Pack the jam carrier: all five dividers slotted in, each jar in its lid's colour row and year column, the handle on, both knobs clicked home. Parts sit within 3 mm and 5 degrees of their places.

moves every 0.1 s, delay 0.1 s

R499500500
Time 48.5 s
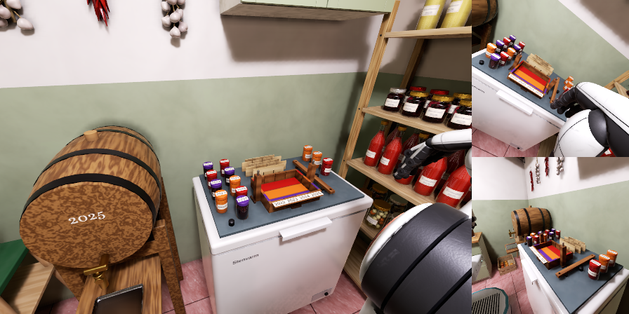C529 R615574345499600500476500597136t521485675i530648677m506649678r482650673l460647646e539539272

hold
Ri501500500m501500500r500485502l500497502
Ri503500500m502500500r501441491l502469509
Ri503500500m503500500r502417458l509424494
Rr503432425l510415454
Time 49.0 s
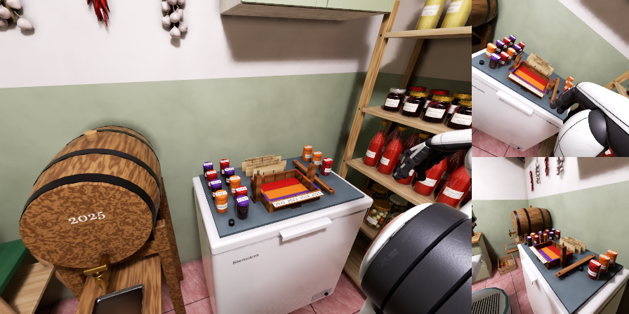C529 R615574345499600500476500597136t521485675i532648677m507649678r483605669l462624654e539539272

Rr502470436l506448436
Rl501487452
Rr501500492l500501482
Ri501498501r501500497l501502492
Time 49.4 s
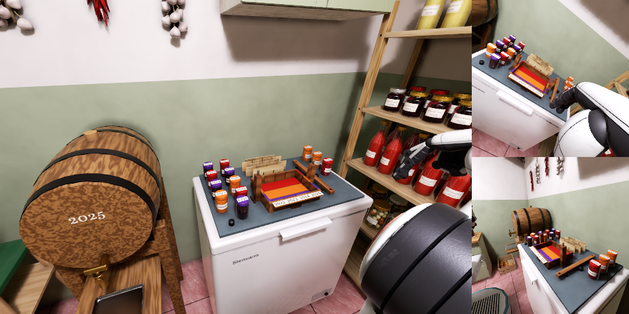C529 R615574345499600500476500597136t521484675i533648677m509649678r485557596l469554590e539539272

R492500503t500506501i501491501m500494500
R480502509t500511502i500486501m500488500
R467504515500499500500t500512501i500489500m500488500
R456506519t500512500i500490499m500488500
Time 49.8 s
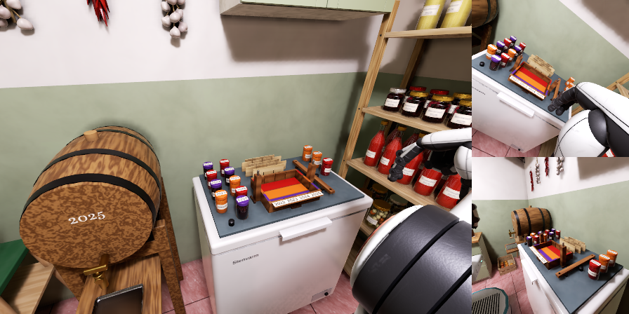C529 R609575348499600500476500597124t521493677i533636678m509640678r486557594l470556585e536539271

R452507521t500510500i500489500m500488500
R450507521501499500500t500511500i500488500m500488500
R450507520t500511500i500487500m500488500
R451507519501499500500t500510500i500488500m500488500
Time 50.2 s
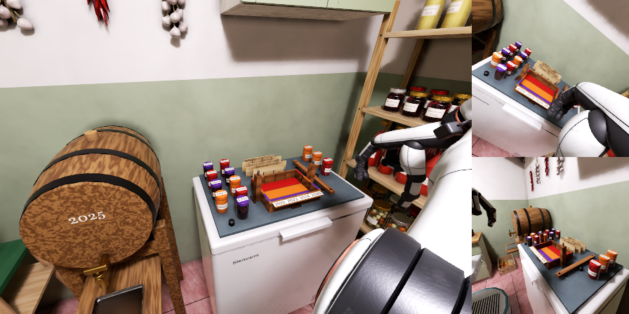C529 R589579357499600499474501597095t521507677i534622678m509625678r486557594l470556585e526538265

R450507518501499500500t500510500i500488500m500488500
R449508518501499501500t500510500i500488500m500488500
R450508517502499501500t500510500i500488500m500488500
R449508516502498501500t500510500i500488500m500488500
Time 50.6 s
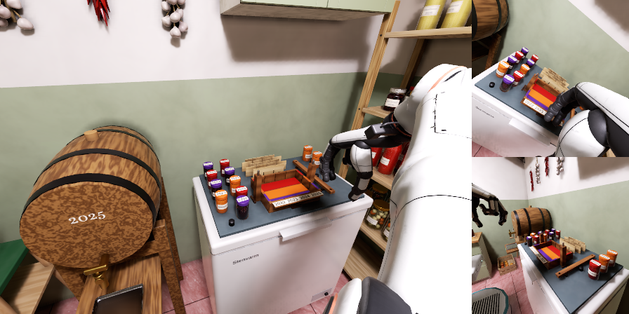C529 R567583365500600498473501596066t521520677i534605678m509609678r486557594l470556585e520539256

R448507515t500510500i500488500m500488500
R449508515501499501500t500510500i500487500m500488500
R449508514501499501500t500511500i500487500m500488500
R449508513501499501500t500511500i500489500m500488500
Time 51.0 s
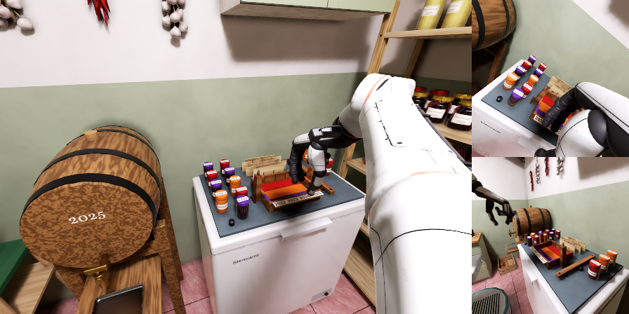C529 R545586371500600499471501596037t521533677i534589678m509593678r486557594l470556585e520540249

R448508513t500512500m500493500
R448509512502499501500t500512500m500494500
R448509512502498501500t500502499m500498499
R448508512t501513496i499493498m500491497r500501498l500500498
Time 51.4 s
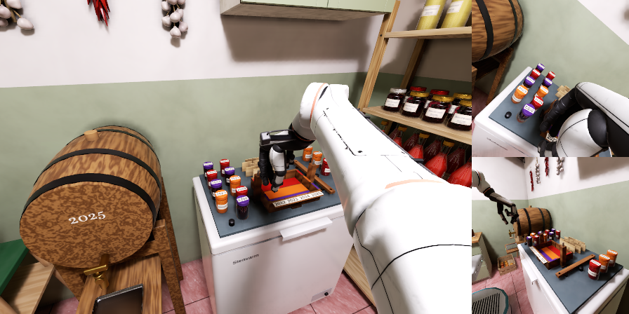C529 R523590377500600499470501595013t522547677i534581678m509583678r486557594l470556585e525541246

R448508513501499502500t500503500i500500499m500498500r500501500l500499500
R449508512501499502500i500502500
R457508510t499499502l500500501
R469505507501499501500t501513496i499494498m500494497r499500498l500501498
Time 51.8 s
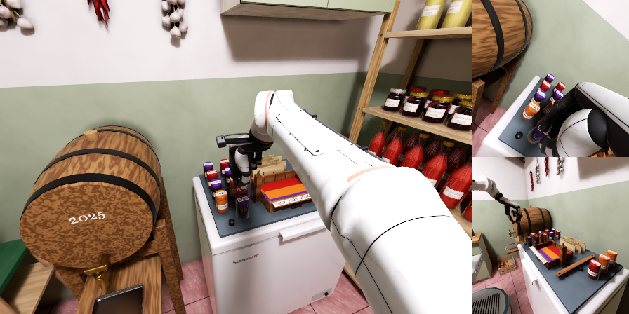C529 R501594382500600499468501595008t522551677i533580678m509580678r486557594l470555585e531540250

R482503504t500502500i500500501m500501500r499500500l501500500
R492500502i500502501l501500500
Rt499494502
hold
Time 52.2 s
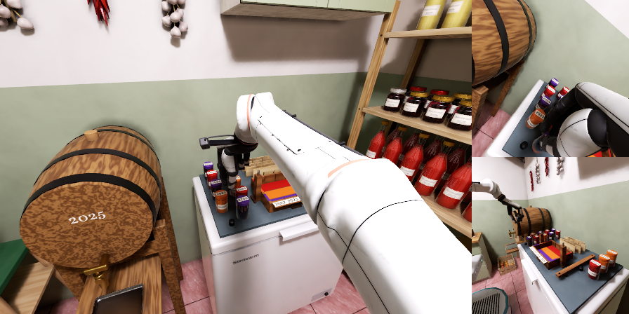C529 R494595384500600500468500595005t522554676i533580678m509580678r486557593l470555584e532539254

R501500500
hold
B500499500
B503494500
B507486500
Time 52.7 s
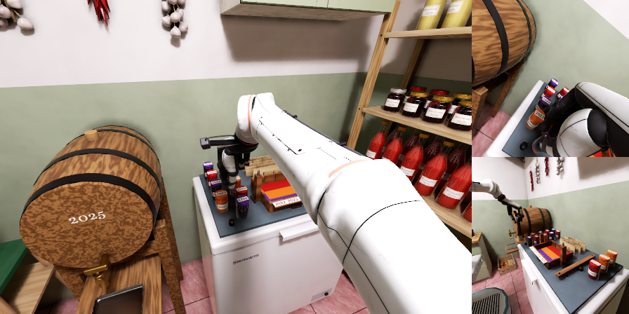C529 R494595384499600500468500595007t521553677i533581678m509581678r486557593l470555584e532539253

B512475500
B517466500
B521458500
B524452500
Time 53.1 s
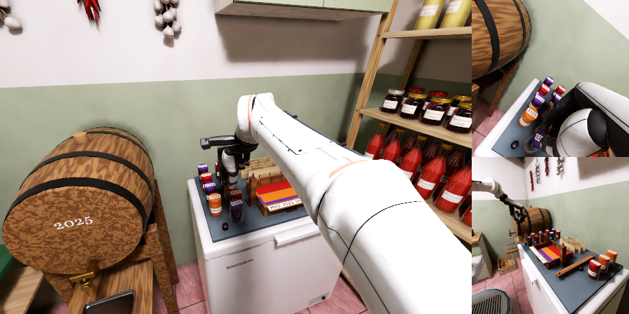C528 R494595384500600500468500595007t521553677i533581678m509581678r486557593l470555584e532539254

B526446500
B528443500
B529441500
B529441500
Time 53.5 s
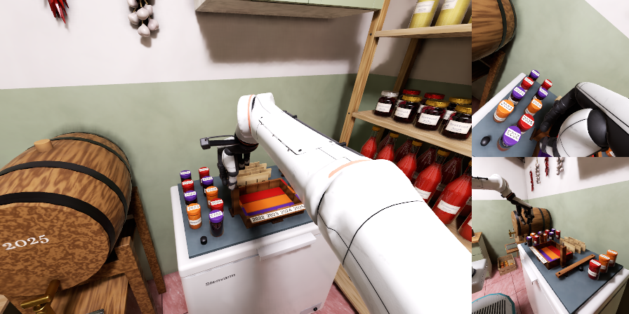C529 R494595384499600500468500595007t521553677i533581678m509581678r486557593l470555584e532539254

B528443499
B526446499
B524451500
B521457500
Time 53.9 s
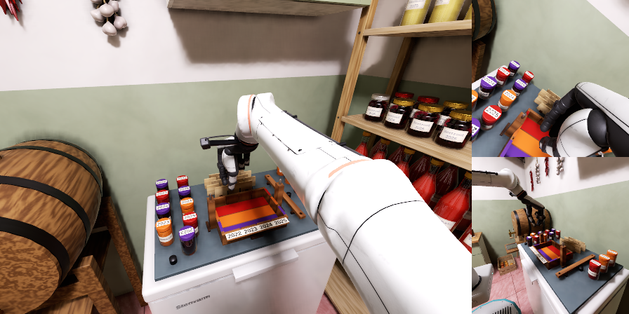C529 R494596384499600500468500595007t521553677i533581678m509581678r486557593l470555584e531539253

B518464500
B513473500
B509482500
B504492500
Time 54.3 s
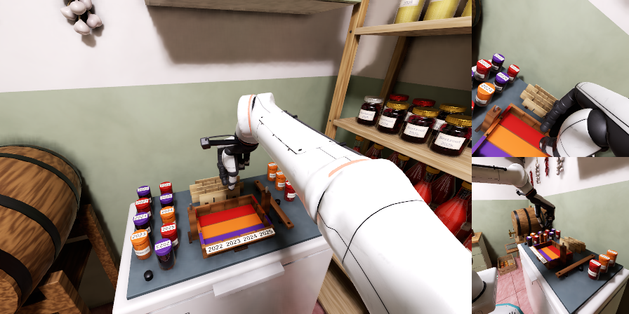C529 R494596384499600500467500595007t521553677i533581678m509581678r486557593l470555584e531539253

hold
hold
hold
hold
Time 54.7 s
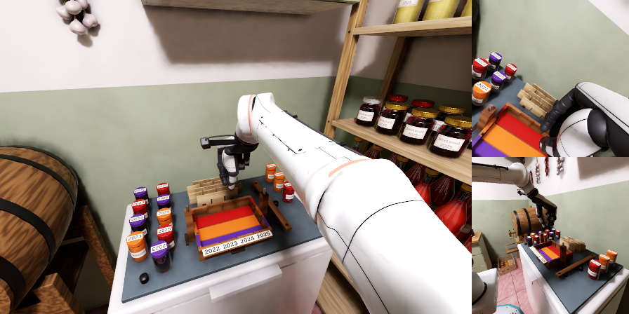C529 R494595384499600500468500595007t521553677i533581678m509581678r486557593l470555584e532539254

R496506509
R491514518501500501500
R487521528502500501500
R485524533503500501500
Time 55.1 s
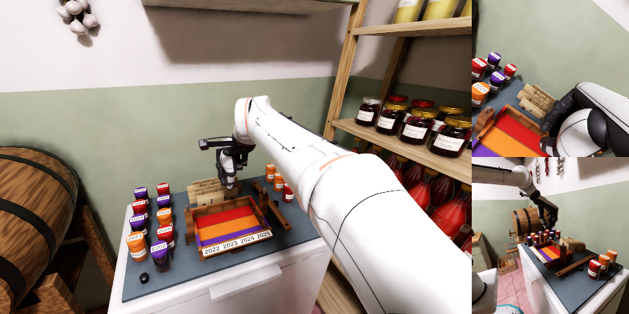C529 R492598388499600500467499595007t521553677i533581678m509581678r486557593l470555584e531539257

R484527536503500501500
R483528537503500501500
R483526536504500501500
R483527536504500501500
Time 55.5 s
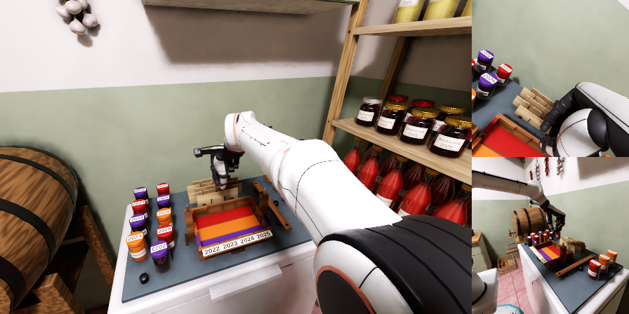C529 R485610403498600503467497594007t521553677i533581678m509581678r486557593l470555584e528538272

R483527536504500502500
R483527536504500502500
R483526536504501502500
R484524533504501501500
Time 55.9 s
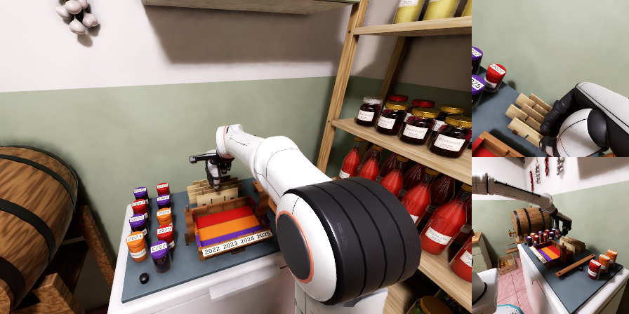C529 R477622419497600506467493594007t521553677i533581678m509581678r486557593l470555584e523541288

R488519526504500501500
R492512518
R497505509
hold
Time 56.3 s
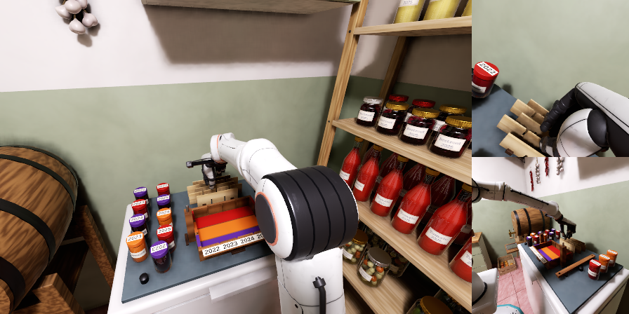C529 R471631431496600509467490594007t521553677i533581678m509581678r486557593l470555584e519545299

hold
hold
hold
hold
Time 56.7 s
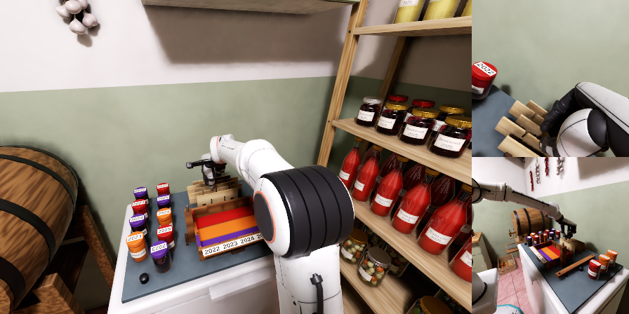C529 R471631432496599510467489594007t521553677i533581678m509581678r486557593l470555584e519545300

R501498499
R501497499
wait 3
R500500499
R500502498501500500500
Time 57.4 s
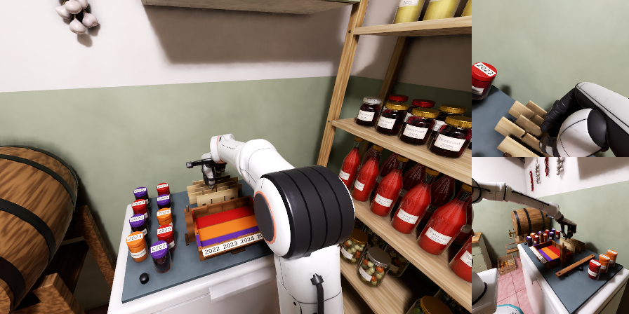C529 R471631432496599510467489594007t521553677i533581678m509581678r486557593l470555584e519545300

R500504498
R500504498
R500505498
R500505499
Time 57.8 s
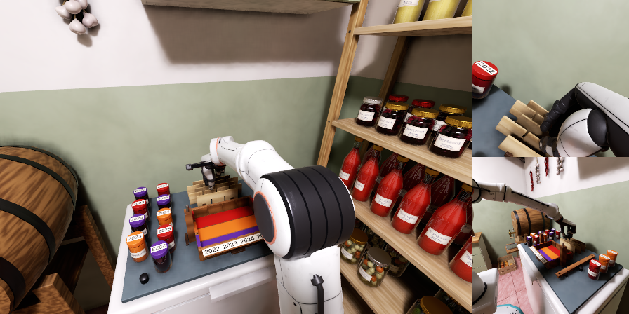C529 R471633431496599511467488594007t521553677i533581678m509581678r486557593l470555584e519545300

R500504499
R500503499
R501504499
R501504499
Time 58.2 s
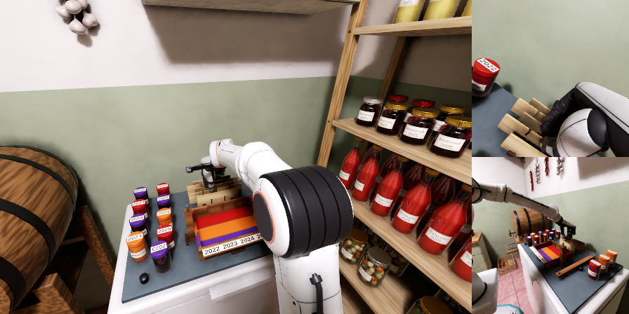C529 R470635431496599511467488594007t521553677i533581678m509581678r486557593l470555584e519545300

R501504499
R500504499
R501505499
R501505499
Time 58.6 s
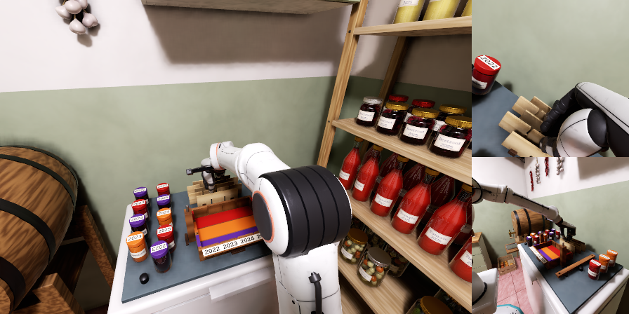C529 R470637431496599511467488594007t521553677i533581678m509581678r486557593l470555584e518546301

R501504499
R501503499
R501502499
hold
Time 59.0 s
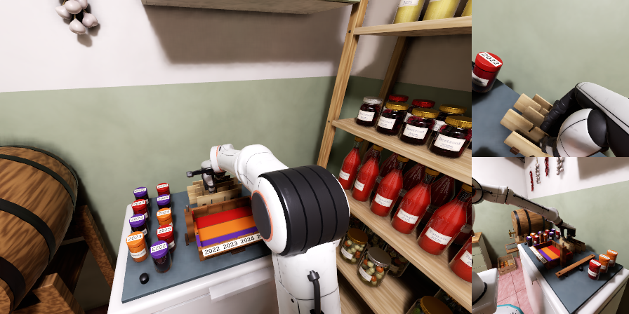C529 R471639431496599511467488594007t521553677i533581678m509581678r486557593l470555584e518546301

hold
Rt500503500i500497500m500498500
Rt500506500i500494500m500495500
hold
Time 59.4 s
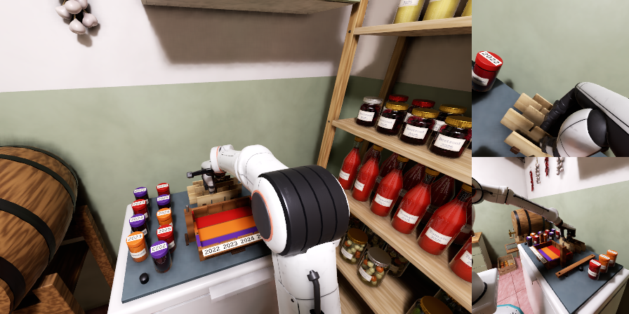C529 R471640431496599511467488594006t521553677i533580678m509581678r486557593l470555584e518546301

R500500499t500500499m500495500
Rt501509497i499495498m500497498r500500499l500500499
Rt502519493i498491496m500494496r500500496l500500496
R501498499t503527490i498489495m499491494l501500496
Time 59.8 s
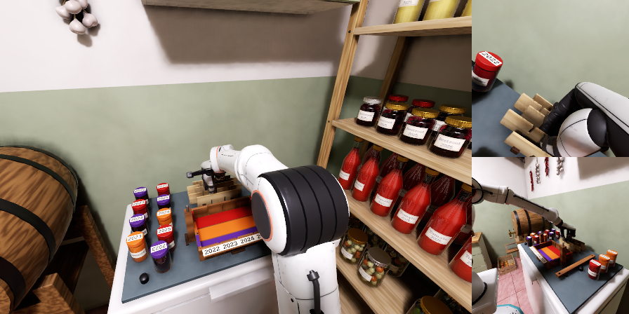C529 R470640431496599511467488594000t521554677i533576678m509576678r486557593l470556584e518546301

R501491499r500500496l501501496
R501481499t503524491i497488495m499490495r500501496l501501496
R501469498r500501496
R502461495r500501496l501501497
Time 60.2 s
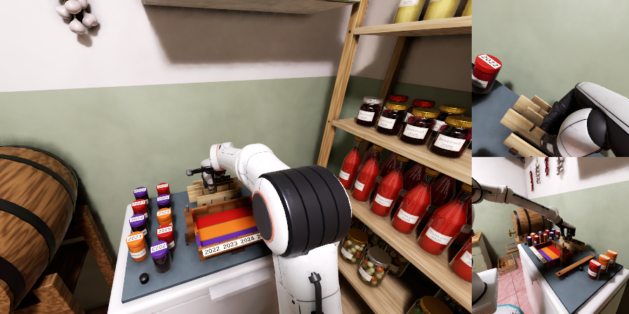C529 R471636431496599511467488594000t521557676i534576678m508577677r486557588l470556579e519545300

R506458484r500501496l500501497
R510463472
R513467463501500499500m499489495r500501496l500501497
R514471459
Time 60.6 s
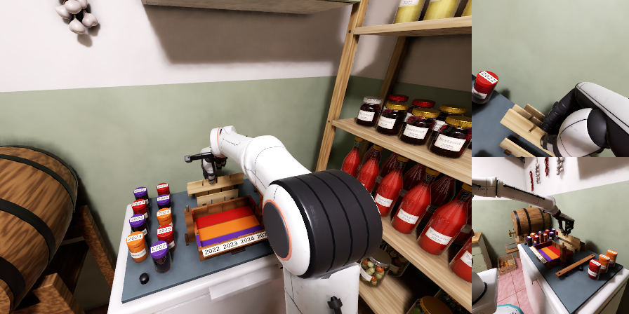C529 R473620425496599511468488594000t521557676i533576678m509577677r486558583l469558575e522542291

R514473458
R515473458499500499500r499502499l500501499
R515473458499500498500
R515473457
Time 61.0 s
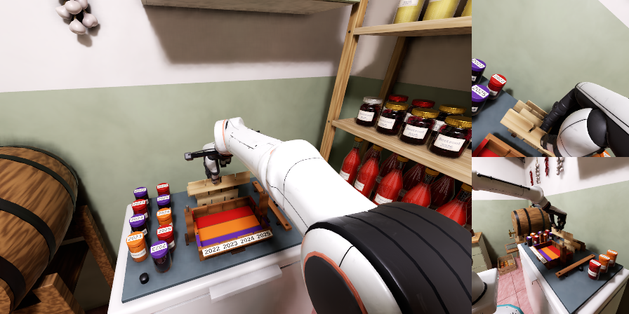C529 R479608407497599513468486594000t521557676i533576678m508577678r486559580l469559573e528538271

R515474458
R515476459498500498500
R514487461
R512503466
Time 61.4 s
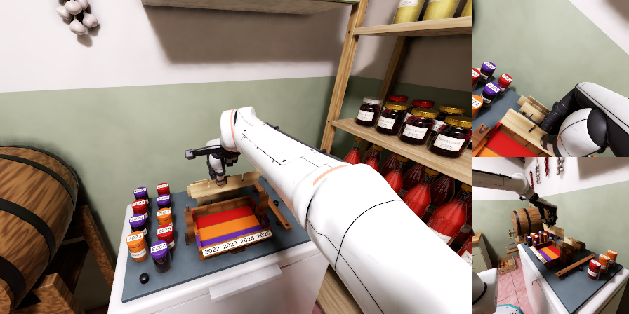C529 R485596389498599514468487594000t521557676i533576678m508577678r485560580l469559572e533539253

R507525479499499499500
R503543494
R501551500
R500548501
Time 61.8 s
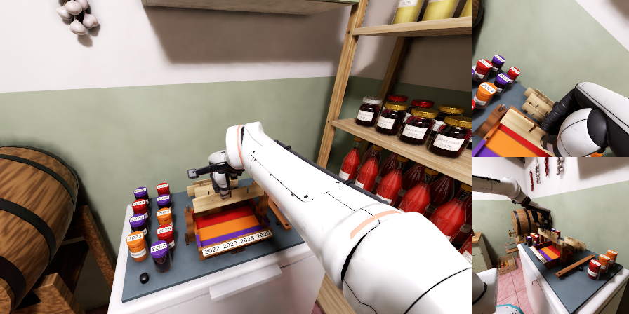C529 R488605380499599513467487593000t521557676i533576678m508577678r485560580l469559572e536542244

R500538500
R500525499
R501512499
hold
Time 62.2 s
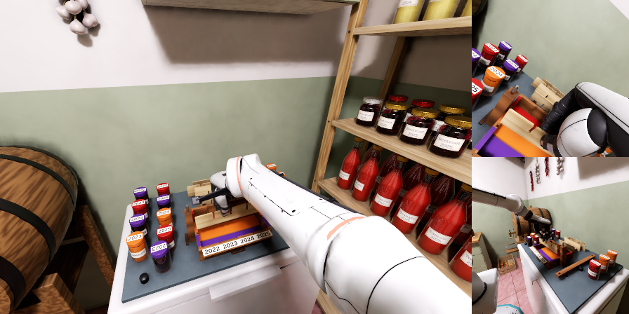C529 R488622380500599512467488594000t521557676i533576678m508577678r485561580l469559572e535541246

hold
hold
R500501501499501499500
R500503501498501499500
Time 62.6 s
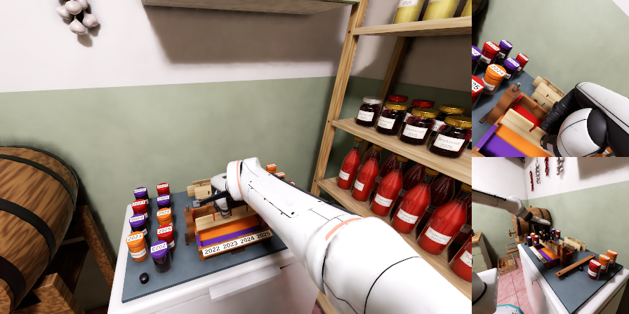C529 R488623380500599512467488594000t521557676i533576678m508577678r485560580l469559572e535541246

R500504501498501499500
R500503501498501499500
hold
hold
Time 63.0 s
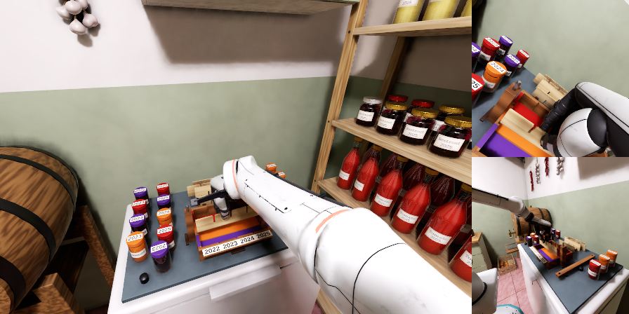C529 R488625380502600509468492595000t521557676i533576678m508577678r485561580l469559572e535540249

R501499500
hold
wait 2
R501500499501500499500
R501502499
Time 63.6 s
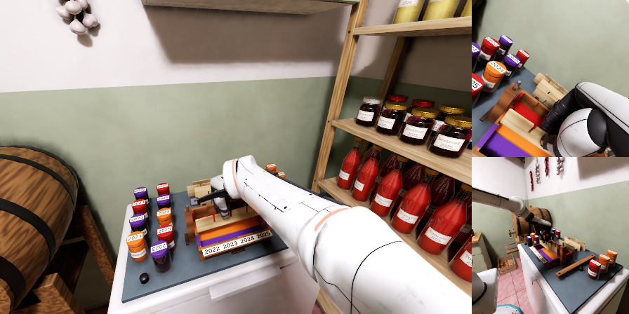C529 R488625380502600509468492594000t521557676i533576678m508577678r485561580l469559572e535540249

R500503499
R500504500
R500504500
R500503500
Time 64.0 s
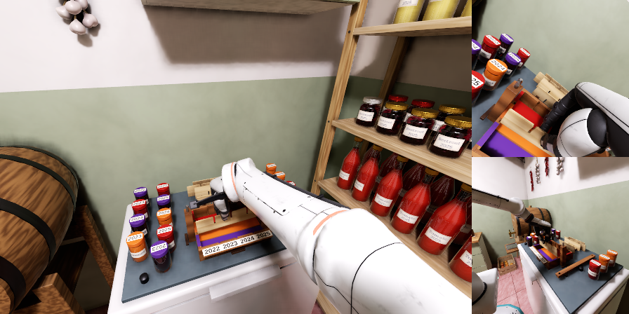C529 R488627380503599510468491594000t521557676i533576678m508577678r485561580l469559572e535540249

R499503499
R499504499
R500504499
R501504500500499501500
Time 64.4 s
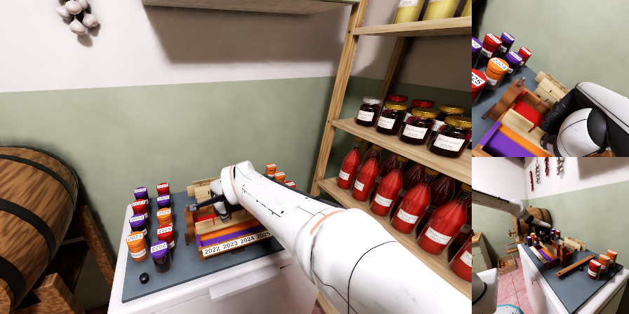C529 R487628380502599510468491594000t521557676i533576678m508577678r485561580l469559572e535540250

R501504500
R502504501499500501500
R502504501499501502500
R503505501
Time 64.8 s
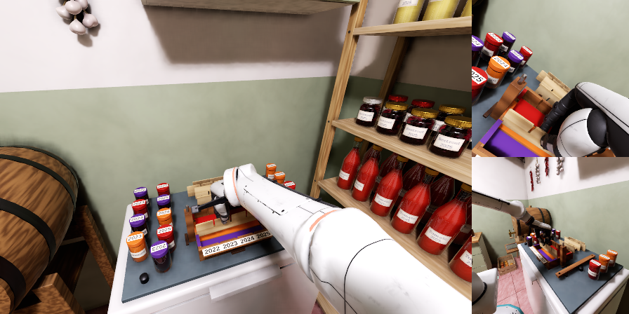C529 R488630380501600509468492594000t521557676i533576678m508577678r485561580l469559572e534540250

R503505500500500502500
R502505500
R501505499
R500505499
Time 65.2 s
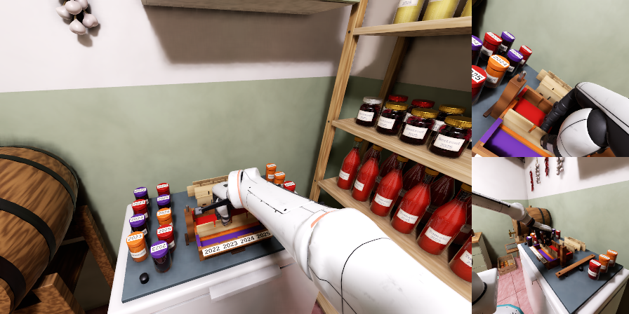C529 R488633380499600509468491594000t521557676i533576678m508577678r485561580l469559572e534540251

R500504500
R501504500
R501504500
R500504500
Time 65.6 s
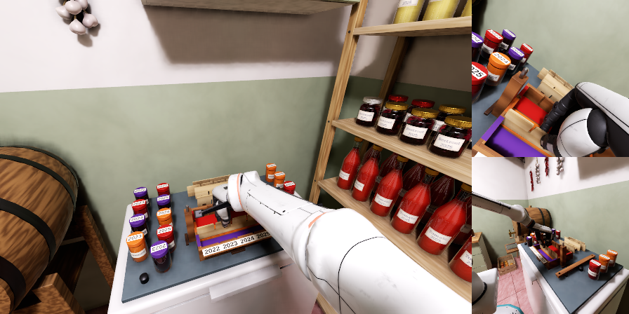C529 R488635380499600509468491594000t521557676i533576678m508577678r485561580l469559572e534540251

R500504500
R501505500
R501504500
R500504499
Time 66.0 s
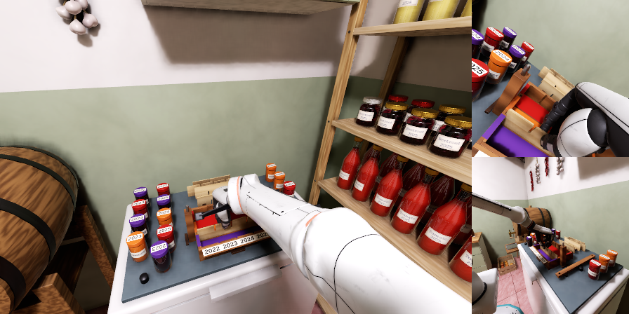C529 R488637380499600509468491594000t521557676i533576678m508577678r485561580l469559572e533540252

R500504499
hold
hold
R500500500t504523491m500488494r500501499
hold
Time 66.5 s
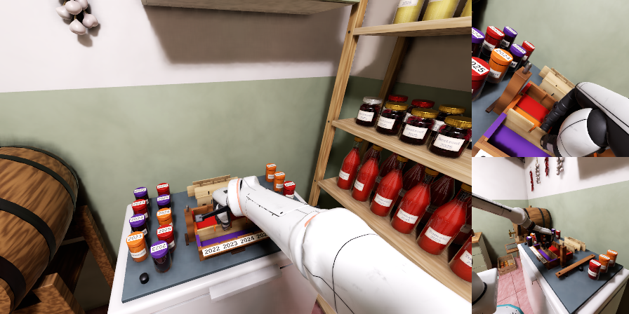C529 R488638380499600509468491594000t521557676i533576678m508577678r485561580l469559572e533539253

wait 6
Rt502517494i498491497m499492496
Rt501505499i500497499m500498499
Rt500499500i500501500m500501500
Rt500499500i500501500m500501500
Rt500498500i499502500m500502500
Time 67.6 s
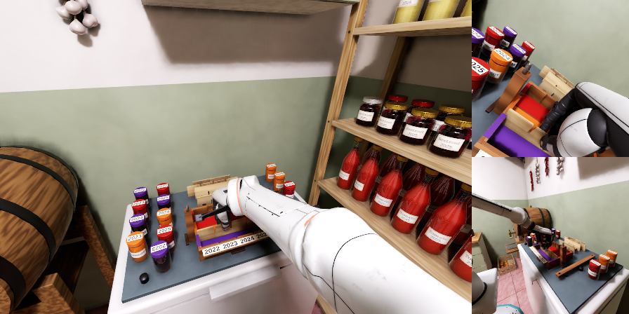C529 R488638380499600509468491594001t521555677i534578678m510578678r486561579l469559572e533539253

Rt500498500i500502500m500502500r501500500l499500500
R501499500t500495500i500505500m500505500r501499502l500499502
Rr500498506l501497504
Rr499498504l502497508
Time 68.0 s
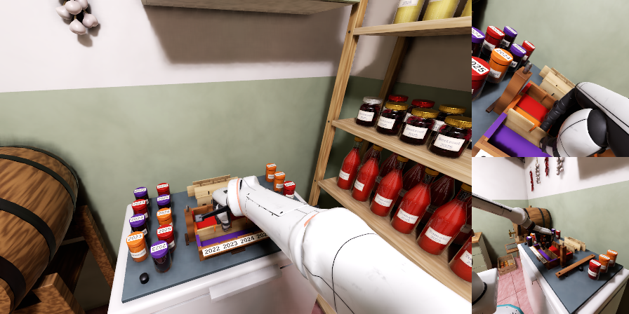C529 R488638380499600509468491594009t521551677i533582678m510582678r487560581l468559573e533539253

Rr499498508l501499504
R500498500m499500500r500500506l501500502
R500492500r500500505l500500502
R501487499r500500503
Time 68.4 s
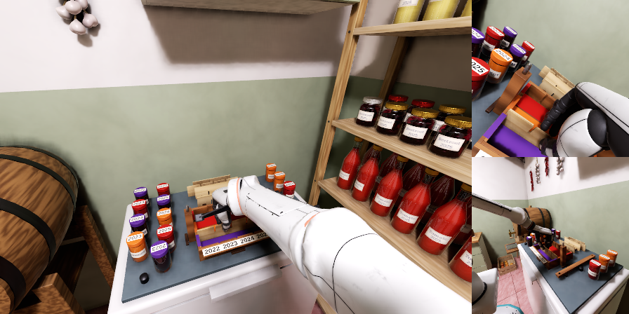C529 R488637380499600509468491594012t521550677i533583678m509584678r486558589l469557579e533539253

R501485499r500500503l500500502
R501487500499500500500r500499502l501500502
R501492500r500499502l501500502
Rl501500502
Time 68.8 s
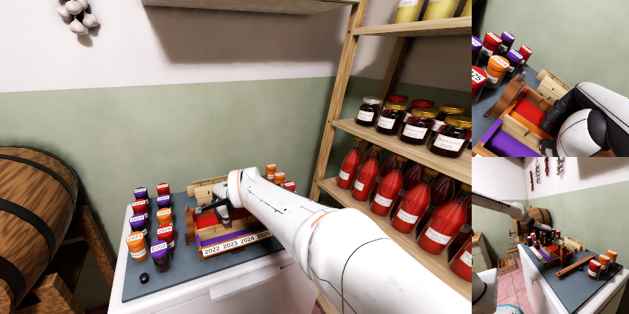C529 R488631380499600509468491594012t521550677i533583678m509584678r486558593l469556582e534540251

Rl500500502
Rl500499502
hold
hold
R500500500l501500500
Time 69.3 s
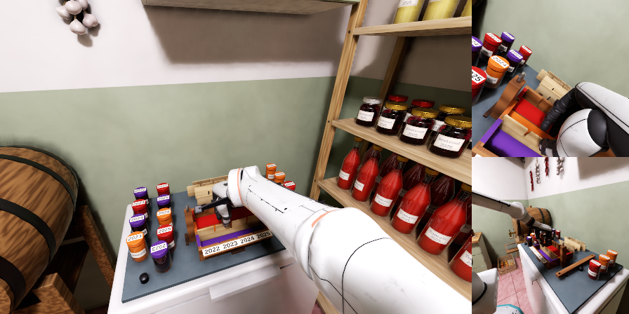C529 R488632380499600508468492595012t521550677i533583678m509584678r486557594l469555585e534540251

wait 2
R500499502t500501500i500499500
R497495509t501502499i500498499m500499499
R494491519t501510497i499495498m500495498r500500498l500500498
R489493533501500501500t500501500i500499500m500499500r499500500l501500500
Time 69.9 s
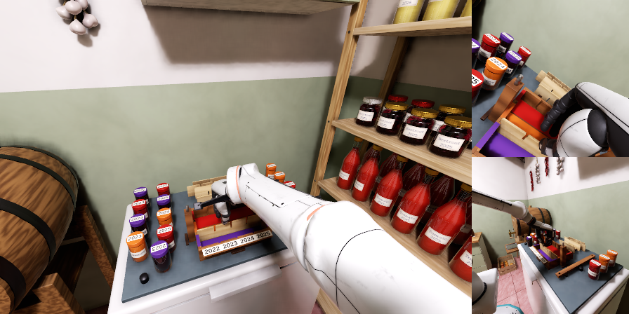C529 R487630383499600508468492594009t521551676i533582678m509583677r486557594l470555585e533539253

R485498545t501507498i500496499m500497499r500500498l500500498
R483502550t502514495i499493497m500494497r500500496l501500496
R483502550501499501500t502521492i498490496m500491495
R483501549t501515495m500493497r500500496l501501496
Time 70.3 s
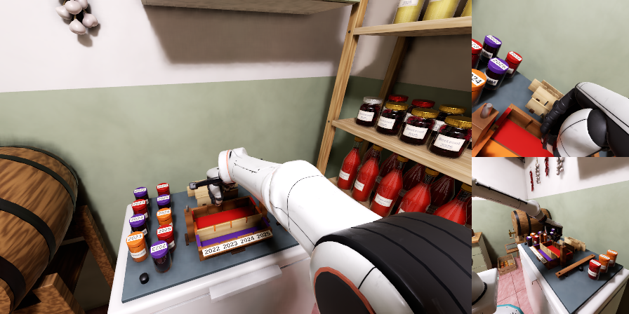C529 R480630402498600508468492594000t522562673i533576676m509577675r486557590l470556581e528538270

R483501550502500501500t501505498i499496499m500499500r500501496l501501496
R483501550t499489504i501504502m500505504r500500505l500500505
R483501549t499491503i501505502m500505503l500499506
R483501549503500502500t499494502i501503501m500503502r500501502l500500503
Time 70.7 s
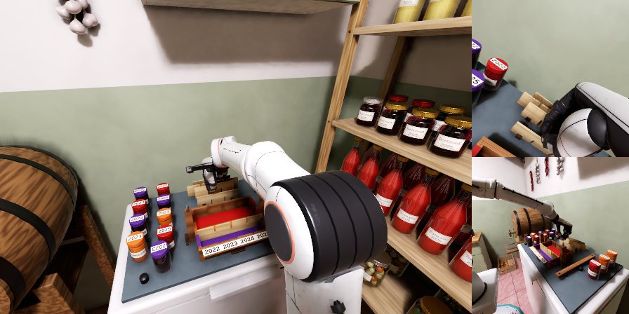C529 R473631424498600508468492594000t522559674i533579677m509579677r486557590l470556581e521542292

R484501546t500496501r500500502l500500502
R488500537t500497501i500499500
R492499525
R496498513
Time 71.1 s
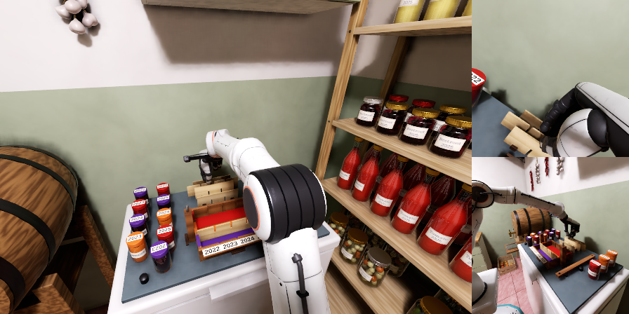C529 R467632442497600508467491594006t521553676i534581678m509580678r486557594l470555585e516550309

hold
hold
hold
hold
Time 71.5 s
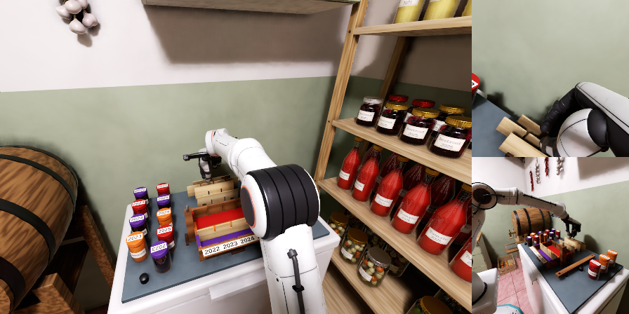C529 R466632444496599510468490594006t521552677i534580678m509580678r486557594l470555585e515552312

hold
R501498499
R501497499
hold
hold
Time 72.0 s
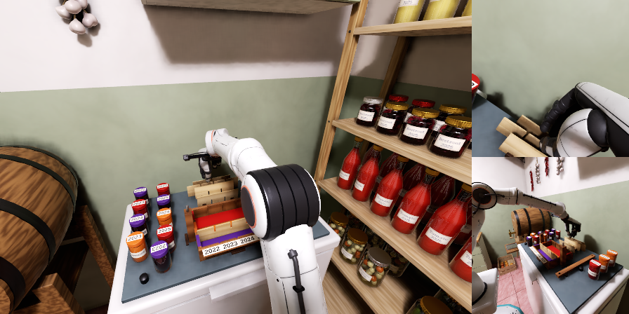C529 R466631444496599510468489594006t521552677i534580678m509580678r486557594l470555585e515552311

hold
R501500499
R501502500
R501504501
R501504501
R501504500
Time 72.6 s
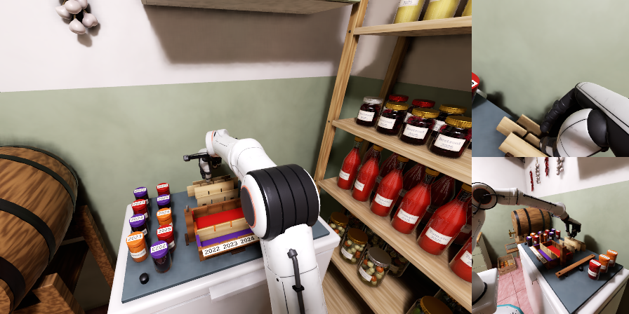C529 R466632445496599510468489594006t521552677i534580678m509580678r486557594l470555585e515552312

R501504500
R501504500
R501504499
R500504499
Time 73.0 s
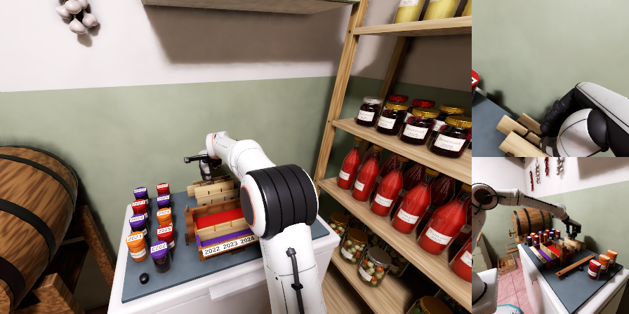C529 R466634445496599510468489594006t521552677i534580678m509580678r486557594l470555585e515552313

R500504499
R501504499
R501504499
R501504499
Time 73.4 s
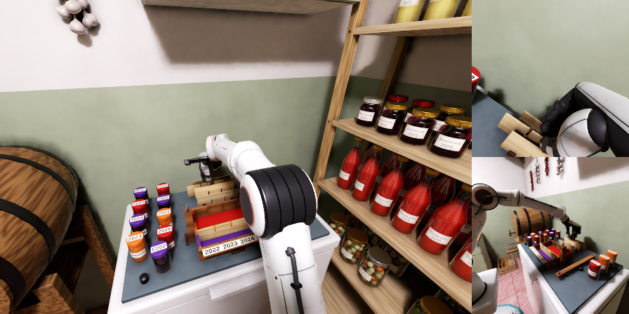C529 R466637445496599510468489594006t521552677i534580678m509580678r486557594l470555585e515553313

R501504498
R501504497
R501503498
R501502498
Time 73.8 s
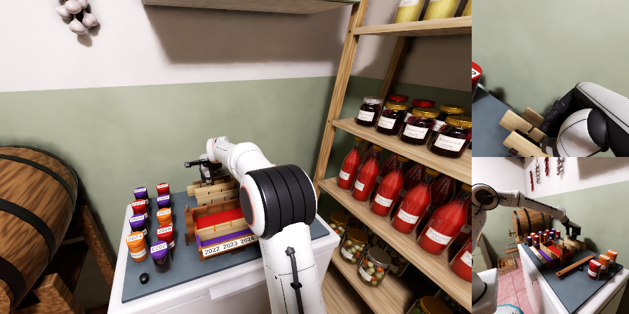C529 R466639445496599510468489594006t521552677i534580678m509580677r486557594l470555585e515553313

hold
R501500499
Rm500501500
hold
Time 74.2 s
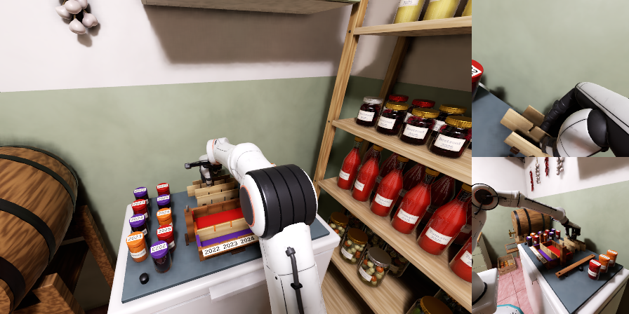C529 R466640444496599510468489594006t521552677i534580678m509580678r486557594l470555585e515553313

Rm500501501
Rt500505500i500496500m500496501
hold
Rt500505500i500495500m500494500
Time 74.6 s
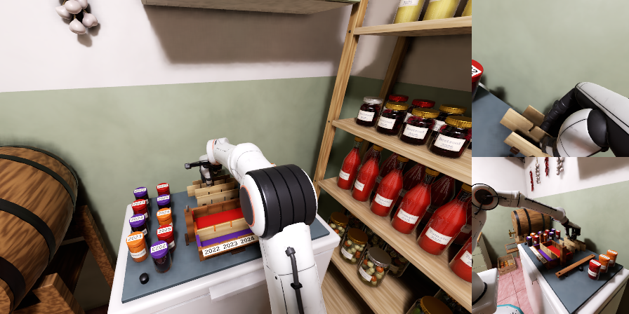C529 R466640445496599510468489594005t521553677i534579678m509580678r486557594l470555585e515553313

Rt501504498i499498499m500497498
R501500499500500500500t502514495i498494497m499494496r500501497l501500497
Rt503523491i498491496m499491494r500500496
R501496499t503524491i498489496m499489495r500500496l501501496
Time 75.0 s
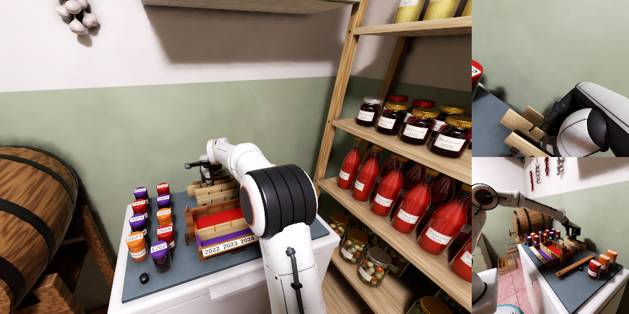C529 R466640445496599511468489594000t521556676i533577678m509577678r486557593l470556584e515552313

R500487499r500500496l501501496
R501475498r499500496
R501465496r499500496l500501497
R504460490r500501496l500501497
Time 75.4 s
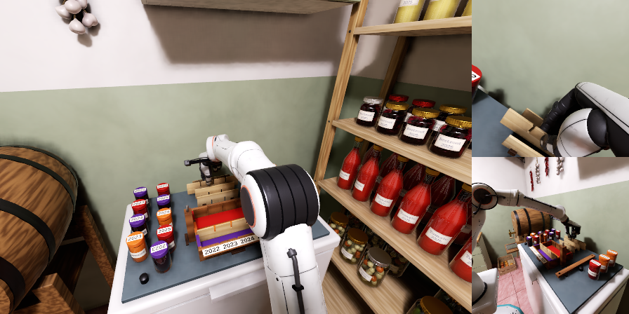C529 R466635444496599511468489594000t521557676i534576678m509576678r486557588l470557579e515552311

R507459480
R511466469500500499500r500501496l500501497
R514480460
R516493454r499501497l500501497
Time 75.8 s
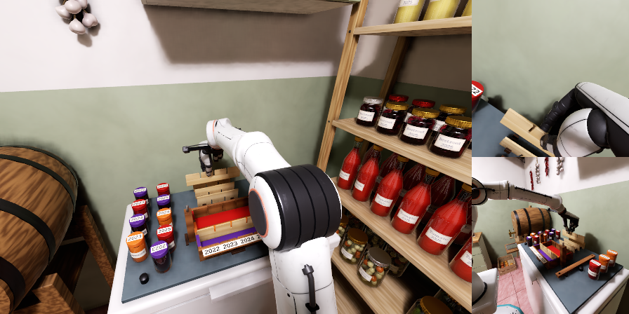C529 R469618436496599511468488594000t521557676i534576678m509576678r486558583l470558575e518546302

R517501452499500498500
R517505452t502523491r500502498
R516506452499500498500
R516506452
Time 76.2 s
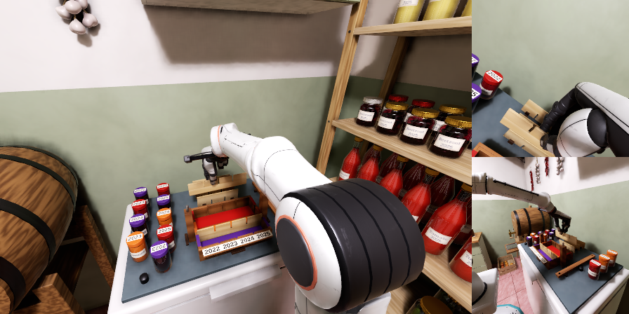C529 R476617417498599512468488594000t521557676i534576678m509576678r486559580l469559573e524540282

R516505453499499498500r499502499
R514508461
R509512475498500499500
R505512488
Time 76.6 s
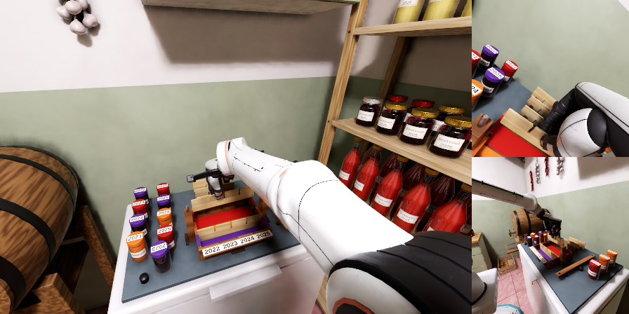C529 R482620398499599513467488594000t521557676i534576678m509576678r486561579l469559572e530538264

R502506496
R501501499499500499500
hold
hold
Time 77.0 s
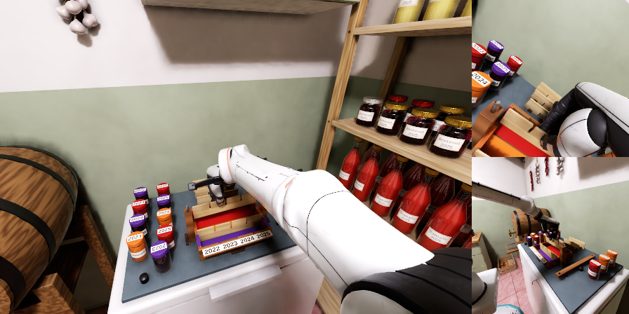C529 R483623394500599511467489594000t521557676i534576678m509576678r485561579l469559572e530538262

R501500500499500500500
R501501501498500499500
R501502501
R500503500
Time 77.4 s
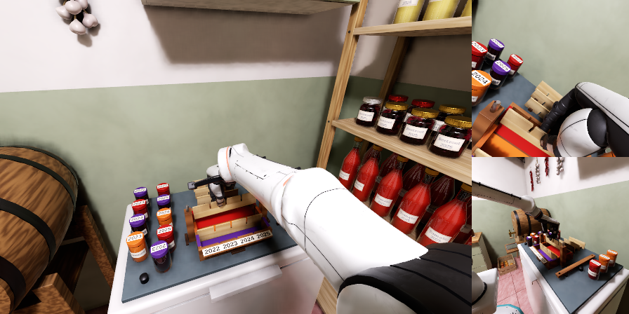C529 R483624394501600510467491594000t521557676i534576678m509576678r485561579l469559572e530538263

R501505499
R501505500
R500504500
R500503500
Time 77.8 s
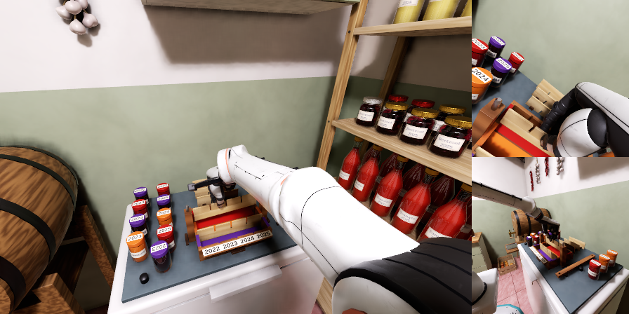C529 R483626395501600509467492594000t521557676i534576678m509576678r485561579l469559572e530538264

R500503499
R500503499
R499503499
R500504499
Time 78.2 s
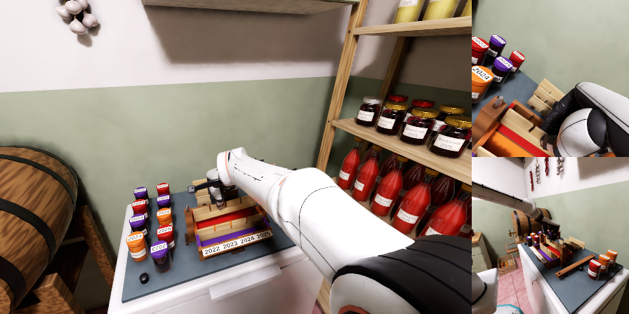C529 R483627395501600509467492594000t521557676i534576678m509576678r485561579l469559572e530538265

R501504499
R501504500500500501500
R501504500
R502505500500500502500
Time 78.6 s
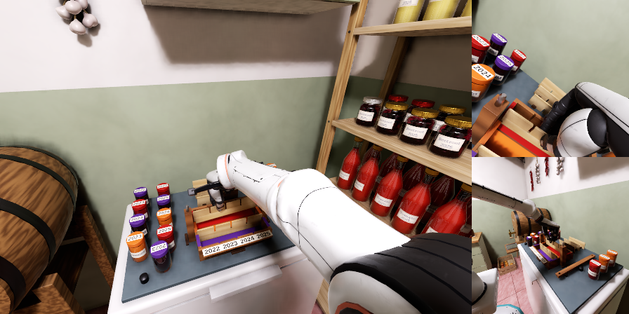C529 R483629395501600509467492594000t521557676i534576678m509576678r485561579l469559572e529538265

R503504500500500502500
R503504500499500502500
R501504500499500502500
R501505500
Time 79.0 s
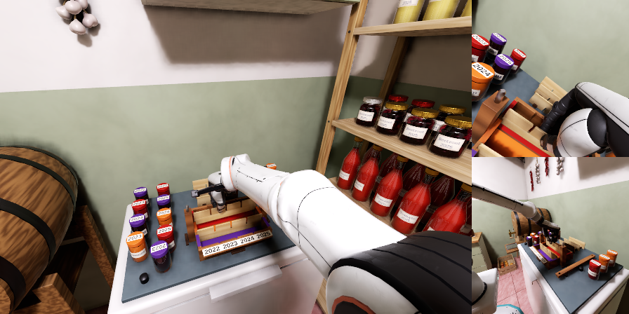C529 R483632395498600508467492594000t521557676i534576678m509576678r485561579l469559572e529538266

R501504499
R501504499
R500504500
R500505500
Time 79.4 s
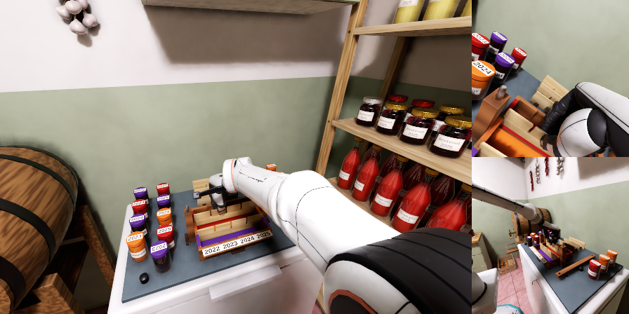C529 R483634395497600508467492594000t521557676i534576678m509576678r485561579l469559572e529538266

R501504499
R501504499
R501504500
R500504500
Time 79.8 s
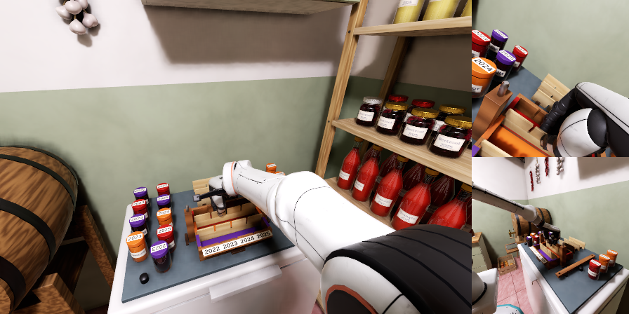C529 R483636395497600508467492594000t521557676i534576678m509576678r485561579l469559572e529538267

R501504499
R501504499
R501503500
hold
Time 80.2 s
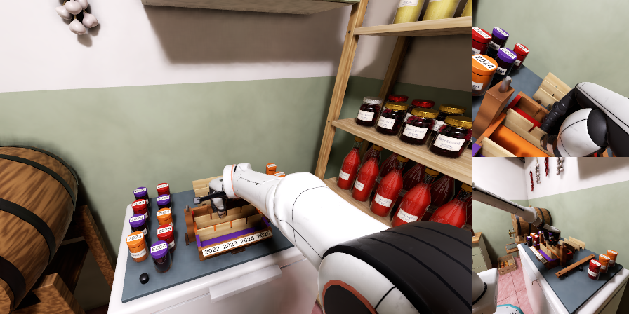C529 R483638395497600508467491594000t521557676i534576678m509577678r485561579l469559572e528538268

hold
R501499500
hold
R500500500
hold
R501499500
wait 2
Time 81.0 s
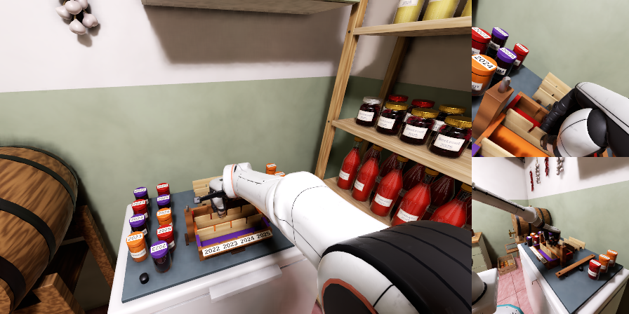C529 R483638395497600508467492594000t521557676i534576678m509576678r485561579l469559572e528538268

hold
Rt502522492m499491496
Rt501511497i499495498m500495498
Rt500499500i500501500m501500500
Rm500501500r501500500l499500500
R500500499t500499500i500502500m500502500
Rt500499500i500502500m499502500
Rt500497500i500503500m500503500
Rt500492500i500507500m500507500r499497504l502498505
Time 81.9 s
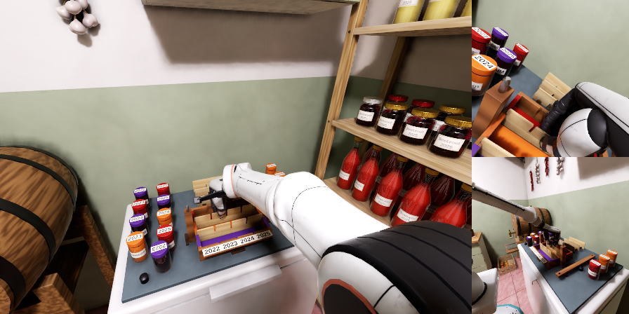C529 R483638395497600508467492594004t521554677i534579678m509579678r487561579l468559572e528538268

Rt500493500r499497509l501499505
Rt500496500r500497509l502498508
Rr500499503l501500505
R501494500r500500503l500500504
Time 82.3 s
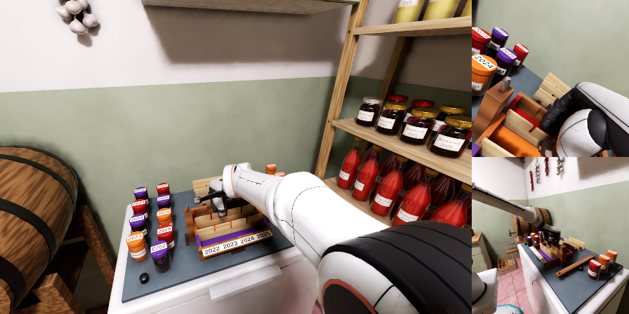C529 R483638395497600508467492594017t521547677i534586678m509586678r486557588l469557580e528538268

R501485499r500500503l500500502
R499477507l500500502
R497475520r500500503l501499501
R496484534r500500503l501499501
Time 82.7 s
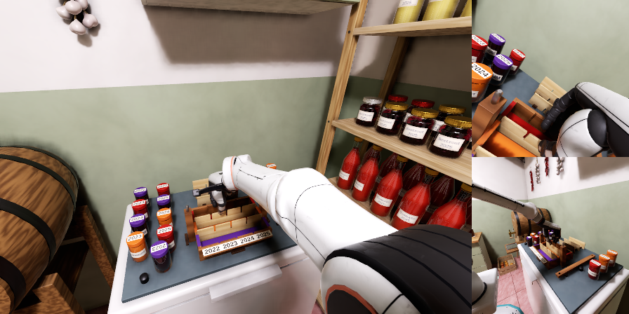C529 R483631397497600508467491594018t521547677i534586678m509586678r486557591l469557583e529538267

R495497543l501499501
R494507547
R494509547502500501500l500500501
R495507539502500501500
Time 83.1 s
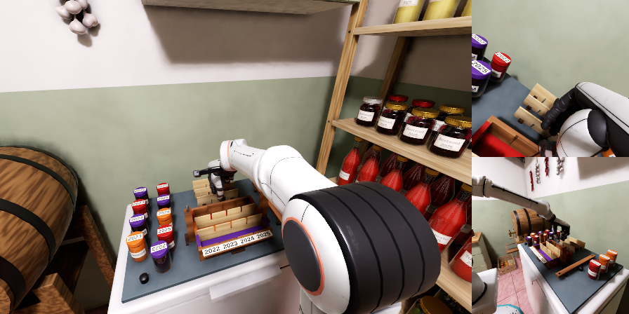C529 R480630416498600507467493594018t521547677i534586678m509586678r486557594l470556584e524540283

R497504528
R499502517
hold
hold
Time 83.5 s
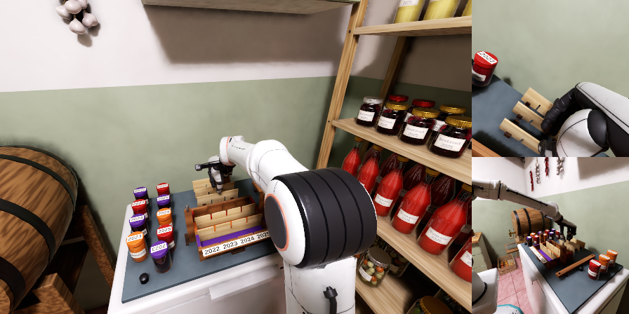C529 R479632427497600508467492594018t521547677i534586678m509586678r486557594l470556585e522543295

hold
hold
hold
R500500499
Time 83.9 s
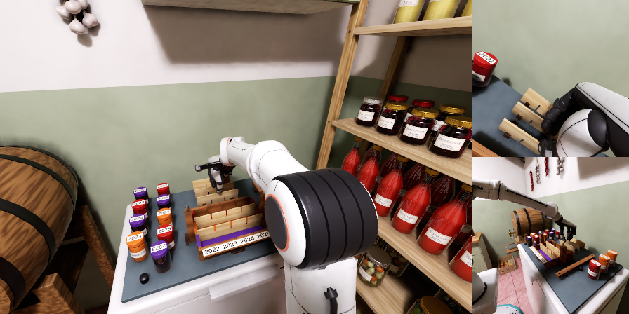C529 R479632427497600508467491594018t521547677i534586678m509586678r486557594l470556585e522543295

hold
R500499499
hold
hold
hold
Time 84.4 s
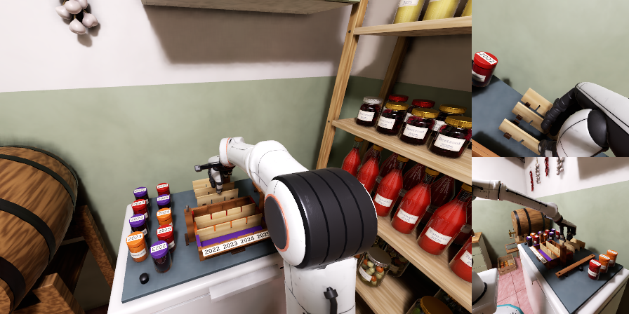C529 R479632427497600509467491594018t521547677i534586678m509586678r486557594l470556585e522543295

hold
hold
R502506497
R503513496501500500500
R502515497
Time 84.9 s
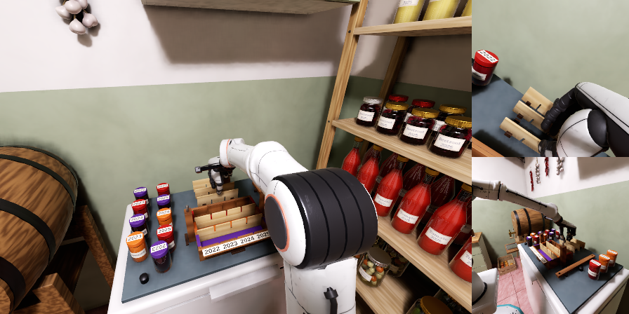C529 R479634426497600509467491594018t521547677i534586678m509586678r486557594l470556585e522543295

R501512499
R500510501
R500508502
R500504502
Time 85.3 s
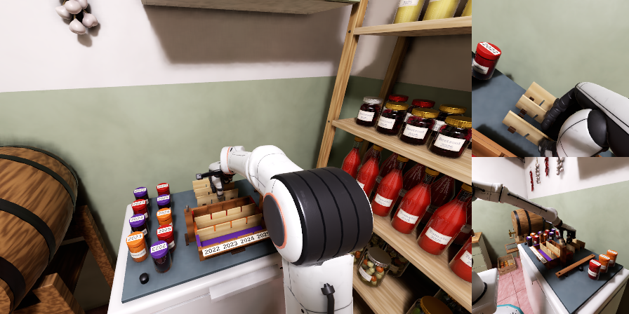C529 R479640427497600509467490594018t521547677i534586678m509586678r486557594l470556585e521544297

R500500500
hold
hold
Rt500503500i500498500m500496500
Rt500505500i500496500m500494500
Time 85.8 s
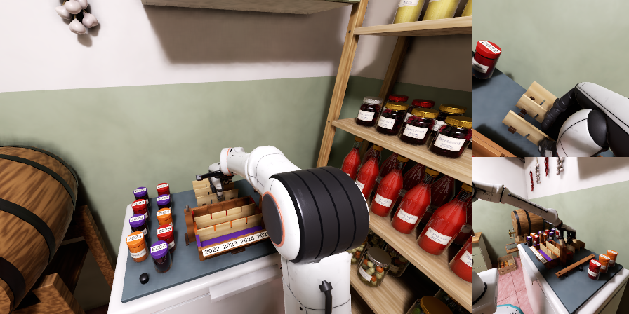C529 R479641427497600509467490594018t521547677i534586678m509586678r486557594l470556585e521544297

R501499499i500495500m500494499
Rt500505500i500495500m500494499
Rt500504500i500495500m500495500
Rt500504500i500495500m500496500
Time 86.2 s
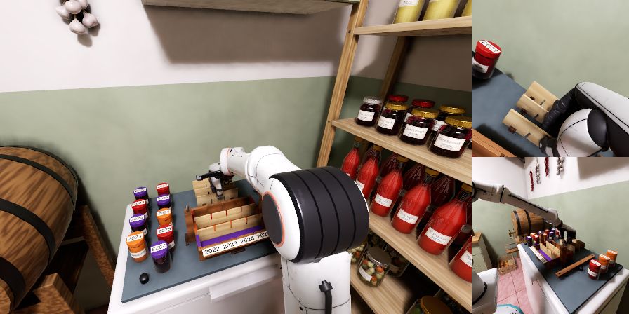C529 R479641427497600509467490594006t521552677i534581678m509579678r486557594l470556585e521544297

Rt500499500i500495500m500501500
Rt500504499i499499500m500498499
Rt501514496i498495498m499493497r500500497l501500497
Rt503523492i498492496m499489495r500500496
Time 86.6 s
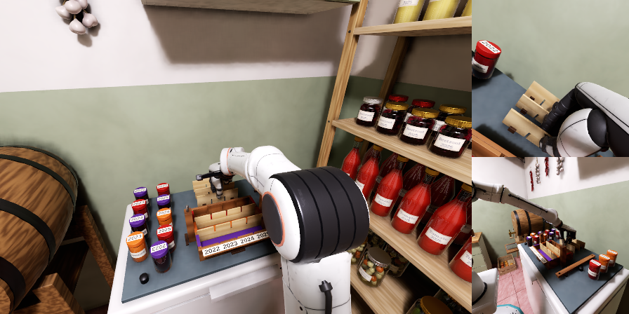C529 R479641427497600509467490594002t521553677i534576678m509577678r486557594l470556585e521544297

R501498499t503524490i498489495m499488494r500500496l501501496
R501490499t503524490i498489495m499487494r500500496l501501496
R501480499500501501500t503523491r500500496
R502467498500502501500r500500496l500501497
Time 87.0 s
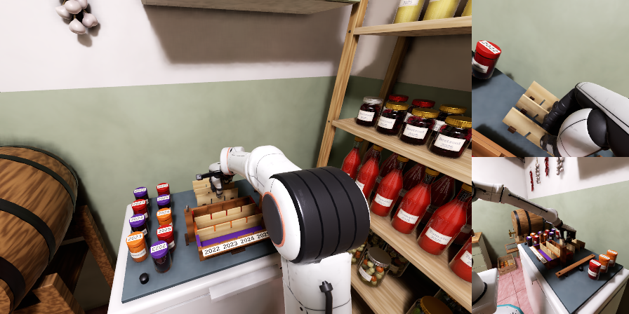C529 R479639427497600509467490594000t521556676i534576677m509576678r486557589l470557580e521544297

R503461496500505500500r500501496l500501497
R506466491500510499500
R509478487499515499500r499501496l500501497
R510487486499518499500
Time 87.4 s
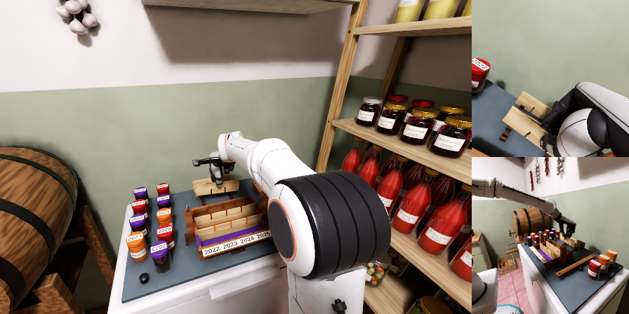C529 R481625425497599510475490596000t521556676i534576677m509575678r486558584l470558576e522542291

R510492486499519499500r499501497l500501497
R511495486499519499500
R511495487499518499500t502524491r500502498
R511495487499518499500
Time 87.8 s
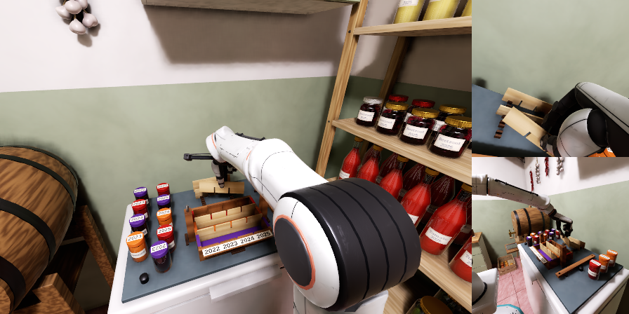C529 R485621419500600509503491600000t521556676i534576677m509575678r486558581l469559573e523540284

R511495486499518499500
R511495486499518498500r499502499
R511495486499518498500
R511495486499518499500
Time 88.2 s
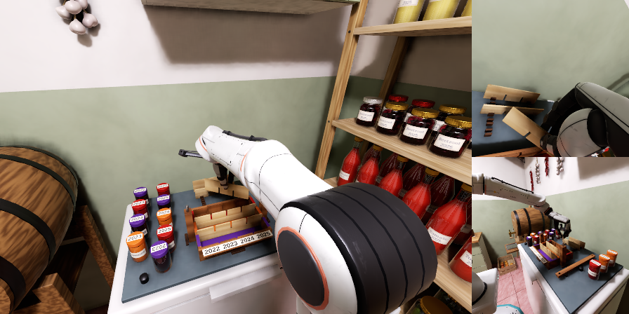C529 R490619414503600508530491595000t521556676i534576677m509575678r486560580l469559572e523540282

R511495486499519499500
R510495487498518499500
R510496487498518499500
R511496487498518499500
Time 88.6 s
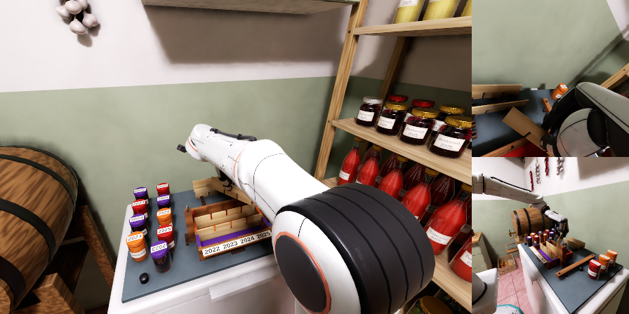C529 R495616408506600507555491583000t521556676i534576677m509575678r485561579l469559572e522540281

R511496486498518498500
R511496486498518498500
R511496486498518499500
R512495487498519499500
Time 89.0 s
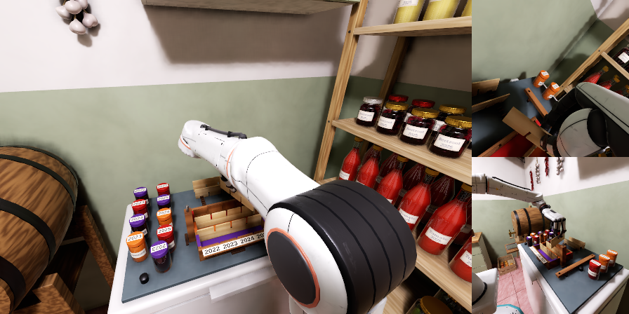C529 R500614402508600504575491565000t521556676i534576677m509575678r485561579l469559572e520540283

R512497487498518499500
R511504487498518499500
R510510488498516499500
R507517493499511499500
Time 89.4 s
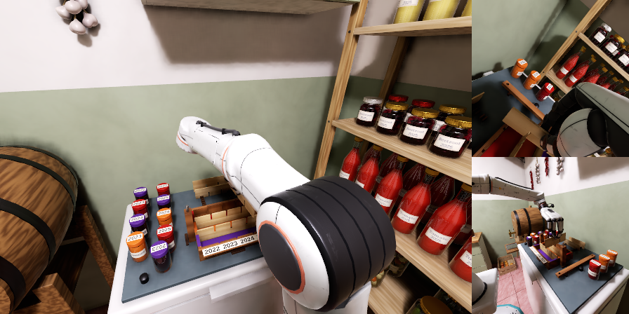C529 R504613397509600500590492542000t521556676i534576677m509575678r485561579l469559572e519541287

R504521496
R502515498499501500500
hold
hold
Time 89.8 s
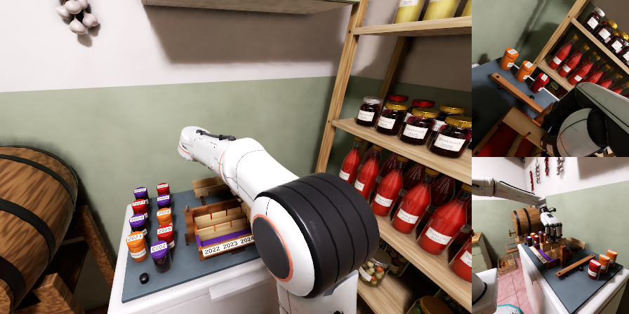C529 R506621394510600499594491533000t521556676i534576677m509575678r485561579l469559572e518542289

hold
hold
R501500500499500500500
R501501500
R501502500498499500500
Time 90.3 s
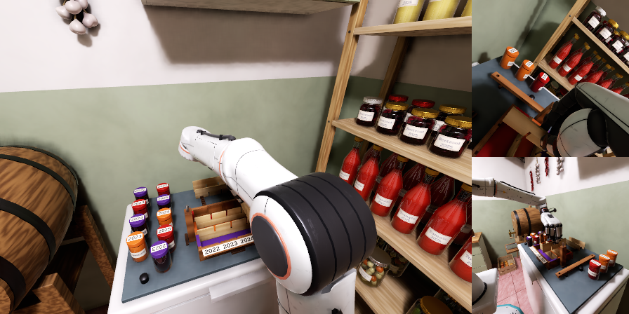C529 R506621395510600497594492533000t521556676i534576677m509575678r485561579l469559572e517542289

R501502500
R502503500499499500500t502523491i498490496m499487493
R501504500
R501504500
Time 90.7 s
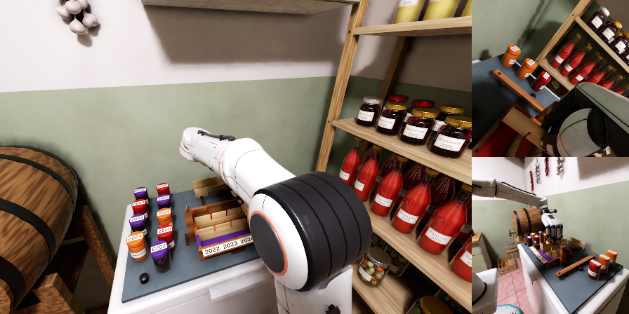C529 R507623395510599495594492535000t521556676i534576677m509575678r485561579l469559572e517542290

R501504499
R501504499
R501504499
hold
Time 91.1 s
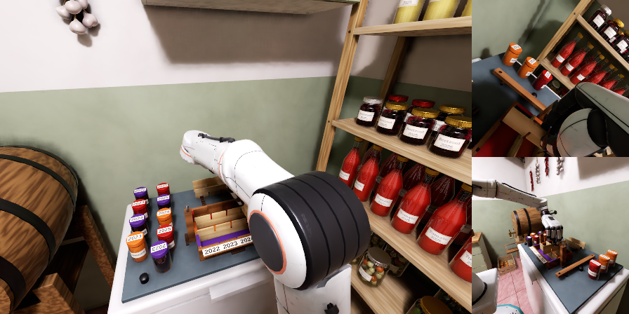C529 R507625395510599495593492535000t521556676i534576677m509575678r485561579l469559572e517542291

hold
hold
R500500499
hold
R500501500500501499500
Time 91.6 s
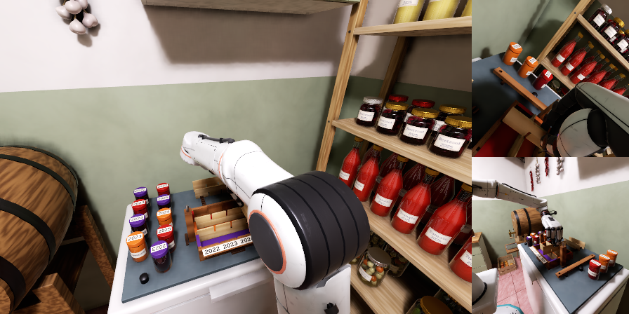C529 R506625395510599495593492535000t521556676i534576677m509575678r485561579l469559572e517542291

R501503500
R501504499
R501503499
R500502500
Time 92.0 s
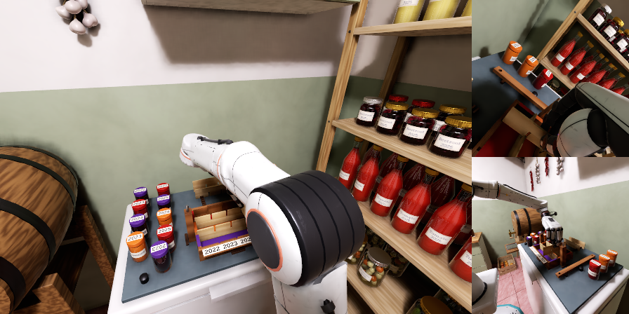C529 R506627395511599495594492534000t521556676i534576677m509575678r485561579l469559572e516543292

R500502501
R500502501
R501502500
R501503499
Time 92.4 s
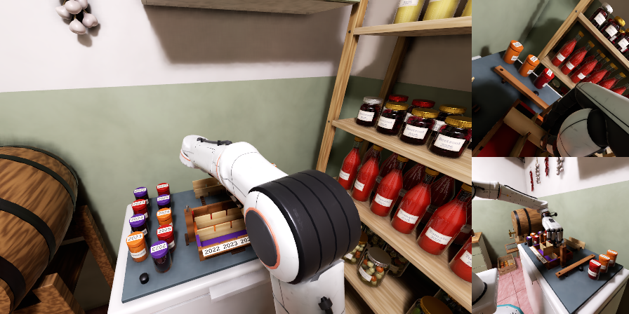C529 R506628395511599495594492534000t521556676i534576677m509575678r485561579l469559572e516543293

R501504499
R501505499501500501500
R501505498502500501500
R501504498503500501500
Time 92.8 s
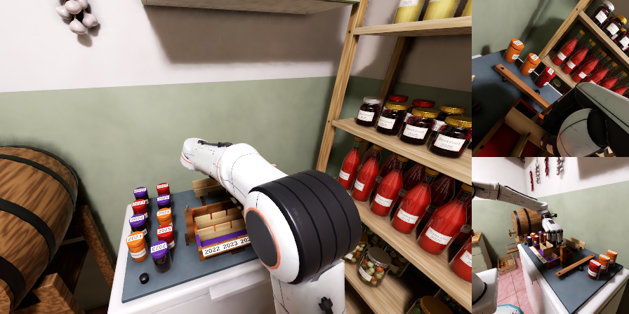C529 R506630395510599496594492534000t521556676i534576677m509575678r485561579l469559572e516543292

R501504497502500501500
R501504498502500501500
R501505499
R501505499
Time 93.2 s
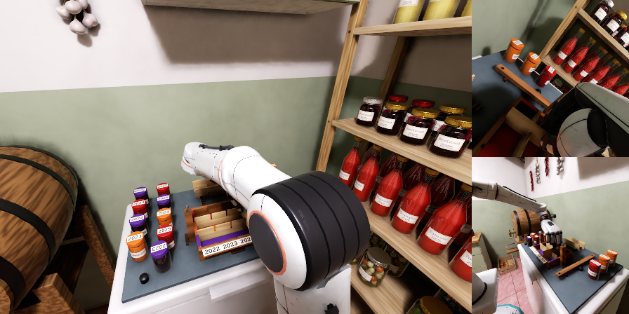C529 R506633395509600499594492533000t521556676i534576677m509575678r485561579l469559572e517542291

R501504499
R501504499
R500505499
R500505499i497491497m498486493
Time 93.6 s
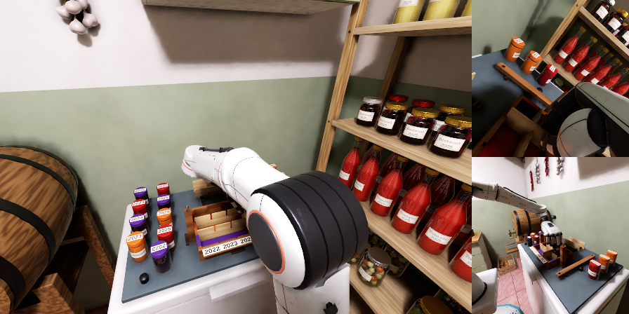C529 R507635395509600499594492534000t521556676i534576677m509575678r485561579l469559572e517542291

R501504499
R501504499
R501505500
R500505500
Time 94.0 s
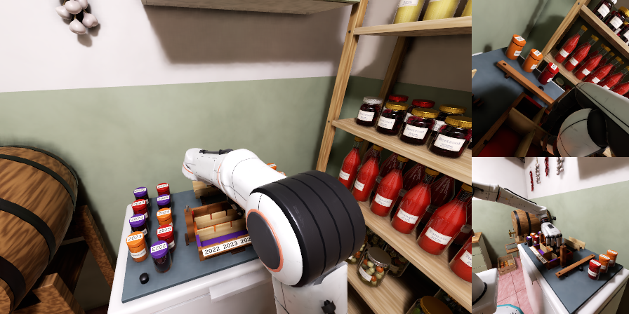C529 R507637395509600499594492534000t521556676i533576678m508575678r485561579l469559572e516543292

R500504499
R500502499
R501501499
hold
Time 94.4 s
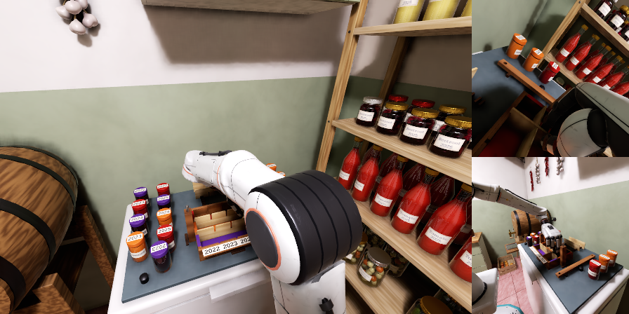C529 R506639395509600500594492534000t521556676i533576678m508575678r485561579l469559572e516543292

hold
R501499499
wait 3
Rt502520493i499492497m499488493
Rt501508498i499497499m500495498
Rt500499500i500501500m500501500l500500501
Rl500500501
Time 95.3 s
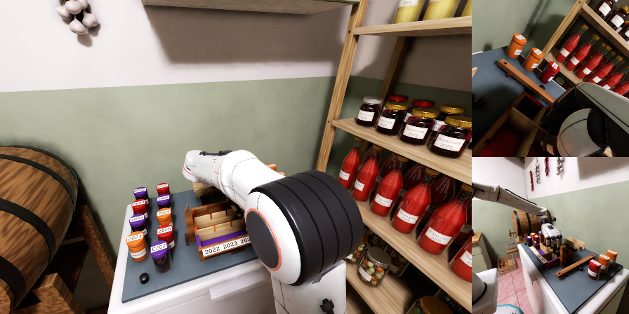C529 R507638395509600500594492534000t521555676i533576678m509576678r485561579l469559572e516543292

Rt500499500i500502500m500502500l501500500
Rt500498500i500502500m500502500l501500500
Rt500496500i500505500m500505500r501499500l500499500
Rt500493500i500507500m500508500r501500504l499499502
Rt501495500r501499506l501496505
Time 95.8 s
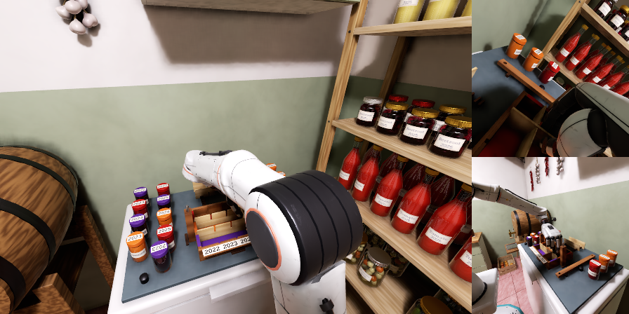C529 R507639395509600499594492534008t521551676i533581678m508581678r486560580l468559573e516543292

Rr501495507l501499506
Rr499497508l501499504
R500491500r499499507l501500502
R500481499500499500500l501500502
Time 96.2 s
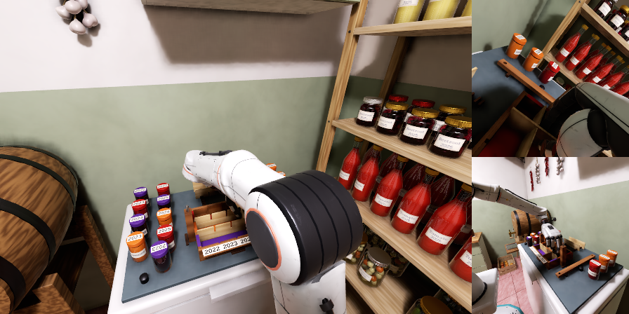C529 R507638395509600499594492534017t522547676i533585678m509586678r486557589l469557579e516543292

R494474501500495500500r500500503l501500502
R487473504500490500500l500500502
R480482507500486500500l500500502
R477494508501483500500l500500503
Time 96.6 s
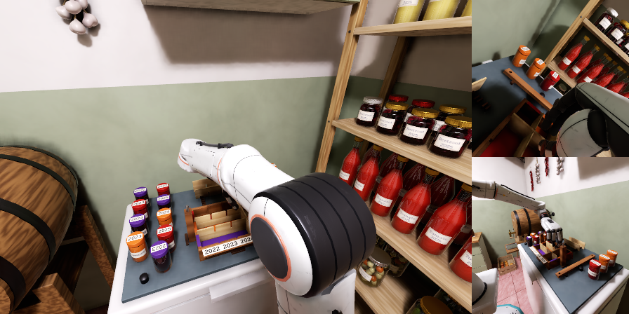C529 R502628396509600500590492543017t522547676i533585678m509586678r486557593l469556581e517542289

R476501509501481501500
R476502509501481501500
R477502510501481501500l501499501
R479501511501482501500
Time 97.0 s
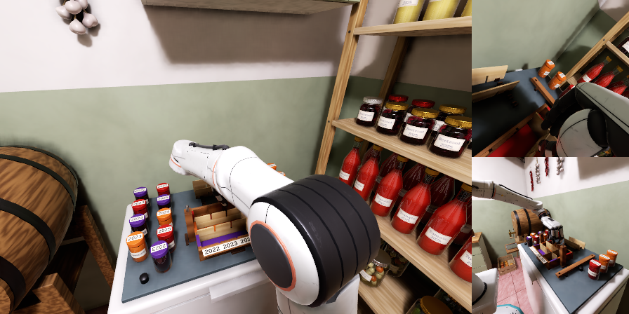C529 R492628401509600503574492567017t522547676i533585678m509586678r486557593l469556584e517541287

R481501513501482502500
R484501514501482502500
R486501516501482502500
R488501517502482501500
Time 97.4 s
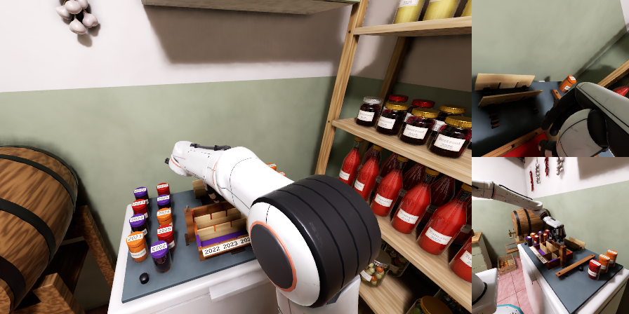C529 R483629407507600505554493584017t522547676i533585678m509586678r486557594l470555585e517541287

R489502518502481501500
R489502518501481502500
R490502519501482502500
R492501520502482502500
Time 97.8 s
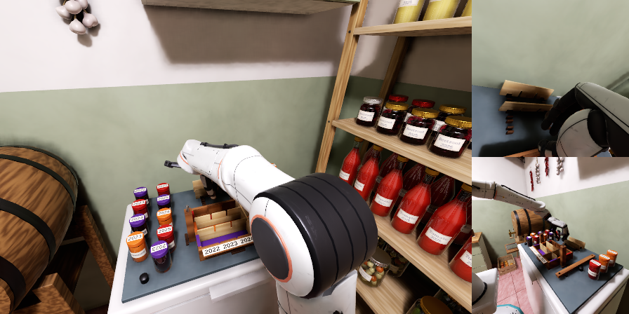C529 R478630415504600507528493596017t522547676i533585678m509586678r486557594l470555585e517542289

R495501522502482502500
R498501524501482501500
R500502526501482501500
R501501527502482502500
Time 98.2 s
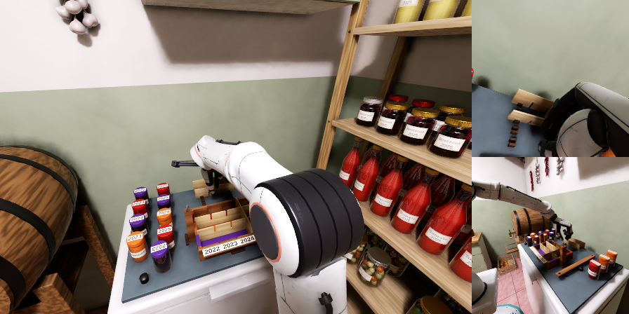C529 R475631425502600507501493600017t522547676i533585678m509586678r486557594l470555585e517543294

R502501527502482502500
R502501526502483502500
R502501521501486502500
R502500515501490501500
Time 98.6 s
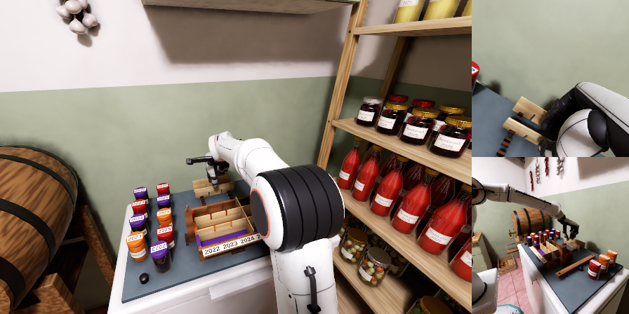C529 R474632437498600508474491596017t522547676i533585678m509586678r486557594l470555585e518547303

R501499508501494501500
hold
hold
hold
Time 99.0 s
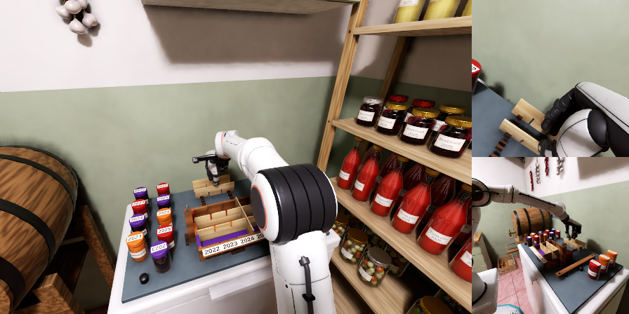C529 R474632440497600508467491594017t522547676i533585678m509586678r486557594l470555585e518549307

R503507497501501501500
R504514495
R503515497501501501500
R501511500
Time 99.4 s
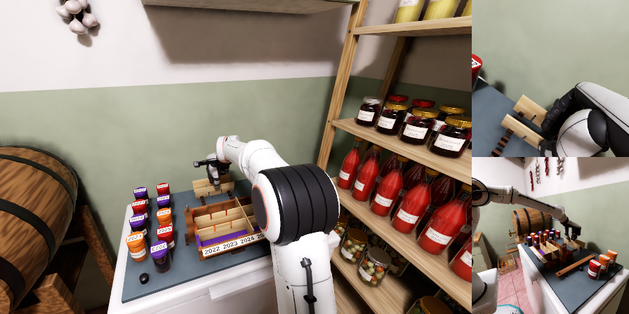C529 R475636439496599509468490594017t522547676i533585678m509586678r486557594l470555585e519548307

R500510502
R499508502
R500505501
R500501500
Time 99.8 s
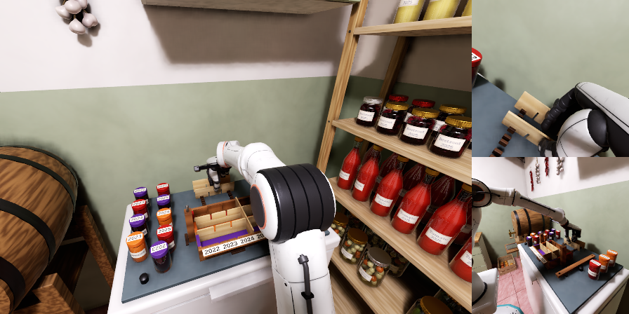C529 R475641440496599510468489594017t522547676i533585678m509586678r486557594l470555585e518549308

hold
hold
Rt500502500i501498500m500497500
Rt500504500i501496500m500495500
Rt500504500i500495500m500495500
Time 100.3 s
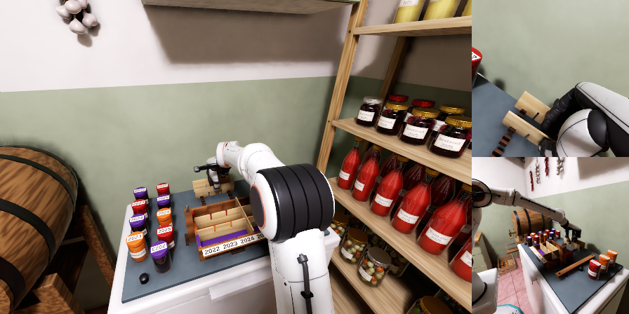C529 R475641440496599510468489594015t522548676i534584678m509584678r486557594l470555585e518549309

Rt500504500i500495500m500495500
Rt500504500i500495500m500495500
Rt500504500i500495500m500495500
Rt499504500i500495500m500495500
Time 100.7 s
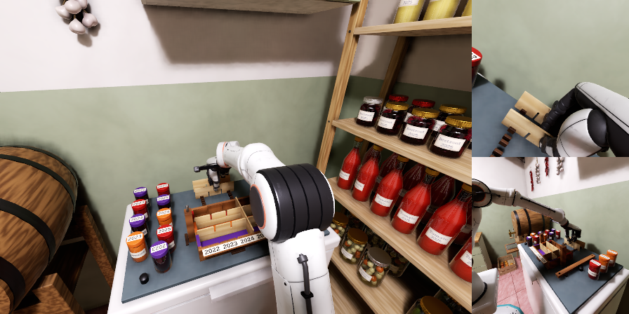C529 R475641440496599510468489594003t522553677i534578678m509578678r486557594l470555585e518549309

Rt500503499i499498499m500498499
Rt501512495i498495497m500495496r500501497l500501497
Rt502522492i497491496m499491495r500500496l501500496
R501498499t502524491i498489496m499489494r500500496l501501496
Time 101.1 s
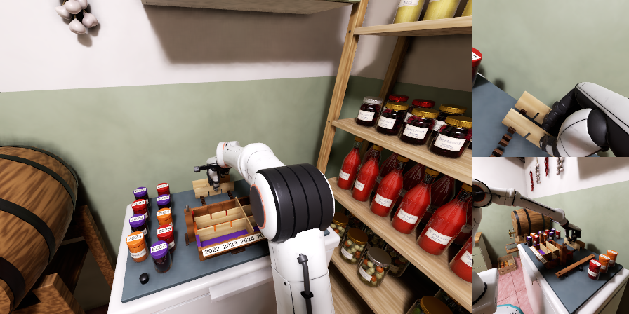C529 R475641440496599510468489594000t522555676i533576677m509576677r486557592l470556583e518549309

R501490499t502522492r500500496l501501496
R501481498500499500500r500500496
R501472494500495500500r500501496l500501497
R501470489500491499500r500501496l500501497
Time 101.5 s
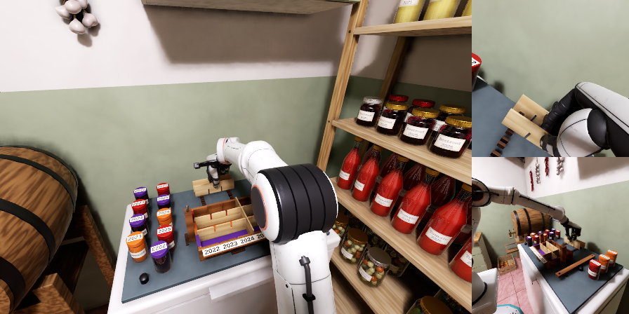C529 R475636440496599510467489594000t522556676i534575678m508576677r486557587l470557578e519549307

R502476483501487499500
R502485479500484500500r500501496l500501497
R503489477500482500500
R503490477500482500500
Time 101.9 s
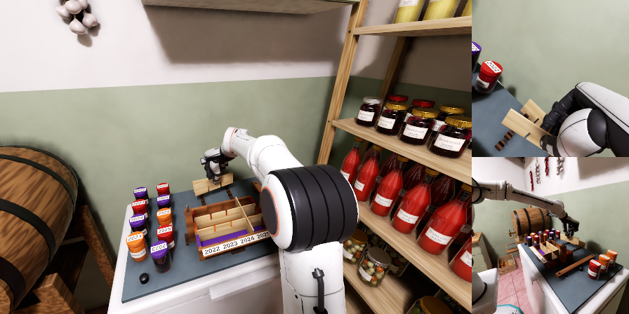C529 R475627432495599510448489585000t522556676i534575678m508576677r486558582l469558574e521546302

R502490476500482500500r499502498l500501498
R502490476500481500500
R502489477500481500500
R502489477499482500500
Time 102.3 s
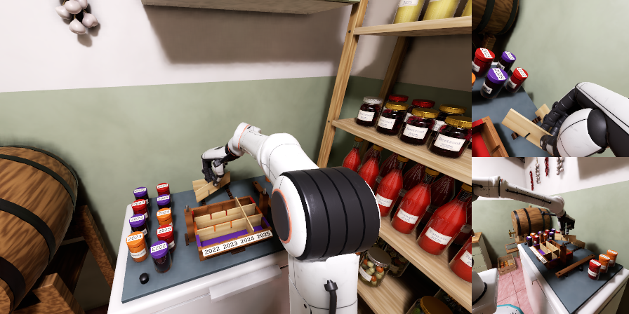C529 R476622423493599510427488567000t522556676i534575678m508576677r486560580l469560572e524544297

R502490476499482500500
R502490476499481499500
R503490477499481499500
R502489477499482499500
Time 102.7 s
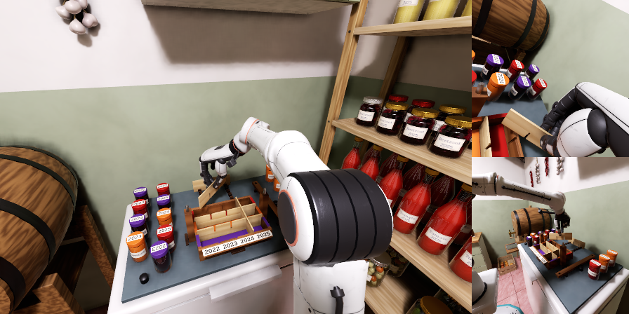C529 R476618413491599509411488544000t522556676i534575678m508576677r486560580l469560572e526543295

R502490476499482500500
R502490477499482500500
R502490477499482499500
R502490477499481499500
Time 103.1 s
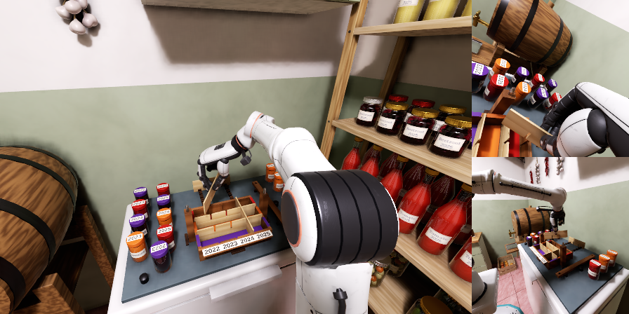C529 R477613403490599507402488518000t522556676i534575678m508576677r486560580l469560572e526543295

R502490477499481499500
R502491477499482499500
R502491476499482499500
R502495476499481499500
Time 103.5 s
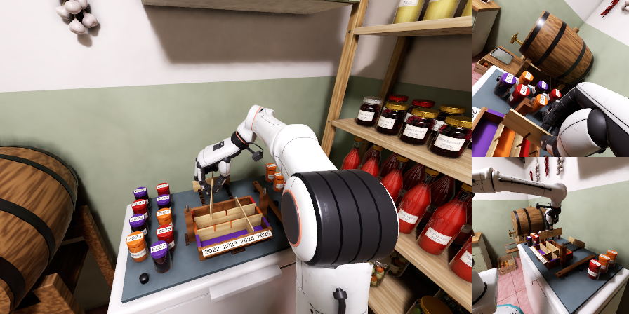C529 R477609393489599506401490491000t522556676i534575678m508576677r486560580l469560572e526543295

R501511479499483499500
R501526483499486499500
R501530489498491499500
R501524495
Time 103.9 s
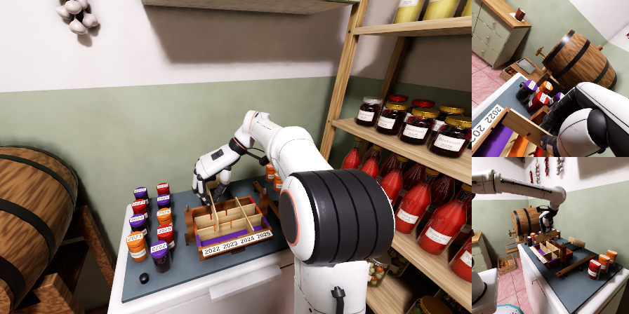C529 R478615385489599504406491468000t522556676i534575678m508576677r486560580l469560572e526543295

R501514498
R501504499500500500500
hold
hold
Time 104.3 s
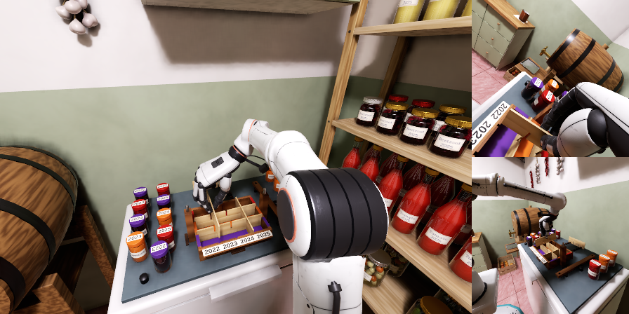C529 R478620384489599503406491467000t522556676i534575678m508576677r486560580l469560572e526543297

hold
R500500499499500499500
R500501500
R500502500499500500500
R500501500498500500500
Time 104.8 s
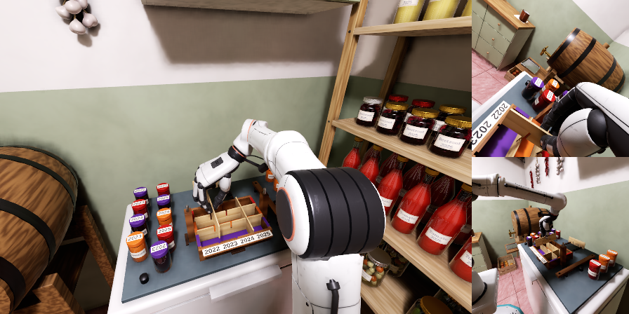C529 R478621384490599502406491467000t522556676i534575678m508576677r486560580l469560572e525544298

R500501500
R500502500499501499500t503522491i497489495r500501499
R500503499499501499500
R501504499
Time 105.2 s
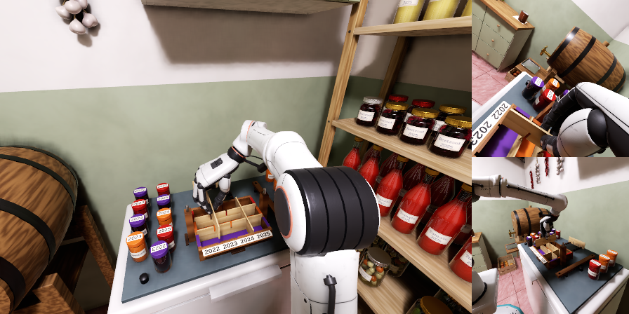C529 R477622385491600499406491468000t522556676i534575677m508576677r486560579l469560572e525544299

R501504499
R501504499
R500504499
R500504499
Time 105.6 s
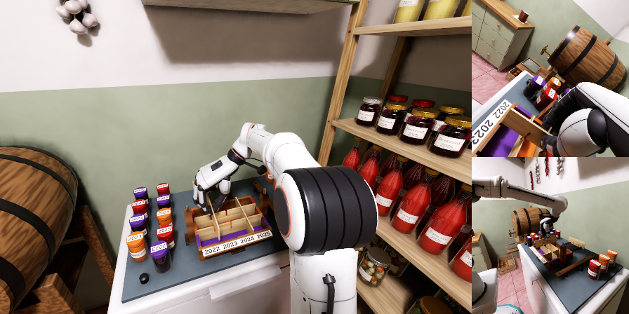C529 R478624385491600499406491468000t522556676i534575677m508576677r486561579l469560572e525545300

R501502499
R501500499
hold
hold
hold
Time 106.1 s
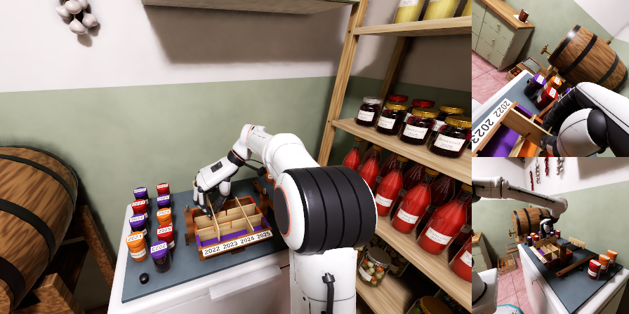C529 R477626384491600499406491468000t522556676i534575677m508576677r486561579l469560572e525545300

hold
R501500499501499501500
R501502499
R501503499500500500500
R500503499
R500503498
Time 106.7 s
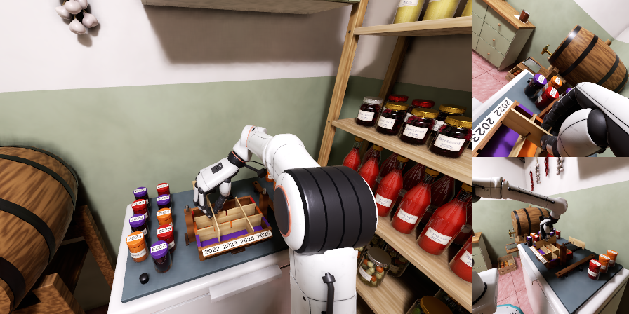C529 R478627384490600500406491467000t522556676i534575677m508576677r486561579l469560572e525545300

R501502497
R501502498
R501502499
R501504499
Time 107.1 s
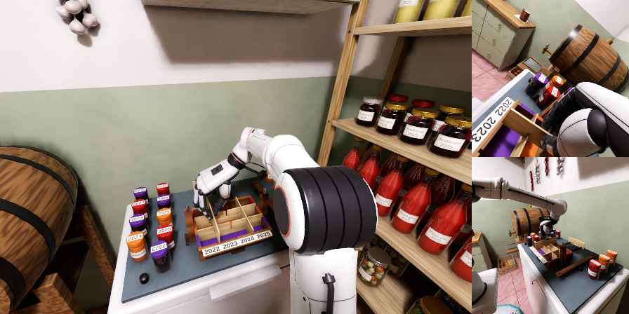C529 R478628384491600500406491467000t522556676i534575677m508576677r486561579l469560572e525545300

R501504499
R500504500499500500500
R500504500498500499500
R500505500498500499500
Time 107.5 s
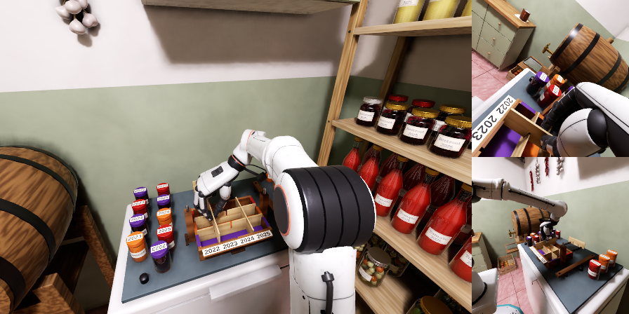C529 R478630384491600499406491468000t522556676i534575677m508576677r486561579l469560572e525545301

R500505501498500500500
R500505501498500500500
R501504500
R501503499
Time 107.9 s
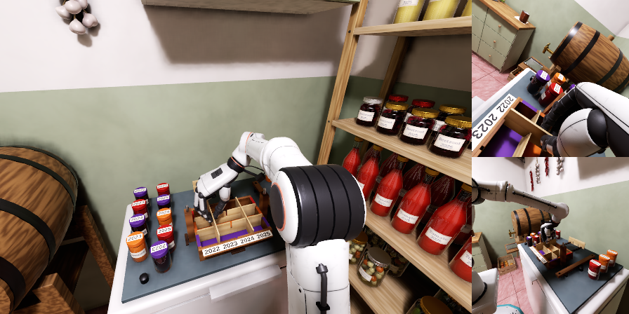C529 R477633385491600495406490468000t522556676i534575677m508576677r486561579l469560572e525546304

R501504499
R500504499
R500504499
R501504499
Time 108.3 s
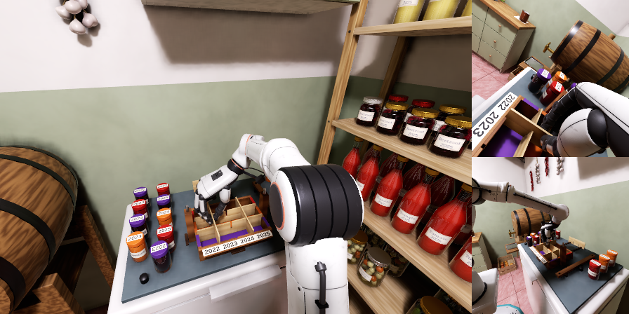C529 R477635385492600495406491468000t522556676i534575677m508576677r486561579l469560572e524547304

R501505499
R501505499
R500504499
R500503499
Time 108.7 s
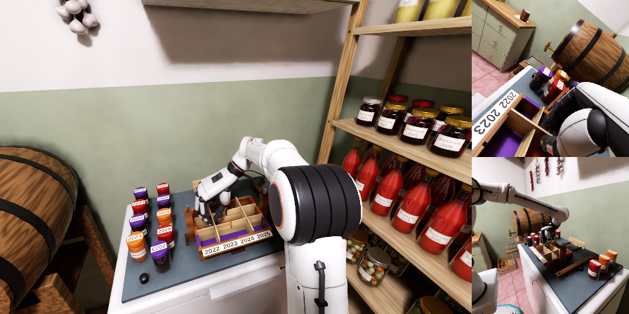C529 R477637385492600495406491468000t522556676i534575677m508576677r486561579l469560572e524547305

R501504499
R501503499
hold
hold
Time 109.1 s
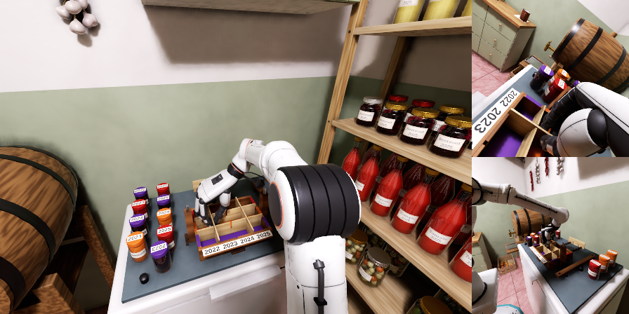C529 R477639385491600495406490468000t522556675i534575677m508576677r486561579l469560572e524547305

R501499499
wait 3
Rt502513496i498493498m500494498
Rt500502500i500499500m500499500
Rt500499500i500501500m500501500
Rt500499499i500501499m500501499
Rt500499499i500502499m500502499
Rt500498500i500503500m500503500
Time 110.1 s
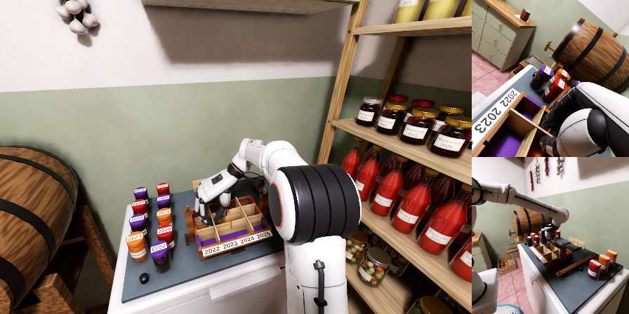C529 R477638385492600495406491468002t522554676i534577678m509577678r486561579l469560572e524547305

Rt500493500i500508500m500508500r500499502l501498503
Rt500494501i500507501m500507501r500499505l500498505
Rr500496507l501497508
Rr500498509l501498507
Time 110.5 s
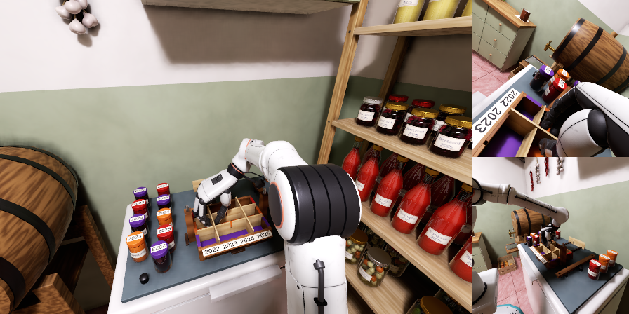C529 R477639385492600495406491468015t521548676i534584677m509584677r486560582l469558575e524547305

R500495499r500500506l500500504
R500486499r500500506l501500502
R500477503500502500500r500500503l501500502
R500472511500508500500r500500503
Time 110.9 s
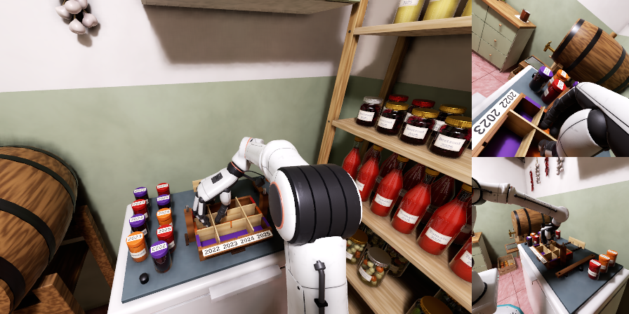C529 R477636385492600496406491468017t521547676i534586678m509586678r486558591l469556581e524547304

R499476518500513500500r500500501l500500502
R498487523500516500500l500499502
R498497526501518500500
R498501527501519501500
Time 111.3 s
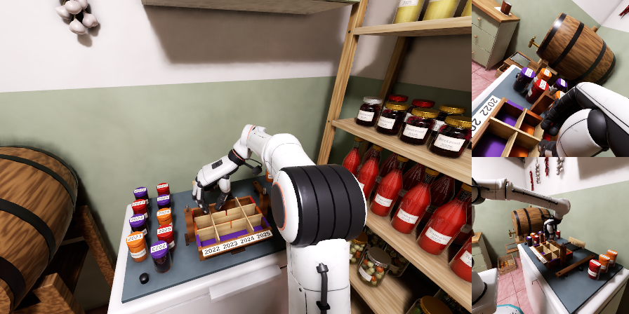C529 R477627392492600496402491484017t521547676i534586678m509586678r486557594l469556584e525546304

R498500528501519501500
R498501528502519500500
R497501527502519500500
R497500527502519501500
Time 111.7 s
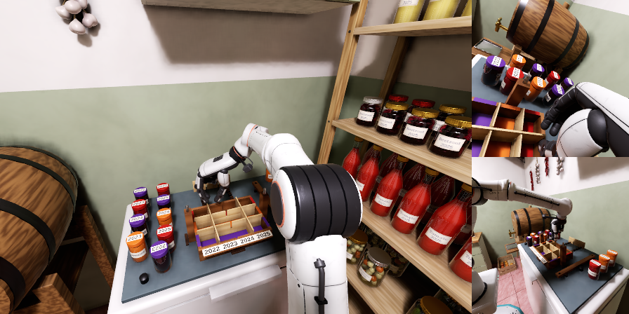C529 R475628405491600498401491512017t521547676i534586678m509586678r486557594l469555585e525547306

R498500527502519501500
R498500527502519500500
R497500527502519500500
R497500527502519500500
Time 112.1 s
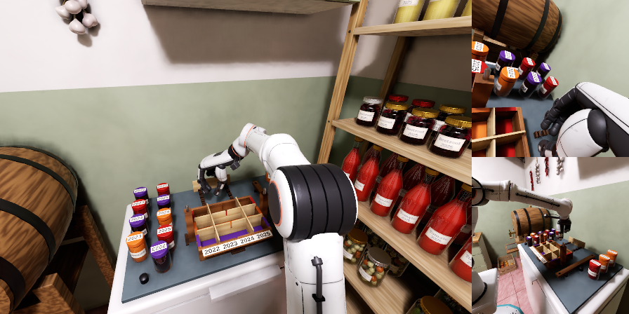C529 R474628417491600501409491540017t521547676i534586678m509586678r486557594l469555585e524548307

R497500528502519500500
R497500527503519500500
R497500527503519500500
R497500527502519500500
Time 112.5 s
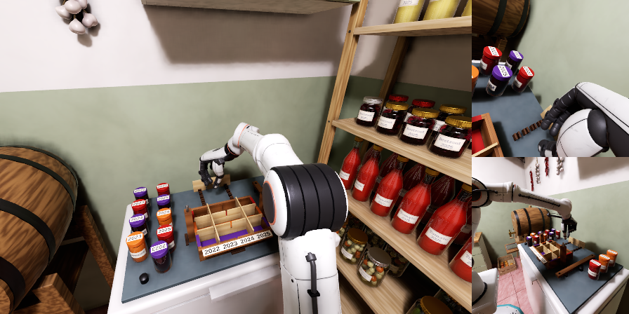C529 R473628430492600504424491564017t521547676i534586678m509586678r486557594l469555585e522549309

R497501528502519500500
R496501527502519500500
R496500527502518500500
R497500527502518499500
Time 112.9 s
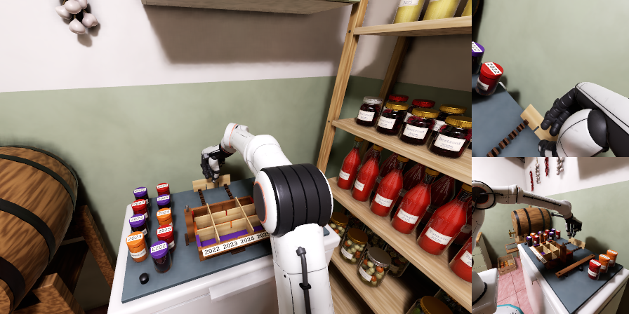C529 R471629442494600506445491583017t521547676i534586678m509586678r486557594l469555585e519552313

R497503524501517499500
R498507517502512500500
R499509509502506500500
R500506503
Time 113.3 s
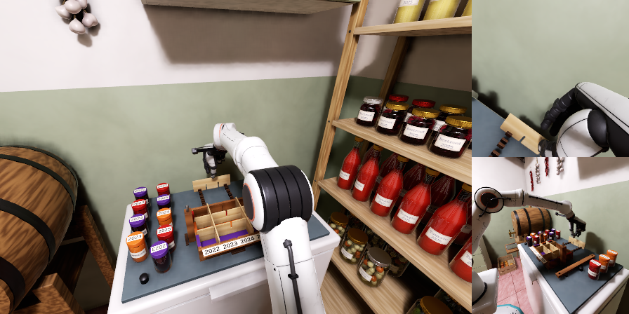C529 R470630452496600508465491593017t521547676i534586678m509586678r486557594l469555585e516556318

R500501500501501499500
R501500499
hold
R501502500
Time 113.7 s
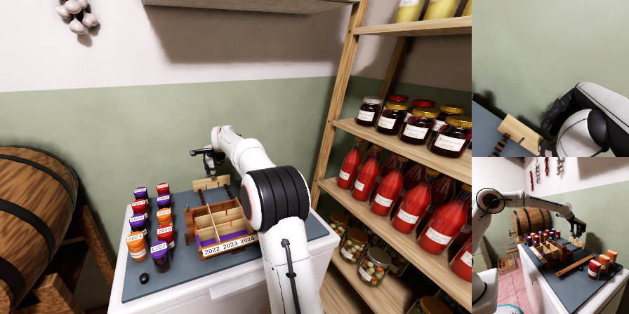C529 R470632453497600509468490594017t521547676i534586678m509586678r486557594l469555585e515556319

R500509502
R499514503
R500515501
R501511498
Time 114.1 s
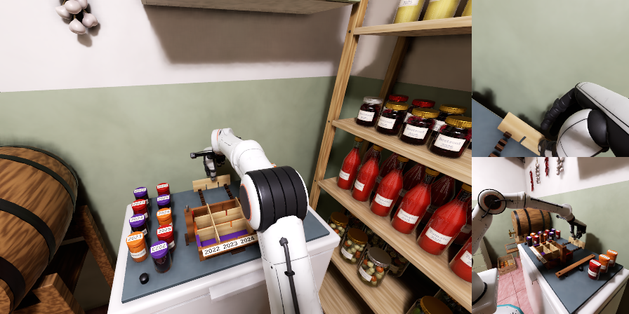C529 R470636454497600509468490594017t521547676i534586678m509586678r486557594l469555585e515558320

R502508496501500501500
R502506496
R502503497
hold
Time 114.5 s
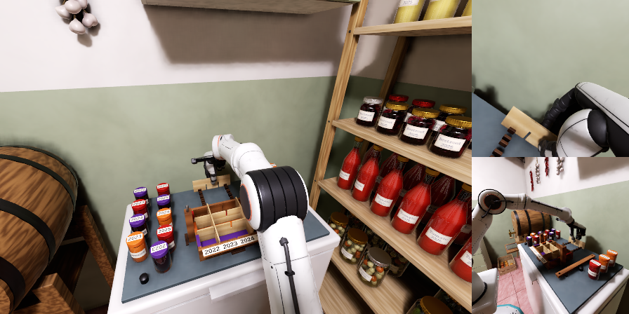C529 R470640453496599510468489594017t521547676i534586678m509586678r486557594l469555585e515557320

hold
Rt500501500i500498500m500498500
Rt500504500i500495500m500495500
Rt500504500i500495500m500495500
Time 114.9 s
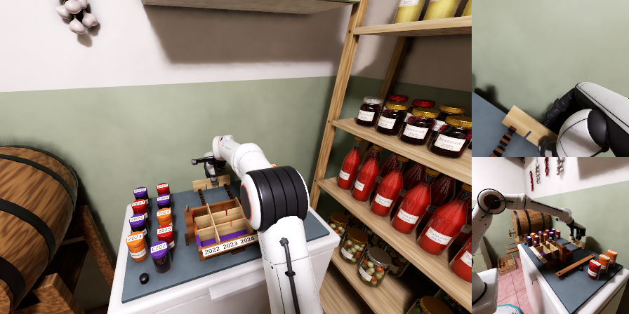C529 R470641453496599510468489594017t522547676i534585678m509585678r486557594l469555585e515557320

Rt500504500i500495500m500495500
Rt500504500i500495500m500495500
Rt500504500i500495500m500495500
Rt500504500i500494500m500495500
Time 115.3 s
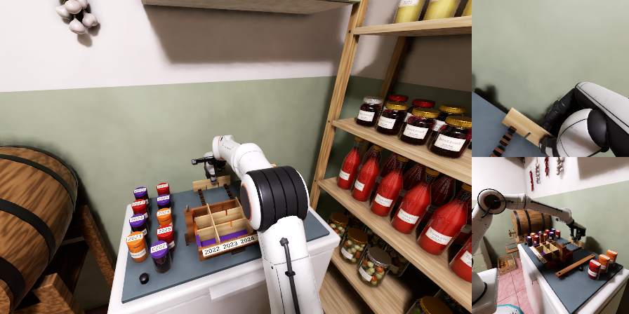C529 R470641453496599510468490594005t522552676i534579678m509579678r486557594l469555585e515557320

Rt500502499i499498499m500499499
Rt501511496i498495497m500495497r500500498l501501498
Rt502520492i497492496m499491495r500500496l501501496
Rt502524491i498489496m499489494r500500496
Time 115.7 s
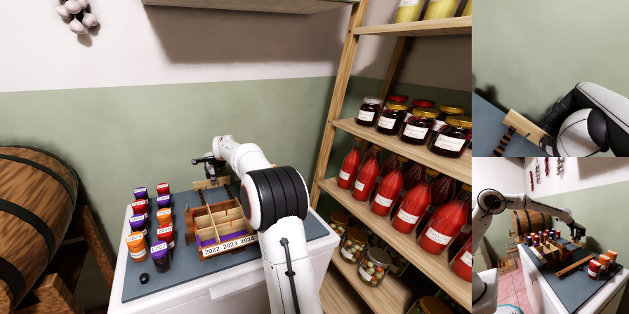C529 R470641453496599510468490594000t522554676i533576678m509576678r486557593l470555584e515557320

R500491499t502522492i498489496r500500496l501501496
R501482499r500500496l501501496
R507476494500495500500r500500496
R515478487500489499500r500501496l500501497
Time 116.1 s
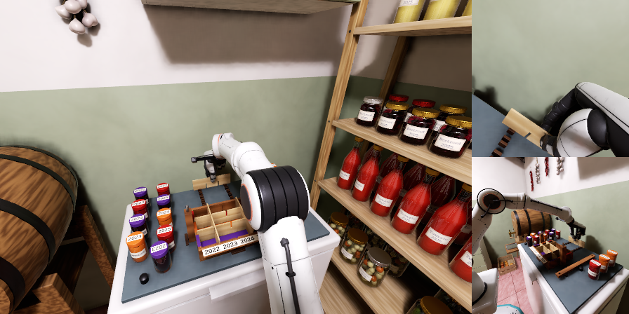C529 R470637453496599510468489594000t522556676i534575678m509575677r486557588l470557579e515557319

R521482481500485499500r500501496l500501497
R524487478500482500500
R526489477500481500500r499501497l500501497
R525488477500480500500
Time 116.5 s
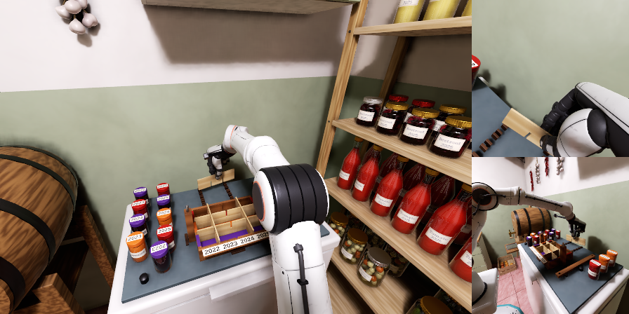C529 R478630446495599510449489585000t522556676i534575678m509575677r486558583l470558575e521552314

R522488476499480500500r499502498l500501498
R521489475499480500500
R518489474499481500500
R515489473499481500500r500502499
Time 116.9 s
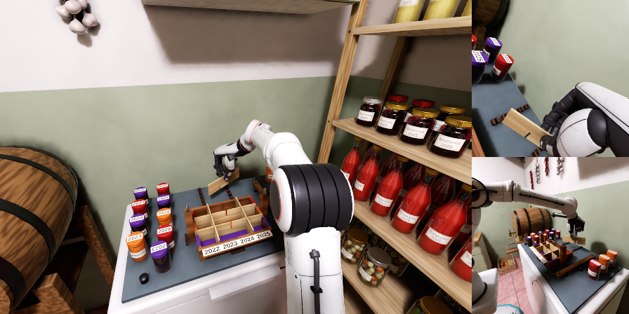C529 R487625436493599509426489566000t522556676i534575678m509575677r486560580l469559573e526549310

R513489473499480499500
R512489472499480499500
R510489472499480499500
R508489471498480499500
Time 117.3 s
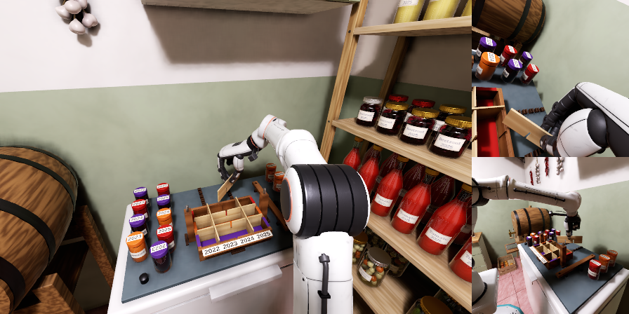C529 R493620425492599508410489542000t522556676i534575678m509575677r486561580l469559572e529548307

R506489470498480499500
R504489470499481500500
R501489469499481500500
R498489468498480499500
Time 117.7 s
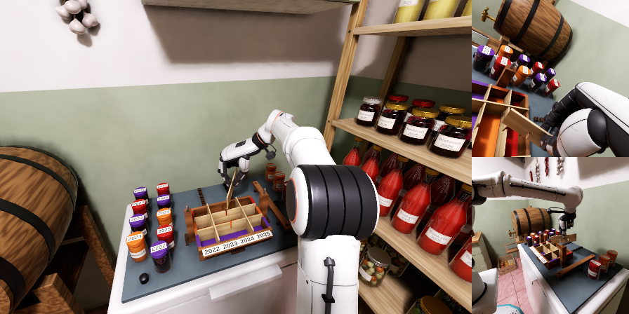C529 R495616412490599507402489515000t522556676i534575678m509575677r486561580l469559572e531547305

R496489467498480499500
R495490467498480499500
R495499467499481499500
R496510469499482499500
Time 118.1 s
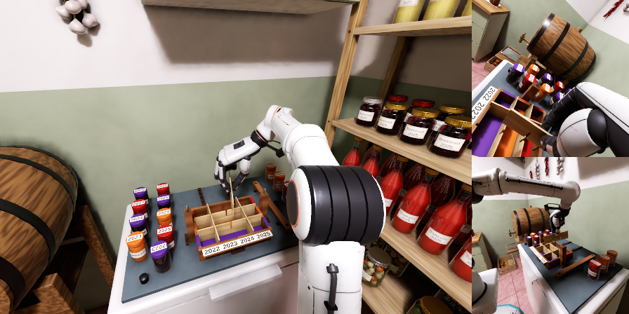C529 R494611398490599504402490486000t522556676i534575678m509575677r486561580l469559572e530546303

R498519479498487499500
R498523490
R499517497498498500500
R501506499
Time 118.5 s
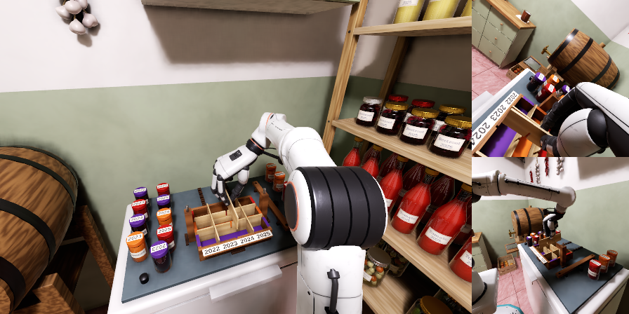C529 R492618389490599502406492468000t522556676i534575678m509575677r486561580l469559572e529545301

R501500499
hold
hold
R500501499
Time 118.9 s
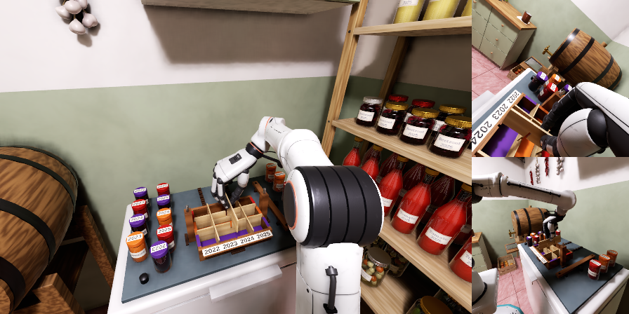C529 R492620389490600501406491467000t522556676i534575678m509575677r486561580l469559572e529545302

R499503499499500499500
R499504499
R499504499500500499500
R500503499
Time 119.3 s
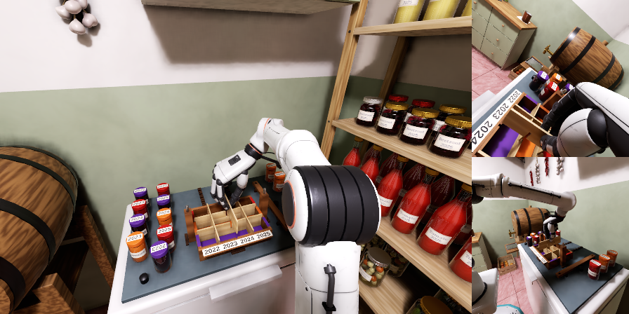C529 R492622389491600500406492467000t522556676i534575678m509575677r486561580l469559572e529546303

R500503499
R500504499
R500504499
R500504499
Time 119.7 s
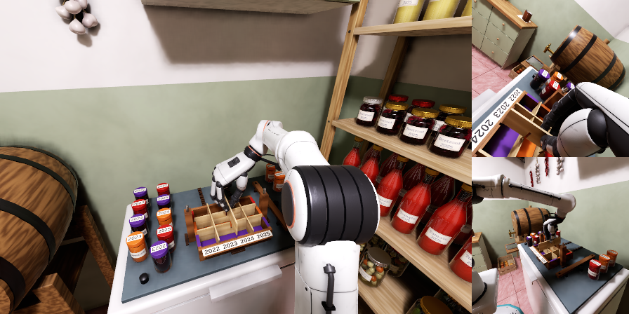C529 R492624389492600500406492467000t522556676i534575678m509575677r486561580l469559572e528546303

R501504499
hold
R501500499
hold
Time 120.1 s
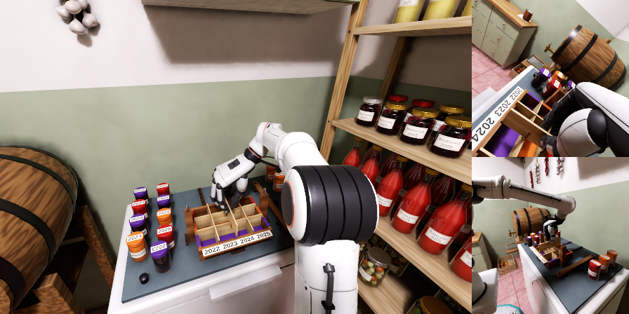C529 R492626389492600500406492467000t522556676i534575678m509575677r486561580l469559572e528546303

R500499499
hold
R500499499500501500500
hold
R500500499
R500502499
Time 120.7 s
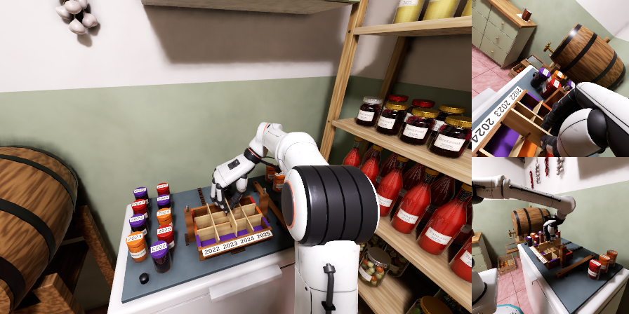C529 R492626389492600500406492468000t522556676i534575678m509575677r486561580l469559572e528546303

R501503499
R501503498
R501502498
R501501498
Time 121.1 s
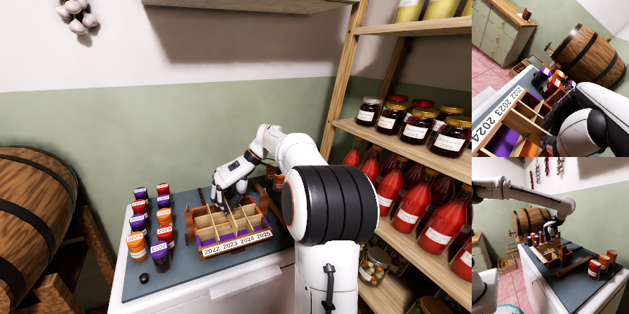C529 R492627389492600500406492468000t522556676i534575678m509575677r486561580l469559572e528546303

R501502498
R501503498
R500504499499500499500
R500505500
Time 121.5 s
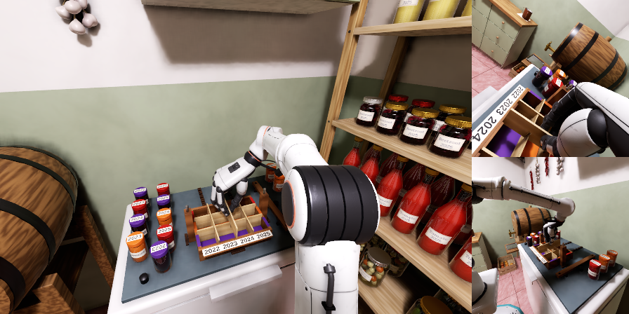C529 R492629389492600500406492468000t522556676i534575678m509575677r486561580l469559572e528546303

R500505500499500500500
R500504500498500500500
R500504500498500499500
R500505500498500499500
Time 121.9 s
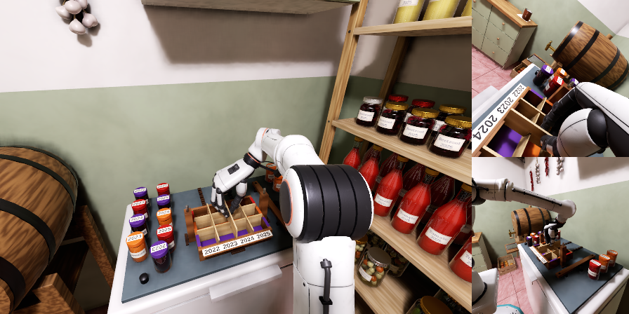C529 R492631389493600497406492468000t522556676i534575678m509575677r486561580l469559572e528547305

R500504500
R500504500
R500504499
R501504499
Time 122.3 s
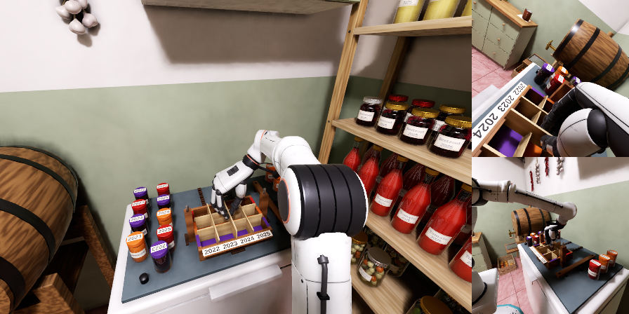C529 R492633389494600496406493468000t522556676i534575678m509575677r486561580l469559572e528548307

R501504499
R501505499
R500505499
R500504499
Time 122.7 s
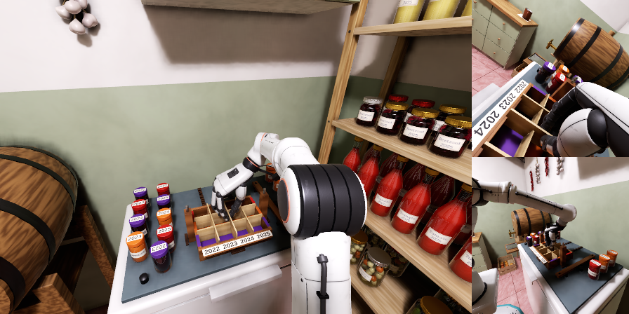C529 R492636389494600496405493468000t522556676i534575678m509575677r486561580l469559572e528548308

R500503499
R501504499
R501504499
R501504499
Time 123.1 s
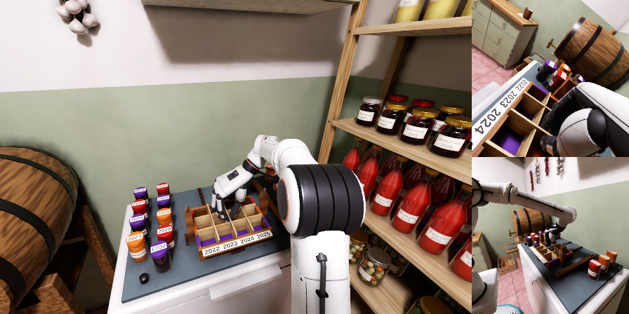C529 R492638389494600496406493468000t522556676i534575678m509575677r486561580l469559572e528548308

R500502499m499490496
hold
hold
R500499499
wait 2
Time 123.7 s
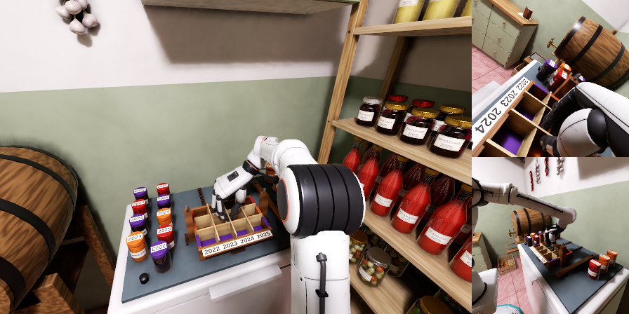C529 R492639389493600496406493468000t522556676i534575678m508575678r486561580l469559572e528548308

hold
Rt502521492m500491495
Rt501510497i499495498m500495498
Rt500499500i500501500m499500500
Rm499501500
Rt500499500i500502500m500502500
Rt500499500i500502500m500502500
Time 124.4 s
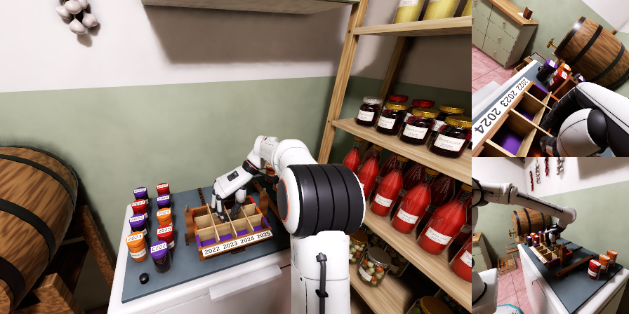C529 R491638389494600496406493468002t521553676i534577678m508577678r486561580l469559572e528548308

Rt500497500i500503500m500503500
Rt500494500i500506500m500506500r500500504l499499502
Rt500496500r501497508l500497508
Rt500499500r500498505l500498505
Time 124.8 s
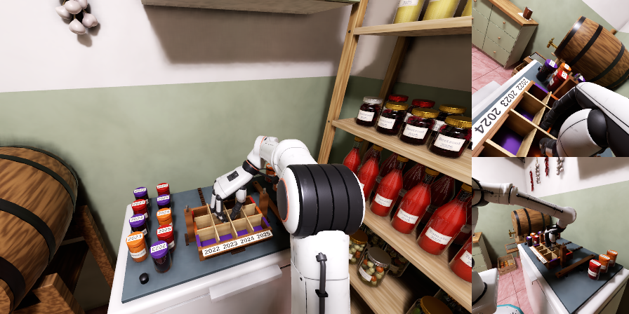C529 R491639389494600496405493468011t521549676i534582678m508582678r486561582l468558574e528548308

Rm501501500r500497508l502497505
R501493499r499498507l502498504
R501483499r500498505
R500469498500500500500r500500503l501500503
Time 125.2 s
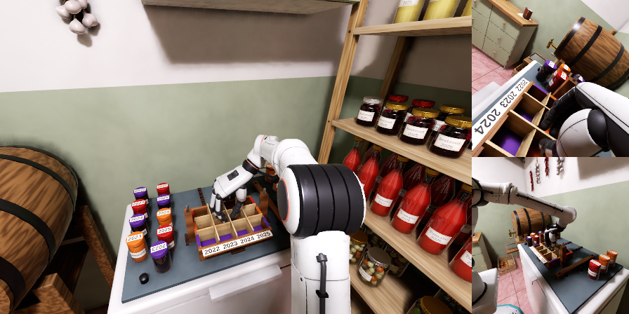C529 R492637389493600496406493468013t521549676i534584678m509584678r486557592l470555581e528548308

R498456497
R494450495l500501502
R490449492
R488458490
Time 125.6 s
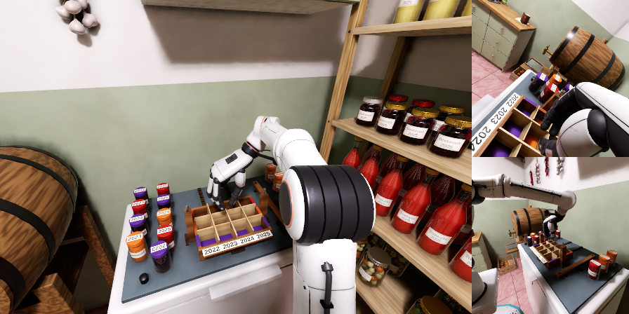C529 R490618388493600496406493468013t521549676i534584678m509584678r486557594l470555584e528546304

R489470490
R492484493
hold
R500499499
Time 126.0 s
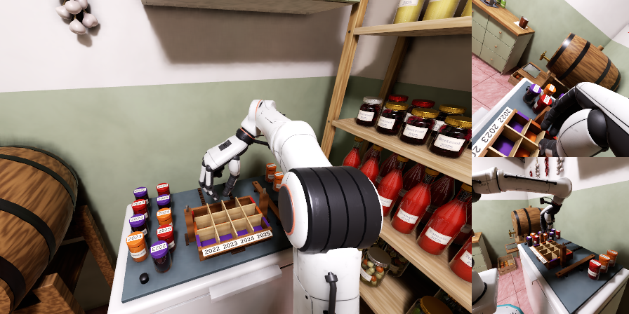C529 R485607385494600496406493468013t521549676i534584678m509584678r486557594l470555584e527545300

R501500499
hold
hold
hold
Rt500499501i500501501
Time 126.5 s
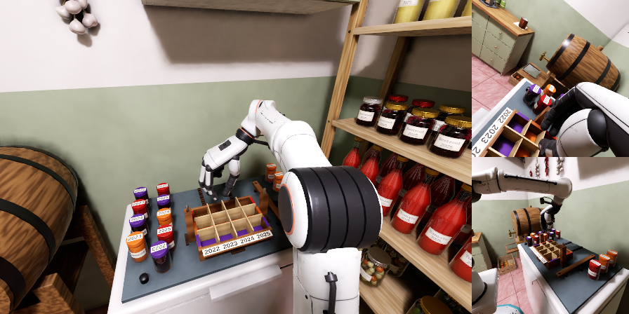C529 R486607385494600496406493468013t521549676i534584678m509584678r486557594l470555584e527545300

Rt500491502i500512503m499495495
Rt499472504i498533504m498480476
Rt500451502i493550501m499476451
Rt500449497i493549495m500486447
Rt501464495i490530494m501498462
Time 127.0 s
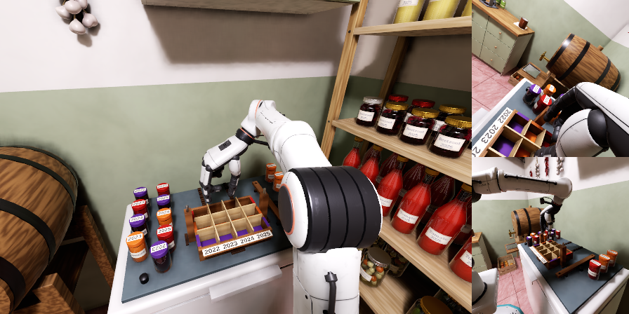C529 R486607385494600496406493468049t521520681i532618683m507563650r486557594l470555584e527545300

Rm501503477
hold
hold
hold
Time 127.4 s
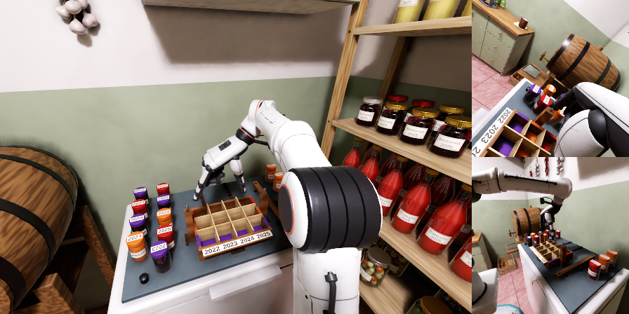C529 R486607385494600496406493468099t522485675i522648676m508562606r486557594l470555584e527545300

hold
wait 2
R490503491t500508502i500491502
R479508483500500499500t500514502i500485502
R468511475t500516501i500484501
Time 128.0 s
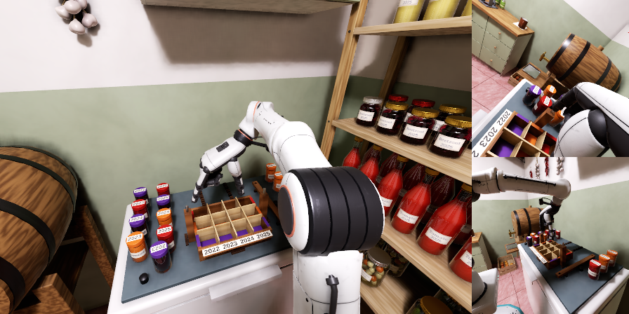C529 R482608383494600496405493468092t522489676i522642678m508562605r486557594l470555584e526544299

R462513470501500499500t500511500i500489500
R460514468502500499500t500509500i500489500
R460514468502499499500t500511500i500488500
R460514468501499499500t500511500i500489500
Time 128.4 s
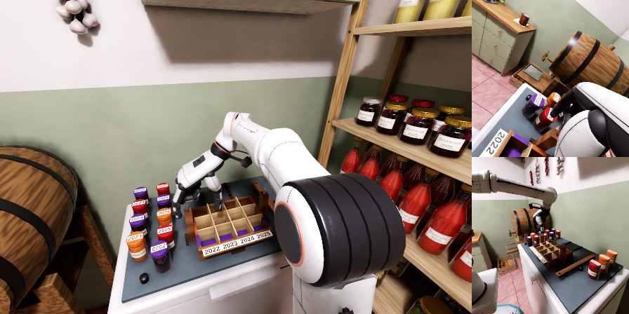C529 R466615371497600497405496468067t522505677i522624678m508562605r486557594l470555584e524541290

R460514469501500500500t500509500i500489500
R460514469501500500500t500509500i500489500
R463513470501500500500t500509500i500495500
R470510475t500509500i500496500
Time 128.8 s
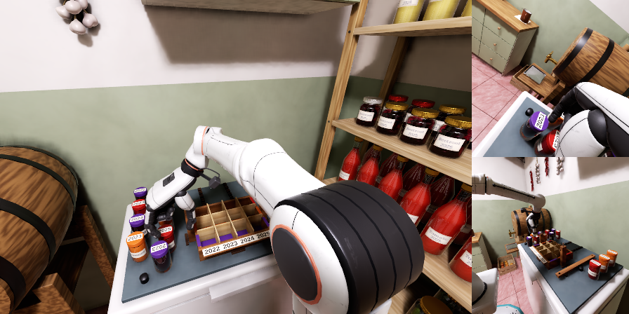C529 R449621357500600498406500467046t522518677i522610678m508562605r486557594l470555584e522540283

R479507482501500501500t500501499i500495499r500500499
R490503492t500508499i500487498m500500497r500500497l500500497
Rt499502500i499500500m500500501r499500500l500500501
Rt500509499i500495499m500500499r500500499l500500499
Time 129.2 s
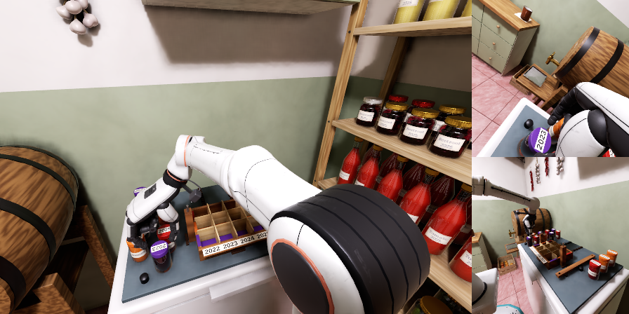C529 R441624351501600499406500467034t522526676i522601677m509562603r486557592l470556583e521540280

R502499499t500499500i500506501m500500502r500500502l500500502
R501501499
R502508500r500500501
R502515500
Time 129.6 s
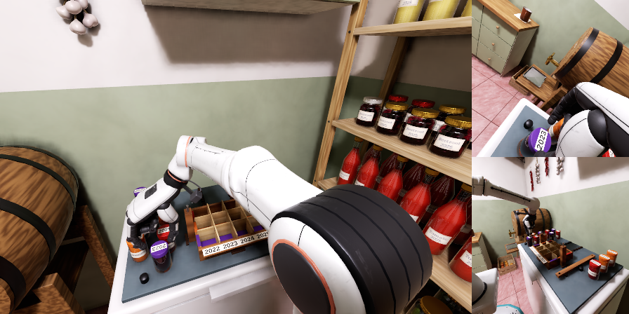C529 R441625351500600499406500467036t522527676i522607678m509561605r486557594l469555585e521539280

R502517500
R501514499
R501508499
hold
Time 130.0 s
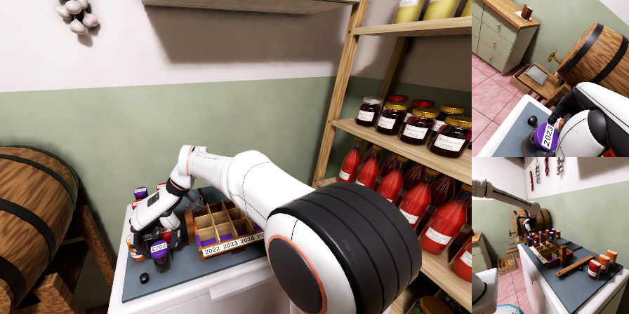C529 R441632351500600499406500467037t521526676i522607678m509562605r486557594l469555585e521540282

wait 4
R502499500
hold
hold
hold
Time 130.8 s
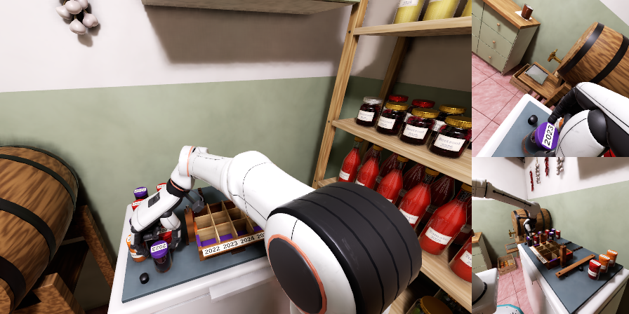C529 R441632351500600499406500467037t521526676i522607678m509562605r486557594l469555585e521540282

Rt500505500i500495500
hold
Rt500505500i500495500
Rt500504500i499495500
Ri499500500
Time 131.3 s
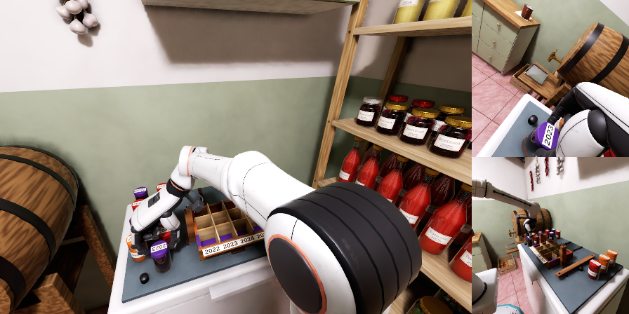C529 R441632351500600499406500467029t522532676i522603678m509561605r486557594l469555585e521540282

Rt500498500
Rt500504499i501493498m500500499r500500499l501500499
Rt501511498i502485497m500500496r500500496l501501496
Rt501517497i502481496m500500495
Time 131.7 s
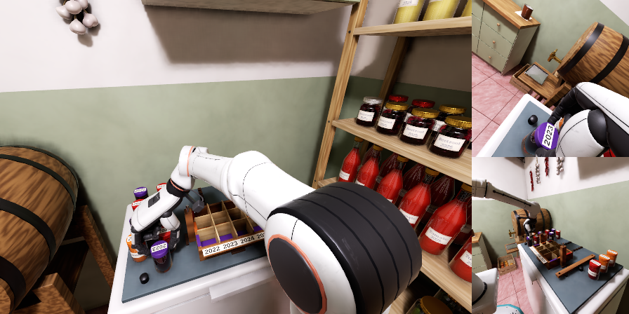C529 R441632351500600499406500467028t522532676i522601678m509561605r486557593l470555584e521540282

Ri501484497m500500495r500500496l501501496
R501494499t501517497m500500495r500500496l501501496
R501486499m500500496r500500496
R501472500i502484497m500500496r500501496l500501497
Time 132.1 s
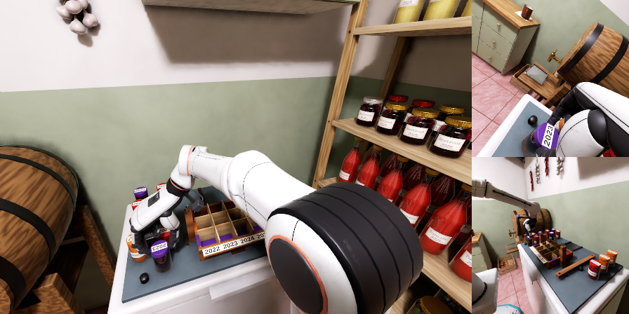C529 R441631351500600499406500467026t521533676i521600678m509562598r486557588l470557579e521540281

R501458500m500500496r500501496l500501497
R504452500500504500500m500500496r500501496l500501497
R507455501500511500500m500500496r500501496l500501497
R510467503500516500500
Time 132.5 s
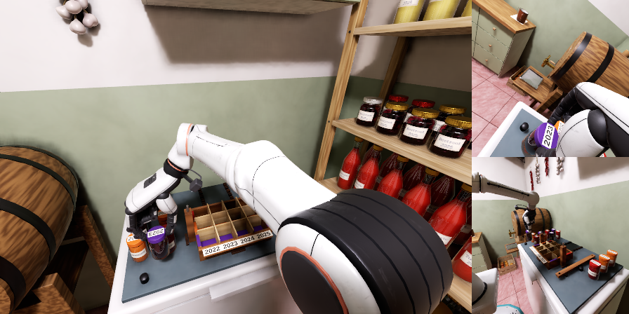C529 R442614352500600499404500472026t521534676i521600678m509562593r486558583l470558575e523539278

R511483504500518500500m500502498r499502498l500501498
R511495504500518500500
R511497504500519500500
R512497504500519500500m500501499r500502499
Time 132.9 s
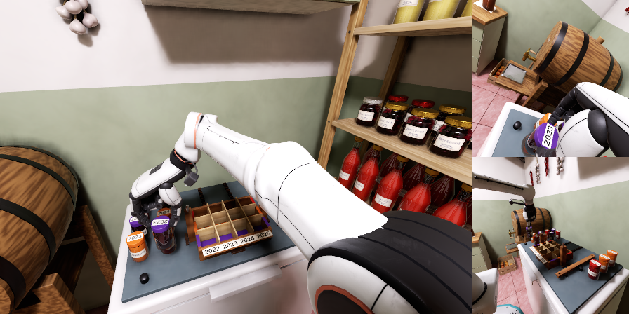C529 R446607354500600499400500499027t521534676i521600678m509563590r486560580l469560573e527538270

R512497504501519500500
R511498504501519499500
R511497504501519499500
R511497504501519500500
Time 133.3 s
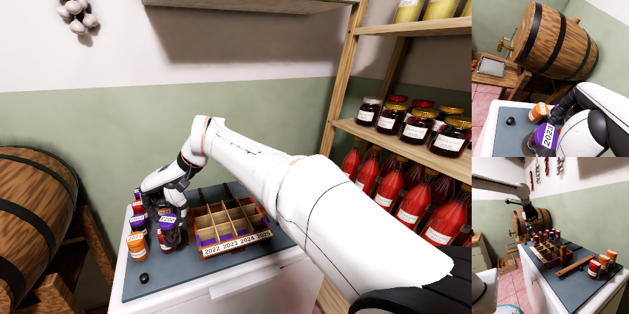C529 R451607356500600498404501528027t521534676i521600678m509564589r486561580l469560572e532538262

R512497504501519500500
R511498504501518500500
R511497504501518499500
R511497503501519499500
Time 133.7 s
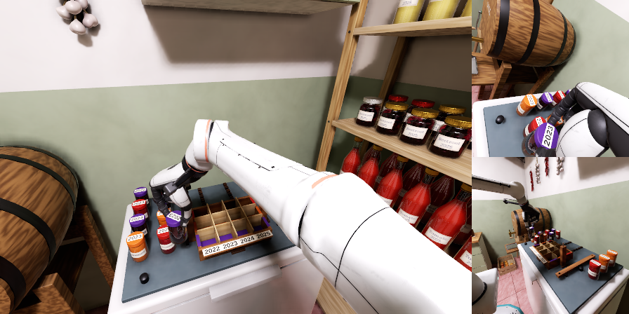C529 R456607358500600499416500554027t521534676i521600678m509564589r486561580l469560572e535539255

R511497504501519500500
R511498504501519500500
R511497504501519499500
R511497504500519499500
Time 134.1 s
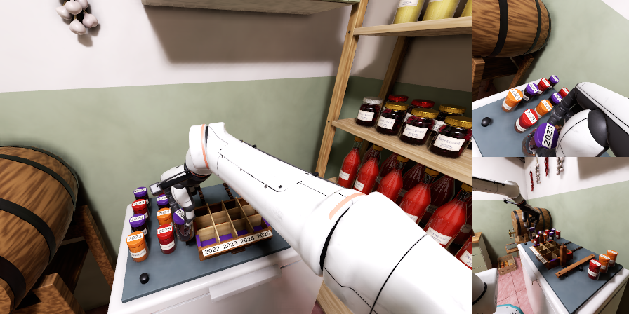C529 R460606360499600499435500576027t521534676i521600678m509564589r486561580l469560572e539540250

R511498504500519499500
R511498504501519499500
R511498504501519499500
R510498504500518499500
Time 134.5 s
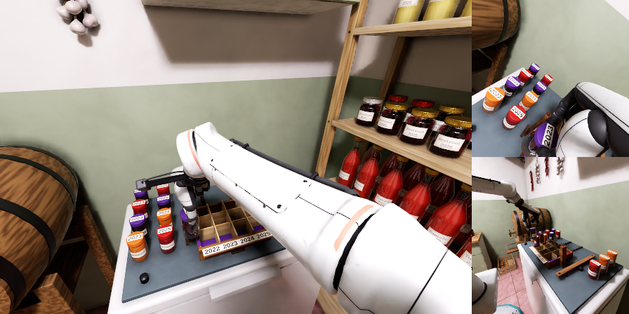C529 R465605362500600500460500592027t521534676i521600678m509564589r486561580l469560572e542541248

R511498505500519499500
R511498505500519499500
R511498504500519499500
R511498504500519498500
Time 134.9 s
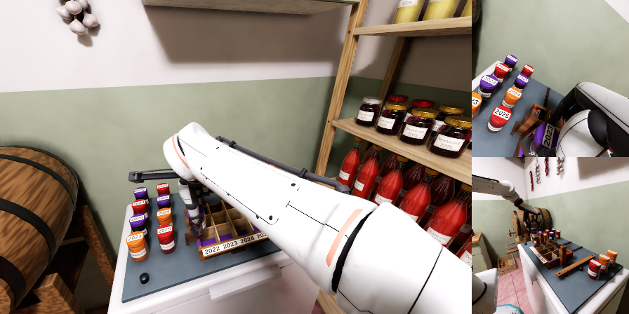C529 R469605364499600500488500599027t521534676i521600678m509564589r486561580l469560572e542541249

R511498505500519498500
R511498505500519499500
R511498504499519499500
R511499504499519499500
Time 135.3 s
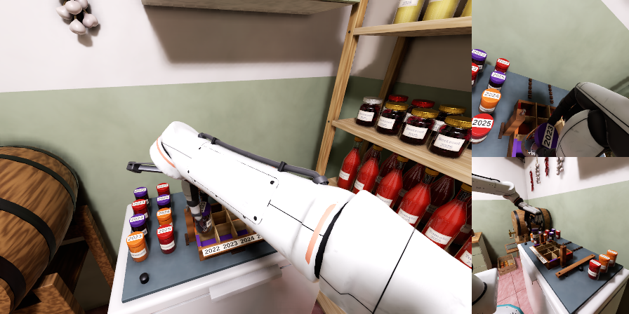C529 R474604366500600500518500598027t521533676i521600678m509564589r486561580l469560572e541540253

R511499505500519499500
R511498504500519498500
R511498504499519498500
R511498505499519499500
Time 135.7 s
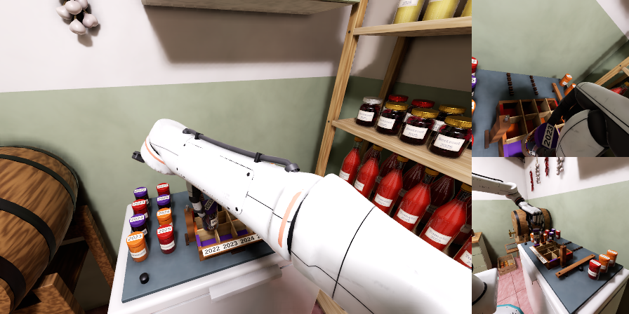C529 R479604367500600500545499589027t521533676i521600678m509564589r486561580l469560572e537539257

R511499505499519499500
R511499504499519499500
R511499504499519499500
R511498504499519499500
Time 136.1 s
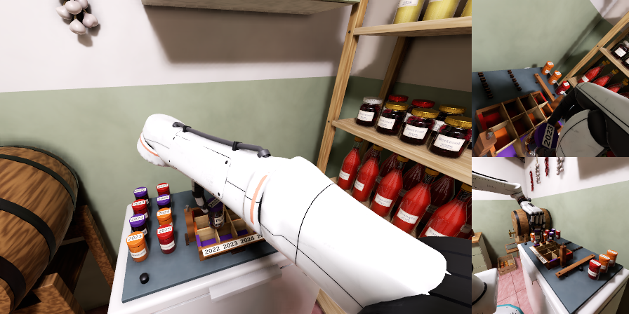C529 R483604370500600500569500573027t521533676i521600678m509564589r486561580l469560572e532538263

R511498504499519499500
R511499504500519499500
R512499505500519499500
R510502504499517499500
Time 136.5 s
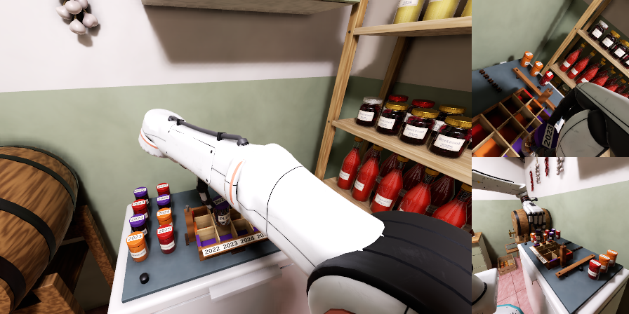C529 R488603371501600500587499550027t521533676i521600678m509564589r486561580l469560572e527538269

R507507502499511499500
R504509501499506499500
hold
hold
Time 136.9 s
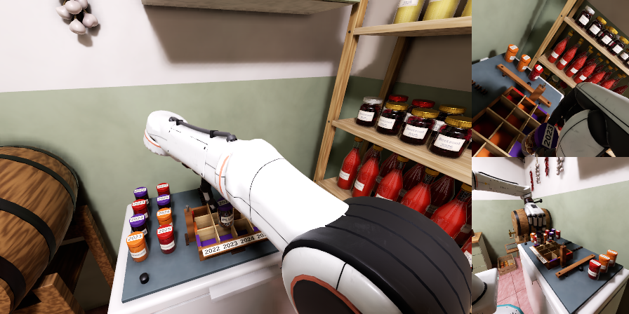C529 R490606372502600499593499536027t521533676i521600678m509564589r486561580l469560572e523539274

hold
hold
R501501500500502501500
R501503500500505501500
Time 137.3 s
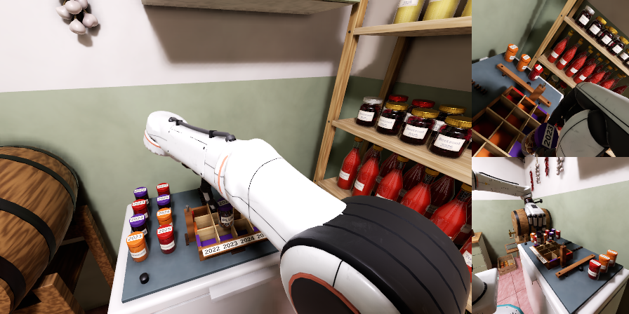C529 R490606373502600499593499536027t521533676i521600678m509564589r486561580l469560572e523539274

R501504500500506501500
R500505500500506501500
R500509500500505500500
R500513500500503500500
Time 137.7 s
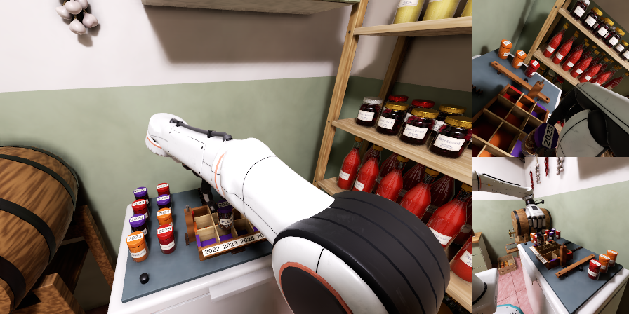C529 R490609373500600499596500527027t521533676i521600678m509564589r486561580l469560572e522539276

R501516500
R501519500
R501523499
R501526499
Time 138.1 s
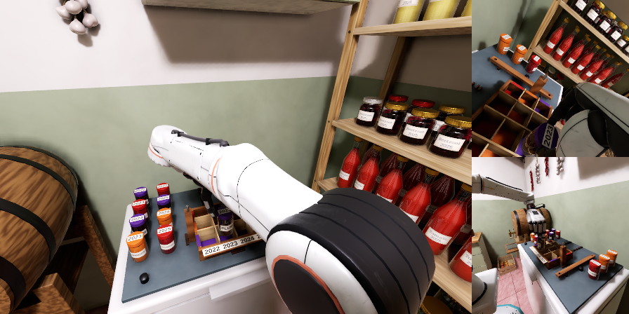C529 R490617373500600499597500526027t521533676i521600678m509564589r486561580l469560572e521539278

R501526499
R501523500
R501516499
R501508499
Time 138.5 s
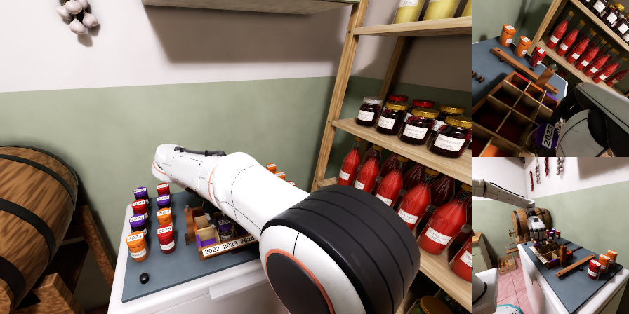C529 R490629373501600499597500526027t521533676i521600678m509564589r486561580l469560572e519540280

R501502499
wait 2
R500501500t501508498i501492498
Rt500499500i500499500
Ri500501500
R501500499t500498500i500501500
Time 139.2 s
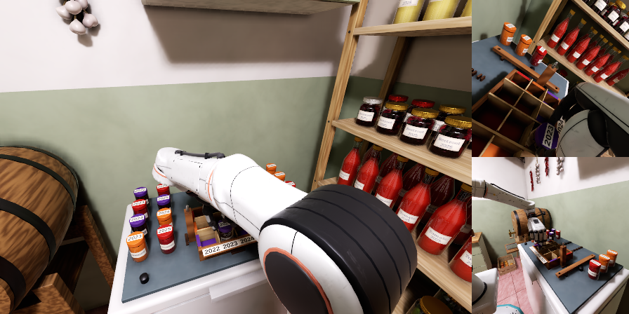C529 R490630373500600499597500526029t521532676i521601678m509564589r486561580l469560572e519540280

Rt500498500i500502500
Rt500497500i500502500
Rt500495500i500505500m500498506r500497504l501497503
Ri500504500m500497510r500496505l500498504
Rm500498511r500497509l501497508
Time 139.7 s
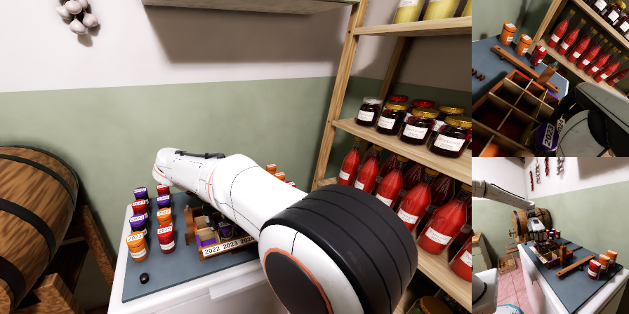C529 R490630373500600499597500526035t521528676i521606678m509563593r486559582l469558574e519540280

Rm500500509r500499507l500499505
R501493500m500501506r500500506
R501482500r500500503l500500502
R503477506500497500500m500500502r500500503l501500502
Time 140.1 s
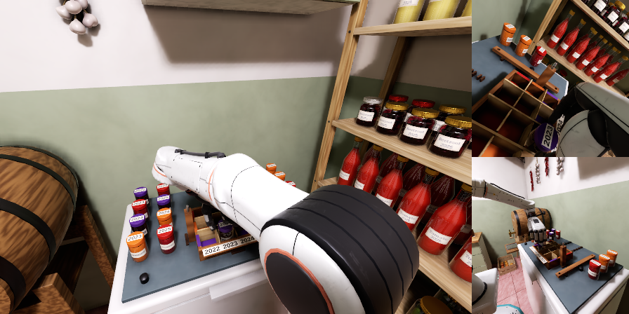C529 R490628373500600499597500526037t521526676i521608678m509562604r486557591l469556580e519540280

R507480516500490500500r500500503l501500502
R509488524500485501500l501500503
R511495528500483501500
R511499529501482500500
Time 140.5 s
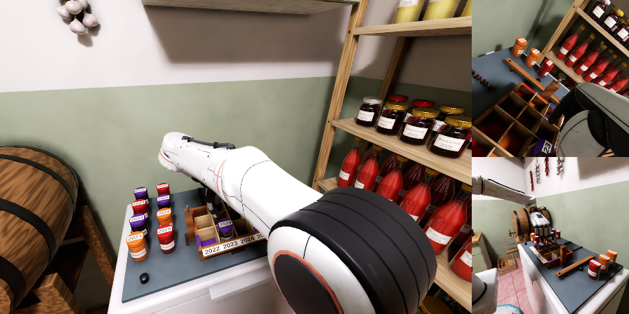C529 R492621381500600498591501541037t521526676i521608678m509562605r486557594l470556584e521539279

R511500530501481500500
R511500529501482500500
R511501528502482500500
R512501528502481501500
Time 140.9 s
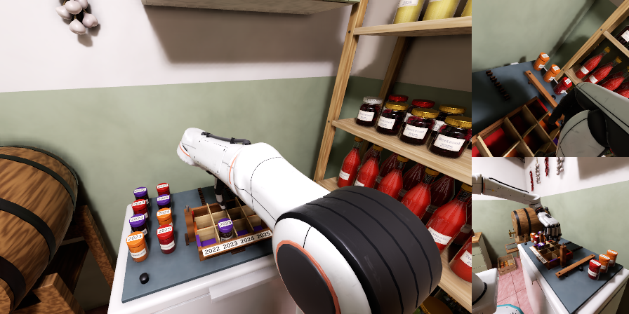C529 R497622394501600497576501564037t521526676i521608678m509562605r486557594l470556584e522539279

R513500528502481501500
R515500527502482500500
R515500526502482500500
R516500526502482501500
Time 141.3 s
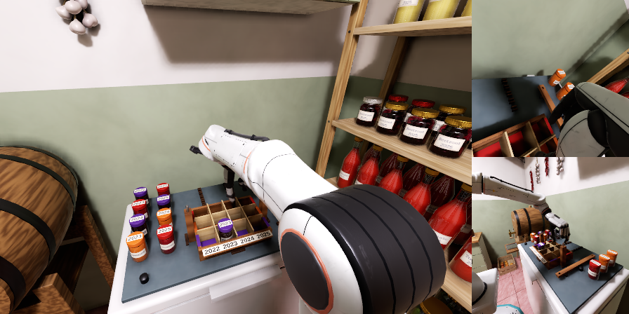C529 R503622406501600498555502583037t521526676i521608678m509562605r486557594l470556584e523539281

R517500524502482501500
R518501523502482501500
R519500523502481501500
R520500523501482500500
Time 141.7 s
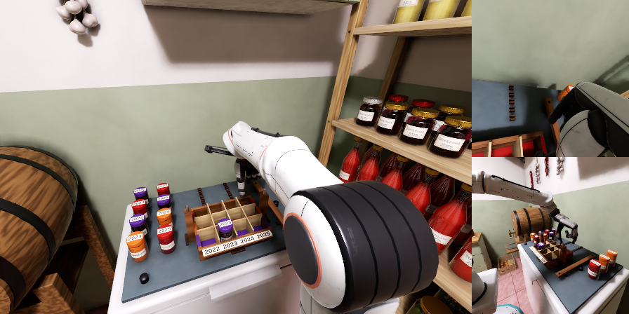C529 R510623417500600498530502595037t521526676i521608678m509562605r486557594l470556584e525540284

R520500522501482500500
R520501522502482501500
R522500522502482501500
R523500521501482501500
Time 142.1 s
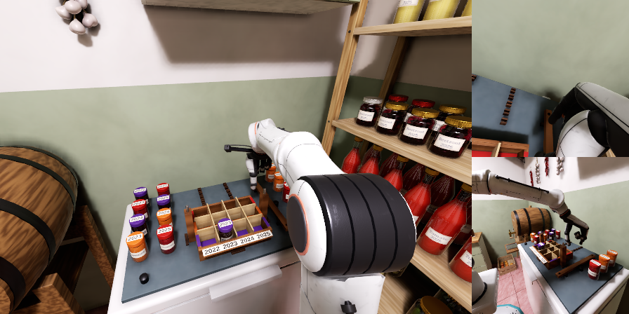C529 R518623427501600498502502600037t521526676i521608678m509562605r486557594l470556584e527542291

R524501519501482501500
R525501518501482501500
R526501518501482501500
R525501517501482501500
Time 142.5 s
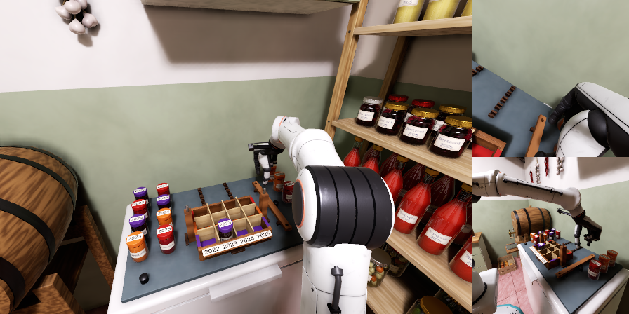C529 R528623435501600499474501597037t521526676i521608678m509562605r486557594l470556584e531545302

R526501517501482501500
R527501516501482501500
R528501515500482500500
R527501515500482500500
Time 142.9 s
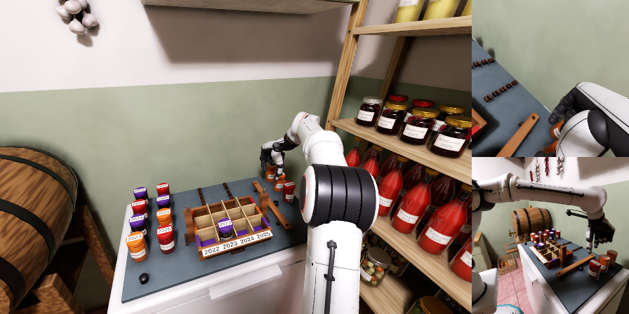C529 R539624443500600500448500586037t521526676i521608678m509562605r486557594l470556584e538553314

R527501516500482501500
R523501514500485501500
R517501510500489500500
R509500505500493500500
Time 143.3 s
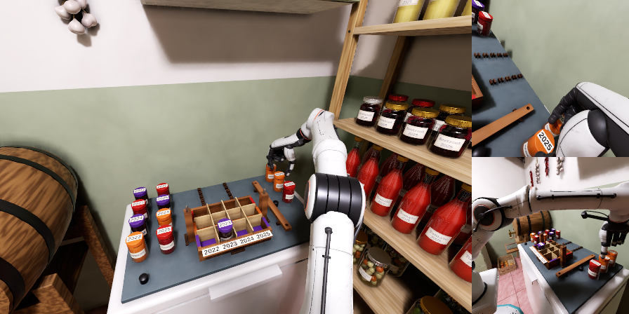C529 R550624449500600500429500570037t521526676i521608678m509562605r486557594l470556584e547568330

R504499501
hold
hold
hold
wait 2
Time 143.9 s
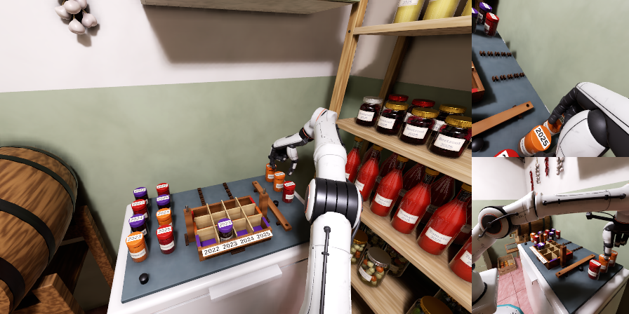C529 R552625450499600500426500567037t521526676i521608678m509562605r486557594l470556584e550574334

R498499498
hold
hold
hold
R498508500
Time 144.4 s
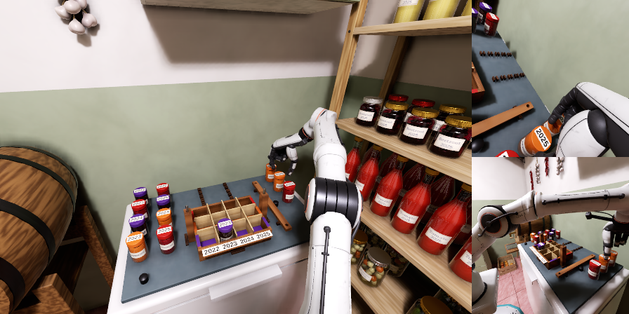C529 R552624450500600500426500567037t521526676i521608678m509562605r486557594l470556584e550573334

R497516501499499500500
R498518501
R499514500
R500507499
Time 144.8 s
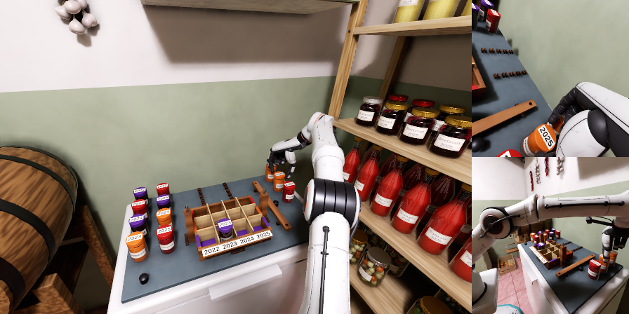C529 R551630451500600498425501566037t521526676i521608678m509562605r486557594l470556584e550574335

hold
hold
hold
Rt500505500i500495500
hold
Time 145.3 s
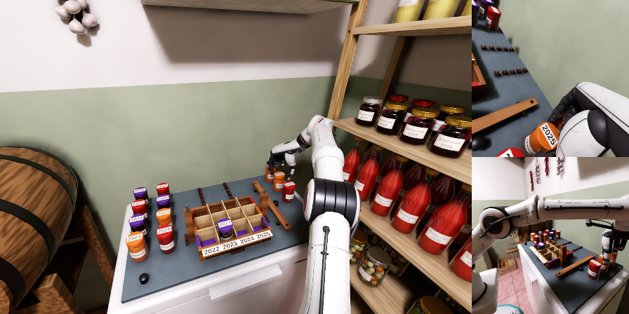C529 R551632451500600499425501566037t521526676i521608678m509562605r486557594l470556584e550574335

Rt500505500i500495500
Rt500504500i500495500
Ri500495500
Rt500499500i500499500
Rt501505499i501494499m500500499r500500499l500500499
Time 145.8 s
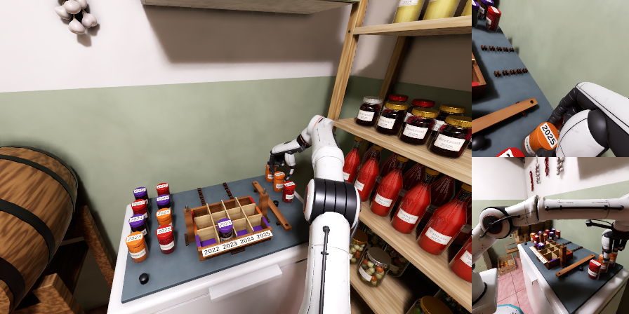C529 R551632451500600499425501566029t521531676i522602678m509562605r486557594l470556584e550574335

Rt501512498i501487497m500500496r500500496l500500496
Rt501517497i502482496m500500495l501500496
Rm500500495r500500496l501501496
R497494497t501517496i502483496m500500495r500500496l501501497
R492485495m500500496r500500496l501501497
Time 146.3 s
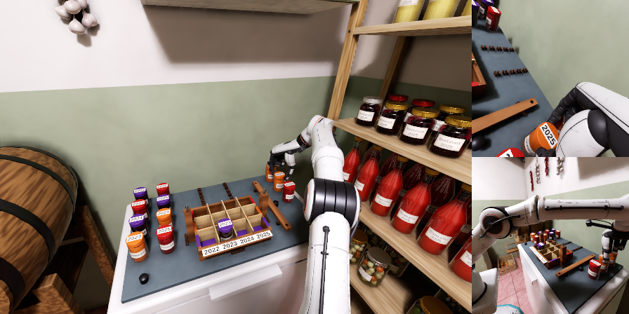C529 R551632451500600499425501566026t521533676i522600678m509562599r486557589l470557580e550574335

R482476490m500500496r500501496l500501497
R470472484m500500496r500501496l500501497
R463472479t501517497m500500496r499501496l500501497
R461471476m500500496r499501496l500501497
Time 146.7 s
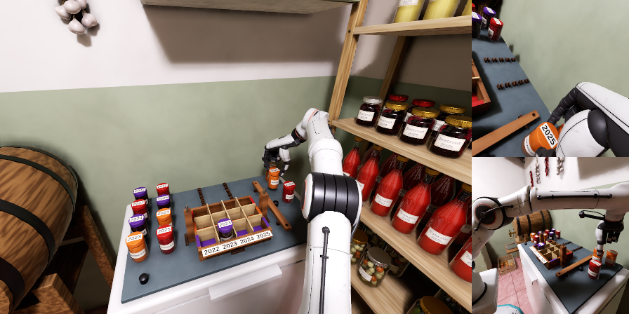C529 R541623446500600499425500566026t521533676i522600678m509562594r486558584l470558576e546567330

R463470473500499500500
R466469471m500502497r500502498l500501498
R470469467
R474470465
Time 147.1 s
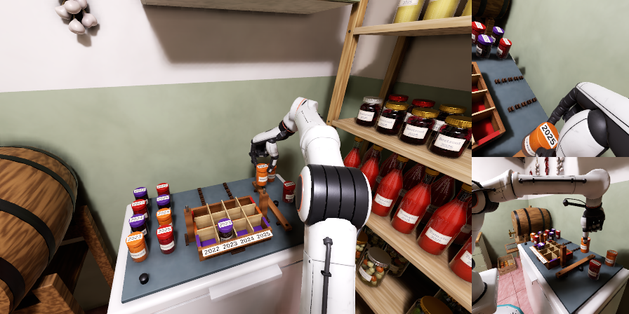C529 R526611435500600499425500566027t521533676i522600678m509563590r486559581l469559573e538554317

R478469461r499502499
R483470459
R487470457
R490471456498499500500
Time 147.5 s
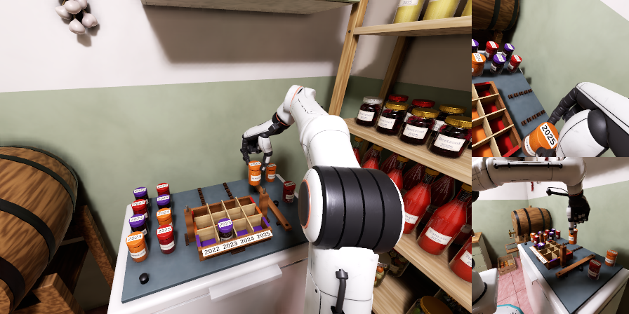C529 R517598418500600500425500566027t521533676i522600678m509564589r485561580l469560572e533545300

R494477455
R496486456
R498505466
R499529483
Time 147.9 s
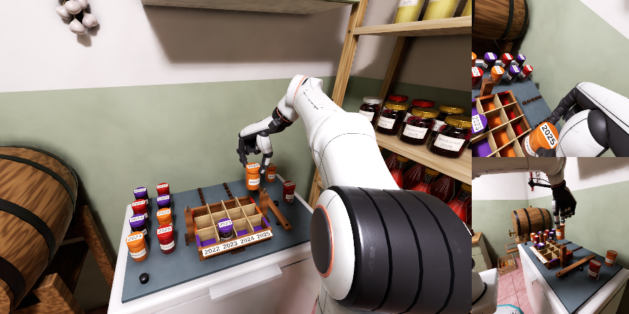C529 R514591399500600500424500565027t521533676i522600678m509564589r485561580l469560572e531540282

R501540496
R501533500
R501519500
R501507499
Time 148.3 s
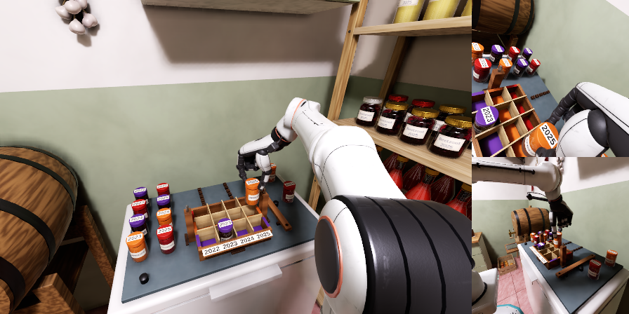C529 R513606397500600498424501565027t521533676i522600678m509564589r485561580l469560572e530539278

hold
hold
hold
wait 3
R501499500
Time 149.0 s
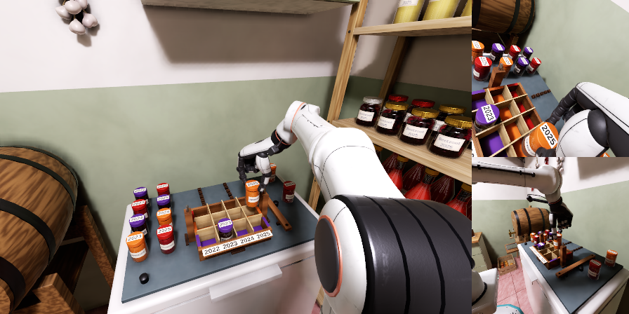C529 R514607397500600498424501565027t521533676i522600678m509564589r485561580l469560572e530539278

hold
hold
R500498499
R500499499
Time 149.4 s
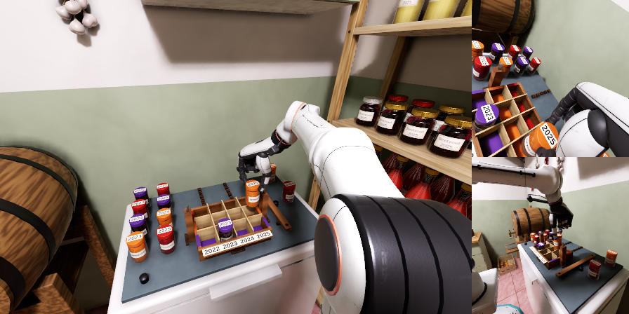C529 R514607397500600498424501565027t521533676i522600678m509564589r485561580l469560572e530539278

R500506500499501501500
R499515501499502501500
R500519501499502501500
R500520499
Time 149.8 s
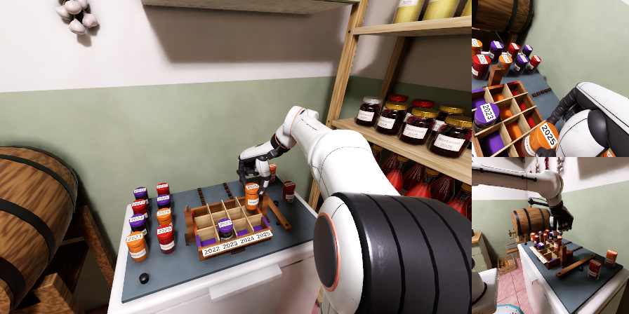C529 R513611397499600497426502567027t521533676i522600678m509564589r485561580l469560572e530539279

R501523499
R500527499
R500528499
R500526499
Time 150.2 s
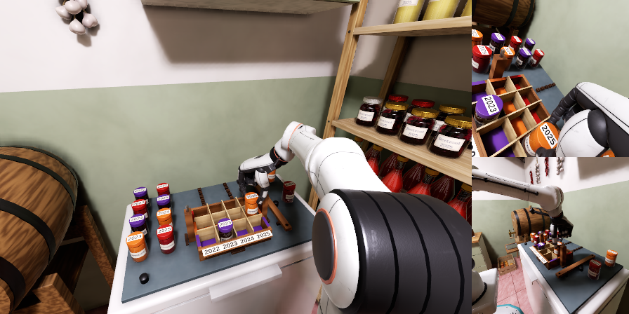C529 R513623397499600496426502567027t521533676i522600678m509564589r485561580l469560572e530539280

R500519499
R500510499
R500503499
R501500499
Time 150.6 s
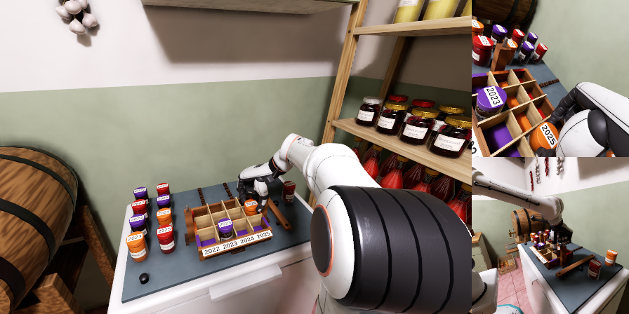C529 R513630397498600496426501567027t521533676i522600678m509564589r485561580l469560572e531540282

hold
hold
R500499499
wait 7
Ri502484497
Rt501508499i501492499r501500500l499500500
Rt500499500i499500500
Ri500501500
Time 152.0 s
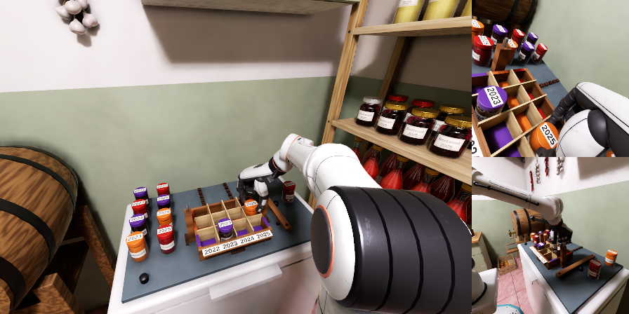C529 R513630397499600496426501567027t521533677i522600678m509564589r486561580l469560572e531539282

Rt500498500i500501500
Rt500498500i501502500
Rt500497500i500503500r499500500l501500500
Rt500495500i500505500m500498507r499498505l502498505
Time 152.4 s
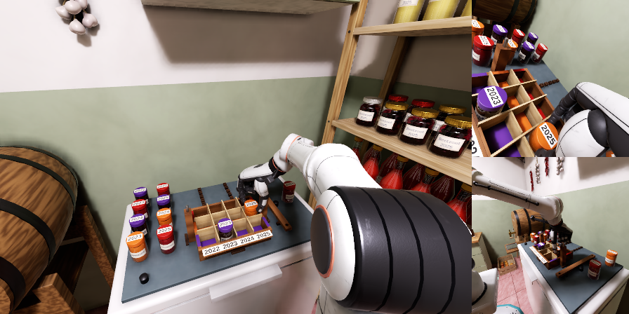C529 R513630397499600496426501567031t521531677i522602678m509564589r486561580l468560572e531539282

Rm500497510l502497507
Rm500498511r500496506l501498504
Rm500500508r500498507l501497505
R500493499m500501506r500499507l501498504
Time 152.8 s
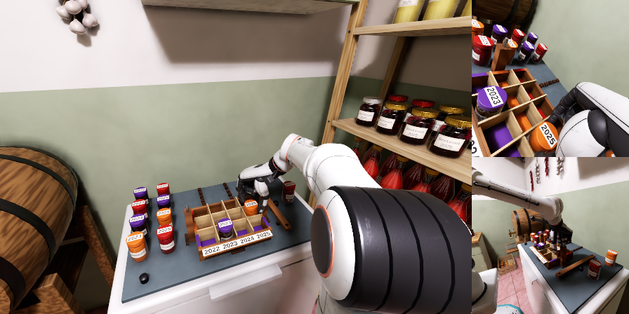C529 R513630397499600496426501567037t521526677i522607678m509561599r486558585l469557578e531539282

R500483499r500501505l501498504
R493476491501497500500r500500503l501500502
R482475479501493500500m500500501r500500502l501501502
R471480469500490500500
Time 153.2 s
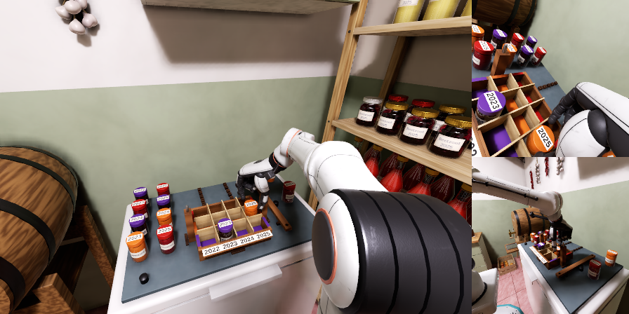C529 R512624396499600497425501566037t521526677i522607678m509562605r486557592l470554583e530539279

R465486465500489500500l500501502
R461490464500488500500l500500501
R459490466500487500500
R457489469499486500500
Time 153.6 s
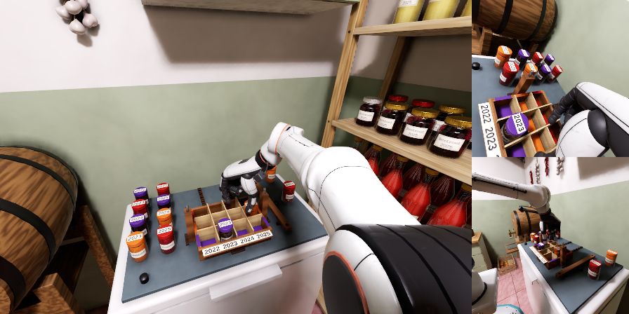C529 R498618382500600498415501553037t521526677i522607678m509562605r486557594l470555585e529538268

R456490473499486501500
R453490478499486501500
R451490483499486501500
R449490488500487501500
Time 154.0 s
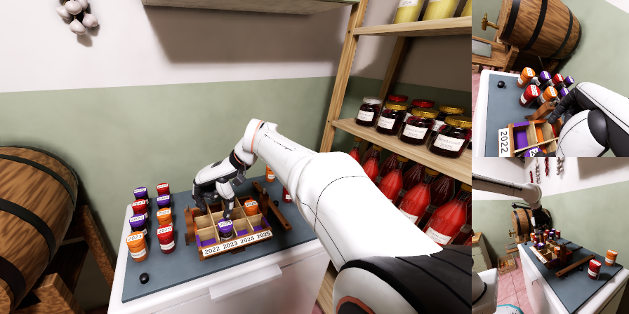C529 R479613371501600499406501534037t521526677i522607678m509562605r486557594l470555585e529538264

R448491492500487502500
R448493496500487502500
R449498499500487502500
R456512501500489502500
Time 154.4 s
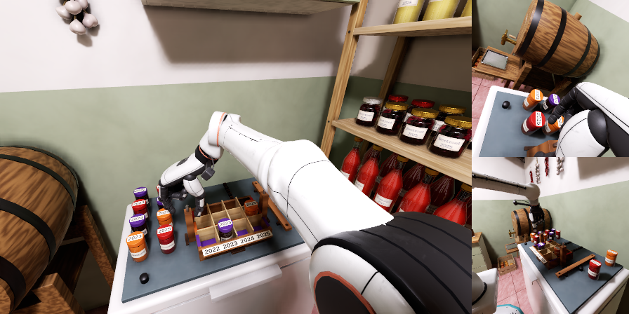C529 R456609367501600499401501515037t521526677i522607678m509562605r486557594l470555585e527538272

R467530501500492502500
R480536501500496502500
R491531500
R498519500500500501500
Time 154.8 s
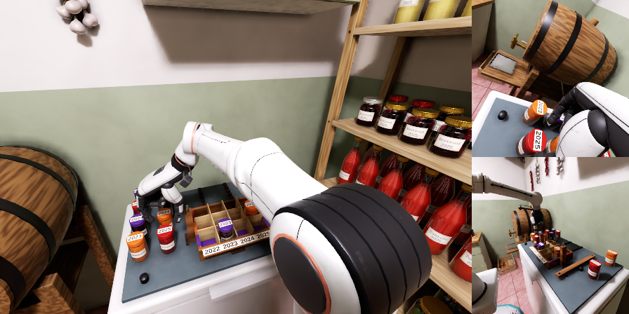C529 R441619367501600499400501502037t521526677i522607678m509562605r486557594l470555585e522540282

hold
hold
hold
R501501500
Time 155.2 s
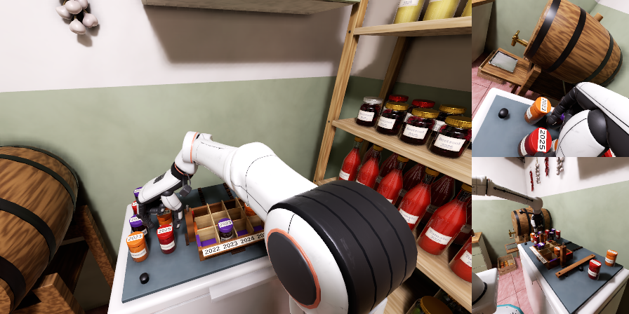C529 R440624367501600499400501502037t521526677i522607678m509562605r486557594l470555585e521540283

R501508501
R501516501500499501500
R501518500
R502515500
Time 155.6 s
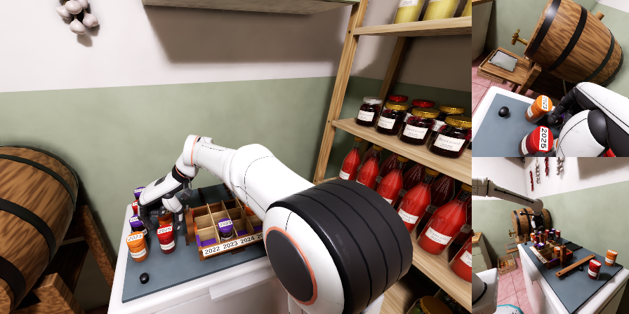C529 R440628368500600499400500501037t521526677i522607678m509562605r486557594l470555585e520540284

R502508499
R501502500
hold
hold
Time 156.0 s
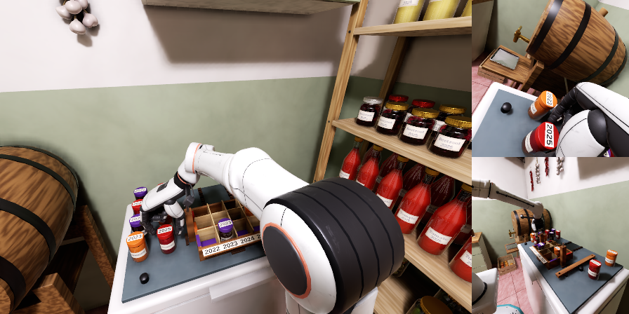C529 R441632368500600499400500501037t521526677i522607678m509562605r486557594l470555585e520540285

R501499499t500504500i500497500
Rt500506500i500495500
Ri500495500
Rt500505500i500495500
Rt500504500i500494500
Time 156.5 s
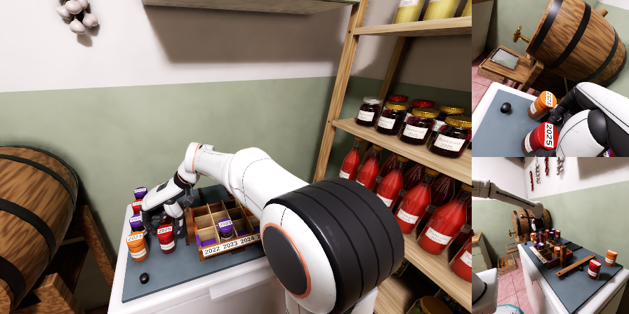C529 R441632368500600499400500501030t521531677i522603678m509562605r486557594l470555585e520540285

Rt500504500i500499500
Rt500505499i500493499m500500499r500500499l500500499
Rt501512497i501487497m500500496r500500496l501501497
R501498499t502517496i502481496m500499495l501501496
R501490499t501517496m500500495r500500496l501501496
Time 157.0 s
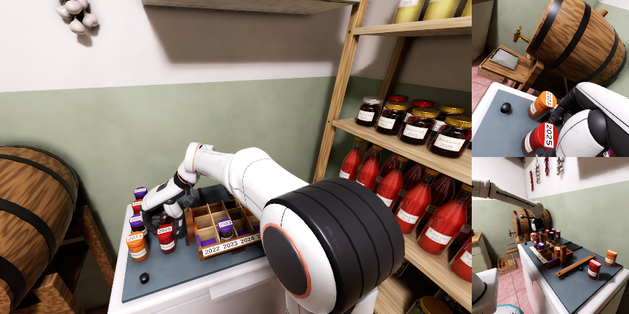C529 R441632368500600499400500501027t521533677i522601678m509562604r486557592l470555583e520540285

R501479500t501518496i502482496m500500495r500500496l501501496
R501464502m500500496r500500496
R503454504m500500496r500501496l500501497
R505450512m500500496r500501496l500501497
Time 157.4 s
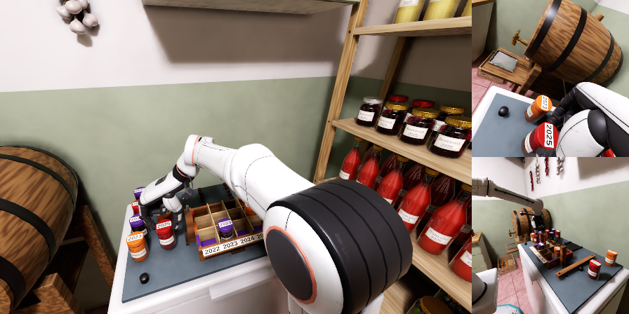C529 R441624368499600499400499501026t521534676i522600678m509561597r486557587l470557578e521540283

R508452522m500500496r500501496l500501497
R511465535m500500496r500501496l500501497
R515478546
R518493551m500502498r499502498l500501498
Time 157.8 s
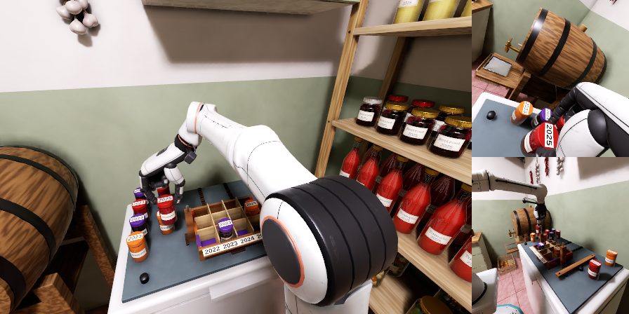C529 R443605378499600500400499501026t521534676i522600678m509561592r486558582l470558574e519541289

R521500550
R527502548501500500500
R533501543m500501499r500502499
R540501536
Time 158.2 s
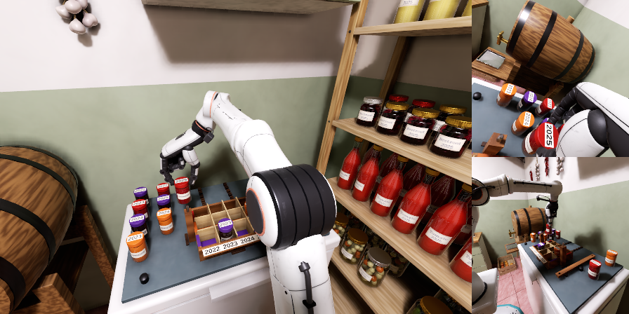C529 R453604400499600499400499501027t521534676i522600678m509563590r486560580l469559572e517549307

R546502530
R550502520
R553501512
R556501504
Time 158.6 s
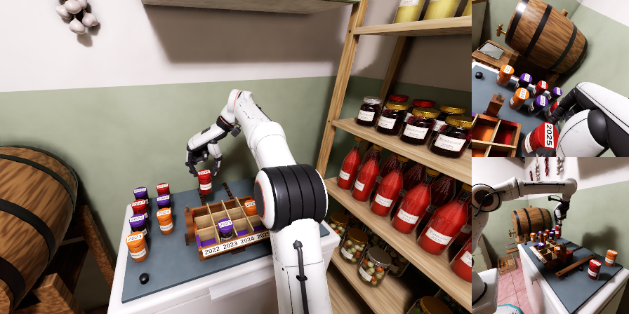C529 R471605413499600499400499501027t521534676i522600678m509564589r486561580l469559572e521554317

R555501498
R554501494
R552501492
R541500492
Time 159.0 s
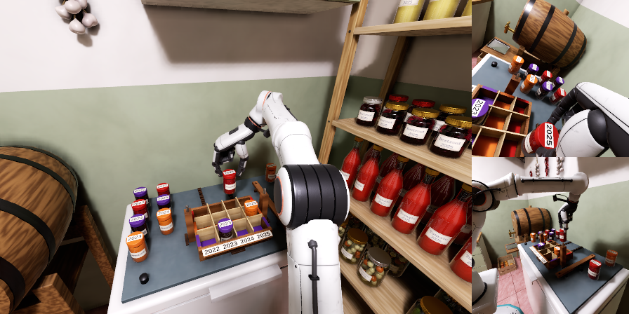C529 R495606414498600500400498501027t521534676i522600678m509564589r486561580l469559572e529553315

R529499494
R514500496
hold
hold
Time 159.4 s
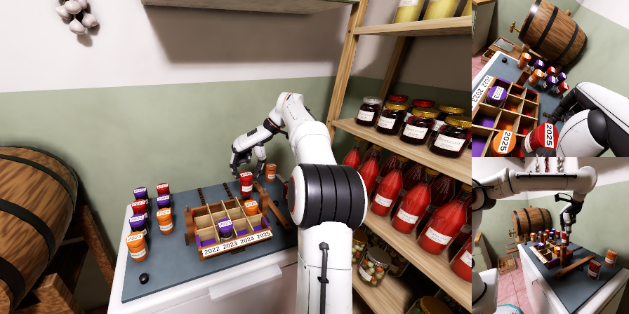C529 R509606412498600500400498501027t521534676i522600678m509564589r486561580l469559572e533552314

hold
R500498498500500499500
hold
R500503499
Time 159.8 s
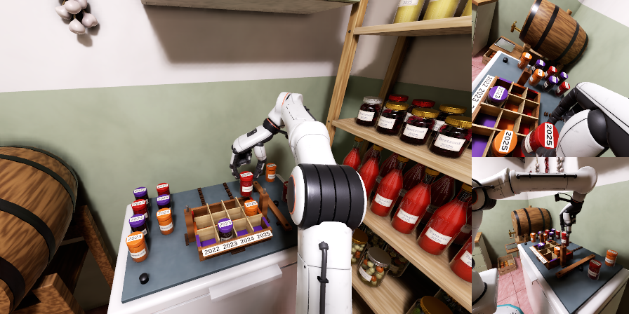C529 R509607411499600500400499501027t521534676i522600678m509564589r486561580l469559572e533552314

R499511500499501500500
R499517499
R500519499
R501521499500501500500
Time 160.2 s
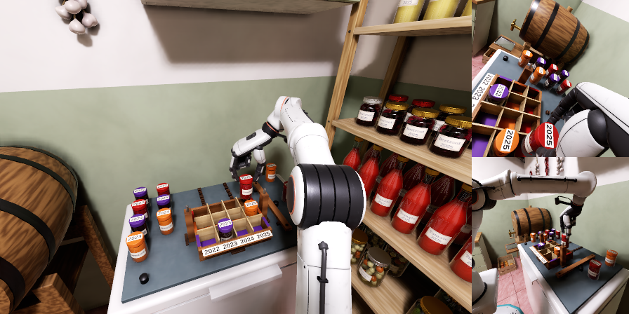C529 R509611411500600498400500502027t521534676i522600678m509564589r486561580l469559572e533552314

R500526499
R500528499
R500527499
R501522499
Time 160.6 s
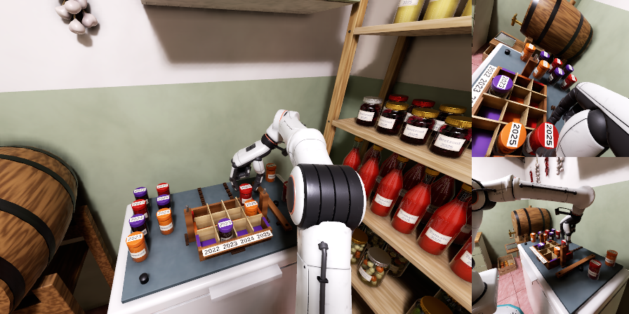C529 R509623411500600498400500503027t521534676i522600678m509564589r486561580l469559572e533552314

R500514499
R500506498
hold
R500500499
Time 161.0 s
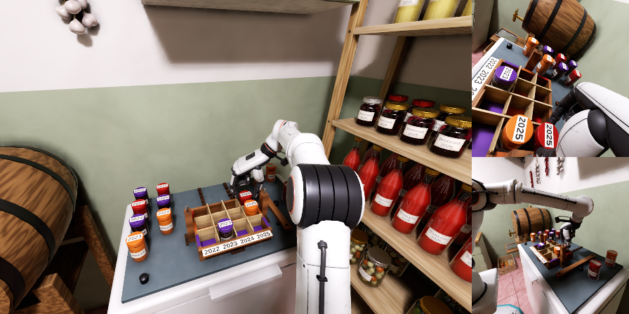C529 R509630411500600498400500503027t521534676i522600678m509564589r486561580l469559572e533552315

hold
hold
R500499499
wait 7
Rt502513498i501487498
Rt500504499i500496499
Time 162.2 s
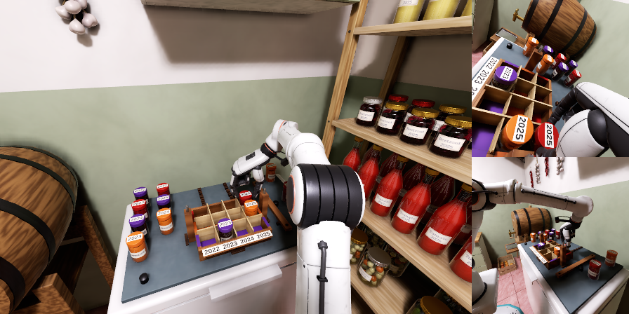C529 R509630411500600498400500503027t521534676i522600678m509564589r486561580l469559572e533552315

Rt500499500i500501500
Rt500499500
Rt500499500i500502500
Rt500498500i500503500
Rt500495500i500505500m500499503r500499502l500499502
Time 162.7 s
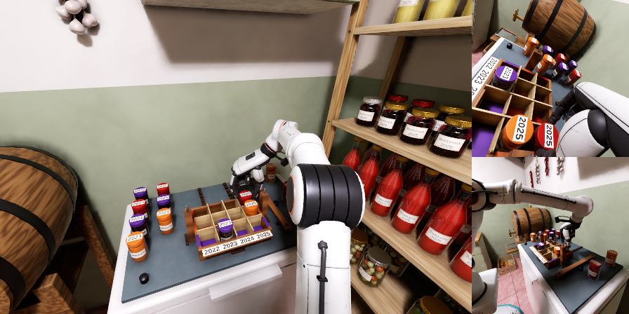C529 R509630411500600498400500503031t521531677i521602678m509564589r486561580l469559572e533552315

Rt500494500m500499508r501497505l500498505
Rt500497500m500499508r501495506l501496506
Rt501499500m500500509r500498508l501498507
R500497499m500499508
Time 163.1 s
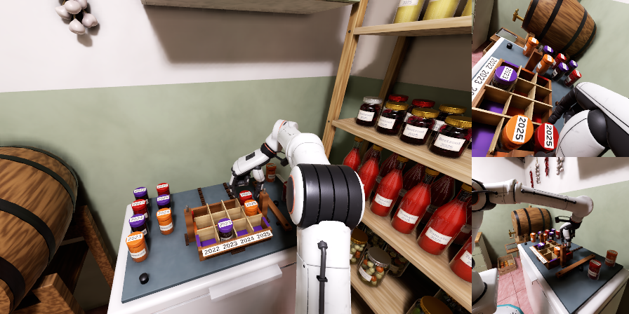C529 R509630411500600498400500503038t521525677i521607678m509563596r487558585l469557577e533552315

R500487499m500499506r499501505l500501504
R496479499m500499504r499500503l501500502
R481479498r500500503l501500502
R463484497500501500500
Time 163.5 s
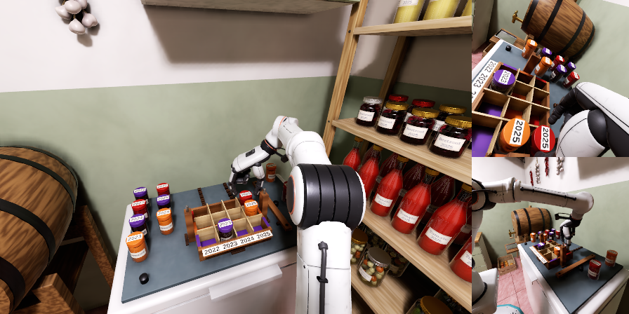C529 R508625411500600499400500503037t522525677i521607678m509562604r486558591l469556583e533552314

R451491497r500500502l500499502
R448496496501501500500
R447499496501502501500
R448499496
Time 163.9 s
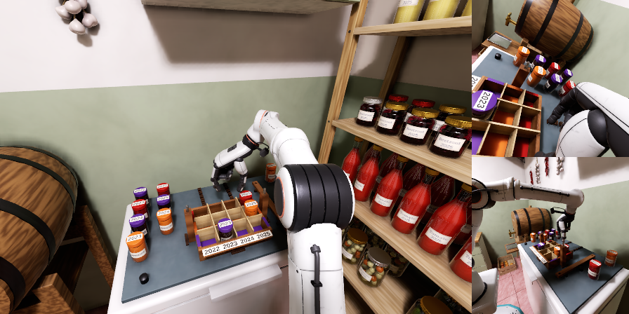C529 R489621411500600498400500504037t522525677i521607678m509561605r486557594l470555585e527551312

R447499496501501501500
R447499496501501501500
R447499496501502501500
R447499496
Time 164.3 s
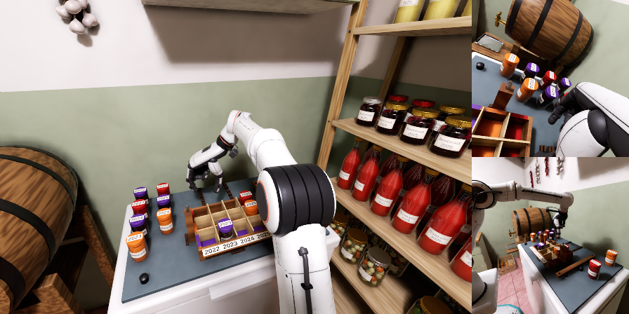C529 R466621409500600498400501506037t522525677i521607678m509561605r486557594l469555585e520551312

R448499496501501502500
R447499497501501502500
R448499497501502501500
R452501497
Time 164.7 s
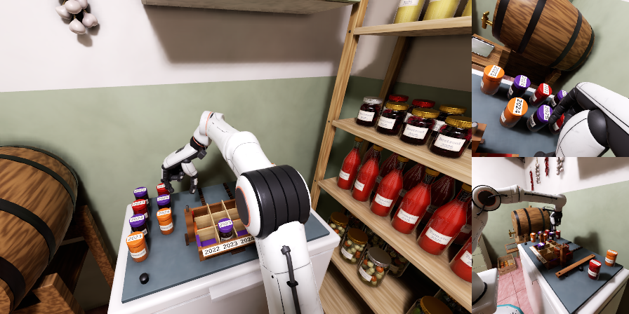C529 R443621408500600498400500508037t522525677i521607678m509561605r486557594l469555585e512554315

R466506497
R481509499
R493506499501501502500
hold
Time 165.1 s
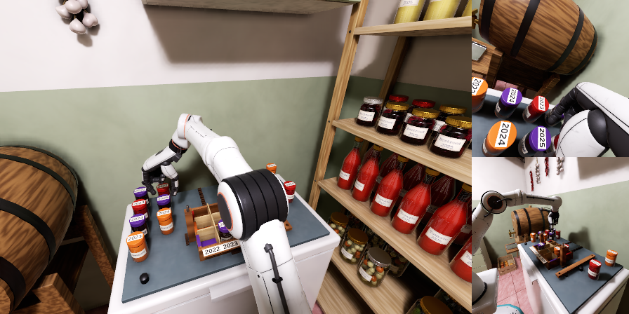C529 R427624407501600498400501509037t522526677i521607678m509561605r486557594l469555585e505558317

hold
R501499500
hold
hold
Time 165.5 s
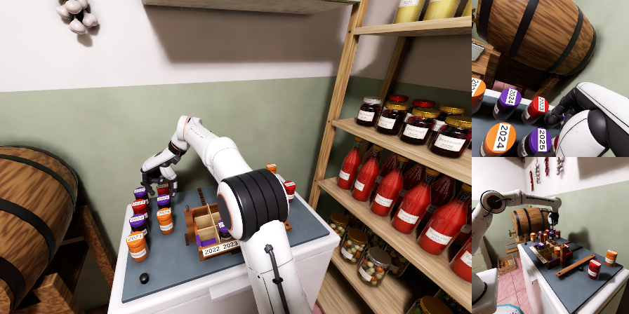C529 R426624407499600499401500510037t522526677i521607678m509561605r486557594l469555585e505557317

R502499500
hold
hold
R501500499
R501507499500500499500
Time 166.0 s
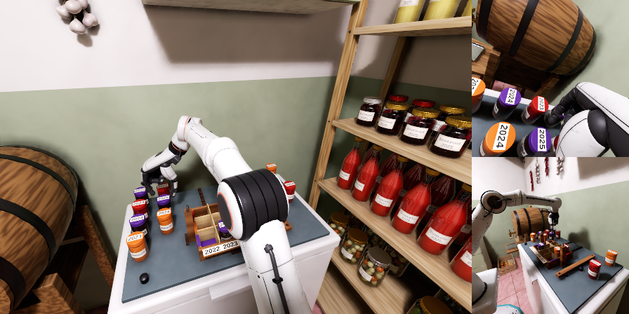C529 R427625408499600499401499510037t522526677i521607678m509561605r486557594l469555585e505557317

R501515499
R501517499
R501514499
R501507499
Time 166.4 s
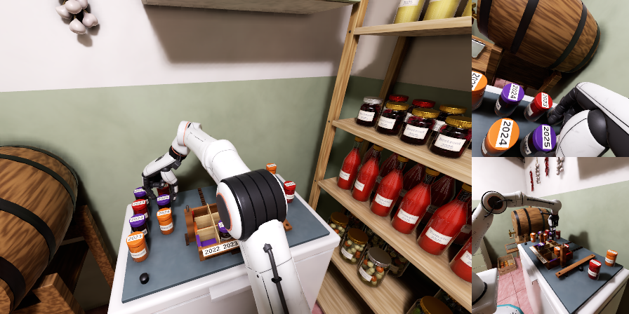C529 R427630408500600499401500510037t522526677i521607678m509561605r486557594l469555585e505558317

hold
hold
hold
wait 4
R502498499t500506500i500495500
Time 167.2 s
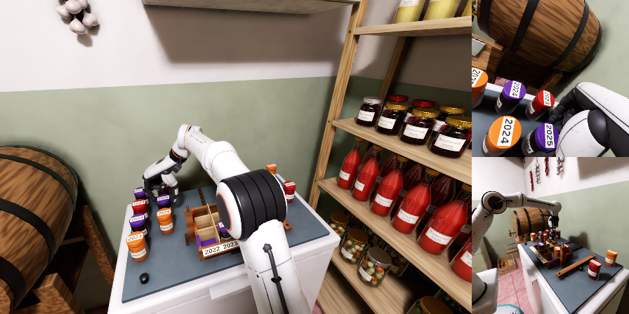C529 R427632408500600499401500510037t522526677i521607678m509561605r486557594l469555585e505558317

hold
Rt500505500i500495500
Rt500504500i500494500
Rt500504500i500499500
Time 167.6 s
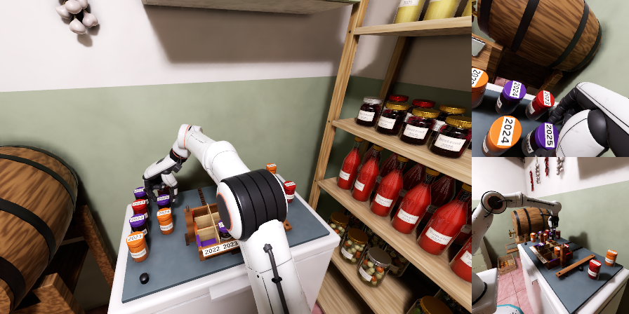C529 R427632407500600499401500510029t522532677i521602678m509561605r486557594l469555585e505558317

Rt500504500
R501499500t500505499i501492499m500500499r500500499l501501499
Rt501511498i502485497m500500496r500500496l501501496
Rt501516496i502480495m500499495
R501499499i502482496m500500495r500500496l501501496
R501494499t501518496i502482496m500500495r500500496l501501496
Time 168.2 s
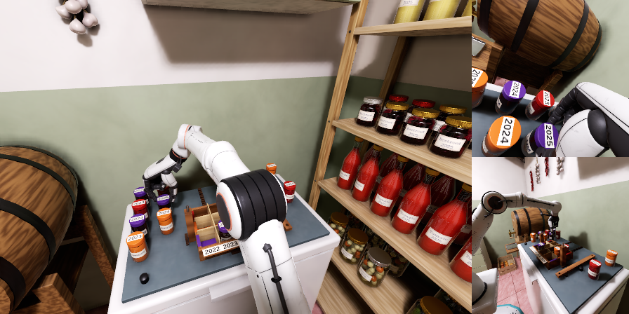C529 R427632408500600499401500510026t522533677i522600678m509561602r486557591l470556582e505558317

R502486499m500500495r500500496
R505474498m500500496r500501496l500501497
R512463496m500500496r500501496l500501497
R524462493m500500496r500501496l500501497
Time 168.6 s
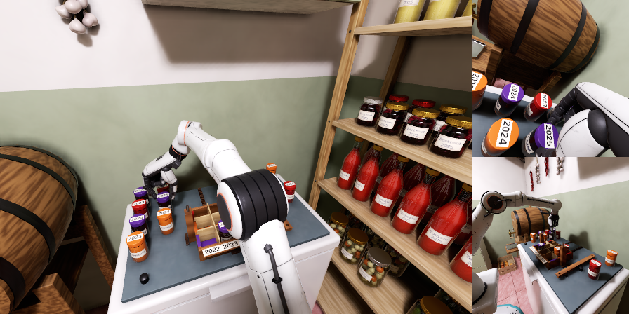C529 R427627407500600499401500510026t521533676i522600678m509561596r486558586l470557578e506557316

R537471490
R547480487t502518496m500501497r499501497l500501497
R551486486
R552489485
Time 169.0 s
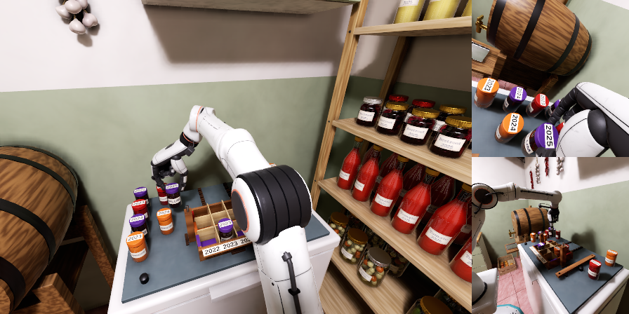C529 R441615404500600500401500510026t521533676i522600678m509561591r486559582l469558574e513551309

R552490485m500502499r500502499
R551490486
R552490486
R551490486
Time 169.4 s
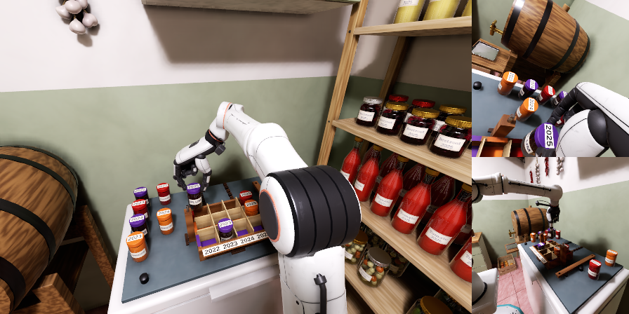C529 R463610398499600500401499510027t522533676i522600678m509564589r486560580l469559572e522544299

R552490485499499498500
R552490485
R552490485
R551490486
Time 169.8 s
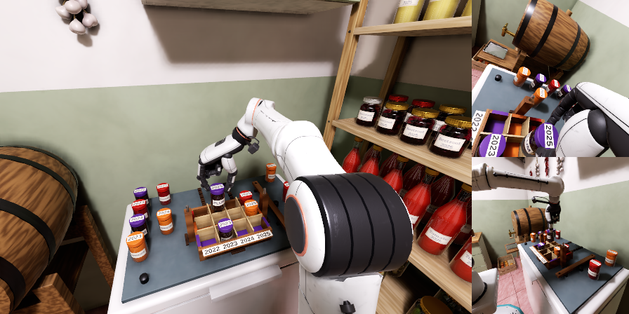C529 R485606392499600501400499510027t522533676i522600678m509564589r486560580l469559572e527541290

R552491486498500498500
R552492486
R549494486
R539501488
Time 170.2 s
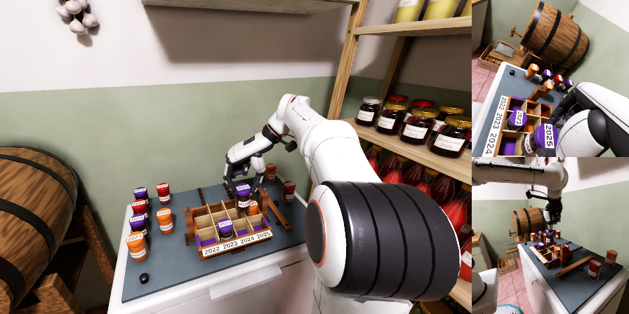C529 R507602386500600500401500510027t522533676i522600678m509564589r486560580l469559572e531540285

R523511493
R510514497
R503509499
R501501499
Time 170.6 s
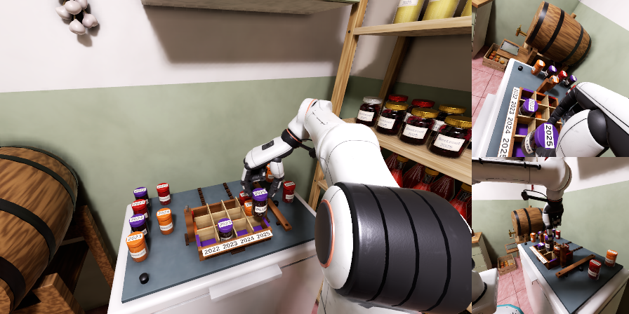C529 R519606383500600499401500510027t522533676i522600678m509564589r486560580l469559572e532540283

hold
hold
hold
hold
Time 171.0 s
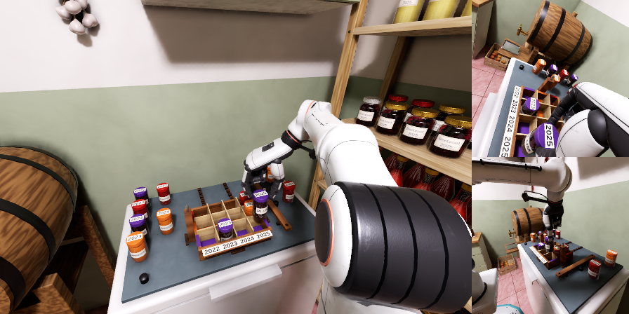C529 R519606382501600499400501510027t522533676i522600678m509564589r486560580l469559572e532540284

R499499499
hold
hold
hold
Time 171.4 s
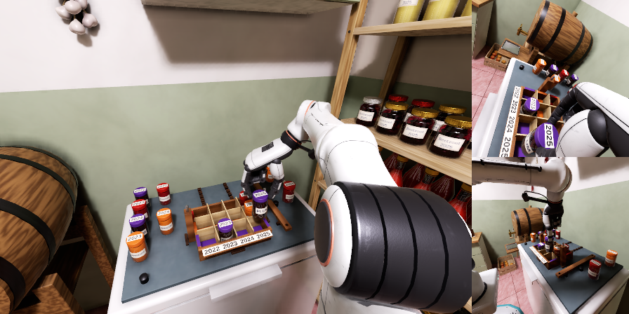C529 R519606382501600499400501510027t522533676i522600678m509564589r486560580l469559572e532540284

R499507500
R498515501501501501500
R499520501
R500520500
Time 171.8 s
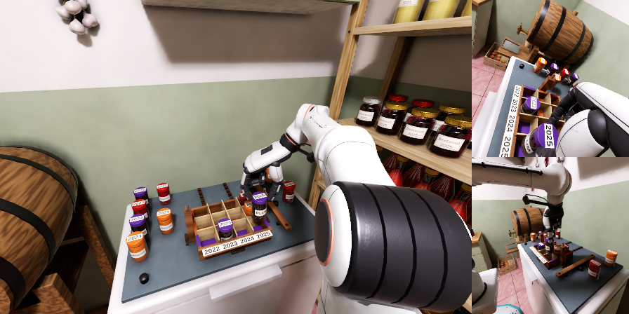C529 R518610383500600499401500510027t522533676i522600678m509564589r486560580l469559572e532540284

R501524499
R500527499
R501528499
R500525499
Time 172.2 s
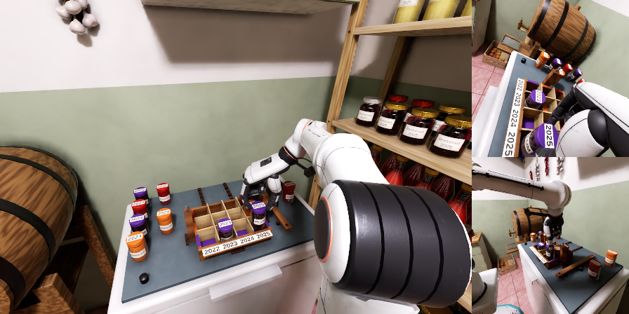C529 R518621383500600499401500511027t522533676i522600678m509564589r486560580l469559572e532540285

R500519499
R500511499
hold
hold
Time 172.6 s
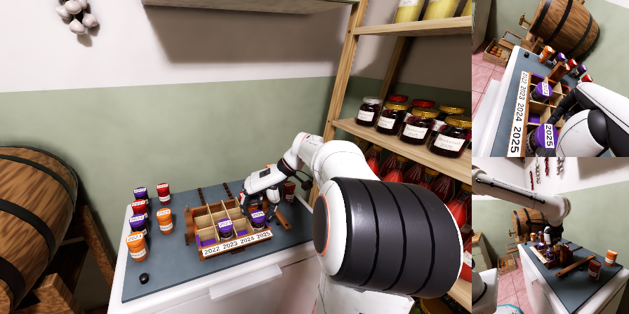C529 R518630383500600499401500511027t522533676i522600678m509564589r486560580l469559572e533541287

hold
R501501499t501509498i501491498
Rt500499500i500499500
Ri500501500
Rt500498500i500501500
Rt500498500i500502500
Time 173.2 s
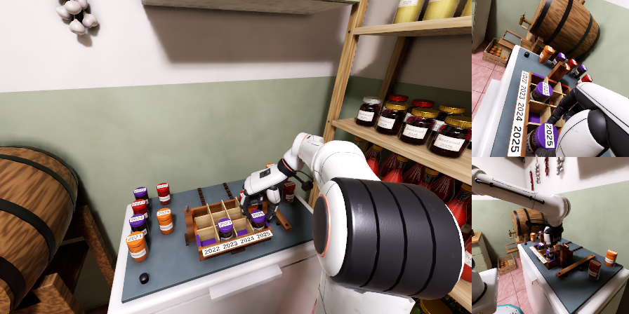C529 R518630383500600500401500511030t522532676i522602678m509564589r486560580l469559572e533540287

Rt500497500i500502500
Rt500495500i500505500m500499506r500499502l500500503
Rm500499508r500497509l500499505
Ri500502500m500500508l501496506
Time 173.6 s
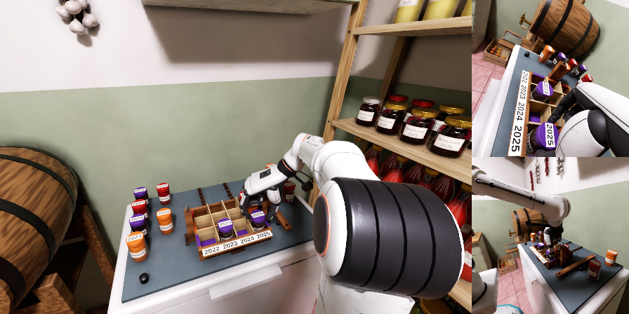C529 R518630383500600500401500511035t521528676i522606678m509563593r486560582l469559574e533541287

Rm499500508r500499504l501497507
R500493499m499499507r500500503l500500504
R500482499m500499506r500500503l500501504
R509474500500503500500m500500502l501500503
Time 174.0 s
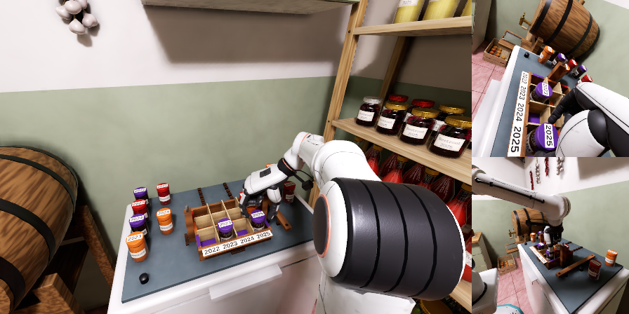C529 R518628383500600500401500511037t522526676i522607678m509562603r486558589l469556581e533540286

R525472500500508500500m500500501r500500503
R540480500500511500500m500500501r500500503
R550492501500514500500
R553502504499517500500
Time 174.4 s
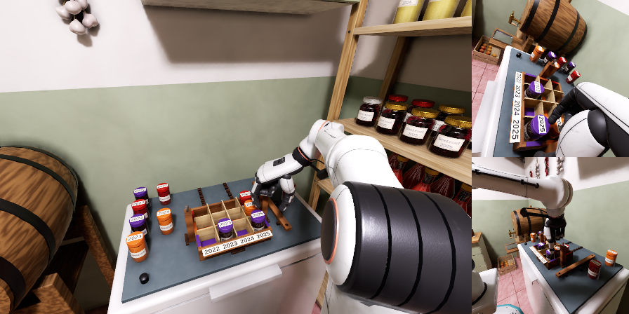C529 R530619383500600500403500523037t522526676i522607678m509562605r486557593l470556584e533540283

R553505509499518499500
R548505516500518499500
R540505523500519499500
R531505530500519498500
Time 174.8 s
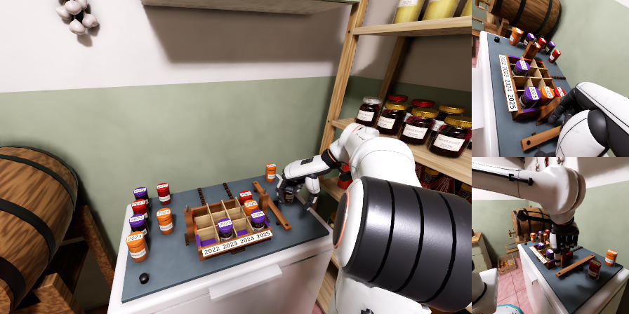C529 R552621389499600499413500549037t522526676i522607678m509562605r486557594l470556584e538541286

R522504537501519498500
R513503544501519499500
R505504550501518499500
R498504552502517499500
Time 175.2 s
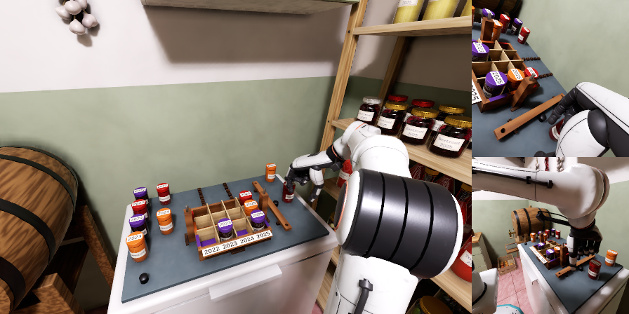C529 R561622406499600497430501571037t522526676i522607678m509562605r486557594l470556584e542544294

R493503554503517499500
R492502547503514499500
R493502536502510499500
R495500521502506499500
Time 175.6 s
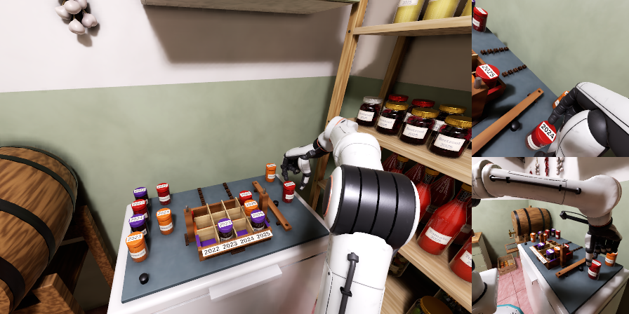C529 R559624426499600497447502585037t522526676i522607678m509562605r486557594l470556584e544549306

R497499509503503499500
hold
hold
R499500500
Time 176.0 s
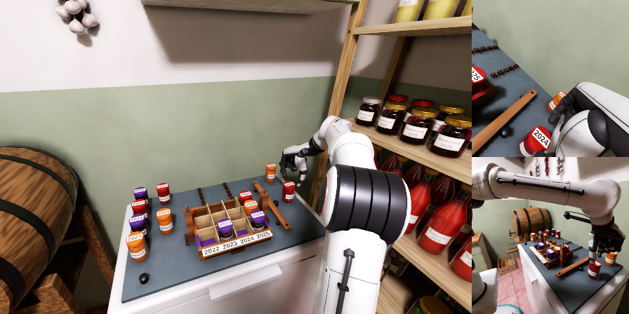C529 R558624431500600499451501587037t522526676i522607678m509562605r486557594l470556584e544550308

R499500500500500500500
R499501499
R499507499
R498515499
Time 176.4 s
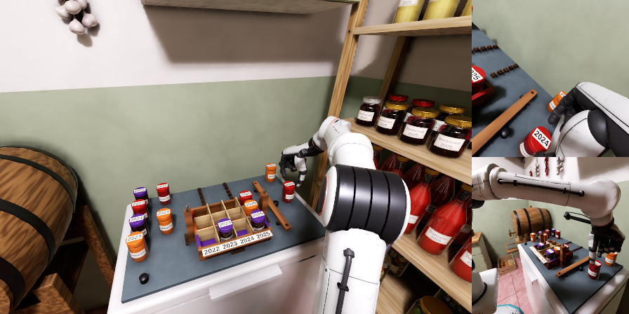C529 R558625431500600499451501587037t522526676i522607678m509562605r486557594l470556584e544550308

R498518499
R499515499
R500508499
R500502499
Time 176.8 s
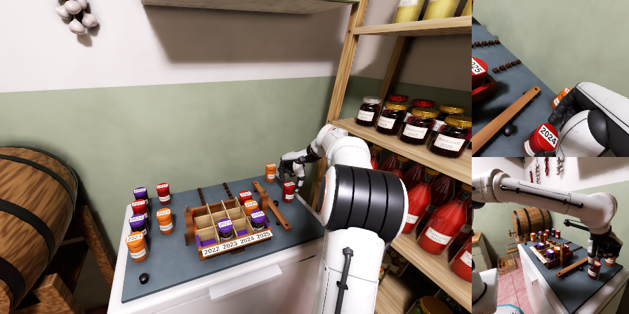C529 R557632431500600499451501587037t522526676i522607678m509562605r486557594l470556584e544550309

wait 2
Rt500505500i500495500
hold
Rt500505500i500495500
Rt500504500i500495500
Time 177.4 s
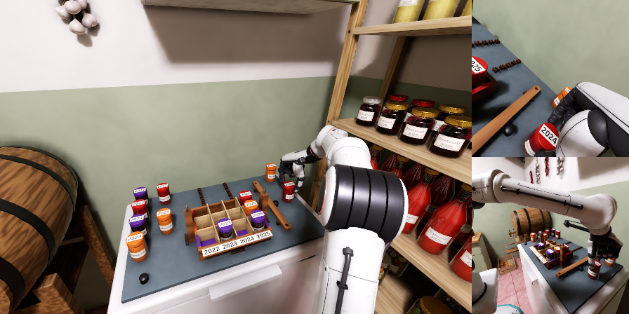C529 R558632431500600499451501587032t522530676i522604678m509562605r486557594l470556584e544551309

Rt500499500i500495500
R500499499i500499500
Rt500506499i500494499m500500499r500500499l500500499
Rt500513498i501488497m500499495r500500496l500500496
Rt501518497i502483496l501500496
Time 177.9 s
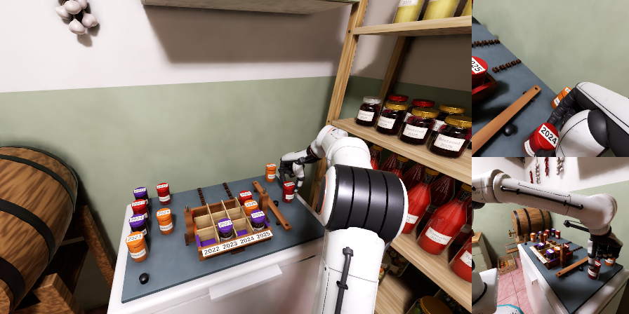C529 R558632431500600499451501587029t522530676i522600678m509562605r486557594l470556584e544551309

Rm500500495r500500496l501501496
R500494499t501518496i502483496m500500495r500500496l501501496
R500486499r500500496
R498473498m500500496r499501496l500501497
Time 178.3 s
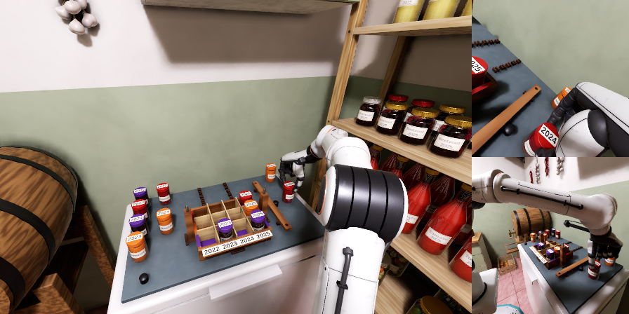C529 R558632431500600499451501587026t522532676i522599678m509562598r486557588l470557579e544551309

R494461496t501517497m500500496r499501496l500501497
R486455493
R475455489m500500496r500501496l500501497
R465464486
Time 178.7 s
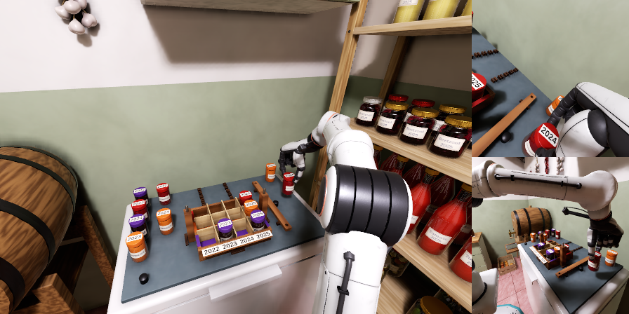C529 R555618430500600499451501587026t521532677i522599678m509561593r486558583l470558575e542548306

R457474483m500501497r500502498l500501498
R454484481
R452489480m500502499r499502499
R451491479500500501500
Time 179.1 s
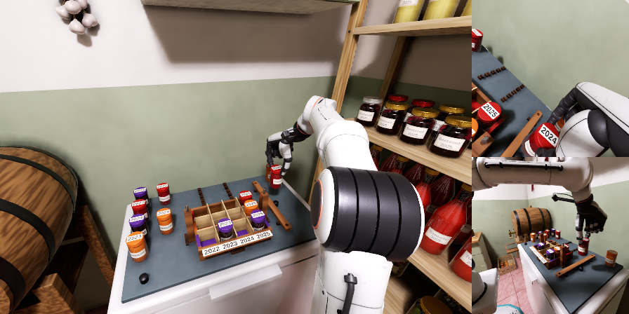C529 R538606423500600499451501587027t521532677i522599678m509562590r486560580l469559572e535544296

R451492480
R451492480
R451493480
R453494480
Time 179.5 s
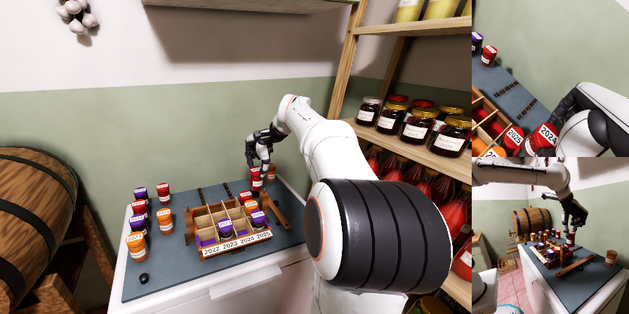C529 R516603415500600499452501587027t521532677i522599678m509564589r485560580l469559572e530540286

R453495480
R462502484
R478512491
R492514496
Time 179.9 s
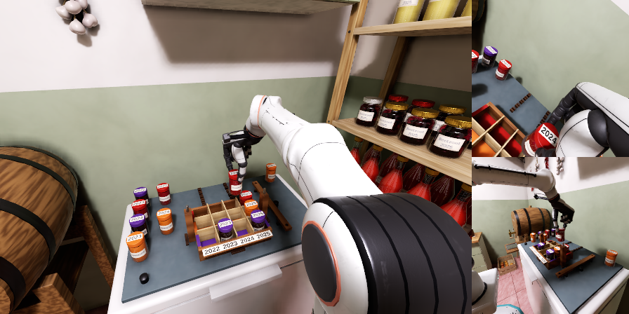C529 R497603407501600499452501587027t521533677i522599678m509564589r485561580l469559572e528539278

hold
hold
hold
hold
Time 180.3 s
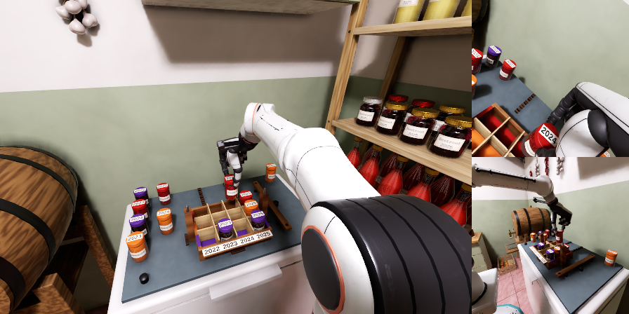C529 R494607406500600499451501587027t521533677i522599678m509564589r485561580l469559572e527539278

R500507500499500500500
R500516501499501500500
R500521501499501500500
R501520500
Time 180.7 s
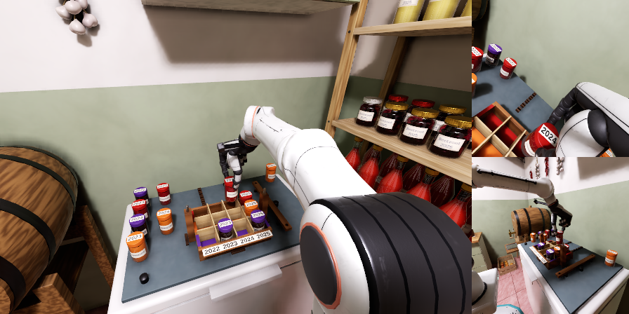C529 R494611407500600498452502588027t521533677i522599678m509564589r485561580l469559572e527539279

R501523499
R500527499
R500528499
R501526499
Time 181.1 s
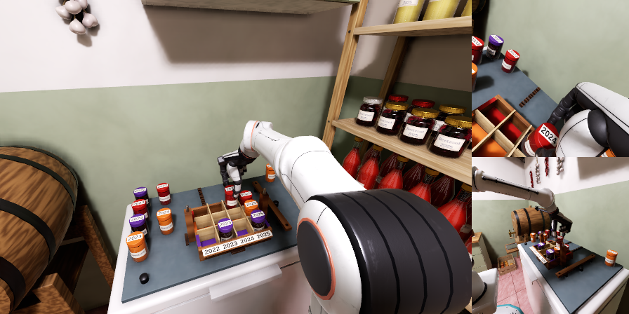C529 R494622407500600498452502588027t521533677i522599678m509564589r485561580l469559572e527539281

R501519499
R501510499
R500503499
hold
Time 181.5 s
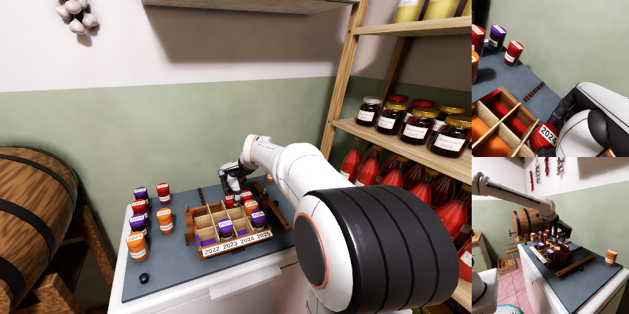C529 R494631407500600498452502588027t521532677i522599678m509564589r485561580l469559572e527540282

hold
R501499499
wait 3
Rt501511498i501490498
Rt500502500i500498500
Rt500499500i500501500
Rt500498500i500501500
Rt500498500i500502500
Rt500498500i500502500r501500500l499500500
Rt500495500i500506500m500499505r501499502l500498503
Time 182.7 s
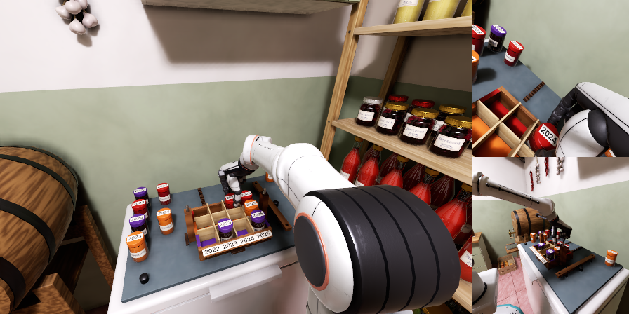C529 R494631407500600498452502588032t521530677i522602678m509564589r485561580l469559572e527540282

Rt500496500i500504500m500499508r501495505l500499505
Ri500503500m500500508r500498508l501498508
Rm500500508r499499506l501499505
R500495500m500499507r500499505l501500504
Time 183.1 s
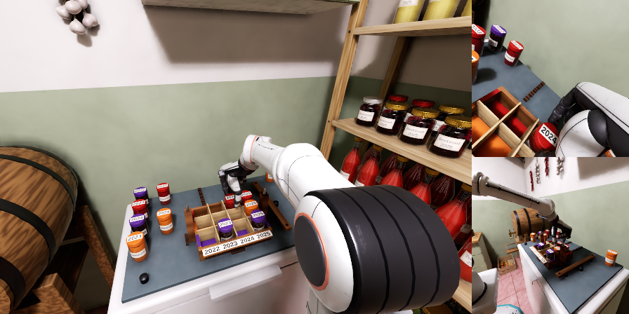C529 R494631407500600498452502588037t521526677i522607678m509563598r486557587l469557579e527540282

R500486499m500499506r500500503l501500502
R493479500500502500500r500500503l500500502
R477480503500508500500r500500503l500499502
R463487506500513500500r500500503
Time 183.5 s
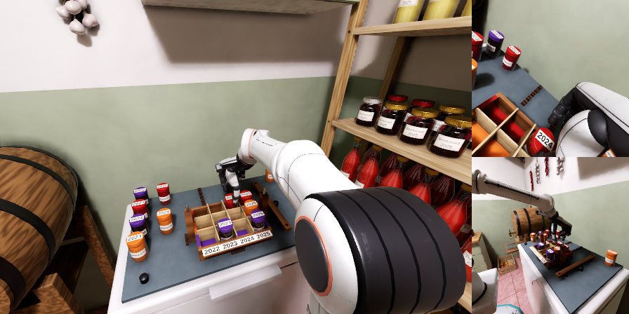C529 R492624407500600498455502589037t521526677i522607678m509562605r486557591l469557582e527539281

R456494506500515500500l501499501
R454499504501516500500l501499501
R453501500501517500500
R452501496501518500500
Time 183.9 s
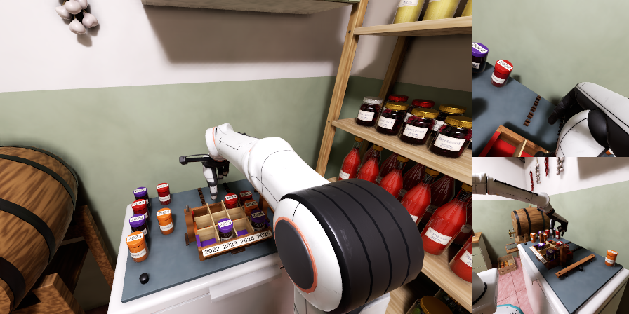C529 R473623410500600497477502597037t521526677i522607678m509562605r486557594l470556584e523540284

R454501489501518500500
R456502483501518500500
R459501477501518500500
R461501472500518500500
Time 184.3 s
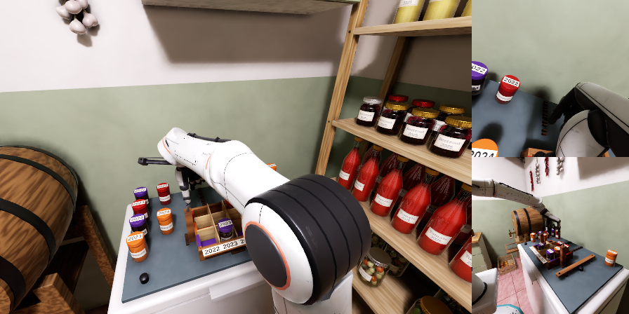C529 R453624405500600499505501600037t521526677i522607678m509562605r486557594l470555584e516542288

R463501467500517500500
R466502466500516500500
R475502472499513500500
R484501481499509500500
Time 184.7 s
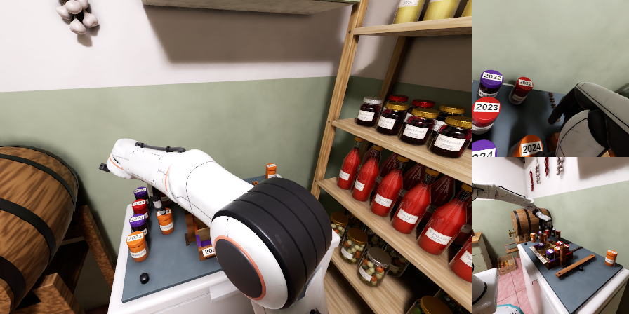C529 R437624391500600500530500595037t521526677i522607678m509562605r486557594l470555584e508543288

R494500491
hold
R502500499
R502500499499500501500
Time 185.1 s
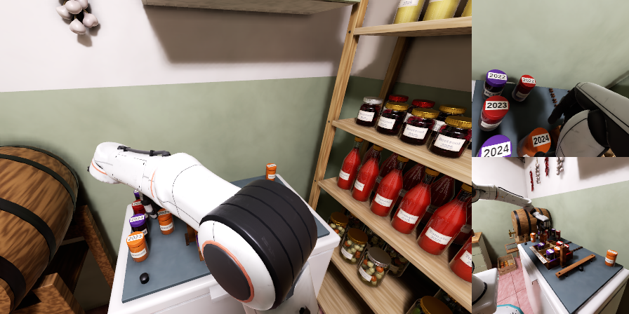C529 R434624388500600500535500594037t521526677i522607678m509562605r486557594l470555584e504544288

hold
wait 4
R502499500
hold
hold
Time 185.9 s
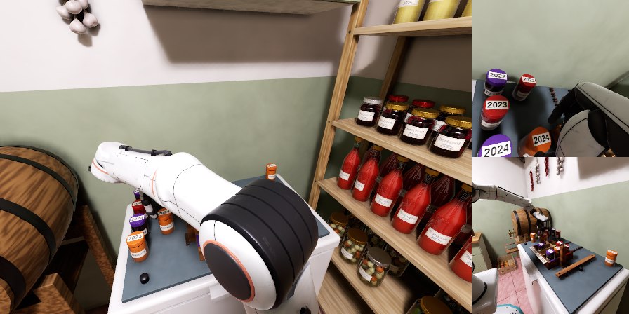C529 R434625388500600499535501594037t521526677i522607678m509562605r486557594l470555584e505544288

R502500499
R501507499
R500515499
R500517499500500499500
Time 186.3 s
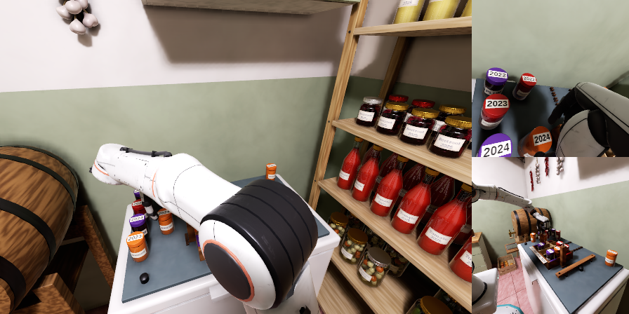C529 R434627388500600499535501594037t521526677i522607678m509562605r486557594l470555584e505544288

R501514499
R501507499
hold
hold
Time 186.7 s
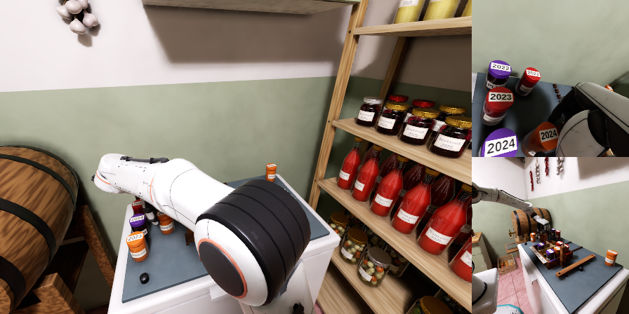C529 R434632388501600499535501594037t521526677i522607678m509562605r486557594l470555584e503545289

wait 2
Rt500506500i500495500
hold
Rt500506500i500495500
Rt500505500i500495500
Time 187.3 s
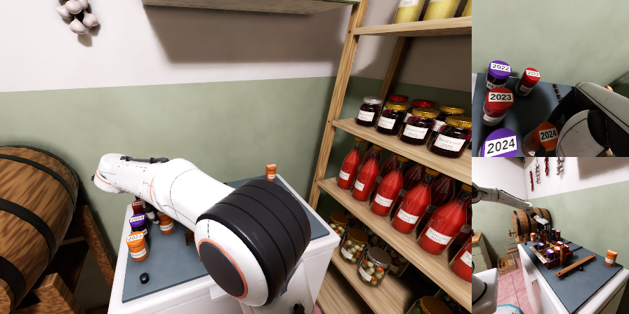C529 R434632388501600499535501594030t522531677i522603678m509562605r486557594l470555584e503545289

Rt500504500i499500500
Rt500502499i500497499
Rt501508498i501490498m500500498r500501497l500501498
Rt501514497i502483497m500499495r500500496l501501496
R502494500t501517496i502482496r500500496
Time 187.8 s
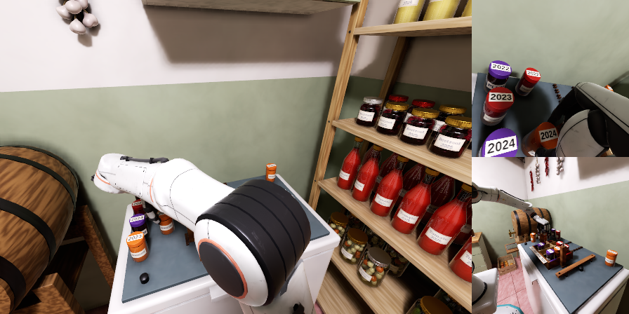C529 R434632388501600499535501594027t522533676i522602678m509562605r486557593l470556584e503545289

R502486500t501518496m500500495r500500496l501501496
R505474501m500500495r500500496l501501497
R510463505r499500496l500501497
R520463511m500500496r499501496l500501497
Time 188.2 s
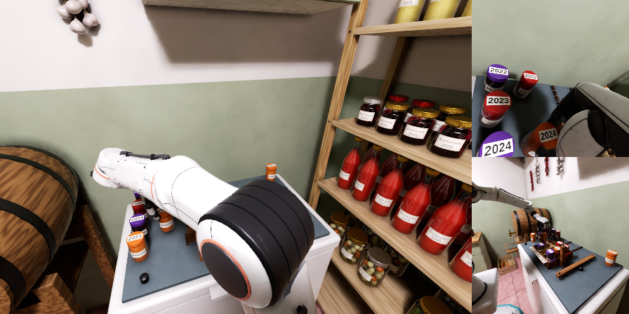C529 R435627388501600499535500594026t521534676i522600678m509561598r486557587l470557578e505544288

R532469519m500500496r500501496l500501497
R541478522
R545484522m500501497r500501497l500501497
R548486518
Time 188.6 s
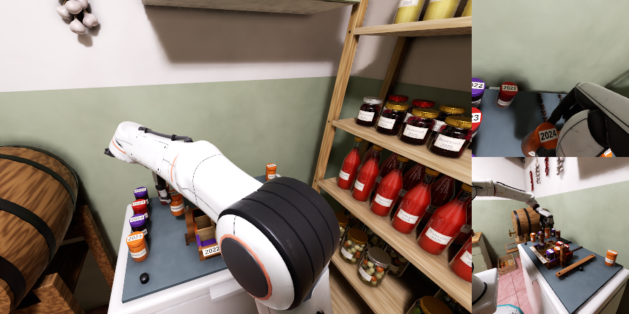C529 R447614395500600499535501594026t521534676i522600678m509561593r486558583l470558575e510543287

R550486512m500502498r499502498
R551485506
R552485500
R550486493m500501499r500502499
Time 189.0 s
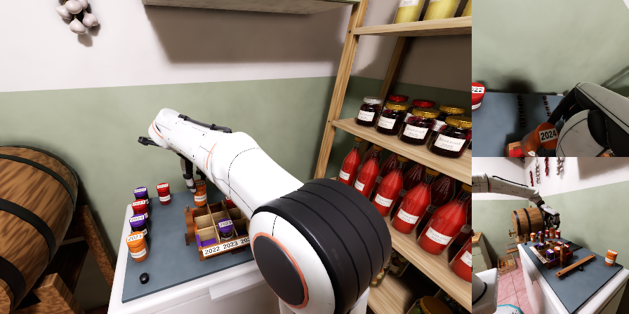C529 R468609401500600499535501594027t521534676i522600678m509563590r486559580l469559573e518540283

R549487487
R549488483
R547490480500501499500
R538498483
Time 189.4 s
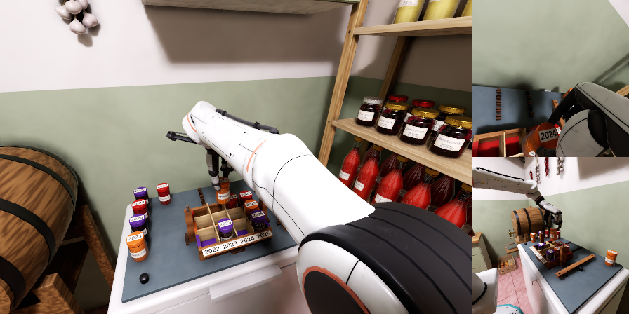C529 R489604397499600499535501594027t521534676i522600678m509564589r486561580l469559572e527538271

R522510489
R508513496
R502507499
hold
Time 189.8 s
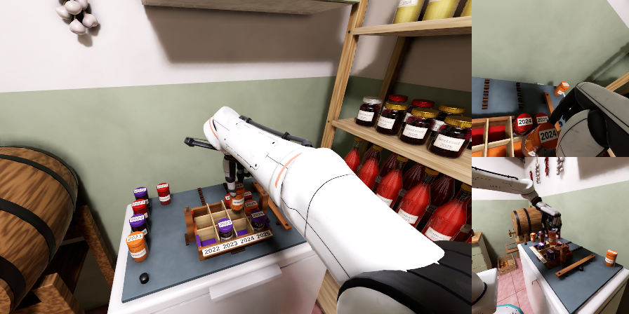C529 R500606392500600499536501593027t521534676i522600678m509564589r486561580l469559572e530538263

R500499499
hold
hold
hold
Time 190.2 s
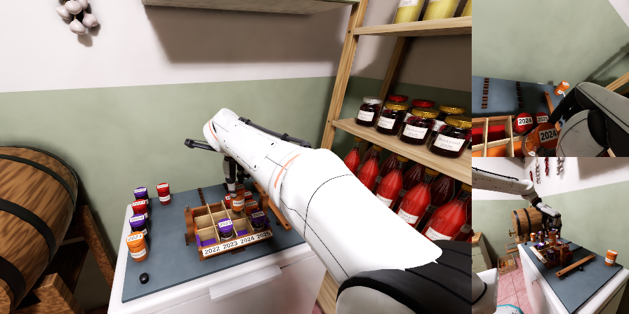C529 R500607392500600499536501593027t521534676i522600678m509564589r486561580l469559572e530538263

R500499500
hold
hold
hold
R499506499500501500500
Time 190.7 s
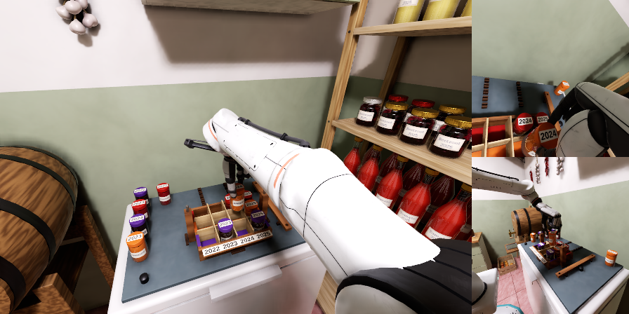C529 R500607392500600499536501593027t521534676i522600678m509564589r486561580l469559572e530538263

R498515500
R499520500500501500500
R501520500
R501524499
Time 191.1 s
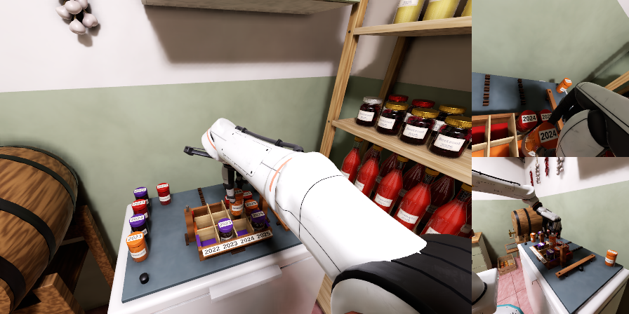C529 R499614392501600499537501593027t521534676i522600678m509564589r486561580l469559572e530538264

R501527499
R501528499
R501526500
R500519500
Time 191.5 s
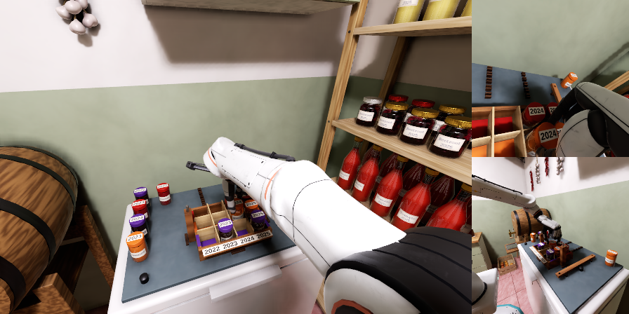C529 R499626392501600499537501593027t521534676i522600678m509564589r486561580l469559572e529538266

R500510499
R501503499
hold
hold
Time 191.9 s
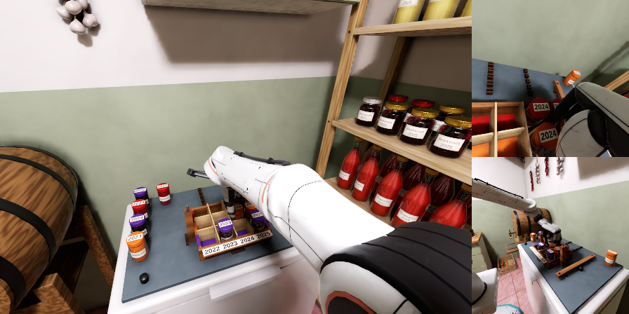C529 R499630392500600499537501593027t521534676i522600678m509564589r486561580l469559572e529538267

hold
R500501499t501509499i501491499
Rt500499500i500499500
Ri500501500
Rt500498500i500501500
Rt500498500i500502500
Rt500497500i500502500
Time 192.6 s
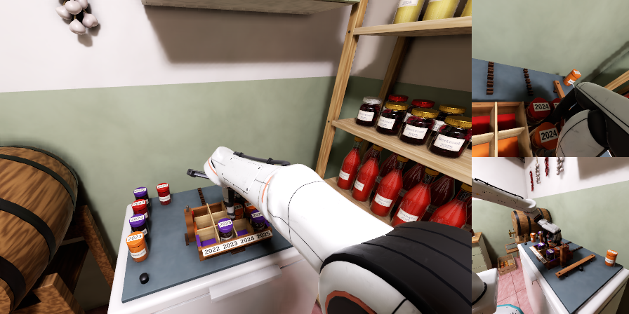C529 R499631392500600499537501593031t521531676i521602678m509564589r486561580l469559572e529538267

R501499500t500495500i500505500m500498506r500497504l501498503
Ri500503500m500497510r500495505l501496505
Ri500502500m500498511r500498508l501498507
Rm500500508r500499505l500499505
R500493499m500500506r500500504
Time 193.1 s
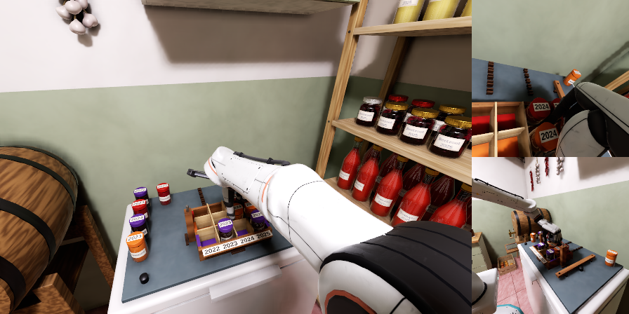C529 R499631392501600499537501593036t521526676i521607678m509561599r486557585l470556578e529538268

R500481499r500500503l500500502
R493473504500497500500r500500503l501500502
R480473512500491500500r500500503l501500502
R468481520500485500500r500500503l501500503
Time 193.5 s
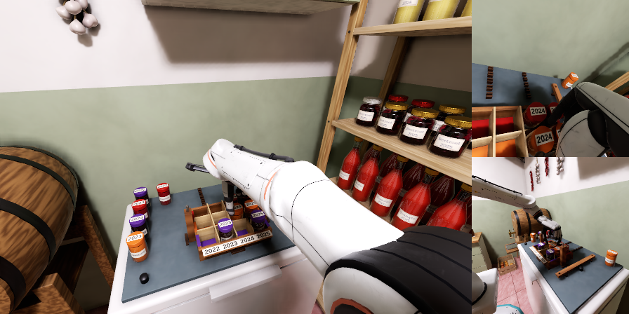C529 R498624393500600499536501593037t521526676i521607678m509561605r486557590l469556581e529538267

R461492524500482500500
R459501524500481501500
R458503522501481501500
R459502518501481501500
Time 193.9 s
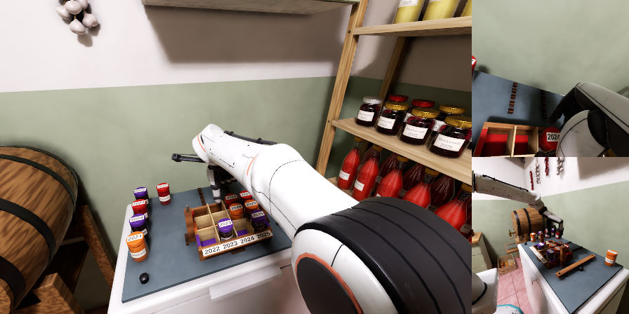C529 R482619402501600498511501599037t521526676i521607678m509561605r486557593l470556584e525539276

R459502514501481502500
R459502510501481502500
R460502505501480502500
R461502500501481502500
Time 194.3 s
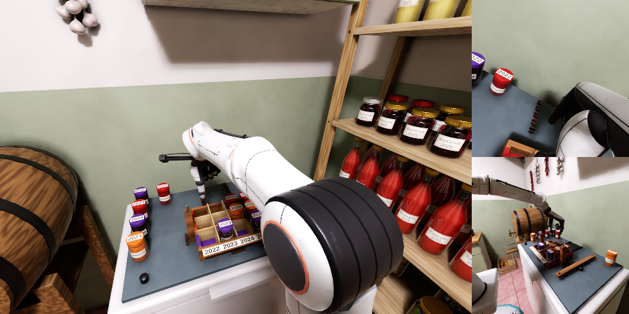C529 R464621409502600499482502598037t521526676i521607678m509561605r486557593l470556584e519541286

R462502496501481502500
R463502491501481502500
R463502486500481502500
R464502481500481501500
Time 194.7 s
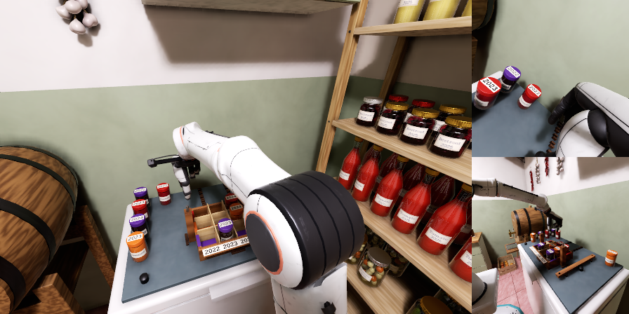C529 R447622408501600500454501589037t521526676i521607678m509561605r486557593l470556584e515543291

R464502477500481501500
R464502472500481502500
R465502468499480502500
R466502465499481501500
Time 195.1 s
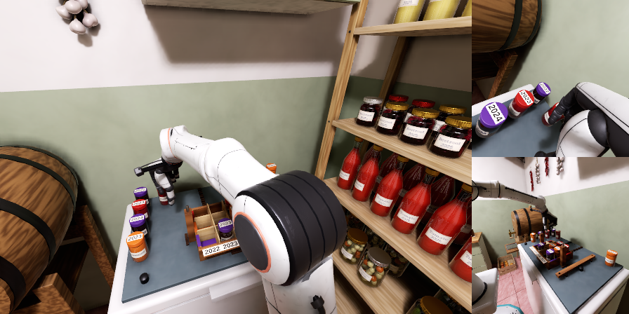C529 R431623399501600500431501572037t521526676i521607678m509561605r486557593l470556584e513544293

R466502463500481501500
R472502466499483502500
R479501474499487502500
R488500484499493501500
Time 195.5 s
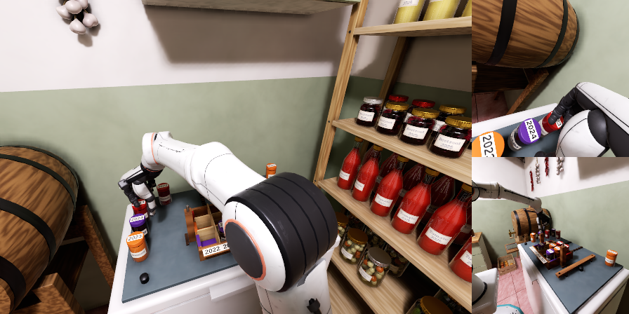C529 R416624384501600500413501550037t521526676i521607678m509561605r486557593l470556584e510544292

R495500492499497501500
hold
hold
hold
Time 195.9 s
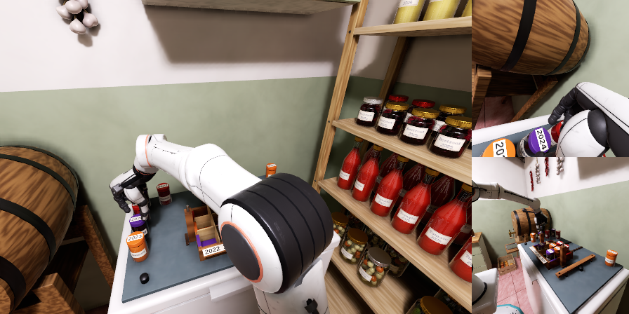C529 R412625380500600500410500544037t521526676i521607678m509561605r486557593l470556584e509544291

hold
hold
R502498499
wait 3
R502508499
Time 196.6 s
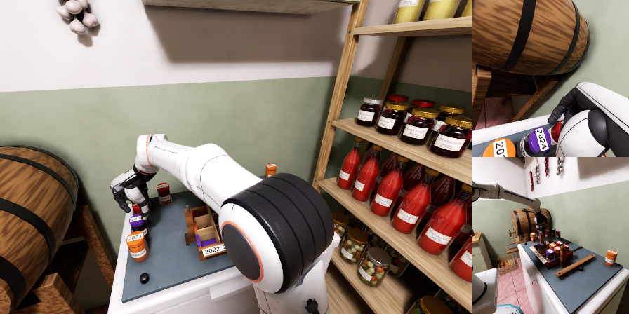C529 R412624380500600500410500544037t521526676i521607678m509561605r486557593l470556584e509544291

R501516499499500499500
R501518500
R501514500
R502508499
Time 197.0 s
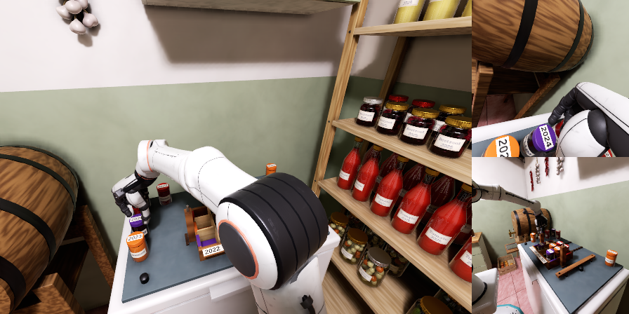C529 R413630380501600499410502544037t521526676i521607678m509561605r486557593l470556584e508545293

hold
hold
hold
Rt501503500i500497500
Rt501505500i500495500
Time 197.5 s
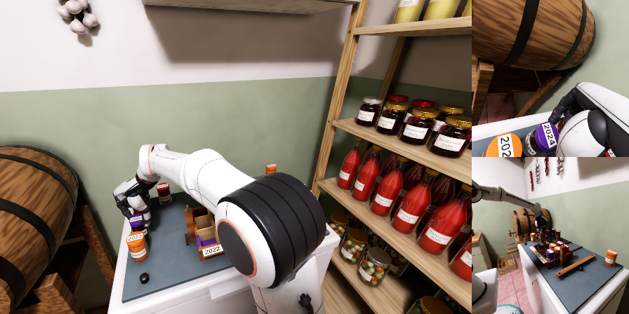C529 R413632380501600499410502544036t521526676i521607678m509561605r486557593l470556584e508545293

Rt500505500i500495500
Rt500505500i500495500
Rt500504500i500499500
Rt500504500
Rt500502499i500495499
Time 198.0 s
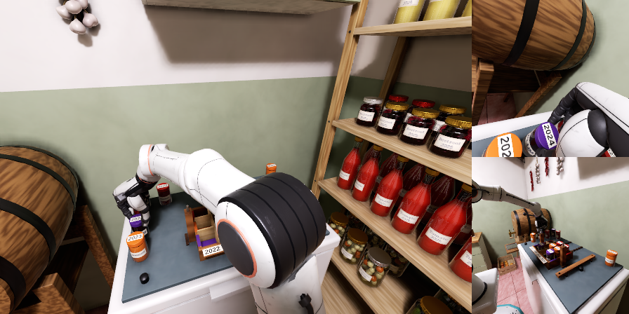C529 R413632380501600499410501544028t521533677i521603678m509561605r486557593l470556584e508545293

Rt501508498i501488498m500500497r500500497l500500497
Rt501514497i502482496m500500495r500500496
Rt501516497i502482496r500500496l501501496
R501497500t501517497m500500495r500500496l501501496
R501490500m500500496r500500496
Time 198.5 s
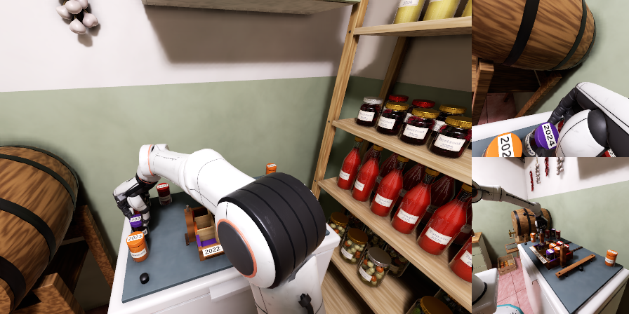C529 R413632380501600499410502544026t522533676i522600678m509561600r486557589l470557580e508545293

R503481500m500500496r500501496l500501497
R509471505m500500496r499501496l500501497
R517466511m500500496r499501496l500501497
R529472519m500500496r500501496l500501497
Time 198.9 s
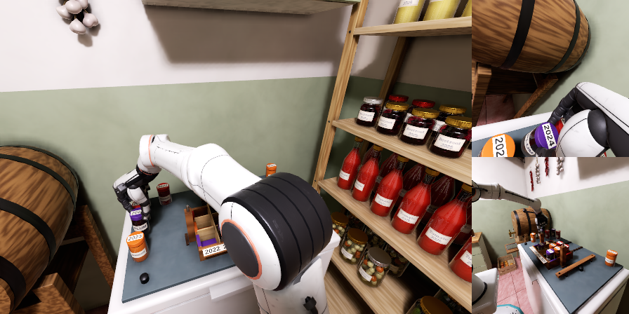C529 R415624382501600499410501544026t522533676i521600678m509562594r486558584l470558576e509544292

R538481526m500501497r500501497l500501497
R542488529
R543489527m500502498r499502498
R545489523
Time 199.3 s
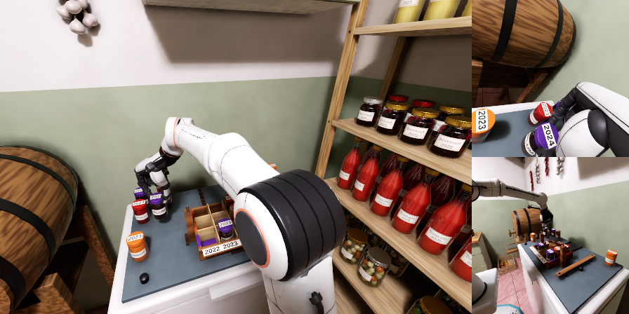C529 R431617393500600499410501544026t522533676i521600678m509563591r486559580l469559573e513544294

R547489520
R549488516
R549488511
R551488504
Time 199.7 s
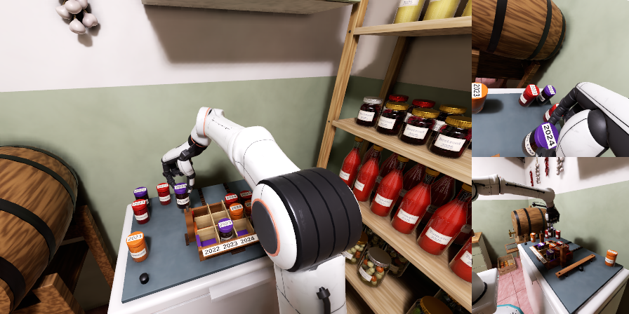C529 R451612401500600499410500544027t522533676i521600678m509564589r486560580l469559573e518544295

R550489497
R550488490
R548488485
R546489479
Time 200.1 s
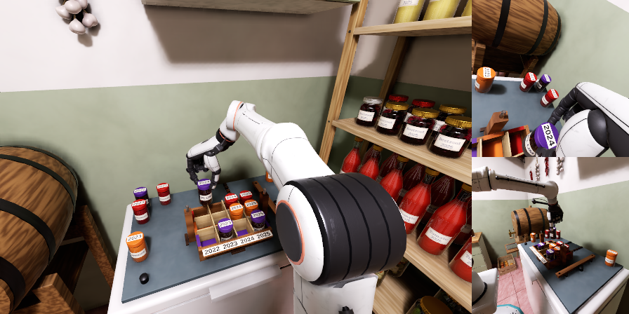C529 R473608400499600499410500544027t522533676i521600678m509564589r486560580l469559573e524541290

R545490474
R543490470
R540491468
R539493467
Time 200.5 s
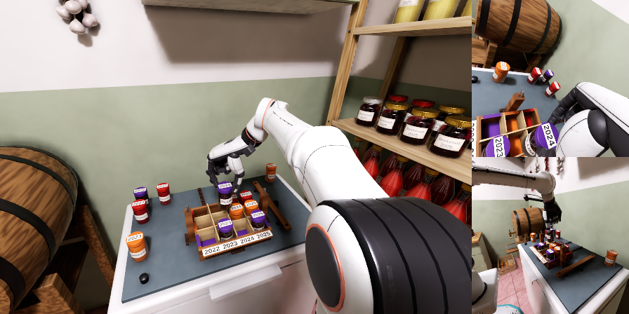C529 R492603389499600500410499544027t521533676i521600678m509564589r486560580l469559573e528539277

R535497469
R524506479
R512514489
R504512497498499498500
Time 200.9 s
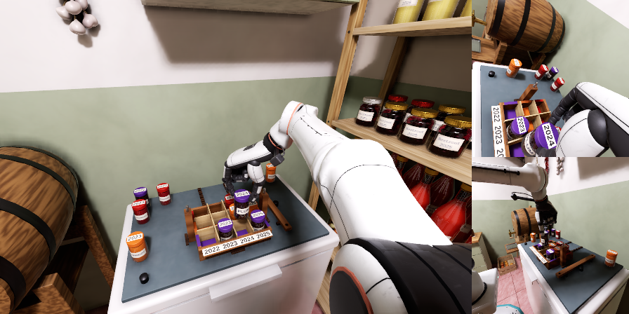C529 R504604378499600500410499544027t521533676i521600678m509564589r486560580l469559573e529538266

R501504499
hold
hold
hold
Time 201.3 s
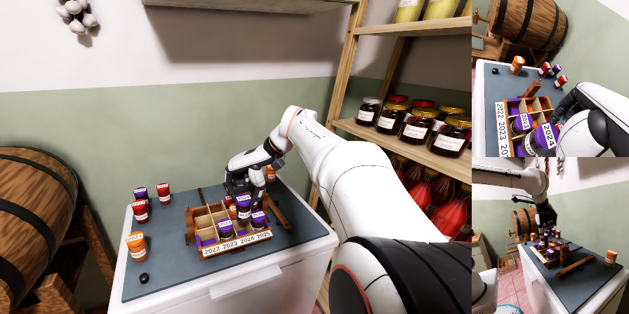C529 R505607378501600499410501543027t521533676i521600678m509564589r486560580l469559573e529538266

hold
hold
R499499500
hold
hold
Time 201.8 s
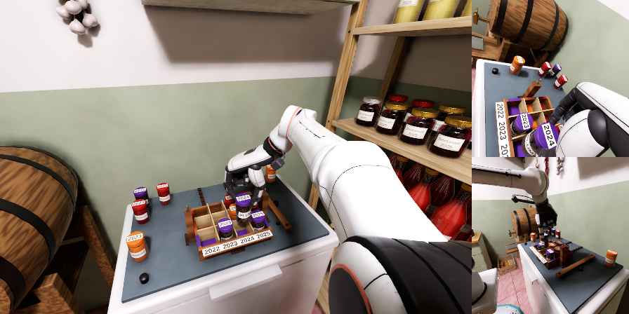C529 R504607378501600499410501543027t521533676i521600678m509564589r486560580l469559573e529538266

hold
R500507499
R499515500499500500500
R499520500
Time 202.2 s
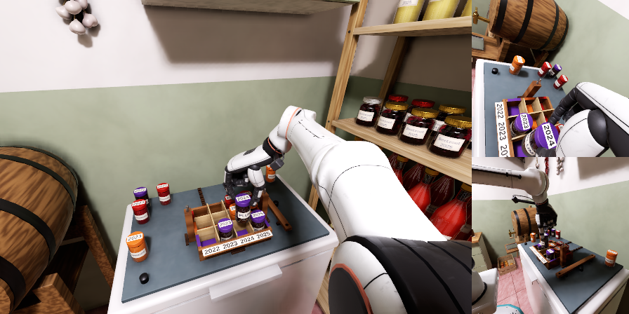C529 R504608378501600499410501543027t521533676i521600678m509564589r486560580l469559573e529538266

R500520500
R501524499
R501527499
R501529499
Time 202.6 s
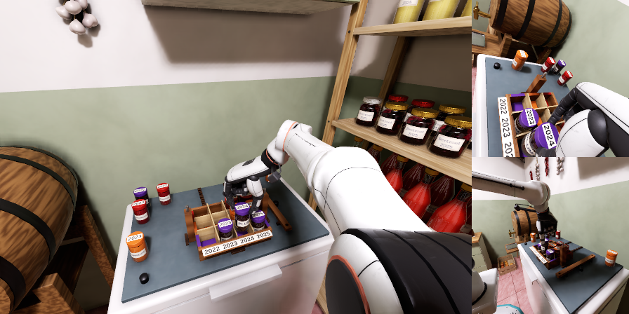C529 R504618378501600497410502543027t521533676i521600678m509564589r486560580l469559573e529538268

R500526499
R500518500
R501510500
R501504499
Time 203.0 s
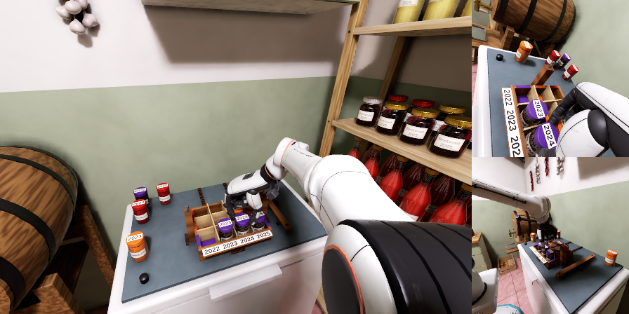C529 R504629378501600497410502543027t521533676i521600678m509564589r486560580l469559573e529538270

hold
hold
R500499500
hold
hold
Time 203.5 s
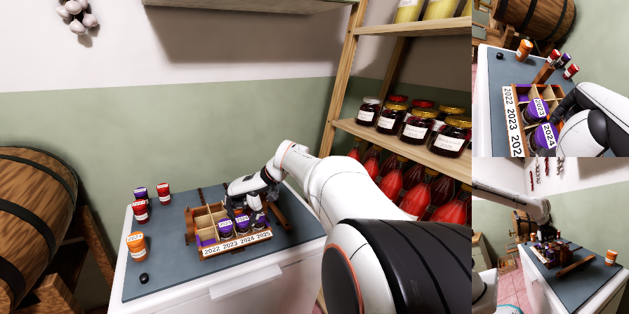C529 R504630378501600498410502543027t521533676i521600678m509564589r486560580l469559573e529538270

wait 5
Rt500516496i502484497r500501499
Rt500508499i501492499r500501500
Rt501500500i500501500r500499500
Rt500499500r500499500l499500500
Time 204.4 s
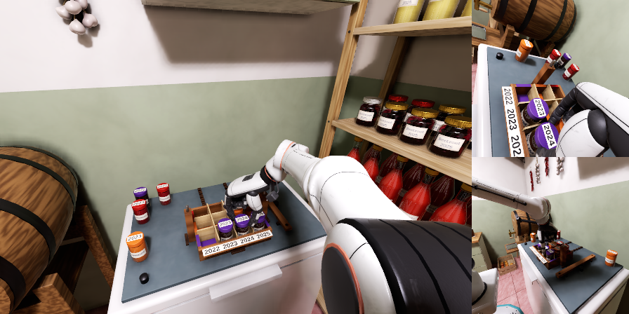C529 R504630378501600498410502543027t521533676i521600678m509564589r486560579l469559573e529538271

Rt500499500i500502500
Rt500498500i500502500
Rt500497500i500503500
Rt500494500i500504500m500499506r500499505l502498505
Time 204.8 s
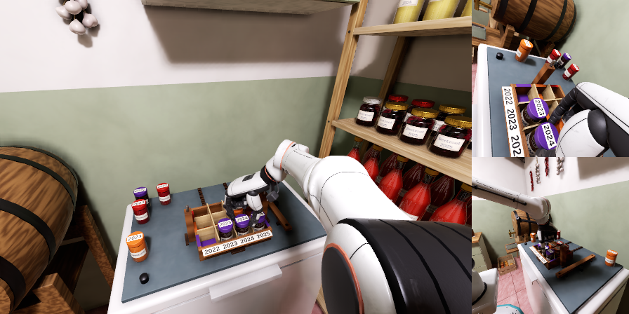C529 R504630378501600498410502543031t521531677i521603678m509564589r486559580l468559572e529538270

Rm500497510l501499505
Rt500497500m500498511r500498510l501499504
Rm499500508l502497505
R500493499m499501506r500499506l502497505
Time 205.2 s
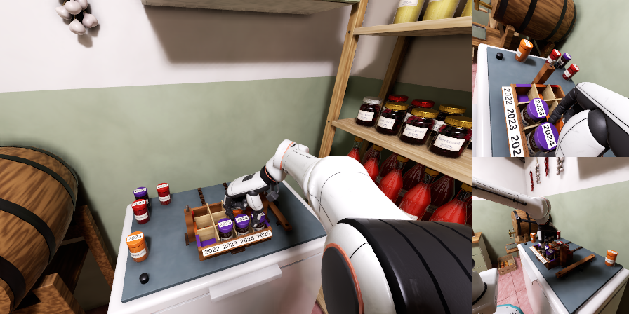C529 R504630378501600498410502543037t521526677i521607678m509561599r486558586l468558577e529538271

R500483499r500500503l501499506
R490478506500505500500m500500502r500500503l500500503
R475481515500511500500
R463489522500515500500l500500501
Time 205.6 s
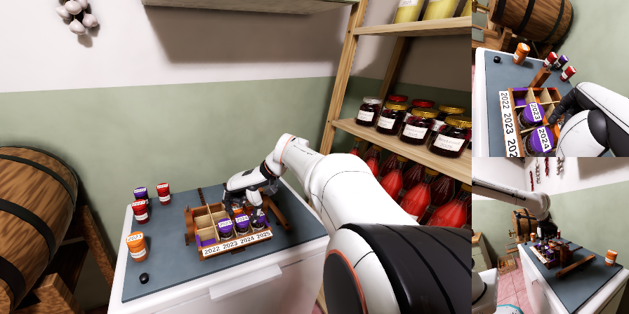C529 R502624379501600498411502546038t521525677i521607678m508562605r486557593l470555584e529538269

R457496525501517500500
R454501526501518500500
R454501524502519501500
R454501521503519501500
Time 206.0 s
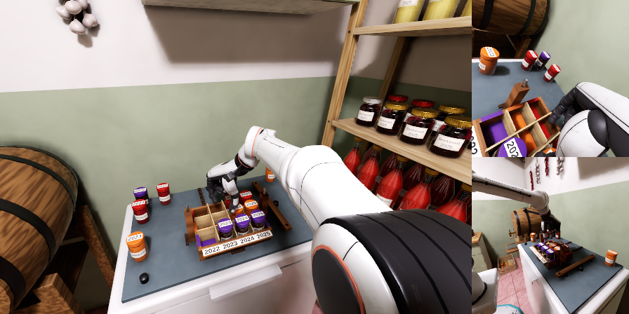C529 R485622390502600496425504566037t521525677i521607678m509562605r486557594l470555585e528538274

R453500519503519501500
R453500517502518501500
R453500514502517501500
R453501510502517500500
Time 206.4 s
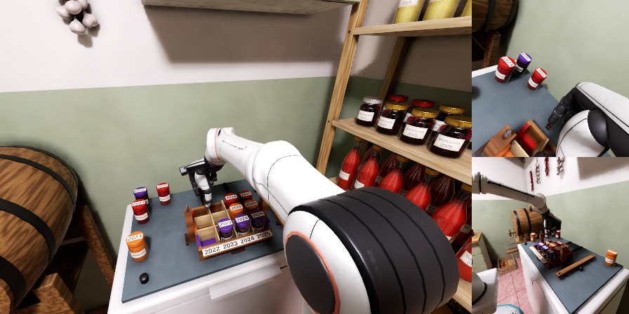C529 R465623399501600496447504585037t521525677i521607678m509562605r486557594l470555585e524539281

R452501507502518500500
R449501505502519501500
R448501502502519501500
R450501499501518500500
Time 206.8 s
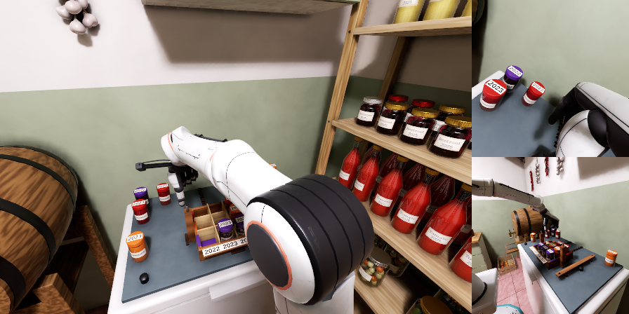C529 R444623403500600497472503596037t521525677i521607678m509562605r486557594l470555585e514542289

R448501498501518500500
R448501496501518500500
R450501494501518500500
R456501494501516500500
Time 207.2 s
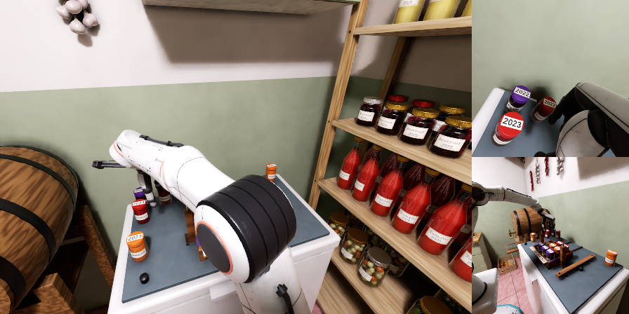C529 R421624402500600498500502600037t521525677i521607678m509562605r486557594l470555585e499549297

R468501495500511500500
R481500497500506500500
R493499498
hold
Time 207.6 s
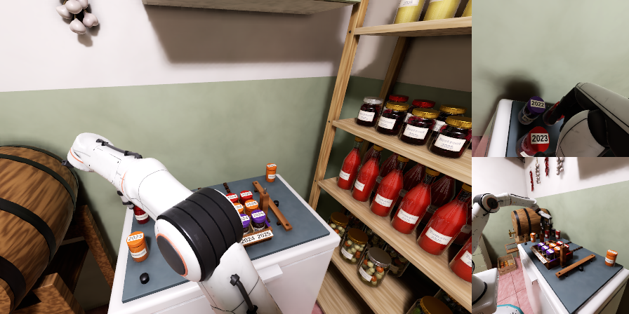C529 R406624400501600499519501598037t521525677i521607678m509562605r486557594l470555585e486558302

R502499499500500501500
hold
R501499500
R501503500
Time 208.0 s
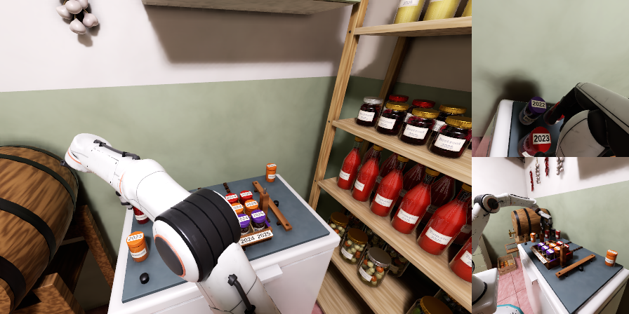C529 R406625400500600499519501598037t521525677i521607678m509562605r486557594l470555585e485558302

R501511500
R501517500
R501517499
R501511499
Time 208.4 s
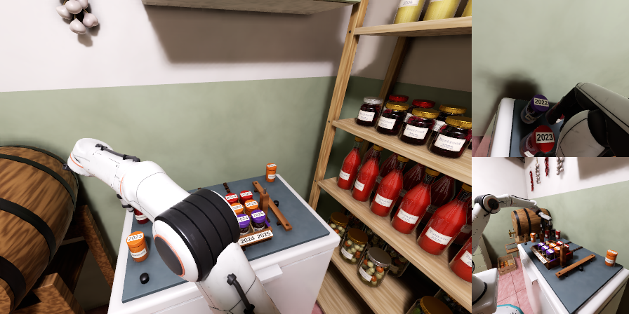C529 R405629401500600499519501598037t521525677i521607678m509562605r486557594l470555585e485559303

hold
hold
hold
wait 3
R502498499
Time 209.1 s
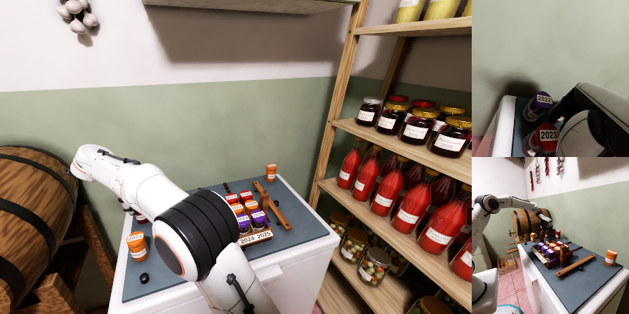C529 R405632401500600499519501598037t521525677i521607678m509562605r486557594l470555585e485559303

hold
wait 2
Rt500504500i500497500
Rt500506500i500495500
hold
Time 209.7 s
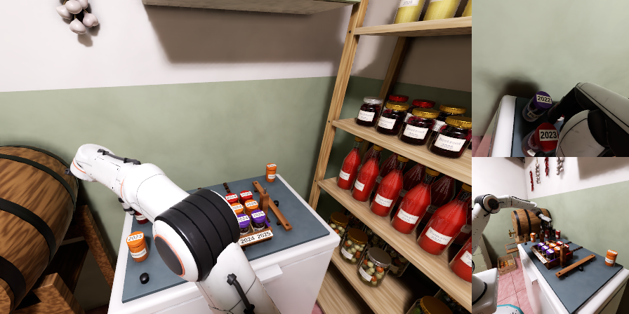C529 R406632401500600499519501598035t521527677i522606678m509562605r486557594l470555585e485559303

Rt500505500i500495500
Rt500504500i500495500
Rt500504500i500495500
Rt500505499i500495499m500500499r500501499l501500499
Rt501512497i501489497m500500496r500500496l501501496
R502498499t501517496i502483496m500500495r500500496
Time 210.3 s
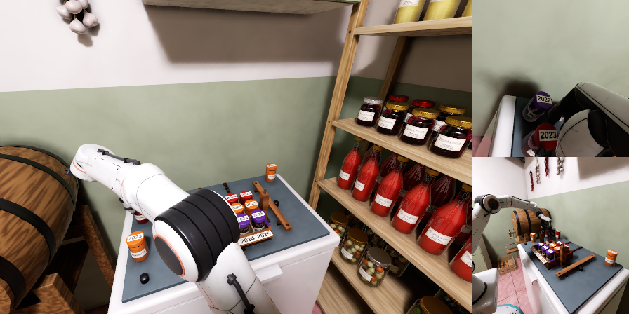C529 R406632401500600499519501598028t521532677i522601678m509562605r486557594l470555585e485559303

R502491499m500500495r500500496l501501496
R504482500t501517497i502483497m500500496r500500496l501501496
R513474500m500500496r500500496
R525471500m500500496r500501496l500501497
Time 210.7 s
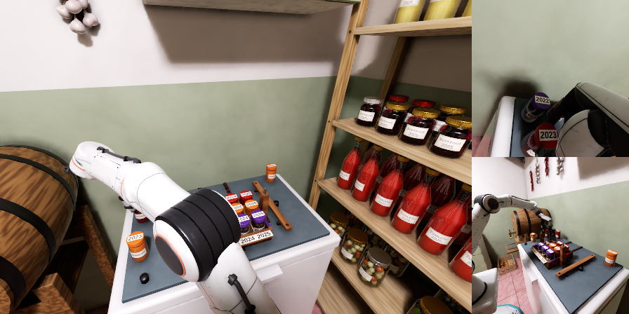C529 R406629400500600499519501598026t522533676i522600678m509562598r486557588l470557579e486558302

R538475500t501517496m500500496r500501496l500501497
R546482500m500500496r500501496l500501497
R549487500m500500496r499501496l500501497
R550487500
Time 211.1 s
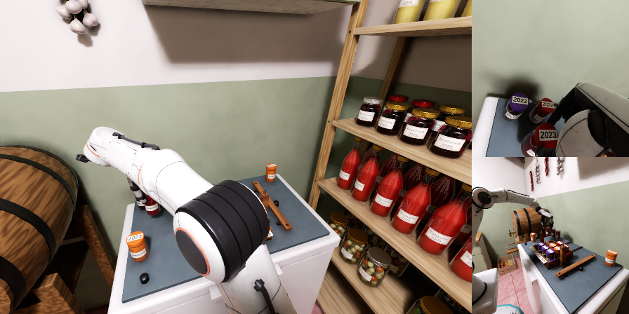C529 R421620401500600499519501598026t522534676i522600678m509562593r486558583l470558575e496550298

R551487500m500502498r499502498l500501498
R551487500
R550487500
R550487500m500501499r500502499
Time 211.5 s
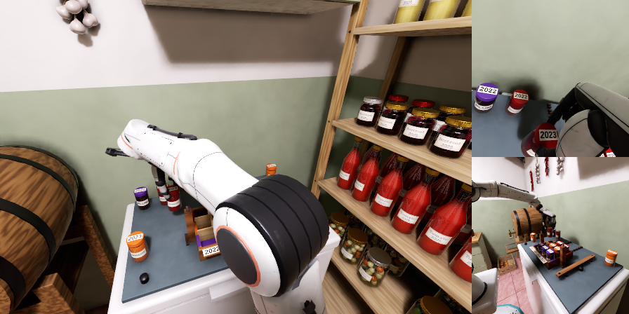C529 R442615401499600499519501598027t522534676i522600678m509563590r486559580l469559572e509543290

R550487500
R550486500
R549487500
R548488500500500499500
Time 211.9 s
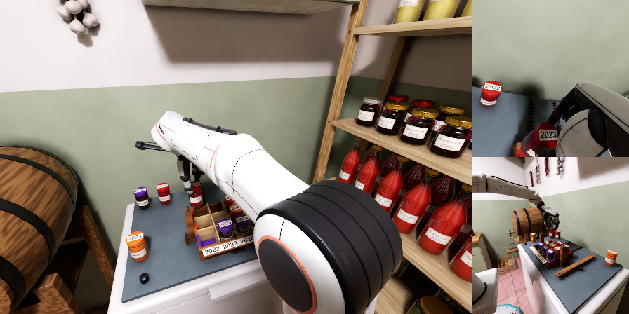C529 R463610401499600499519501598027t522534676i522600678m509564589r486561579l469559572e519540282

R537490500
R525492500
R512496499
R504498499
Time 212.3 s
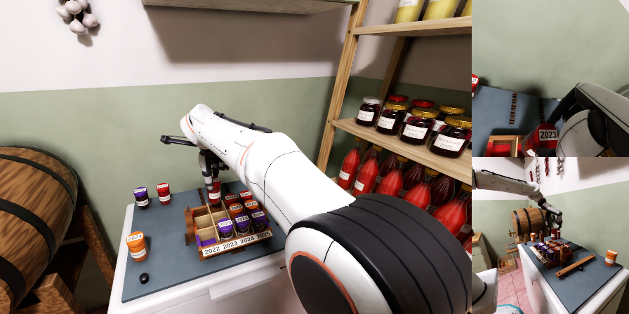C529 R479606402499600499519501598027t522534676i522600678m509564589r486561579l469559572e524539276

hold
hold
hold
hold
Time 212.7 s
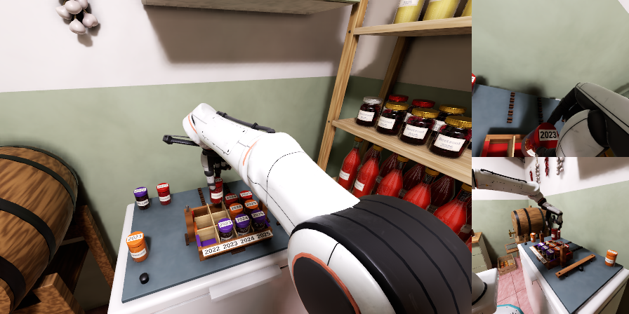C529 R480606401500600499519501598027t522534676i522600678m509564589r486561579l469559572e525539275

hold
R500499499
hold
hold
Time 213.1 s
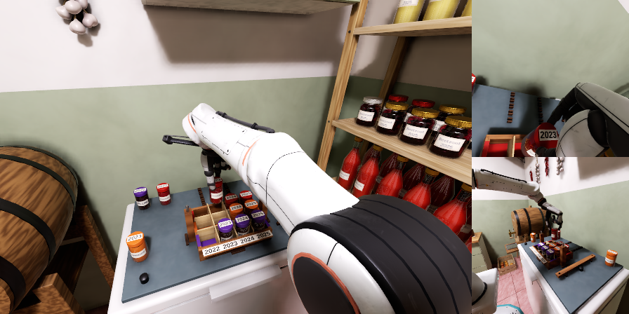C529 R480606401500600499519501598027t522534676i522600678m509564589r486561579l469559572e525539276

hold
R501506500
R501515500500501499500
R501520500
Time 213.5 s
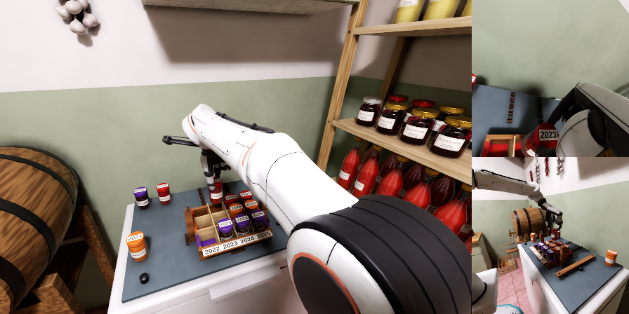C529 R480607402500600499519501598027t522534676i522600678m509564589r486561579l469559572e525539276

R501520499501500500500
R501523499
R501527499
R501529499
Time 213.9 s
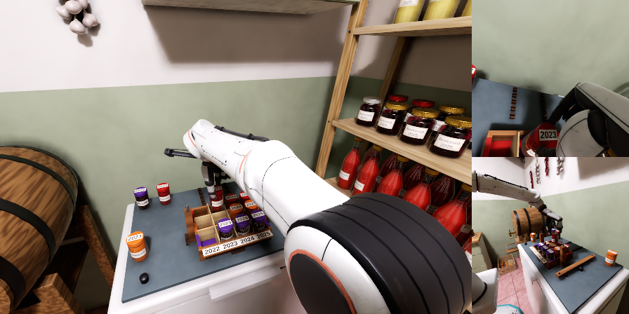C529 R480617402501600499520500598027t522534676i522600678m509564589r486561579l469559572e524539277

R501526499
R501518499
R501510499
R501503499
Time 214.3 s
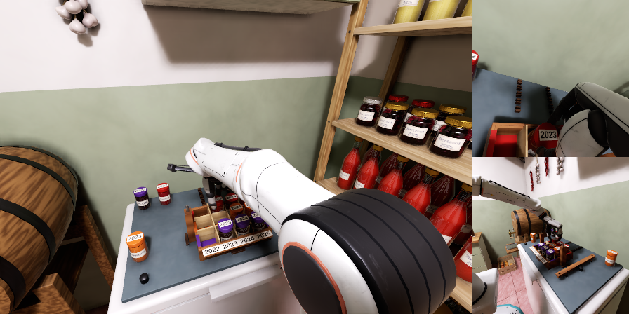C529 R480629402501600499520501598027t522534676i522600678m509564589r486561579l469559572e523539278

hold
hold
R501500500t501508498i501491498
Rt500501500i500499500
Rt500499500i500501500
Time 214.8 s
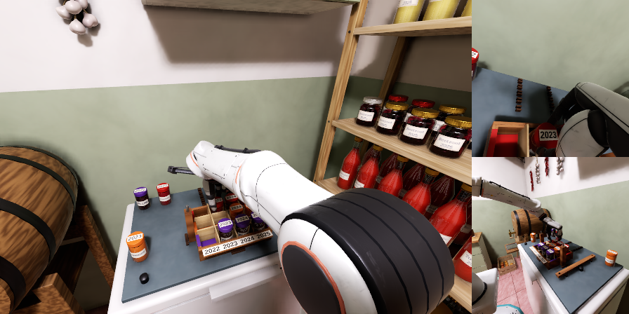C529 R480630402501600500520500598028t522533676i522600678m509564589r486561579l469559572e523539279

R500500499t500499500i500502500
Rt500499500i500502500
Rt500498500i500503500
Rt500494500i500505500m500498506r500498505l501498504
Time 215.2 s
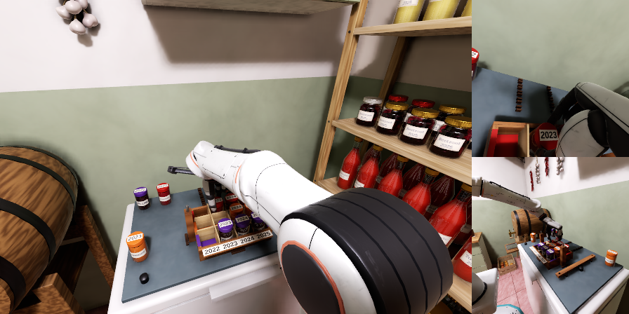C529 R480630402501600500520500598031t521531676i522602678m509564589r486561579l469559572e523539279

Rt500495500m500497510l500498505
Rm500497511r500496506l501498508
Rm500500509r500498507l501498506
R501493499m500501506r500499506l500500504
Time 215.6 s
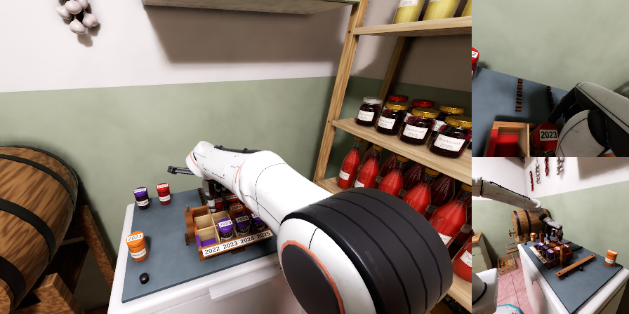C529 R480630402501600500520500598037t521526677i522607678m509561599r486558585l469557578e523539279

R501483499r500501505l500500502
R495472499500501500500m500500502r500500503l500500503
R484465497500502500500r500500503l501500502
R471472495500502500500l501499502
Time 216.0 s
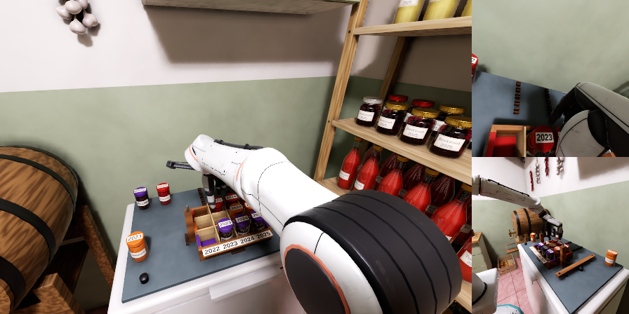C529 R479624402500600500520500598038t522526677i522607678m509562605r486557592l469556583e523539278

R459488493499503500500
R452501490499504500500
R449505487499505500500
R452505483500505500500
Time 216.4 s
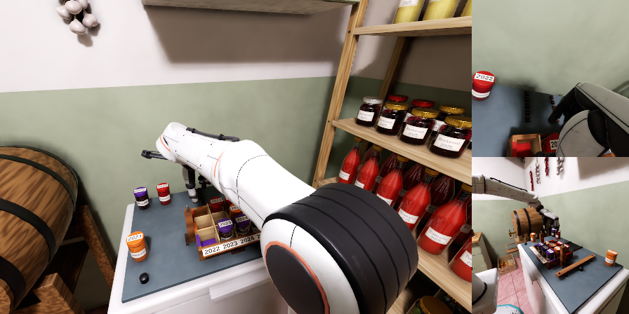C529 R463617399501600499525500597037t521526677i522608678m509562605r486557594l470555585e519540282

R453506478500505501500
R458507473500505501500
R461506469499504501500
R465505465499504501500
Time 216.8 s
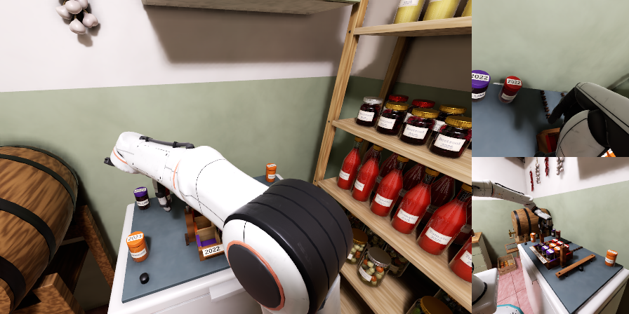C529 R442620390501600500533500594037t521526677i522608678m509562605r486557594l470555585e510542285

R468505461499504501500
R471506458499505500500
R474505458499504500500
R479504463499503501500
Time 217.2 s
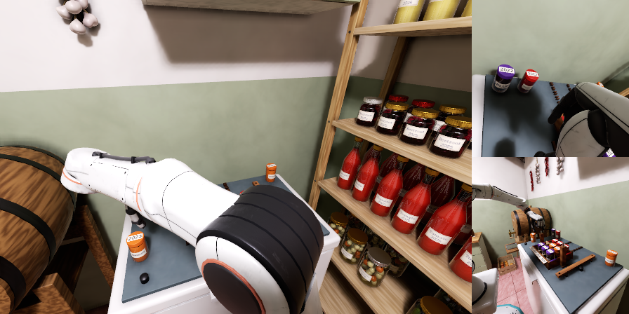C529 R427622373500600500540500592037t521526677i522608678m509562605r486557594l470555585e504543284

R485503472499503501500
R491502482
hold
hold
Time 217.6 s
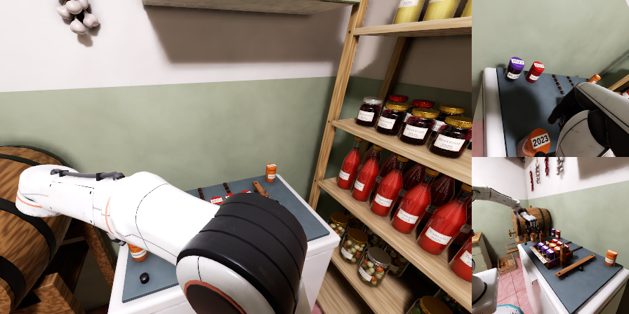C529 R420624361500600500544500590037t521526677i522608678m509562605r486557594l470555585e501544282

hold
hold
hold
R501508499
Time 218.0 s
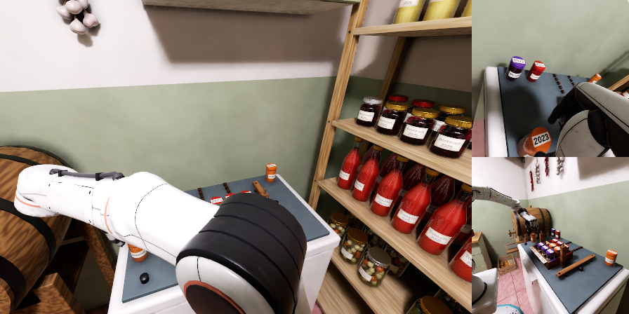C529 R420624361500600499544501590037t521526677i522608678m509562605r486557594l470555585e501544282

R500516499
R500518500
R501514500
R501508500
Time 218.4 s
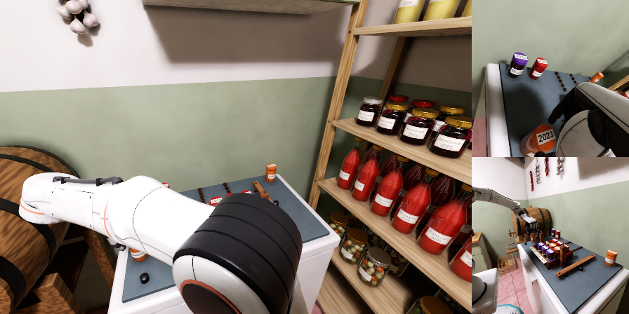C529 R419630360500600499544501590037t521526677i522608678m509562605r486557594l470555585e500545282

hold
hold
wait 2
R502499499t500505500i500495500
hold
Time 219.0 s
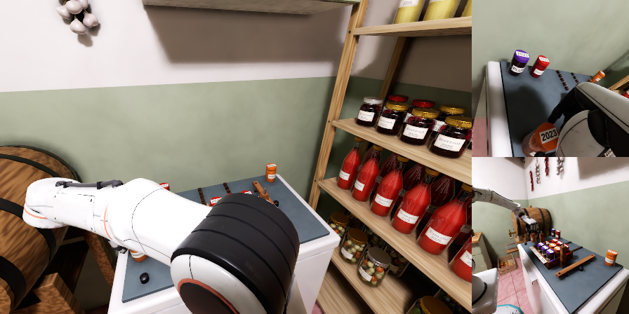C529 R419632361500600499544501590037t522526677i522607678m509562605r486557594l470555585e499545283

Rt500505500i500495500
Rt500504500i500494500
Rt499504500i499494500
Rt500504500i499500500
Ri500495499
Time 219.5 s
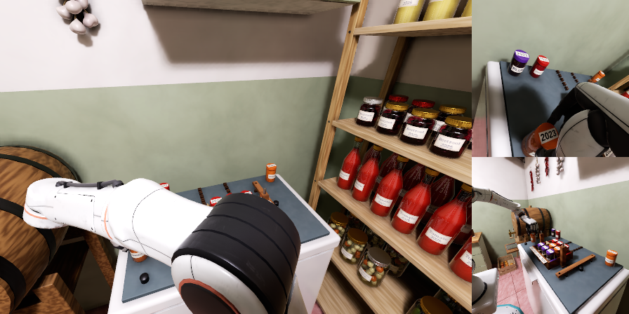C529 R419632361500600499544501590028t521532677i521601679m509562605r486557594l470555585e500545282

Rt501509498i501488497m500500497r500500496l500501497
Rt501515497i502481496m500499495l501500496
Rt501517496i502481496r500500496l501501496
R504495498t501518496m500500495r500500496l501501496
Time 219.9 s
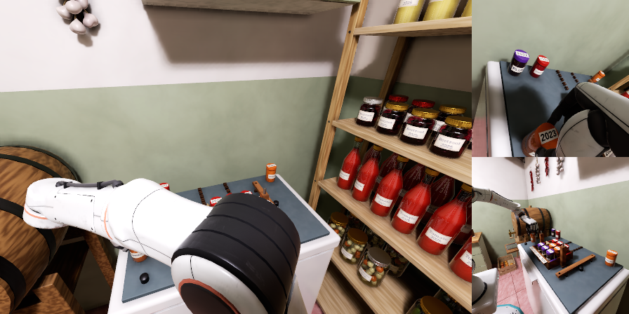C529 R419632360500600499544501590026t521533677i521599678m509561601r486557590l470556581e500545282

R508488496m500500495r500500496
R519482492500500500500m500500496r500501496l500501497
R534480486m500500496r500501496l500501497
R544481482m500500496r499501496l500501497
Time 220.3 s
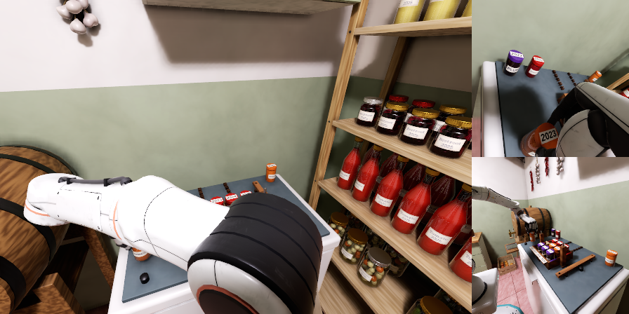C529 R425627358500600499544501590026t521533676i521600678m509561596r486557586l470557577e504543280

R546482482m500500496r499501496l500501497
R546482485m500501497l500501497
R548481490m500502498r500502498
R549479497
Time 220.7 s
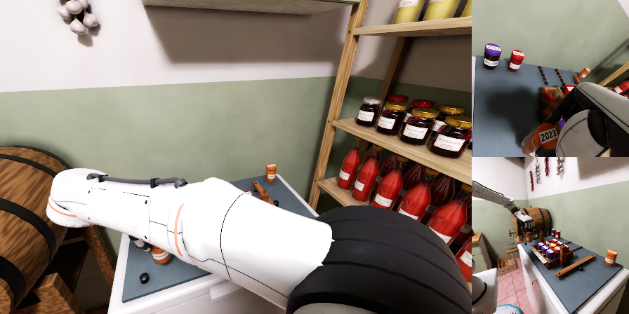C529 R445620351499600500543501590026t521533676i521600678m509562591r486558581l469559573e523538271

R548478505m500502498r500502499
R546478514
R542478522
R537478530
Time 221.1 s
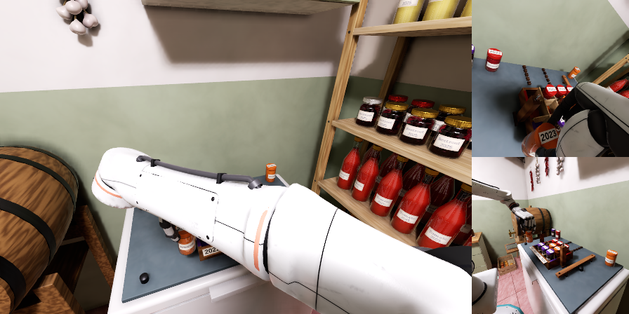C529 R464611354499600499543502590027t521533676i521600678m509564589r486560580l469559573e537539261

R532479537
R528481541
R523482544
R521487545
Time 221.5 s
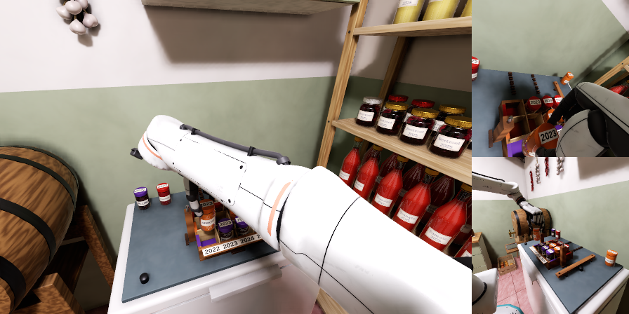C529 R477603370499600498543502590027t521533676i521600678m509564589r486560580l469559573e536539259

R520494545
R515504536
R508514520
R503514507
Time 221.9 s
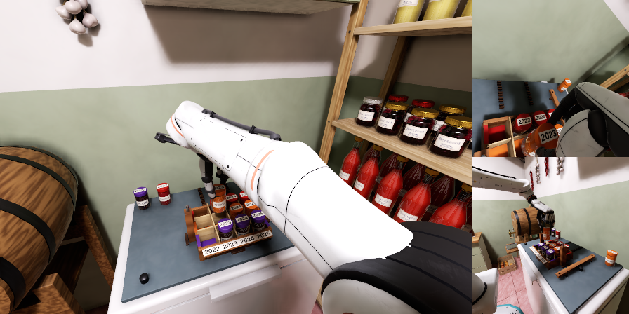C529 R484603386499600497544503590027t521533676i521600678m509564589r486560580l469559573e529538266

R502507501
R501500500
hold
hold
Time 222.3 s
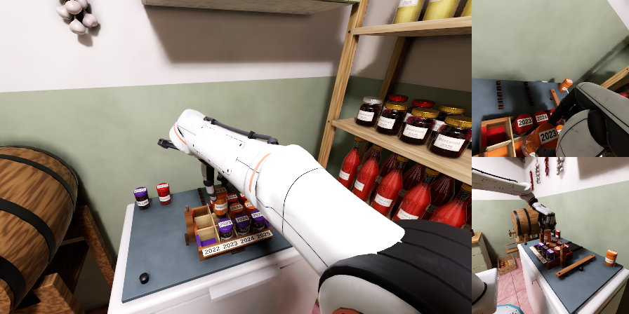C529 R485606387500600499544501590027t521533676i521600678m509564589r486560580l469559573e529538267

hold
R501507500500500499500
R502515501500500498500
R501520501
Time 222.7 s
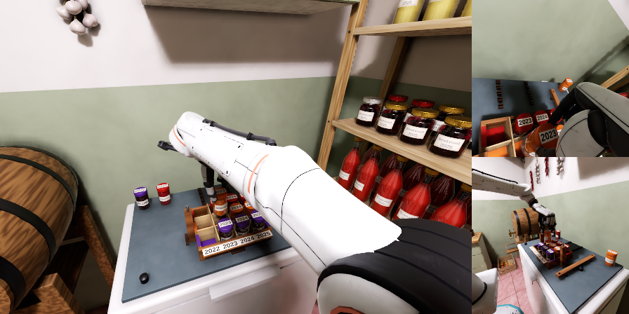C529 R485609387501600499544501590027t521533676i521600678m509564589r486560580l469559573e528538268

R501520500t500517496i503481496r499501499
R501525499
R501528499
R500529499
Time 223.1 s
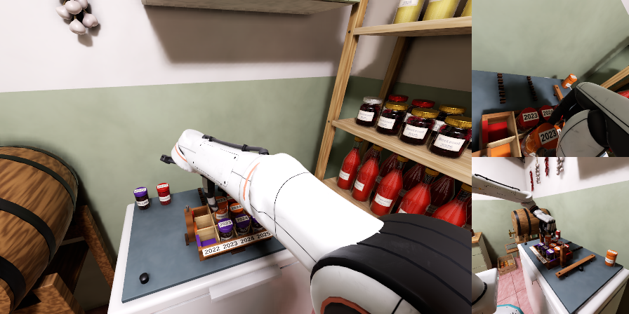C529 R485619387502600499544501590027t520533676i522599678m509564589r485561580l469559573e528538269

R500526500
R501518500
R501510499
R501503499
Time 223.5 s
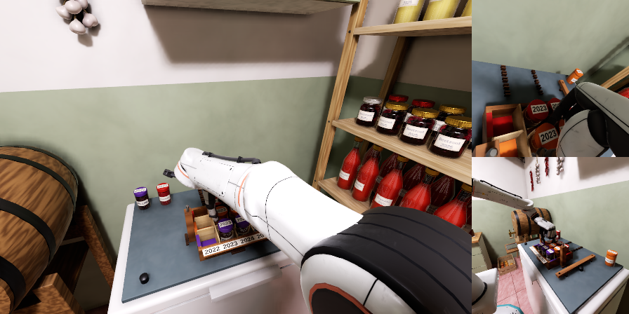C529 R485630388502600499544501590027t520533676i522599678m509564589r485561580l469559572e526538271

hold
hold
R500501499t502513497i501486497
Rt500505499i500495499
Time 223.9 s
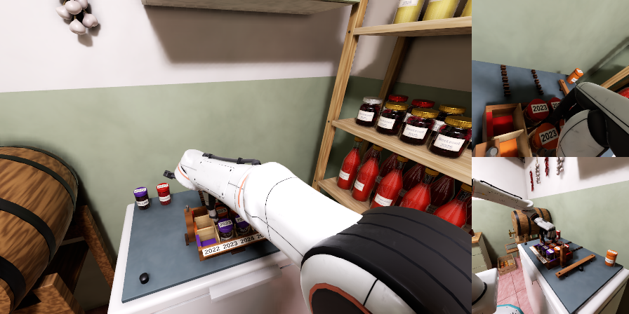C529 R485630388502600499544500590027t520533676i522599678m509564589r485561580l469559572e526538271

Rt500499500i500501500
Rt500499500i501501500
Rt501498500i501501500
Rt500498500i500502500
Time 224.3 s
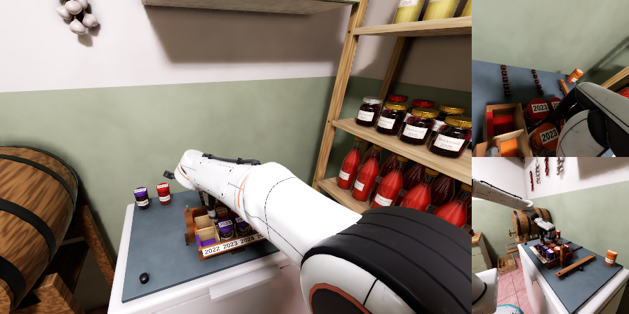C529 R485630387502600499544500590030t519532676i522602678m509564589r485561580l469559572e526538271

R501500500t500494500i500505500m500499503r500499502l500499502
Rt501495500i500506499m500499508r500500505l501498505
Ri499503500m500499508r500498505l500498504
Rm500500509r500497509l501498507
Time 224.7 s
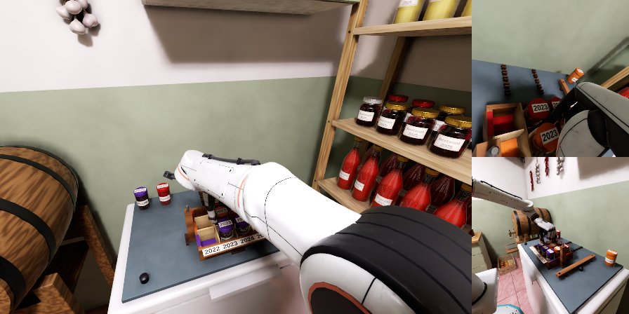C529 R485631388502600499544500590037t520526676i522607678m509563594r485560583l469557576e526538271

R501497499m500499508r500498507
R501489499m500499507r500499507l501499506
R499479501500499500500m500500503r500500503l501500502
R489473506500496500500m500500502r500500502l501500502
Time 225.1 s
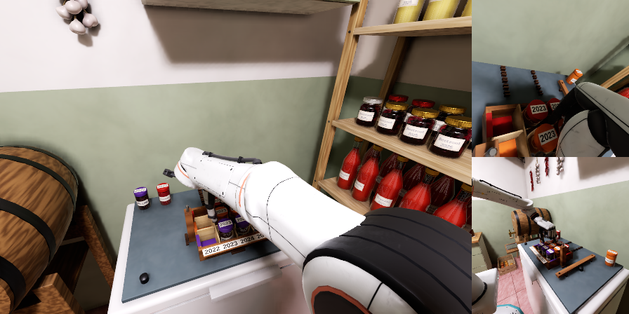C529 R485628387502600499544500590037t521526676i521607678m509562604r486557592l469555583e527538271

R478473513500493500500
R468485520500489500500
R462498524500486501500
R459504526500486501500
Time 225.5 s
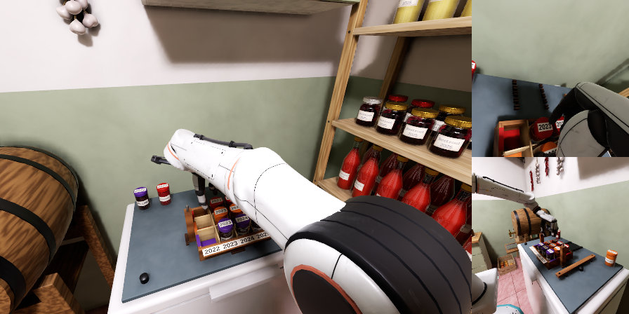C529 R474619394502600499531501595037t521526676i521607678m509562605r486558593l470555584e524539275

R458504526500486501500
R458503526501485502500
R458503526501485502500
R458503525501485502500
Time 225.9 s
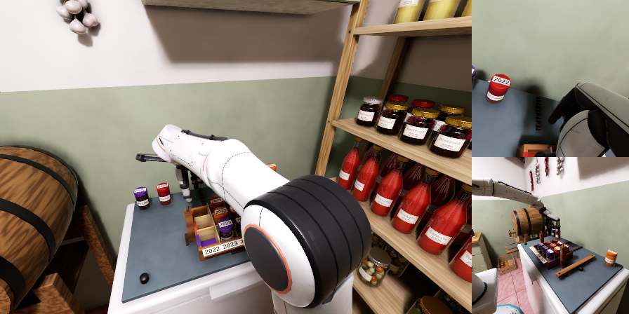C529 R455621406502600498510502600037t521526676i521607678m509562605r486558593l470555584e515542287

R458504525501485502500
R459503526502485502500
R459503526501486502500
R460503525501486502500
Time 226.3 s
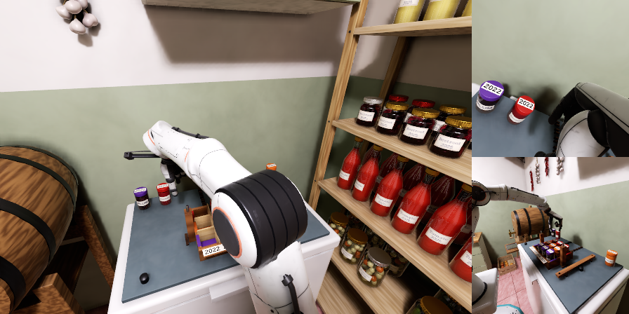C529 R437623417502600498487502599037t521526676i521607678m509562605r486558593l470555584e506548300

R462503524501487502500
R470502519501490503500
R479501513501493503500
R491500506502496502500
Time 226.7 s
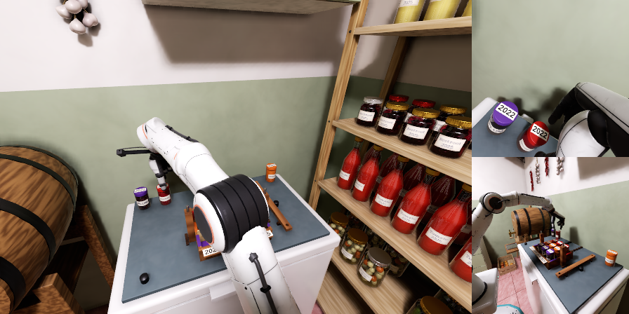C529 R422624426501600498470502595037t521526676i521607678m509562605r486558593l470555584e497558312

R498499502
hold
hold
hold
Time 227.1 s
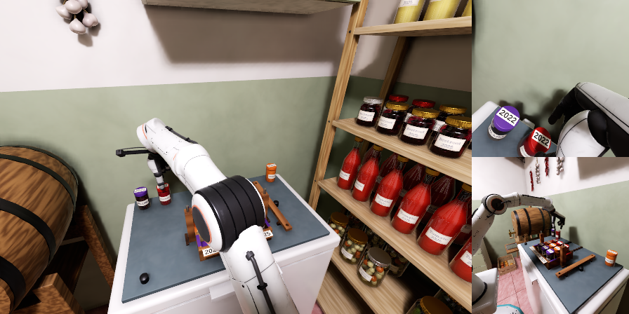C529 R420624428500600499468501595037t521526676i521607678m509562605r486558593l470555584e496560314

hold
hold
R502498499
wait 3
R501508499499500500500
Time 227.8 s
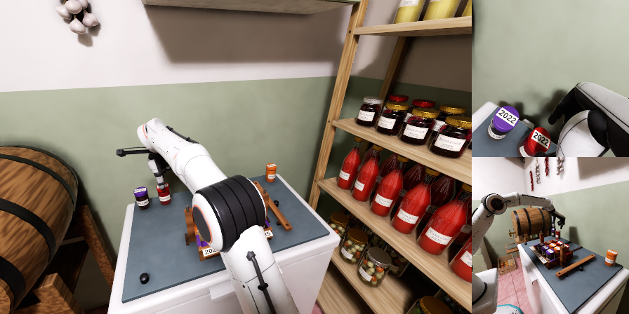C529 R420624428500600500468500595037t521526676i521607678m509562605r486558593l470555584e496559314

R501517499
R501520500
R501514500
R501508499
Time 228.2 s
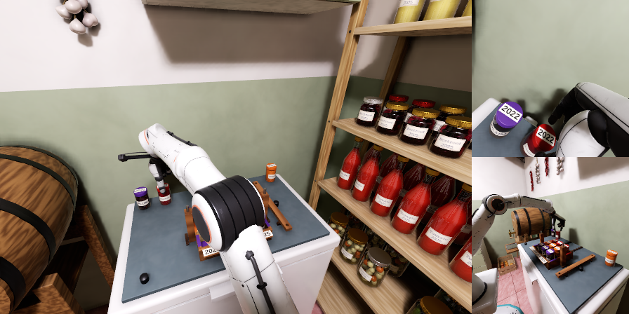C529 R420630428500600498468501595037t521526676i521607678m509562605r486558593l470555584e496560314

hold
hold
hold
Rt500503501i500496500
Rt500505501i500494500
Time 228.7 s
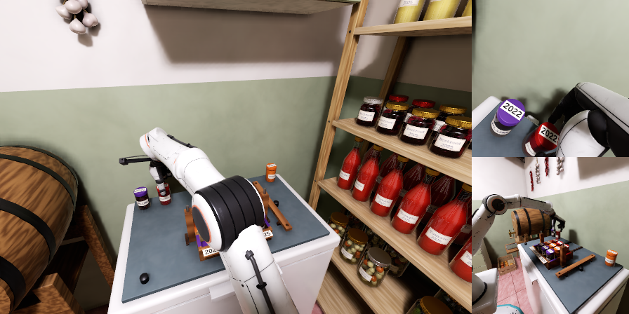C529 R420633428500600499468501595037t521526676i521607678m509562605r486558593l470555584e495560315

Rt500505500i500493500
Rt500506500i500493500
Rt500505500i500498500
Rt500501500i500497499
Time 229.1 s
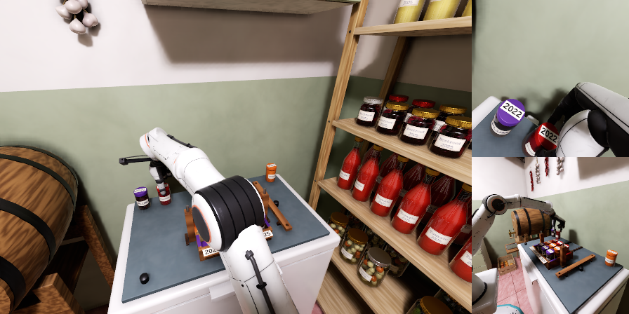C529 R420632428500600499468501595029t521531677i521602679m509562605r486558593l470555584e495560314

Rt501506498i501490498m500500498r500500499l500500499
Rt501513497i502483497m500499495r500500496l501500496
R502497499t501518496i502480496l501501496
R505491496i502482496m500500495r500500496l501501496
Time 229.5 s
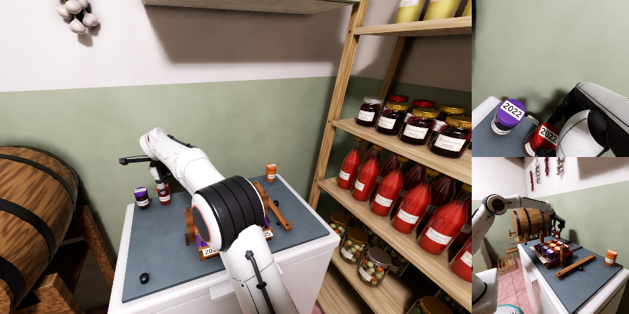C529 R420633428500600499468501595028t521532676i521600678m509562603r486557592l470555583e495560314

R511483493t501519496i502482496m500500495r500500496l501501496
R522478485r500501496
R533478478m500500496r500501496l500501497
R539478474m500500496r500501496l500501497
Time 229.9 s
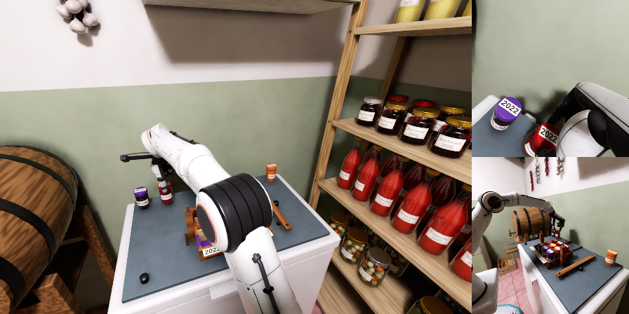C529 R424628424500600499468501595027t521532676i521599678m509561597r486558586l470557577e499556310

R540478474
R539479474m500501496r500501496l500501497
R539480475
R539480474
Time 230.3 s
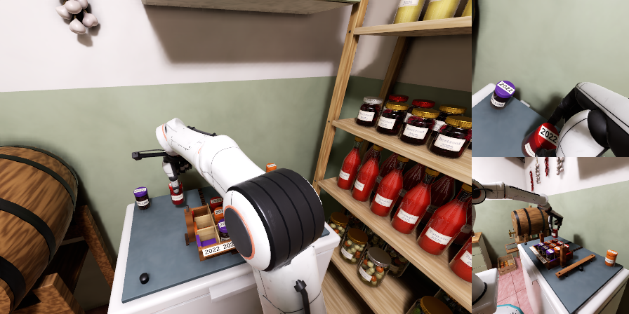C529 R441619413499600500468500595027t521532676i521599678m509562592r486559582l469558574e511545296

R540479474m500502498r499502498l500501499
R539479474
R537481476
R529484481
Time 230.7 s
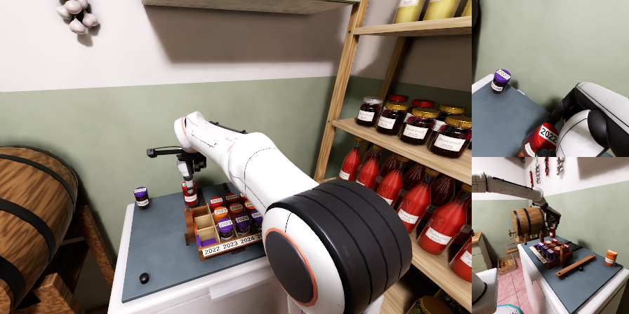C529 R457611402499600500468500595028t521532676i521599678m509564589r486560579l469559572e521540281

R520489487
R510494493
hold
hold
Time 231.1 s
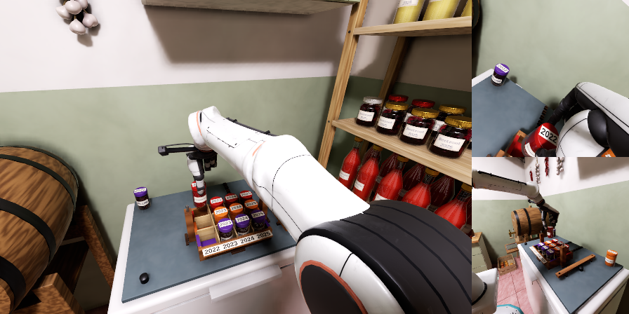C529 R466607396499600499468500595028t521532676i521599678m509564589r485561579l469560572e526538273

hold
R500506501500500499500
R500515501500500498500
R500520501
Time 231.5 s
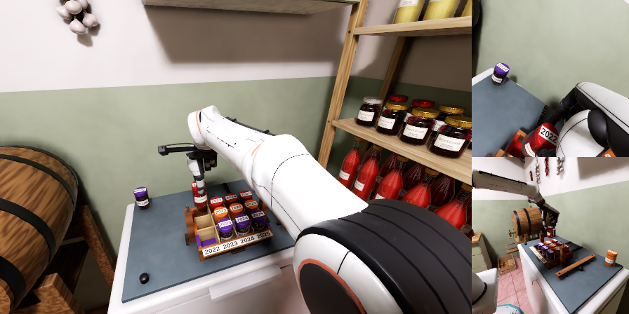C529 R466608397500600499468501595028t521532676i521599678m509564589r485561579l469560572e525539274

R500521500
R501524499
R501527499
R501529499
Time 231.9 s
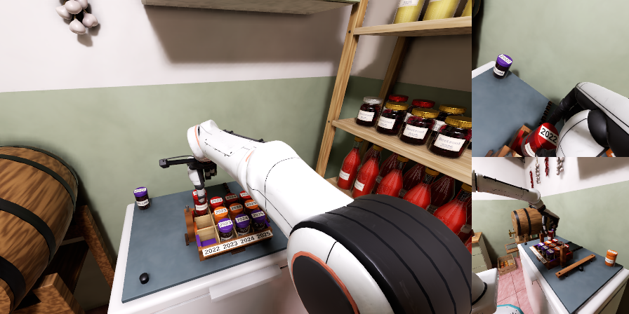C529 R466618397502600498468502595028t521532676i521599678m509564589r485561579l469560572e525539276

R501526499
R501519499
R501511500
R501504500
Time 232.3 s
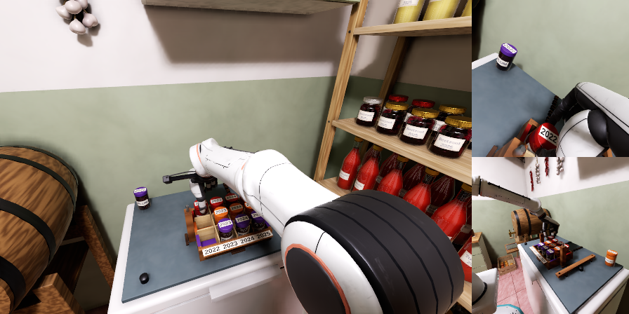C529 R466630397502600498468502595028t521532676i521599678m509564589r485561579l469560572e524539278

R501500499
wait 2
R501501499t501509498i501491498
Rt501500500i500499500
Rt500499500i500501500
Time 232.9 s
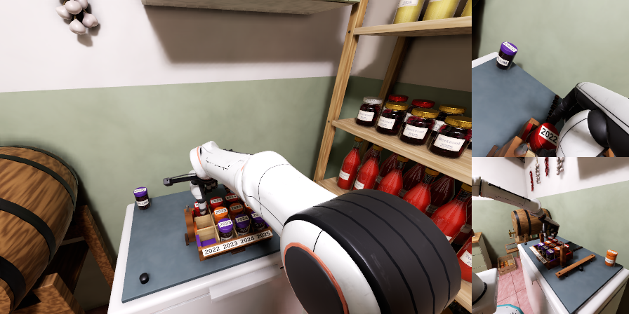C529 R466631397502600499468502595028t521532676i521599678m509564589r485561579l469560572e524539278

Rt500499500i500502500
Rt500498500i500502500
Rt500498500i500502500
Rt500494500i500507500m500498506r500500504l501498505
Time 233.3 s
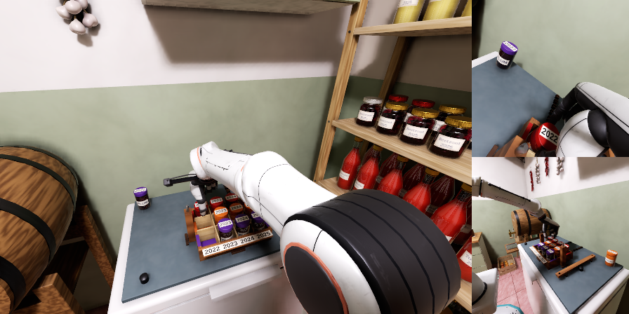C529 R466631397502600499468502595033t521529676i521602678m509564589r485561579l469560572e524539278

Rt501496500i501505500m500497510r500498505l500498504
Rt501498500m500497511r500497510l501497508
Rm499500509l501499505
R500493499m499501506r500500505l500500504
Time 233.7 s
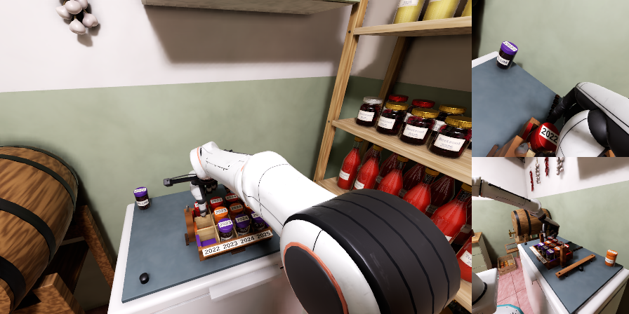C529 R466631397502600499468502595037t521525676i521607678m509561600r486558588l469556579e524539278

R500482499m500501504r500500503l501500502
R492477503500501500500r500500503l501500502
R476480508500503500500m500500501l501500502
R461489513500504500500r500500502l500500502
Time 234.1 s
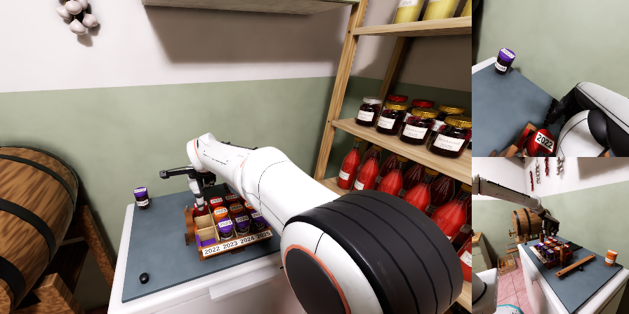C529 R463624398501600499469502595038t521525676i522607678m509562605r486558592l470556582e523539278

R453495516500505501500l500499502
R452501516500505501500
R451501516501505501500
R452501516501506501500l501500500
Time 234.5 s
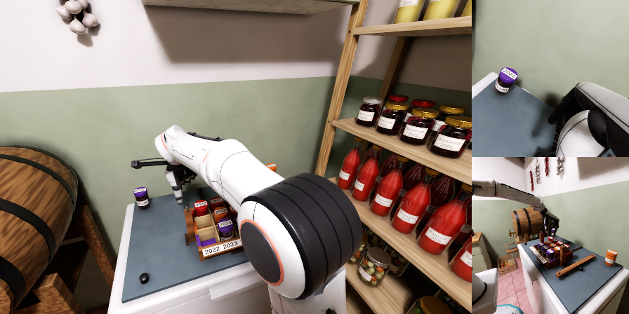C529 R442623405501600498477502597038t522525676i522607678m509562605r486557594l469555584e514542289

R453501516501506501500
R452501516501505501500
R452501516501505501500
R454501516501505501500
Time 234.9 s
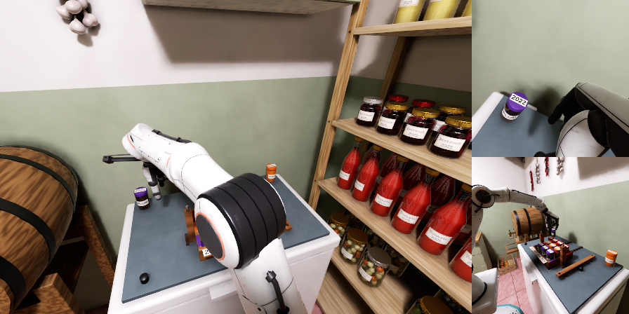C529 R421623412501600498485502599038t522525676i522607678m509562605r486557594l470556584e500551302

R456501515501504501500
R461499513501504501500
R470499510501503501500
R480499507501502501500
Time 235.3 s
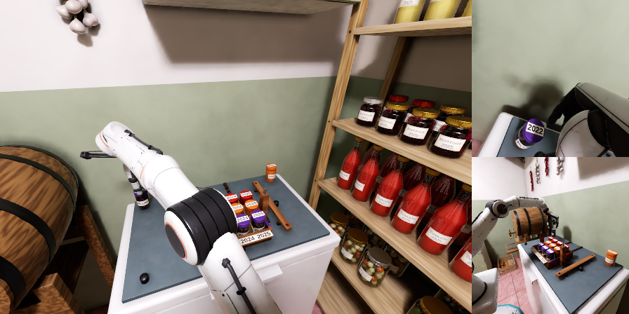C529 R403624419501600498492502600038t522525676i522607678m509562605r486557594l470556584e484566313

hold
R499498501
R502498500501500501500
hold
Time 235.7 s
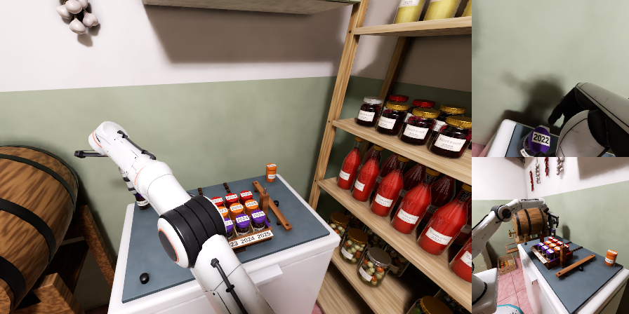C529 R399624420500600499493501600038t522525676i522607678m509562605r486557594l470556584e479573316

hold
R501507499
R501515499
R501518499
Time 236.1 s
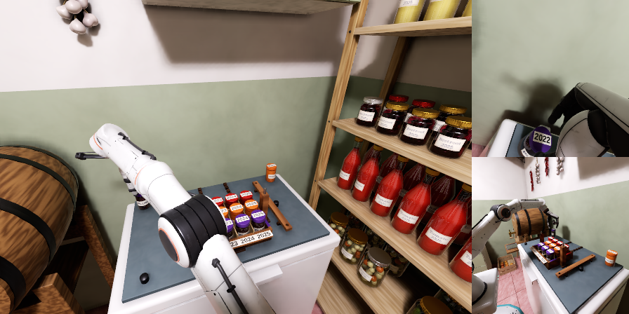C529 R399627420500600499493501600038t522525676i522607678m509562605r486557594l470556584e480572316

R501513499
R501507499
hold
hold
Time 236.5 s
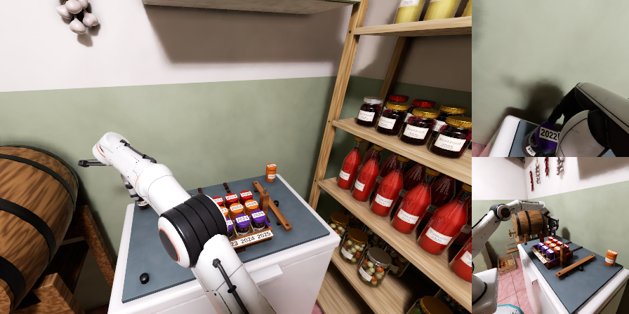C529 R399632420500600499493501600038t522525676i522607678m509562605r486557594l470556584e480571315

hold
Rt500503500i500496500
Rt500505500i500494500
Rt500505500i500494500
Rt500505500i500494500
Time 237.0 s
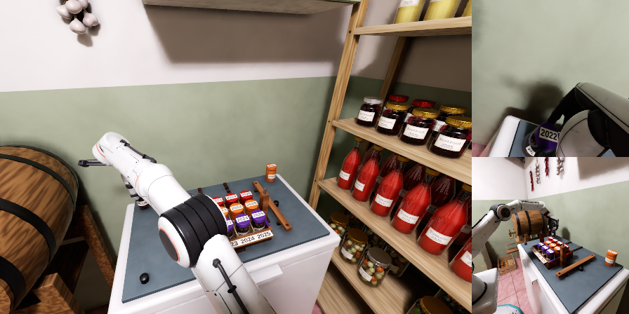C529 R399632420500600499493501600032t522529677i522603678m509562605r486557594l470556584e480571315

Rt500504500i500499499
Rt500504500
Rt500502500i500494499
Rt501508498i501486498m500500497r500500497l500500497
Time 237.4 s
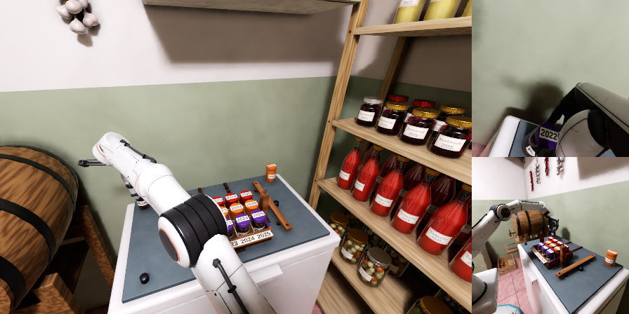C529 R399632420500600499493501600028t521533677i522603678m509562605r486557594l470556584e480571315

Rt501514497i502480496m500500495r500500496l501500496
Rt501516496i502481496r500500496l501501496
R501497499t501517496m500500495r500500496l501501496
R501490499m500500496r500500496
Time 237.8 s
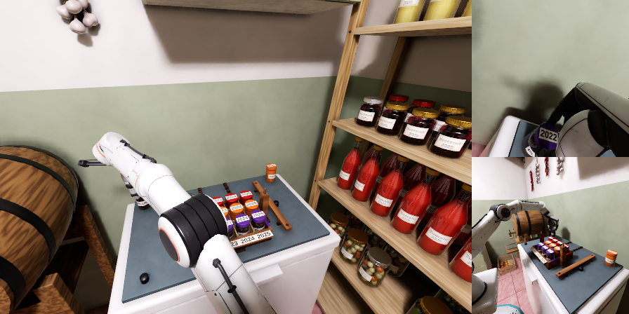C529 R399632420500600499493501600027t522532676i522599678m509562600r486557590l470556580e480571315

R502479499501500501500m500500496r500501496l500501497
R506464499503500502500m500500496r500501496l500501497
R513455499504500503500t501517497m500500496r500501496l500501497
R525453499503500503500m500500496r500501496l500501497
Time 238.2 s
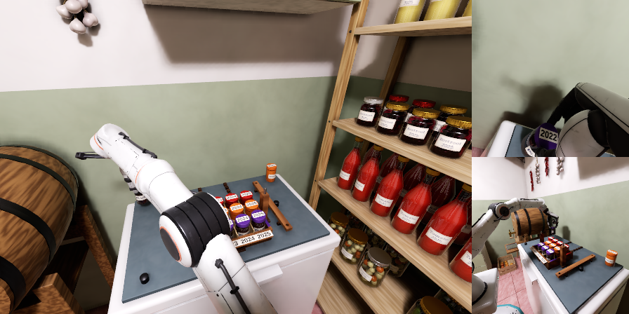C529 R400622420498600502493498600027t522533676i522599678m509562594r486558584l470558576e481569314

R536460500502500502500m500501496r500501496l500501497
R546472502
R551483502m500502498r499502498l500501499
R555491499
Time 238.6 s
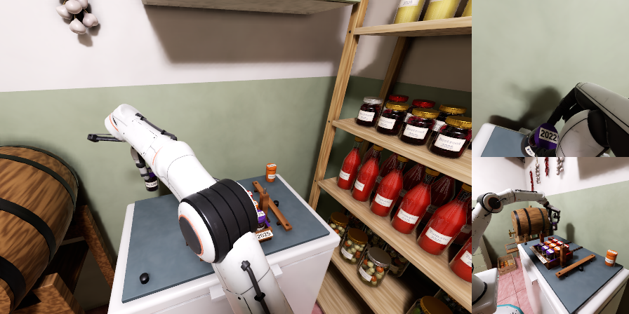C529 R416608421496600505493495600027t522532676i522599678m509563590r486559580l469559573e492558308

R554493495499500499500
R553494491
R553494486499500499500
R551494478498500499500
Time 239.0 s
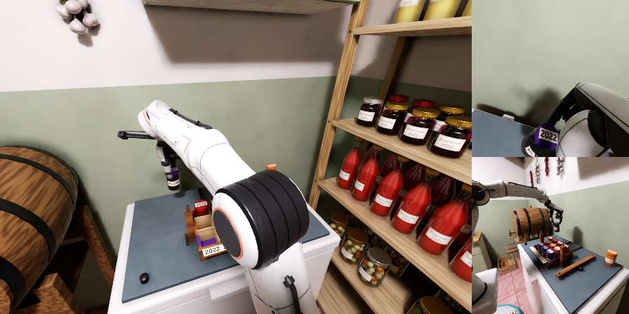C529 R439606419496600504493496600028t522532676i522599678m509564589r485560580l469560572e506548299

R547493473498500498500
R542494467
R538494461498500498500
R533494456
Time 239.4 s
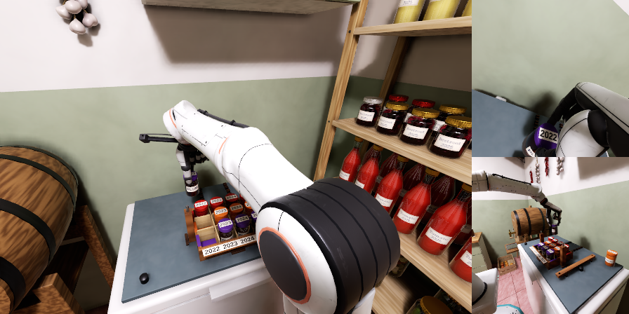C529 R459604406497600503493497600028t522532676i522599678m509564589r485560580l469560572e519540284

R527494454498500498500
R523494451497500498500
R520495448
R517497449498500498500
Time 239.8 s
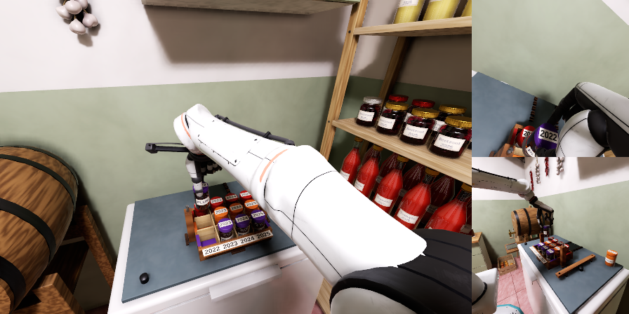C529 R470602386498600501493499600028t522532676i522599678m509564589r485560580l469560572e530538265

R516500452
R511508467
R505515484497499499500
R501512495
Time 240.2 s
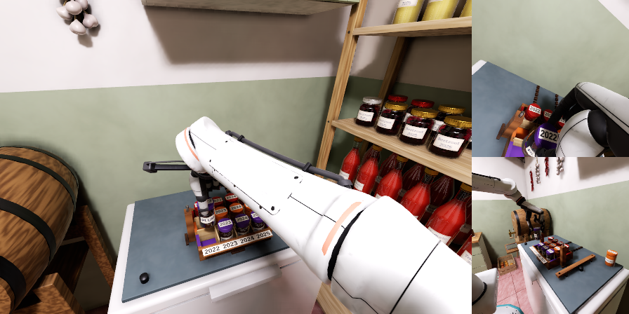C528 R476604369499600501493499600028t522532676i522599678m509564589r485560580l469560572e540541249

hold
hold
hold
hold
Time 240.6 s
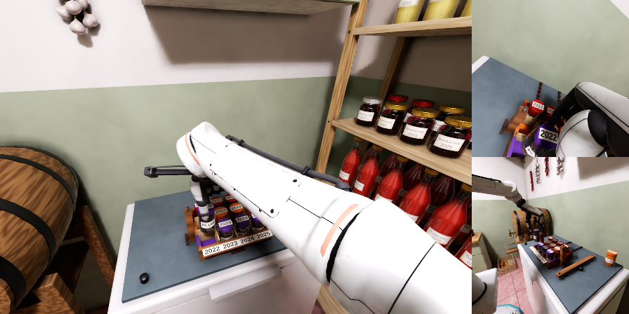C529 R476607368500600499492501600028t522532676i522599678m509564589r485560580l469560572e540541249

R500499500
hold
R500499500
hold
hold
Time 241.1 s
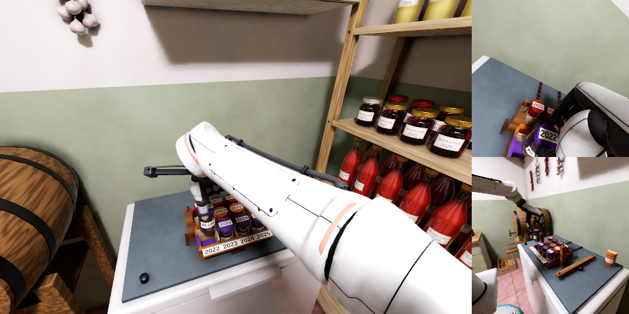C529 R476607368500600499492501600028t522532676i522599678m509564589r485560580l469560572e540541249

R500507501
R500515502
R500520502500501500500
R501520501
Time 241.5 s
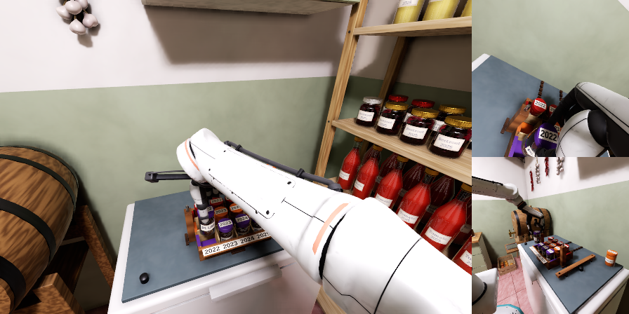C529 R475611368500600499493501600028t522532676i522599678m509564589r485560580l469560572e540540250

R501524500
R501528499
R501529499
R500526500
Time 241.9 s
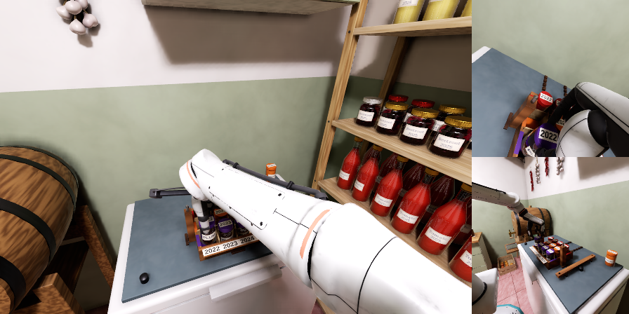C529 R476623368500600498493502600028t522532676i522599678m509564589r485560580l469560572e539540251

R500518500
R501510499
R501504499
hold
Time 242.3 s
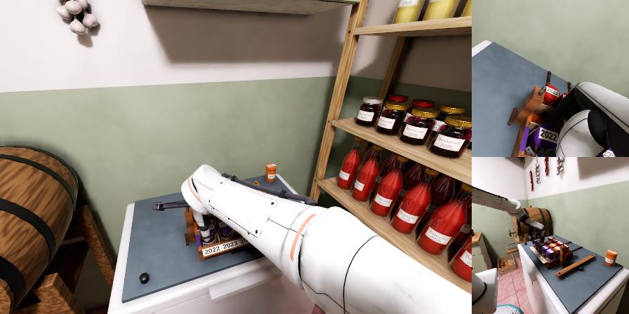C529 R475630368500600499493501600028t522532676i522599678m509564589r485560580l469560572e538540253

hold
R502500499
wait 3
R501499500
hold
hold
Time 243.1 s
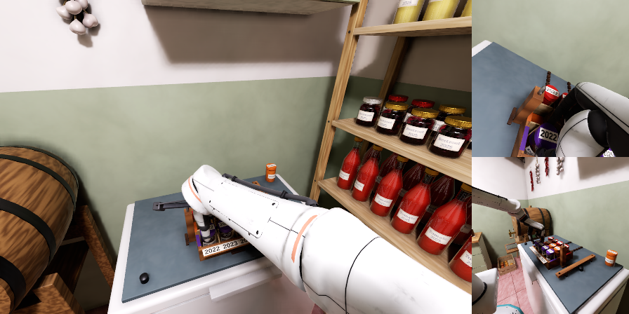C529 R476630368500600499493501600028t522532676i522599678m509564589r485560580l469560572e538540253

Rt500518496r500501499
hold
hold
hold
hold
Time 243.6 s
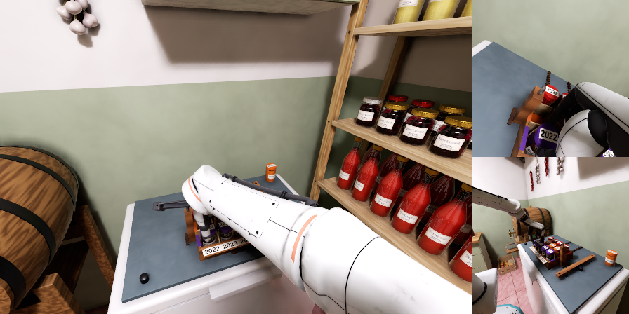C529 R476630368500600499493501600028t521532676i522599678m509564589r486561579l469560572e538540253

Rt500512498i501488498
Rt500504499i500497499
Rt500499500i500501500
Rt500498500
Rt500498500i500501500
Rt500498500i500502500r501500500l499500500
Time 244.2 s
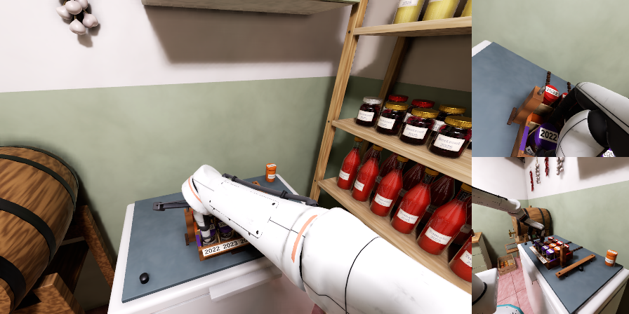C529 R476630368500600499493501600031t521530676i521601678m509564589r486561579l469560572e538540253

Rt500495500i500505500m500499503r501499502l500499502
Rt500496500i500505500m500499508r500498506l501497504
Rm500499508r499498505l502497508
Rm500500509r499498509l501499504
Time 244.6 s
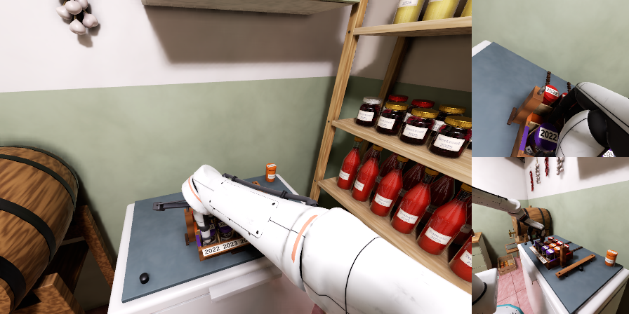C529 R476630368500600499493501600037t521526676i521606678m509563595r486559583l469557575e538540253

R501497500m500499508l500500502
R501488500m500499506r500499507l500500502
R504479504r500500503
R513479518500503500500m500500502r500500503l501500502
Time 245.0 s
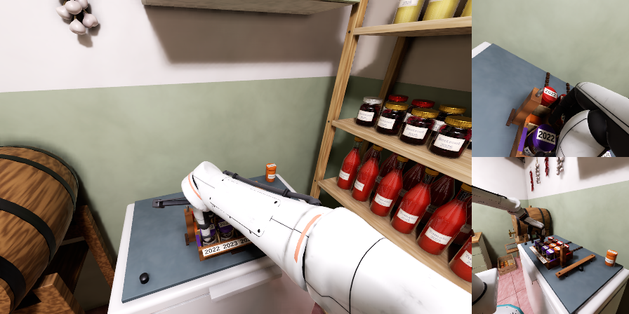C529 R476627369500600499493501600037t521526676i521607678m509562604r486557592l469556580e539540252

R523484534500506500500r500500501l501500502
R529493543500507500500l501500502
R531498546500508500500l500500502
R532500547500508499500l500499502
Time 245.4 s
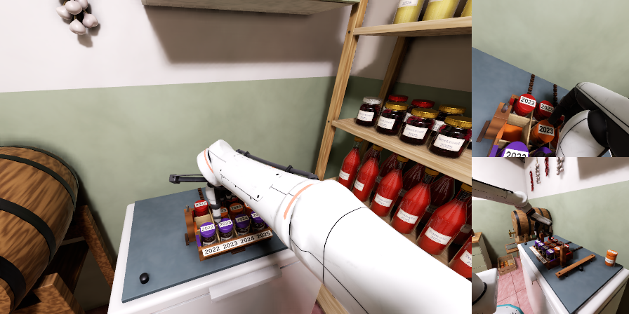C529 R486621383499600498501502600037t521526676i521607678m509562605r486557594l470556583e534539257

R532500546501508499500
R532500546502509499500
R532500546502509499500
R531500547502508499500
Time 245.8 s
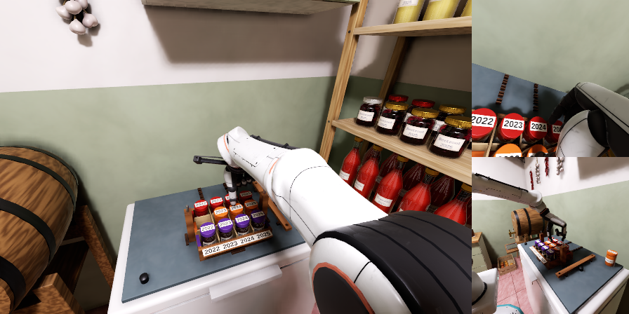C529 R499621403500600498514502599037t521526676i521607678m509562605r486557594l469555584e528538271

R531500547501508499500
R532500546501508499500
R531499545502508500500
R531499546502508500500
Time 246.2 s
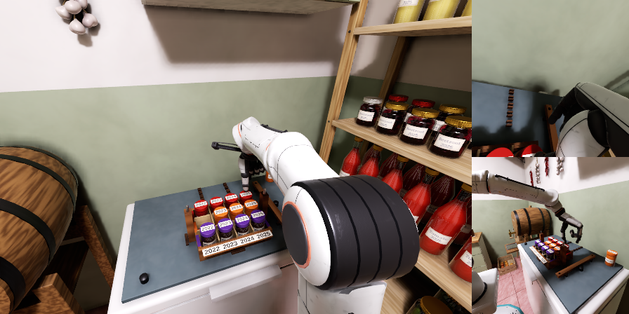C529 R513621424500600497525503597037t521526676i521607678m509562605r486557594l469555584e525541288

R531500547502508499500
R531500546502508499500
R532499546502508499500
R531499545502508499500
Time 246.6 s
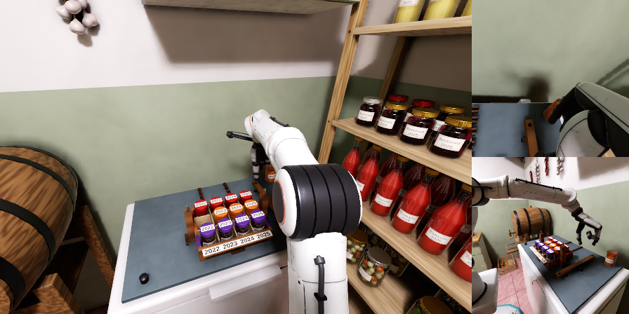C529 R526621444499600498536502593037t521526676i521607678m509562605r486557594l469555584e526548307

R530500545501508499500
R527500541501508499500
R524500537502507499500
R520502529502505499500
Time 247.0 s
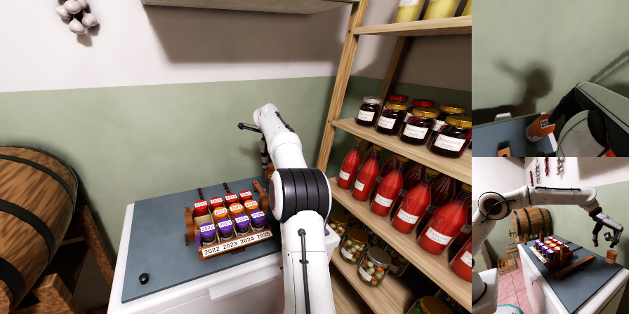C529 R539622462500600497547503588037t521526676i521607678m509562606r486557594l469555584e528562327

R515508522501504499500
R507509512
R502504505
R501499500502500500500
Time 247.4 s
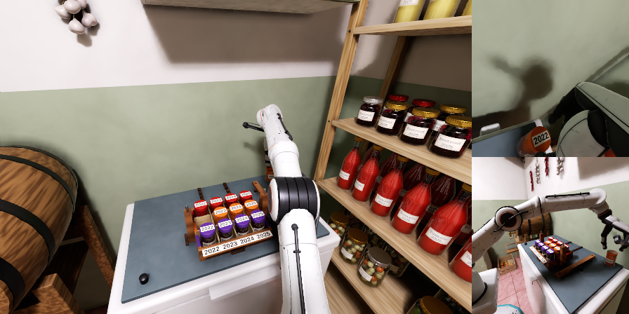C529 R544625471500600498551502586037t521526676i521607678m509562606r486557594l469555584e530574338

hold
hold
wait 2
R499498499
R499498498
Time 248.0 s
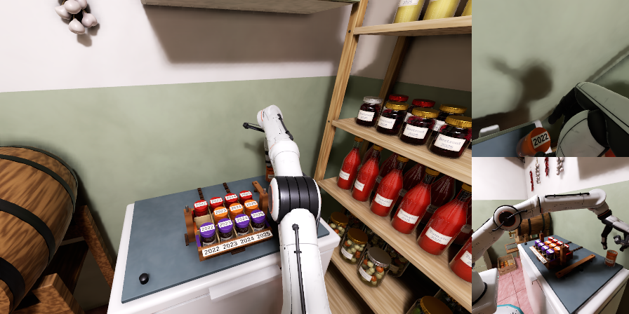C529 R545625471500600499551501586037t521526676i521607678m509562606r486557594l469555584e530573337

hold
hold
hold
R499508499
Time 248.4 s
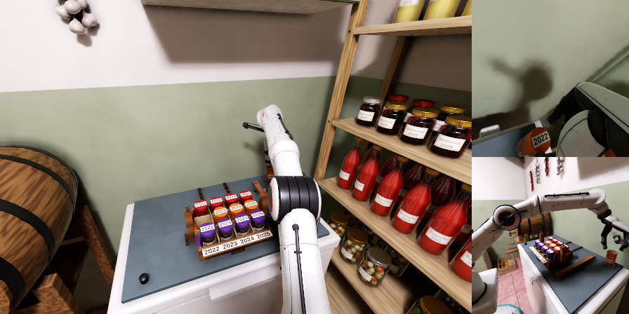C529 R544624471500600499551501586037t521526676i521607678m509562606r486557594l469555584e530573337

R499516499
R499519499
R500514499
R500507499
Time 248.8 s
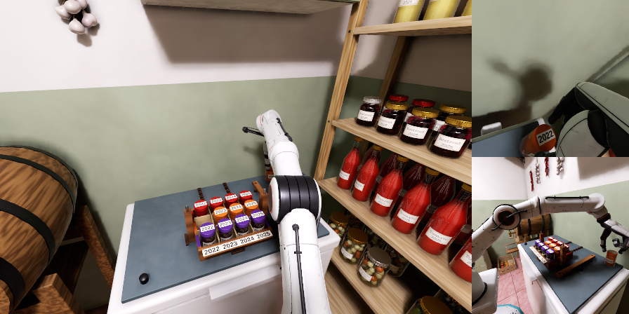C529 R544630471500600499551501586037t521526676i521607678m509562606r486557594l469555584e530572337

R500501499
hold
hold
Rt500505500i500495500
hold
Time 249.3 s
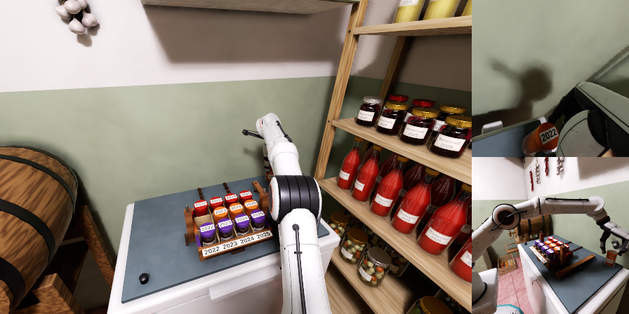C529 R544632471500600499551501586037t521526676i521607678m509562606r486557594l469555584e530572336

Rt500505500i500495500
Rt500504500i500495500
Rt500504500i500495500
Rt500504500i499500500
Rt500502499i500496499l501500500
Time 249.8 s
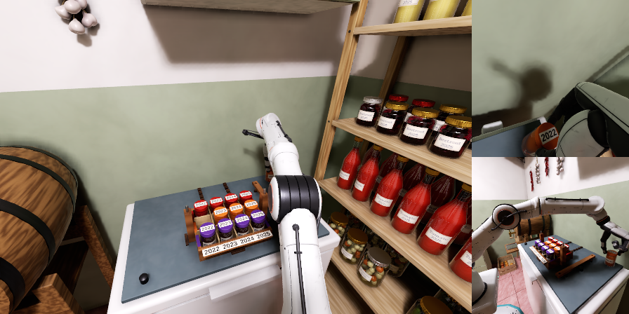C529 R544632471500600499551501586028t521532677i522602678m509562605r486557594l469555584e530572336

Rt501509498i501489498m500500496r500500497l501501498
Rt501515497i502482496m500499495r500500496l501501496
Rt501516497i502482496r500500496
R500494499t501517496m500500495r500500496l501501496
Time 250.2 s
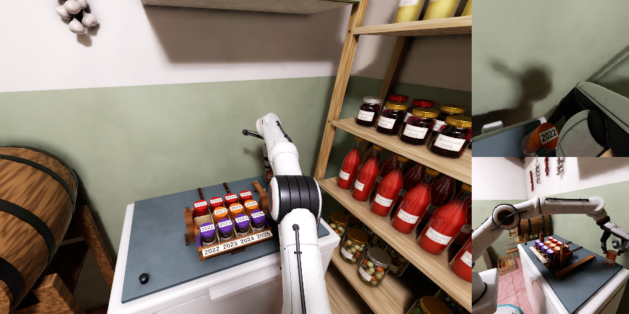C529 R544632471500600499551501586026t521533676i521600678m509561602r486557591l470556582e530572336

R500486499m500500495r500500496l501501497
R499473496501500500500m500500496r500501496l501501497
R496461493503500500500t501517497m500500496r500501496l500501497
R490455486505500500500m500500496r500501496l500501497
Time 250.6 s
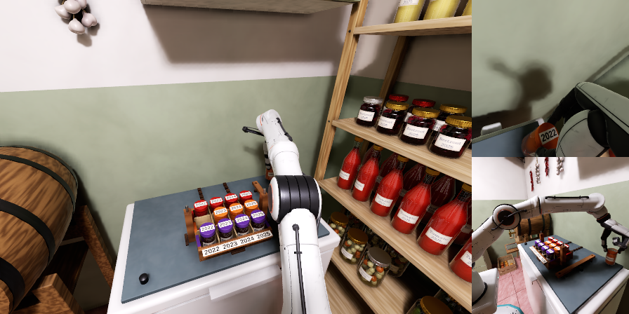C529 R544627470500600500551500586026t521533676i521600678m509561596r486557586l470557578e530572336

R482456477505500500500m500500496r500501496l500501497
R475464469i502483496m500501497r500501496l500501497
R471476463
R468486460m500502498r499502498
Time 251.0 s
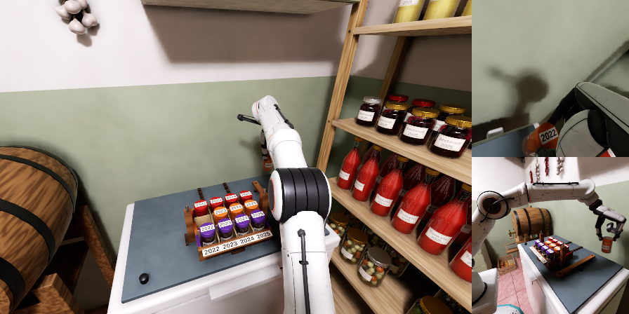C529 R537610462500600506551495586026t521533676i521600678m509561591r486559581l469559573e527559324

R466492458
R466495458498500500500
R467496458
R466496458497500500500
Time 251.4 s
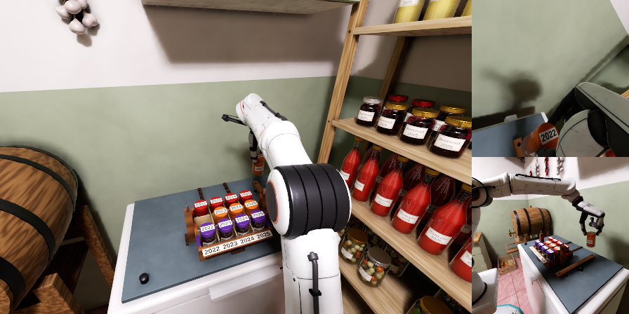C529 R523606445500600506551494586027t521533676i521600678m509563590r486560580l469559572e524548307

R466495458
R467496459497500500500
R467495459
R467496459497500501500
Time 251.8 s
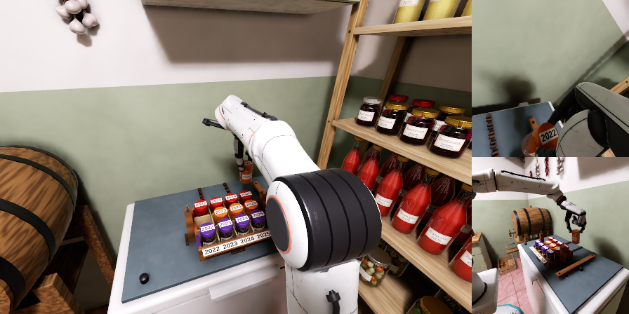C529 R508604427501600505551495586027t521533676i521600678m509563590r486560580l469559572e522542293

R467496459
R466496458497500500500
R466495458497500500500
R467495459
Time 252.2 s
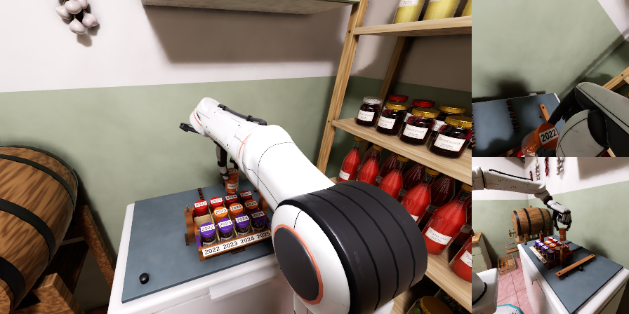C529 R493603409501600503552497586027t521533676i521600678m509563590r486560580l469559572e522540282

R467495458497500500500
R467497460
R467500460497500501500t500517496m500501499r500501499
R474505467
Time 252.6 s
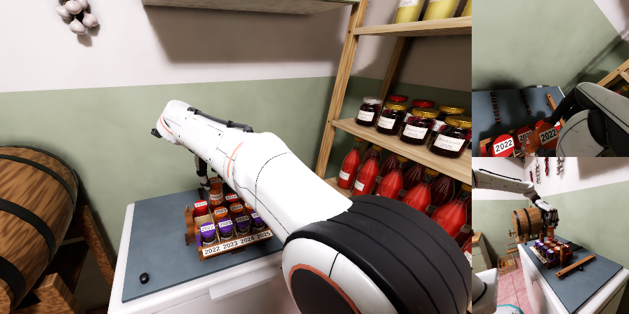C529 R478601392501600502552498585027t521533676i521600678m509563590r486560580l469559572e524539274

R486514481
R494515493
hold
R500500499
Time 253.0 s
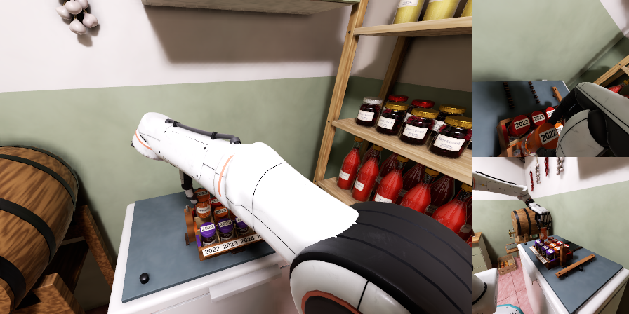C529 R471606382501600500552499585027t521533676i521600678m509564589r486561579l469559572e525538272

hold
R501499500499499500500
hold
hold
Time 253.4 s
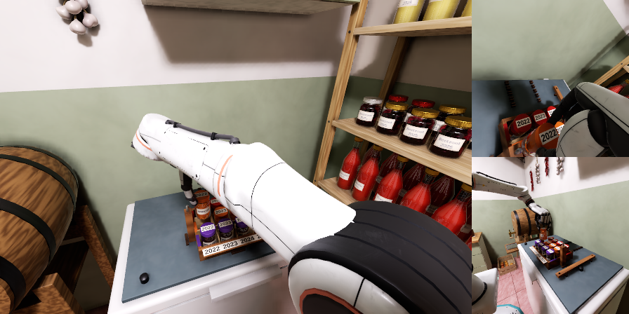C529 R470607382501600499551500586027t521533676i521600678m509564589r486561579l469559572e524538273

R502506500
R502514500
R502519500500499500500
R501520500
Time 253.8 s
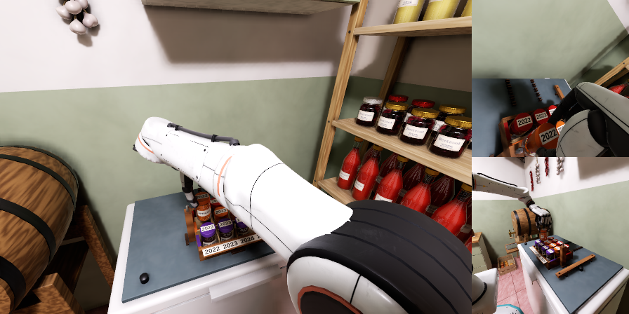C529 R471610382501600499551501586027t521533676i521600678m509564589r486561579l469559572e524538273

R501524500500500500500
R501528500
R501528499
R501525499
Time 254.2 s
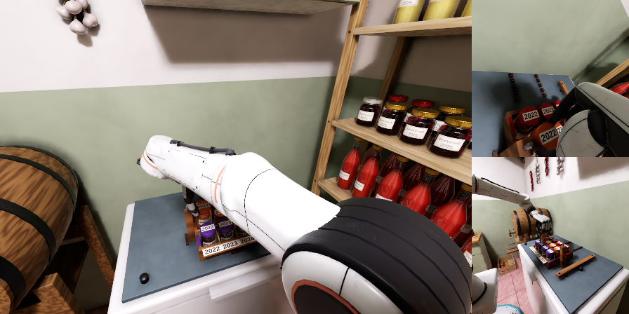C529 R471621383501600498551501586027t521533676i521600678m509564589r486561579l469559572e523539274

R501518499
R501510499
R501503500
hold
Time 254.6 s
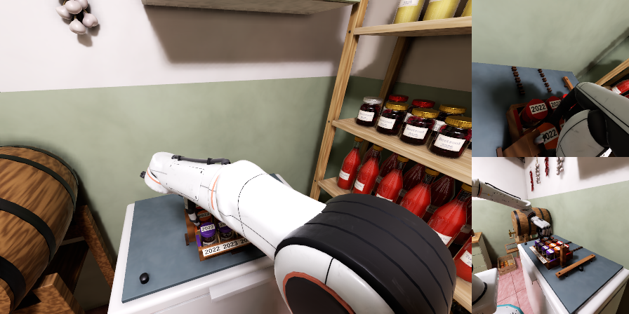C529 R471630382501600499551501586027t521533676i521600678m509564589r486561579l469559572e522539275

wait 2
R501500499t500509499i501491499
Rt500499500i500499500
Ri500501500
Rt500499500i500501500
Rt500498500i500502500
Rt500497500i500502500
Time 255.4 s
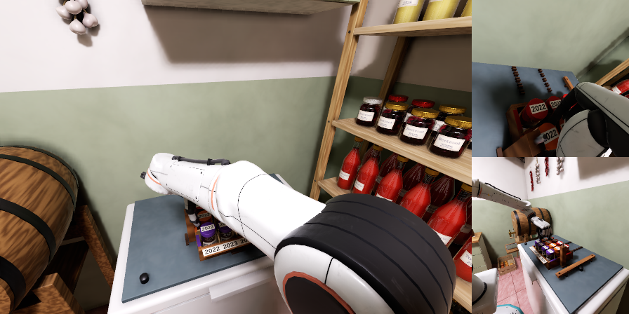C529 R471630383501600499551501586031t520531677i521602678m509564589r486561579l469559572e522539275

Rt501495500i500504500m500498506r500498505l500498504
Rt501497500m500497510
Rt501498500m500497511r500496506l501497508
Ri501500500m500500509r500499508l501499505
R501495500m500501506r500499506l500500504
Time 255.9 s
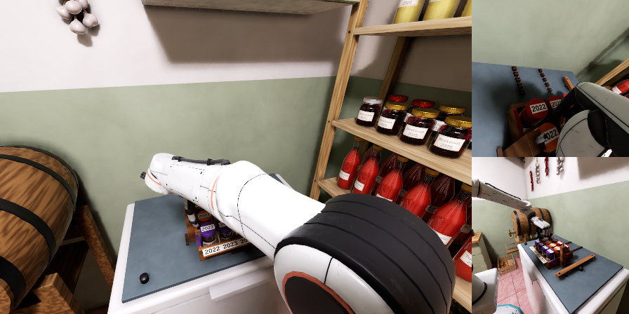C529 R471630382501600499551501586035t521527676i521606678m509561598r486558585l469557577e522539275

R501487500m500501504r500501505l500500502
R502476500r500500503l500500502
R504466501r500500503l501500502
R508463503l501500502
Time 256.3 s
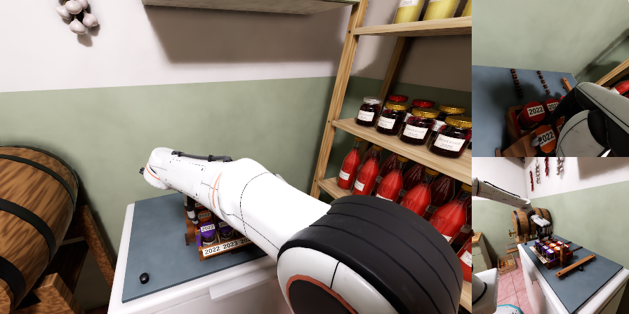C529 R471625383501600499551501586036t521527676i522606678m509562605r486557592l469556582e523539274

R512463506
R514469508l501499501
R513478507
R509488504
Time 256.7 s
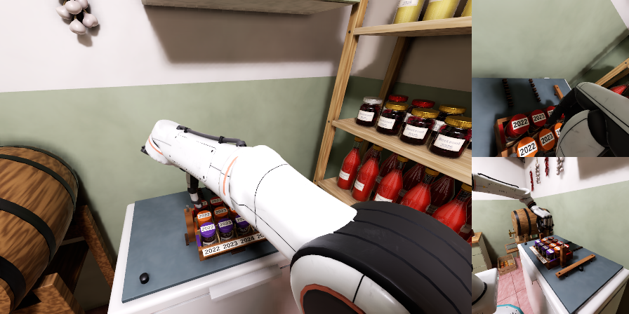C529 R475610385500600499551501586036t521527676i522606678m509562605r486557594l470556584e525538272

hold
hold
hold
hold
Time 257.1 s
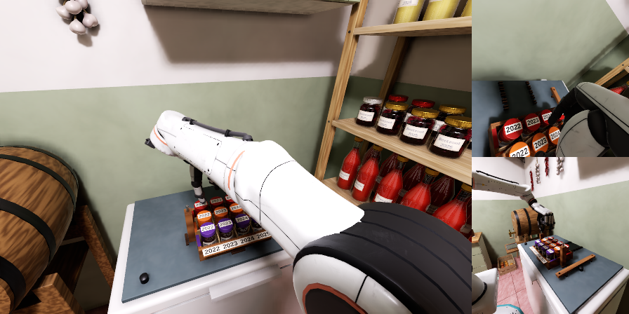C529 R477607386501600499551501586036t521527676i522606678m509562605r486557594l470555584e525538272

hold
R502500500
hold
R501500500
hold
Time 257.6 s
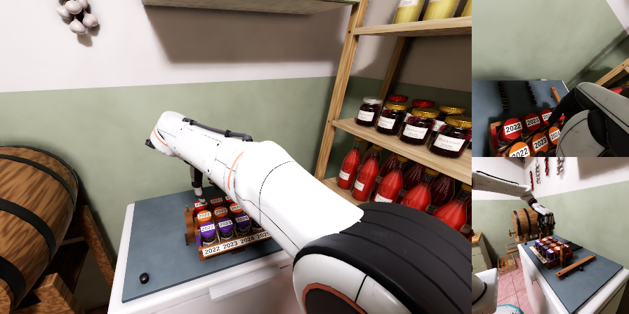C529 R477607386501600499551501586036t521527676i522606678m509562605r486557594l470555584e525538272

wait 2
Rt500495501i501507501m499500506
Rt500483502i501520502m498501527
Rt500469501i506531501m497530559
Rt501466498i507528499m499576563
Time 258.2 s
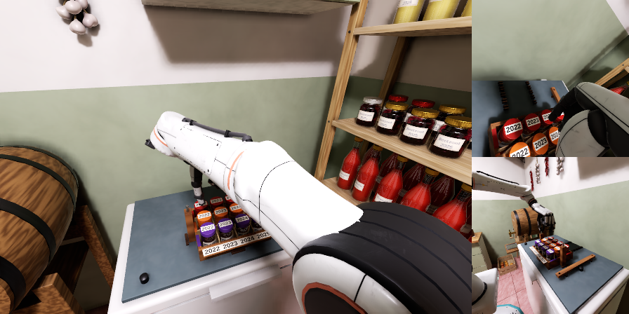C529 R477607386501600499551501586055t521515678i523621680m508561625r486557594l470555584e525538272

Rt501475497i509520497m501574540
Rt500488497i507511497m503551510
Rm502522500
Ri501502499
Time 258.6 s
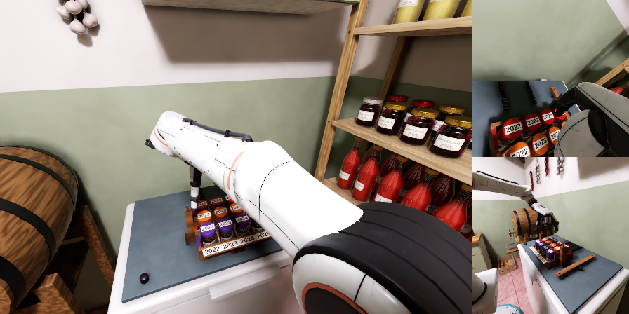C529 R477607386501600499551501586136t522485675i533646678m509642678r486557594l470555584e525538272

hold
hold
Rm500500499
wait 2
R511502507500504500500t500510501i501499499m500496500
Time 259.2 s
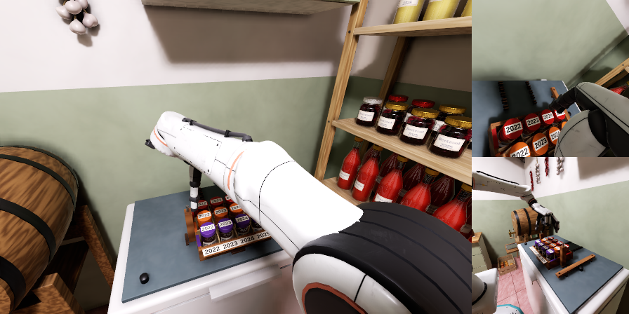C529 R477607386501600499551501586136t521484675i533643679m509649678r486557594l470555584e525538272

R521506515500507500500t500516501i501494499m500490500
R529509522500510500500t500516501i501494499m500487500
R533509525501512500500t500514500i500496498m500487500
R536510527501513500500t500514500i500493499m500487500
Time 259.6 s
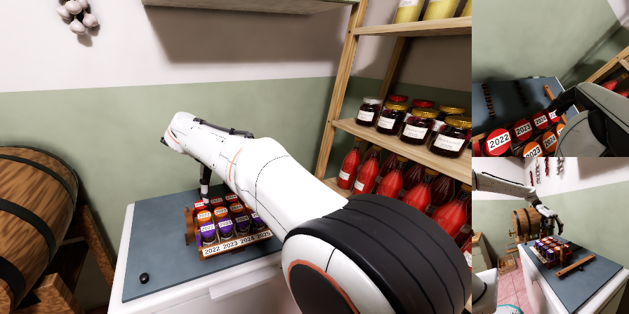C529 R487610394500600498561501580114t521501676i534635679m509637678r486557594l470555584e524539276

R538511529501514499500t500514500i500489499m500488500
R538512529501514499500t500514500i500488500m500488500
R538511529501513499500t500511500i500488500m500488500
R537511528501513499500t500509500i500487500m500488500
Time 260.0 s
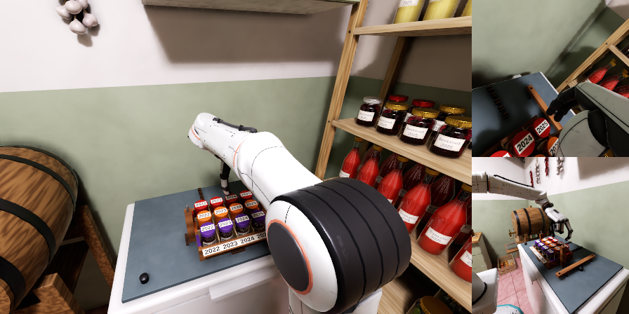C529 R503615406500600498575501566082t521519676i534623678m509621678r486557594l470555584e521540285

R536511527501513500500t500508500i500488500m500488500
R536512527501513500500t500508500i500488500m500488500
R537513528501513499500t500508500i500488500m500488500
R535518526501513499500t500497500i500498500m500501500
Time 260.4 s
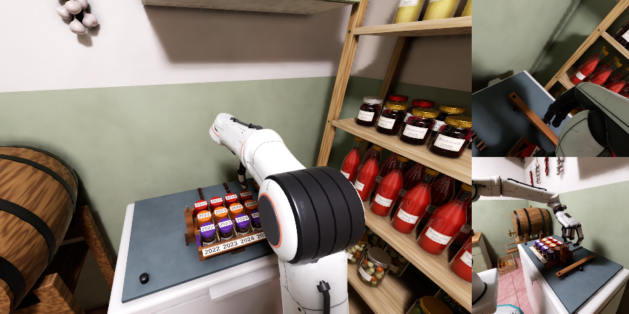C529 R519621419499600499587501549055t521529676i534607678m509605678r486557594l470555584e520544298

R532522523501512499500t500502500i500499500m500499500r500500499l500500499
R526528519501509499500t500499500i500498500m500498500r499500500l500500501
R518531514501506499500t500504500i500495500l500500501
R510528507501504499500t500504500i500495500m500496500
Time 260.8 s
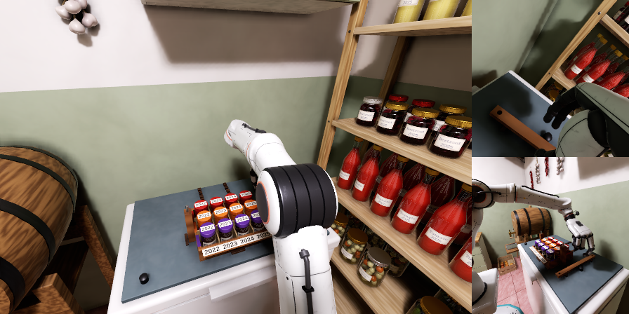C529 R531632428500600499594501535050t521530676i534602678m509601678r486557594l470555584e520550311

R504522502t500499500i500501500m501500500
R501512499t500506499i500497499m500497499r501500498l500500498
R500503499501500500500t500501500i500498500m500499500r501500500l501500500
R499498499t500503500i500499500r500500499l501500500
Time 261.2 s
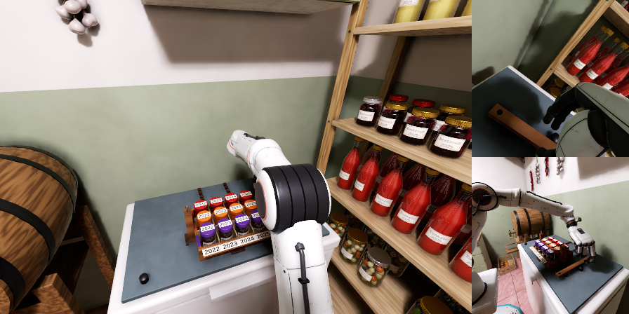C529 R533640430500600499595500532043t521534676i534599677m509599677r486557593l469555584e521553315

Rt501508499i499496500m500496499r500501497l501501498
Rt500501500i499500500m500499500r499500500l500500501
Rt500506499i500496499m500497499r500500498l500500499
Rt499495501i501502501m500502501r500500502l500500502
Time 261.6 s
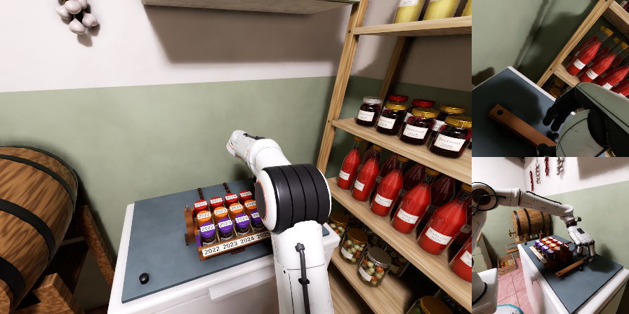C529 R533640430500600500595500532036t522539676i533597678m509596677r486557593l470556584e521553315

Rl500500501
R500498499
hold
R500499499
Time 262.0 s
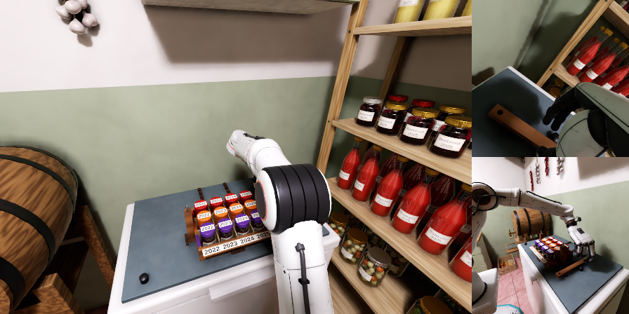C529 R533640430500600500595500532042t521535677i534598678m509598678r486557594l469556585e521553315

hold
R500505499
R500513500
R500519500
R500518499
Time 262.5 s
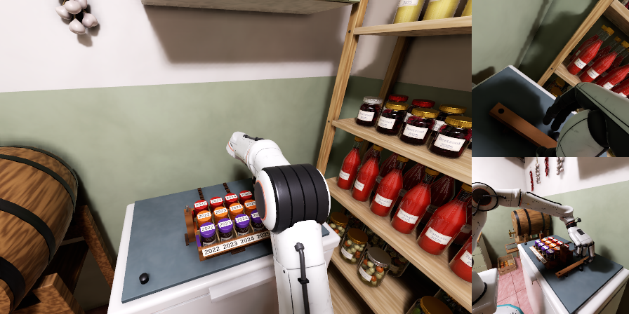C529 R533642430500600500595500532042t521535677i534598678m509598678r486557594l469556585e520553315

R500512499
hold
R500500499
hold
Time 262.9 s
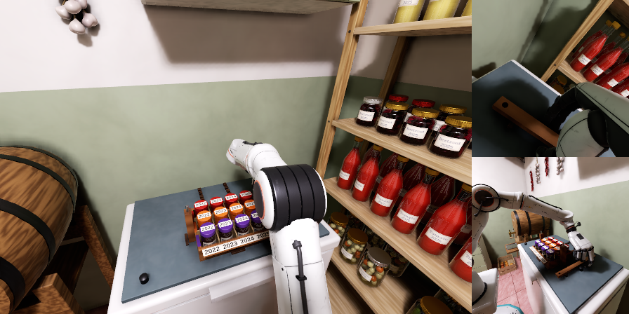C529 R533648430500600499595500532042t521535677i534598678m509598678r486557594l469556585e520554317

hold
Rt500505500i500493499m500495500
hold
Rt500505500i500494500m500495500
Rt500504500i500496500m500495500
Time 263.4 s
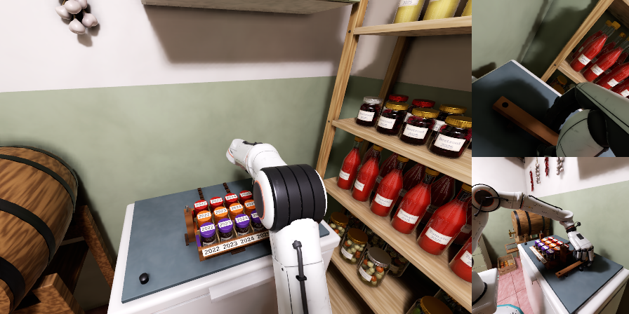C529 R533648430500600500595500532032t521539677i534592678m509593678r486557594l469556585e520554317

Rt500504500i500496500m500495500
Rt500504500i500495500m500495500
Rt500504500i500495500m500495500
Rt500501500i499500500m500499500
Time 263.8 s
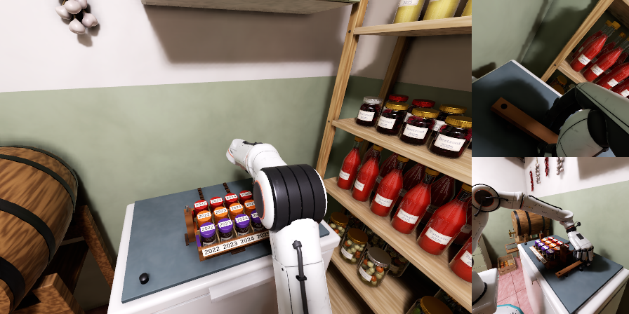C529 R533648430500600500595500532024t521543677i534587678m509588678r486557594l469556585e520554317

Rt501515496i498494498m500494497r500500498l501500498
Rt503529490i498488495m499488494r500500496l501501496
Rt504539484i497482493m499482491r500500496
Rt504537485i497482493r500500496l501501496
R500494499i497481493r500500496l501501497
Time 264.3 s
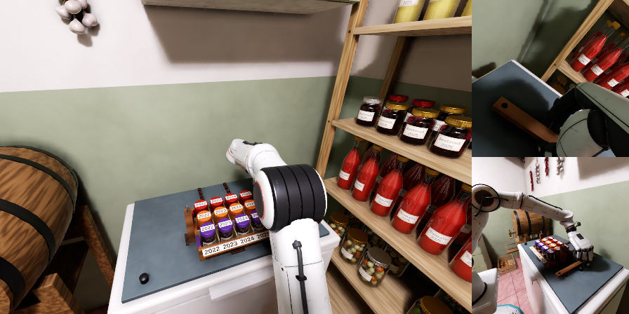C529 R533648430500600500595500532020t521546676i533587678m509587678r486557590l470556581e520554317

R500486499m499481492r500500496l501501497
R501473499r500501496l500501497
R501460499
R500451499500499500500m498481491r500501496l500501497
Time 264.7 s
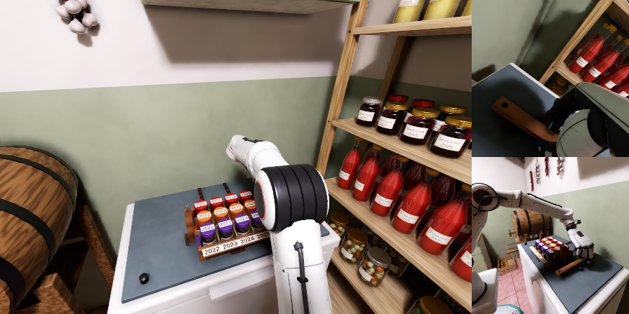C529 R533643430500600500595500532019t521546676i534587678m510587678r486557586l470558577e520553315

R499448498
R496447495499496500500r499501497l500501497
R492447492499492500500
R487456487500488500500r499502498
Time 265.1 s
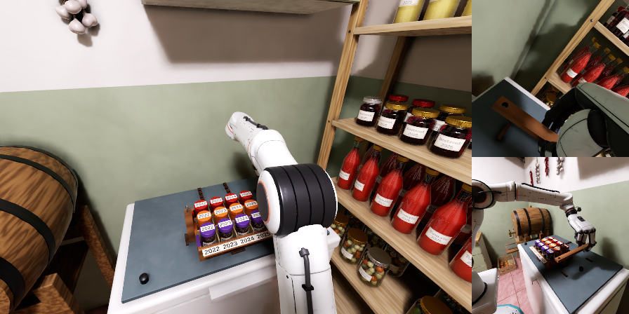C529 R532620429500600500594500535019t521546676i534587678m509587678r486558582l469559574e521550311

R483468483500484500500
R481482481500482500500
R480492481500481500500
R481497481500481500500
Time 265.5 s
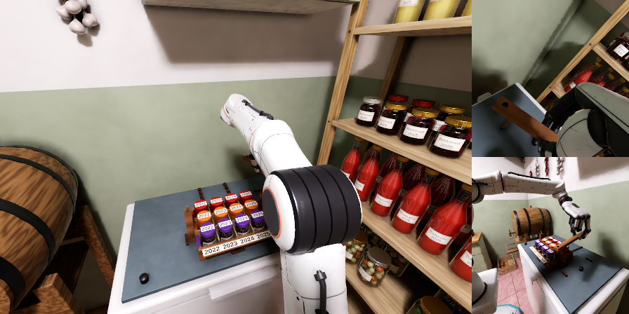C529 R525606423500600499583500555019t521546676i533587678m509587678r486560580l469559573e522545299

R481498481500482501500
R481498481500482501500
R480498481500482500500
R481498481500482500500
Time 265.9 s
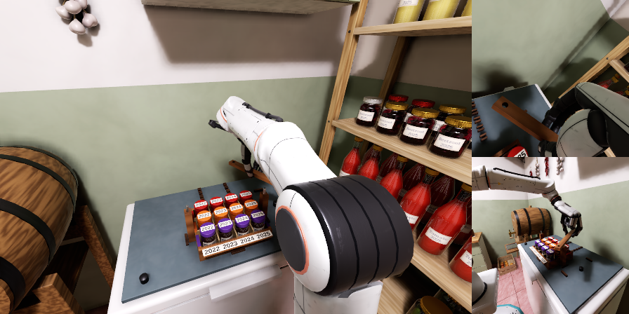C529 R516606415501600499564500577019t521546676i533587678m509587678r486560580l469559573e524540286

R481498481500481501500
R481498481500482501500
R481499481500482501500
R480499481500481501500
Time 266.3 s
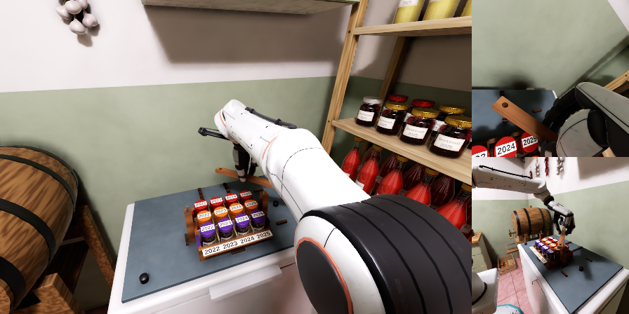C529 R507605407501600500540500592019t521546676i533587678m509587678r486560580l469559573e526539276

R481498482500482501500
R481498482500482501500
R482499481499482501500
R481499481499482501500
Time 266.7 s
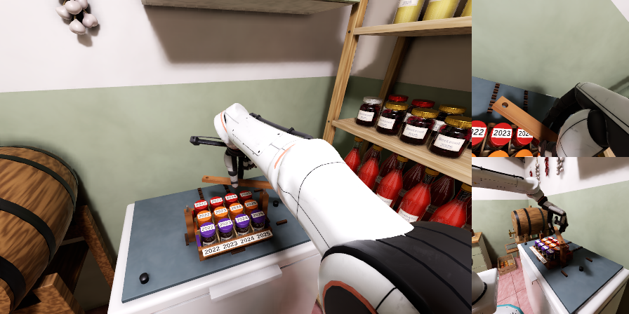C529 R498605399501600500513500599019t521546676i533587678m509587678r486560580l469559573e529538267

R481498482500482501500
R481498482500481500500
R481498482500482501500
R484503484499485501500
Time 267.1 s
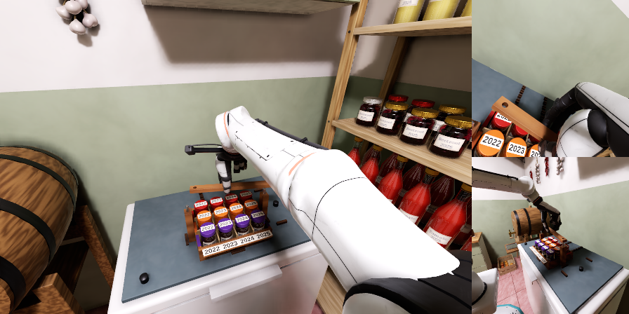C529 R489605392502600500484500599019t521546676i533587678m509587678r486560580l469559573e531538261

R490508489499490501500
R495509494499494501500
hold
R501500500
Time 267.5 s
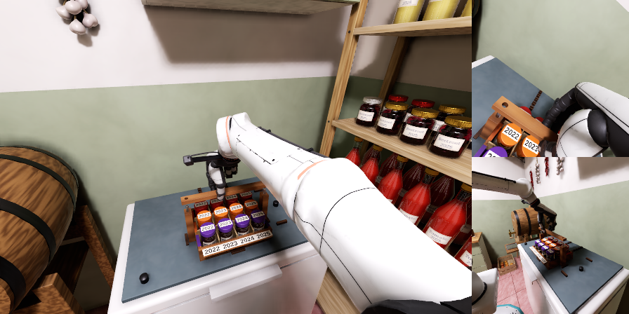C529 R484608386501600500468500595019t521546676i533587678m509587678r486560580l469559573e532539259

hold
hold
Rt503536486r500501499
hold
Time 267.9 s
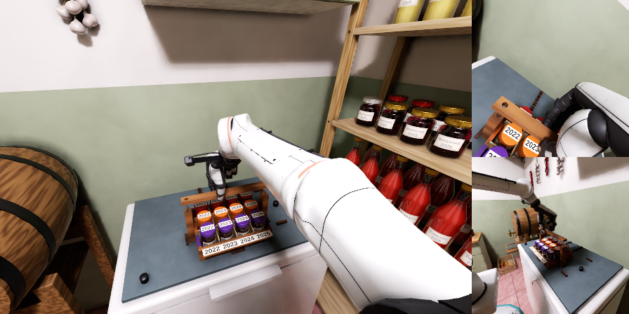C529 R484608387501600500467501595019t521546676i533587678m509587678r486560580l469559573e531539259

hold
R501500500
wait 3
R500500500
R500502500
R500504500501501499500
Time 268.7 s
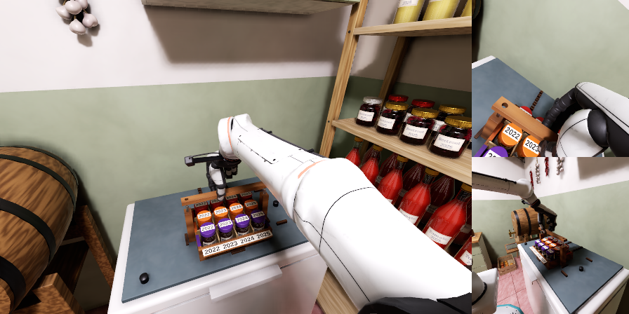C529 R484608387501600500468501595019t521546676i533587678m509587678r486561580l469559572e531539259

R499505500
R499504500
R500504500
R501504499
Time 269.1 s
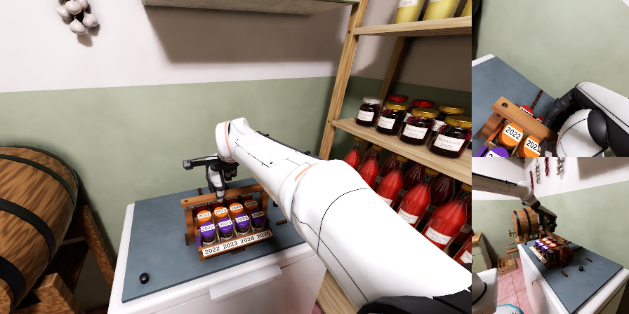C529 R484610387501600500468500595019t521546676i533587678m509587678r486561580l469559572e531539259

R501504499
R501504500
R500505500
R500505499
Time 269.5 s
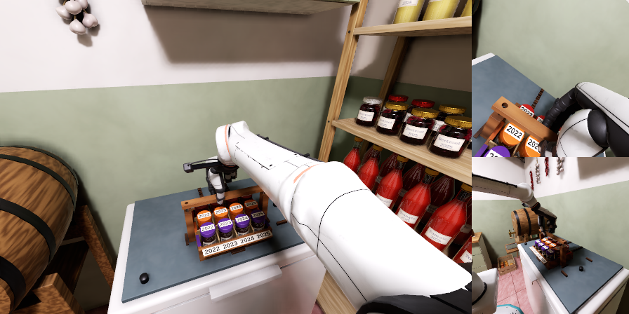C529 R484612387501600500468500595019t521546676i533587678m509587678r486561580l469559572e531539259

R501504499
R501504500
R501504500
R501505500
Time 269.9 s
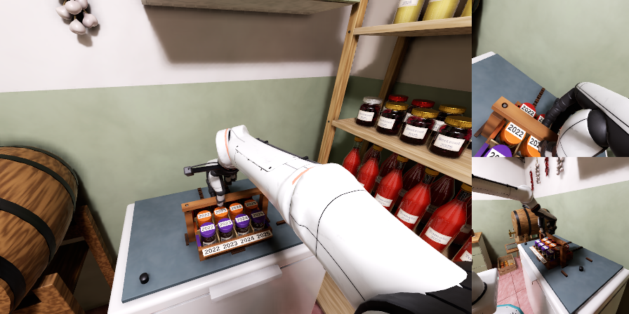C529 R484615387501600500468500595019t521546676i533587678m509587678r486561580l469559572e531539260

R501504499
R500505499
R500504499
R501503500
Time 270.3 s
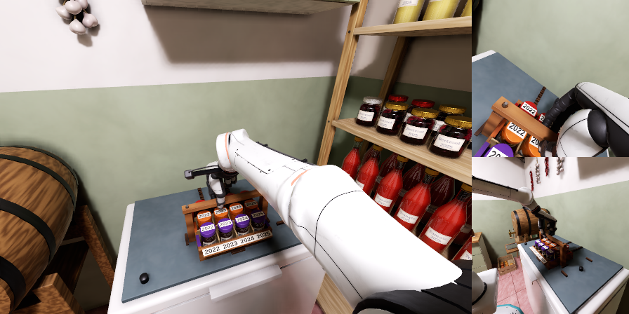C529 R484617387501600500468500595019t521546676i533587678m509587678r486561580l469559572e531538260

R501501500
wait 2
Rt501519494i499491497m499490495
Rt500501500i500499500m500499500
Rt500499500i500501500m500501500
Rt500499500i500502500m500502500
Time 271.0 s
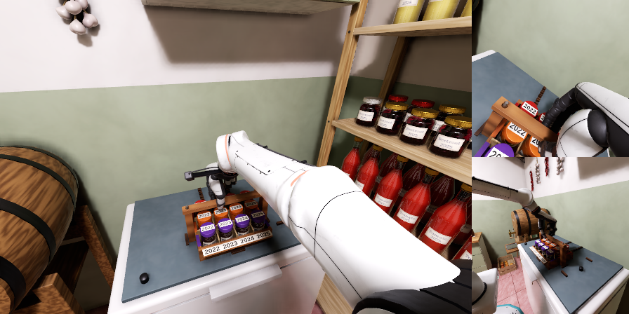C529 R484618387501600501468500595021t521545676i534587678m509587678r486561580l469559572e531538260

Rt500499500i500502500m500502500
Rt500498500i500503500m500502500
Rt500493500i500507500m500507500r500500504l501498503
Rr500498505l501496505
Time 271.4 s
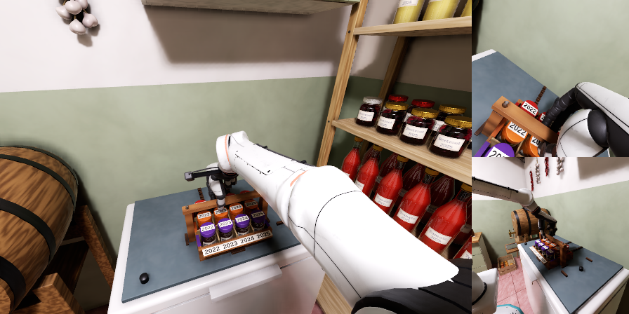C529 R484618387501600500468500595026t521542676i534590678m509590678r486561580l469559572e531538260

Rt500496500r500497510l501497507
hold
R501494500r500500505
R501483500r500500503l500500502
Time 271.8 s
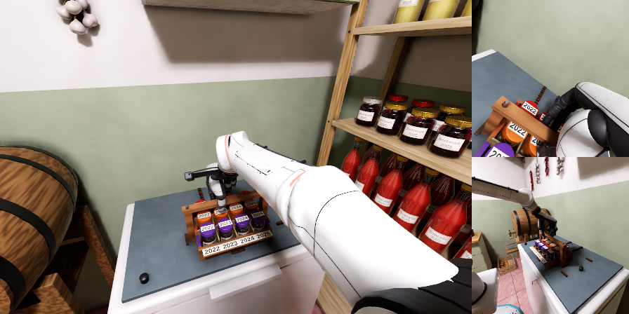C529 R484618387501600500468500595038t521537676i534596678m509596678r486557589l470556580e531538260

R505475507t501500500r500500503l500500502
R513474519l501500502
R521484531499500500500r500500502l501500503
R527497538
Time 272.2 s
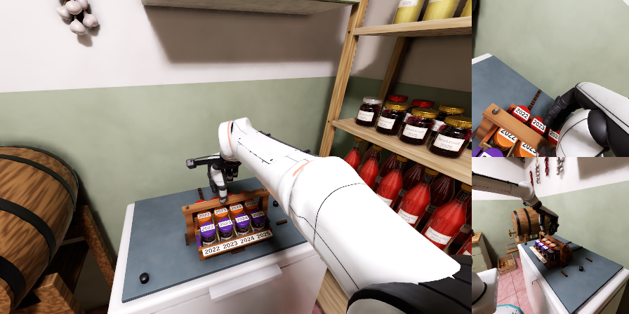C529 R486609391502600501468500595038t521536676i534596678m509596678r486558593l469556582e530538262

R532506541
R535509539
R539509535
R542509531501500500500
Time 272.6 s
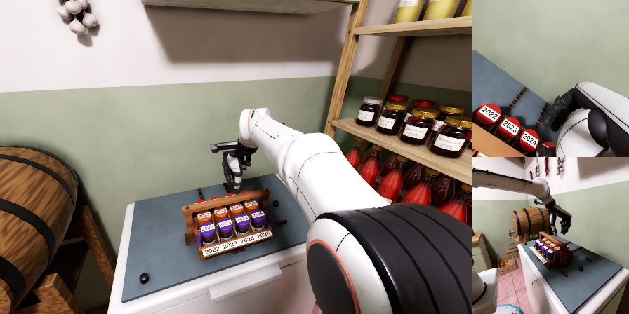C529 R499610408501600499468501595038t521536676i534596678m509596678r486558594l470556584e528539276

R545508525
R549509520500500500500
R550509513
R551509508
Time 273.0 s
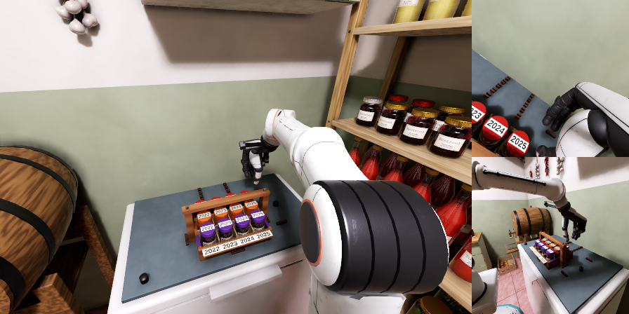C529 R518614419500600498467502595038t521536676i534596678m509596678r486558594l470556584e530541288

R547516504501500500500
R539528502
R529541501
R517546500
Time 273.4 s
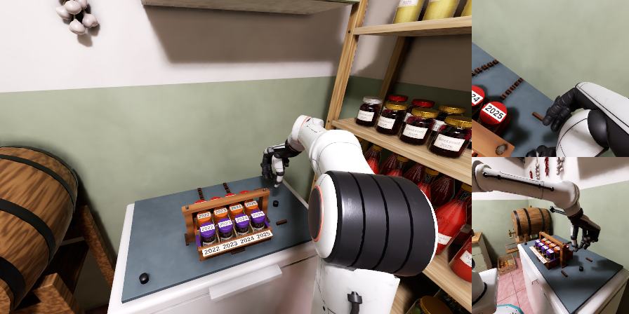C529 R538622422500600499467501594038t521536676i534596678m509596678r486558594l470556584e534542293

R509543499
R503533499
R501519499
R500507499
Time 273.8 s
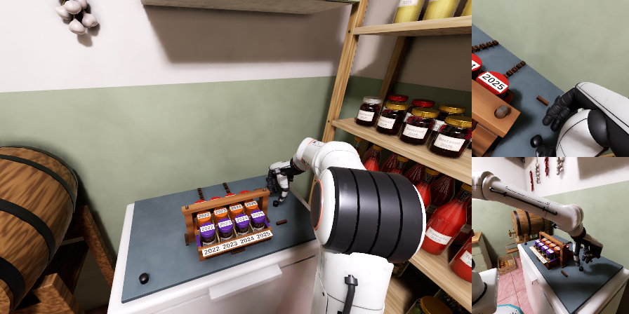C529 R543640422500600499467501594038t521536676i534596678m509596678r486558594l470556584e536544298

hold
hold
hold
hold
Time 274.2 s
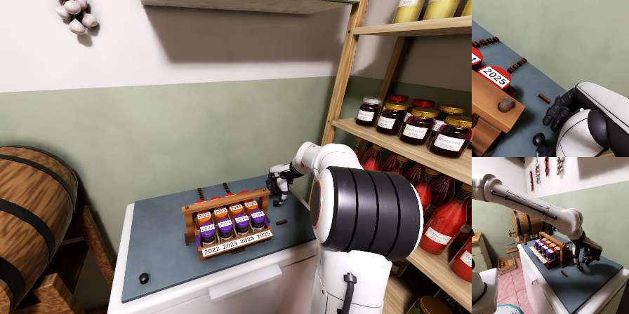C529 R543642422500600499467501595038t521536676i534596678m509596678r486558594l470556584e536544298

hold
R499499498
hold
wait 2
R500507499
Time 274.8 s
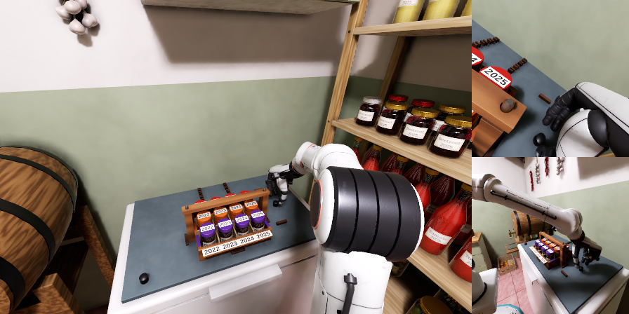C529 R543642422500600499467501595038t521536676i534596678m509596678r486558594l470556584e536544298

R500515500500500501500
R500518500
R500513499
R500507498
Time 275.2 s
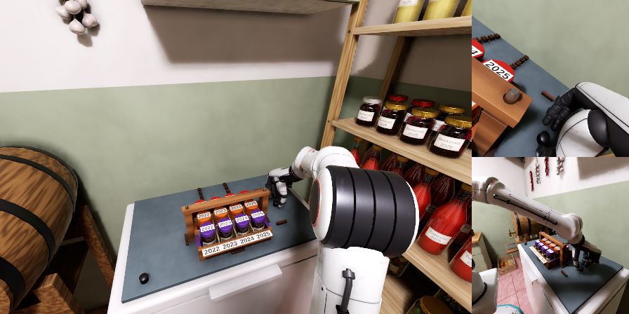C529 R543648422499600499467501594038t521536676i534596678m509596678r486558594l470556584e537545300

hold
R500499499
hold
Rt500502500i500498500m500497500
Rt500505500i500496500m500495500
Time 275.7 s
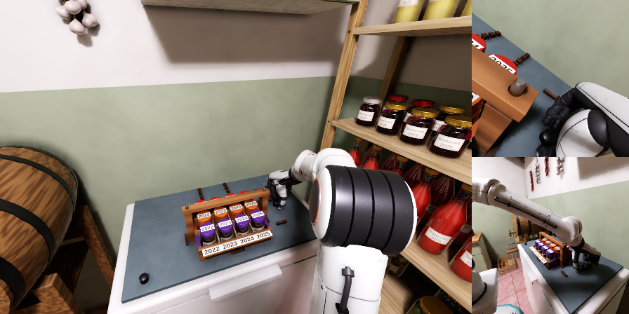C529 R543649422499600499467501595038t521536676i534596678m509596678r486558594l470556584e537545300

Ri500496500m500495500
Rt500504500i500496500m500495500
Rt500504500i500496500m500495500
Ri500496500m500495500
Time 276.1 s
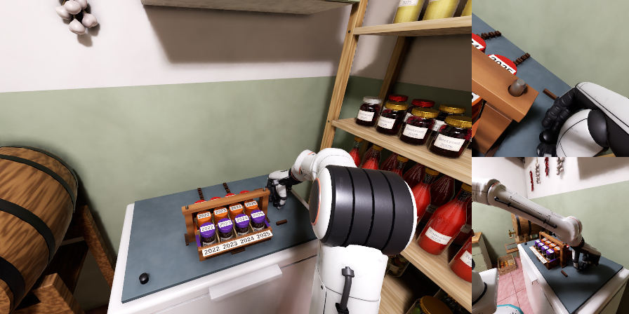C529 R543649422499600499467501595027t522542676i534591678m509590678r486558594l470556584e537545300

Rt500504500i500495500m500495500
Rt500504500i500495500m500495500
Rt499504500i500495500m500495500
Rt499499500i500495500m500500499
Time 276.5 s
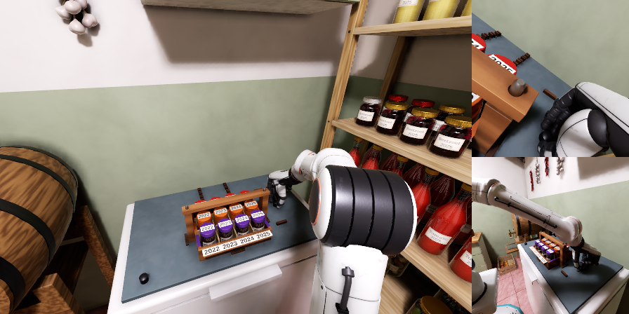C529 R543649422499600499467501595018t522546677i534585678m509584678r486558594l470556584e537545300

Rt500501500i500499500m500498499
Rt500506498i499499499m500497498r500500499l500500499
Rt501510498i499499499m500495499r500500496l501500496
Rt501508498m500497499
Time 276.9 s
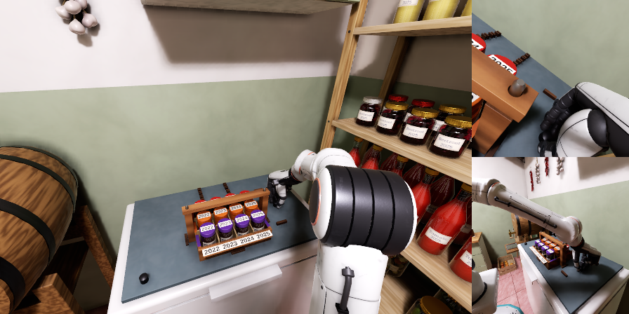C529 R543649422499600499467501595016t522546677i534584678m509583678r486558593l470556584e537545300

R500498499i500497499m500496499r500500496l501501496
R499489498500499500500r500500496l501501496
R498478496500497500500r500500496
R493466491500491500500t500507498i499497499r500501496l500501497
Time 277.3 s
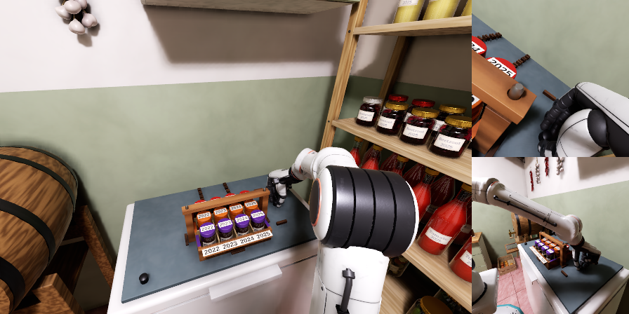C529 R543647422499600499466501594016t522547677i534584678m509583678r486557588l470557578e537545300

R489459486500486500500r500501496l500501497
R487454483500483500500t500508498i499496499m499495498r499501496l500501497
R487453482499482500500t501509498r499501496l500501497
R487453482499482501500t501510498m500494498
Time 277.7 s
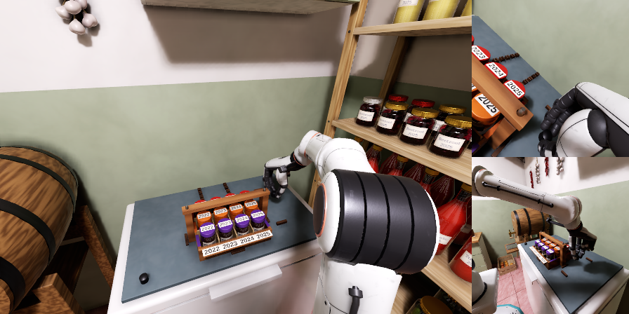C529 R538629416500600500447500585015t522547676i534584678m509583678r486558583l470558574e535543294

R487454483499482501500r500502498l500501498
R486453483499482501500r500502498
R486455483498482501500
R486459482498482501500
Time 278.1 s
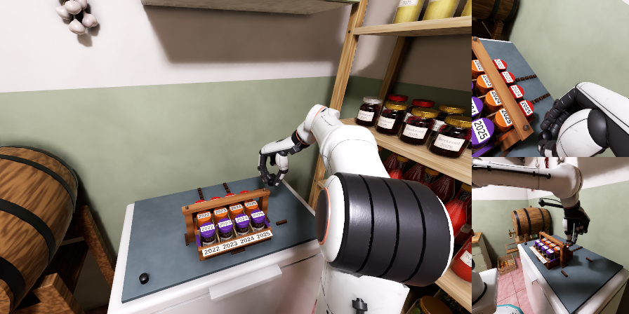C529 R532609409500600500426500568015t522547677i534584678m509583679r486560580l469559572e535541290

R487468483499483501500
R488492485499485501500
R490514488498487501500
R494525492498492500500
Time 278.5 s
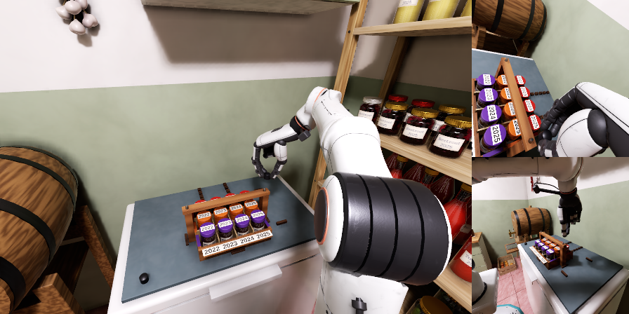C529 R527600402500600500412500548015t522547677i534584678m509583679r486560580l469559572e534542290

R498523497499497500500
R500513499
hold
hold
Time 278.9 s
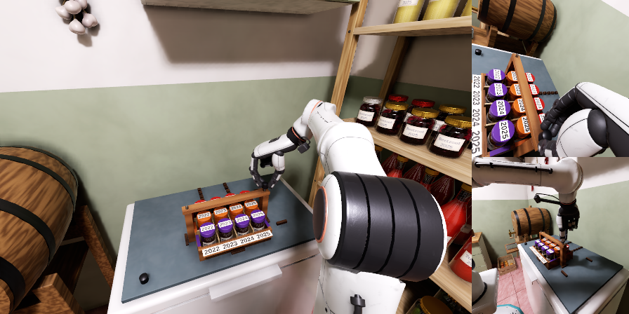C529 R526608401500600499410500544015t522547677i534584678m509583679r486560580l469559572e534542291

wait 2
R500501500
R499502501
R499503501
R500504500
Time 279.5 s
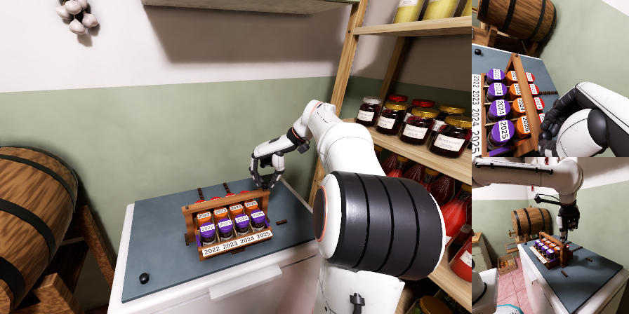C529 R525609401500600499410500544015t522547677i534584678m509583679r486560580l469559572e535542292

R500504499
R500504498
R500504498
R500503499
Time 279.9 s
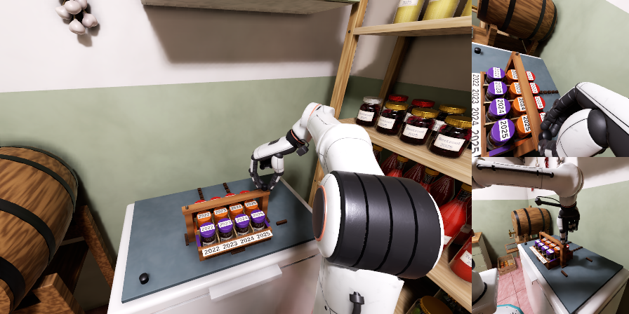C529 R525611402500600499410500544015t522547677i534584678m509583679r486560580l469559572e535542292

hold
R500500499
hold
hold
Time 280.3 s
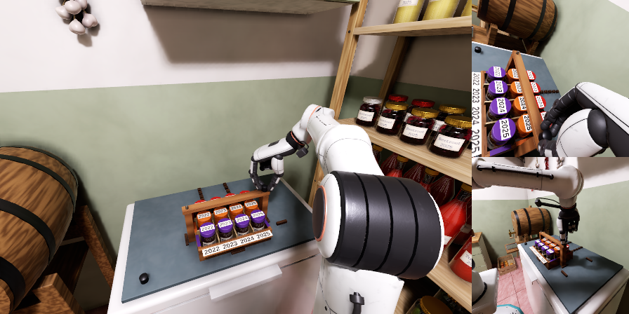C529 R525612401500600499410500544015t522547677i534584678m509583678r486560580l469559572e535542292

Rt500505499i500498500m500497499
Rt500499500i500499500m500500501
Ri500501500m500501500
Rt500499500i500502500m500502500
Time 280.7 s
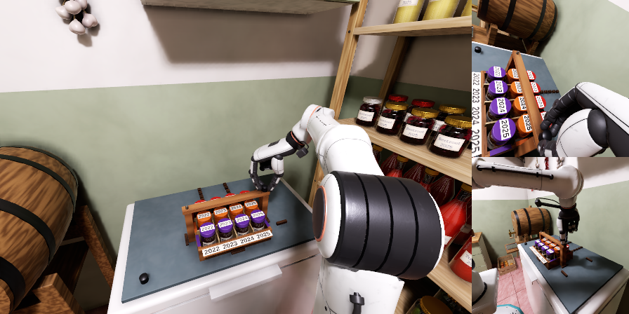C529 R525611401500600499410500544016t522546677i534584678m509583679r486560580l469559572e535542292

Rt500499500i500503500m500503500
Rt500498500i500503500m500503500
Rt500492499i500508499m500509499r500500504l501498505
Rt500492500i500509500m500510499r500498505l500498504
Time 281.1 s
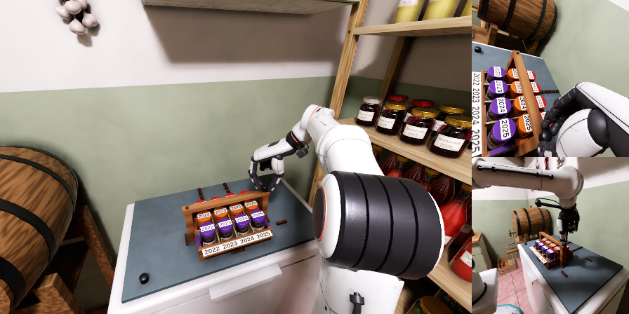C529 R525612401500600499410500544021t522544677i534587678m509586679r486560580l469559572e535542292

Rr500496506l501498508
Rr500498507l500499505
Rr500499506
Rr500501505l500500502
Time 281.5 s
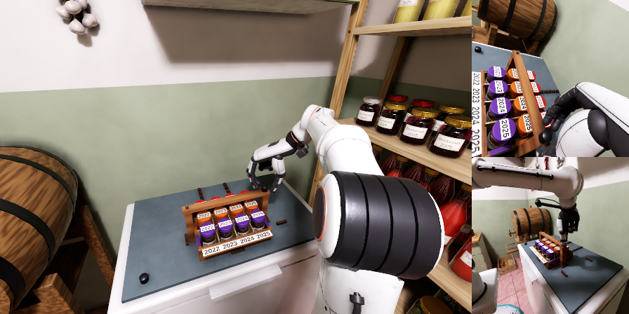C529 R525612401500600499410500544038t522536677i534596678m509596678r486557587l469556580e535542292

R500493499t500501500r500500503l501500502
R500483499r500500503l501500502
R494480491500499500500l501500502
R483486478
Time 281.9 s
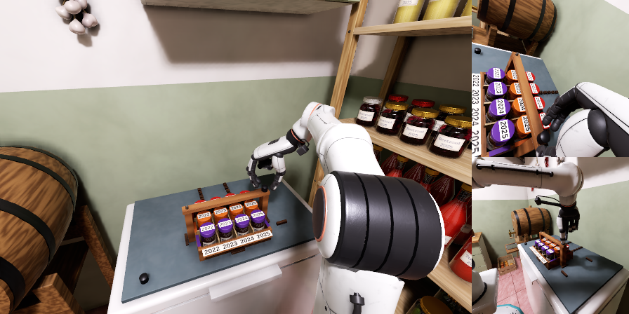C529 R525608402500600499410500544038t522537677i534596678m509596678r486557593l470556582e535542292

R474495468500498500500l500499502
R469504462500498500500
R467510461500498500500
R466511461500498501500
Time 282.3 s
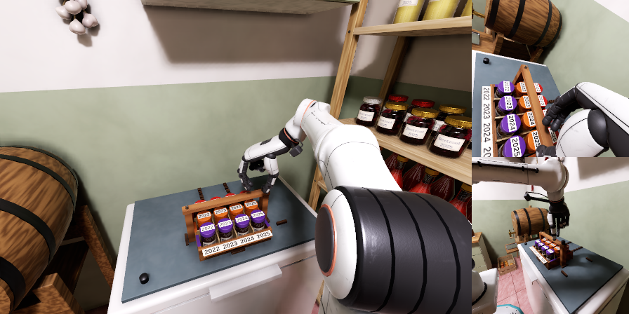C529 R515606390500600499409500542038t522537677i534596678m509596678r486557594l470555585e531539279

R466511463499497501500
R465511464499497501500
R463511466
R462511467500498501500
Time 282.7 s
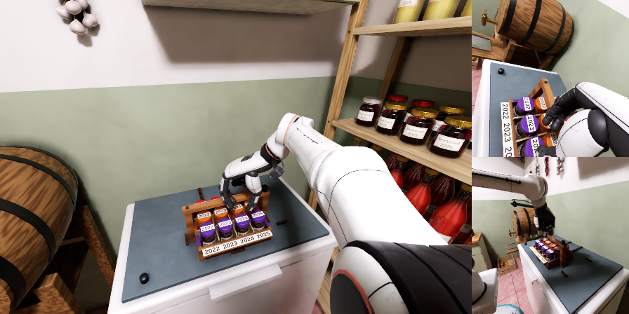C529 R500611373500600499408500538038t522537677i534596678m509596678r486557594l469555585e529538263

R460511469500497501500
R458511471500497501500
R457512473
R457512475499498501500
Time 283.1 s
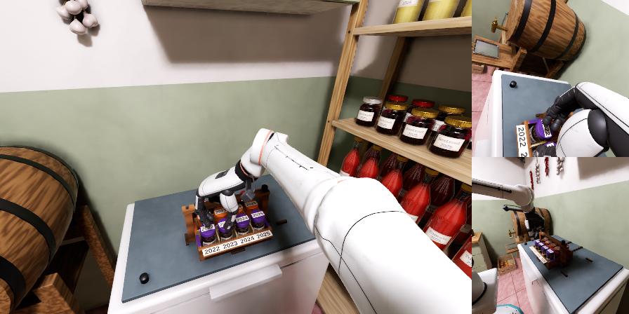C529 R482617360500600499406500535038t522537677i534596678m509596678r486557594l469555585e531539252

R455511477499497501500
R455511480500497502500
R453511482
R452511484500498502500
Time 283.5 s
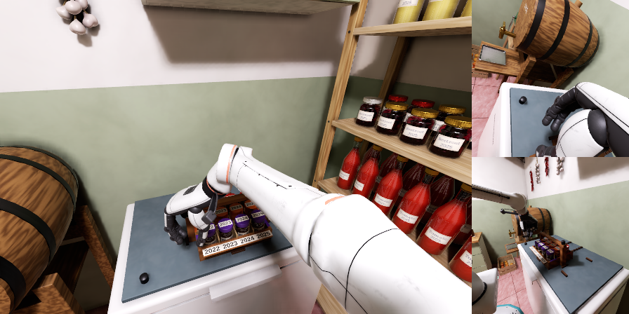C529 R463622350501600499405501532038t522537677i534596678m509596678r486557594l469555585e535540251

R452512485500498502500
R452512487500498502500
R456517488500498502500
R462528490501498502500
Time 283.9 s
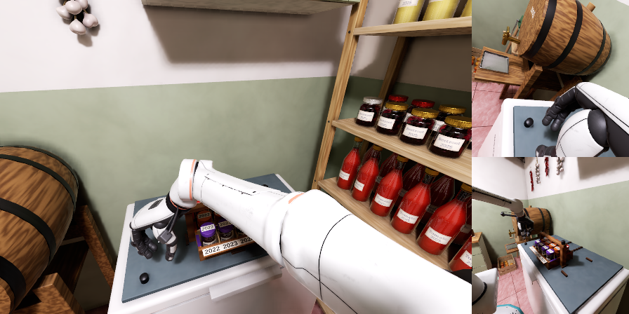C529 R442627343501600498404501529038t522537677i534596678m509596678r486557594l469555585e535539259

R475532494
R488528497
R497518500500500502500
R501508501
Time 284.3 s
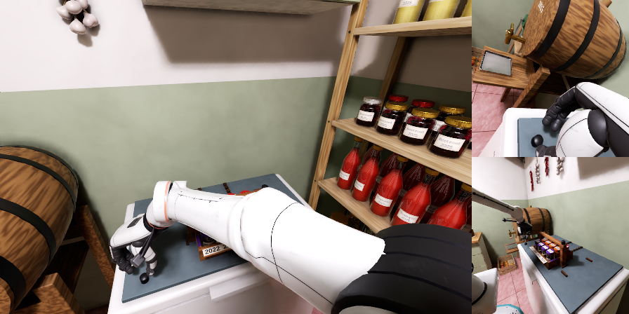C529 R431640340501600499404501527038t522537677i534596678m509596678r486557594l469555585e530538266

hold
R501499500
hold
R501504500
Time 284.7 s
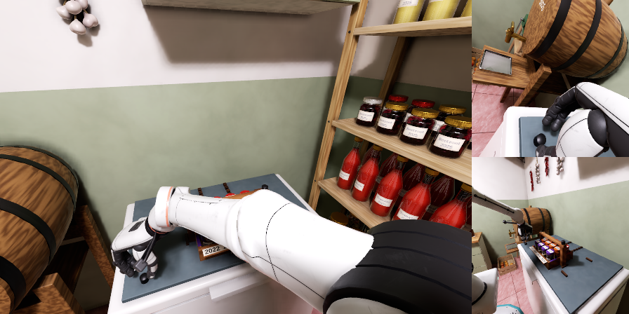C529 R430642340500600499404500527038t522537677i534596678m509596678r486557594l469555585e529538267

R501512501
R501517501
R501516501
R501510500
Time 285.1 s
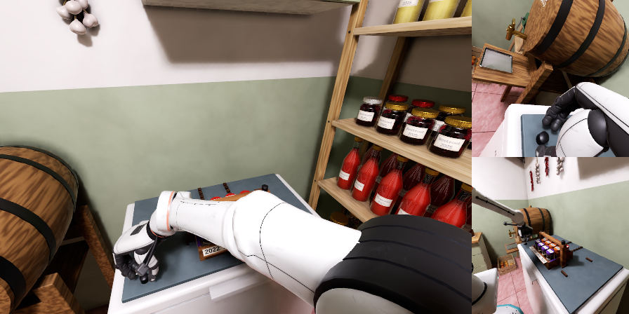C529 R431647340500600499404500527038t522537677i534596678m509596678r486557594l469555585e528538268

R501504500
hold
hold
hold
hold
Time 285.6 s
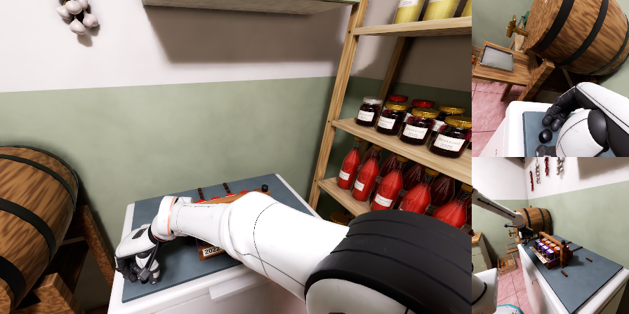C529 R430649341499600499404500527038t522537677i534596678m509596678r486557594l469555585e527538270

R501500500
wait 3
Rt499507500i500494500m499495500
hold
Rt500506500i500494500m500495500
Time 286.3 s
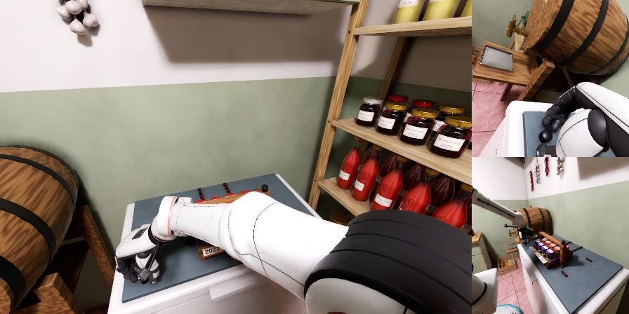C529 R431650341499600499404500527032t521540677i534593678m509594678r486557594l469555585e527538270

R501499500t500506500i499494500m500495500
Rt500506500i500494500m500495500
Rt500506500i500494500m500495500
Rt500501500i500499500m500495500
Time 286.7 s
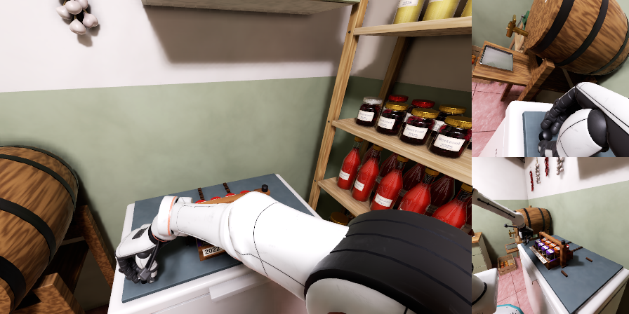C529 R431649341499600499404500527018t521547677i534586679m509587678r486557594l469555585e527538270

Rt500500499i499499499m500495500
Rt500504499i499496499m500499500
Rt501509498i499494499m500499499r500500499l501500499
Rt501512497m500498498r500500496l501501496
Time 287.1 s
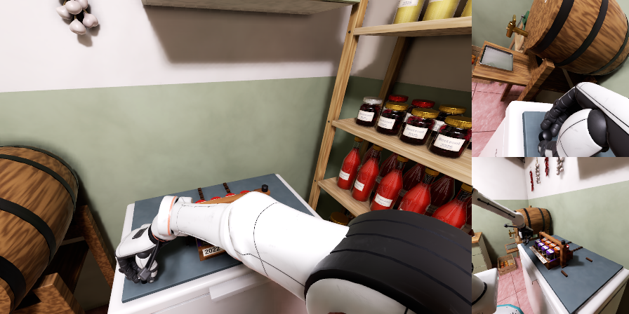C529 R431649341499600499404500527017t521547677i534585679m509584678r486557594l469555585e527538270

Ri499494498
R501495500r500500496l501501496
R501488500m500496499r500500496l501501496
R503477502r500500496
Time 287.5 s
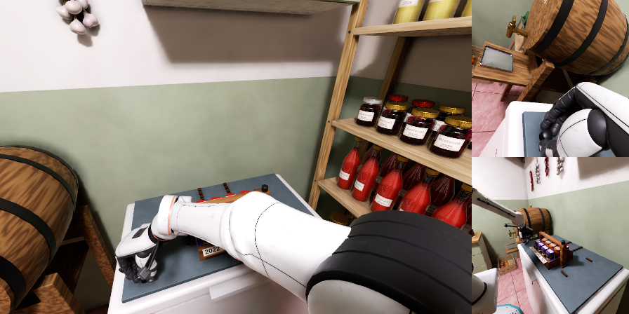C529 R431648341499600499404500527015t520549677i534585679m509585678r486557589l470556580e527538269

R506468505500501500500i499493498r500501496l500501497
R510462512500502500500t502511497m500496498r500501496l500501497
R516463521500503500500t502512497r499501496l500501497
R521465528500503500500i498492498m499495498r499501496l500501497
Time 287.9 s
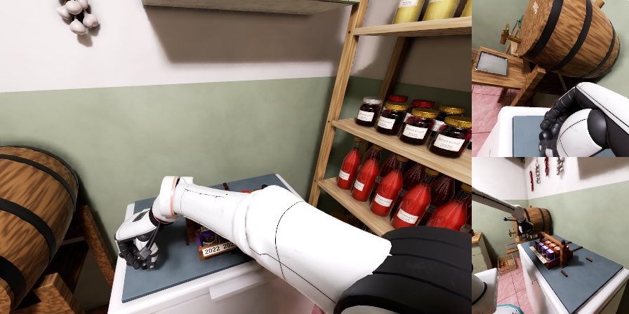C529 R433634344499600499404499529015t520549677i534585679m509585678r487558584l470558576e530538265

R525467532500504499500
R525470532499504499500r500502498l500501498
R525471532499504499500m500496498
R525471532500504499500
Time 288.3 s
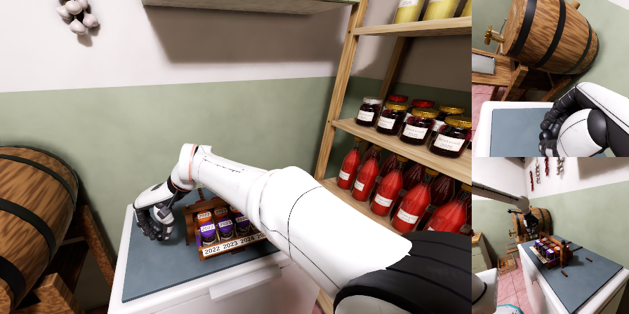C529 R443620358499600499406499534014t520548677i534585679m508584678r486559580l469559573e530538265

R525470533501505499500r499502499
R525471532500505499500
R525473532500504499500
R520484526500503499500
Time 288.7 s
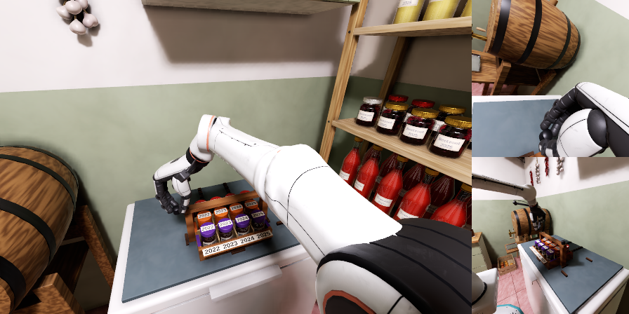C529 R454608372499600499409500541014t520548677i534585679m509584678r485561580l469559572e528538268

R512502516
R506510507501501499500
R503507502
hold
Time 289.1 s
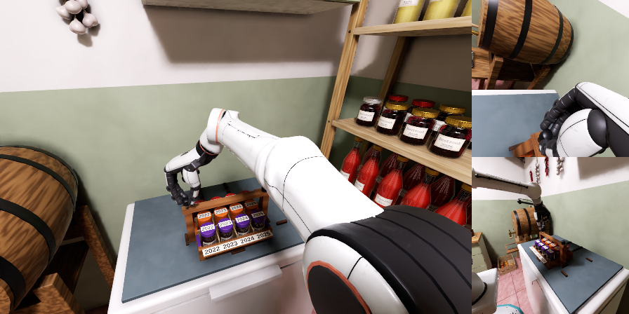C529 R459608378500600499410500543014t520548677i534585679m509584678r485561580l469559572e527538272

hold
hold
R500500499
R500502499
R501504499
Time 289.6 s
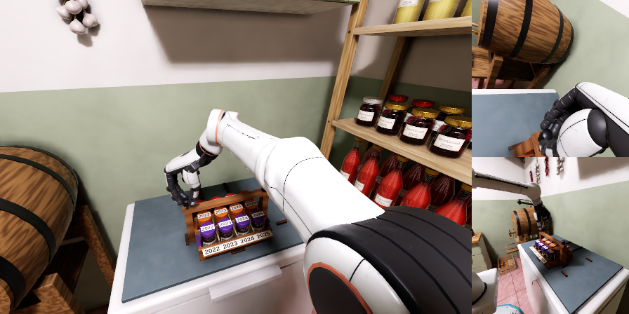C529 R459608378500600499410500543014t520548677i534585679m509584678r485561580l469559572e527538272

R501504499
R501504499
R501504500
R501504500
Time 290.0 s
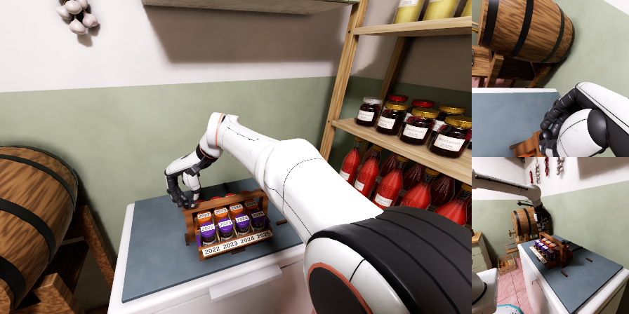C529 R459610378500600499410500543014t520548677i534585679m509584678r485561580l469559572e527538272

R501504500
R501503499
hold
hold
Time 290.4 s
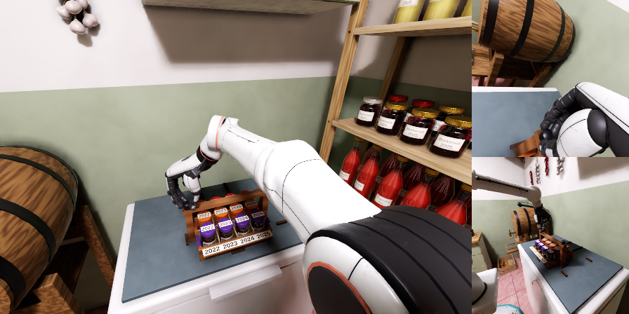C529 R459612378500600499410500543014t520548677i534584679m508584677r485561580l469559572e527538272

Rt502506499i499496499m500498500
Rt499500500i500499500m500499500
Rt500499500i500501500m500501500
Rt500499500i500502500m500502500
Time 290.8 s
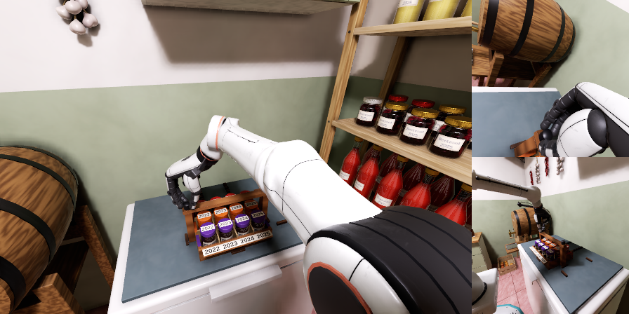C529 R459612378500600499410500543016t520547677i534585679m509584678r485561580l469559572e527538272

Rt500498500i500503500m500503500
Rt500497500i500503500m500503500
Rt501493499i500508499m500508499r500497504l501498504
Rt501493499m500507500r501496505l500498504
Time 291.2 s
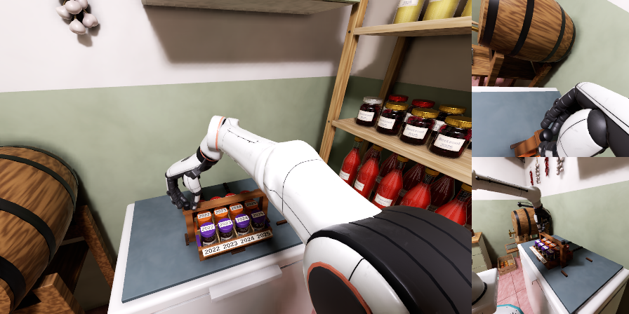C529 R459612378500600499410500543023t520544677i534589679m509588678r485561580l469559572e527538272

Rr500500507l501497508
Rt501498500i500501500r500499505l500499505
R500493500l500500504
R500482500r500500503l501500502
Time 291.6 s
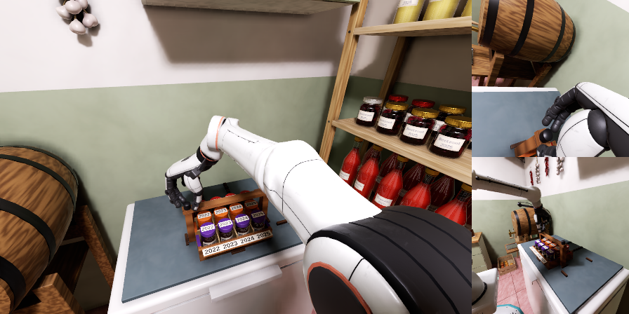C529 R459612378500600499410500543035t521538677i534595678m509594678r486558588l469556580e527538272

R501474499r500500503l501500502
R501473499r500500503l501500502
R501480499r500500503l500500502
R501491500r500500503
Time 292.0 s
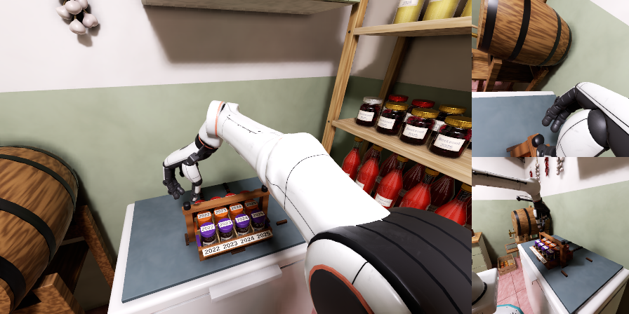C529 R459602378500600500410500543035t521538677i534594678m509594678r486558591l469556583e527538272

Rl501499501
Rl501499501
R501499499
Rt506503500i500506501m500501500
Rt538519497i502531501m501519505r500499507l500500502
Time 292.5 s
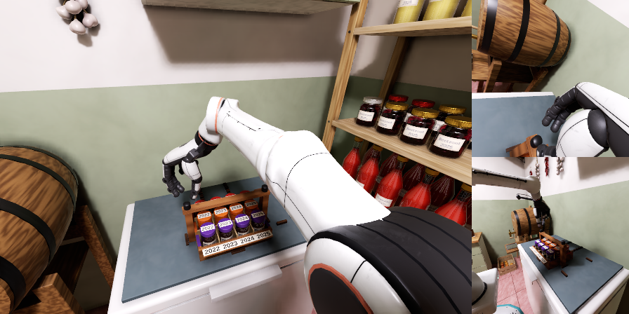C529 R459601378500600499410500543035t522538677i534595678m509594678r486557594l470555585e527538272

Rt565546479i504571488m500550506r498512549l500500520
Rt564570456i503586470m499594487r492572576l489531557
Rt528580440i501566465m497592469r490634542l475591551
Rt492564448i499532477r492623497l469612511
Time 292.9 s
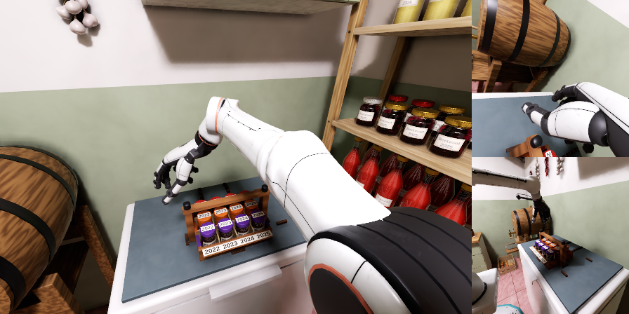C529 R459601378500600499410500543058t598597645i538679660m508673677r481600667l466570631e527538272

Rt479537471i500513488m498522483l481579480
Rt487511493i498500501m499504497l495529481
Rt498491508i491469524m499468520r501490507l500503498
Rt494470518i486422539m499401522r503434524l505470519
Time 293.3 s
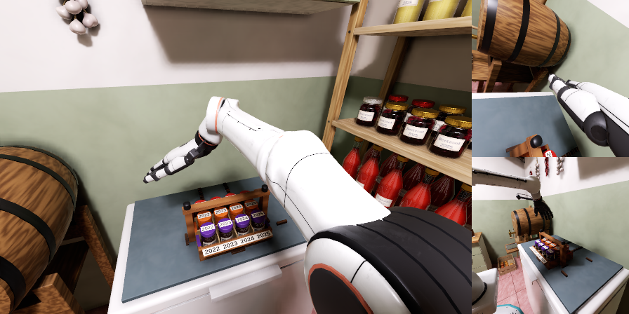C529 R459601378500600499410500543036t581646607i536696646m506709654r475696648l440669626e527538272

Rt480451517i490389528m502364474r508377494l518413514
Rt461440503i497409508m504398434r509383439l525396474
R501499499500500501500t461448493i501452496m504457441r506436431l519426444
Rt474469491i500488498r502486460l513475452
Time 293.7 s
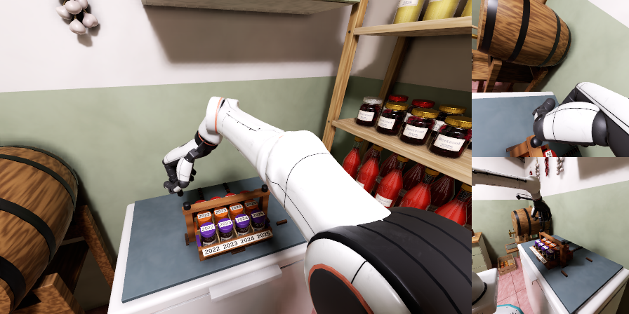C529 R459601378500600499410500543000t552587623i524580680m508565623r485560620l460564622e527538272

R500500500t488487496i500495498m500498491r501498490
Rt494497496m500500493r500501493l502499492
R501500500500501501500t496497497m500499497r500501494l500501495
R502501499501504504500i501494499m500500498
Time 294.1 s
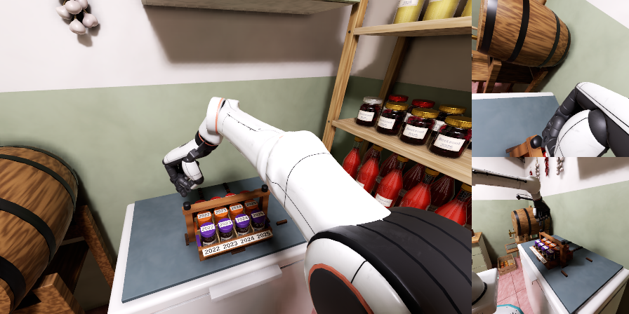C529 R459601378499600499410500543000t533565616i524570677m509562606r486556596l469554587e527538272

R503503499502505507500l500501498
R504503499502506508500
R504503499502506508500i500501500
R503503499503506508500
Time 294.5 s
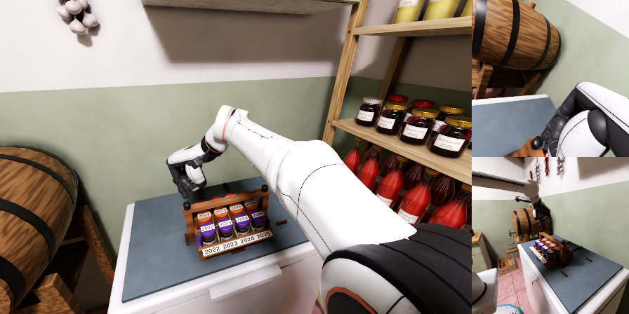C529 R459602378489599502414490550000t530563614i525565676m509562605r486557594l468555585e529538267

R503504499503506507500i500501501
R503504499502507508500i500498500
R503504499502507508500i500499500
R503504499502506508500i500501500
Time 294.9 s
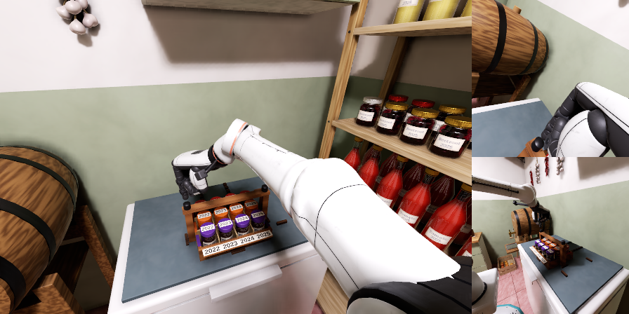C529 R459604378478597507422478558000t530563614i525566676m509562605r486557594l468555585e531538261

R503504499502505507500
R503504499502505506500
R502502499502504504500
R501501499501502502500
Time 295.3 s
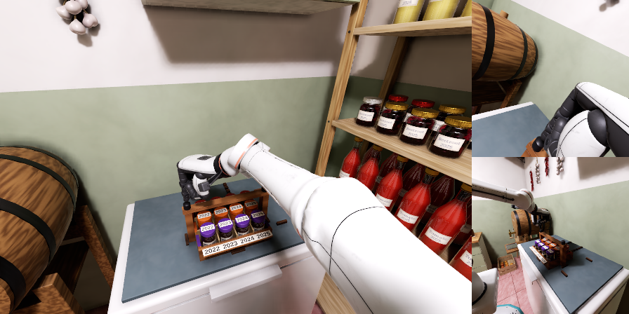C529 R460606378469594512429469563000t530562614i525565676m509562605r486557594l468555585e532539255

hold
hold
hold
R500502500
R500505500500499499500
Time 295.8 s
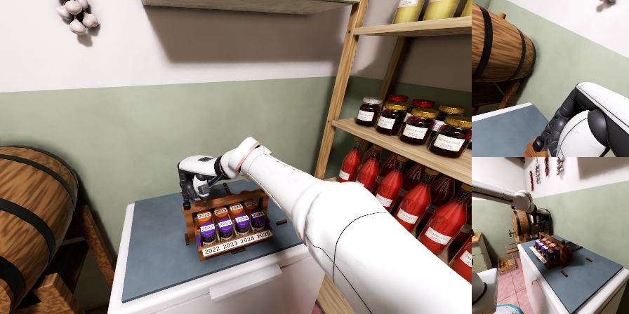C529 R460606378468594513430468564000t530562614i525565676m509562605r486557594l468555585e532539254

R500507500
R500506500
R500507500
R501509500i499503501
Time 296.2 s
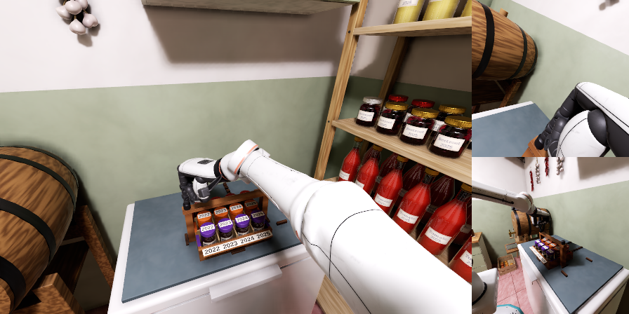C529 R459608378469594513429468563000t530562614i525565676m509562605r486557594l468555585e532539255

R501511499
R501513500i499504501
R501514500
hold
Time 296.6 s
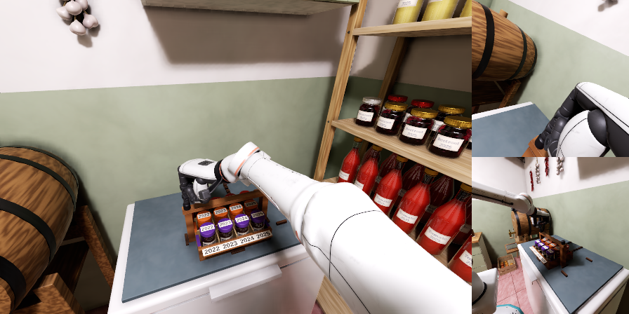C528 R459609378468594513430467563000t530562614i525566676m509562605r486557594l468555585e532539256

Ri499505502
hold
R500512501i499506502
R500502501i499505501
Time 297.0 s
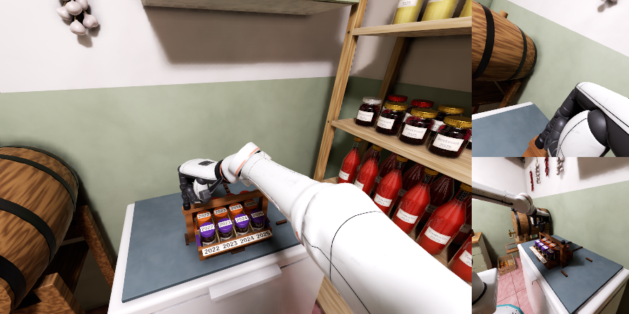C528 R459609378468594513430467563000t530563614i525567677m509562605r486557594l468555585e532539255

R500491501
R505478503i499502501
R513470504i500498500
R529478509
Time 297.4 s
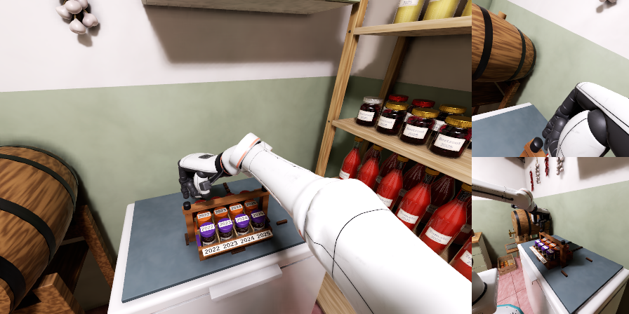C529 R461602379469594512429468563000t530563614i524572678m509562605r486557594l468555585e532539254

R542491514i501497499
R550499518
R551501518
R552501518
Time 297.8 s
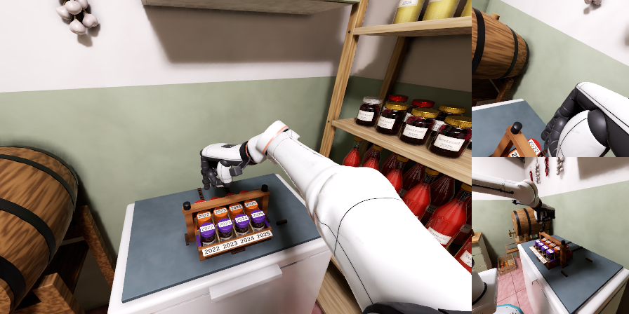C529 R479598385468594513429468563000t530563614i525566676m509562605r486557594l469555585e529539256

R551500517i499502501
R550500517
R551501518
R551501518
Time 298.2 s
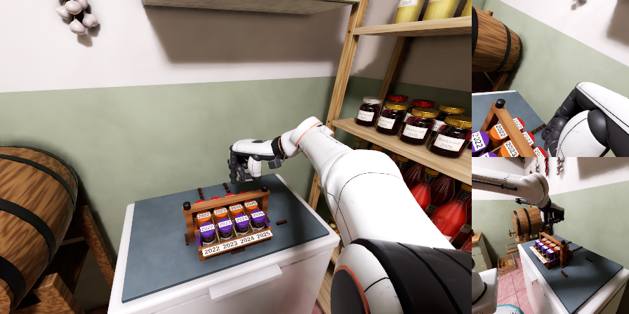C529 R500598392468594513429467563000t530563614i524568677m509562605r486557594l469555585e528538265

R551502517
R548505516
R543509515
R528515510
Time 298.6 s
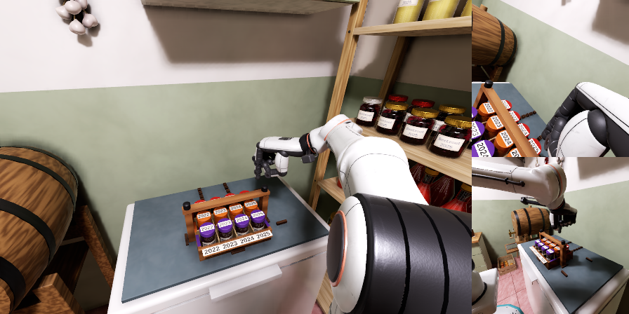C529 R521599400468594513429468563000t530563614i524568677m509562605r486557594l469555585e532539277

R512519504
R502513500
hold
hold
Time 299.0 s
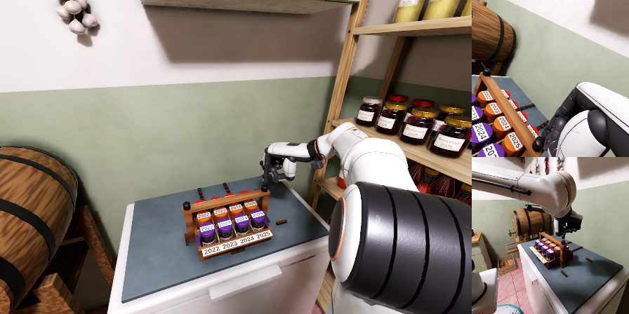C529 R527605401468594512429468563000t530563614i524568677m509562605r486557594l469555585e535540282

hold
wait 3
R499500499
hold
hold
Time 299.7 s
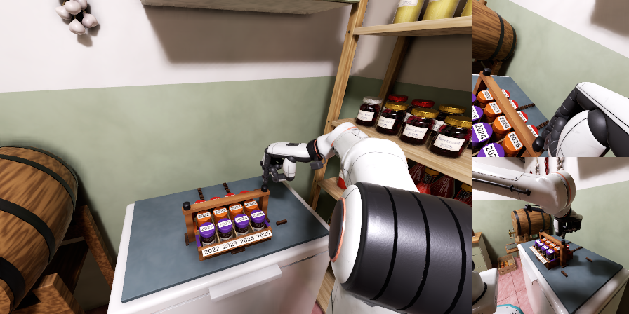C529 R527605401469594512429468563000t530563614i524568677m509562605r486557594l469555585e535540282

hold
R500502500
R500505500
R500507499
R501508499
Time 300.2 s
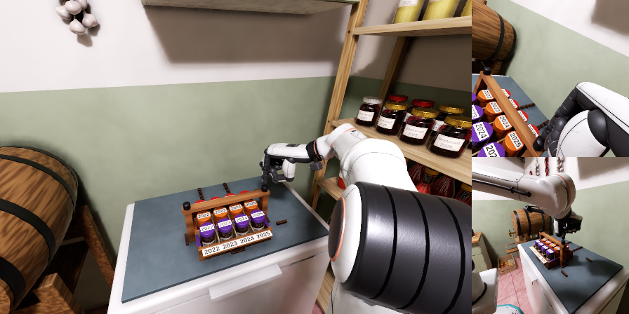C529 R526607402469594512429468563000t530563614i524568677m509562605r486557594l469555585e535540282

R501508499
R501510499i500499500
R500513500
R500514500
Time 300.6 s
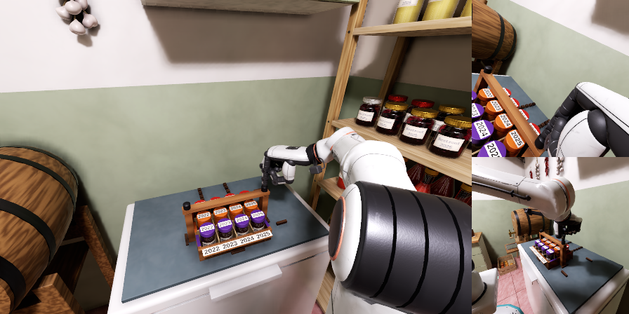C529 R526608402468594513430467563000t530563614i524569677m509562605r486557594l469555585e535540283

R500514500
hold
hold
R500505500
R500496500
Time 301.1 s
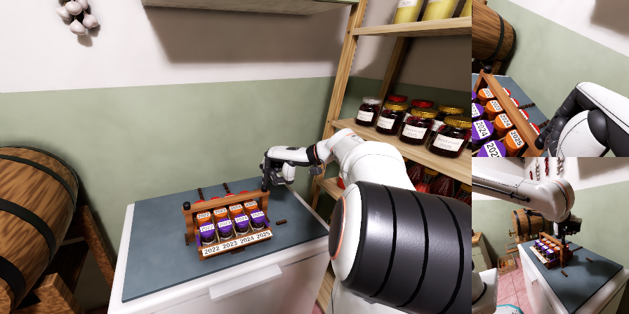C528 R526608402468594514430466563000t530563614i525567677m509562605r486557594l469555585e535540283

R500482500
R500469498500501499500i500501500
R498462491498503496500
R496464484496504492500
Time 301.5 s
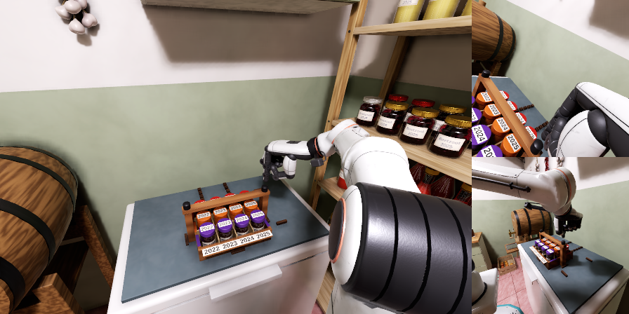C529 R527601401469594513430468564000t530563614i525566676m509562605r486557594l469555585e534540281

R494471480494505489500
R494481477493507487500
R494486477493507487500
R495487478494506488500
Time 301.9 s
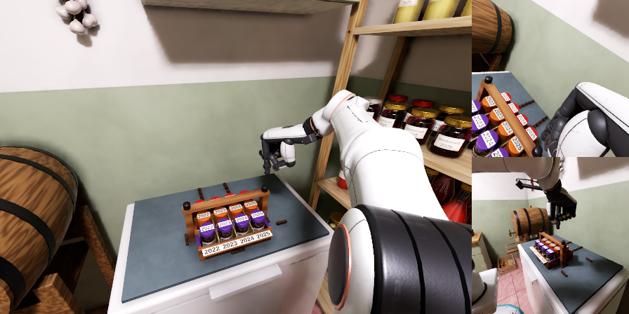C529 R525590393484599506432485571000t530562614i525565676m509562605r486557594l469555585e530538271

R496490483495505491500
R497492488497503494500
R499496495498501497500
hold
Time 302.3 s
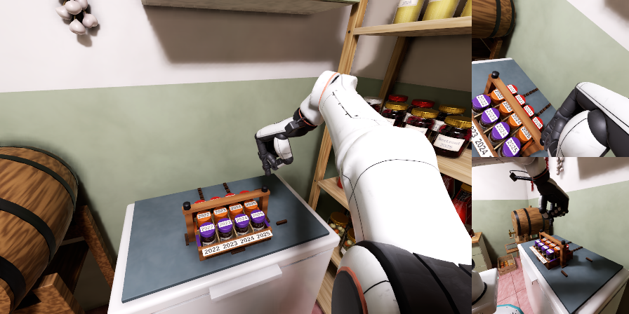C529 R524586385499600500436499577000t530562614i525565676m509562605r486557594l469555585e528538264

hold
R500500499500500500500
hold
hold
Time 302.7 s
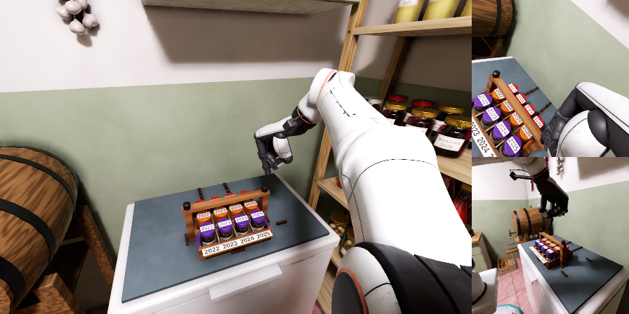C529 R524585385500600499437500577000t530562614i525565676m509562605r486557594l469555585e528538264

Rt499501511i498514504m500500506r500500501
Rt497490540i498540507m499504529r500498518l501497508
Rt494457560i501564504m497535559r498517556l500500537
Rt493431547i505561499m497567560r496561574l496535565
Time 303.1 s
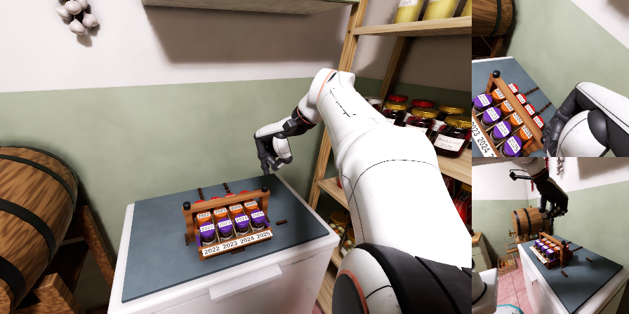C529 R524585385500600499437500577000t529562630i523579680m509561617r486555599l469554587e528538264

Rt495435519i506548494m499578537r497584555l490585552
Rt498465500m500545513r499566519l492582522
Rt499486497m500524501r500533500l498548496
Rr500516497l501516494
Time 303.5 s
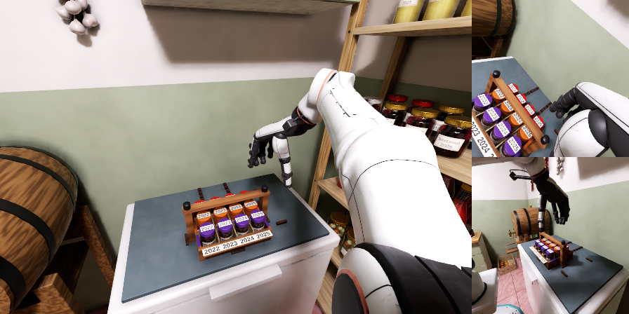C529 R524585385500600499437500577132t522489676i529644678m506641679r482634675l460628654e528538264

Rl500509495
hold
hold
hold
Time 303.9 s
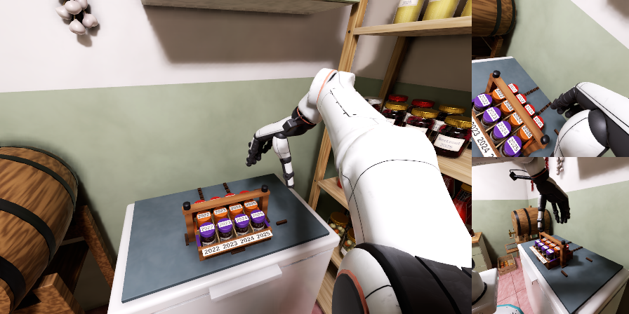C529 R524585385500600499437500577136t521484675i529648677m506649678r482650673l461643648e528538264

hold
hold
hold
hold
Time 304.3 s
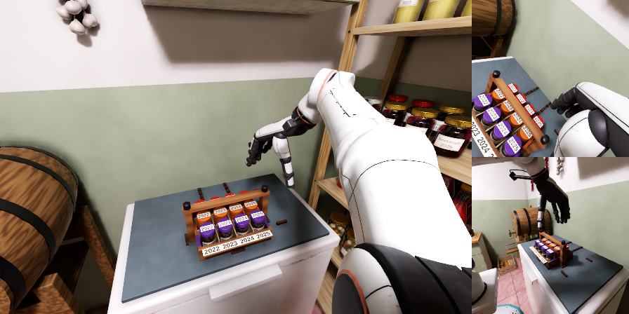C529 R524585385500600499437500577136t521484675i529648677m506649678r482650672l461643648e528538264

hold
hold
hold
hold
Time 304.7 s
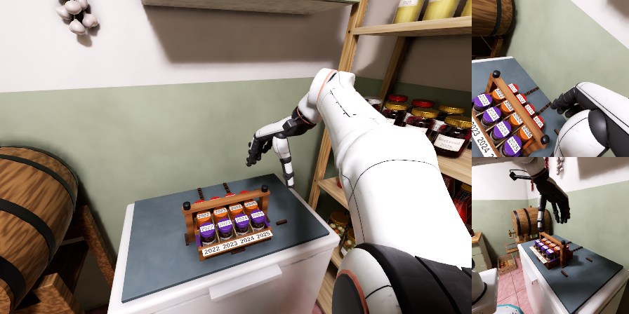C529 R524585385500600499437500577136t521484675i529648677m506649678r482650672l461643648e528538264

done
